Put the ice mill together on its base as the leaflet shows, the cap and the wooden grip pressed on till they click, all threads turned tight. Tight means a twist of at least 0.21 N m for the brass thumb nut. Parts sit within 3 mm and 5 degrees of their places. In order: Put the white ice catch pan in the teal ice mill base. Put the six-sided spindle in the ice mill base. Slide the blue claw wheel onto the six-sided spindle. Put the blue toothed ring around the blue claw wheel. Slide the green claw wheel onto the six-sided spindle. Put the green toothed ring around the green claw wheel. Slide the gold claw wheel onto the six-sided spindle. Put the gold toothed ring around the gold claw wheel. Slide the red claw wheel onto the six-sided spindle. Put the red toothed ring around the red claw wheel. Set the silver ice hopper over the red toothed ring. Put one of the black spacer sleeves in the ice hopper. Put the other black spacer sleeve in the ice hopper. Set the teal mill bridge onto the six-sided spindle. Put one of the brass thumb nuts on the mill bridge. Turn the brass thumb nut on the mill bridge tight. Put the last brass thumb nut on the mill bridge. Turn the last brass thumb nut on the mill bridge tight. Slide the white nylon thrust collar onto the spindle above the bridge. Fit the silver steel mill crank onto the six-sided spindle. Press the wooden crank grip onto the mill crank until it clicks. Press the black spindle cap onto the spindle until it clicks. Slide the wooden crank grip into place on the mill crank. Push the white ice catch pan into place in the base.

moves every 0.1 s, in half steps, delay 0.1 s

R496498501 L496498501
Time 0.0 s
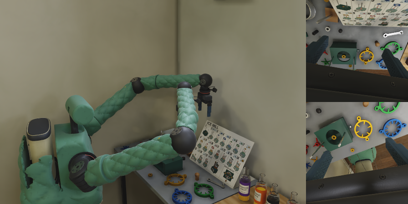C518 R541670658500600500532500405110e523634535 L578669700500600500532500405110e466633756

L501484502499498498500
L507462504501494498500
L514434507503488495500
L523408508502482493500e519474445
L527390509504480491500e520466433
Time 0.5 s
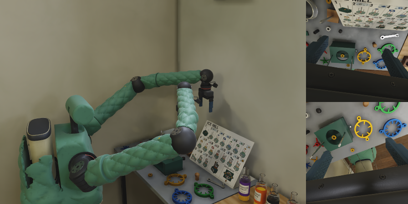C518 R541670658500600500532500405110e523634535 L582657701503600501540500408110e466629751

L527380509503478489500e524466426
R498496501 L522378507503478489500e521470422
L514378507503480487500e521468420
L507374502502480485500e517468421
L498378501502482485500e513470422
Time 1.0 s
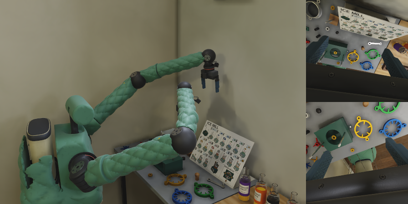C518 R541670658500600500532500405110e523634535 L588625703513599505557497418110e467616733

L491374496504484484500e510468419
L484378494504486484500e510472419
L484390494502486485500e510478421
L484408496501488487500
L487436497502492491500
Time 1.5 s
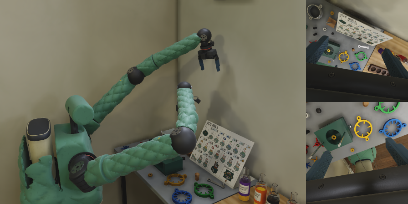C518 R541670658500600500532500405110e523634535 L586594701524597509567490426110e465606716

L489460499502496493500
L494482502
L495492503
L494498502
hold
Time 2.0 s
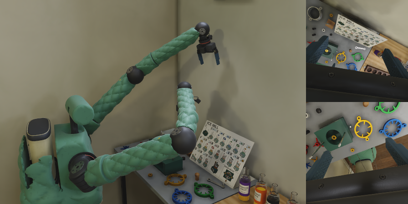C518 R541670658500600500532500405110e524634535 L585588701527596511568489427110e465604712

hold
hold
hold
L490498503
hold
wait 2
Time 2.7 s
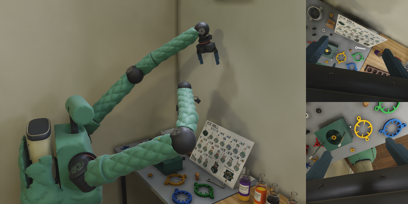C518 R541670658500600500532500405110e524634535 L585588701527596511568489427110e464604713

L494498502
R496494501 L494494502e523512476
R496484501e506496509 L495486503e521502476
R496474501e506484509 L492476502e521492478
R496464501e506476509 L492466502500498500500e523484477
R496454501e508468508 L492456502e524478475
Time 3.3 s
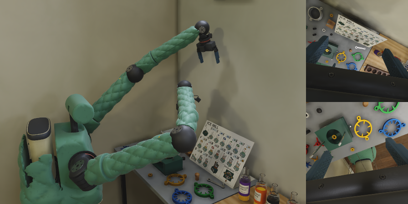C518 R541666658500600500532500405110e523629535 L585585701527596511568489427110e464599713

R496446501e506462509 L494450502e526474466
R497444503e505462511 L494446502e530476457
R499450502e507466511 L494452502e528478466
R498454501e506466509 L494458502e524476475
R496456501e506466509 L493458504e523476477
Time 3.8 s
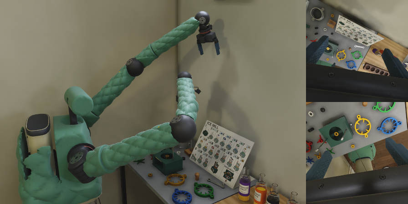C518 R541653658500600500532500405110e523617535 L585571700527596511568489428110e465587710

R497456503e506468509 L493456504e524478473
R497452503e506466509 L492456502e523476471
R496456501e506468509 L492460502e523476476
R496460501e508470508 L492462502e524478479
R496458501e508468508 L494458502e524478475
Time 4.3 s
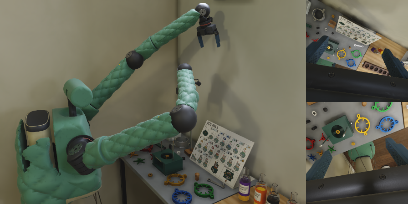C518 R541642658500600500532500405110e523606535 L585560701527596511568489428110e464576711

R496454501e506466509 L494458502e526476473
R496452501e506466509 L494456502e524476473
R496456501e508466508 L492458502e523476477
R497454503e506464509 L492456502e524476475
R497454503e507466511 L492456502e526476473
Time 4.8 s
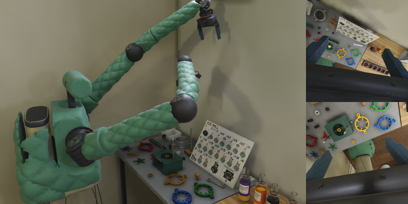C518 R541630658500600500532500405110e523594535 L585548701527596511568489428110e464564711

R497452503e507466511 L492456502e527476468
R496456501e506468509 L492458502e524478473
R496456501e506468509 L492458502e526480473
R496458501e508468508 L492462502e525478477
R496466501e508472508 L492470502e520478489
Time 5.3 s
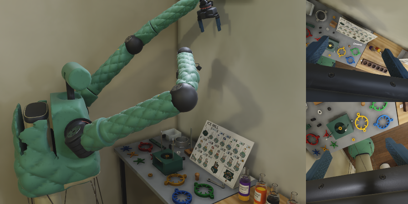C518 R541618658500600500532500405110e523583535 L585537701527596511568489428110e464553711

R497476503e510480508 L492478502e521486493
R497486503 L493488504e524502481
hold
hold
hold
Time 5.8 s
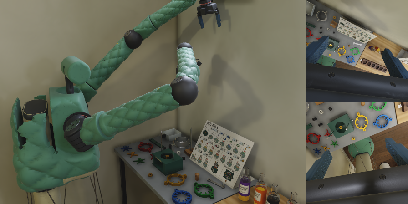C518 R541615658500600500532500405110e523579535 L585533701527596511568489428110e463548714

hold
hold
B498498504
B494494515
L492498500 B489490528
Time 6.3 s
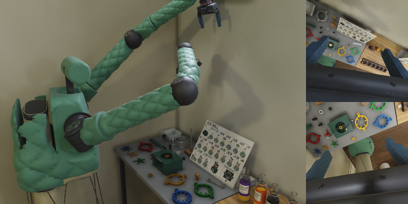C518 R541615659500600500533500406110e524579536 L584533702526596511569489428110e461548714

B484485540
B480480550
B477475561
B475473567
B472471573
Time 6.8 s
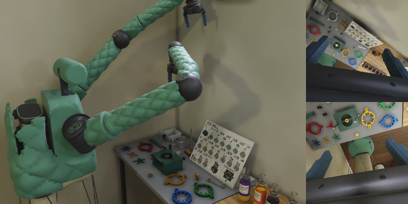C518 R525614676500600500550500413110e532579553 L559533726524596516581489442110e434548715

B471470576
B471469577
B472471573
B474473569
B476476562
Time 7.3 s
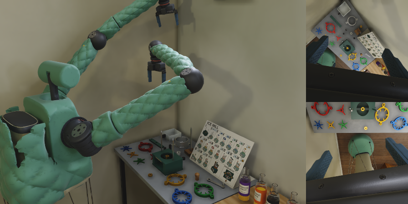C518 R496615695500600500572500430110e537579580 L516533753519596522594489467110e399548708

B480481551
B484484542
B489489528
B494494515
L496500499
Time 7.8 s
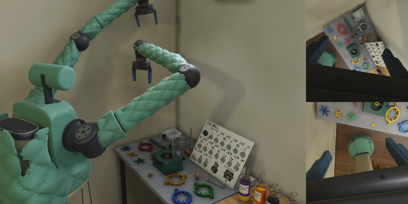C518 R478615702500600500582500442110e536579593 L489533762515596525598489482110e383549701

hold
hold
hold
hold
hold
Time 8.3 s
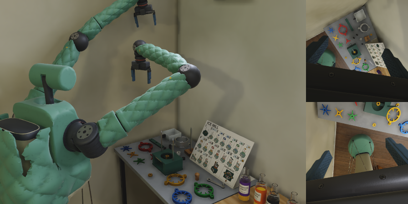C518 R478615703500600500582500442110e536579593 L488533763515596525598489482110e382548701

hold
hold
hold
R499502502500500500460
R501516512501502498460
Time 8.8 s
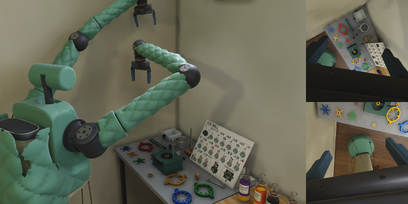C518 R478615703500600500582500442110e536579593 L488533763515596525598489482110e383548701

R505536526501504498460
R512560545503506495460
R520580559505508495460e500536548
R523592566507510494475e499540550
R523590564507510494500e499544552
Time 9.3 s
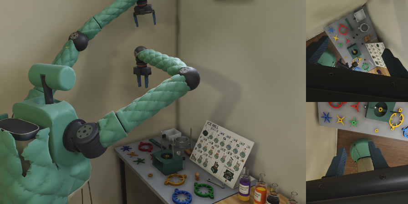C518 R482630714503600502579499438030e537586601 L488533763515596525598489482110e383548701

R523592564507508494500e496548557
R523590564507508494500e494546557
R523590564507510494500
R522590567506510492500
R522592567506510492500
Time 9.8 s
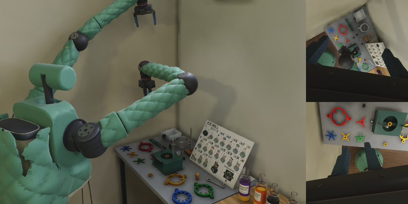C518 R490656732508599507573498431030e535596613 L488533763515596525598489482110e382548702

R523592566507510494500e483552562 L493500498
R525592566507510494500
R523590566507508494500
R523590566507508494500
R523590564506510492500
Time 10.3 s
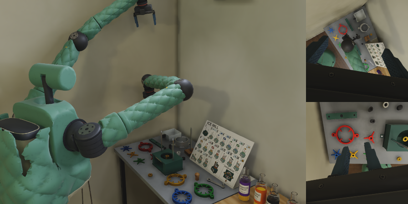C518 R497682750514598510567498425030e531609627 L488533763515596525598489482110e382548701

R523590564506510492500
R524592568507510494500e462564568
R525590566507508494500
R525588566506508492500
R525592566506510492500
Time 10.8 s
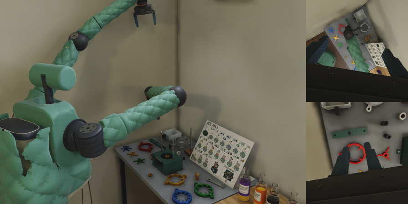C518 R504707768521597513560498420030e523623643 L488533763515596525598489482110e382548701

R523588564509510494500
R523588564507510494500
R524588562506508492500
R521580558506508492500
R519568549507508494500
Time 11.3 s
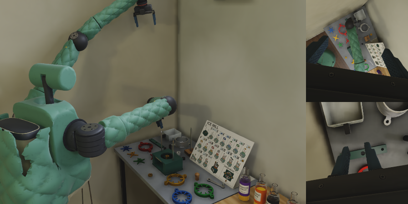C518 R511732785527595515553499415030e509642657 L488533763515596525598489482110e382548701

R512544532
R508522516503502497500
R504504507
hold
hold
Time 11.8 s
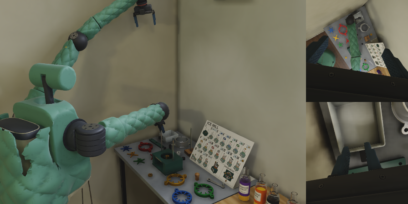C518 R513742792530594517550500413030e503649661 L488533763515596525598489482110e382548701

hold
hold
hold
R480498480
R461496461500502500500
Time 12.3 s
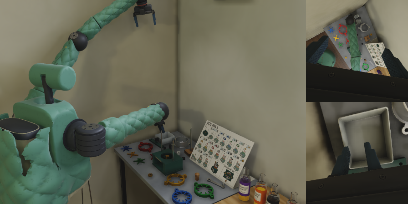C518 R513742792530594517550500413030e505648661 L488533763515596525598489482110e382548701

R446494444
R443494438500502500500
R452498451500502500500
R470498471
R485498489
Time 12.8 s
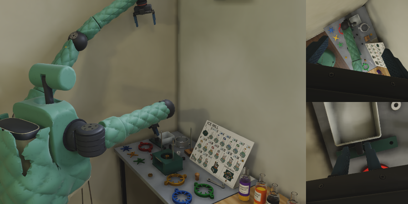C518 R500742779530594517548500413030e512642655 L488533762515596525598489482110e382548701

R495498495
hold
hold
hold
hold
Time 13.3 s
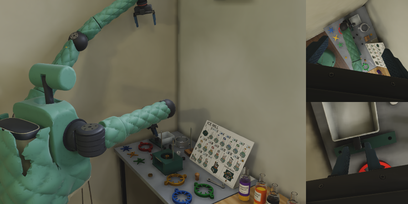C518 R500742779530594516548500412030e512642654 L488533763515596525598489482110e382548701

R497494497
R497492497
hold
hold
R499500498
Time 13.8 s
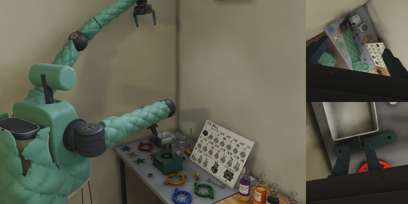C518 R499741778530594516548500412030e512641654 L488533763515596525598489482110e382548701

R499514498500502500500e480524518
R502528499
R503534503
R503534503
R502528501
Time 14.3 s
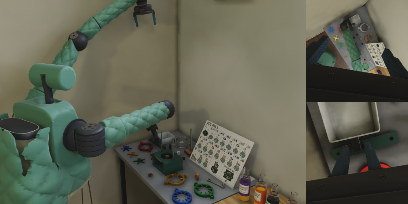C518 R500748779530594516547500412030e510645656 L488533763515596525598489482110e382548701

R499520498
R499514498
R501512498
hold
R499500498500500500470
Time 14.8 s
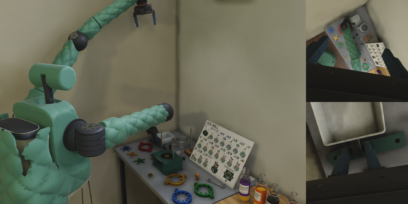C518 R501754779530594516547500412030e510649657 L488533763515596525598489482110e382548701

hold
hold
hold
R498494499
R497474497
R496452491
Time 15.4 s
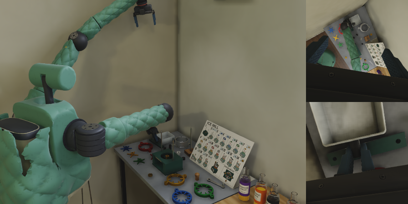C518 R501754779530594516547500412015e509649657 L488533763515596525598489482110e382548701

R485444465
R466450434
R456458412
R452462403
R450464397
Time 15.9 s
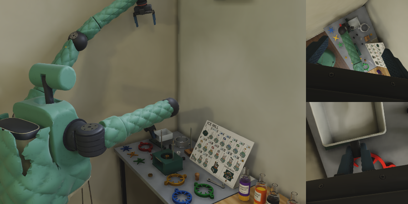C518 R493741765530594517548500412015e521635646 L488533763515596525598489482110e382548701

R448464396e535468458
R449466398e528470464
R449464398500498500500e526472464
R446464396e524474465
R446462394
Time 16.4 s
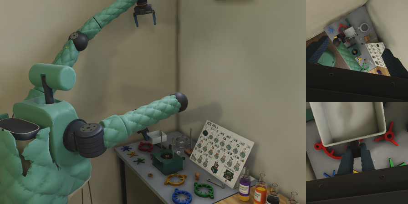C518 R480732737530594518548501412015e530623633 L488533763515596525598489482110e382548701

R448464396
R446464396
R447464398e515478471
R448464396e512480474
R451472393e512482474
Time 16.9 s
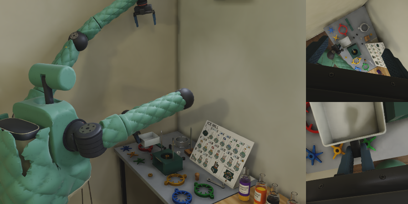C518 R467723709530594518548501413015e535615623 L488533762515596525598489482110e383548701

R457482389498498501500
R471506388
R485528388
R502550396
R514564403e529546459
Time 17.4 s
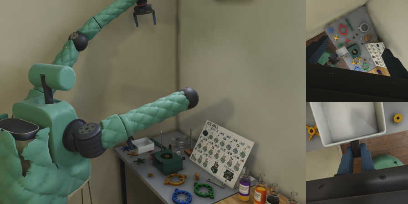C518 R460724680529594517549501413015e542618613 L488533762515596525598489482110e383548701

R522572410
R522570420
R522562443498500501500e529560451
R523550469e528572447
R521536493499500502500e521558455
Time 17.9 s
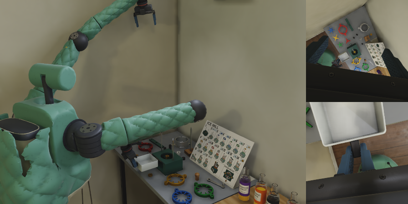C518 R466742660528594517549500413015e549633600 L488533762515596525598489482110e383548701

R518524504499500502500
R508510506
hold
R496496501500500500500
R498496499
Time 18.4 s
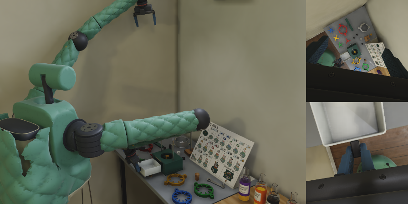C518 R470748661527595516549500413015e551637597 L488533763515596525598489482110e382548702

R500496500
R509496504501496502500
R519496510501494502500
R522498513501496502500
R520502513
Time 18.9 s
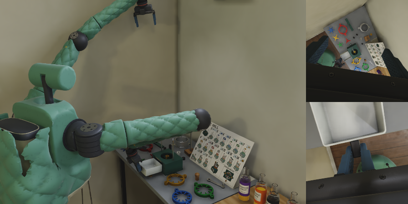C518 R473747662525596516552501414015e552635593 L488533762515596525598489482110e382548702

R522504515
R522504515
R522500515
R522498513
R522498515e504516484
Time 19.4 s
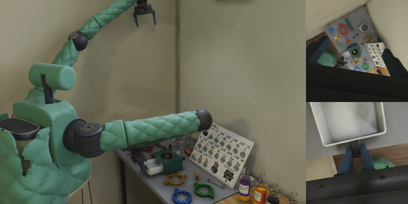C518 R479749666524596516552501415015e553635590 L488533763515596525598489482110e382548702

R522498515e509530473
R524500514501500498500e508526477
R524502514
R525502516503500497500
R527502518503500495500
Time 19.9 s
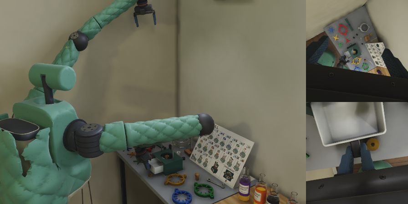C518 R486750670526595517552501414015e554639586 L488533762515596525598489482110e382548702

R534502520
R539498523
R537496521
R532498519
R522498515
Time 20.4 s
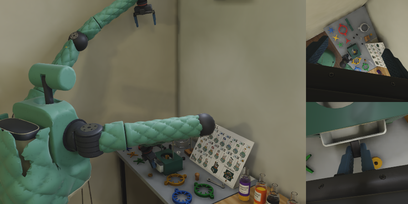C518 R496750676527594518552501415015e555638583 L488533762515596525598489482110e382548702

R515498511
hold
R501498502501500502500
hold
hold
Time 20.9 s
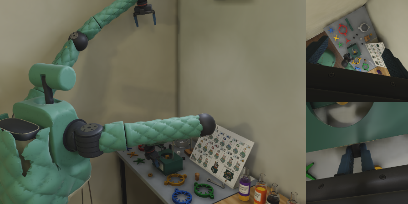C518 R500750678528594518552501414015e555638583 L488533763515596525598489482110e382548702

R496498499500500500515
hold
hold
hold
R498492499e498498507
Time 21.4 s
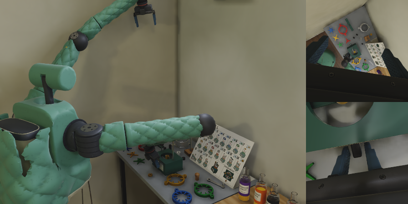C518 R499751678528594518552501414030e555638583 L488533763515596525598489482110e382548702

R491474496e499484504
R485454491
R488438493498500501500
R496426499499500502497
R512410515497502505500
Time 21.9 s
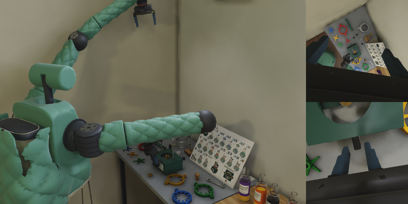C518 R498738677527595518552501414027e555631580 L488533763515596525598489482110e382548702

R530400527496504507500e497448482
R538390536494504510500e496446485 Le543522489
R541388537494504510500e496450485
R547392544494506510500
R554408548494506510500
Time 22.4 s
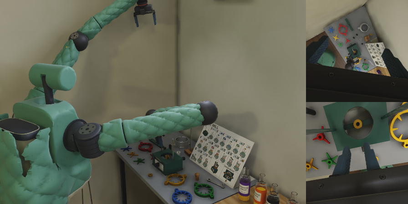C518 R509711686519597512548502412027e554617574 L488533762515596525598489482110e382548702

R567426559494504510500
R580448568492504510500e493492535
R586476575492504510500e492506550
R589492578496504509500e491518560
R588504576496504507500e489526569
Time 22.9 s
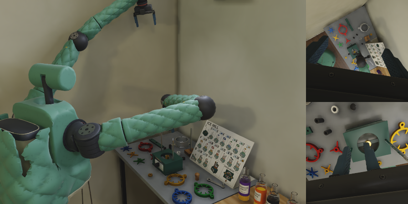C518 R530700705509599506545501410027e553615581 L488533763515596525598489482110e382548702

R586506577496504507500e485528578
R586508577496504507500
R586508575496504507500
R580508570495504505500
R571506560497504505500
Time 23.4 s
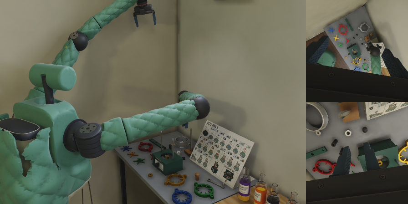C518 R554702726501600500541500409027e548622600 L488533763515596525598489482110e382548702

R548504541
R524502523500502500500
R508498508
hold
hold
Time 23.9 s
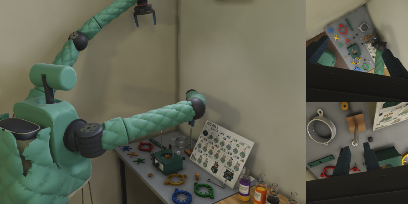C518 R562703732499600500540500408027e546625607 L488533762515596525598489482110e381548702

hold
hold
hold
R496498501
R497498503
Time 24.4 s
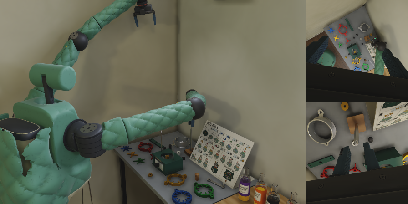C518 R562704732499600500540500408027e546625607 L488533763515596525598489482110e382548702

hold
hold
hold
hold
R498516499e490518525
R497536497
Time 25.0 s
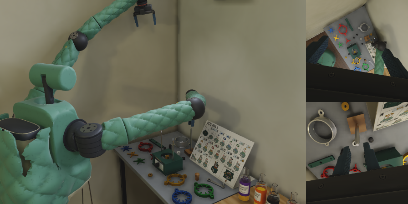C518 R562704733499600500540500408027e546625608 L488533762515596525598489482110e382548702

R497546497
R498546499
R498536499
R498524499
R495518497
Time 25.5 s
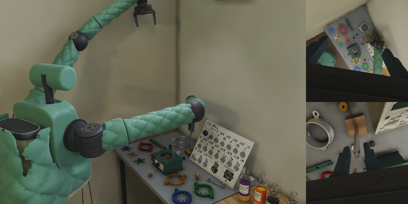C518 R562716732499600500540500408027e546630609 L488533763515596525598489482110e382548702

R495516497
R498508499
R498500501500500500473
hold
hold
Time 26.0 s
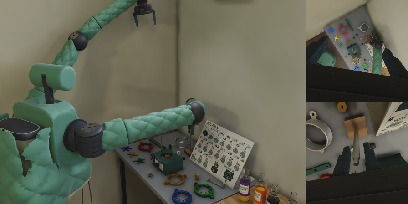C518 R562719732499600500540500408019e546632609 L488533762515596525598489482110e382548702

hold
R498492499
R498472499
R495450495
R479438483500498500500
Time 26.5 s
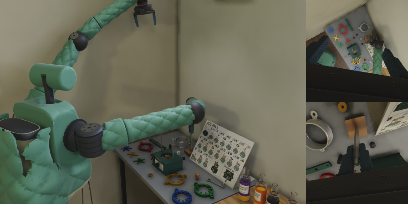C518 R562716732499600500540500408012e546631609 L488533763515596525598489482110e382548702

R462436464e505472480
R442438445499496498500e511468464
R428440432500494500500e514470451
R420446424498494501500
R417448420498494501500
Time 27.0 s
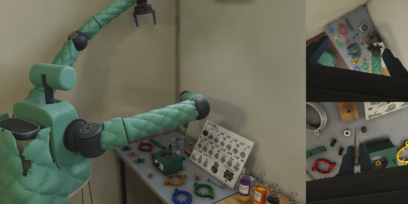C518 R547700717500600500543500410012e551619592 L488533762515596525598489482110e382548702

R418460422498494501500
R415470419501494502500e511488447
R412478417501494502500e508490452
R412486417498494501500e507496457
R426498428498494501500e506508469
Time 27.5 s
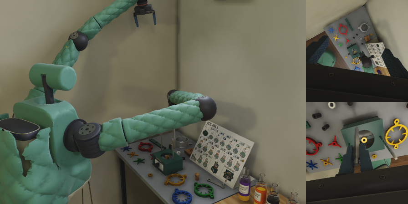C518 R525693696500600500549500413012e554614574 L488533762515596525598489482110e382548702

R442506445e505510480
R465518470e503514497
R487526489e501516512
R496518499
hold
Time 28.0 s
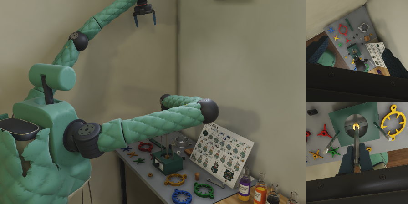C518 R517698688500600500550500413012e555615570 L488533763515596525598489482110e383548702

hold
hold
hold
hold
hold
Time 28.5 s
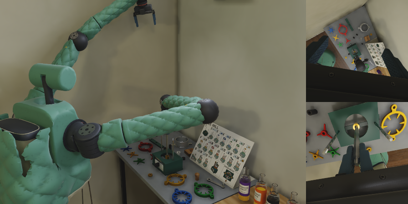C518 R517698688500600500550500413012e555615570 L488533762515596525598489482110e382548702

hold
hold
R496494499
hold
hold
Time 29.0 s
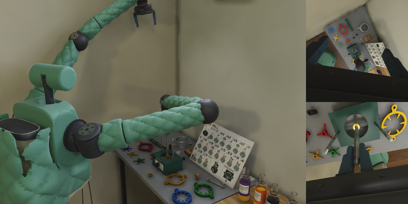C518 R517698688500600500550500413012e555615570 L488533763515596525598489482110e382548702

R496498499
R496502501
R496504501500498500500
R496506501
R496506501
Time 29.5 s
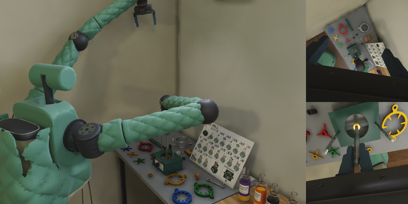C518 R517699688500600500551500414012e555616571 L488533763515596525598489482110e382548702

R498506499
R498502499
hold
hold
R496502499
R496508499
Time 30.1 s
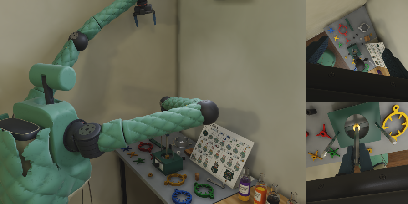C518 R517701688500600500551500414012e555617571 L488533762515596525598489482110e382548702

R496510499
R498508499
R498504499
hold
hold
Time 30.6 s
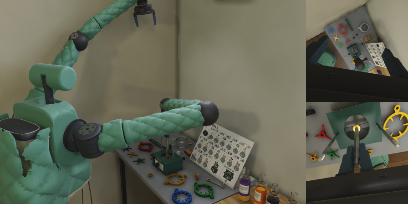C518 R517704688500600500551500414012e555618571 L488533763515596525598489482110e382548702

R496496499500500500516
hold
L493500498
hold
R498492501
R498474501
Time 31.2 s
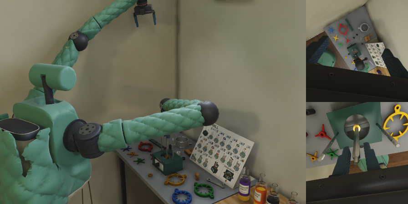C518 R517704688499600500551500414028e555618571 L488533762515596525598489482110e382548702

R496452499
R494436500e495478505
R489430505501498498512e493474512
R471428524505490497500e491474527
R450428544511482493500e487472545
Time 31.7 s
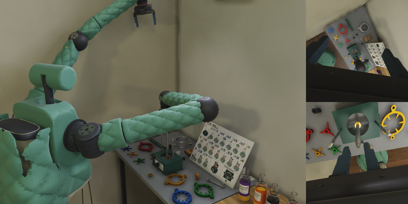C518 R515688690501600502553501415040e554611571 L488533762515596525598489482110e382548702

R429430562514476490500e482470565
R419440571516474490500e479474572
R416476574520470489500e479490578
R414514574522468488500e480508584
R419554569520470489500e483526585
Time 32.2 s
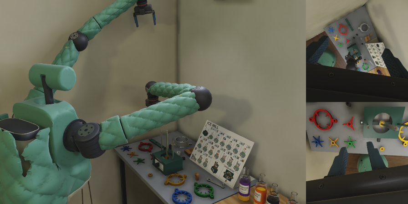C518 R497678707507598517571507430040e549604584 L488533763515596525598489482110e382548702

R427578562518472491500
R434586556518474491500
R434590556518474491500
R430590557518474489500e478556582
R432588557518476489500e474556581
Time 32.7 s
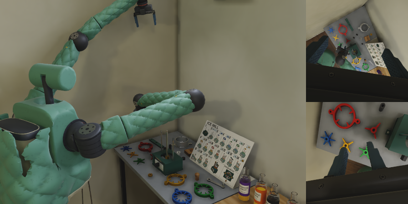C518 R477702725510593536588509454040e544615609 L489533763515596525598489482110e382548702

R430588556518474491500e469562580
R432586555516474492500
R432590557516474492500
R432590557518474491500
R434586555518474489500
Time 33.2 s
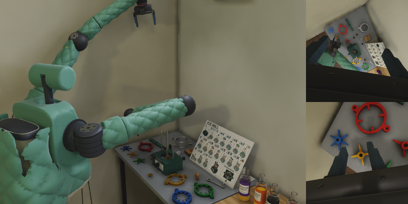C518 R458725741507585552597506477040e535631628 L488533763515596525598489482110e383548701

R431588553518474489500
R436582550516476492500
R445570543514480492500
R460550529511486495500e470546535
R477528516507492496500e479530522
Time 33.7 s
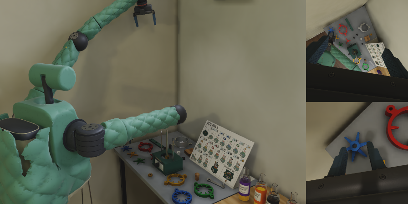C518 R443745754501578563600500497040e525647641 L488533763515596525598489482110e383548701

R493510506
hold
hold
hold
hold
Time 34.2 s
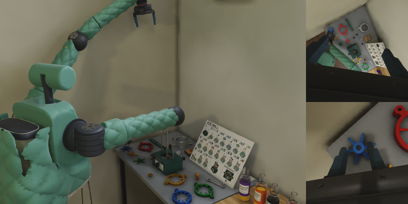C518 R442747755501577564600500499040e525649642 L488533763515596525598489482110e382548702

hold
R499498498
R501498498
hold
hold
hold
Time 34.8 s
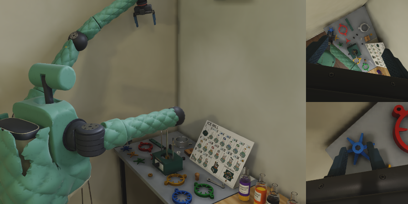C518 R443747755501577564600500499040e525649642 L488533763515596525598489482110e382548702

R498516507500498500500
R496532516
R496534516
R497524511
R497520505
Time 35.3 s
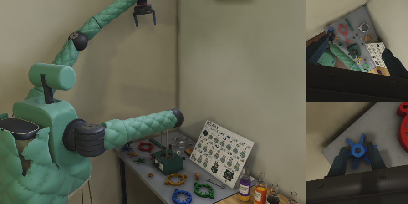C518 R442753758501577564600500500040e523653643 L488533763515596525598489482110e382548702

R499518502
R500508500
R499500498501500502460
hold
hold
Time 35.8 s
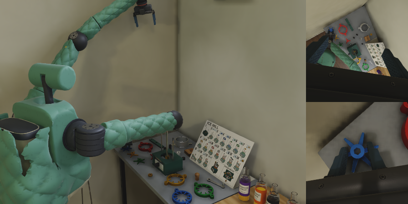C518 R443756758500577564600501500025e522656644 L488533763515596525598489482110e382548702

hold
R498496499
R499476498
R504450493500502500500
R526432475500512500500
R547424457499520498500
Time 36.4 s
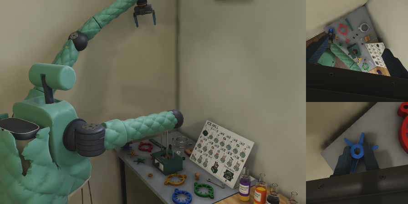C518 R444750757501577564600500498025e525650641 L488533763515596525598489482110e382548702

R562420445499524498500
R567414439500528500500e541452450
R569416439500530500500
R567416439500530500500
R569414439500530500500
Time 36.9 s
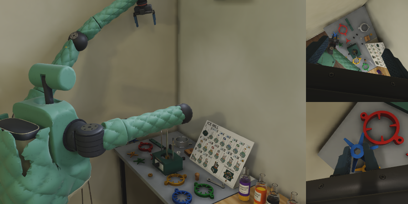C518 R461728742517576562596500473025e537637625 L488533762515596525598489482110e382548701

R567416439498528499500
R568414437498530499500
R567416439500530500500e526452440
R569414439500530500500
R568414437499530498500
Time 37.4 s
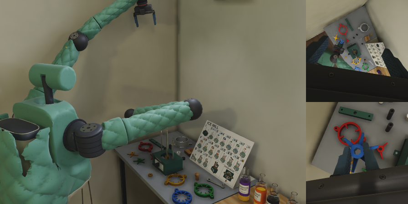C518 R480706726532577556586501449025e546623607 L488533762515596525598489482110e382548701

R568412437499530498500
R568416435498530501500
R571426432498530501500
R576438428499532498500e520480425
R583460421499532498500e519490421
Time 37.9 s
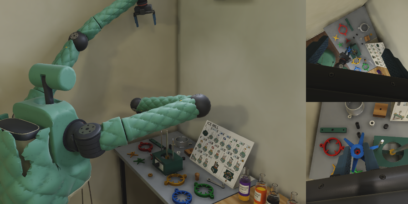C518 R499686708546577545569501428025e551614586 L488533762515596525598489482110e382548702

R586478418500530500500e519504414
R574498429500526500500e515514430
R558512444498520499500
R529522470498510499500
R508526490
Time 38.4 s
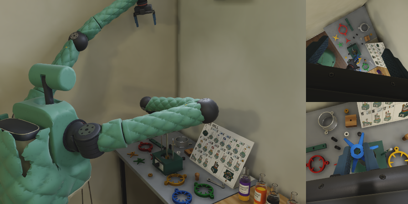C518 R519684690555577533551500414025e555616568 L488533762515596525598489482110e382548702

R498518499
hold
hold
hold
hold
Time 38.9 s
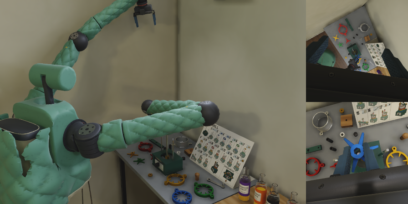C518 R519687689555577532551500414025e555617568 L488533763515596525598489482110e382548702

hold
R494496502
hold
R494494502
hold
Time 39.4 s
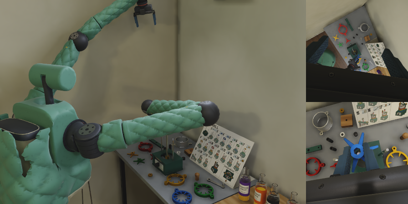C518 R519687689555577532550500414025e555617569 L488533763515596525598489482110e382548702

hold
hold
R496498499
R493502498502500499500
R493504498
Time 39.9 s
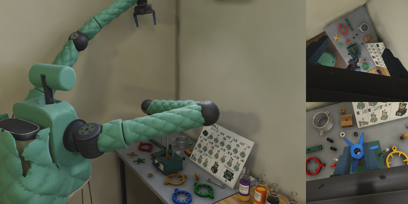C518 R519687689555577532550500414025e555618569 L488533762515596525598489482110e382548702

R496506499
R496508499
R496508499
R496506499
R498506499
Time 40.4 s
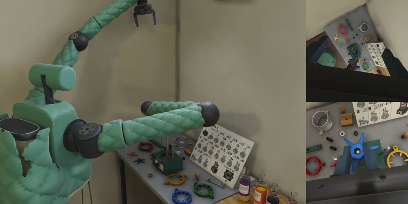C518 R519690689555577533551500414025e556619569 L488533763515596525598489482110e382548702

R498506499
R496506499
R496506501
R496508501
hold
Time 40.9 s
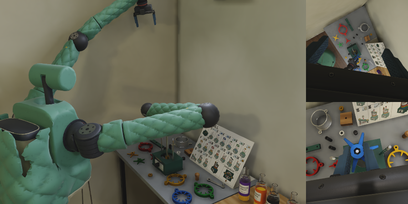C518 R519693689555577533551500414025e556620570 L488533762515596525598489482110e382548702

R498500499
hold
hold
R496496499
hold
R496500499
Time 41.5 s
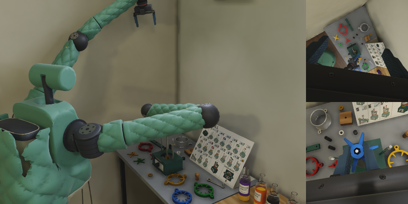C518 R519693689555577533551501414025e556621570 L488533762515596525598489482110e382548702

R496516499
R498536501
R498554501e501524520
R498562499
R496562499
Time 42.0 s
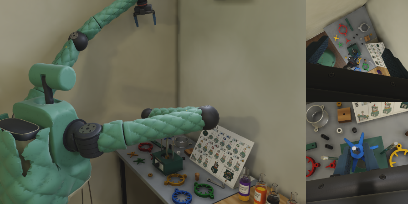C518 R519705689555576533550500414025e556625572 L488533763515596525598489482110e382548702

R496564499
R496564499
R498564499
R498564499
R496562499e496532526
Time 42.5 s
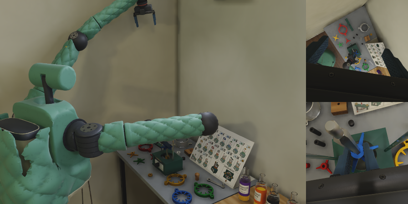C518 R519723689555577533550500414025e556635576 L488533762515596525598489482110e382548702

R496554501 Le545522488
R498546499
R498532499
R498516499
R496506499
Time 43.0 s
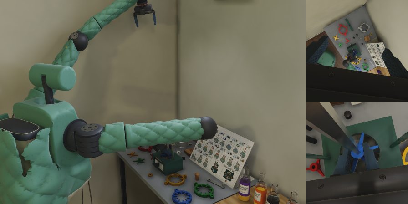C518 R519735689555577533550500414025e556640579 L488533762515596525598489482110e382548702

hold
hold
hold
hold
R498498501500500500515
hold
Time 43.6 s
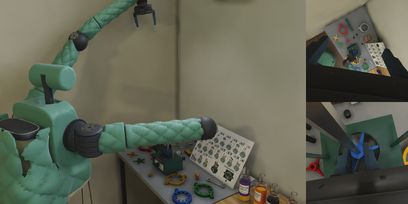C518 R518735689555577533550500414025e556641579 L488533762515596525598489482110e382548702

hold
hold
R493490496
R481474490
R471458485
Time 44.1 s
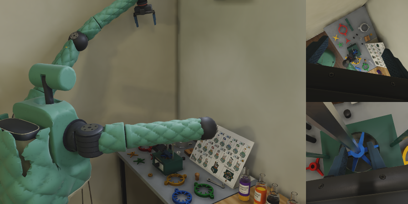C518 R517733689555577533551500414040e556640578 L488533763515596525598489482110e382548702

R468448481500502500500
R475450469500504500500
R495472441499506498500e506490461
R511502415499506498500e510502433 Le541520491
R517524398500506500500e509518417
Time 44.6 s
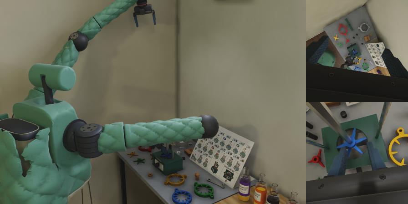C518 R514725676557576531548500412040e557637569 L488533763515596525598489482110e383548701

R517532392500508500500e508522411
R518538388500508500500
R517536392500506500500
R518538388498508501500
R516538388498508499500
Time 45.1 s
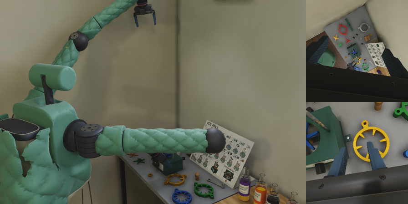C518 R519734649558576528543501409040e558642546 L488533762515596525598489482110e382548702

R516538388499508498500
R517536392500506500500
R516532403500506500500e472526392
R512526420500506500500e474520416
R505516449e482512447
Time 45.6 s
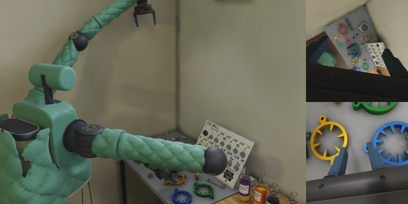C518 R525745620560576524536500407040e552649511 L488533762515596525598489482110e383548702

R504508474e489510472
Re497504495
R499498498
hold
hold
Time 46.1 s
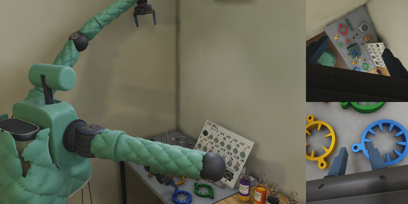C518 R525747616560576523536500407040e550650506 L488533763515596525598489482110e383549702

hold
Re505492513
hold
Re507484521
hold
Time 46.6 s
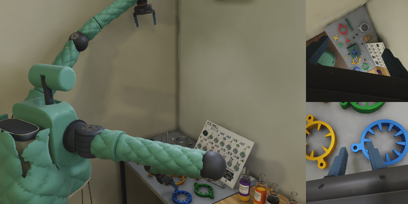C518 R525747616560577523536500407040e551648507 L488533762515596525598489482110e383549702

R496496501e508482525
Re509480527
Re508478525
Re509478527
Re511478528
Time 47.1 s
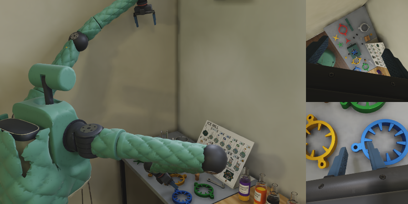C518 R525747616560576523536500407040e552643512 L488533762515596525598489482110e382548702

Re508478531
R498498501e508476529
R507514502e510482537 Le542520487
R514528507
R513534503498502501500
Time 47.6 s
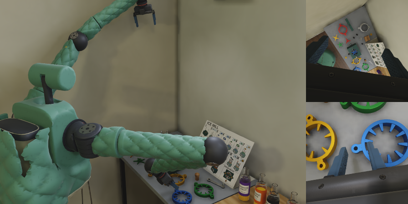C518 R527750617560576523536500407040e554639518 L488533763515596525598489482110e383549702

R509526502
R503520503 L493498498
R501516502
R500508500
R498502499500500500460
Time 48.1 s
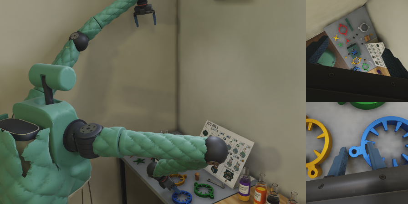C518 R529756618560577522535500406040e555640522 L488533763515596525598489482110e383549702

hold
hold
hold
R498496499
R498478501e497506482
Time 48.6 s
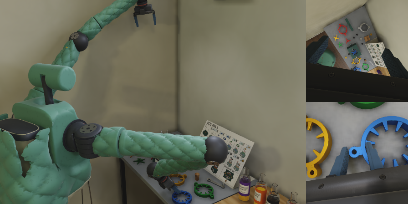C518 R529756618560577522535500406035e555640522 L488533763515596525598489482110e383549702

R500452506500498500500e486514454
R508430529e487516460
R515418556499498498500e496516491
R518410576499496498500e503516510
R521410581e507506527
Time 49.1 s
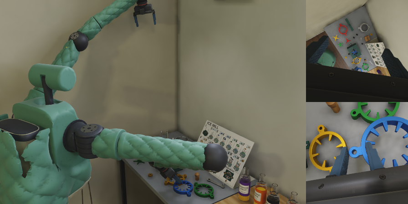C518 R532739628559577523537500407035e553645514 L488533762515596525598489482110e383549702

R524408585499496498500e514484544
R522408585e517468556
R520406584501496498500e514464560
R522404583499496498500
R521406581499496498500
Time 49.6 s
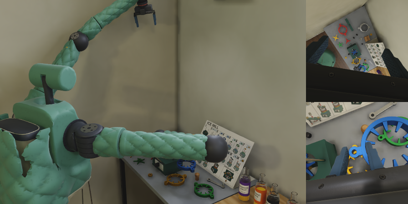C518 R539715651559577525540500408035e556637527 L488533763515596525598489482110e383549702

R522406583499496498500
R521410581500496500500e506460564
R521408581500496500500e505460565
R521408581499496498500e502460570
R518408584499496498500e502464570
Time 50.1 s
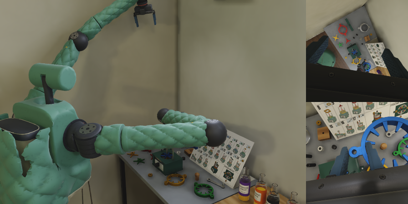C518 R545691674558577527543500410035e557626543 L488533763515596525598489482110e382548702

R506412587499496498500e498462581
R488418590501496498500e496462588
R450452577499496498500e494474595
R414480568500494500500e491486601
R391510549e490496598
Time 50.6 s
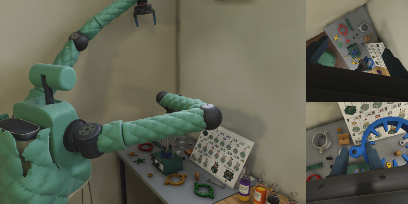C518 R537676696557577530547500412035e556617565 L488533763515596525598489482110e382548702

R384528532499496498500e489506594
R390536522499496498500e488510588
R400536522500496500500e486512582
R435540513e489520561
R466546505
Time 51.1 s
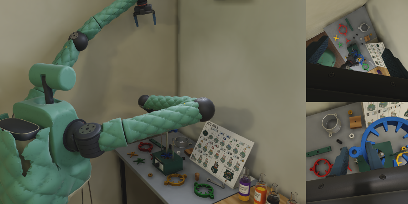C518 R512686703556576532549500413035e553619585 L488533763515596525598489482110e383548701

R490542501
R496530499
R496516499
R496502499
R496496499
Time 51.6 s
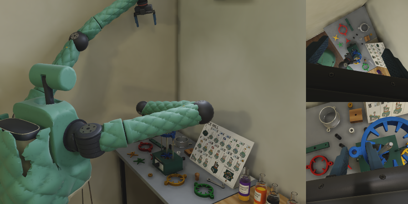C518 R511694703556577532549500413035e553623587 L489533762515596525598489482110e382548701

hold
hold
R498498499499500498500
R496502501499500496500
R496506501
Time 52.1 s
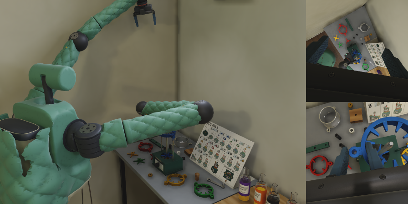C518 R511695703557576532549500413035e553623588 L488533763515596525598489482110e383548701

R496506499
R496506499
R496504499
R498506499
R498506499
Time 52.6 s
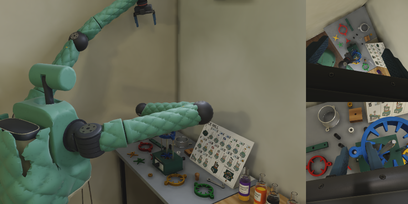C518 R511697703557576532549499413035e553624588 L488533763515596525598489482110e383548701

R498506499
R496506499
R496506499
R496504499
R498500499
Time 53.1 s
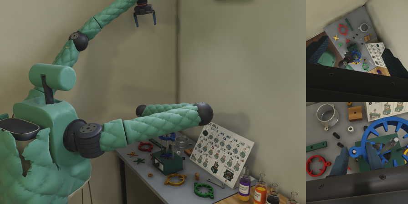C518 R511700703557576532549499413035e553626589 L488533763515596525598489482110e383548701

R498498499
hold
hold
R496516499
R496536499
R498552499
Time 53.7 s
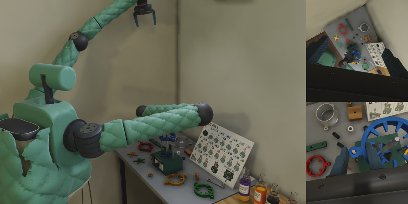C518 R511703703557576532549499413035e553628589 L488533762515596525598489482110e383548701

R498562499e497532519
R498564499
R496564499
R495562497
R495564497
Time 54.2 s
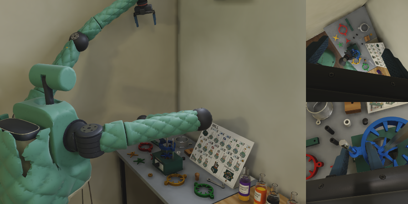C518 R511721703557576532549499413035e552637593 L488533763515596525598489482110e383549701

R498556499
R498546499
R498530499
R496516499
R496504499
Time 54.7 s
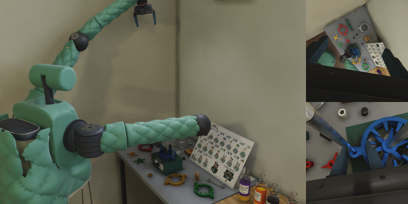C518 R511734703557576532549499413035e552644595 L488533763515596525598489482110e383549701

hold
R498496499
hold
R498498499500500500510
R498498499500500500506
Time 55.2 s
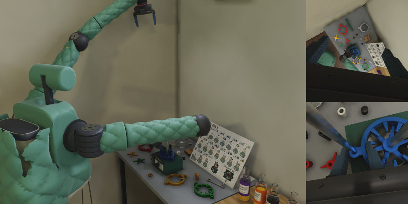C518 R511735703557576532549499413040e552644595 L488533763515596525598489482110e383549701

hold
hold
hold
hold
R496494499
R484480494
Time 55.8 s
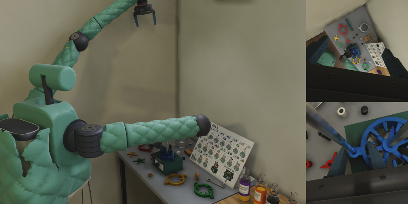C518 R511734703557576532549499413041e552644595 L488533763515596525598489482110e383549701

R470464487
R455460485500498500500
R441468488498492501500
R418492503498484501500e485500545
R397518519500476500500
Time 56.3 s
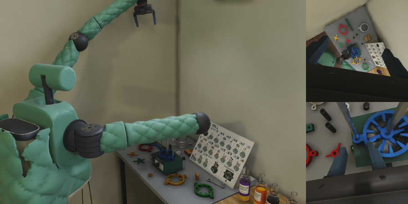C518 R497728701554576535555499416041e550641599 L488533762515596525598489482110e383548701

R393544524500472500500
R396562521501472502500
R411564517501474502500
R425558513501478502500
R445542510500484500500
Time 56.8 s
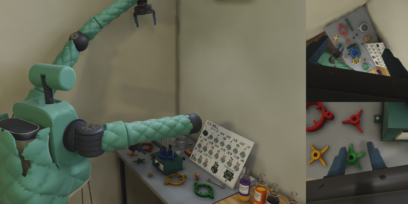C518 R472743706544577547573500432041e543651615 L488533763515596525598489482110e383548701

R469522506500490500500
R484508502
hold
hold
hold
R504516507 L493500498
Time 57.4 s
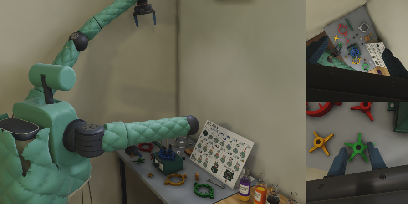C518 R468747707542577549576500435041e541653618 L488533763515596525598489482110e383548701

R509532512
R509534512
R506526509
R503522503
R501518502
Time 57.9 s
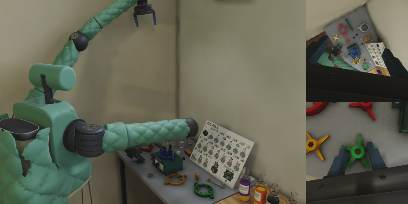C518 R471755710542577548576500435041e540658618 L488533763515596525598489482110e383548701

R498508501
R498500501500498500460
hold
hold
hold
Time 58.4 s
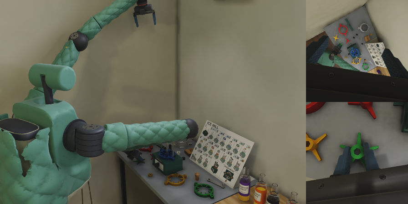C518 R471756710541577549577500436025e540659618 L488533763515596525598489482110e383548701

R498494499
R498474499e501484502
R499450498502502499500
R511424493500504500500
R524406488500506500500
R533392485500508500500
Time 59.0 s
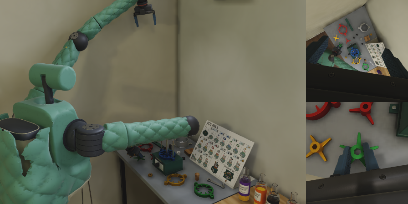C518 R473744709542577548575500434025e543649614 L488533763515596525598489482110e382548701

R535388485500510500500
R537386484499510498500
R537384482499510498500e518434456
R537386482500510500500e513436455
R537386482500510500500e514438451
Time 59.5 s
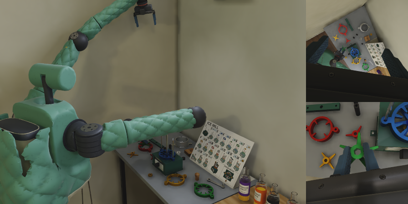C518 R483715705546577545570500428025e549631602 L488533763515596525598489482110e383548701

R539384484499510498500e512442451
R539388482499510498500e507446455
R552400476500510500500
R569416470500512500500
R587446461500512500500
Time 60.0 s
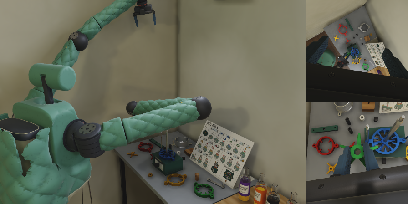C518 R496687699550577541563500422025e552617584 L488533763515596525598489482110e383548701

R598472456500510500500
R587498461500508500500e514516426
R565512471499506498500e510516450
R531522486e505518480
R507524496
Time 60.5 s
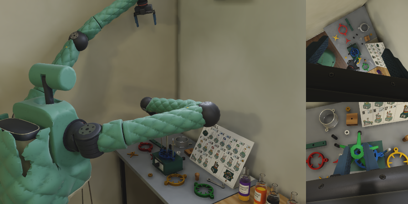C518 R519684690553577536557500418025e556619565 L489533762515596525598489482110e382548702

R496516501
hold
hold
hold
hold
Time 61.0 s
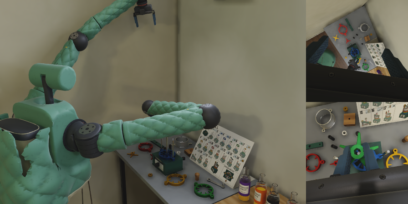C518 R519687690553577536557500418025e556620565 L488533763515596525598489482110e382548702

R496496499500502500500
R496500501500508500500
R494502502499512498500
R494504500499510498500
R498506499
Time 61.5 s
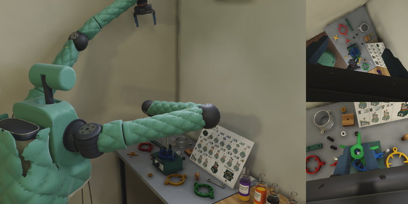C518 R519688690555576533552500414025e556620569 L488533763515596525598489482110e382548702

R498506499
R497506497
R496508499
R496508499
R496506501
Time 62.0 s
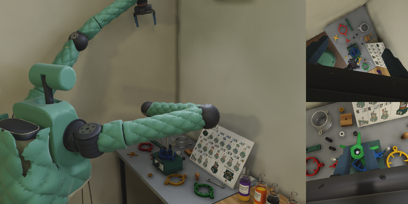C518 R519691689556576533551500414025e556622569 L488533762515596525598489482110e382548702

R496506501
R498506499
R498506499
hold
hold
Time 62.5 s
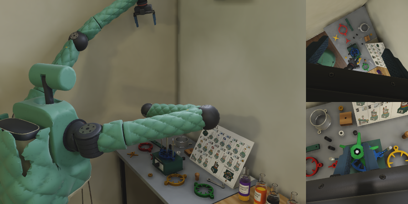C518 R519693690556577532551500414025e556623569 L488533763515596525598489482110e382548702

hold
hold
R496518499
R496542499
R498560499e501530518
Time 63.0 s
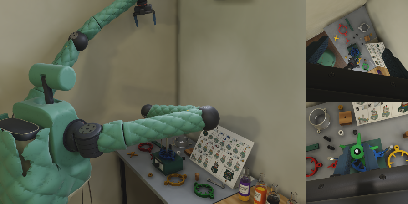C518 R519698690556576532551500414025e556625570 L488533763515596525598489482110e382548702

R498566499
R496568499
R496570499
R496568499
R498568499
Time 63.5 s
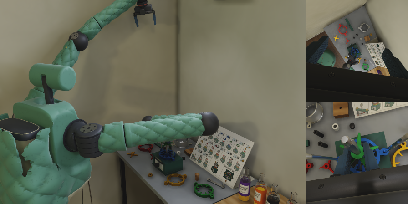C518 R519717690556576532551500414025e557634574 L488533763515596525598489482110e382548702

R498562499e499530519
R496554499
R496536501
R498520499
R498506499
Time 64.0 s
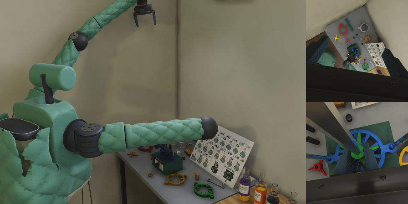C518 R519730690556576532551500414025e556640577 L488533763515596525598489482110e382548702

hold
hold
hold
R498496501500500500515
hold
hold
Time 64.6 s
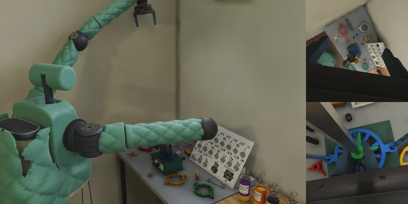C518 R519730690555577533551500414040e556640577 L488533763515596525598489482110e382548702

hold
R493494498
R483480490
R473464482
R469462469
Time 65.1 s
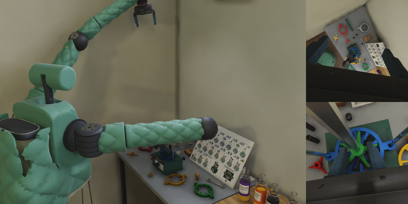C518 R516727688555577533551500414040e556639576 L488533763515596525598489482110e382548702

R471470452
R480494425
R494518398500500500500
R510532388e509518399
R526534394e503516392
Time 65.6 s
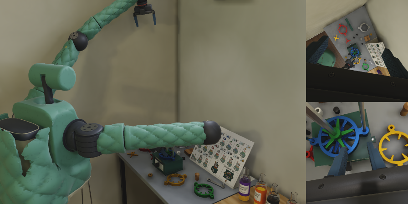C518 R513727666555577533551500414040e558640558 L488533762515596525598489482110e382548702

R551536404e499514378
R571536422500498500500e491514378
R583536431e486510382
R589534437
R592532439
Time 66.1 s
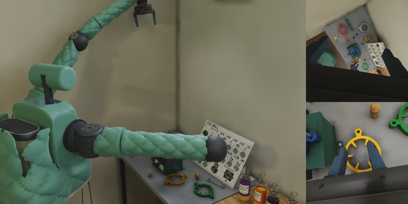C518 R533738645555577534552500415040e555643524 L488533762515596525598489482110e382548702

R593534438
R586532442e474518418
R572526450
R551516464
R528506480
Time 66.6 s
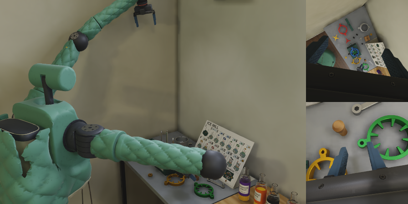C518 R555746631555577534552500415040e549647503 L488533762515596525598489482110e383549702

R509500494
hold
hold
hold
R507514504500498500500
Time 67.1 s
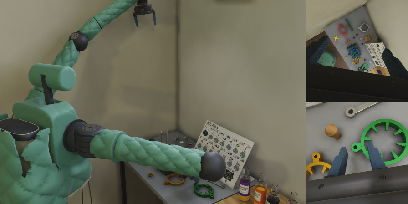C518 R556747630555577533552500414040e548647501 L488533763515596525598489482110e383549702

R515532511
R513532511
R506526509
R503520503
R500516500
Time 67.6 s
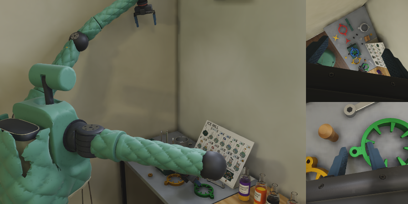C518 R559754632554577534553500415040e550648506 L489533763515596525598489482110e383549702

R498508499
R498500501500500500460
hold
hold
hold
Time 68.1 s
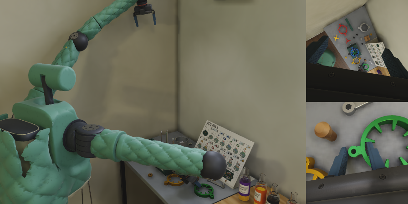C518 R560756632554577534552500415035e550649507 L488533762515596525598489482110e383549702

R498492499
R496472501
R493446506
R483420521
R470404537499500498500e510476524
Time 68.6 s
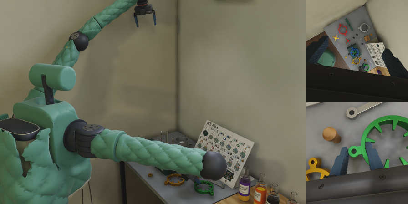C518 R558747634554577534553501415035e550647505 L488533762515596525598489482110e382549702

R463394549
R460390554
R459390556
R459390556
R458388554500502500500e517464564
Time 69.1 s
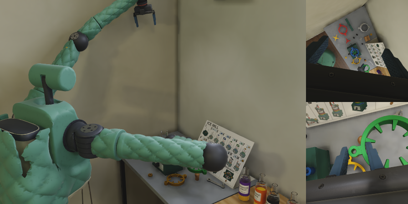C518 R548719649554577534552500415035e553640514 L488533763515596525598489482110e383549702

R460390552e515458566
R457386557
R457394557499500498500
R452400568
R444418577e510454611
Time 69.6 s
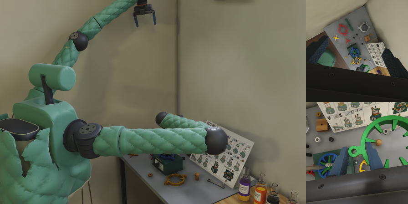C518 R537691664555577533551501414035e556629532 L488533762515596525598489482110e382548702

R436442587e507458628
R430460597e501462640
R427482600499502498500
R425496600
R428504595
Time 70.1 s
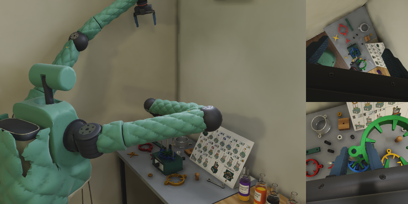C518 R519684690556577532550500414035e556620568 L488533763515596525598489482110e382548702

R439508582
R456522555
R477536523e493520545
R493538504e496518524
R498532499
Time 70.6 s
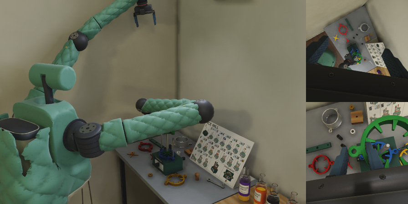C518 R510691703556576533550500414035e553622586 L488533762515596525598489482110e382548701

R498514499
hold
hold
R496496499
hold
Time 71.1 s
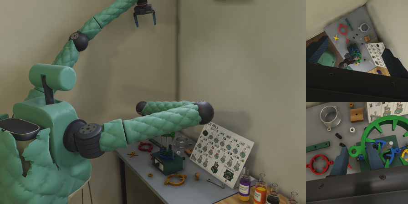C518 R510694703556576533551500414035e553623586 L488533763515596525598489482110e383548701

R498500499498500501500
R498506501
R496508501
R496506499
R496506499
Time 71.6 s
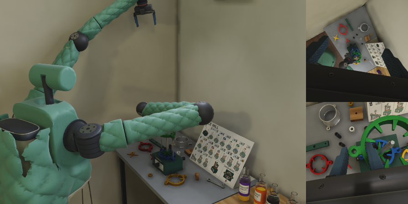C518 R510696703555577532551500414035e553624587 L488533762515596525598489482110e383548701

R496506499
R496508499
R498508499
R498508499
R496506499
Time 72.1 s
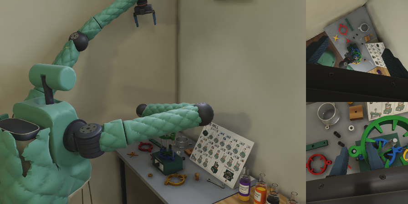C518 R510699703555577532551500414035e553626587 L488533763515596525598489482110e383548701

R496506499
R496506499
R496496499 L493498496
hold
hold
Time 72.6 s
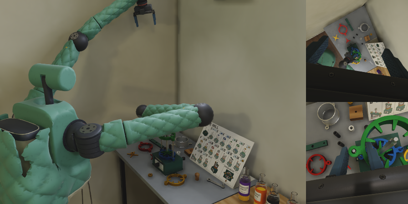C518 R510700703555577532550500414035e553626587 L488533762515596525598489482110e383548701

hold
hold
hold
hold
R498492499 L493500498
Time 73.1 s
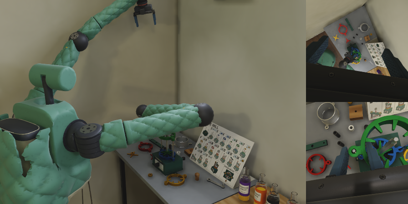C518 R510700703555577532550500414035e553626587 L488533762515596525598489482110e383548701

hold
R498492501
hold
R496498499
R496504499
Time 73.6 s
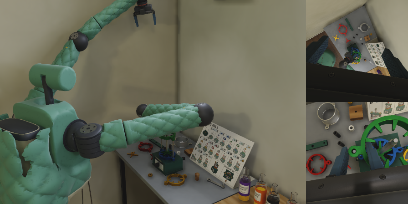C518 R510699703555577532551500414035e553626587 L488533762515596525598489482110e383548701

R498506499
R498504499
R498496499 L493500496
hold
hold
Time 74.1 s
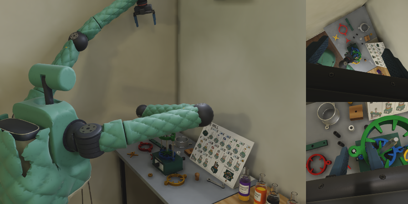C518 R510700703555577532551500414035e553626587 L488533762515596525598489482110e382548701

L493498498
hold
hold
R496494499
R496492499
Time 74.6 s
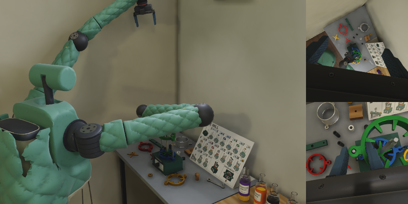C518 R510700703555577532551500414035e553626587 L488533762515596525598489482110e382548701

R496492499
hold
hold
R496498499501500498500
R496502499
R497504497
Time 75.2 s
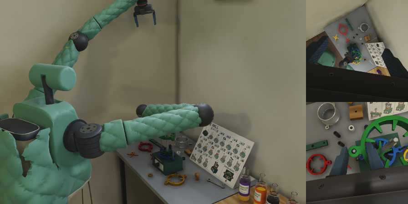C518 R510700703556576533551501414035e553626587 L488533762515596525598489482110e382548701

R497504497498500501500
R498496499500500500500 L493500496
R496496499498500501500
hold
hold
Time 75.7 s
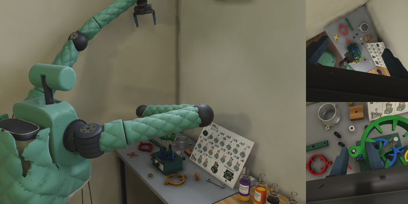C518 R510700703555576533551501414035e553627587 L488533762515596525598489482110e382548701

L493498498
hold
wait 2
R498494499
R498494499498498499500
hold
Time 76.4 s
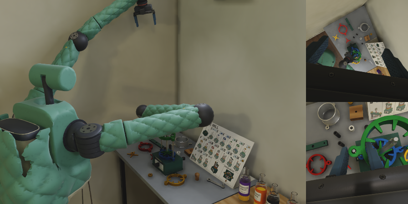C518 R510700703555576533551501414035e553626587 L488533762515596525598489482110e382548701

R496496499498500501500
R496500499
R496504499
R498504499
R498496499 L493500498
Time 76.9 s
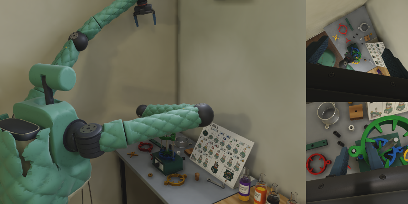C518 R510700703555577533551500414035e553627587 L488533761515596525598489482110e382548701

hold
hold
hold
hold
hold
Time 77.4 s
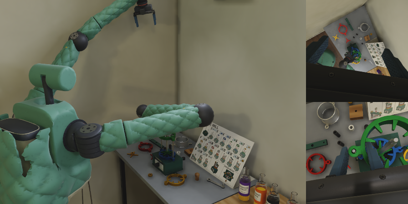C518 R510700703555577533551500414035e553626587 L488533762515596525598489482110e382548701

R496496499499500498500
R496494499
R496494499499500498500
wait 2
R498498499
R498502499
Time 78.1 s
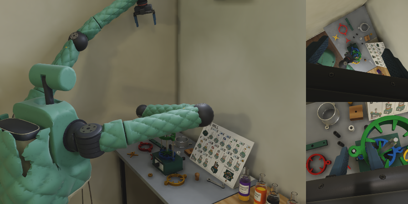C518 R510700703555577533551500414035e553626587 L488533762515596525598489482110e382548701

R498504499
R496506499
R498496499 L493500498
hold
L493498498
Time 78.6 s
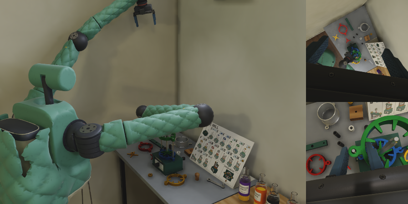C518 R511700703555576533551500414035e553627587 L488533762515596525598489482110e382548701

hold
hold
R496496499
hold
R496496501
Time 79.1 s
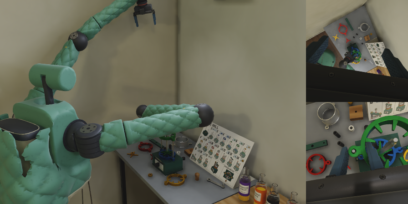C518 R510700703555576533551500414035e553627587 L488533761515596525598489482110e382548701

R496494501500502500500
hold
hold
hold
R498494499499500498500
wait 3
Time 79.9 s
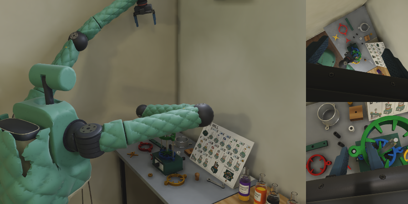C518 R511699703556576533550500414035e553627587 L488533761515596525598489482110e382548701

R498498499
R498502499
R496504499
R496502499
R496500499
hold
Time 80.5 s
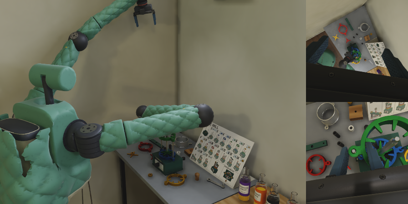C518 R510701703556576533550500414035e553627588 L488533761515596525598489482110e382548701

hold
hold
R498518499
R498542499
R498558501
R498564501
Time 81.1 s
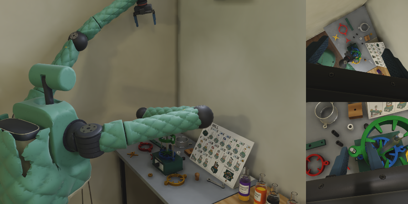C518 R510707703556576533550500414035e553632589 L488533761515596525598489482110e382548701

R496568499
R496568501
R498562501e495536520
R498552499e497528519
R498534499
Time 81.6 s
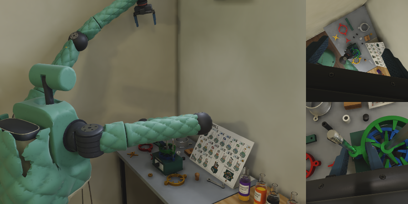C518 R511726703556576533550500414035e552641592 L488533761515596525598489482110e382548701

R496518501
R496506499
hold
hold
hold
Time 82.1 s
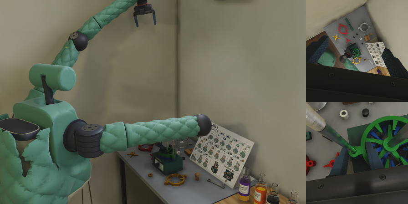C518 R511731703556576533550500414035e552643593 L488533761515596525598489482110e382548701

R498496501500500500510
R498496501500500500505
hold
hold
R490488494
R480474489
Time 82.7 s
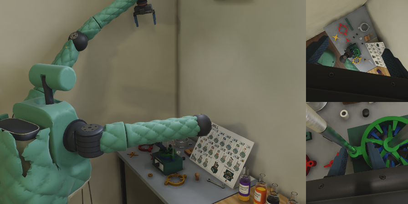C518 R511730703556576533550500414040e552642593 L488533761515596525598489482110e382548701

R468464488
R456464491500496500500
R440480507500488500500
R428510531500476500500
R416534551500468500500
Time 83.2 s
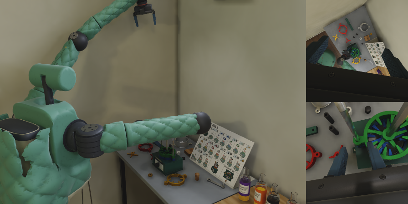C518 R499724703553576537556501417040e550641598 L488533761515596525598489482110e382548701

R411542556500464500500
R409542557500464500500e467526573
R407542557500464500500e465522573
R405542556500462500500
R405542556500462500500
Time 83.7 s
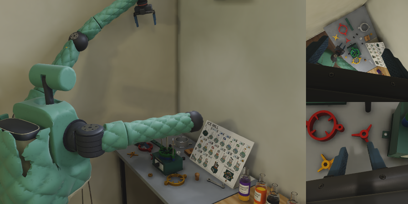C518 R476736718539576551579500439040e542646617 L488533762515596525598489482110e382548701

R412538552500464500500
R425532546500470500500
R441526534501476502500
R464516520501486502500
R482504509500494500500
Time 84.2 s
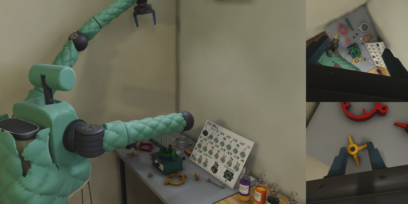C518 R457746730524577560593500463040e535652629 L488533762515596525598489482110e383548701

hold
hold
R498498499
hold
hold
hold
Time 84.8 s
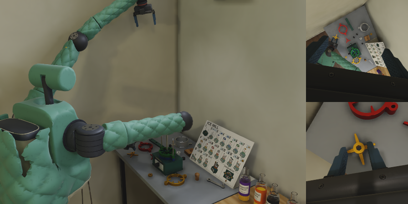C518 R455746731523577560593500464040e534652629 L488533762515596525598489482110e383548701

R499498498
hold
hold
hold
R502516508500498500500
R504534515
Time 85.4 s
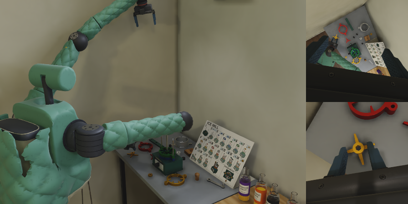C518 R456748732522577560594500465040e534653629 L488533761515596525598489482110e383548701

R502536516
R501526510502498499500
R499520504
R499518502
hold
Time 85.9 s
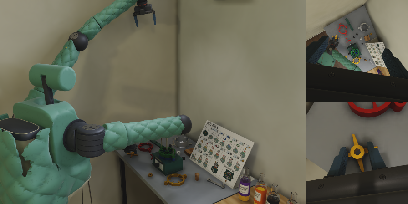C518 R457756734522576561594500466040e533658630 L488533761515596525598489482110e383548701

R498502501500500500460
hold
R498498499
hold
R498494499
R499476498e499482504
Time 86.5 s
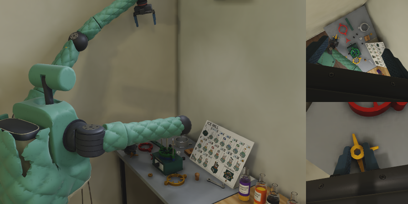C518 R457756735522576561594500466025e533658630 L488533761515596525598489482110e383548701

R503452495500502500500e506466498
R521432484500508500500e514462484 L493498496
R538420471500514500500
R552412462500520500500
R559410456500522500500
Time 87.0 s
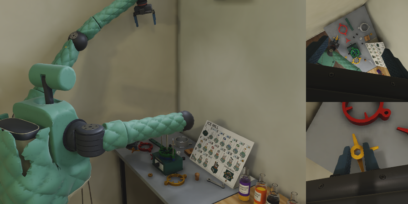C518 R463741730526576559591501459025e539646623 L488533761515596525598489482110e382548701

R561408455499522498500
R561406455498522499500
R561406455498522501500
R559408456500522500500e524448442
R560406453499522498500
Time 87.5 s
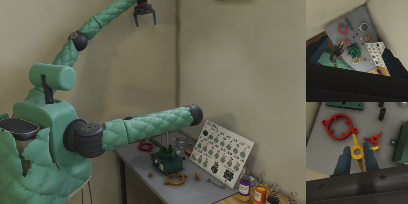C518 R480717718537577553581501442025e547632607 L488533761515596525598489482110e382548701

R559404456499522498500
R559406456500522500500
R561406455500524500500
R562410453500524500500
R565418450499522498500e512468435
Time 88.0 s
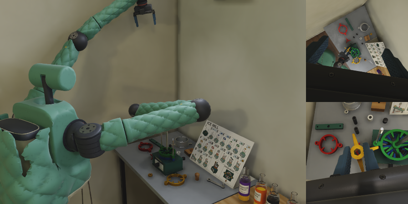C518 R497692706547577544568501427025e552619588 L488533761515596525598489482110e382548701

R576440443499522498500e514480426
R581464438500522500500e514494420
R570492444500518500500
R557510456500514500500
R531522477498508499500
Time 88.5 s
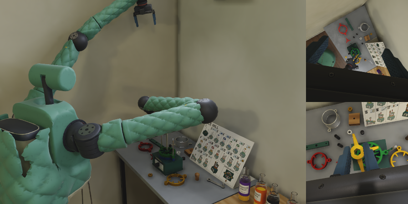C518 R516683691554577535553501415025e555617568 L488533761515596525598489482110e382548701

R509524494498504499500
R496514501
hold
hold
hold
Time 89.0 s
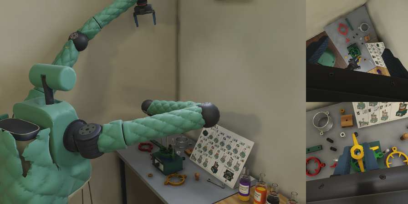C518 R519687690555577533551500414025e556619568 L488533762515596525598489482110e382548701

hold
hold
R496500501
R494502502502500499500
R494504502
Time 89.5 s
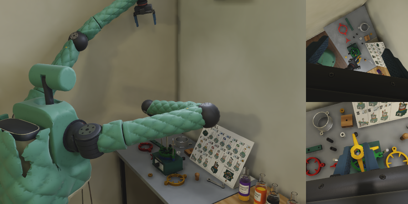C518 R519688689555577533551500414025e556620568 L488533761515596525598489482110e382548701

R496506499
R496506499499500498500
R496506499
R496506499
R498506499
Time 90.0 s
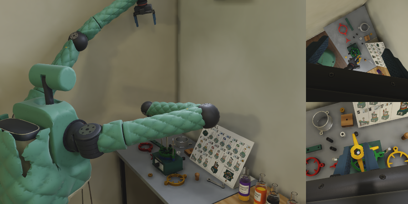C518 R519690690556576533551500414025e556621569 L488533761515596525598489482110e382548701

R498506501
R496506501
R496506499
R496508499
hold
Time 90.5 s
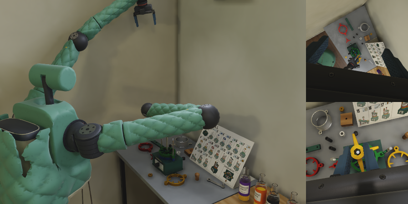C518 R519693690556576533551500414025e556622569 L488533761515596525598489482110e382548701

R498500499
hold
hold
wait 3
R494494500
hold
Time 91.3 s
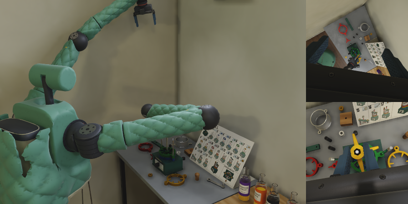C518 R519693690556576533551500414025e556622569 L488533761515596525598489482110e382548701

hold
hold
R498522501
R498548501
R496566499e503532518
R496572499e501534520
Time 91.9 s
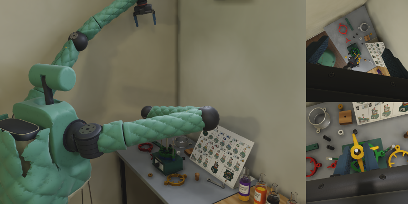C518 R519700690556576533551500414025e556626571 L488533761515596525598489482110e382548701

R496574501e500540525
R496574499e501544520 Le536516495
R496570499e501540518
R498564499e499538519
R498540499
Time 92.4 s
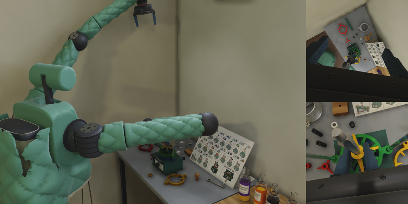C518 R519719690556576533551500414025e556634575 L488533761515596525598489482110e382548702

R496522499
R496508499
hold
hold
hold
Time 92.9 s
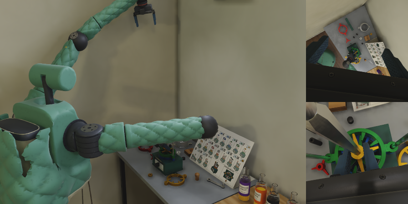C518 R519726690556576533551500414025e556638576 L488533761515596525598489482110e382548702

hold
R498496499500500500515
hold
hold
hold
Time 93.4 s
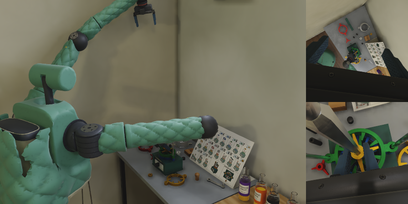C518 R519726690556576533551500414040e556637576 L488533761515596525598489482110e382548702

R491490498
R481474490
R471458485500500500494
R468444481500498500500
R472428487500494500500
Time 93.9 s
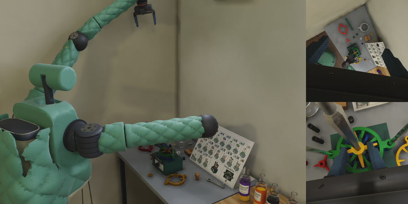C518 R515720688555576533551500414034e556634575 L488533761515596525598489482110e382548702

R484406494500486500500e501454473
R493386498500480500500 Le541518491
R499378496500478500500
R506384484500476500500
R521394463500472500500
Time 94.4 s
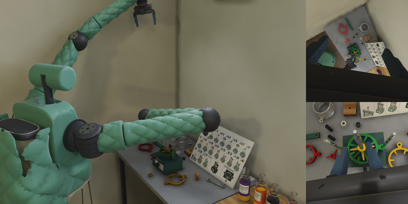C518 R512696686550576541562500422034e557623565 L488533761515596525598489482110e382548702

R536420441500472500500e497492371
R552452420500474500500e493514345
R559476408500476500500e483534339
R564490403500476500500
R560504404500476500500
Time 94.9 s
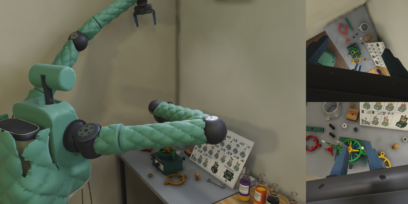C518 R525678666537576553581500441034e553626518 L488533761515596525598489482110e382548701

R558520406499474498500
R550544421499474498500
R538576438500472500500
R521600461500472500500
R506612484500476500500
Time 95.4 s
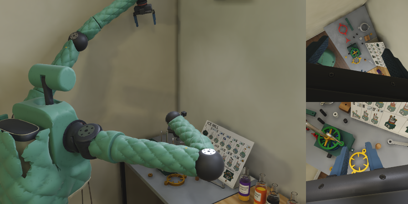C518 R539691646524576560593500463034e541641487 L488533761515596525598489482110e382549702

R497618497500478500500
R494616502500478500500
R492618500500478500500e518504530
R491616498500478500500e523502540
R493612498499478498500e524502545
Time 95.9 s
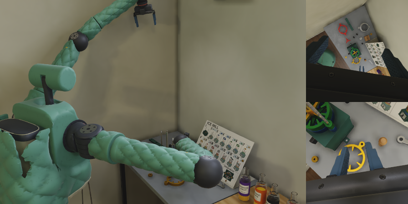C518 R539724645510576564599500484034e543643490 L488533761515596525598489482110e382548702

R493602498500480500500e523506550
R493584498500484500500
R496552499500490500500
R496526499
R496508499
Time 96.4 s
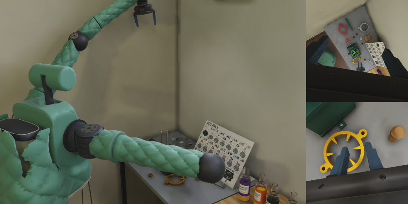C518 R539746644501576565600500499034e547645497 L489533761515596525598489482110e382548702

hold
hold
hold
R499516511498498499500
R499532519
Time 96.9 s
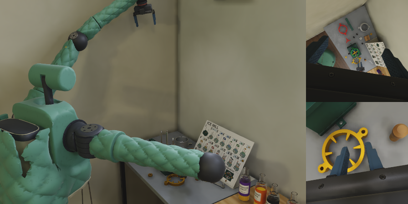C518 R538747645501576565600500499034e547645499 L488533761515596525598489482110e382548702

R497534519
R497526511
R497520505
R497514503
R496508501
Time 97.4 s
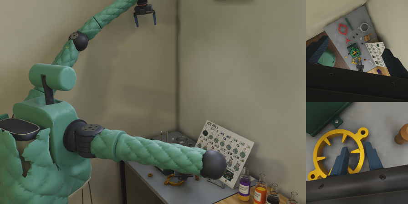C518 R539756648500577564600500500034e550647506 L488533761515596525598489482110e382548702

R498500501500500500466
hold
hold
hold
R496494499
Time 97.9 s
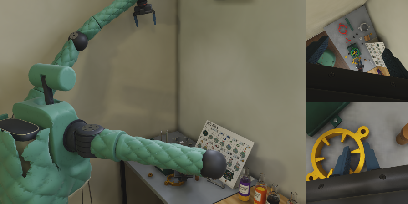C518 R539757649500577564600500500027e550647506 L488533761515596525598489482110e382548702

R496472499
R498444499500504500500e498484494
R499416498500520500500e493482481
R500392500500534500500
R502380499500544500500
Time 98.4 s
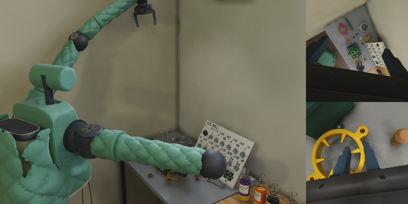C518 R539744648507577563599500490027e548644500 L488533761515596525598489482110e382548702

R504376499500548500500
R504376499500550500500
R504374501500550500500
R504372499500550500500e510474529
R502372499501552498500e517468541
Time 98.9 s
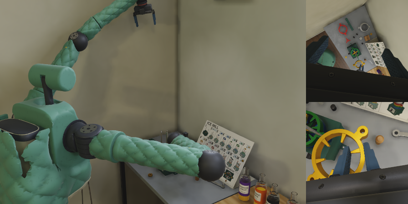C518 R541711648534577554585500447027e547640498 L488533761515596525598489482110e382549702

R492380510501556498500e527460573
R480394526500558500500e537452610
R465422546498556501500e542454646
R453448564500556500500e540458676
R444476572499552498500
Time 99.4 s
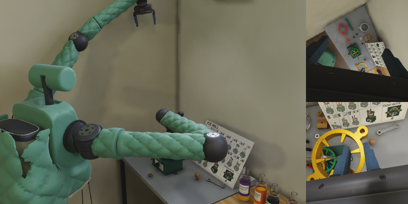C518 R537685654556577530548500412027e555629527 L488533761515596525598489482110e383549702

R436492581500548500500
R434502581500544500500
R430506582500544500500e490482684
R444516562500534500500e482474643
R466532536502520499500e482476591
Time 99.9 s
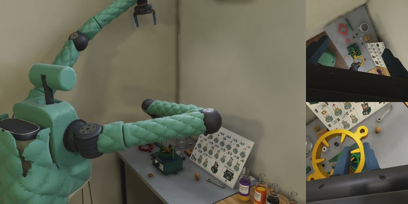C518 R521685675564577503506499400027e555621574 L488533762515596525598489482110e382548701

R486538510502508499500e490486542
R494536500
R498522499
R498508501
hold
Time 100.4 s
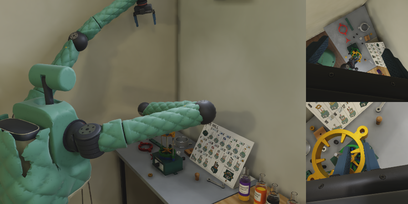C518 R519694678564577499500499400027e554620579 L488533761515596525598489482110e382548701

hold
hold
hold
hold
R497496497
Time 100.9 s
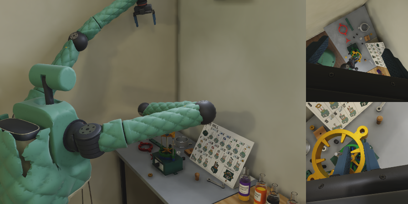C518 R518694678564577499500499400027e554620579 L488533762515596525598489482110e382548701

hold
R498496499
hold
hold
hold
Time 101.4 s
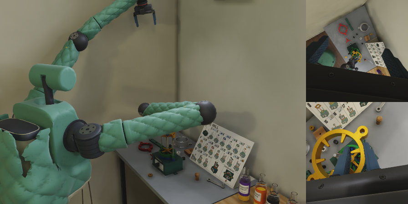C518 R519694678564577499500499400027e554620579 L488533761515596525598489482110e382548701

R496498501504506499500
R496504501506512498500
R496506501
R496506499
R496506499
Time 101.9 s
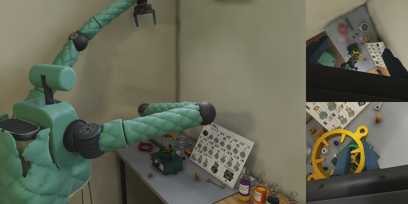C518 R519696678565576498495501400027e554622581 L488533761515596525598489482110e382548701

R496508499
R498506499
R498506499
R496506499
R496492499 L493498496
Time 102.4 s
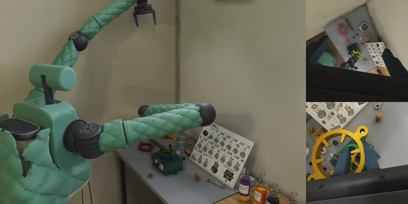C518 R519699678564576498495501400027e554623581 L488533761515596525598489482110e382548701

hold
hold
hold
hold
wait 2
R496494501
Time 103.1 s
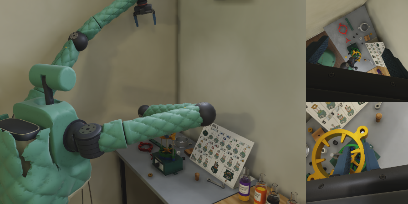C518 R519698678564576498495501400027e554623581 L488533761515596525598489482110e382548701

R496492501
R496494499500502500500
hold
hold
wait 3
R496496501
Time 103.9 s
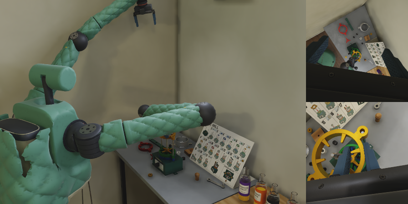C518 R519698678564577497494501400027e554623581 L488533761515596525598489482110e382548701

hold
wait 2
R498494499
hold
R498492499
R498494499501500502500
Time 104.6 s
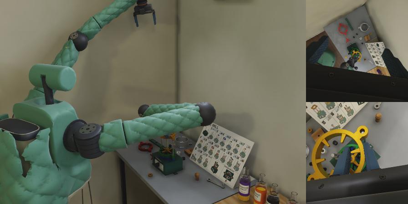C518 R519698678564577497494501400027e554623581 L488533761515596525598489482110e382548701

R496498499
R496502499
R496506499 L493500498
R498506501
R496506501
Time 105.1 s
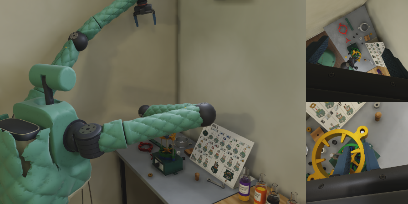C518 R519699678563577497494501400027e554624581 L488533761515596525598489482110e382548701

R496506499
R498504499
hold
hold
R496514501
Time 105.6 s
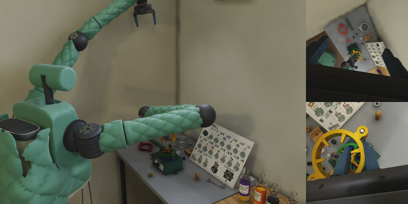C518 R519701678563577497494501400027e554625581 L488533761515596525598489482110e382548701

R496536501
R496552499
R498558499
R498560499
R496560499
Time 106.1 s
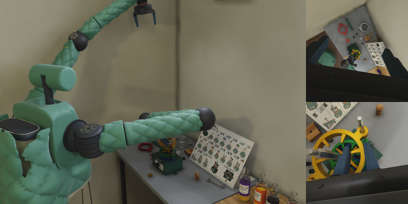C518 R519713678563577497494501400027e554630583 L488533761515596525598489482110e382548701

R496552501e497528519
R496540501
R496526499
R498514499
R498506499
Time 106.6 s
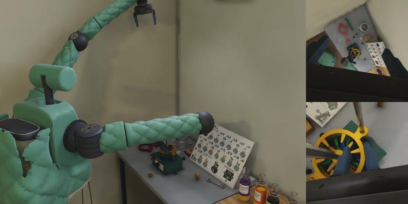C518 R519726678563577497494501400027e554637586 L488533761515596525598489482110e382548701

hold
hold
R496496499500500500510
R498496499500500500507
hold
hold
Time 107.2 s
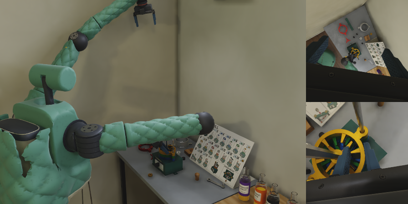C518 R519726678563577497494501400034e554637586 L488533761515596525598489482110e382548701

R494494502
R482480501
R469466502499500498506
R456458507499498498500
R446462514500494500500
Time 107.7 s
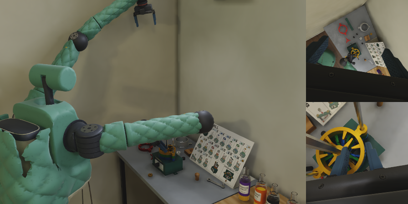C518 R513721679564577497495501400039e553635589 L488533761515596525598489482110e382548701

R429480531500486500500
R414500549500478500500
R408516565499472498500e464508598
R414526574499468498500
R440542580500468500500
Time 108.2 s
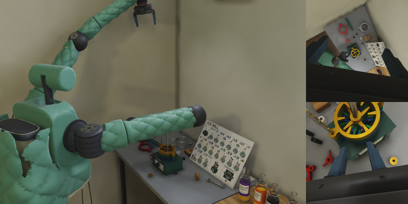C518 R492722693564576510515501401040e546635610 L488533761515596525598489482110e382548701

R466558585500466500500
R495568584500468500500
R511572582500470500500
R519566574500474500500
R517558564502476499500
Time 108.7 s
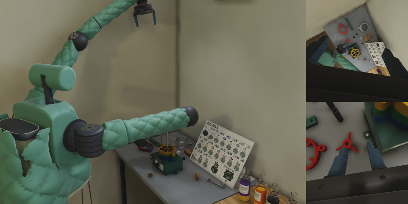C518 R490740715559577527542499409040e539642622 L488533761515596525598489482110e382548701

R512540545502482499500
R506520523
R503506510500496500500
hold
hold
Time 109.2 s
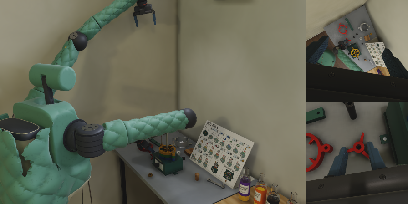C518 R492746722556576532550499413040e538645623 L488533761515596525598489482110e382548701

hold
R498498499
hold
R502508501
R510524508
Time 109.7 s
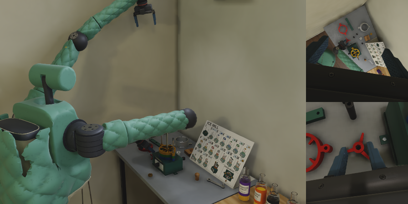C518 R493747722556576532550500413040e538646623 L488533761515596525598489482110e382548701

R515534509501500502500
R510530508
R507524504
R502520501
R500514500
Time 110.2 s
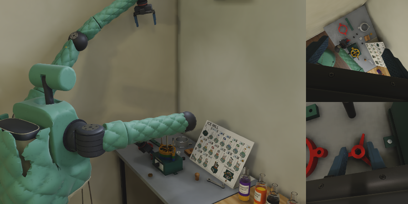C518 R496756724555577532550500413040e538651624 L488533761515596525598489482110e382548701

hold
hold
R498498499500500500460
hold
hold
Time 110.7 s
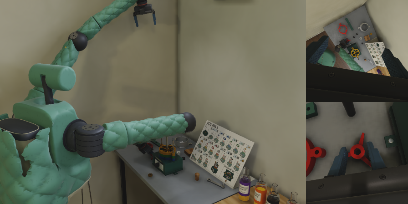C518 R496756724555577532550501413039e538651624 L488533761515596525598489482110e382548701

hold
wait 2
R498494501
R500476500
R499452498
R500426494
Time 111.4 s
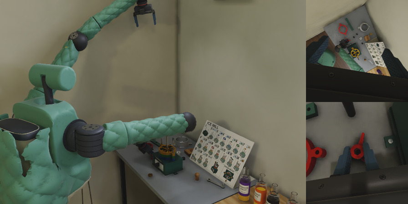C518 R497753724555577532550500413025e539649623 L488533761515596525598489482110e382548701

R501410489e512450484
R507396486e513440478
R508388483
R508386483
R508384483
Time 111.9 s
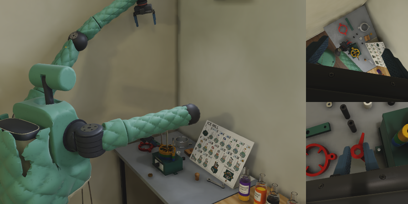C518 R498728721555577532550501413025e543632614 L488533761515596525598489482110e382548701

R508386483
R510388481
R514390474e511444456
R523398461
R533410444
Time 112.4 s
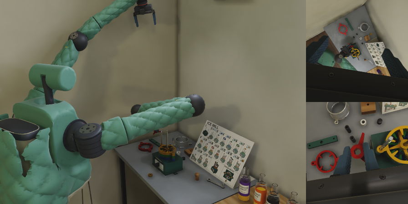C518 R502699715555577532550501413025e547616601 L488533761515596525598489482110e382548701

R543426429
R551448417
R554464414
R547482426e519506412
R533496446e512508437
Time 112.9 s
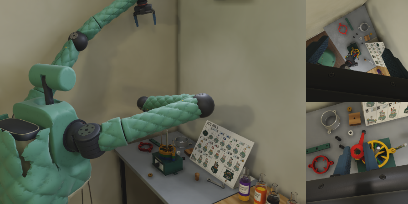C518 R516684694555577533550501413025e554612573 L488533761515596525598489482110e382548701

R516512473499500498500e507514473
R502520491
R496514501
hold
hold
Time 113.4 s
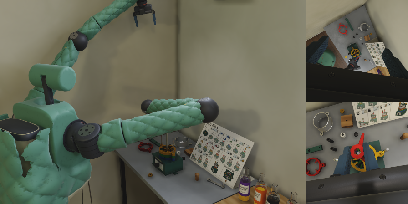C518 R519687690556576532550500413025e554614569 L488533762515596525598489482110e382548701

R497496497
hold
hold
R494498502
R494502502
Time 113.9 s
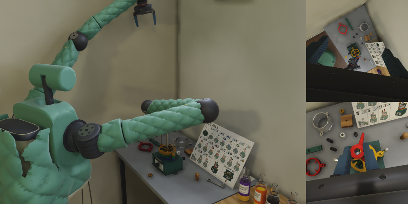C518 R519687689556576532550500413025e554614569 L488533761515596525598489482110e382548701

R494506502501500502500
R496506499
R498504499
R498506499
R496506499
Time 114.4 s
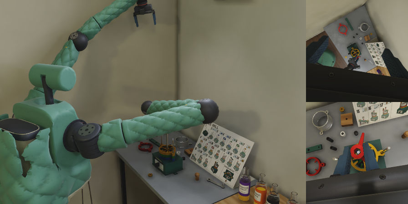C518 R519690690555577533550501413025e555615569 L488533761515596525598489482110e382548701

R496506499
R496506501
R496508501
R496506499
R498506499
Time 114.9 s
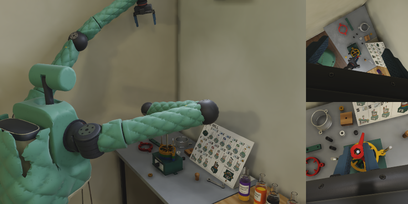C518 R519692690555577533550501413025e555617570 L488533761515596525598489482110e382548701

R498504499
hold
hold
hold
R496518499
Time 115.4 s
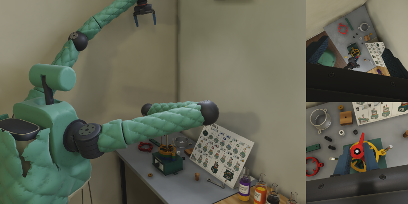C518 R519694690555577533550501413025e555617570 L488533761515596525598489482110e382548701

R496540499
R498556499e501526520
R498564501
R496568499
R496566499
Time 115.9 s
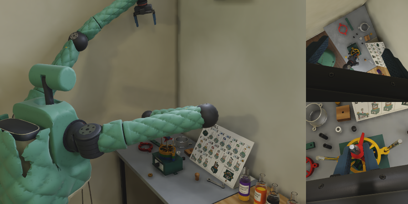C518 R519709690555577532550501413025e556624574 L488533761515596525598489482110e382548701

R496556499
R496548499
R496534499
R498518499
R498506499
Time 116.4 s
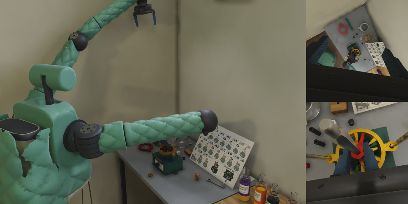C518 R519721690555577533550501413025e556631577 L488533761515596525598489482110e382548701

hold
hold
R498498499500500500515
hold
hold
hold
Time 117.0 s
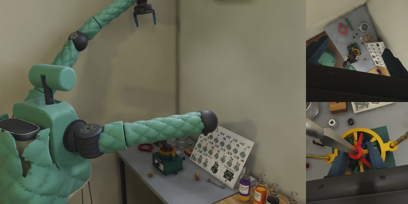C518 R519722689555577533550501413040e556631577 L488533761515596525598489482110e382548701

R488488495
R478470487
R463460487e496484509
R450462490e494482526 Le537518492
R433484505499500498500
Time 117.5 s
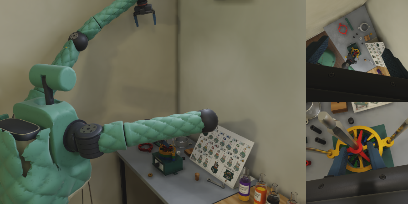C518 R513716687555577533550501413040e555627578 L488533761515596525598489482110e382548701

R415514524
R406538543498502499500
R414546560
R428550573500502500500e460538616
R450550585e457538604
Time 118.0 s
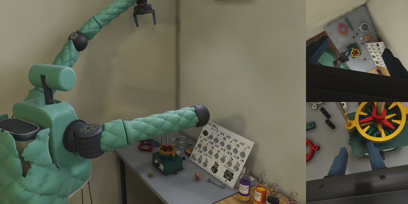C518 R492724698556577531549500413040e547634607 L488533762515596525598489482110e382548701

R469548595e454542595
R481548600500502500500e453544589
R490546604
R492548603
R491546601502500499500
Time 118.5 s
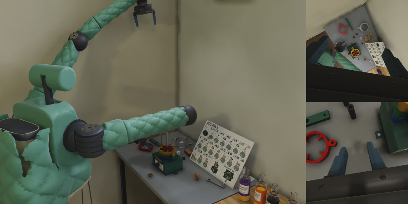C518 R486737724556577530547500412040e535644629 L488533761515596525598489482110e382548701

R493540591
R495528567
R497516542
R497506521502500499500
hold
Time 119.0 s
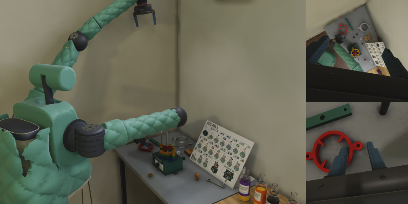C518 R484747743557577530547500412040e527650640 L488533761515596525598489482110e382548701

hold
hold
hold
hold
hold
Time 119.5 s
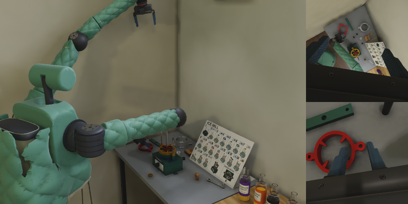C518 R484747743557576530547500412040e527650640 L488533761515596525598489482110e382548701

R500498500
hold
hold
hold
R507514502
R514530507
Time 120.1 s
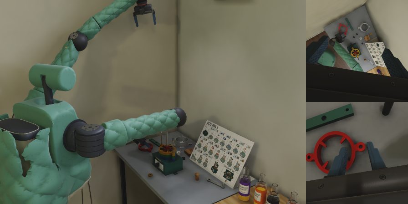C518 R485747744557576530547500412040e527651640 L488533761515596525598489482110e382548701

R512532507498500501500
R508526506
R504520501
R502516499
R500508500
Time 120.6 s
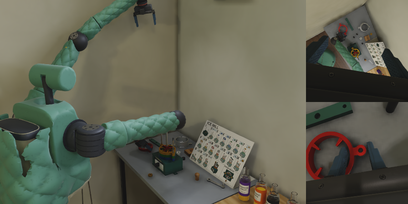C518 R488755745557577530547500412040e526655640 L488533761515596525598489482110e382548701

R498500499500500500460
R498496499
hold
hold
R498492499
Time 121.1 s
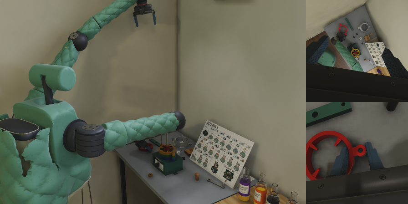C518 R488756745557577530547500412035e525655640 L488533761515596525598489482110e382548701

R499472498
R500448494
R509424479502500499500
R517408462
R525396452
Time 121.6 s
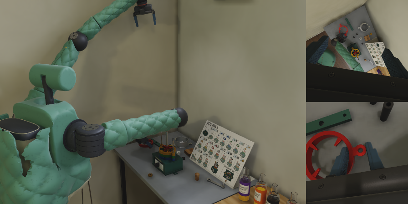C518 R490742741557577530547500412035e531646635 L488533761515596525598489482110e382548701

R528392447500500500500
R529390445
R527392445500500500500
R528392447
R526392448500500500500
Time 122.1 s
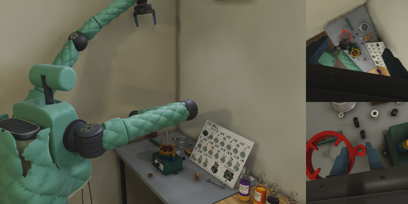C518 R498714727557577530548500412035e541629618 L488533761515596525598489482110e382548701

R527390445e526442433
R528390441500498500500
R532398434
R538412424
R545436412
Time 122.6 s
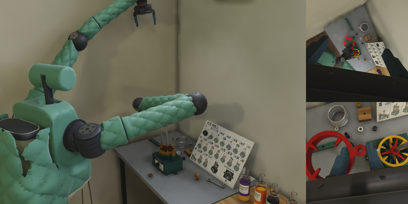C518 R507688710556577531549500413035e549614594 L488533761515596525598489482110e382548701

R551460404500500500500
R556480397e528510379
R555494395e523516376
R549504402e518524386
R543510412e512528396
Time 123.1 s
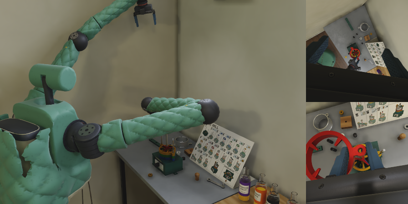C518 R522684683556577531549500413035e556616561 L488533761515596525598489482110e382548701

R527524443500500500500e509528432
R510538475e504528482
R501540496e505522503
R498532501
R496516499
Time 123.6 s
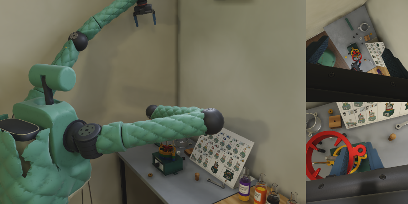C518 R527693676556577531549499413035e557621552 L488533761515596525598489482110e382549701

hold
hold
hold
R496496501502500499500
hold
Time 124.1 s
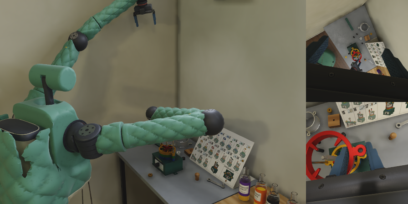C518 R526694675556577531549500413035e557622552 L488532761515596525598489482110e382548701

R498498501
R496502501
R496506501
R496506499
R496506499502500499500
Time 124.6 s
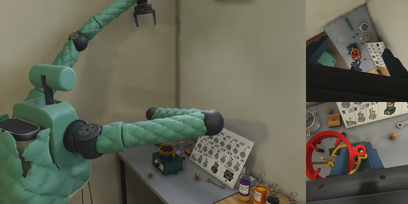C518 R526696676556577531549500413035e557622553 L488533761515596525598489482110e382548701

R496506499
R496508501
R496508501
R496508499
R496506499
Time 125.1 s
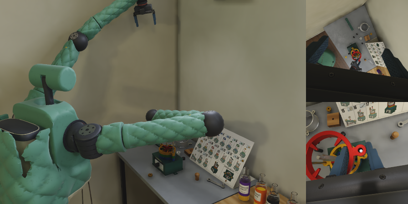C518 R526699676556576532549500413035e557624553 L488533761515596525598489482110e382548701

R496506499
R498506499
R498496499 L492500500
hold
hold
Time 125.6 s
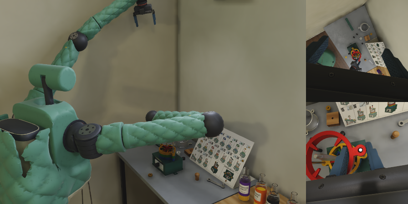C518 R526700676556576532549500413035e557625553 L488533761515596525598489482110e382549701

hold
hold
hold
R496492501
R496492501
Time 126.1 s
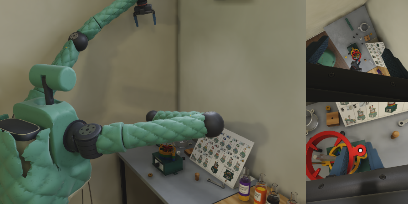C518 R526700676556576532549500413035e557625553 L488533761515596525598489482110e382548701

hold
R496494499
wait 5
R494494500
hold
hold
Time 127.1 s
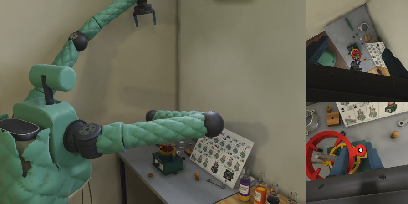C518 R526699676556576532549500413035e557624554 L488533761515596525598489482110e382548701

R496496501
hold
hold
R498498499501500502500
R498500499
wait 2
R496498499
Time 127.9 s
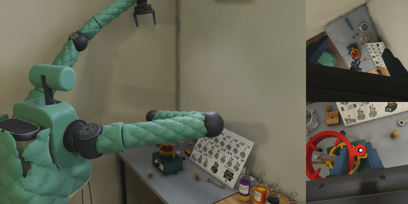C518 R526700676556577532549500413035e557625553 L488533761515596525598489482110e382548701

R496502499
R496504499
R498496499
hold
L494500500
hold
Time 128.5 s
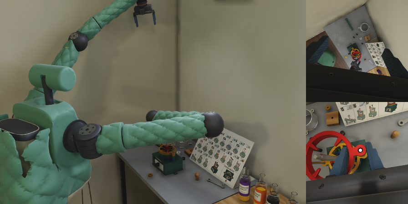C518 R527700676555577531549500413035e557625553 L488533761515596525598489482110e382549701

hold
hold
R494492500
hold
hold
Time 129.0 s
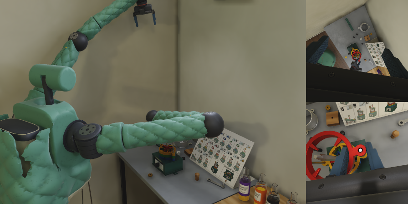C518 R526699676556577532549500413035e557625553 L488533762515596525598489482110e382548701

hold
R498494499
hold
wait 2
R496498499 L493500498
R498500499
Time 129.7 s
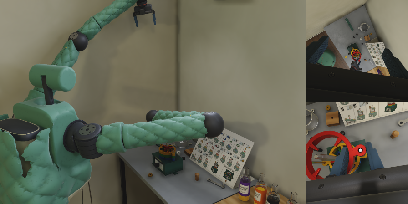C518 R526699675556577532549500413035e557625553 L488533762515596525598489482110e382548701

R498502499
R496502499
R496502501
hold
R496496499
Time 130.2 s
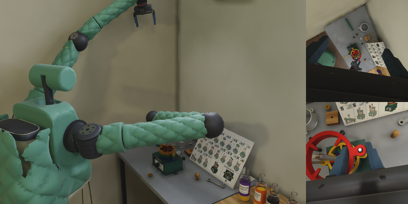C518 R526701675556577531549500413035e557625553 L488533761515596525598489482110e382548702

hold
hold
R498518499
R498540499
R498556501
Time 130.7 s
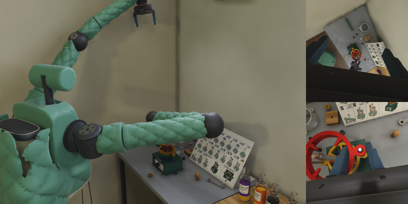C518 R526704675556577532549500413035e558628554 L488533761515596525598489482110e382548701

R496562501
R496560499e502524522
R495548497e501522518
R496532499e500518516
R496518499e501516512 Le539518492
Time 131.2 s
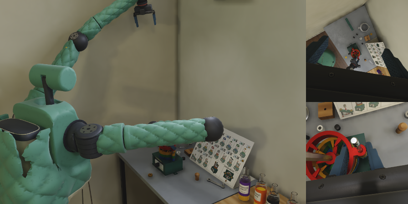C518 R526720675556577531549500413035e558634558 L488533762515596525598489482110e381548702

R496504499
hold
hold
hold
R498496501500500500510
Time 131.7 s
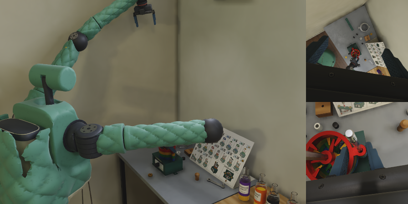C518 R526721675556577532549500413035e558634558 L488533761515596525598489482110e382548702

R498496501500500500505
hold
R496496499
R493494498
R483478492
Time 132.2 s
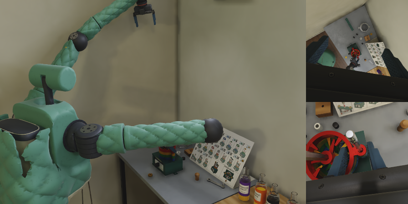C518 R526721675555577531549500413040e558634558 L488533761515596525598489482110e382548702

R473460484500500500540
R469444483500500500540
R469432485498498501540
R481408490497494503540e494458485
R491388496495492505538
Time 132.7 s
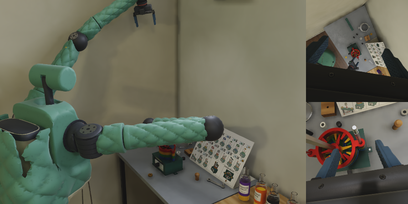C518 R520705672554578532551500414091e558627554 L488533762515596525598489482110e382548702

R497378503495492505500
R499382513495492505500
R509412543494488508500e492460517
R518450576492486508500
R525500595492488508500
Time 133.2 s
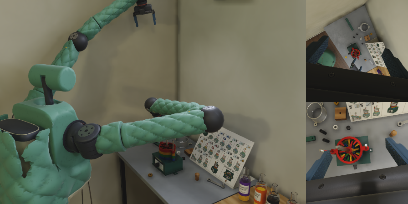C518 R522680681545583532560499420110e556615554 L488533761515596525598489482110e382549702

R528544598493490506500
R528564598495490505500e498524587
R527570594495490505500e495528590
R527570594497492505500e493532591
R526568592497492505500
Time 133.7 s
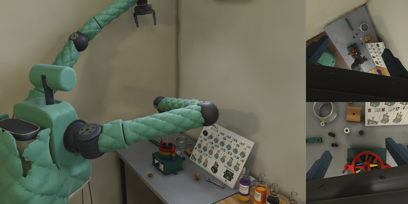C518 R530697707537588531566498425110e555620575 L488533762515596525598489482110e382549701

R524566593497490505500
R525568595497490505500
R527572596495492505500
R529570594495492503500
R527572596497490505500e467550602
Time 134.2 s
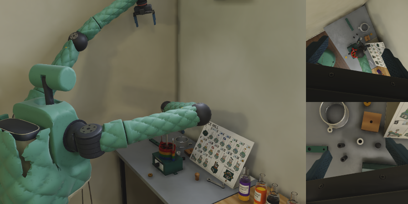C518 R538715733530591529572498431110e550630598 L488533762515596525598489482110e382548701

R527570596497490505500e461556603 Le539518492
R527568594497492505500
R526566590497492503500
R525566587497492503500
R522556577499494502500
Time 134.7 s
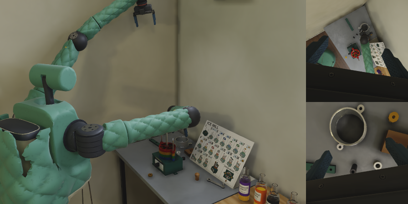C518 R546734759523594527578499437110e539644622 L488533762515596525598489482110e381548701

R515538550499496502500
R507522525
R502506508
R498500501
hold
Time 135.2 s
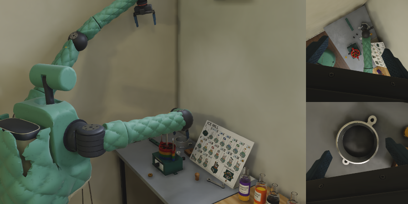C518 R549740767521594527579500439110e534649629 L488533761515596525598489482110e381548701

hold
hold
R498498501500498500500
R499504502
R501518504
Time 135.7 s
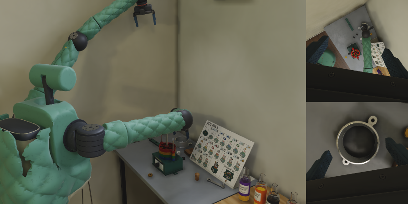C518 R549741767520594527580500439110e534650630 L488533762515596525598489482110e381548701

R502528506
R502530506
R499524504
R498518501
R500512500
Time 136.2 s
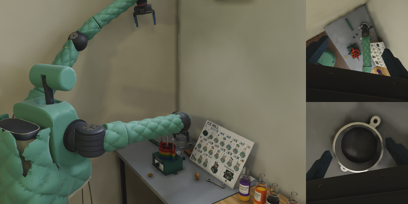C518 R550749769520594527580500439110e532655632 L488533762515596525598489482110e381548701

R498512501
R498508499
R498502499
R498498499499500498460
R496496499499500498460
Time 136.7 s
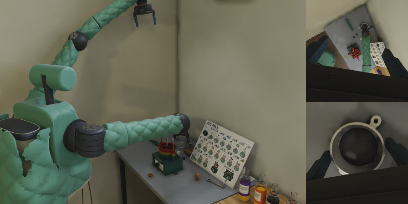C518 R550751769521594527580500439110e531656633 L488533761515596525598489482110e381548701

R496496499500500500460
R498496499500500500490
R497482497500500500490
R497460497500500500490
R491436482502508499500
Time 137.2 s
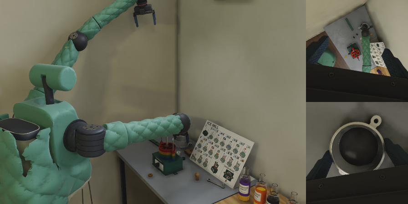C518 R550748769521594527579500439101e532655632 L488533762515596525598489482110e381548701

R481420458502520499500
R475410436500528500500
R471406427498532501500e526444464
R468410424498534501500e520446466
R467408422498536501500e519446462
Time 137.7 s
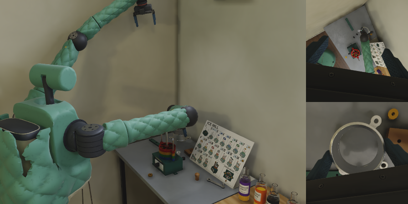C518 R544726753527594522562500421101e541637619 L488533761515596525598489482110e381548701

R470410423498536501500
R470408423500536500500
R467408420500536500500
R467408422498536501500
R467404420498536501500
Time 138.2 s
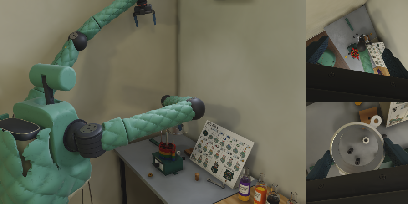C518 R536703732533594512533501406101e547623604 L488533761515596525598489482110e381548701

R465404420498536501500e505456466
R465410422498536501500e504456466
R465412420498536501500
R462426411498538501500
R457450400500538500500
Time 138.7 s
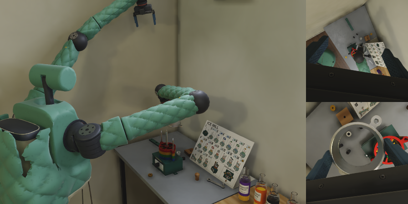C518 R527681710534594500500500400101e549610591 L488533762515596525598489482110e382548701

R457478398500536500500
R457500400498534501500e510502460
R466520424498524501500e508510475
R480536462498512501500e506522498
R490542486498506501500e504524509
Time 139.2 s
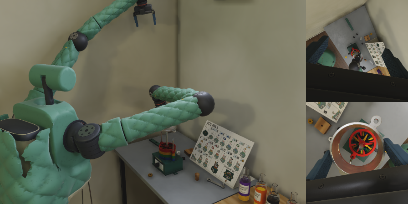C518 R519683688533594492476501403101e552610580 L488533761515596525598489482110e382548701

R495536497
R496522499
hold
hold
hold
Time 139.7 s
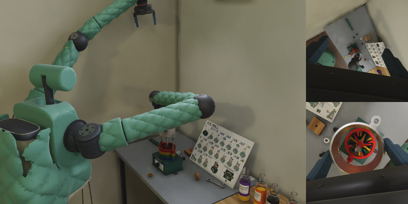C518 R519689688533594491475500403101e552613580 L488533762515596525598489482110e382548701

hold
R496498501
R495504503
R495506503
R494506502
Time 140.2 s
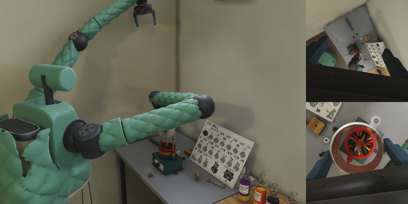C518 R518690689533594491474500403101e552613581 L488533762515596525598489482110e382548701

R494506500
R495506497
R498506499
R498506501
R496506501
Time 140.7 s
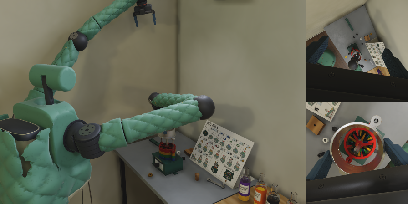C518 R518693689533594491474500403101e553615581 L488533761515596525598489482110e382548701

R496506499
R496506499
R498506499
R496504499
hold
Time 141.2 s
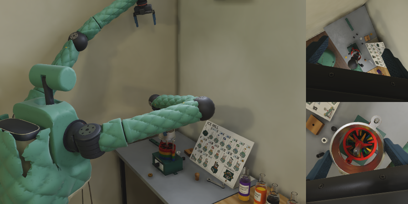C518 R518696689533594491475500403101e553616582 L488533762515596525598489482110e382548701

hold
hold
R498512499
R498532499
R498546499
R496550501e501526518
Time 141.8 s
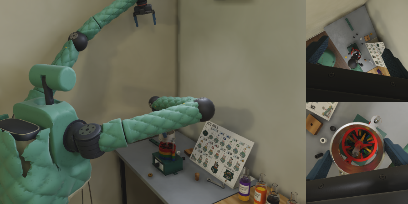C518 R518701688533594491475500403101e553620583 L488533761515596525598489482110e382548701

R496542501e500522516
R496534499e499522519
R498520499
R496512499
hold
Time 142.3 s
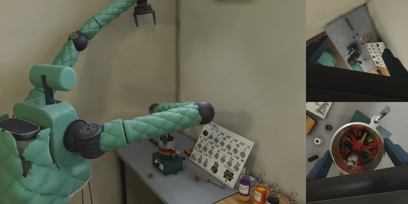C518 R518711689533594491474500403101e553623585 L488533762515596525598489482110e381548701

hold
hold
hold
R498496499500500500510
hold
hold
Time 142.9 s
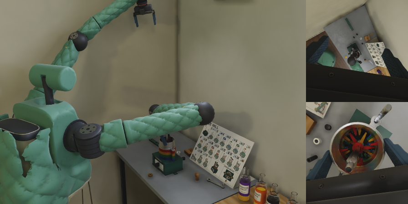C518 R518712688533594491475500403105e553623584 L488533762515596525598489482110e382548701

hold
R496494501
R490476503
R482456503
R476442504
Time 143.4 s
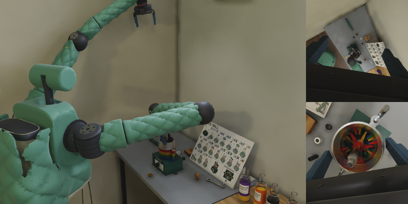C518 R517708689533594491475500403110e553621585 L488533762515596525598489482110e382548701

R474436505
R475432507e491472515
R473438509500498500460
R466452529499494504460
R459474556498488507460
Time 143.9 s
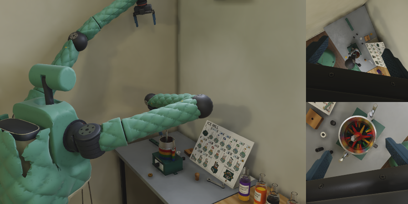C518 R510692692532594492477500403098e551614588 L488533761515596525598489482110e382548701

R452496585499482511460
R454520601499476513460e472524592
R478544599500474515462e477538578
R504564588500474516500e485558562
R529580571502474516500e491568546
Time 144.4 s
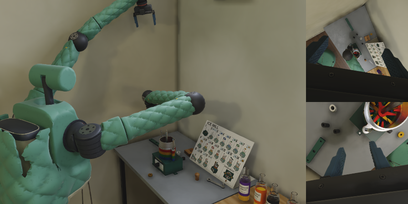C518 R503700717521598496498496400032e545620607 L488533762515596525598489482110e382548701

R543586561502474514500
R551592559502474514500
R551590559502476514500
R548590558501476512500
R549590560501476512500
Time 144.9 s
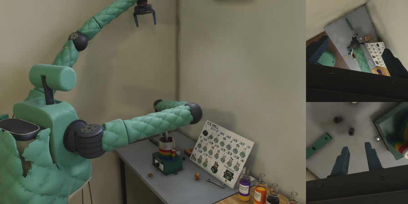C518 R516725734508600499521497402032e543638616 L488533761515596525598489482110e382548701

R545580554501478512500
R541570545501480510500
R528548530502486506500
R516526514503492503500
hold
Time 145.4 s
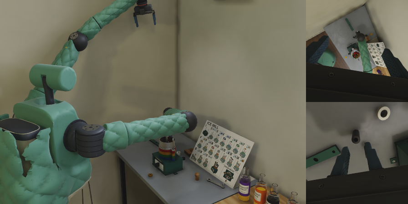C518 R525741745499600500536500407032e539650623 L488533762515596525598489482110e382548701

R502498499
R498496501
hold
hold
R498498499
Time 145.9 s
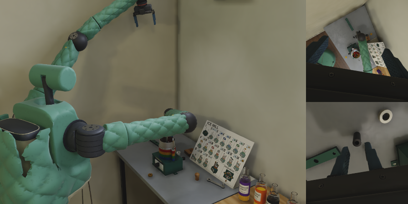C518 R525741745499600500536500407032e539651623 L488533762515596525598489482110e382548701

hold
hold
R498496499
hold
hold
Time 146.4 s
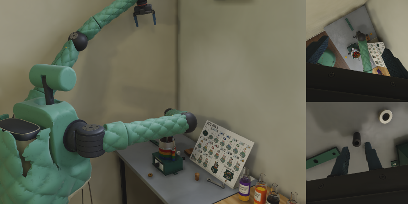C518 R525742745499600500536501407032e539651623 L488533761515596525598489482110e382548701

hold
R498512499
R498528499499500498500
R498534499e482524525
R498530501
R498522501
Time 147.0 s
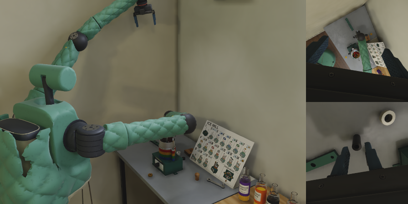C518 R525748745500600500536500407032e538653624 L488533762515596525598489482110e381548701

R498516499
R499512498
R499510498
R498506499
hold
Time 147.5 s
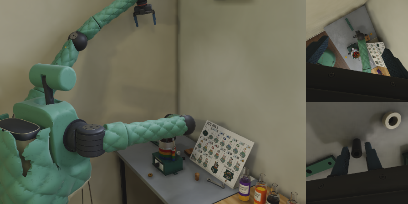C518 R526753745500600500536500407032e537655624 L488533761515596525598489482110e381548701

R496498499500500500468
R498496499
hold
hold
R498492499
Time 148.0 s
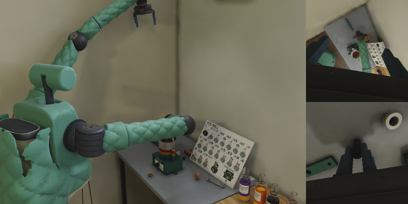C518 R526753745500600500536500407018e537655624 L488533762515596525598489482110e381548701

R496474499
R495450495499504498500
R489428482499514498500
R483414467500524500500
R480406456500530500500
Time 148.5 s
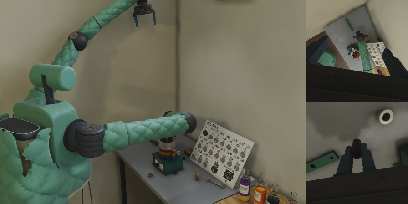C518 R524742742501600500529500404018e541648619 L488533762515596525598489482110e381548701

R478398448498534501500
R476398448498536501500e516454467
R474394449498538501500e514448467
R474396449499538502500
R476398448499536502500
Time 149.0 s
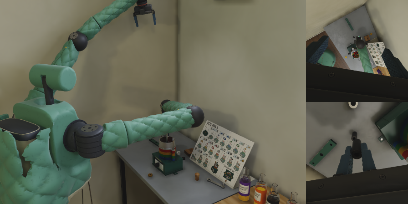C518 R519715729501600500497500400018e547633606 L488533761515596525598489482110e381548701

R476396446498538501500
R474396447500538500500
R472408439500538500500e507462465
R468420432498538501500e508462459
R468454434498530501500
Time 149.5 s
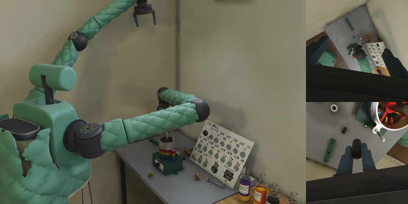C518 R513690714501600501463501407018e551620592 L488533761515596525598489482110e382548701

R472488441498522501500
R483516465498512501500
R493524489
R498516499500502500500
hold
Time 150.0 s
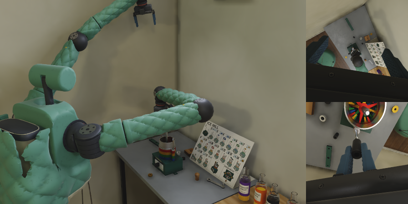C518 R509690704500600499450500413018e552621586 L488533761515596525598489482110e382548701

hold
hold
R496496499
hold
hold
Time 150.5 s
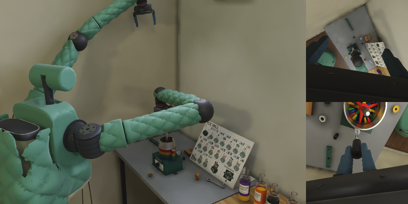C518 R508690704500600500450500414018e553621586 L488533761515596525598489482110e382548701

R496498501
hold
hold
hold
R498498499
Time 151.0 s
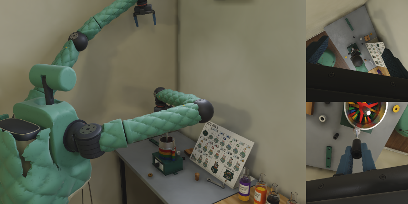C518 R508690704500600500450500414018e552621586 L488533762515596525598489482110e382548701

R498504499
R498508499501500502500
R498508499
R498508501
R496508499
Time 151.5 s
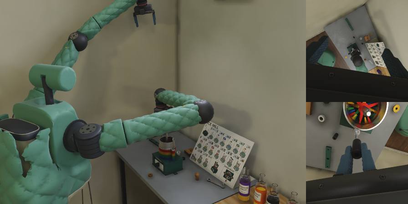C518 R509692704499600500450500414018e553622586 L488533762515596525598489482110e382548701

R496508499
R496506499
R496506499
R498508499
R498510499
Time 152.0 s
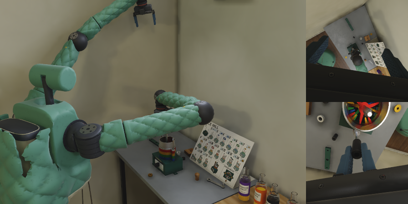C518 R508695704500600500450500414018e553624586 L488533762515596525598489482110e382548701

R498508499
R496506499
hold
hold
hold
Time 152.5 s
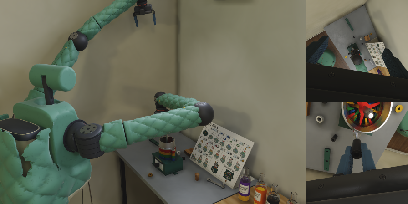C518 R509697704500600500450500414018e553625586 L488533762515596525598489482110e382548701

hold
hold
R496494499
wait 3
R496520499e498514515
R496544499e498522517
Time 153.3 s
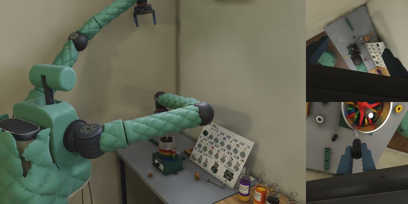C518 R508699704500600500450500414018e553625587 L488533761515596525598489482110e382548701

R496556499
R496552499
R496540499
R496522499
hold
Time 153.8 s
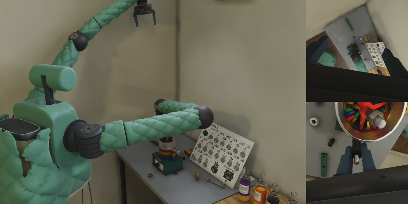C518 R508711704500600500450500414018e553630588 L488533762515596525598489482110e382548701

hold
hold
hold
R496496499500500500514
hold
hold
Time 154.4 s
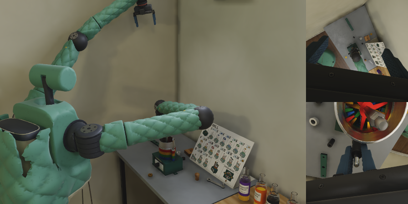C518 R508711704500600500450500414032e553630588 L488533761515596525598489482110e382548701

hold
R498494499
R498474499
R498452499
R498438499
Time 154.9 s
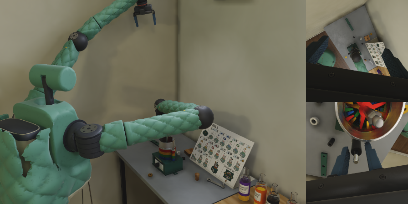C518 R508707704500600500450500414032e553628587 L488533762515596525598489482110e382548701

R499436502498504501500e496476507
R503442512494520502500e490476525
R506452521488538503500
R510468529485548506500
R510482529483554506500
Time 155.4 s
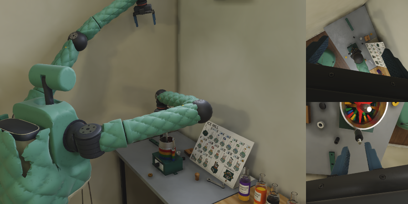C518 R510694708496600493431492428032e551622592 L488533762515596525598489482110e382548701

R508502523483554505500
R505514519483554505500
R503526518485554506500e487520545
R502534516485554506500e488522540
R502538514485554504500
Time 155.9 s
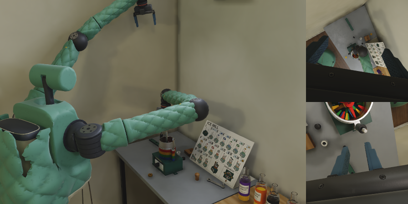C518 R512699713484597483406480474032e549624600 L488533761515596525598489482110e382548701

R502538516485554504500
R503538518485554506500
R500540516483554506500
R500538516483554506500
R501538518485554506500
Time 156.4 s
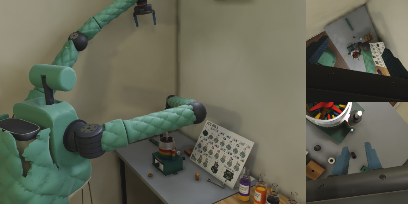C518 R513710718468593480407474527032e547632606 L488533762515596525598489482110e382548701

R503536518485554504500e489532530
R503536518485554504500e489532530
R501538518485554506500e490534525
R501538520485552506500e490540525
R504538522483554506500e490542523
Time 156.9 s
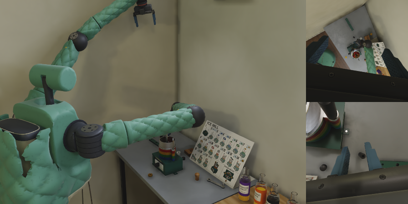C518 R515721724455588486434478572032e546638609 L488533761515596525598489482110e381548701

R503538520483554506500e490538523
R503536520485554504500
R501536520485552504500
R504538522485554506500
R506538521485554506500
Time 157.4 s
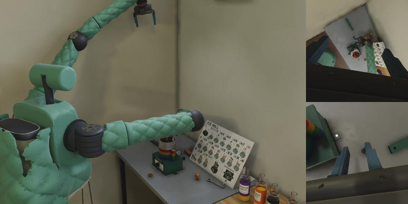C518 R516732730445584498478489597032e546644610 L488533762515596525598489482110e381548702

R506538521485554506500
R505534519486548504500
R504522514490536503500
R500512508494522502500
hold
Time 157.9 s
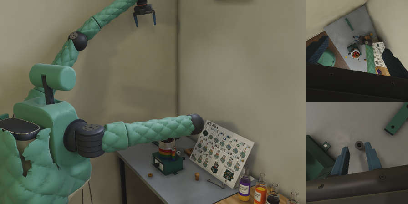C518 R518741734443582510517500599032e546648609 L488533762515596525598489482110e381548702

R496498499500502500500
R498496499
hold
hold
L493500498
R494504500
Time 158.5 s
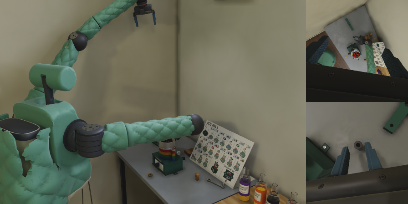C518 R518741734443582510518500598032e546648609 L488533761515596525598489482110e381548702

R490518503
R486528504
R488528503
R490524503
R492518500
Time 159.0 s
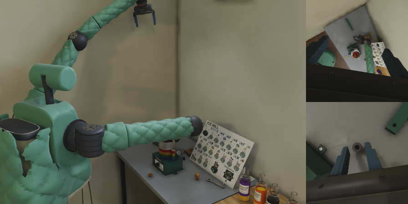C518 R516747735443582510518500598032e545652611 L488533762515596525598489482110e381548702

R491514498
R494512500
R496508499
hold
R498498499499502498468
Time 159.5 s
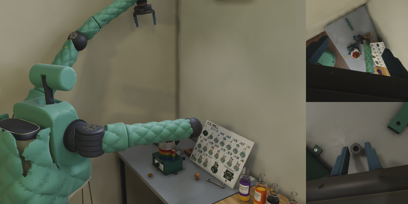C518 R515751735443582510518500598032e544654612 L488533761515596525598489482110e381548702

hold
R498496501500500500500
hold
hold
hold
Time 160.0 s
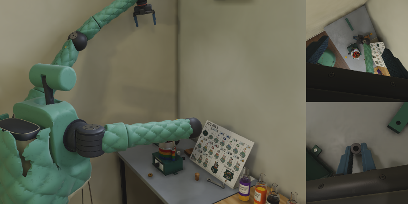C518 R515752735443582510518500598018e544654612 L488533761515596525598489482110e381548702

R498484499
R497462497e495490514
R507438486500502500500
R521424468500506500500
R532416450500510500500
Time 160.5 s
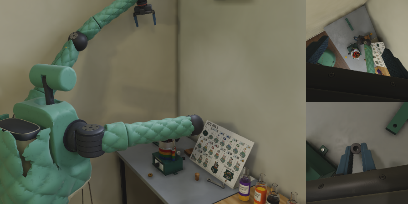C518 R517741732444582512520500598018e547647606 L488533762515596525598489482110e381548701

R539410442500510500500
R542408439498512501500
R543408441498512501500
R542406439500510500500
R540404438500510500500e514464434
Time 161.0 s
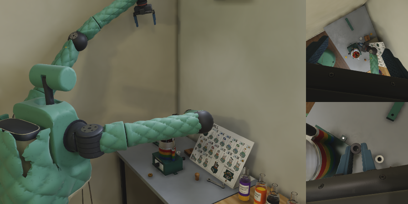C518 R529717716446582518531500595018e554634584 L488533761515596525598489482110e381548701

R532408432498512501500e511462431
R522410424498512501500e509464423
R507418416500512500500
R489428410500512500500
R475434405498512501500
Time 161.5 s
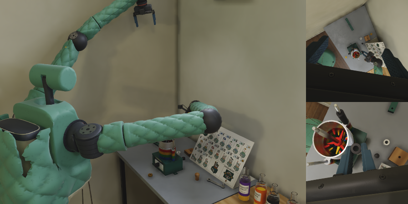C518 R534695695448582524542499591018e557623557 L488533761515596525598489482110e381548702

R465442404498512501500
R461456413500510500500
R466472426501508502500
R477492450499506502500e496506462
R488512476e500506492
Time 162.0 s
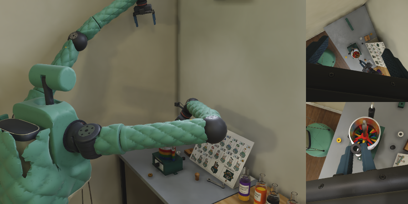C518 R526686674450582529550500586018e556623533 L488533761515596525598489482110e381548702

R495518495e503506510
R496512501
hold
hold
hold
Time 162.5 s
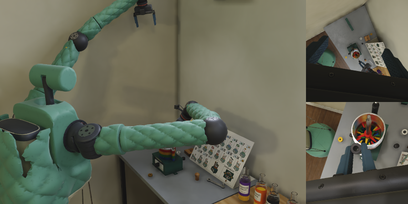C518 R526689674450582529550500586018e556623532 L488533762515596525598489482110e381548702

hold
hold
R498502501499500498500
R498506499
R496508499501500498500
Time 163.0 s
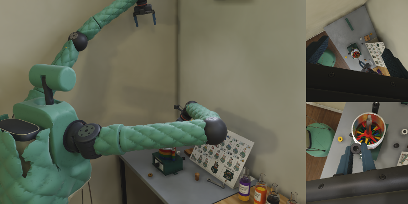C518 R526690674451582528550500586018e556623532 L488533761515596525598489482110e382548702

R496508499
R496506499
R498506499
R498508499
R498508499
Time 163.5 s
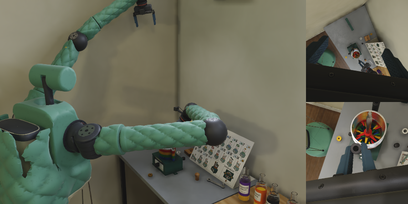C518 R526693674451582529550499586018e556624532 L488533761515596525598489482110e381548702

R496508499
R496508499
R496508499
R498506501
R498504499
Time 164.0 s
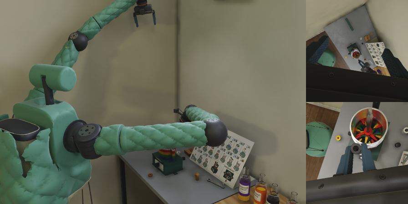C518 R526696674451582529550499586018e556625533 L488533761515596525598489482110e381548702

hold
hold
hold
R496518501
R498542501
R498556499
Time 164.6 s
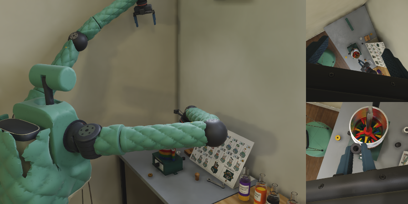C518 R526699674451582529550499586018e556627534 L488533761515596525598489482110e382548702

R498554499e505514526
R498538499
R496520499
R496506499
hold
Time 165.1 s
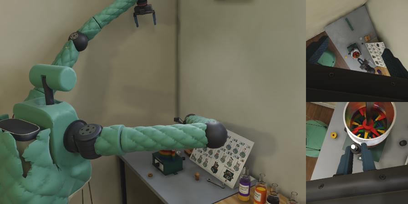C518 R526710674451582529550499586018e557629535 L488533762515596525598489482110e382548702

R498496499
hold
hold
hold
R496496499500500500514
hold
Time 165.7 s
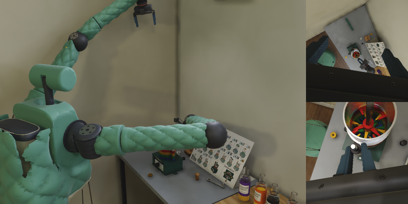C518 R526710674451582529550499586018e557629535 L488533761515596525598489482110e382548702

hold
hold
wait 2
R503488497
R514468490
R523452484
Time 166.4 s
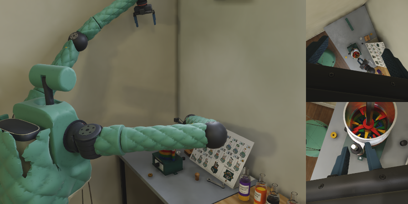C518 R527709673451582529550499586032e556629534 L488533762515596525598489482110e382548702

R528446480
R529450499498502499510
R529464532495504495500
R526482570492508492500
R524498599489510488500e507470622
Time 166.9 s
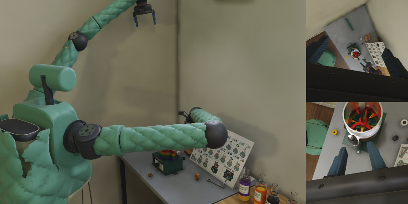C518 R535698675454584528552500585042e557625538 L488533761515596525598489482110e382549702

R518510615489512488500e502468642
R507518616488514487500
R496526613488514487500
R483536608488514485500
R470548599488514485500
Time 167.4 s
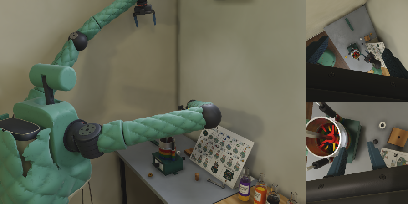C518 R538703705466591523562504579042e555617574 L488533762515596525598489482110e381548702

R458554592490514486500
R449560590490514486500
R450562585488514487500e455514638
R447562584488512487500e447516638
R447560584491512488500e442526635
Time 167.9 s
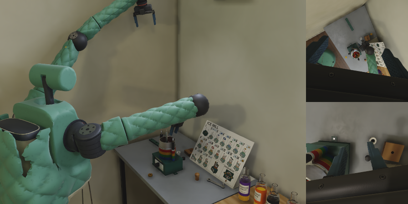C518 R527719730479597515572504570042e544617607 L488533762515596525598489482110e381548701

R447560584491514488500
R449560582488514487500
R445560583488512487500
R445562583488512487500
R450558579490512486500
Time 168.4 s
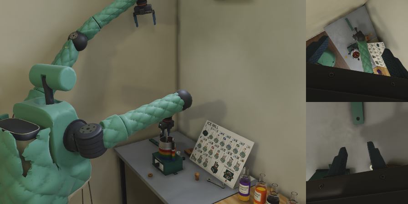C518 R514736753491599506579503561042e526624639 L488533761515596525598489482110e381548701

R455552572491510488500
R463540555494508491500
R476524533497506495500
R489510515499504496500
hold
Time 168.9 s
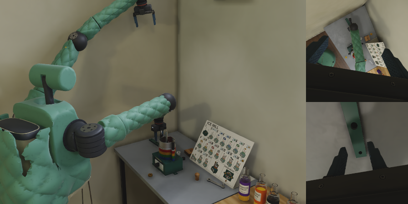C518 R504748768499600500584501554042e512633655 L488533762515596525598489482110e381548701

hold
hold
hold
hold
hold
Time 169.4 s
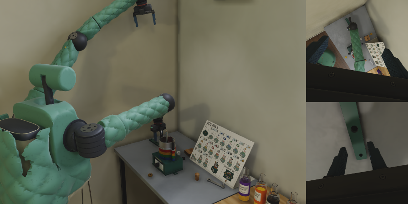C518 R504748769500600500584500554042e511633655 L488533762515596525598489482110e381548701

R499498498
R501498498
hold
hold
hold
R498512499
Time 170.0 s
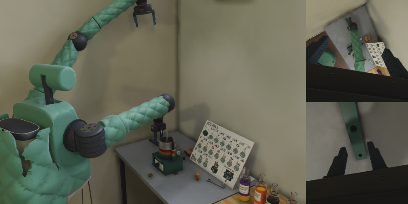C518 R505748769500600500584500554042e511634655 L488533762515596525598489482110e381548701

R498526499
R497532497
R499526498
R499520498
R498514499
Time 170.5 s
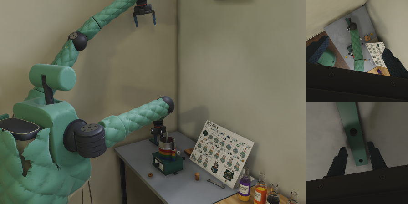C518 R505756769500600500584501554042e510639656 L488533762515596525598489482110e381548701

R497512497
R498512499
R499506498
hold
R499494498501498498460
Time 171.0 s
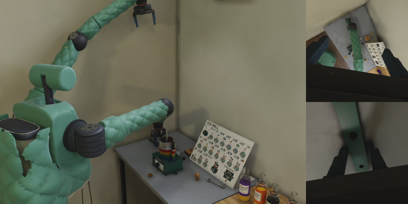C518 R505759769500600500584500554042e510641657 L488533762515596525598489482110e381548701

R498496499501498498460
R499496498500500500460
R499496498500500500470
R499492498500500500500
R499474496
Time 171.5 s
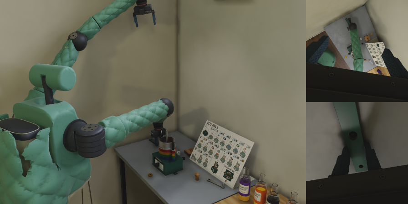C518 R505759769500600500584500554029e510641657 L488533762515596525598489482110e381548701

R500452492
R503432470
R507422447500502500500
R511416431
R513414422e540438448
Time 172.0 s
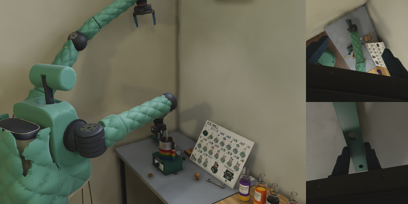C518 R506745761501600500584499554029e519625647 L488533762515596525598489482110e381548701

R514414420
R513414422498502501500
R514412420
R512414420
R512412420498502501500
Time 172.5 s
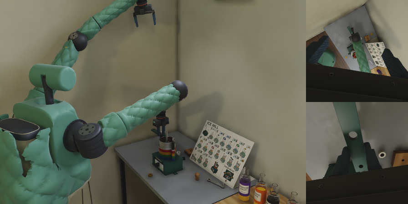C518 R510723740501600500585499553029e530603627 L488533761515596525598489482110e382548701

R512412420
R512412420500502500500
R512412420
R512412420e518460427
R512418420498502501500e516466428
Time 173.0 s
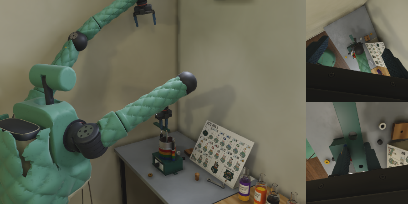C518 R514700719501600501585499552029e536588603 L488533761515596525598489482110e381548701

R513422414e518472419
R515434405499502502500e521482414
R516456397e525498407
R518480394e539536403
R516500409498502501500e538550422
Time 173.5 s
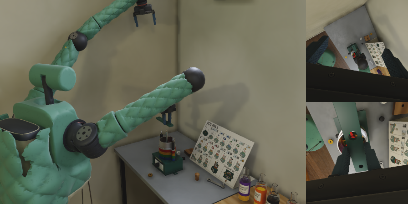C518 R519684694500600501586500551029e543583574 L488533761515596525598489482110e382548701

R511514433e533554446
R503522464e527556478
R497526488e519544501
R496514499
hold
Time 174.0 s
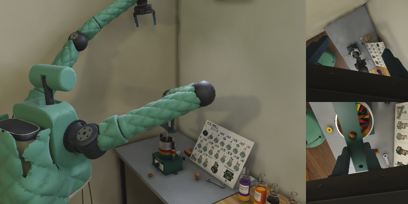C518 R521690682500600500587500550029e549593565 L488533762515596525598489482110e381548702

R498496499502500499500
R497496497
hold
hold
hold
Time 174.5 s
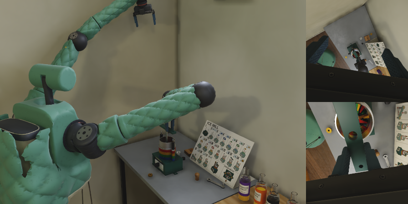C518 R521690682500600500587500550029e549593565 L488533761515596525598489482110e382548701

R495496503
hold
R494494502
hold
hold
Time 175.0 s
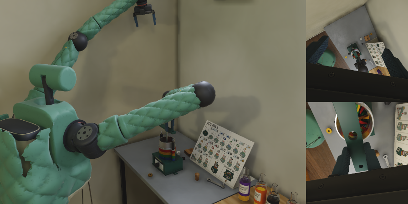C518 R521690682500600500587500550029e549593565 L488533762515596525598489482110e381548702

hold
R496498501
R495502503
R495504503499500498500
R495506503
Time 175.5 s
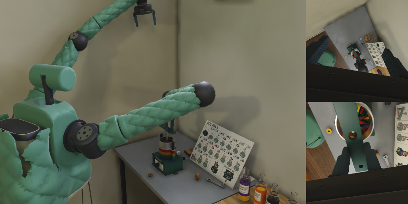C518 R521691683500600500587500550029e549593566 L488533761515596525598489482110e382548702

R496506501
R498506499
R497506497
R497506497
R499506496
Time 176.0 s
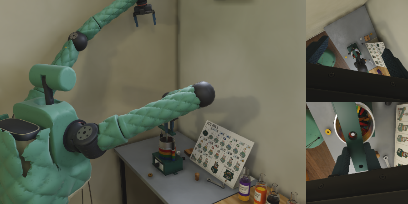C518 R521693683501600500587500550029e549594567 L488533761515596525598489482110e381548701

R499506496
R499506496
R499506496
R499506496
R497506497
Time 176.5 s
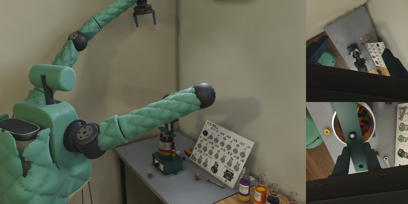C518 R521696682501600500587500550029e549596567 L488533762515596525598489482110e381548702

R498508499
R496508499e507524513
R496506499e510532508
R498506499e510534508
R498506501e509530510
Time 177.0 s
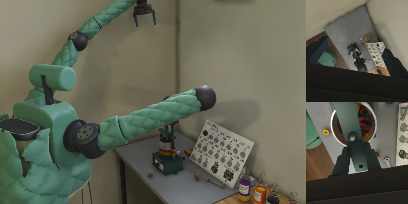C518 R521699682501600500587500550029e551600566 L488533761515596525598489482110e382548701

R498506501e505520513
R496508499e502514516
R496506499
R496506499
R498506499
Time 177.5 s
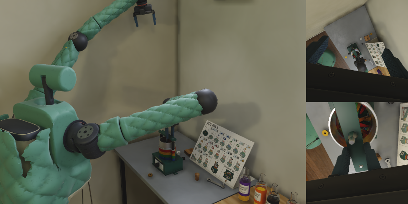C518 R521702682501600500587499550029e552602567 L488533762515596525598489482110e382548701

R498504499
hold
hold
hold
R498504499
R498510499
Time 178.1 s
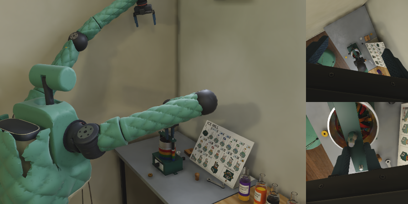C518 R521704682501600500587500550029e552603567 L488533761515596525598489482110e382548701

hold
hold
hold
hold
R496498499500500500513
hold
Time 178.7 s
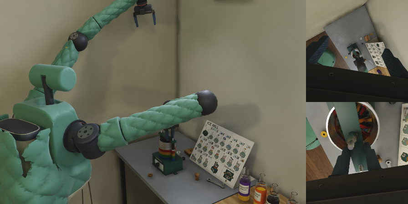C518 R521705682500600500587500550029e552604567 L488533761515596525598489482110e382548701

hold
hold
R498484501
R498464499
R496446499
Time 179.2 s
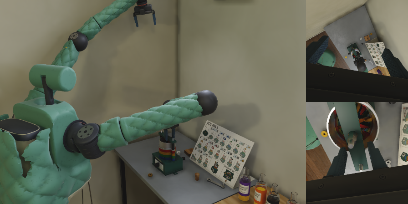C518 R521702682500600500587500550042e552603567 L488533762515596525598489482110e382548701

R496436499e494480502
R483446490500492500500
R459466476500480500500
R434490461500464500500
R419510451500454500500
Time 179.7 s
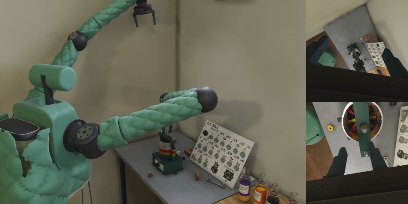C518 R514692677500600501578499562042e551599562 L488533761515596525598489482110e381548702

R414530448500446500500e503512505
R424546454498444501500
R437562463498444501500
R452580473500446500500
R466594480500446500500e510546537
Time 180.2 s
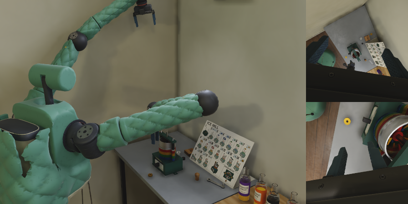C518 R496707666500600500538500593042e553605564 L488533762515596525598489482110e382548702

R475606484500444500500e507548544
R478608487500446500500e506552548
R478608487500446500500e506558548
R479602489500448500500e509570541
R481592490500454500500e512594522
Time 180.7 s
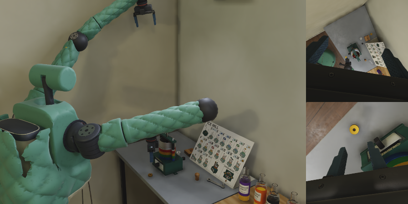C518 R490736663500600500488500599042e555618574 L488533761515596525598489482110e382548702

R485570491502464499500e512590505
R492542494502478499500e508564498
R495518497502490499500e502536501
R496504499500496500500e501518504
Le541520491
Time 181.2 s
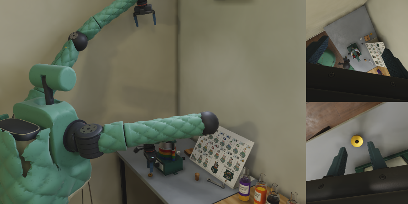C518 R489748662500600500468500595042e556632574 L488533761515596525598489482110e381548702

hold
hold
hold
R498498499
hold
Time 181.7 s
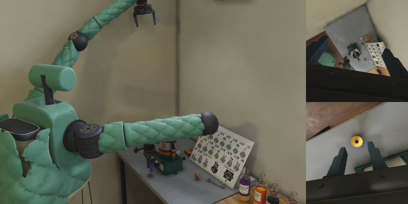C518 R489748662500600500468500595042e556633574 L488533761515596525598489482110e382548701

R497498497
hold
hold
hold
R499514498e501530502
R500528500e503550497
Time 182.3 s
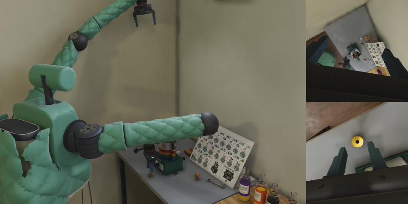C518 R489748661500600500468500595042e557635573 L488533761515596525598489482110e382548701

R500532500e501548502
R498528501
R498522501
R498516501
R496514499
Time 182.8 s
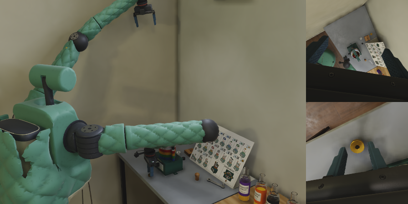C518 R489756661500600500468500595042e557641573 L488533761515596525598489482110e382549701

R496512499
R498506501
R498500501500500500460
R498498499500500500460
R498498499500500500460
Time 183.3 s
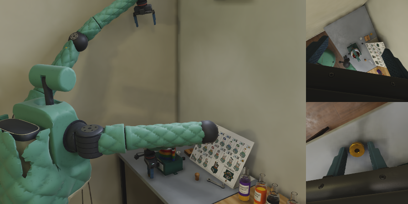C518 R489759662500600500468500595042e557643574 L488533761515596525598489482110e382549701

R498496499499500498465
hold
hold
R498494501
R498474501
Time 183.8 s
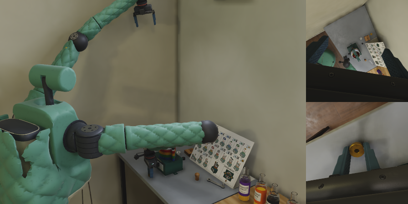C518 R489759661501600500468500595027e557643574 L488533762515596525598489482110e382549701

R496450499502494499500e500476494
R496426499500476500500e501460489
R498416499500460500500e501452487 Le536516495
R498406499500448500500e498446486
R496406499498444501500e498448486
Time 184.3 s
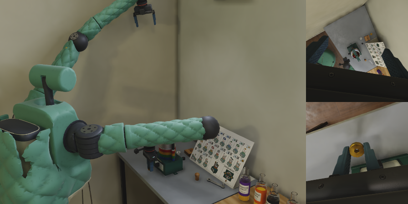C518 R489742661500600501449499586027e557632569 L488533761515596525598489482110e382548702

R496404499498444501500e496452486
R498406501500444500500e495456483
R498404501500442500500e495456483
R498406499498442501500
R499406502499442498500
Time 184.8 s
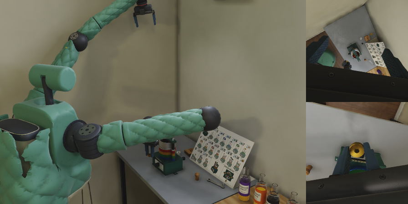C518 R489718661500600501412500548027e556618563 L488533761515596525598489482110e382548702

R500416508499444498500
R505424519500444500500e494474502
R510432529498442501500e494472510
R516446539500442500500e493482522
R520458546500444500500e495492530
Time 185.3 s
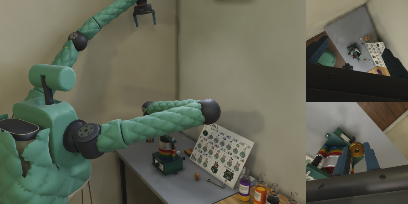C518 R491697666500600500400500496027e554610563 L488533761515596525598489482110e382548701

R526468559500442500500e495496543
R528478567500444500500
R532484576501442498500
R535490578501444498500
R536494582500444500500e490510567
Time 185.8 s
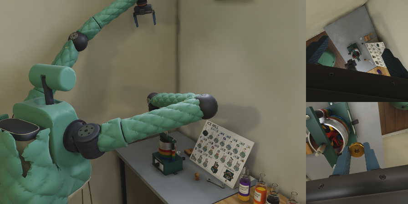C518 R500691684500600500416500446027e553610574 L488533762515596525598489482110e382548702

R535494580500444500500e489510567
R531500572502448499500e489516563
R526510559502458499500
R513520534502476499500
R501522510
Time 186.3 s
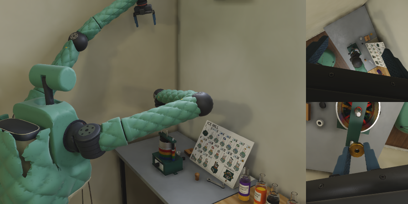C518 R509693703500600500448500415027e551613586 L488533762515596525598489482110e382548701

R498514499
hold
hold
hold
hold
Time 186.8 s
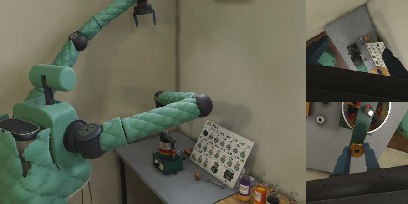C518 R509696703500600501449500414027e551614587 L488533761515596525598489482110e382548701

hold
hold
R496496499
hold
hold
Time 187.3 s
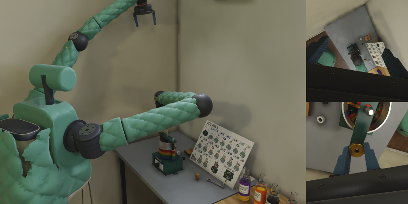C518 R509696704500600500449500414027e551614587 L488533761515596525598489482110e382548701

hold
R496500501499498498500
R497504503
hold
hold
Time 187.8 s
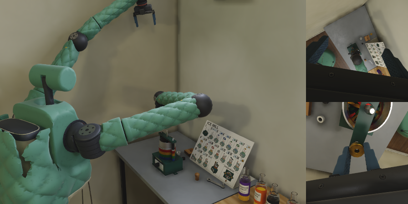C518 R509697704501600500450500413027e551614588 L488533762515596525598489482110e382548701

hold
hold
R498498499500516500500
R498500499500546500500
R496502499500566500500
R496502499500574500500
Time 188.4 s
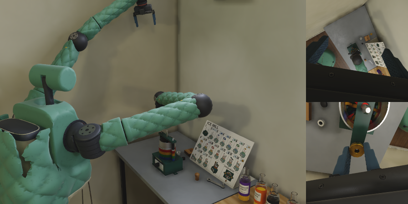C518 R509697704500600500437500422027e551614588 L488533761515596525598489482110e382548701

R498502499500576500500
R498502499500574500500
R496502499500576500500
R496502499500574500500
R496502499500574500500
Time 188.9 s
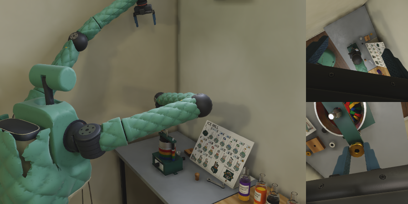C518 R509699704500600500401500488027e551614588 L488533761515596525598489482110e382548701

R498500499500574500500
R496500499499574498500
R496498499499574498500
R496498499500574500500
R496500499500574500500
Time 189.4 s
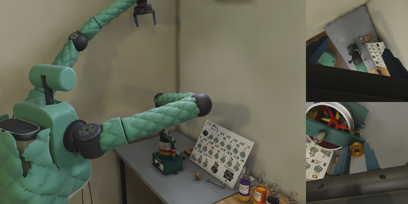C518 R509700704501600500416501555027e550613588 L488533761515596525598489482110e382548701

R496502499500574500500
R496502499500574500500
R496502499500576500500
R496502499500574500500
R494502500500574500500
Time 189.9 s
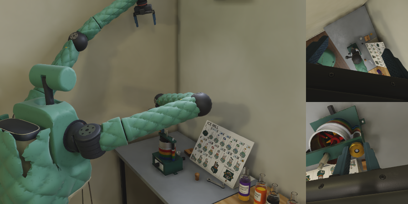C518 R509701704500600500471500596027e550613589 L488533761515596525598489482110e382548701

R494502500500576500500
R494502500500572500500
R494502500500574500500
R494502500500574500500
R494502502500576500500
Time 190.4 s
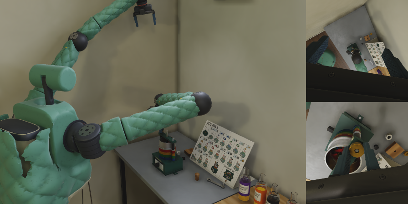C518 R509701704500600500539500592027e550612589 L488533761515596525598489482110e382548701

R494502502500576500500
R494502502502562499500
R494502502500534500500
hold
hold
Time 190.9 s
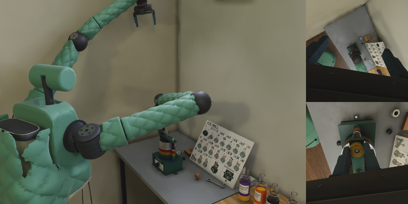C518 R509701704500600499579500561027e549611589 L488533761515596525598489482110e382549701

R498496499500500500500
hold
hold
hold
R498496499500500500500
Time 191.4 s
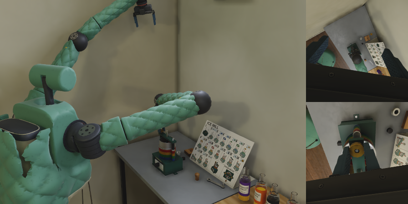C518 R509701704500600499579500561027e550611589 L488533762515596525598489482110e382548701

hold
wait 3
R498496499500500500510
R498496499500500500509
hold
hold
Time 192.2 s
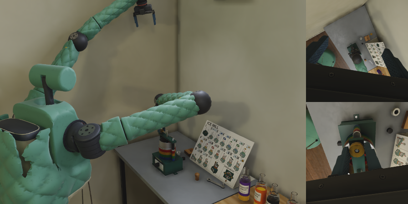C518 R509701704500600499579500561036e550611589 L488533761515596525598489482110e382548701

R496498499500480500500
R494500502502440499500
R495502503502408499500
R496500501500396500500e501520512
R496498499498392501500
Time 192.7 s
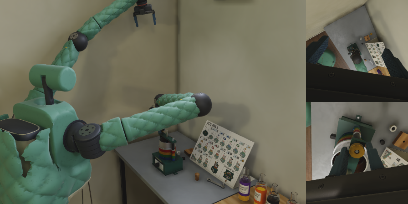C518 R509702704500600500533500594036e550614589 L488533761515596525598489482110e382548701

R496496499500390500500
R496498499500390500500e501522512
R498498499500388500500
R498498499500390500500
R498498499500388500500e501518510
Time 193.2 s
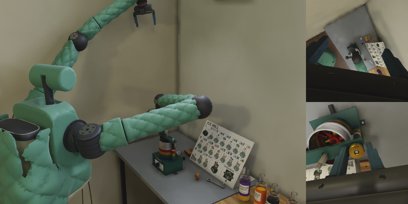C518 R509702704500600500435500576036e551618588 L488533761515596525598489482110e382548701

R498496501502392499500
R496496501500390500500
R496496499500388500500e501520510
R496496499500388500500
R498496499500392500500e500514508
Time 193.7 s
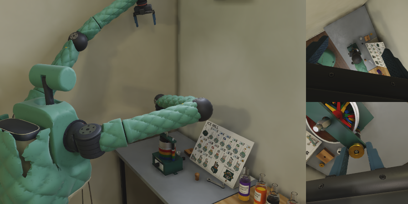C518 R509702704500600500401500484036e552620588 L488533761515596525598489482110e382548701

R498498499500390500500
R498498499500390500500
R498498499500392500500e499518513
R496496501500392500500
R496496501500390500500e499510511
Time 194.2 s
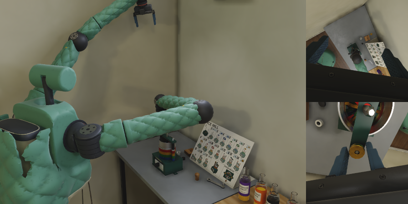C518 R509702704500600500462500408036e552623587 L488533761515596525598489482110e382548701

R496498499500388500500
R496496499500390500500
R498498499500392500500e499518513
R498496499500388500500
R496496499500388500500e499512511
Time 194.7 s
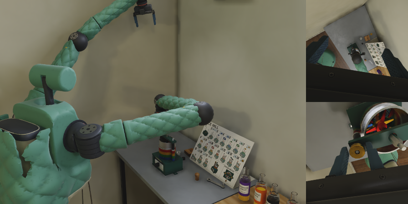C518 R509702704500600500560500420036e553625587 L488533761515596525598489482110e382548701

R496498499500390500500
R498498501499392498500
R498498499499390498500e498514515
R498496499500404500500
R496496499500444500500
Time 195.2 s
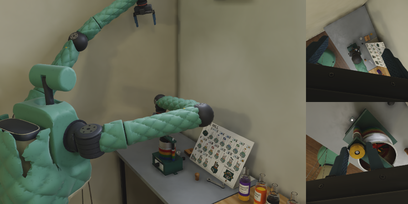C518 R509702704500600500600500506036e553626587 L488533762515596525598489482110e382548701

hold
R496496501500498500500
R498496501500500500464
hold
hold
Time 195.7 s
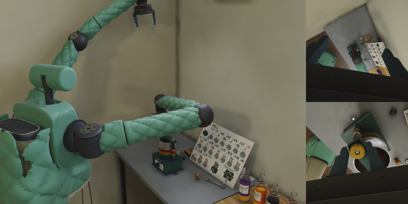C518 R509702704500600500599500514035e553627587 L488533761515596525598489482110e382548701

hold
hold
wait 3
R496496499500546500500e497500511
R496496499500592500500
R496496499500610500500
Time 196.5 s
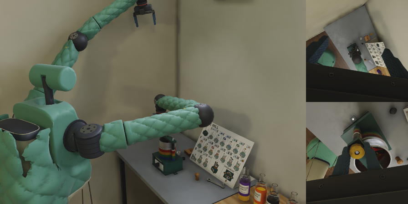C518 R509702704500600500600500502029e553626587 L488533761515596525598489482110e382548701

R496496499500610500500e496500516
R496496499500610500500
R496496499500612500500
R496496499500610500500e497500511
R496496499500610500500
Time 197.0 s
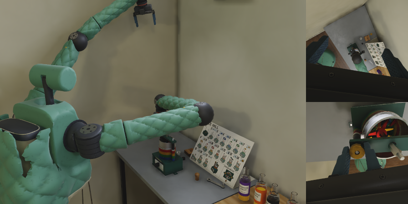C518 R509702704500600500544500410029e553624587 L488533762515596525598489482110e382548701

R496496499500608500500
R496496499500608500500e496500516
R496496499500608500500
R494496500500610500500e495494514
R496496501500610500500
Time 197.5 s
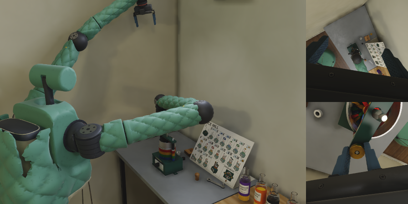C518 R509702704500600500446500416029e552622587 L488533761515596525598489482110e382548701

R496496501500610500500
R498496499499608498500
R498496499499610498500e497496511
R496496499500610500500
R496496499500610500500e495494514
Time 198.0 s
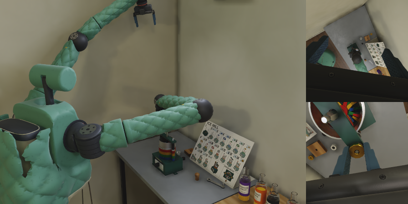C518 R509702704500600500400500503027e552620588 L488533761515596525598489482110e382548701

R495496497500608500500
R495496497500612500500
R495496497500610500500e495496514
R496496499500610500500
R494496500500610500500
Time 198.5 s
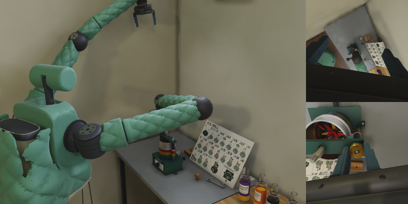C518 R509702704500600500451500587027e551616588 L488533761515596525598489482110e381548701

R494496500500608500500e495496514
R494496500500610500500
R494496500500610500500
R494496500500610500500e494494516
R494496502500602500500
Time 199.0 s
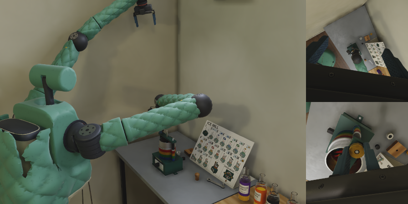C518 R509702704500600500548500587027e550613589 L488533761515596525598489482110e382548701

R494496502500564500500
R494496502500524500500
hold
hold
R498496499500500500500
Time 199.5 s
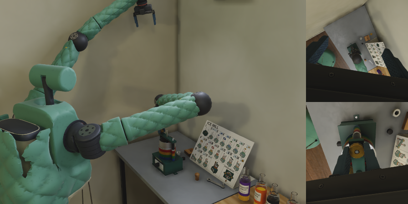C518 R509702704500600500579500562027e550612589 L488533761515596525598489482110e382548701

hold
hold
hold
R496496501500500500510
R496496499500500500509
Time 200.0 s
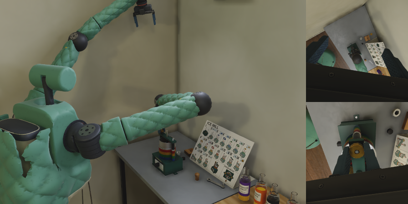C518 R509702704500600500579500561027e550612589 L488533762515596525598489482110e382548701

hold
hold
R498498501500496500500
R496498501499464498500
R494496502499424498500
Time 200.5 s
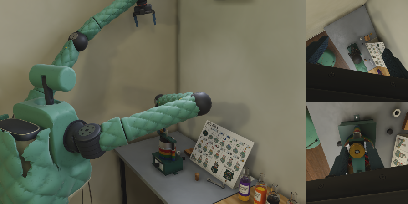C518 R509702704500600500576500565036e550613589 L488533762515596525598489482110e382548701

R494496502500402500500e501520512
R496496501500394500500
R498496499500392500500
R498496499500390500500e501518510
R498498499500390500500
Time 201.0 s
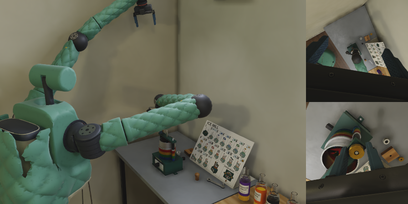C518 R509702704500600500493500600036e551616588 L488533761515596525598489482110e382548701

R496496499500390500500
R496498499500392500500e501520510
R498496501500390500500
R498496499500390500500
R498496499500390500500e501516510
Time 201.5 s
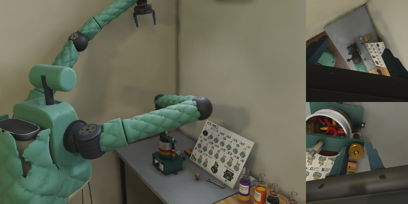C518 R509702704500600500411500545036e552620588 L488533761515596525598489482110e382549701

R496496499500390500500
R496494501500390500500
R498498499500392500500e500516508
R498498499500390500500
R498496499500390500500
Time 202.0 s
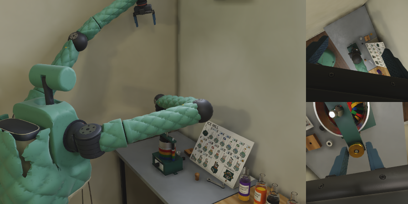C518 R509702704500600500415500448036e552621588 L488533761515596525598489482110e382549701

R496496499500388500500e499518513
R496496501500390500500
R496496501500390500500e498514515
R496498499500390500500
R496496499500390500500
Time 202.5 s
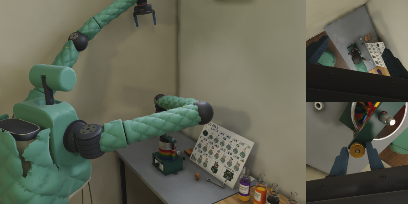C518 R509702704500600500502500400036e553624587 L488533761515596525598489482110e382548701

R498496499500390500500e499512511
R498496499500390500500
R498496499500390500500
R496498499499392498500e498516515
R498496501499392498500
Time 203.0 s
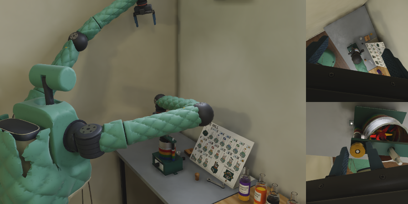C518 R509702704500600500587500450036e553626587 L488533761515596525598489482110e382548701

R496496501500390500500e497510513
R498496499500416500500
R498496499500464500500
hold
R496496501500500500464
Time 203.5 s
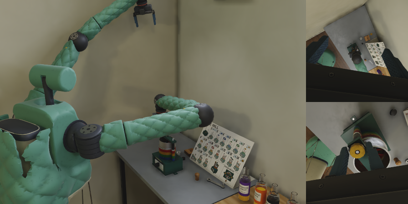C518 R509702704500600500599500515036e553627587 L488533761515596525598489482110e382549701

R496496501
hold
hold
hold
hold
R496498499499546498500
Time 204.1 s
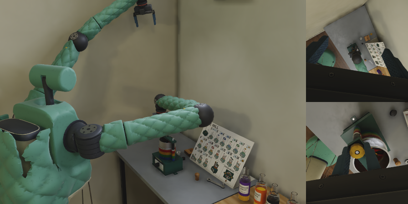C518 R509702704500600500599500515029e553627587 L488533761515596525598489482110e382549701

R496498499500592500500e496502516
R496498499500610500500
R495498497500608500500
R493498498500610500500e498502509
R493498498500610500500
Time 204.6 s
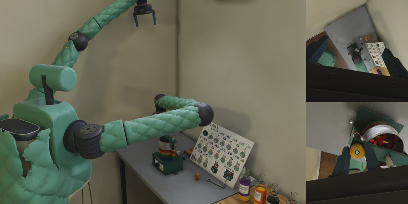C518 R509702704500600500577500436029e553625587 L488533762515596525598489482110e382548701

R494498500500610500500e496500516
R494498500500612500500
R492498500500612500500e496500516
R492498500500612500500e497498511
R494498502502610499500e497500511
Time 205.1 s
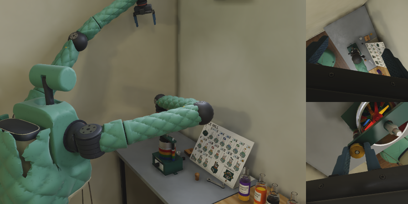C518 R509702704501600500486500401028e552623588 L488533761515596525598489482110e382548701

R496498501500614500500
R496498501500612500500
R496498501502612499500e497498511
R496498499502610499500
R496498499502612499500
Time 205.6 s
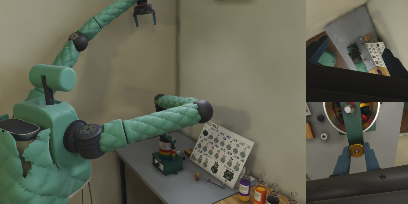C518 R509702704500600500408500462027e552621588 L488533761515596525598489482110e382548701

R496498499500610500500e497498511
R496498499500612500500
R494498500500612500500
R494498500500610500500e495496514
R494498500500612500500
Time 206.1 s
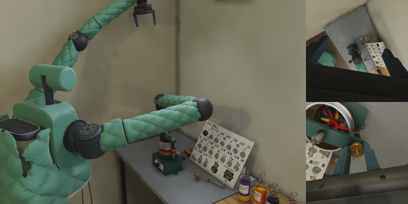C518 R509702704500600500419500559027e551618588 L488533761515596525598489482110e382548701

R494498500499610498500
R494498500499612498500e495496514
R494498500500610500500
R494498500500610500500
R492498502500608500500e495492514
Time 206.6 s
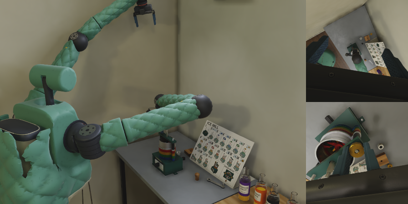C518 R509702704500600500509500600027e551615589 L488533761515596525598489482110e382549701

R492498502500612500500
R492498502502604499500
R492498502502566499500
hold
R495496503500504500500
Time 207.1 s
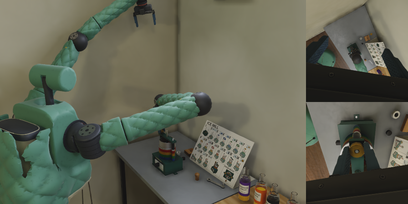C518 R509702704501600500578500563027e550612589 L488533761515596525598489482110e382549701

hold
hold
R496496499500500500500
hold
hold
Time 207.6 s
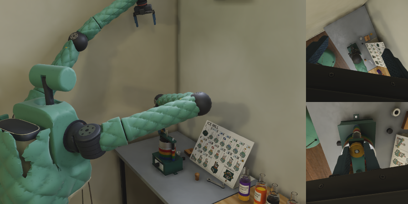C518 R509702704501600499579500562027e550612589 L488533762515596525598489482110e382548701

hold
R498496499500500500500
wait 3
R498496499500500500510
R498496499500500500509
hold
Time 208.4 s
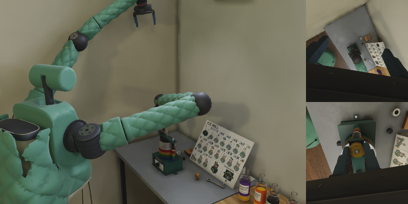C518 R509702704501600499579500562035e550612589 L488533762515596525598489482110e382548701

hold
hold
R494498502500472500500
R492498502500432500500
R494498502500406500500e501520512
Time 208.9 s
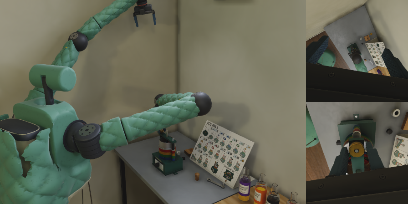C518 R509702704501600499569500573036e550614589 L488533761515596525598489482110e382548701

R496496501500394500500
R498496501500390500500
R498498499500392500500e502520508
R498498499500388500500
R496496499500390500500
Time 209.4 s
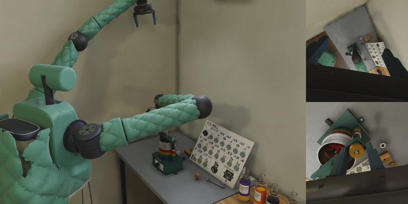C518 R509702704501600500476500597036e551617588 L488533761515596525598489482110e382548701

R496496499500392500500e501518510
R498496499500388500500
R498496499500390500500
R498498499500392500500e499518513
R496496501500392500500
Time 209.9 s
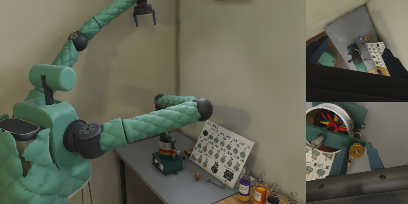C518 R509702704500600500405500530036e552620588 L488533762515596525598489482110e382548701

R496496501500390500500
R498498499500390500500e500516508
R498498499500390500500
R496496499500388500500
R496496499500392500500e498514515
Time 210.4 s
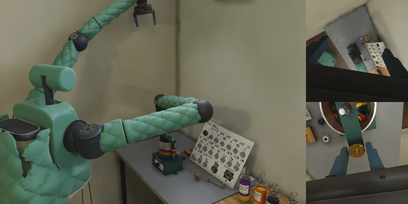C518 R509702704500600500425500434036e552623587 L488533761515596525598489482110e382549701

R498496499500392500500
R498496501500390500500
R496498499500390500500e498516515
R496496501500390500500
R496496501500390500500
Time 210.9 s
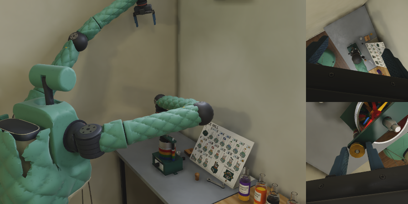C518 R509702704500600500517500402036e553624587 L488533761515596525598489482110e382548701

R498498499499388498500e499512511
R498498499499390498500
R498496499500388500500
R498498499498388501500e500514508
R498496499500392500500
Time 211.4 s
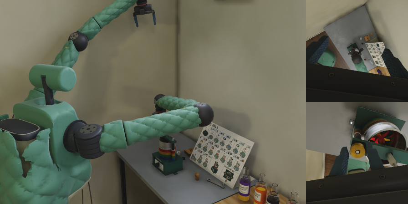C518 R509702704500600500594500465036e553627587 L488533761515596525598489482110e382548701

R496496501500412500500
R496496499499452498500
hold
R496498499500500500500
R498498499500502500464
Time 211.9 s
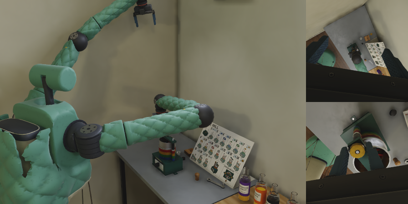C518 R509702704501600500599499515036e553627587 L488533761515596525598489482110e382548701

hold
R496496501500500500500
hold
hold
R498498499
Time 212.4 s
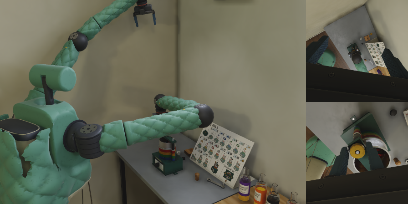C518 R508702704500600500599500515036e553627587 L488533761515596525598489482110e382548701

hold
hold
hold
hold
R495498497500546500500e497500511
R495498497500592500500
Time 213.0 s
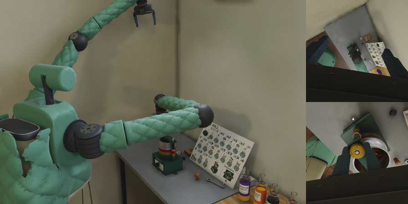C518 R509702704500600500600500502029e553627587 L488533762515596525598489482110e382548701

R495498497500608500500
R495498497500610500500e497498511
R493498498500610500500
R493498498500612500500
R494498500500610500500e497502513
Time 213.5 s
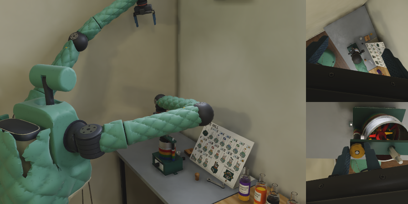C518 R509702704500600500554500416029e553625587 L488533761515596525598489482110e382549701

R496498501500612500500
R496498501500612500500
R496498501500610500500e497500511
R496498501500610500500
R496498501500610500500
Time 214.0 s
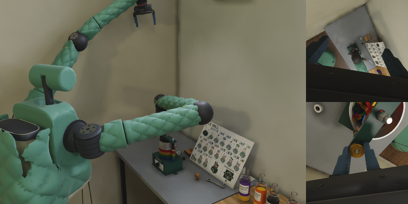C518 R509702704500600500456500410027e552623587 L488533761515596525598489482110e382549701

R496498501500612500500e496500516
R496498501500610500500
R496498501500610500500e495496514
R496498501500612500500
R496498501499612498500
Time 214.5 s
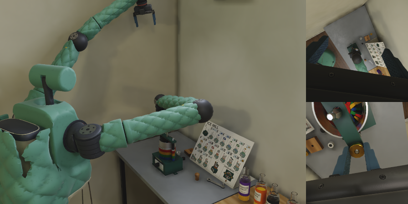C518 R509702704500600500400500492027e552621588 L488533761515596525598489482110e382549701

R496498501499610498500e496498516
R496498501502610499500
R496498501502608499500e495496514
R496498501500612500500
R496498501500608500500
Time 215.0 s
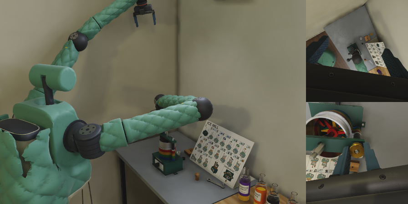C518 R509702704500600500442500581027e551618588 L488533761515596525598489482110e382548701

R494498502499608498500e495496514
R494498502499610498500
R494498502500608500500e495494514
R494498502502610499500
R494498502502610499500
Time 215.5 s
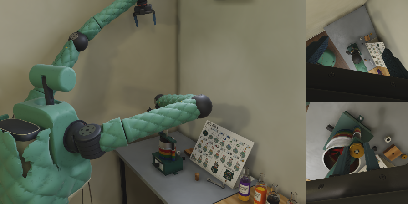C518 R509702704500600500539500592027e551615589 L488533761515596525598489482110e382548701

R494498502502602499500e495496514
R494496502500564500500
R494496502500524500500
hold
hold
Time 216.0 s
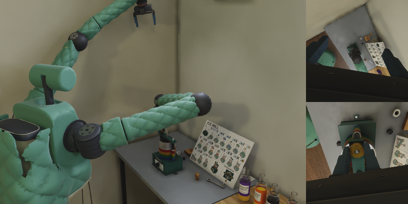C518 R509702704500600499578500562027e550613589 L488533761515596525598489482110e382548701

R498496499500500500500
hold
hold
hold
R496496499500500500510
R496496499500500500509
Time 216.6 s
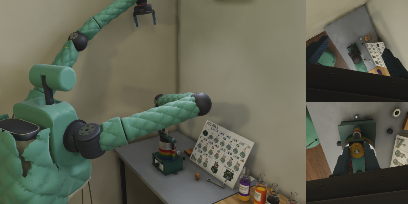C518 R509702704500600499579500562027e550613589 L488533762515596525598489482110e382548701

hold
hold
R498498501500496500500
R496498501502464499500
R494498502502426499500
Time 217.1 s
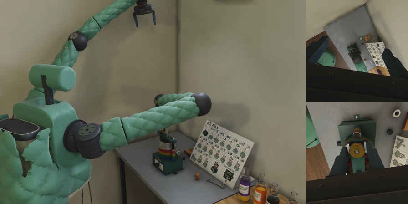C518 R509702704500600500571500570036e550614589 L488533761515596525598489482110e382548701

R496496501500402500500e501516510
R498496501500394500500
R496496499500392500500
R496498499499392498500
R498498499499388498500e501516510
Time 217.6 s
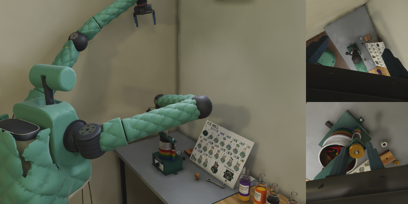C518 R508702704500600500482500598036e551617589 L488533761515596525598489482110e382548701

R498496499500390500500
R498496499500390500500
R498498499500390500500e501518510
R498498499500390500500
R496496501500390500500
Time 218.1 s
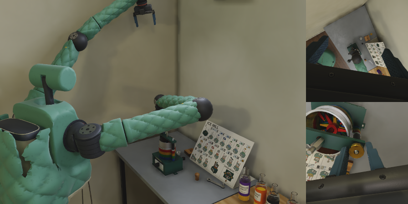C518 R509702704500600500407500536036e552620588 L488533761515596525598489482110e381548702

R496498499500390500500e499518513
R498496499500392500500
R498496499500390500500
R498498499500390500500e498516515
R496496501500390500500
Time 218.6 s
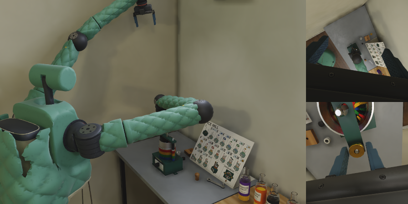C518 R509702704500600500421500439036e552622588 L488533761515596525598489482110e381548702

R496496501500388500500
R498498499500390500500e499514511
R498496499500390500500
R496496499500388500500
R496498499500390500500e499518513
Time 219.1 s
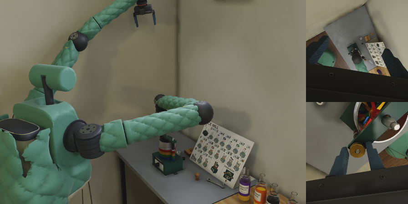C518 R509702704500600500513500401036e553625587 L488533761515596525598489482110e382548701

R496496499500392500500
R498496499499390498500e499512511
R498498499499390498500
R498496501500388500500e499514511
R498496499500390500500
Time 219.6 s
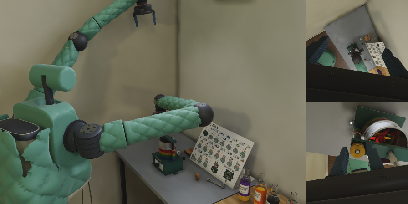C518 R509702704500600500591500459036e553626587 L488533761515596525598489482110e382548701

R498496499500392500500e497508513
R496498499500418500500
R496496501500462500500
hold
R498496499499500498464
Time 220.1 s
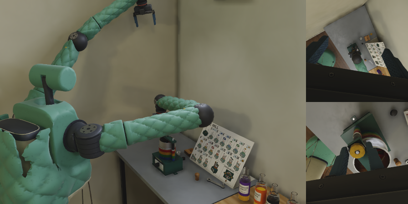C518 R509702704500600500599500516036e553627587 L488533762515596525598489482110e382548701

hold
hold
hold
hold
hold
R496496499500544500500
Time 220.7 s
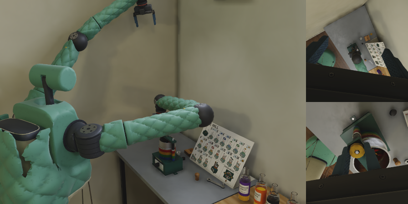C518 R509702704501600500599499515029e553627587 L488533761515596525598489482110e382548701

R496496499500590500500
R496498499500606500500e496502516
R496498499500608500500
R496496499502608499500
R496496499502606499500e497502511
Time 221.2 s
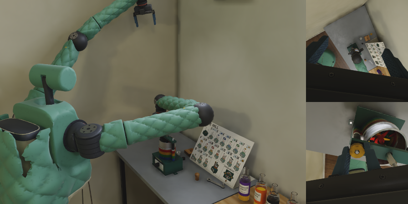C518 R509702704501600500571500430029e553626587 L488533761515596525598489482110e381548701

R496496499500606500500
R496496499500606500500e496502516
R496496501500608500500
R494496502500606500500e496498516
R496496501500606500500
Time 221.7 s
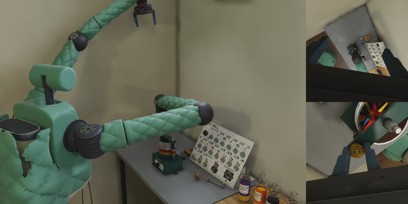C518 R509702704500600500479500402029e553624588 L488533761515596525598489482110e381548701

R496498501502606499500
R496498501502608499500e497500511
R496496501500608500500
R498496499500608500500
R498496499500602500500e497498511
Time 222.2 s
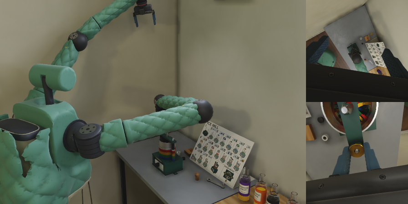C518 R509702704500600500407500464027e552622588 L488533762515596525598489482110e382548701

R496496499500580500500
R496496499500550500500
R495496497500536500500
R495496497500536500500
R495496497500536500500
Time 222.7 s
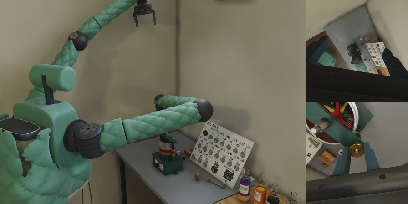C518 R509702704500600500401500517027e552621588 L488533762515596525598489482110e381548702

R495496497500540500500
R495496497500564500500e495498514
R495496497500592500500
R493496498500606500500
R493496498500608500500e496500516
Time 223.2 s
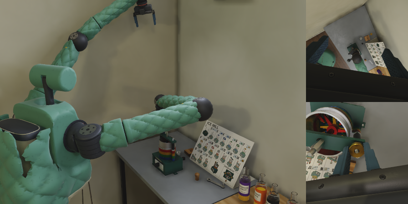C518 R509702704500600500433500575027e552619588 L488533761515596525598489482110e382548701

R494496500500608500500
R494496500500608500500e495494514
R494496500500608500500
R494496500500606500500
R494496500500608500500e495496514
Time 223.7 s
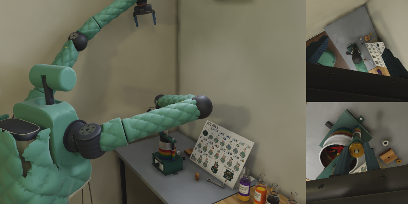C518 R509702704500600500528500596027e551616588 L488533761515596525598489482110e381548701

R494496502500602500500
R494496502499576498500
R494496502499546498500
R494496502500524500500
hold
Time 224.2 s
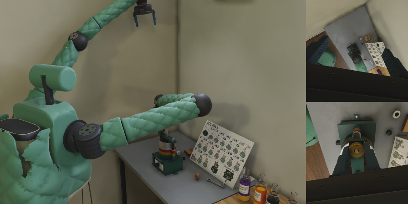C518 R509702704501600499578500563027e550614589 L488533761515596525598489482110e382548701

hold
R498496499500500500500
hold
hold
hold
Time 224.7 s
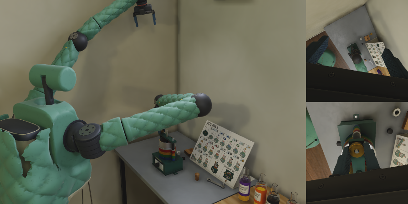C518 R509702704501600499579500562027e550614589 L488533762515596525598489482110e382548701

R498496499500500500500
hold
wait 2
R498496499500500500510
R498496499500500500509
hold
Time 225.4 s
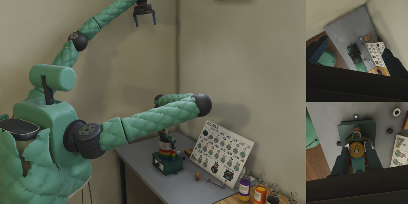C518 R509702703500600499579500562037e550614588 L488533761515596525598489482110e382548701

R496498501500474500500
R495498503500434500500
R492496502500410500500
R494496502500402500500e501516510
R496498501500398500500
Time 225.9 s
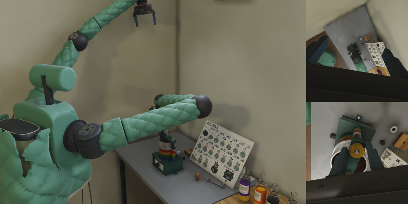C518 R509702704500600500531500595036e551616589 L488533762515596525598489482110e382548701

R498496499500400500500
R498496499500402500500e501518510
R498496499500400500500
R496498499500398500500
R496498499500400500500e499516513
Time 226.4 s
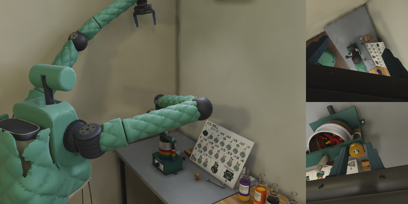C518 R509702704500600500442500582036e552619588 L488533761515596525598489482110e382548701

R496496501500400500500
R498494501500400500500
R498498499500400500500e502518506
R498498499500400500500
R496498499500422500500
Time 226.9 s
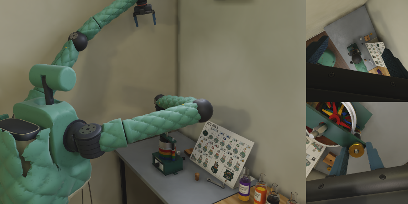C518 R509702704500600500400500501036e552621588 L488533761515596525598489482110e382548701

R496496499500462500500
hold
hold
R496498499500502500464
hold
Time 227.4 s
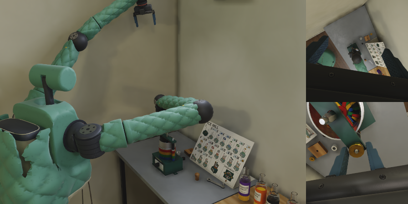C518 R508702704500600500401500485036e552622588 L488533761515596525598489482110e382548701

R498496501500500500500
hold
R496496499
hold
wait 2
R496496499500526500500e497498511
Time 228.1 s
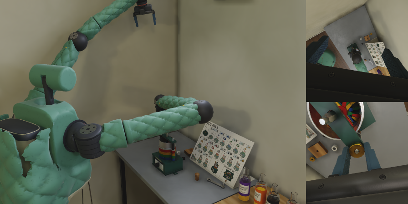C518 R509702704500600500401500485029e552622588 L488533761515596525598489482110e382548701

R496496499500552500500
R496496499500562500500
R496496499500562500500
R496496499500548500500
R496496499500530500500
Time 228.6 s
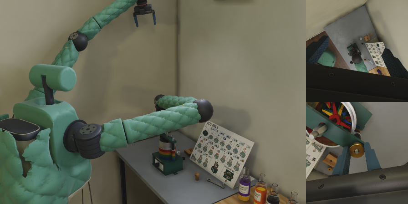C518 R509702704500600500405500531029e552621588 L488533761515596525598489482110e382548701

R496496499500522500500
R496496499500522500500
R496496499500522500500
R496496499500522500500e496502516
R494496500500522500500
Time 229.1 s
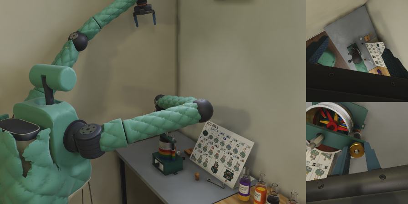C518 R509702704500600500414500550029e552620588 L488533761515596525598489482110e381548701

R494496500500522500500
R494496500500520500500
R494496500500520500500
R494496500500520500500
R494496500500524500500
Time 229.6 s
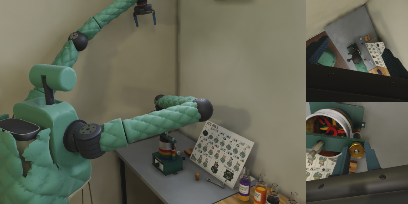C518 R509702704500600500425500566029e552620588 L488533761515596525598489482110e381548701

R494496500500540500500
R494496500500556500500e497498511
R494496500500562500500
R494496500500560500500
R494496500500546500500
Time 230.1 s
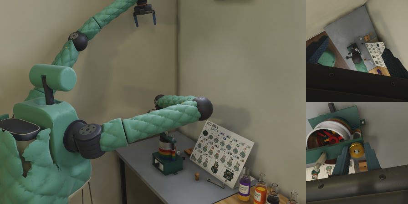C518 R509703704500600500460500592029e551618588 L488533761515596525598489482110e381548701

R494496500500532500500
R494496502500524500500
R496496501500522500500
R496496501500520500500
R496496501502524499500
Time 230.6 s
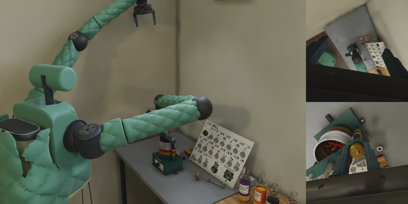C518 R509702704500600500487501599027e551618589 L488533761515596525598489482110e382548701

R496496501502540499500e497500511
R496496501500552500500
R496496501500544500500
R496496501502530499500
R498496501502524499500
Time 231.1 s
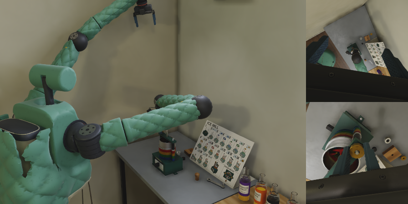C518 R509703704500600500522500598027e551617589 L488533761515596525598489482110e382548701

R498496501502522499500
R498496501502522499500
R498496499500492500500
L493500498
hold
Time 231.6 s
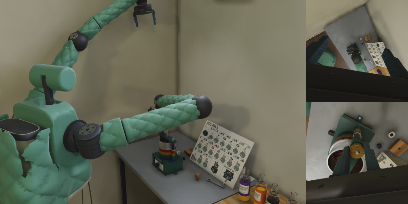C518 R509703704500600500529500596027e551617589 L488533761515596525598489482110e382548701

hold
hold
R498496499500532500500
R498496499500564500500
R498496499500576500500e495496514
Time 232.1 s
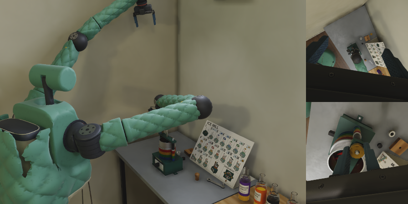C518 R509703704500600500544500590027e551617589 L488533762515596525598489482110e382548701

R498496499500572500500
R498496499499546498500
hold
hold
R498496499500502500500
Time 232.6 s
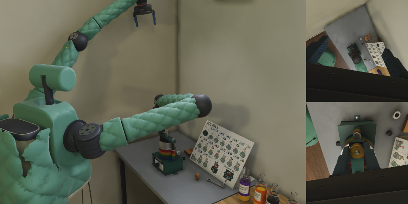C518 R509703704500600499576500565027e551615589 L488533761515596525598489482110e382548701

R498496499500502500510
R498496499500502500509
hold
R496498499
R496498499500494500500
R496498499500462500500
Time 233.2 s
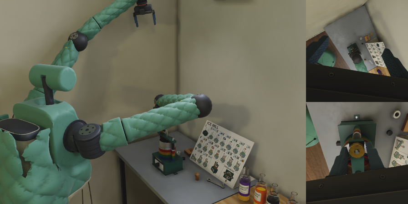C518 R509703704500600500576500565036e551615589 L488533761515596525598489482110e382548701

R498496499500426500500
R498496499500408500500e501516510
R498496499500406500500
R498496499500406500500
R498498499500414500500e500514508
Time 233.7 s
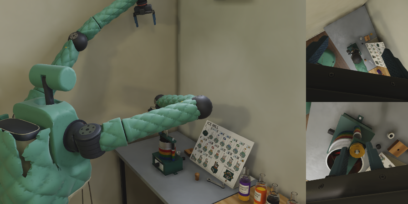C518 R509702704500600499515501599036e551618588 L488533761515596525598489482110e381548702

R498496499500446500500
hold
hold
R496496499500500500464
hold
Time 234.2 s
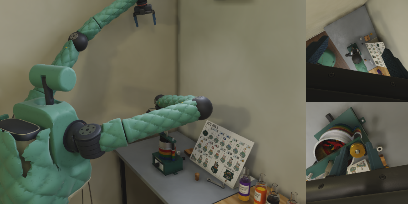C518 R509702704500600499482501598036e551618588 L488533761515596525598489482110e382548701

hold
hold
hold
hold
R497496497499516498500
R497496497499530498500
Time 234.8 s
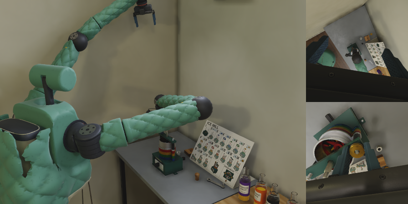C518 R509702704500600500486500599029e551618588 L488533762515596525598489482110e382548701

R498496499500522500500
hold
hold
hold
R499498496499532498500
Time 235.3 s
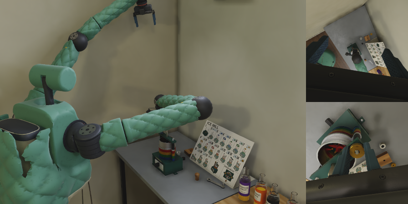C518 R509702704500600500496500600028e551618588 L488533761515596525598489482110e382548701

R499498496499564498500
R497498497500578500500
R497498497500574500500e497498511
R497496497500548500500
R497496497498520501500
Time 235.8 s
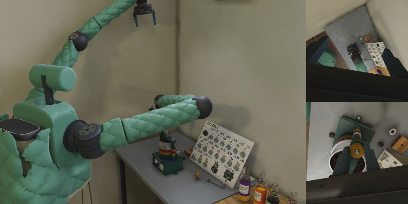C518 R509702704500600500548500588027e551616588 L488533761515596525598489482110e382548701

hold
hold
R498496499500500500500
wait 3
R498496499500500500514
hold
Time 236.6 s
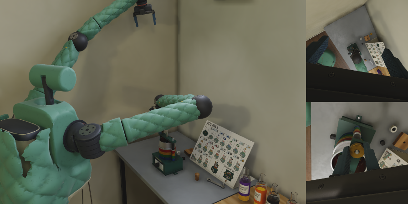C518 R509702704500600500549500587027e551616588 L488533761515596525598489482110e382548701

hold
hold
R496492499499502498500
R496478499499504498500
R498466499
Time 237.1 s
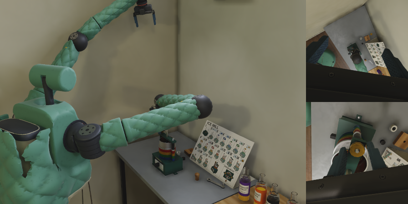C518 R509701704501600500551500586041e551615588 L488533761515596525598489482110e382548701

R498468499
R498478499
R496488499
hold
hold
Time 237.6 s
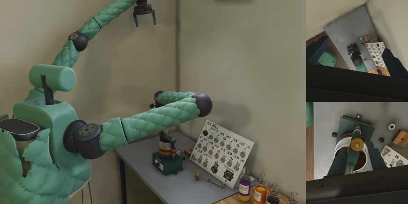C518 R509696704501600500551500586041e551613587 L488533761515596525598489482110e382549701

hold
Re495496514
Re490478517
Re485462521
Re481456523
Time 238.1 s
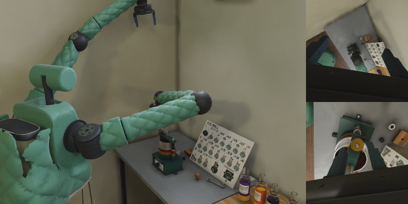C518 R509696704500600500551500586041e549608588 L488533761515596525598489482110e382548701

Re478454526
Re477456524
Re479464524
hold
hold
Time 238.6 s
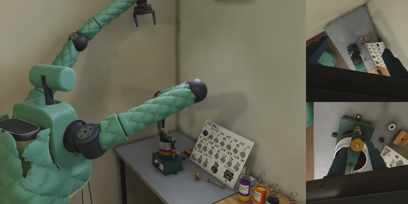C518 R509696704501600500551500586041e544595590 L488533761515596525598489482110e382549701

hold
hold
hold
R516486512500484500500
R538476525500464500500
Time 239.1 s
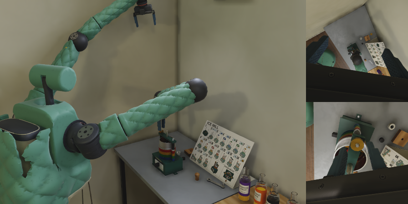C518 R510695705501600500547500588041e544596590 L488533761515596525598489482110e382549701

R555470535500452500500
R562472540500444500500
R562484540500442500500e500530533
R558502539500442500500e499534537
R553524536500442500500e500546541
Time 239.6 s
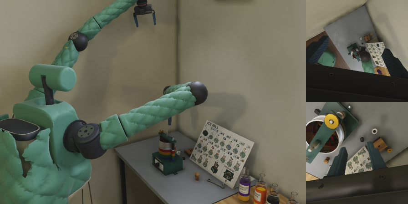C518 R527691715500600500498500600041e545601594 L488533761515596525598489482110e382548701

R552542534500440500500e501558543
R552554534502440499500e501562543
R554560533502442499500
R552560532501442498500
R549562531501442498500
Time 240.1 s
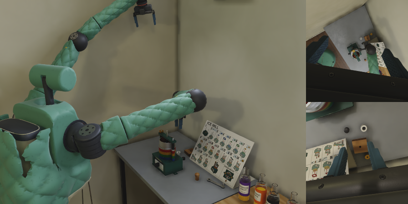C518 R542706724499600499446500584041e546615602 L488533761515596525598489482110e382548701

R550560532502442499500
R552560532502440499500
R552562532502440499500
R550562534501442498500
R550560534501442498500e473570565
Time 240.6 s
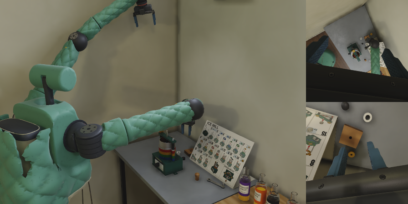C518 R556724734499600499410500543041e544630612 L488533762515596525598489482110e381548701

R550560532502440499500e469568570
R551560530502442499500e466574569
R549560531501442498500e460586575
R550560532501442498500e450590577
R545552530502448499500
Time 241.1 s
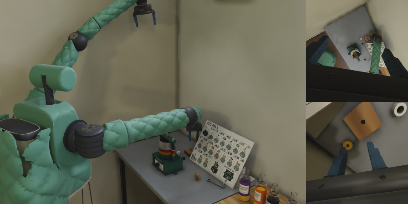C518 R571741743499600499401499489041e537646625 L488533762515596525598489482110e381548701

R532538521501460498500
R517520510501476498500
R505504503
hold
R498494499499500498500
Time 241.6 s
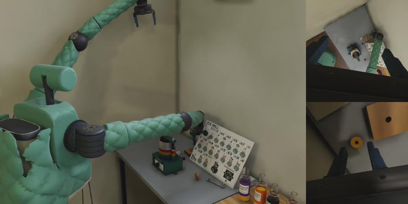C518 R576748746500600500405500469041e533653631 L488533761515596525598489482110e381548701

R498496499
R496500499
R498512501
R498526501500498500500
R496530501
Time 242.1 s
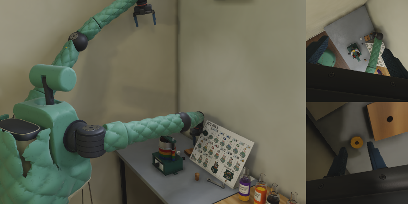C518 R577751746500600499405500469041e531655633 L488533762515596525598489482110e382548701

R496526501
R496518501
R497516497501500498500
R495512497
R497510497
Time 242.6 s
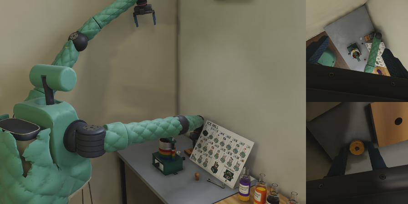C518 R577758747500600500405500468041e530660634 L488533761515596525598489482110e381548701

hold
R497498497500500500460
hold
hold
hold
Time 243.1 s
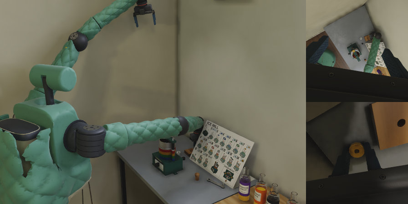C518 R577759747500600500405500468029e529661635 L488533762515596525598489482110e381548701

R495490497
R495470497500498500500
R494446493500494500500
R484422479500480500500
R471410462500464500500
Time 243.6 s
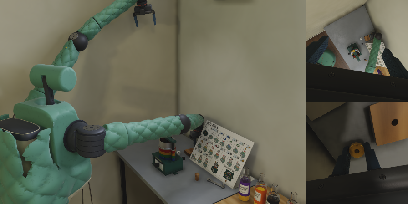C518 R575750745500600500408500462028e534654629 L488533762515596525598489482110e381548701

R464400449500452500500
R459396445500446500500e535444445
R455400439498446501500e528444449
R452404434498444501500
R446416429499442502500
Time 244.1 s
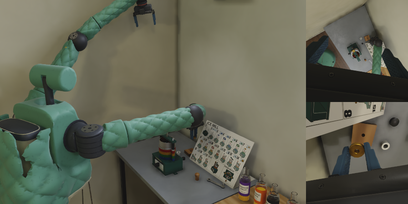C518 R565724730501600501436501423028e547634607 L488533761515596525598489482110e381548701

R442424422499442502500
R440434414498444501500
R437440409498444501500e519474431
R433446408498444501500
R433448408498444501500
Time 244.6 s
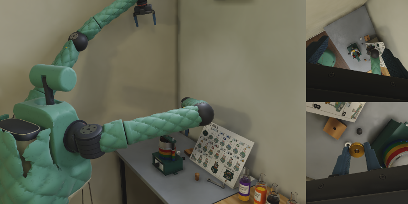C518 R549708707501600501483501401028e554623582 L488533761515596525598489482110e381548701

R432450406498444501500
R435452409497446503500e508490436
R435452408497446503500e506490434
R433452408498446501500e504492435
R440462419498452501500
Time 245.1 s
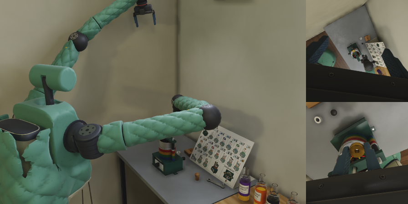C518 R532696682501600501533500406028e556619559 L488533761515596525598489482110e382549701

R453478438498462501500
R471502462498476501500
R488520487
R496518501
hold
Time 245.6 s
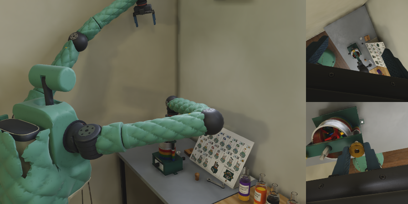C518 R526696673500600500550499413028e557621553 L488533762515596525598489482110e382549701

hold
hold
hold
hold
R496500499501500502500
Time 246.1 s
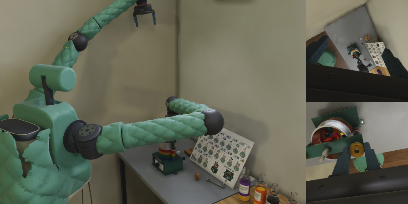C518 R526696673501600500550500413028e557621552 L488533761515596525598489482110e382549701

R496504499
hold
hold
hold
hold
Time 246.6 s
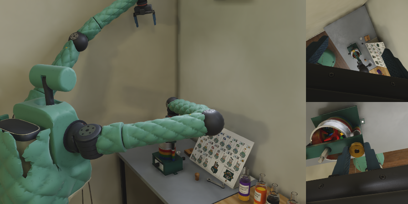C518 R526697673500600500550500413028e557622552 L488533761515596525598489482110e382549701

hold
R496496499500506500500
R496498499500530500500
R498502501500558500500
R498502501500572500500
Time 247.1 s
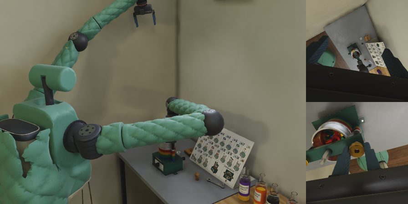C518 R526698673499600500530500405028e557622552 L488533761515596525598489482110e382549701

R496502499500576500500
R496502499500576500500
R496502499500572500500
R498502499499574498500
R498502499499574498500
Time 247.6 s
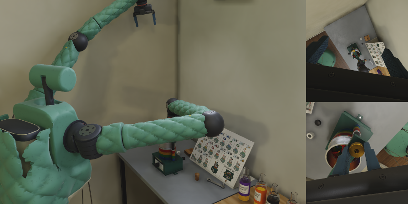C518 R526699673500600500461500408028e557623552 L488533761515596525598489482110e382549701

R496500499500574500500
R498500499500574500500
R498502499500574500500
R496502499500574500500
R496500499500572500500
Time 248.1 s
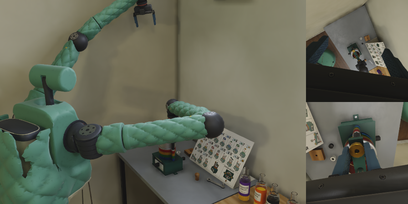C518 R526700674500600501411500454028e557625552 L488533761515596525598489482110e382549701

R498500499500574500500
R497502497498574501500
R495502497498574501500
R496500499500574500500
R496502499500574500500
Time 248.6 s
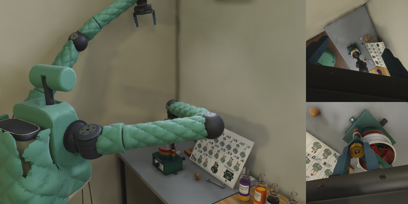C518 R526701673500600500402500522027e557626552 L488533761515596525598489482110e382549701

R496502499500574500500
R496502499500576500500
R496500499500576500500
R496500499500574500500
R496502499498572501500
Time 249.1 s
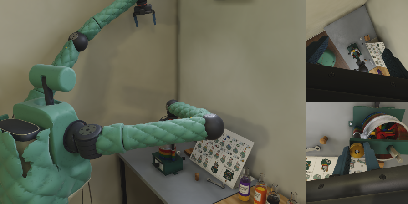C518 R526701673500600501439499579027e558627552 L488533761515596525598489482110e382549701

R496500499500574500500
R496500499500576500500
R496500499500574500500
R496502499500572500500
R496502499501574502500
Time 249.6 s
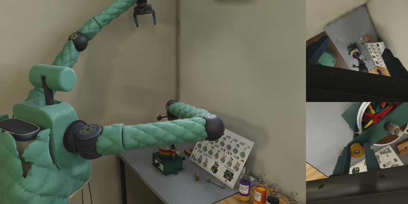C518 R526701673500600501504499600027e558628552 L488533761515596525598489482110e382549701

R496502499501576502500
R496500499498576501500
R496500499498574501500
R496500499500574500500
R495500497500574500500
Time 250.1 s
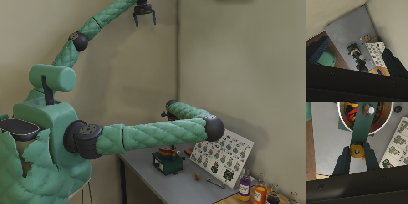C518 R526701673500600500567499574027e558629552 L488533761515596525598489482110e382549701

R495502497501562502500
R495502497501530502500
R495500497500508500500
hold
hold
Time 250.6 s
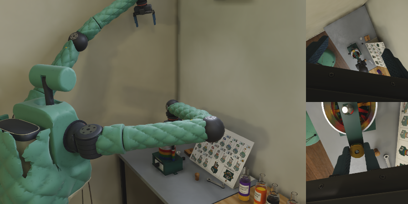C518 R526701674500600501585500553027e558630552 L488533762515596525598489482110e382549701

R498496499500500500500
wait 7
R498496499500500500510
R498496499500500500509
hold
hold
R496498499500492500500
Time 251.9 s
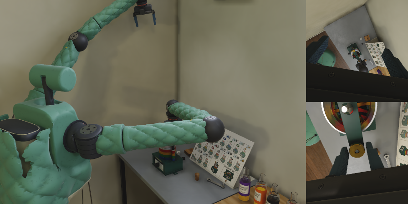C518 R526701673500600501585500552036e558630551 L488533761515596525598489482110e382549701

R496500499500458500500
R496500499500420500500
R496500499500400500500e501504510
R496498501499394498500
R496496501499392498500
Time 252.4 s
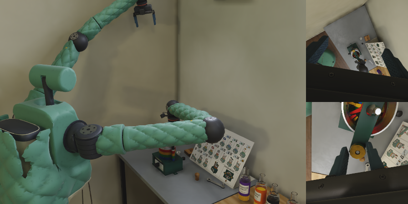C518 R526702673500600500530500595036e558630552 L488533761515596525598489482110e382549701

R496496499500392500500e501510512
R498496499502388499500
R498496499502390499500e500504508
R496498499500390500500
R496496501500390500500e501502510
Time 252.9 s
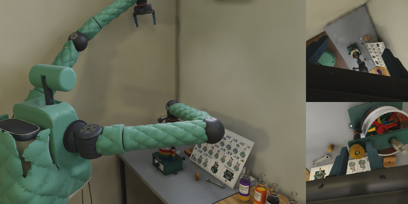C518 R526702673500600500434500575036e558631552 L488533761515596525598489482110e382549701

R498496501500390500500
R498496499500390500500
R498496499502390499500e501508510
R498498499502390499500
R496496499500388500500e501502510
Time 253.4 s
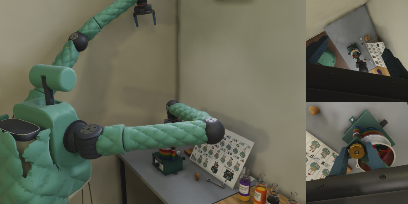C518 R526702673500600500402500483036e558632551 L488533761515596525598489482110e381548702

R496498499500390500500
R498496501502390499500
R498498499500392500500e501504510
R496496499500390500500
R496494501502390499500
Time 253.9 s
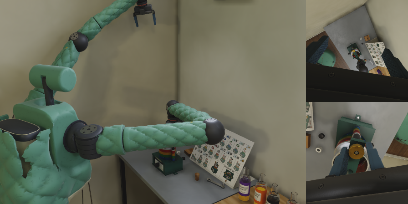C518 R526702673499600500464500407036e558632552 L488533761515596525598489482110e382549701

R496498499502390499500e501508510
R496498499499390498500
R498496499499390498500e500500515
R498496499500390500500
R498496501500392500500
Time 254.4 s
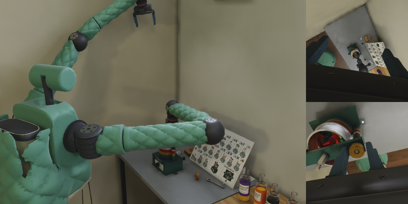C518 R526702673500600500562500421036e558633551 L488533762515596525598489482110e382549701

R498498499500392500500e501504510
R496498499500390500500
R496496499500392500500
R496496501500426500500
R498496501501470498500
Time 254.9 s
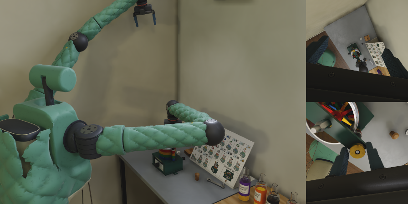C518 R526702673499600500600501501036e558634552 L488533761515596525598489482110e382549701

hold
R498496499500500500464
hold
hold
hold
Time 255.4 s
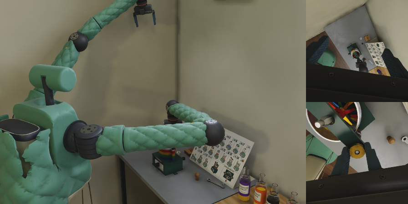C518 R526702673500600500600500503029e558634551 L488533761515596525598489482110e382549701

hold
hold
R496498499500546500500e501500510
R496498499500592500500
R496498499500606500500e499498513
R496498499500608500500 Le546524486
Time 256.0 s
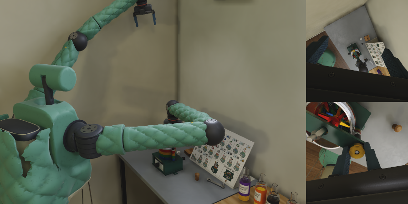C518 R526702673500600501588500452029e558633551 L488533762515596525598489482110e382549701

R496498499498610501500
R496498499498608501500
R496498499500608500500
R496498499500610500500e501504510
R496498499500610500500
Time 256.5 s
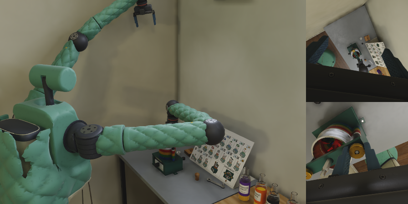C518 R526702673500600500504500400029e558633552 L488533761515596525598489482110e382549701

R496498499500610500500e500498508
R496498499500608500500
R496498499500610500500
R496498499500610500500e501500510
R496498499500610500500
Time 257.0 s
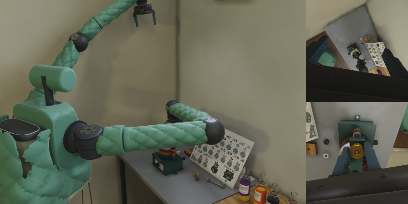C518 R526702673500600500417500445029e558632552 L488533761515596525598489482110e382549701

R496498499500610500500
R495498497501610502500e500502508
R495498497501608502500
R495498497500612500500
R495496497498608501500
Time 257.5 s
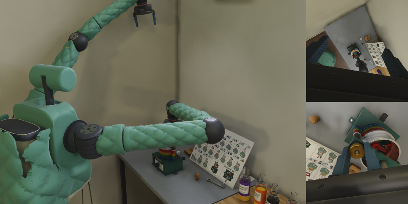C518 R526702673500600501409500542029e558632551 L488533762515596525598489482110e382549701

R496496499499610502500e500498515
R496498499501610502500
R496498499500612500500
R496496499498610501500e501506512
R496496499498610501500
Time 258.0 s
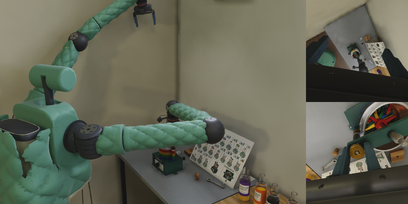C518 R526702673500600500490500599028e558631552 L488533761515596525598489482110e382549701

R498498499500610500500e500498508
R498498499500610500500
R498498499500612500500
R497498497500602500500e499500513
R497498497498564501500
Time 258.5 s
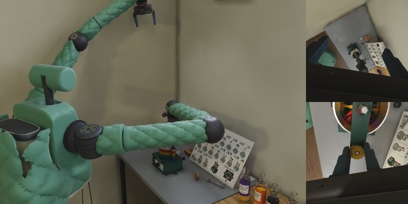C518 R526702674500600501578500562027e558630552 L488533761515596525598489482110e382549701

R497498497498524501500
hold
hold
R498496499500500500500
hold
hold
hold
R498496499500500500500
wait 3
R498496499500500500510
R498496499500500500509
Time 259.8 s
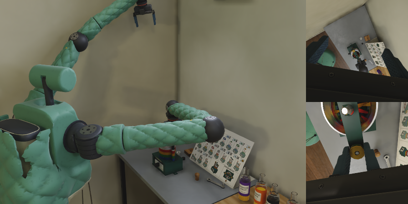C518 R526702674500600501585500553027e558630552 L488533761515596525598489482110e382549701

hold
hold
hold
R496498499500474500500
R496498499500434500500
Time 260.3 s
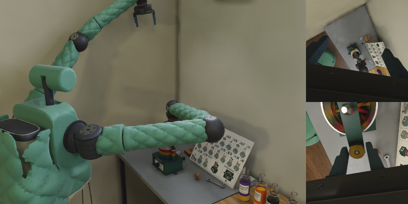C518 R526702674500600501581500559036e558630552 L488533761515596525598489482110e382549701

R495496497500408500500e501508510
R498496499499398498500
R498496499499392498500e501500510
R496496499500390500500
R496494499500390500500
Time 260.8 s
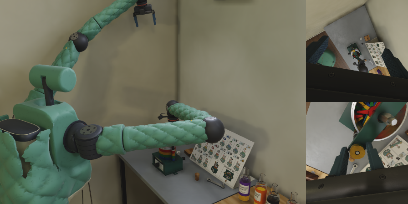C518 R526702673500600500499500600036e558631552 L488533761515596525598489482110e383549701

R498498499502392499500e501510510
R498496501502390499500
R498496501500390500500e501502510
R496496499500390500500
R496496499502390499500
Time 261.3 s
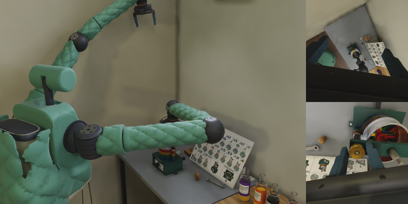C518 R526702673499600500414500551036e558631552 L488533762515596525598489482110e383550701

R498496499502390499500e501508510
R498496499500390500500
R496496499500388500500e501500510
R496498499502390499500
R498496501502390499500
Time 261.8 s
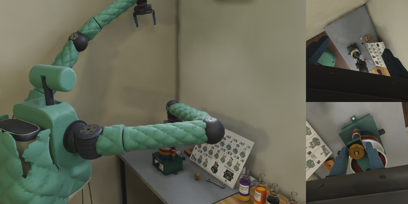C518 R526702673499600500412500453036e558632551 L488533762515596525598489482110e382549701

R498496499499390498500e501508512
R498496499499388498500
R496496499500388500500e501504510
R496496499500392500500
R496494501500388500500e501502510
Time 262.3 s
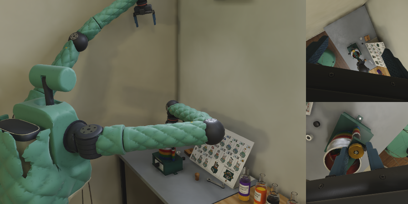C518 R526702673500600500495500400036e558633551 L488533761515596525598489482110e382549701

R498496499500390500500
R498496499500390500500
R498498499500390500500e501504510
R496498499500392500500
R496496501502390499500
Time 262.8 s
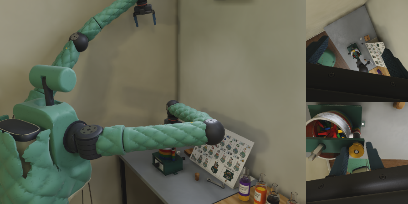C518 R526702673499600500583501444036e558633551 L488533761515596525598489482110e383549701

R498496501502392499500e501508510
R498496499499406498500
R496496499499450498500
hold
hold
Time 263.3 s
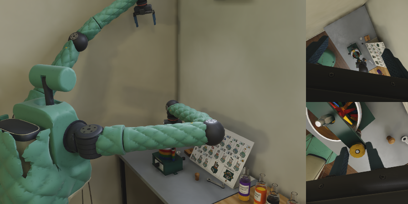C518 R526702673500600500600500505036e558634551 L488533761515596525598489482110e382549701

R498496499500500500464
hold
hold
hold
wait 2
R496496499500546500500e500498508
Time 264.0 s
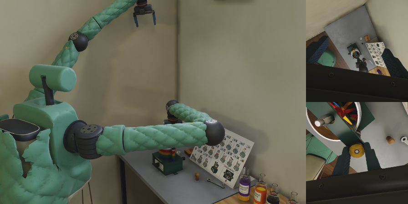C518 R526702673500600500600500505029e558634551 L488533761515596525598489482110e382549701

R496496499500592500500
R496496499500608500500
R496496499500610500500e501500510
R498496499500608500500
R498496499500610500500
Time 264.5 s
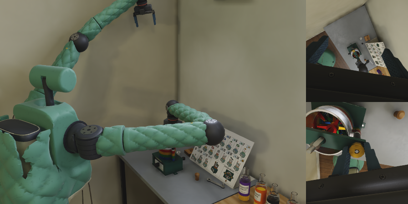C518 R526702673500600500576500435029e558633551 L488533761515596525598489482110e383549701

R498496499500612500500e501504510
R498496499500608500500
R498496499501612502500e500498508
R498496499501612502500
R497496497498608501500
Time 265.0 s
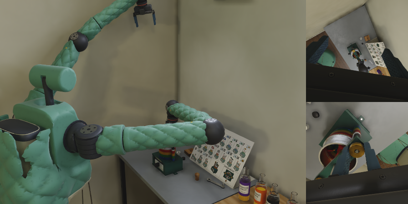C518 R526702674499600501474501403029e558632551 L488533762515596525598489482110e383549701

R497496497498610501500e501500510
R497496497498612501500
R497496497498612501500
R497496495498610501500e501504510
R497496495498612501500
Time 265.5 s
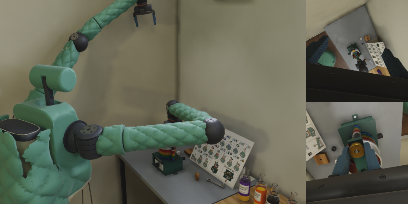C518 R526702674499600501404500472029e558632551 L488533762515596525598489482110e382549701

R495496497498610501500e500498515
R496496499498610501500
R496496499498610501500
R498496499498608501500e501504512
R498496499500610500500
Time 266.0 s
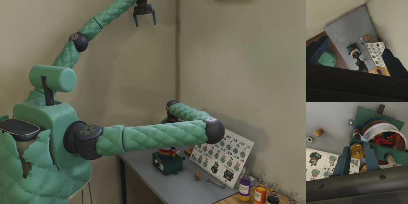C518 R526702673500600501426499568027e558632551 L488533761515596525598489482110e382549701

R498496499500612500500e499496513
R498496499498612501500
R498496499498610501500
R497496497498610501500e501504512
R497496497498610501500
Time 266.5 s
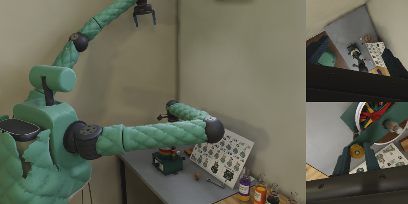C518 R526702673500600501510499600027e558631552 L488533762515596525598489482110e383549701

R497496497498610501500e501500510
R497496497498604501500
R497496497498566501500
hold
hold
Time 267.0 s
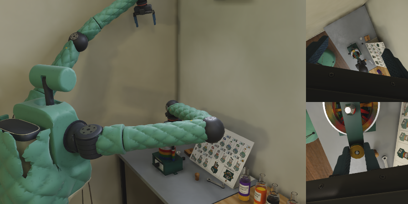C518 R526702674500600501584499554027e558631552 L488533761515596525598489482110e382549701

hold
R496496499500500500500
hold
hold
hold
R496496499500500500500
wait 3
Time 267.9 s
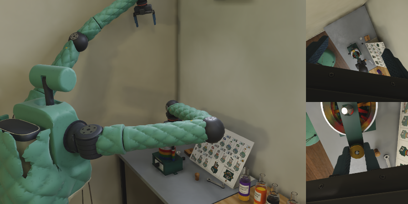C518 R526702674500600501585499553027e558631552 L488533761515596525598489482110e382549701

R496496499500498500510
R496496499500498500509
hold
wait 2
R498498499500474500500
R499498496500436500500
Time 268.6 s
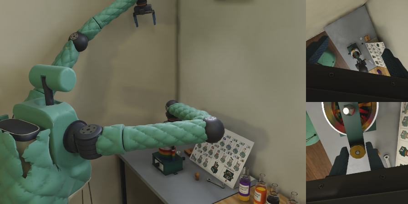C518 R526702674500600501584500555036e558631552 L488533761515596525598489482110e382549701

R499496496500410500500e500504508
R497494497500396500500
R496494499500392500500
R496498499500390500500e501508512
R498498501502392499500
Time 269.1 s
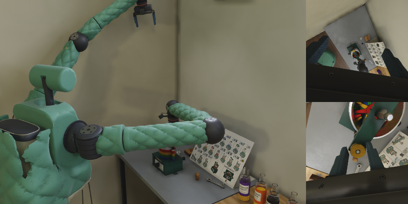C518 R526702673499600500510500599036e558632551 L488533761515596525598489482110e382549701

R498496501501390498500e501504510
R498498499499390498500
R496496499500390500500
R496496499500388500500e501506510
R498496499502390499500
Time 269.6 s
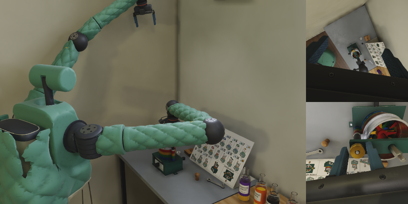C518 R526702673500600500427500568036e558632551 L488533761515596525598489482110e382549701

R496496499502390499500e500504508
R496498499500392500500
R496496501500390500500e500506516
R498496501500392500500
R498496499502390499500e500506508
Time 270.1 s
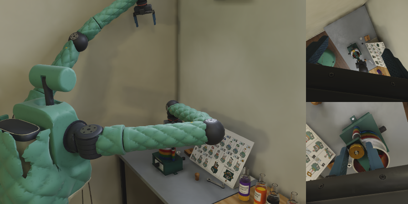C518 R526702673499600500404500472036e558633551 L488533761515596525598489482110e382549701

R498498499502390499500
R498496499499390498500e501500510
R498496499499388498500
R496494499500392500500
R496496499500392500500e501508510
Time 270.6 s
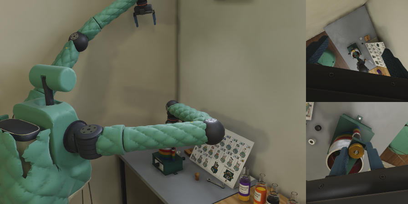C518 R526702673500600500485500401036e558633551 L488533761515596525598489482110e382549701

R498496501500390500500
R498496501500390500500e501502510
R496498499500392500500
R496496499500388500500
R498496499500392500500e501504510
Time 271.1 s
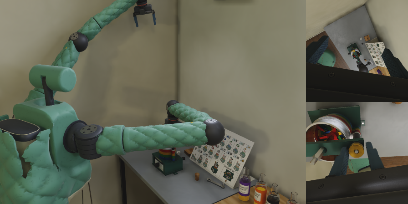C518 R526702673499600500577501436036e558634551 L488533762515596525598489482110e382549701

R498496499502390499500
R498496499501406498500
R496498499499448498500
R496496501500484500500
R496496501500498500500
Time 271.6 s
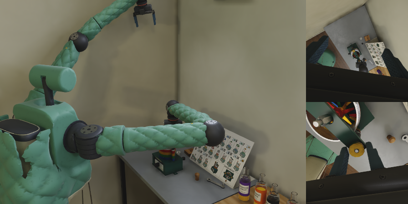C518 R526702673500600500600500504036e558634551 L488533761515596525598489482110e382549701

R498496499500500500464
hold
hold
hold
hold
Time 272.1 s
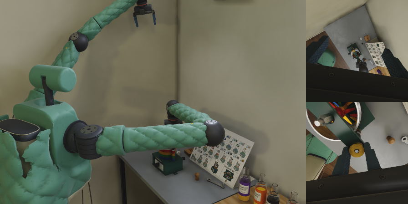C518 R526702673500600500600500504029e558634551 L488533761515596525598489482110e382549701

hold
R496498499500546500500e501500510
R496498499500592500500
R496498499500610500500e499498513
R498498499500608500500 Le546522488
R498498499498610501500
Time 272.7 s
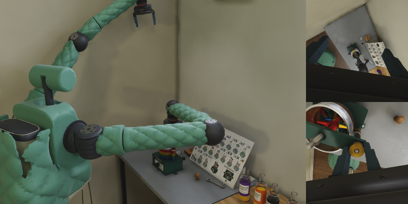C518 R526702673500600501577501436029e558633551 L488533762515596525598489482110e383549701

R498498499498612501500
R498498499500612500500
R499498498500612500500e500502508
R499498498500608500500
R499498496500608500500
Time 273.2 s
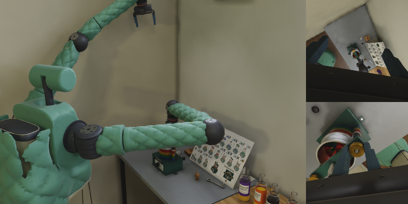C518 R526702673499600501485500401029e558633551 L488533762515596525598489482110e383549701

R499498496500612500500e500500508
R499498496498612501500
R498498494498608501500
R497498497498610501500
R497498497498610499500e501502512
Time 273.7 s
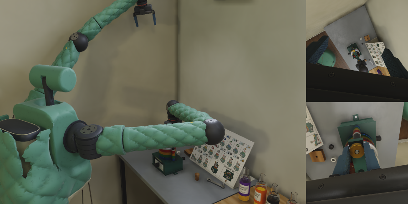C518 R526702673499600501407500462027e558633551 L488533761515596525598489482110e383549701

R497498497498610501500
R497498497498610501500e500498515
R497498497498612501500
R497498497498612501500
R497498497498612501500e501500510
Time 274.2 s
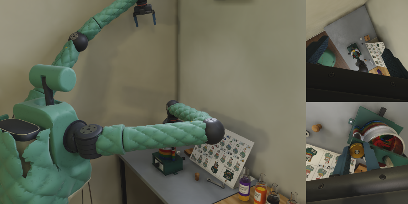C518 R526702673500600501420499560027e558632551 L488533761515596525598489482110e382549701

R497498497498610501500
R497498497498610501500
R497498497498610501500e501504512
R497498497498610501500
R497498497499608502500e500498508
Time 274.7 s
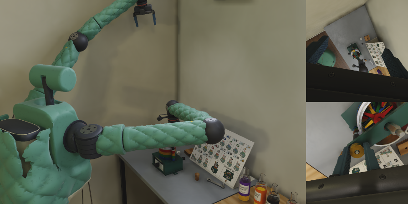C518 R526702673500600501510499599027e558632551 L488533761515596525598489482110e382548701

R497498497499610502500
R497498495498612501500
R497496497498604501500
R497496497498564501500e501502512
R497496497498524501500
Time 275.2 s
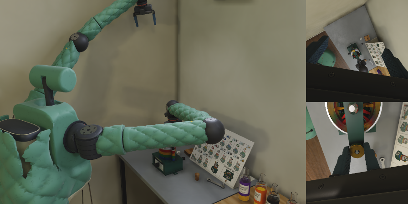C518 R526702673500600501584499555027e558631551 L488533761515596525598489482110e382549701

hold
hold
R498496499500500500500
hold
hold
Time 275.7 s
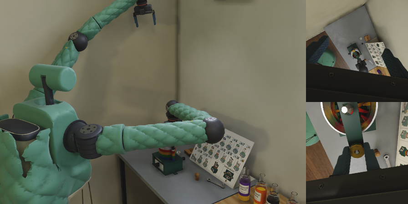C518 R526702673500600501585499553027e558631551 L488533761515596525598489482110e382549701

hold
R496496499500500500500
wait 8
R496496499500500500510
R496496499500500500509
hold
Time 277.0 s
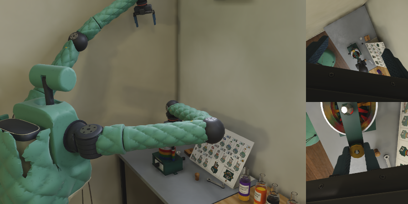C518 R526702673500600501585500553036e558631552 L488533761515596525598489482110e382549701

hold
R498496499500480500500
R499498498498442501500
R499498496500414500500
R497498497500398500500e501506510
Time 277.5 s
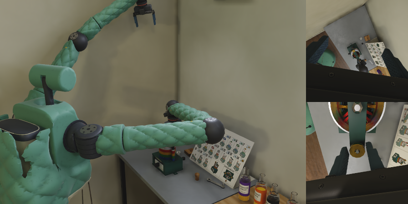C518 R526702673499600500560500580036e558632551 L488533761515596525598489482110e382549701

R496498499500394500500
R496496501502392499500e499500513
R496496499502388499500 Le546524486
R498494499501392498500
R498496501499390498500
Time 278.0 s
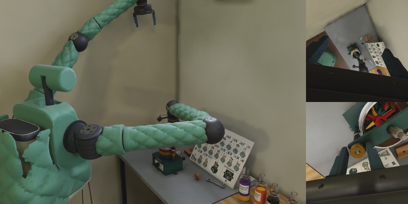C518 R526702673500600501464499593036e558631551 L488533761515596525598489482110e382549701

R496498499500388500500
R496498499500388500500e501506510
R498496499502392499500
R498496501502390499500
R498498499500392500500e501502510
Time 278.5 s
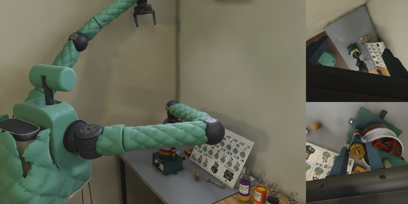C518 R526702673500600501403499526036e558632551 L488533761515596525598489482110e382549701

R496496499499392498500
R496494501502392499500
R496498499500390500500
R498498499500390500500e501504510
R498496499500390500500
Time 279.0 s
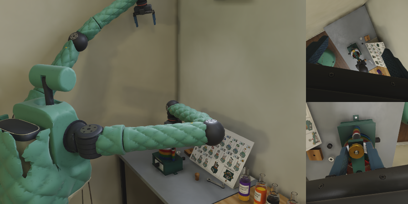C518 R526702673500600500434500425036e558633551 L488533761515596525598489482110e382549701

R498496501500388500500
R496498499500392500500e501502510
R496496499502392499500
R498494499502390499500
R498496499499390498500e501508512
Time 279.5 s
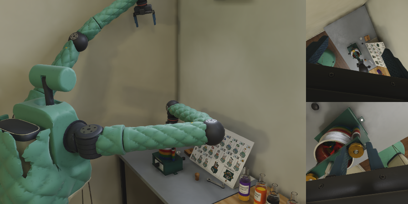C518 R526702673499600501531501405036e558634551 L488533761515596525598489482110e382549701

R496498501499392498500
R496498501500392500500e500500515
R498498499500390500500
R498494499500390500500
R498496499500400500500
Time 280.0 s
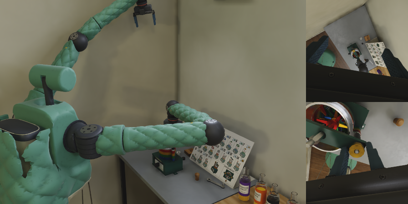C518 R526702673500600500597500477036e558634551 L488533762515596525598489482110e382549701

R496498499500438500500e501500510
hold
hold
R498496501500500500464
R498496501
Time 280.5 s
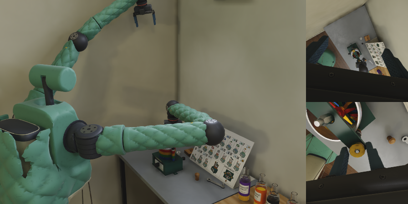C518 R526702673499600500600501504036e558633551 L488533762515596525598489482110e382549701

hold
hold
hold
hold
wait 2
R496496499499546498500
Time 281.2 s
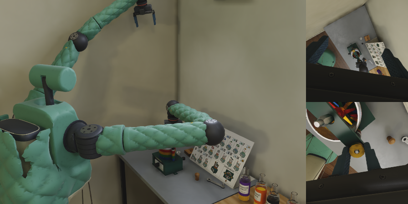C518 R526702673499600500600501504029e558633551 L488533761515596525598489482110e382549701

R496496499499592498500
R496498499500608500500e501504510
R498498499500608500500
R498498499500610500500
R498498499500608500500e501502510
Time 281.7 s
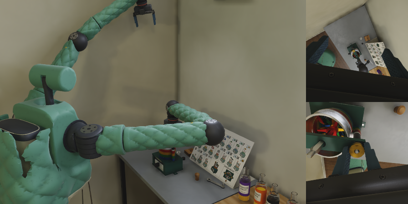C518 R526702673500600500563500422029e558634551 L488533762515596525598489482110e382549702

R498498499500610500500 Le543520489
R498498499500608500500
R497498497500608500500e500500508
R497498497500608500500
R497498497500608500500
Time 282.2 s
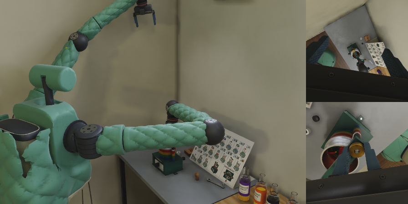C518 R526702674500600501467501406029e558633551 L488533762515596525598489482110e382549701

R497498497500612500500e501504510
R497498497498608501500
R497498495498604501500
R497496495500578500500e500502508
R497496497500552500500
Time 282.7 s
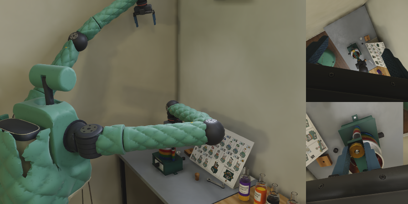C518 R526702673500600501405500470028e558633551 L488533761515596525598489482110e382548701

R496496499500538500500
R496496499498536501500
R496496499498536501500
R496496499500542500500
R496496499500566500500e501502510
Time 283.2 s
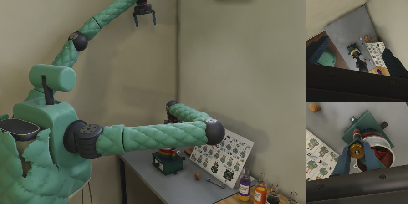C518 R526702673500600500400500506027e558633551 L488533761515596525598489482110e382549701

R496496499500592500500
R498496499500606500500e500498508
R498496499500610500500
R498496499500610500500
R498496499500608500500e501500510
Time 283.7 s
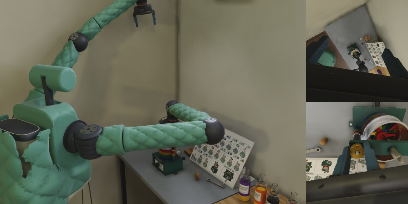C518 R526702673500600500447500585027e558633551 L488533762515596525598489482110e382549701

R498496499500594500500
R498496499500576500500
R499496498501570502500
R499496496501568502500e500502508
R499496496500568500500
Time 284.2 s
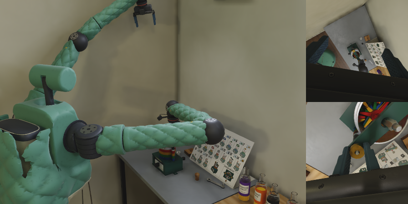C518 R526703673499600501512499599027e558632551 L488533762515596525598489482110e382549701

R499496496498570501500
R499496496498568501500
R499496496498568501500e500498515
R499496496498568501500
R498496494498564501500
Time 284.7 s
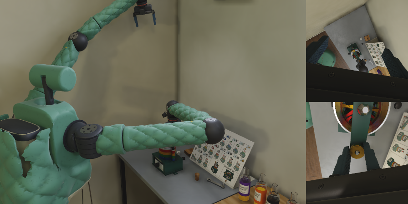C518 R526703674499600501573500568027e558631551 L488533761515596525598489482110e382548701

R498496494498542501500
hold
hold
hold
R498496499500500500500
hold
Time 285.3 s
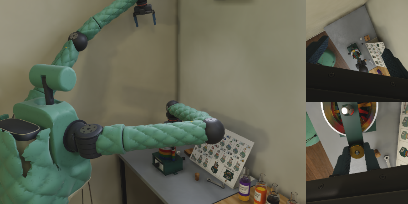C518 R526703674500600501585500553027e558632551 L488533761515596525598489482110e381548701

hold
hold
R496496499
hold
hold
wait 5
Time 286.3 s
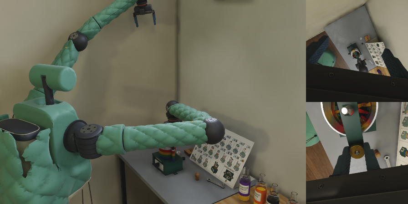C518 R526703674500600501585500553027e558632551 L488533761515596525598489482110e381548702

hold
R496496499500500500510
R496496499500500500509
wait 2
R498498499498482499500
R499498496498446499500
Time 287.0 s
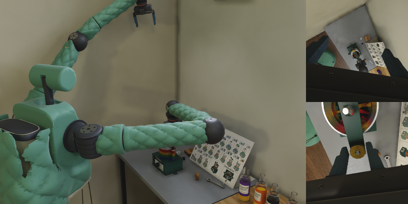C518 R526702674499600501584500554036e558632552 L488533761515596525598489482110e382548701

R499496496500416500500
R499496496500408500500e500502508
R498496499500408500500
R496494501502408499500
R496498499502408499500e500504508
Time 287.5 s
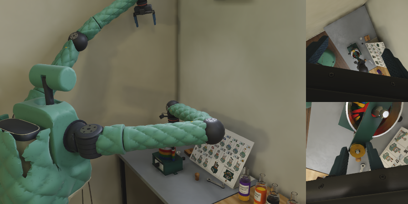C518 R526703673499600500522500598036e558633551 L488533761515596525598489482110e381548702

R498496499502408499500
R498496499499408498500
R498498499499408498500
R496496501500406500500e501502510
R498496499500408500500
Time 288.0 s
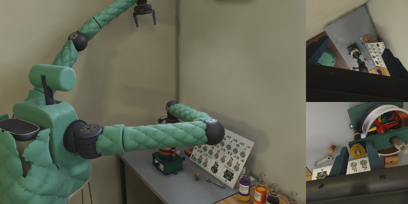C518 R526703673500600500440500580036e558633551 L488533761515596525598489482110e382549701

R496494499500424500500
R496496499500462500500
hold
hold
R498496499500500500464
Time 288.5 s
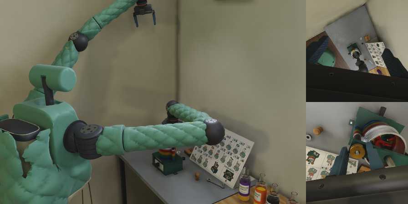C518 R526703673500600500412500547036e558633551 L488533761515596525598489482110e382549701

hold
hold
hold
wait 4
R498498501500530500500
R498498499500560500500e501502510
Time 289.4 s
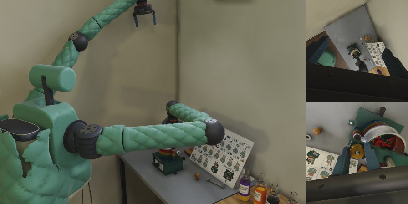C518 R526702673499600500413499549029e558633551 L488533761515596525598489482110e382549701

R498498499500570500500
R499498498500568500500
R498496499500498500500
R498496499500470500500
hold
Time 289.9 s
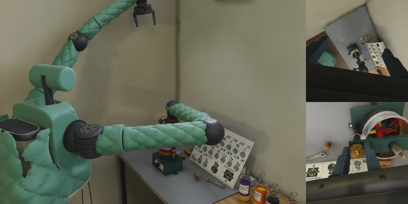C518 R526702673499600500432499573028e558634551 L488533762515596525598489482110e382549701

hold
hold
R498498499500532500500e499496513
R498498499500564500500 Le541518491
R498498499500574500500
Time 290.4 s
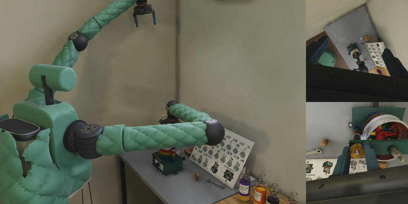C518 R526702673499600500442499582028e558632551 L488533761515596525598489482110e382549701

R498498499498570501500
R497498497498546501500
hold
R497498497499506498500
hold
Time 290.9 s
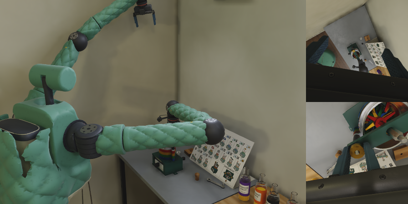C518 R526702673499600501478499598028e558632551 L488533762515596525598489482110e382548701

hold
R498496499500500500500
hold
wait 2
R498496499500500500513
hold
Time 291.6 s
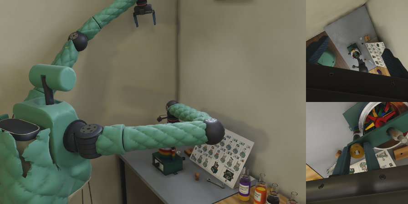C518 R526702673499600501478499598029e558633551 L488533761515596525598489482110e382548701

hold
hold
hold
R496478501499502498500
R497456505
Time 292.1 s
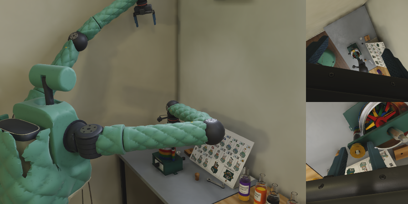C518 R526701673500600501479499598041e558632551 L488533761515596525598489482110e381548702

R506444531500494500500
R514444562498484501500
R518476584498478501500e495488590
R520518594500474500500
R520558586502474499500
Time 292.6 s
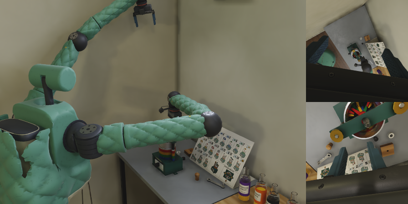C518 R530694690499600500464500593041e557629567 L488533762515596525598489482110e382549702

R519582572501476498500
R517592564501476498500
R515594564502476499500e486550582
R515596566502476499500e481548586 Le539520492
R513596567501476498500
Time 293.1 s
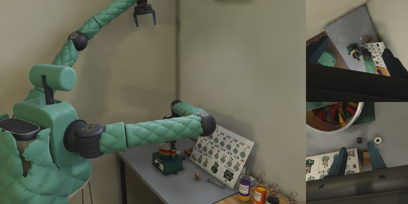C518 R536718710499600499444500583041e554639586 L488533761515596525598489482110e381548702

R513596567501476498500
R515594566501476498500
R516588560502478499500
R512580553502480499500
R507556535501486498500
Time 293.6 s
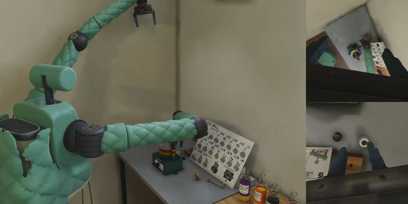C518 R540742727499600499428500570041e548652604 L488533762515596525598489482110e381548701

R504534522501492498500
R503512510
hold
hold
hold
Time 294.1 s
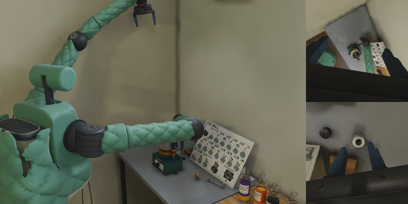C518 R541747730500600500426500567041e546654608 L488533761515596525598489482110e381548701

R496514501500498500500
R495530503
R495534503500498500500
R497528503499498498500
R496522501
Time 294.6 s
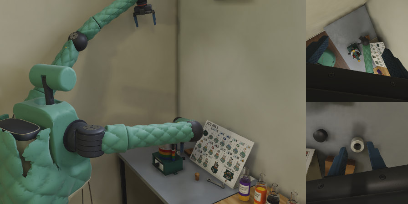C518 R540754731500600500425500566041e545658610 L488533762515596525598489482110e381548701

R496518499
R498512499e487516522
R498512499e487514522
hold
R498500499500500500460
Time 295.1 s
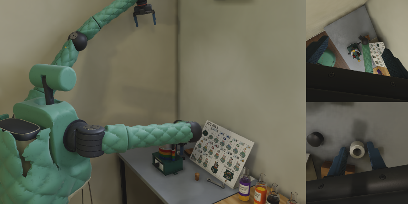C518 R540759731500600499425501566041e544660611 L488533761515596525598489482110e381548701

hold
hold
R496496499
hold
hold
R498492499
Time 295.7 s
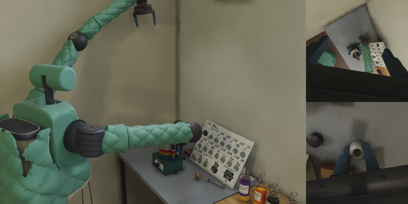C518 R540759731500600500425500566026e544660611 L488533761515596525598489482110e381548701

R498472499500498500500
R495446495500494500500
R486420479500480500500
R478402462500466500500
R473390453500456500500
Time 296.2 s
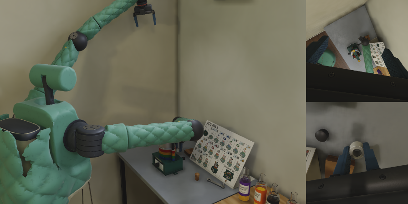C518 R539747728500600500418500558026e548652604 L488533762515596525598489482110e381548701

R470386450498452501500
R470386450498450501500e515452463
R470386450498450501500e513452462
R470386450499450502500e511454462
R470386448499450502500
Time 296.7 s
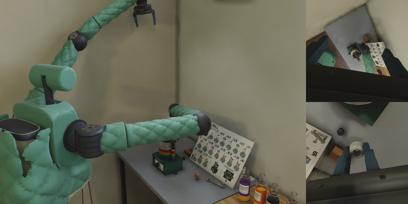C518 R531717714501600500401501516026e553637590 L488533761515596525598489482110e381548701

R470386448498450501500
R468386448498450501500
R464392441498448501500
R460406432498448501500e505470457
R459450430498454501500e506488459
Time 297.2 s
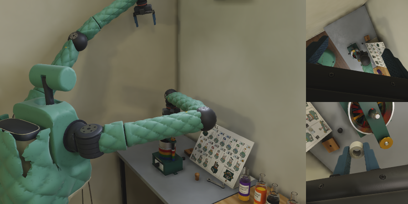C518 R523688700501600500405501469026e556626575 L488533761515596525598489482110e381548701

R462490435498464501500e505504466
R477520459498482501500
R490526486
R496518499
R496504501500498500500
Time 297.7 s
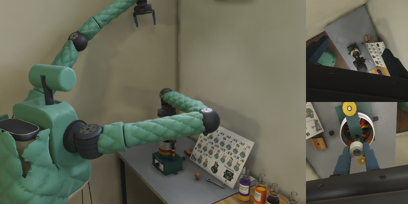C518 R518689689500600499413500450026e557627569 L488533761515596525598489482110e382549701

hold
hold
hold
hold
R498500501500502500500
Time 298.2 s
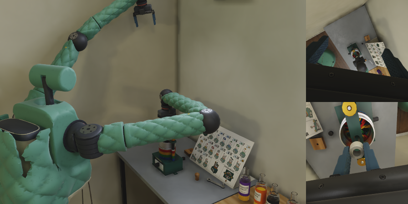C518 R517689689500600500414500450026e557627569 L488533761515596525598489482110e382548701

R496504501502502501500
R494506502
R496506501
R496506499
R496508499
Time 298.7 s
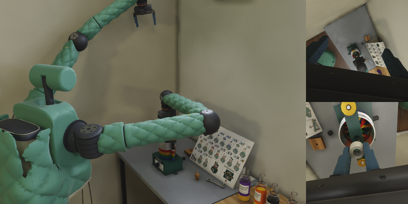C518 R517691689499600501413500450026e557629569 L488533762515596525598489482110e382548701

R496508499
R498508499
R498508499
R498508499
R496506501
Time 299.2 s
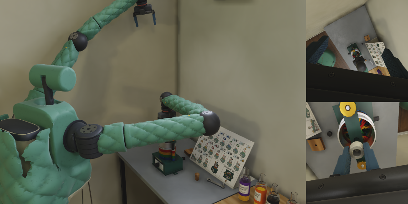C518 R517694689499600501413500450026e557630569 L488533761515596525598489482110e382548701

R496506501
R496504499
hold
hold
hold
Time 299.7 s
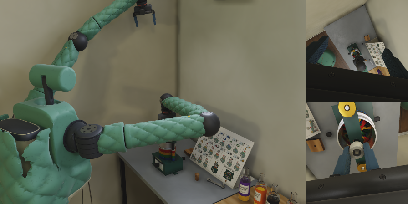C518 R517696689500600501413500450026e557631569 L488533761515596525598489482110e382548701

R498512501
R498528501
R496528499
R498518499
R498506499e499502511
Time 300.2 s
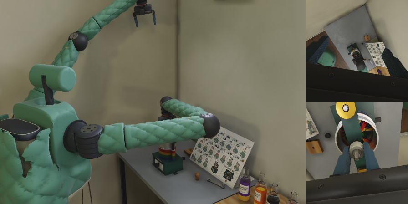C518 R517702689500600501413500450026e557633569 L488533762515596525598489482110e382548701

hold
hold
hold
R498498501500500500514
hold
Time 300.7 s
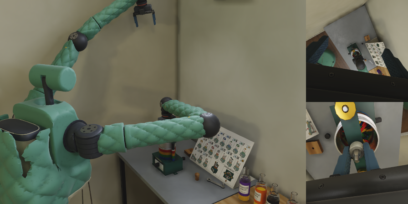C518 R517702689500600501413500450027e557632569 L488533761515596525598489482110e382548701

hold
R496496499
R496492499
R496474499
R498454499500500500490
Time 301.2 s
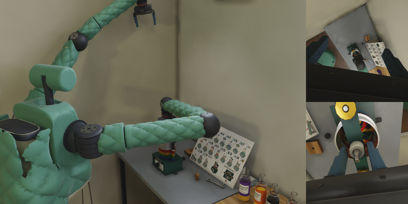C518 R517700689499600501413500450040e557632569 L488533761515596525598489482110e382548701

R501440496
R512436489
R536438470499498498500
R560450453499494498500e503490450
R577466439500494500500e503496433
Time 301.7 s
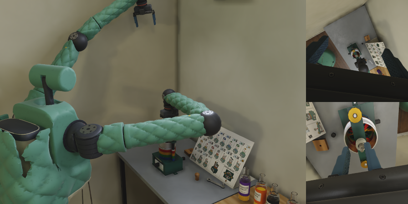C518 R525685683500600501414500449030e557627560 L488533762515596525598489482110e382548701

R582492435500492500500
R577530441500492500500
R569560449500492500500
R561578455498494499500
R559580456499494498500e499528465
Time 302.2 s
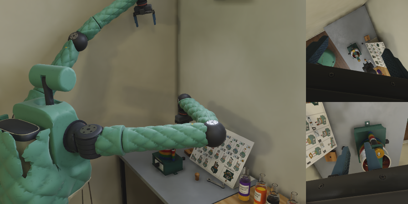C518 R546696668500600500418500443030e558633542 L488533761515596525598489482110e382549701

R558584454500494500500
R558580452500494500500
R560582451499492498500
R562582453499492498500
R559580456499494498500
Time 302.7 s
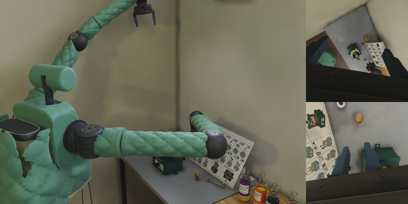C518 R563719656500600500422500437030e557641531 L488533761515596525598489482110e381548702

R560584453500494500500e498522486
R558582454500494500500
R559578456501494498500
R555572457501494498500
R546562463499494498500
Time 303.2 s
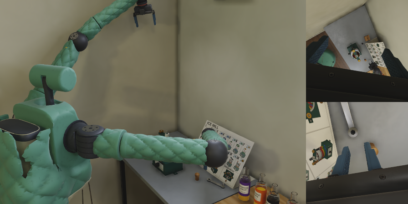C518 R579742644500600500426500433030e555647525 L488533761515596525598489482110e382549701

R531542475
R515520486
R504506493
hold
hold
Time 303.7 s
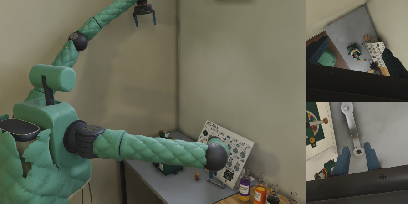C518 R584748640500600500427500432030e555649524 L488533762515596525598489482110e381549702

hold
hold
hold
R498512501500498500500
R499528502
R499534502
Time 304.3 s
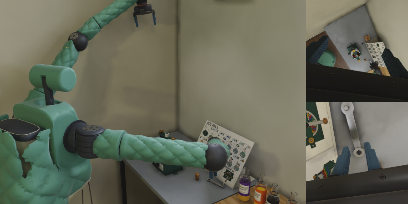C518 R585752640500600500427500431030e555650525 L488533761515596525598489482110e382549701

R499530502502498501500
R498522501
R498514499e504506524
R496512499
R498510499
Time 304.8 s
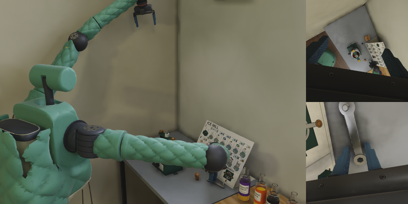C518 R585758641499600501428500431030e556651527 L488533761515596525598489482110e381548702

R498506499
R498500499499500498470
hold
R498496501500500500500
hold
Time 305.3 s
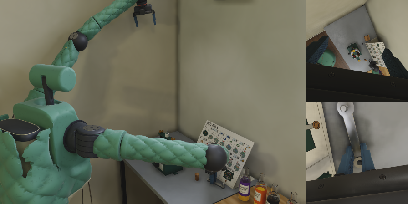C518 R585760640500600500428500431015e556652528 L488533761515596525598489482110e382549702

R496492501
R494472500500502500500
R488448503500506500500
R469426516500522500500
R446414531500540500500
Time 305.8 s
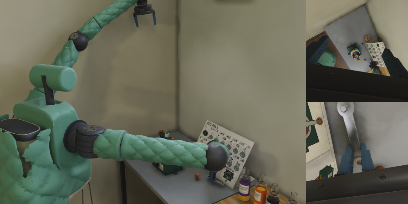C518 R582751642500600501423500437015e556649525 L488533761515596525598489482110e381548702

R432408540500550500500e506478523
R427404544500554500500 Le545518488
R429408543498554501500
R427406544498556501500
R424408542498556501500
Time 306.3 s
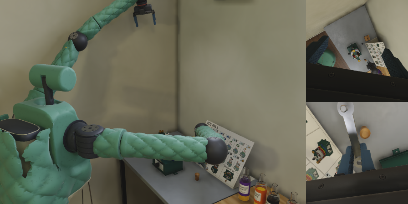C518 R563727653500600500402500481015e556643529 L488533762515596525598489482110e381548702

R422404543501556502500
R423402545501556502500
R424402542500556500500
R426408542498554501500e505470561
R427408544500554500500e504466563
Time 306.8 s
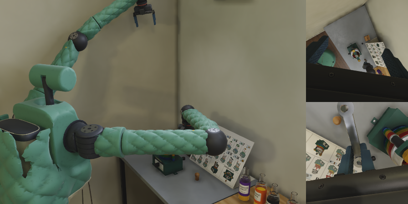C518 R544702665500600500406500533015e558636539 L488533761515596525598489482110e381548702

R421410547500556500500e502466572
R417422546498558501500e501468574
R408442553500558500500e499472583
R402464559500558500500e497478592
R408488553501550502500
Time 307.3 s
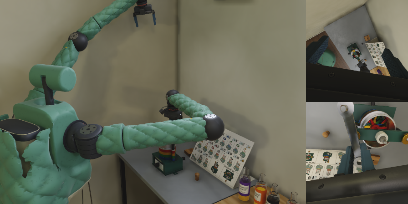C518 R521685679500600500435500576015e557626558 L488533761515596525598489482110e382548701

R426506542501538502500
R457520524500522500500
R485526506
R495518497
hold
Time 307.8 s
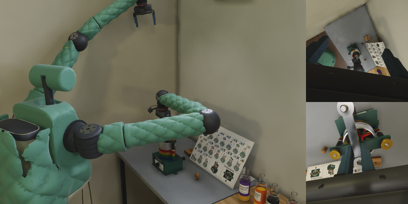C518 R511690685500600500451500587015e557628567 L488533761515596525598489482110e382548701

hold
hold
hold
hold
R498498501
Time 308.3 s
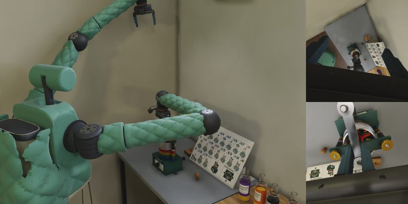C518 R511690685500600500450500587015e557628567 L488533762515596525598489482110e382548701

R499500502
R497504505499500498500
R495506503
R496506501
R498506501
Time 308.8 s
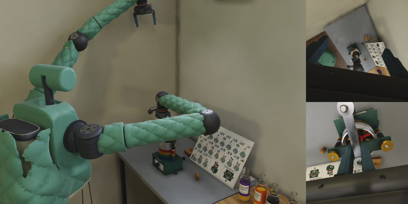C518 R511692686501600500450500587015e557628568 L488533761515596525598489482110e382548701

R498508499
R496508499
R496508499
R498506499
R498506499
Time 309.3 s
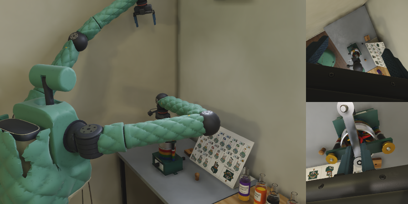C518 R511695686501600500450500587015e557629568 L488533761515596525598489482110e382548701

R496508499
R496506499
hold
hold
hold
R496498501501506496500
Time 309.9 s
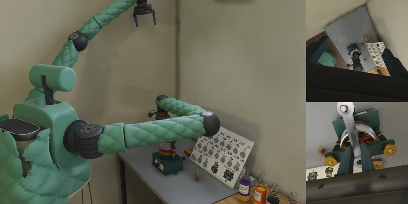C518 R511697686501600500450500587015e557631568 L488533761515596525598489482110e382548701

R497502503504512491500e498496515
R495502503507516486500
R495500503510520481500
R495500503508518477500
R497500503508514477500
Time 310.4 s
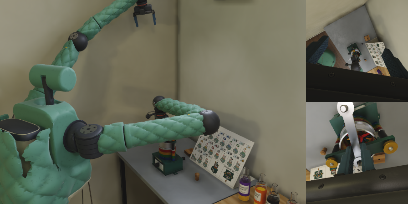C518 R511698686513599505463501593015e556628571 L488533761515596525598489482110e382548701

R497498503507512480500
R497498503506510484500
R496496501504506491500
hold
hold
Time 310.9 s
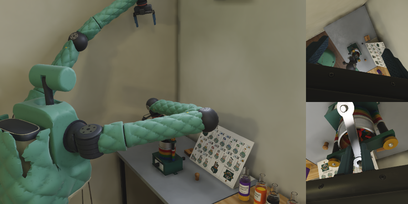C518 R511699687528596508471500596015e556627573 L488533761515596525598489482110e382548701

R496496501500500500515
hold
hold
hold
R495494497500500500512
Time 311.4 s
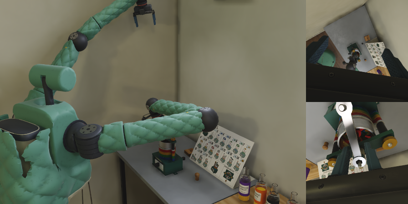C518 R511699687528596508471500596030e556627574 L488533762515596525598489482110e382548701

R492476492500498500500
R490456484500496500500
R497446455497486503500e503482458
R509448425495476503500e507486417
R525452405493468506500e507498391
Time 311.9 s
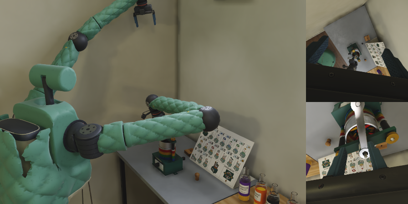C518 R511689678525596509462502592042e557623562 L488533762515596525598489482110e382548701

R534470400492462508500e504512379
R551508417490458509500
R564548438490458509500
R569574463490462509500
R567586478491466506500
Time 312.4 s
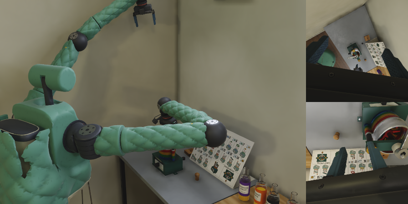C518 R524692659515598509433504574042e557628538 L488533761515596525598489482110e382549701

R566590485493466506500e499534480
R565590481493466506500e498528486
R567588478493466506500e499526490
R567588478493466506500
R567590480495466505500
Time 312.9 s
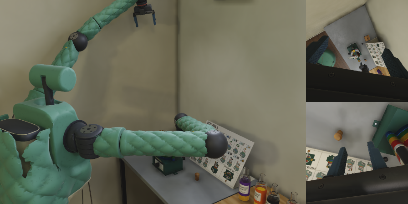C518 R545720654506600504411503546042e556638528 L488533761515596525598489482110e382548701

R566590483495468505500
R560580484493470506500
R552568486495474503500
R534546489496482501500e504512522
R517524494498490501500e504506522
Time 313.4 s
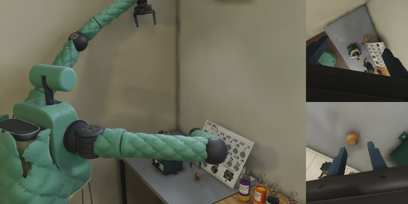C518 R561741650500600500403500522042e556644529 L488533762515596525598489482110e381548702

R506504498500496500500e503504520
hold
hold
hold
R498514499
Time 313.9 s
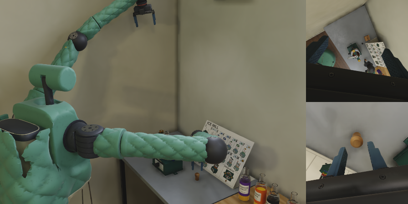C518 R562742650500600500402500521042e557644530 L488533761515596525598489482110e381548702

R498528499
R498532499
R498530499
R498524499
R498516499
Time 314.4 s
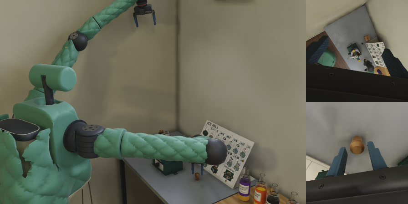C518 R562751649500600500402500521042e557647532 L488533762515596525598489482110e381548702

R498514499
R498512499
R498504501
R498498501500500500460
R498496501500500500460
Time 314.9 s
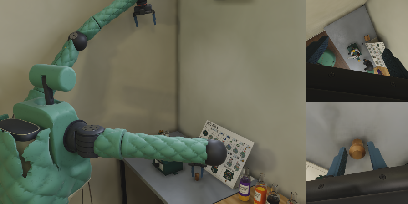C518 R562754649500600500402500521042e557648533 L488533761515596525598489482110e381548702

R496496499500500500460
R496496499500500500471
R498492499
R496472499
R490450501501498498500e502484506
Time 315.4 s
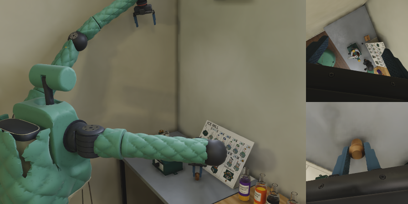C518 R562752649500600500402500521028e557648532 L488533761515596525598489482110e381548702

R467434500501488496500
R442426499498478494500
R425420499496472493500
R418414501497470490500
R415416499497470490500
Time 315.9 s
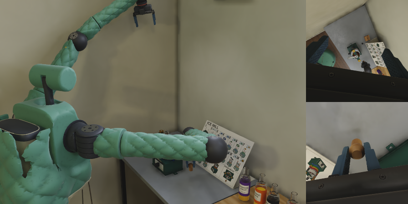C518 R547732649507600500400507501028e556642528 L488533761515596525598489482110e381548702

R417416499496470491500e503474518
R416414501496468491500e504468524
R416416503497468490500e503470528
R415418508497468490500
R411418517497468490500
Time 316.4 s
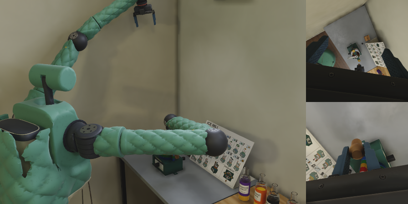C518 R525711650516599501405516472028e557634532 L488533761515596525598489482110e382549701

R414424533496468491500
R413432547496466491500e505462598
R417440561497466490500e501458607
R421446570497468490500e495460617
R423452576497470490500e491466622
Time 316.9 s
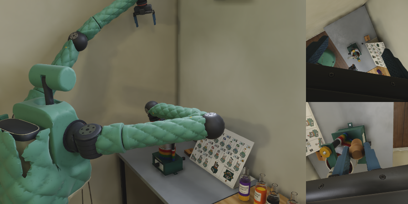C518 R503694664524597504420522444028e557623557 L488533762515596525598489482110e382548702

R425454577499470490500e484466620
R438466570500472492500e482476604
R453482556498478494500e484484581
R476504533499488496500
R497518511
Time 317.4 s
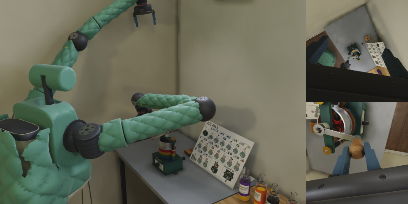C518 R489688680530595508435526428028e553616580 L488533761515596525598489482110e382548701

R504514499
R499504498
hold
hold
hold
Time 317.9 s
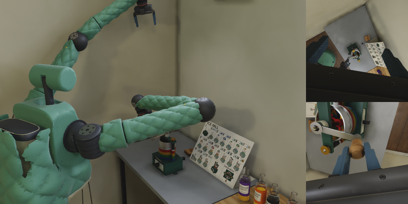C518 R490690680529595509435527428028e553617580 L488533761515596525598489482110e382548701

hold
R498500501
R498502501498500501500
R499506502497500503500
R499506502
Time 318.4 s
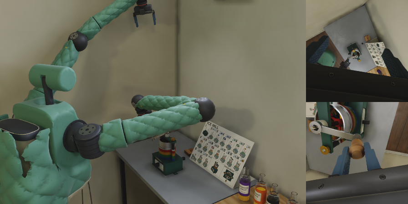C518 R490691681529596508435525428028e553618581 L488533761515596525598489482110e382548701

R498506501
R500506500
R500506500
hold
hold
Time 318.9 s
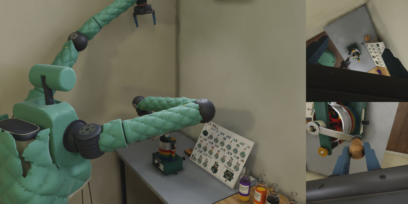C518 R491693681528596507435525428028e553619581 L488533761515596525598489482110e382548701

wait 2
R498504501
R500510500
R502512499
R501510502
hold
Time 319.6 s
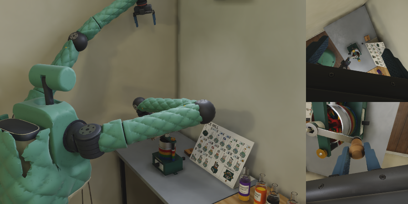C518 R492696681528596507435525428028e554621581 L488533761515596525598489482110e382548701

R498498501
R498496499
hold
R496498499
R498506501501500496500
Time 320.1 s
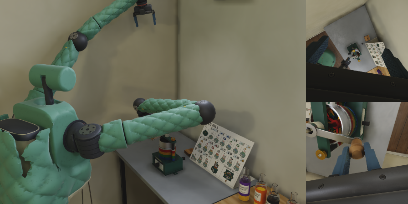C518 R492696681528596507435525428028e554621581 L488533761515596525598489482110e382548701

R502516501502500493500
R502520501502500493500
R502520501502500491500
R502518501502500491500
R502516499500500494500
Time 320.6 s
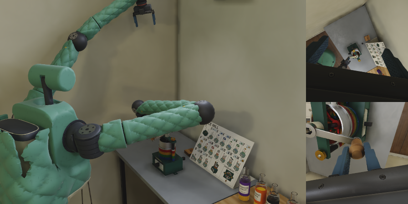C518 R492699682534594509437530429029e553622583 L487533761515596525598489482110e382548701

hold
hold
R502512499500500500500
R502512499
hold
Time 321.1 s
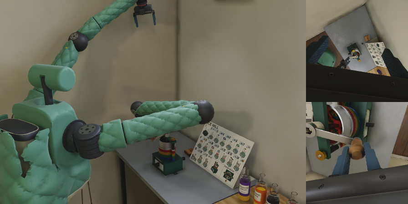C518 R492700682536593510437532429029e553622584 L488533761515596525598489482110e383549701

hold
hold
R501504498497500505500
R501498498494500510500
R499496496495500512500 L495498497
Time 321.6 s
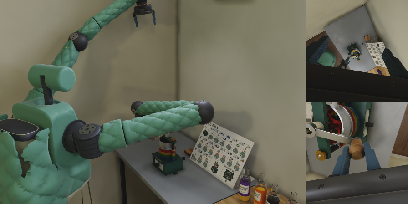C518 R492699682533594509437529428029e553622583 L488533762515596525598489482110e383549701

R499496496496500509500
hold
R498498499497502503513
hold
hold
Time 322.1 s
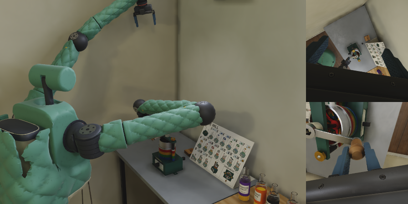C518 R493698681529595507435525428041e554622581 L488533761515596525598489482110e382548701

R498500499500500500500
R496494499
R489476497
R487454497500500500494
R504440507498496501500
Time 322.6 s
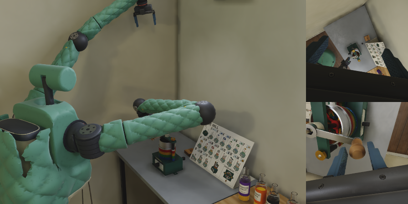C518 R492694681529596507435525428042e554620581 L488533761515596525598489482110e382548701

R526436520497492503500e497476490
R555440535497488505500
R578448544496486507500
R591468549496486507500
R599486555496484507500e502512501
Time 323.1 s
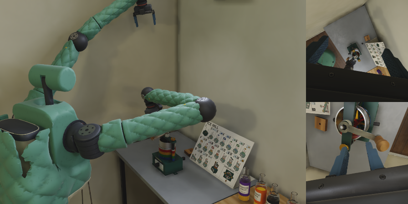C518 R508681691523597506442519421036e554616576 L488533761515596525598489482110e383549701

R597500555496484507500e501516512
R595506556498484507500e501520518
R587528550497482505500
R580550545496480507500
R563580535496480507500
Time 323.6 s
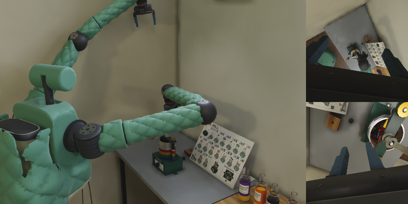C518 R531685704516599505453512412036e554619578 L488533762515596525598489482110e382548701

R544598526498482507500
R529608515497484505500e498554533
R517612510495484505500
R513614509496484507500
R513612509498486507500
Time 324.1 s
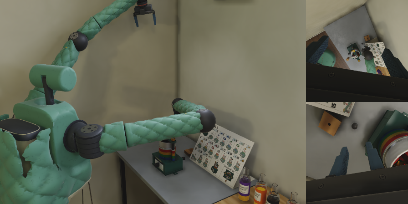C518 R543716710507600502469504405036e554635585 L488533761515596525598489482110e381548701

R514614507498486507500
R514614507498484507500e489562538
R514604507497486505500
R510584508497488503500
R505558505499492502500
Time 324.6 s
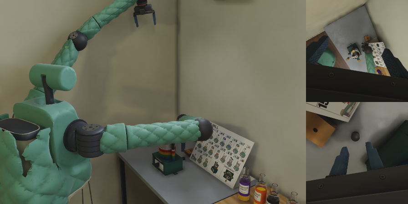C518 R547745712501600499481499402036e553649591 L488533761515596525598489482110e381548702

R502528501501496502500
R499510498
hold
R498496501
hold
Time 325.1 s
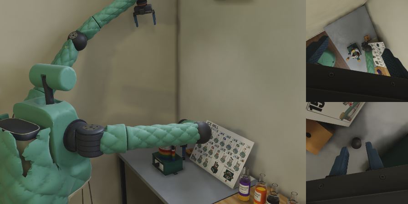C518 R548750712500600499483499401036e552652592 L488533761515596525598489482110e381547702

hold
hold
R496512501
R494528502502498499500
R494532500
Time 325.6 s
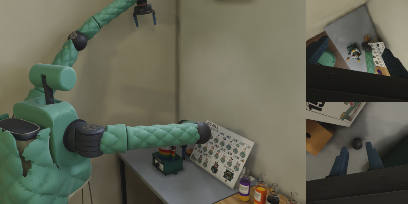C518 R547753712500600500484500401036e552654593 L488533761515596525598489482110e381548702

R496522499
R496518499
R498514499
R498506499
R498498501500500500464
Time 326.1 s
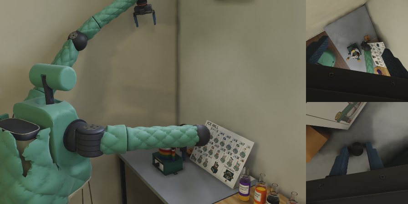C518 R547759712500600500484500401036e551657593 L488533761515596525598489482110e381548702

hold
R498496499
hold
R498494499
R498474499
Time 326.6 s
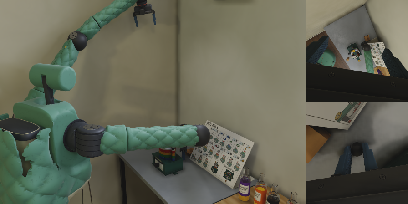C518 R547758712500600500484500401023e551657593 L488533761515596525598489482110e381548702

R495448497
R487422491499498498500e504470499
R478404485500496500500e506458492
R472394480500494500500 Le542522493
R471386477498494501500
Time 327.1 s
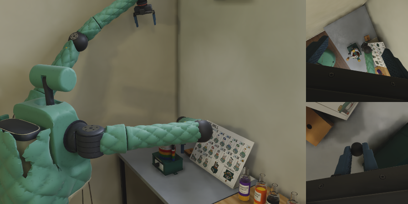C518 R544738710500600501487501401023e554645588 L488533761515596525598489482110e381548701

R470386479498494501500
R469384477498494501500
R469384477498492501500
R469386477500492500500
R464388474501494502500e499460490
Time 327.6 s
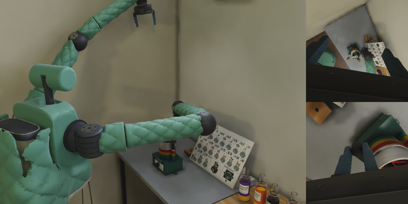C518 R536708704501600501493501400023e556633579 L488533761515596525598489482110e381548701

R457394468499494502500e499462488
R443408455498494501500e499466482
R430428446498494501500
R433452447500494500500
R445480456500494500500
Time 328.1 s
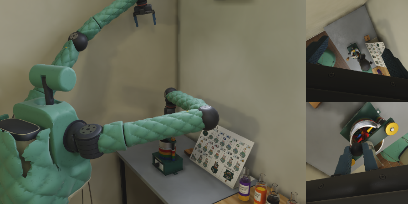C518 R522687692500600501499501400023e556624570 L488533761515596525598489482110e382548701

R464504474
R485520491
R496516501
R498504501
hold
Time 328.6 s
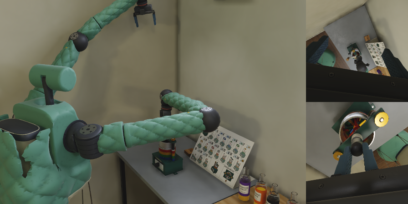C518 R518690689500600500500500400023e556625569 L488533762515596525598489482110e382549701

hold
hold
hold
R496500501
R496502499498502501500
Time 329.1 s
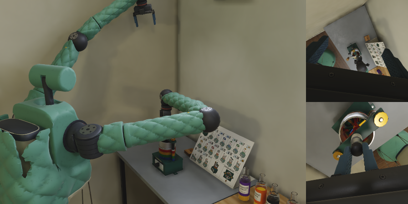C518 R517689689500600500500500400023e556625568 L488533761515596525598489482110e382548701

R496504499
R496504499
R496504499
R495504497
hold
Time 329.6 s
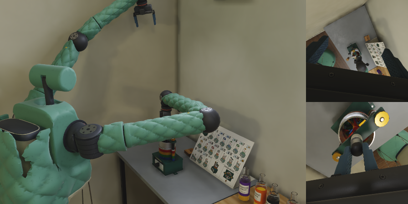C518 R517691688500600500499500400023e556626569 L488533761515596525598489482110e382548701

R498500499
hold
hold
hold
R496500499
R496508499
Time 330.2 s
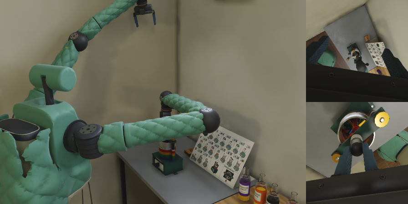C518 R517692688500600500499500400023e557626569 L488533761515596525598489482110e382548701

R496514499
R496518499
R498514501
R498512501
hold
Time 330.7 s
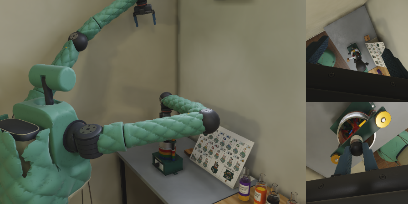C518 R517694689500600500499500400023e557627569 L488533761515596525598489482110e382549701

R498514499
hold
hold
hold
hold
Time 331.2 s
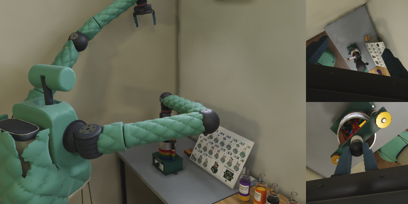C518 R517694689500600500500500400023e557628569 L488533761515596525598489482110e383549701

hold
hold
R495508497
R495506497501500502500
hold
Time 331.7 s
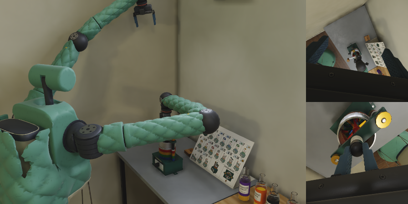C518 R517694688500600500500500400023e557628569 L488533761515596525598489482110e383549701

R498506499500500500513
hold
hold
R496500499
R496490499
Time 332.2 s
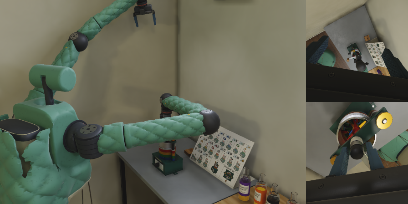C518 R517696688499600500500500400036e557628569 L488533762515596525598489482110e382549701

R496472499
R493454498500500500506
R484446494501500498500
R468452490501498496500
R437474481501496489500e496482518
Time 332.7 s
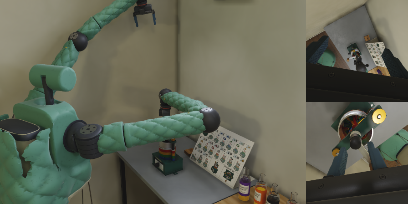C518 R514686687501600501500501400042e556624568 L488533761515596525598489482110e382548701

R409498476504496484500e494484531
R402508472504496484500
R411506476503496487500
R438502483502498491500
R464500489502500493500
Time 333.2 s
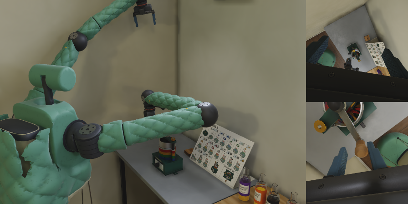C518 R493687681513599504504504400042e555620574 L488533762515596525598489482110e382548701

R484500494
hold
hold
R496496499
hold
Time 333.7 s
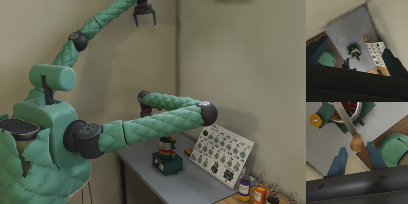C518 R491687681515599505503504400042e555620575 L488533761515596525598489482110e382548701

hold
R500510500498498501500
R504524499498496501500
R504526499
R501520498501498502500
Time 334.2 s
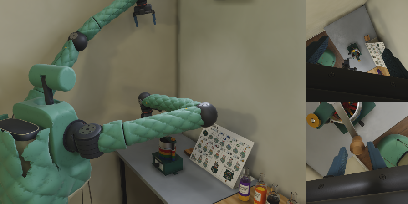C518 R492691681514599504505503400042e555623575 L488533761515596525598489482110e382548701

R498510499
R496502499500498500500
hold
R496496499500500500460
R498496501500500500460
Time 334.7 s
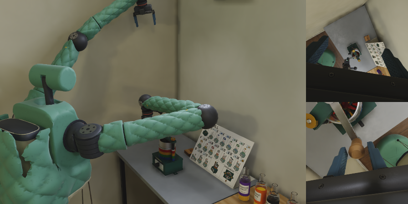C518 R492693680513599504506503400042e555624575 L488533761515596525598489482110e382548701

R498496501500500500460
R498498499500500500490
R498494499499498504490
R501486498497496511490e502502491
R504484493494492516500
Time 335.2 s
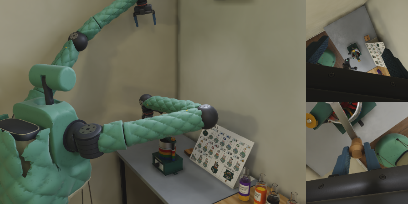C518 R493692680509600503508503400028e556624573 L488533761515596525598489482110e382548701

R505484488493486514500
R506490484496482507500
R506494482499478504500
R504496482500478500500
R503500487501486496500
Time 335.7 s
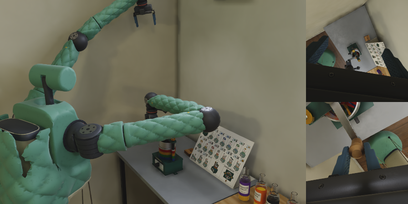C518 R495690676502600501525501403028e557625567 L488533761515596525598489482110e382548701

R498500494501492496500
R497498497
hold
hold
hold
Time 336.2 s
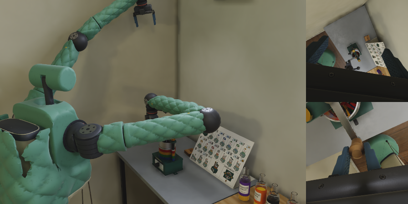C518 R495691676503600502528501404028e557625566 L488533762515596525598489482110e382548701

R497498497502498499500
hold
R497498497501498498500
R498498499499500498513
hold
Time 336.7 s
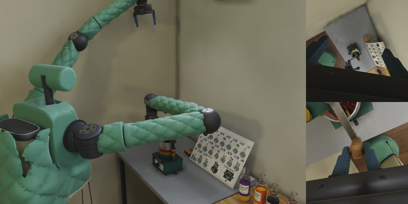C518 R496691675504600503530502404028e557625565 L488533761515596525598489482110e382548701

hold
hold
R496492499
R496472499
R496450499
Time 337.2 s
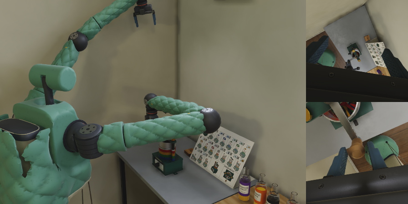C518 R496690675504600502529501404041e557625566 L488533761515596525598489482110e382548701

R498434499e496474501
R496424499e496472501
R496414499e494466502
R496412501
R498428501
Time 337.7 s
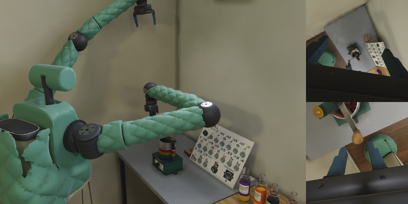C518 R496669675504600503529501404041e555615564 L488533761515596525598489482110e382548701

R498456501
R496482499
R496492499
hold
hold
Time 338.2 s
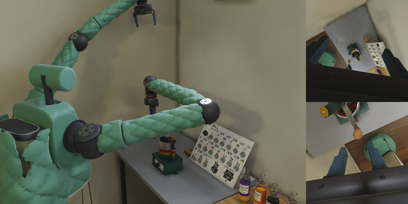C518 R496663675504600502529501404041e555613564 L488533761515596525598489482110e382549701

R484510519503498495460
R471524541504496491460
R459540566505496486466e488502590
R451552583508496481500e481500608
R447562588509494479500e475508618
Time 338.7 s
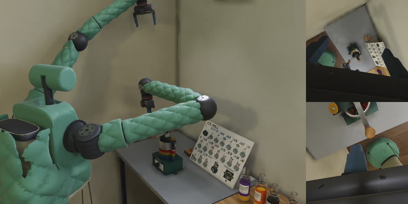C518 R490670685512599506532502405000e553613575 L488533761515596525598489482110e382548701

R449570582511492479500e470516615
R460584560512492476500
R473598532512492474500
R493604498512492474500
R509606471510494477500
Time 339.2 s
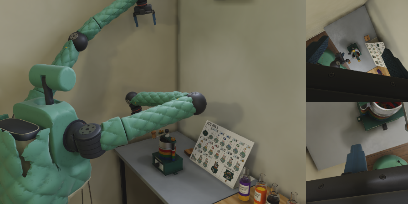C518 R480696701534592517539503408000e547619602 L488533761515596525598489482110e382548701

R517606454511494479500e511552495
R521606447509494479500e513552488
R521602445509494479500e512556489
R521604445509494479500e508562492
R519600447507494480500
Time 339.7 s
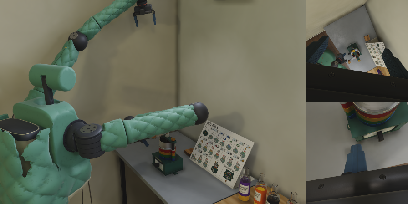C518 R486725687550582527545503411000e550632600 L488533761515596525598489482110e382548701

R521600447507494480500
R520594449508494481500
R519584454508494483500
R514562467505496488500
R510536483502498491500
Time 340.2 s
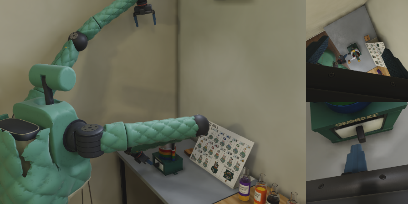C518 R492749675560572535550501413000e551647597 L488533761515596525598489482110e382548701

R509512496
R509500504
R510496508
R508496506
R505496503
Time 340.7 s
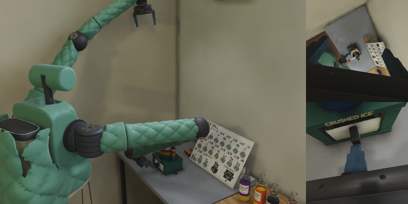C518 R495751676561571535550500413000e551648596 L488533761515596525598489482110e382548701

hold
hold
hold
R486498493
R471494483502500499540
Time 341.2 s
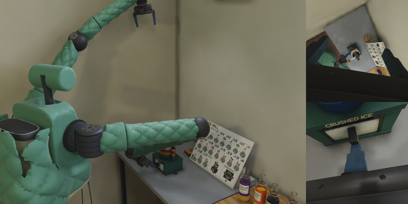C518 R495751675561571535550500413000e551648596 L488533761515596525598489482110e382548701

R458478474502500499540e495500514
R451460471500500500540
R450454474499500498540
R454456475499500498530
R469468483
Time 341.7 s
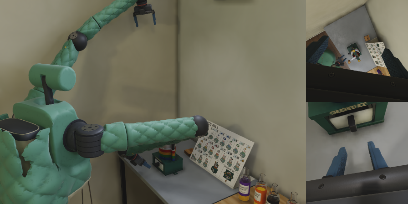C518 R483742669561570536550500413055e550647600 L488533761515596525598489482110e381548702

R481480490
R490492494
hold
hold
hold
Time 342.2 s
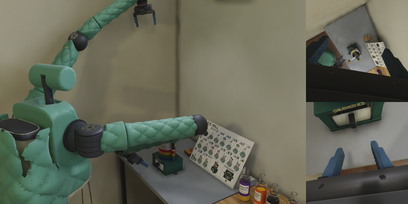C518 R481740667561570536550500413055e549646601 L488533761515596525598489482110e382548701

hold
hold
hold
hold
hold
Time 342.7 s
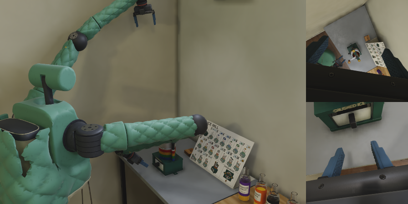C518 R481740667562570536550500413055e549646601 L488533761515596525598489482110e382548701

hold
hold
hold
hold
hold
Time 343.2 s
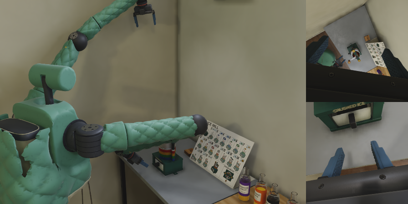C518 R481740667562570536550500413055e549646601 L488533761515596525598489482110e382548701

done
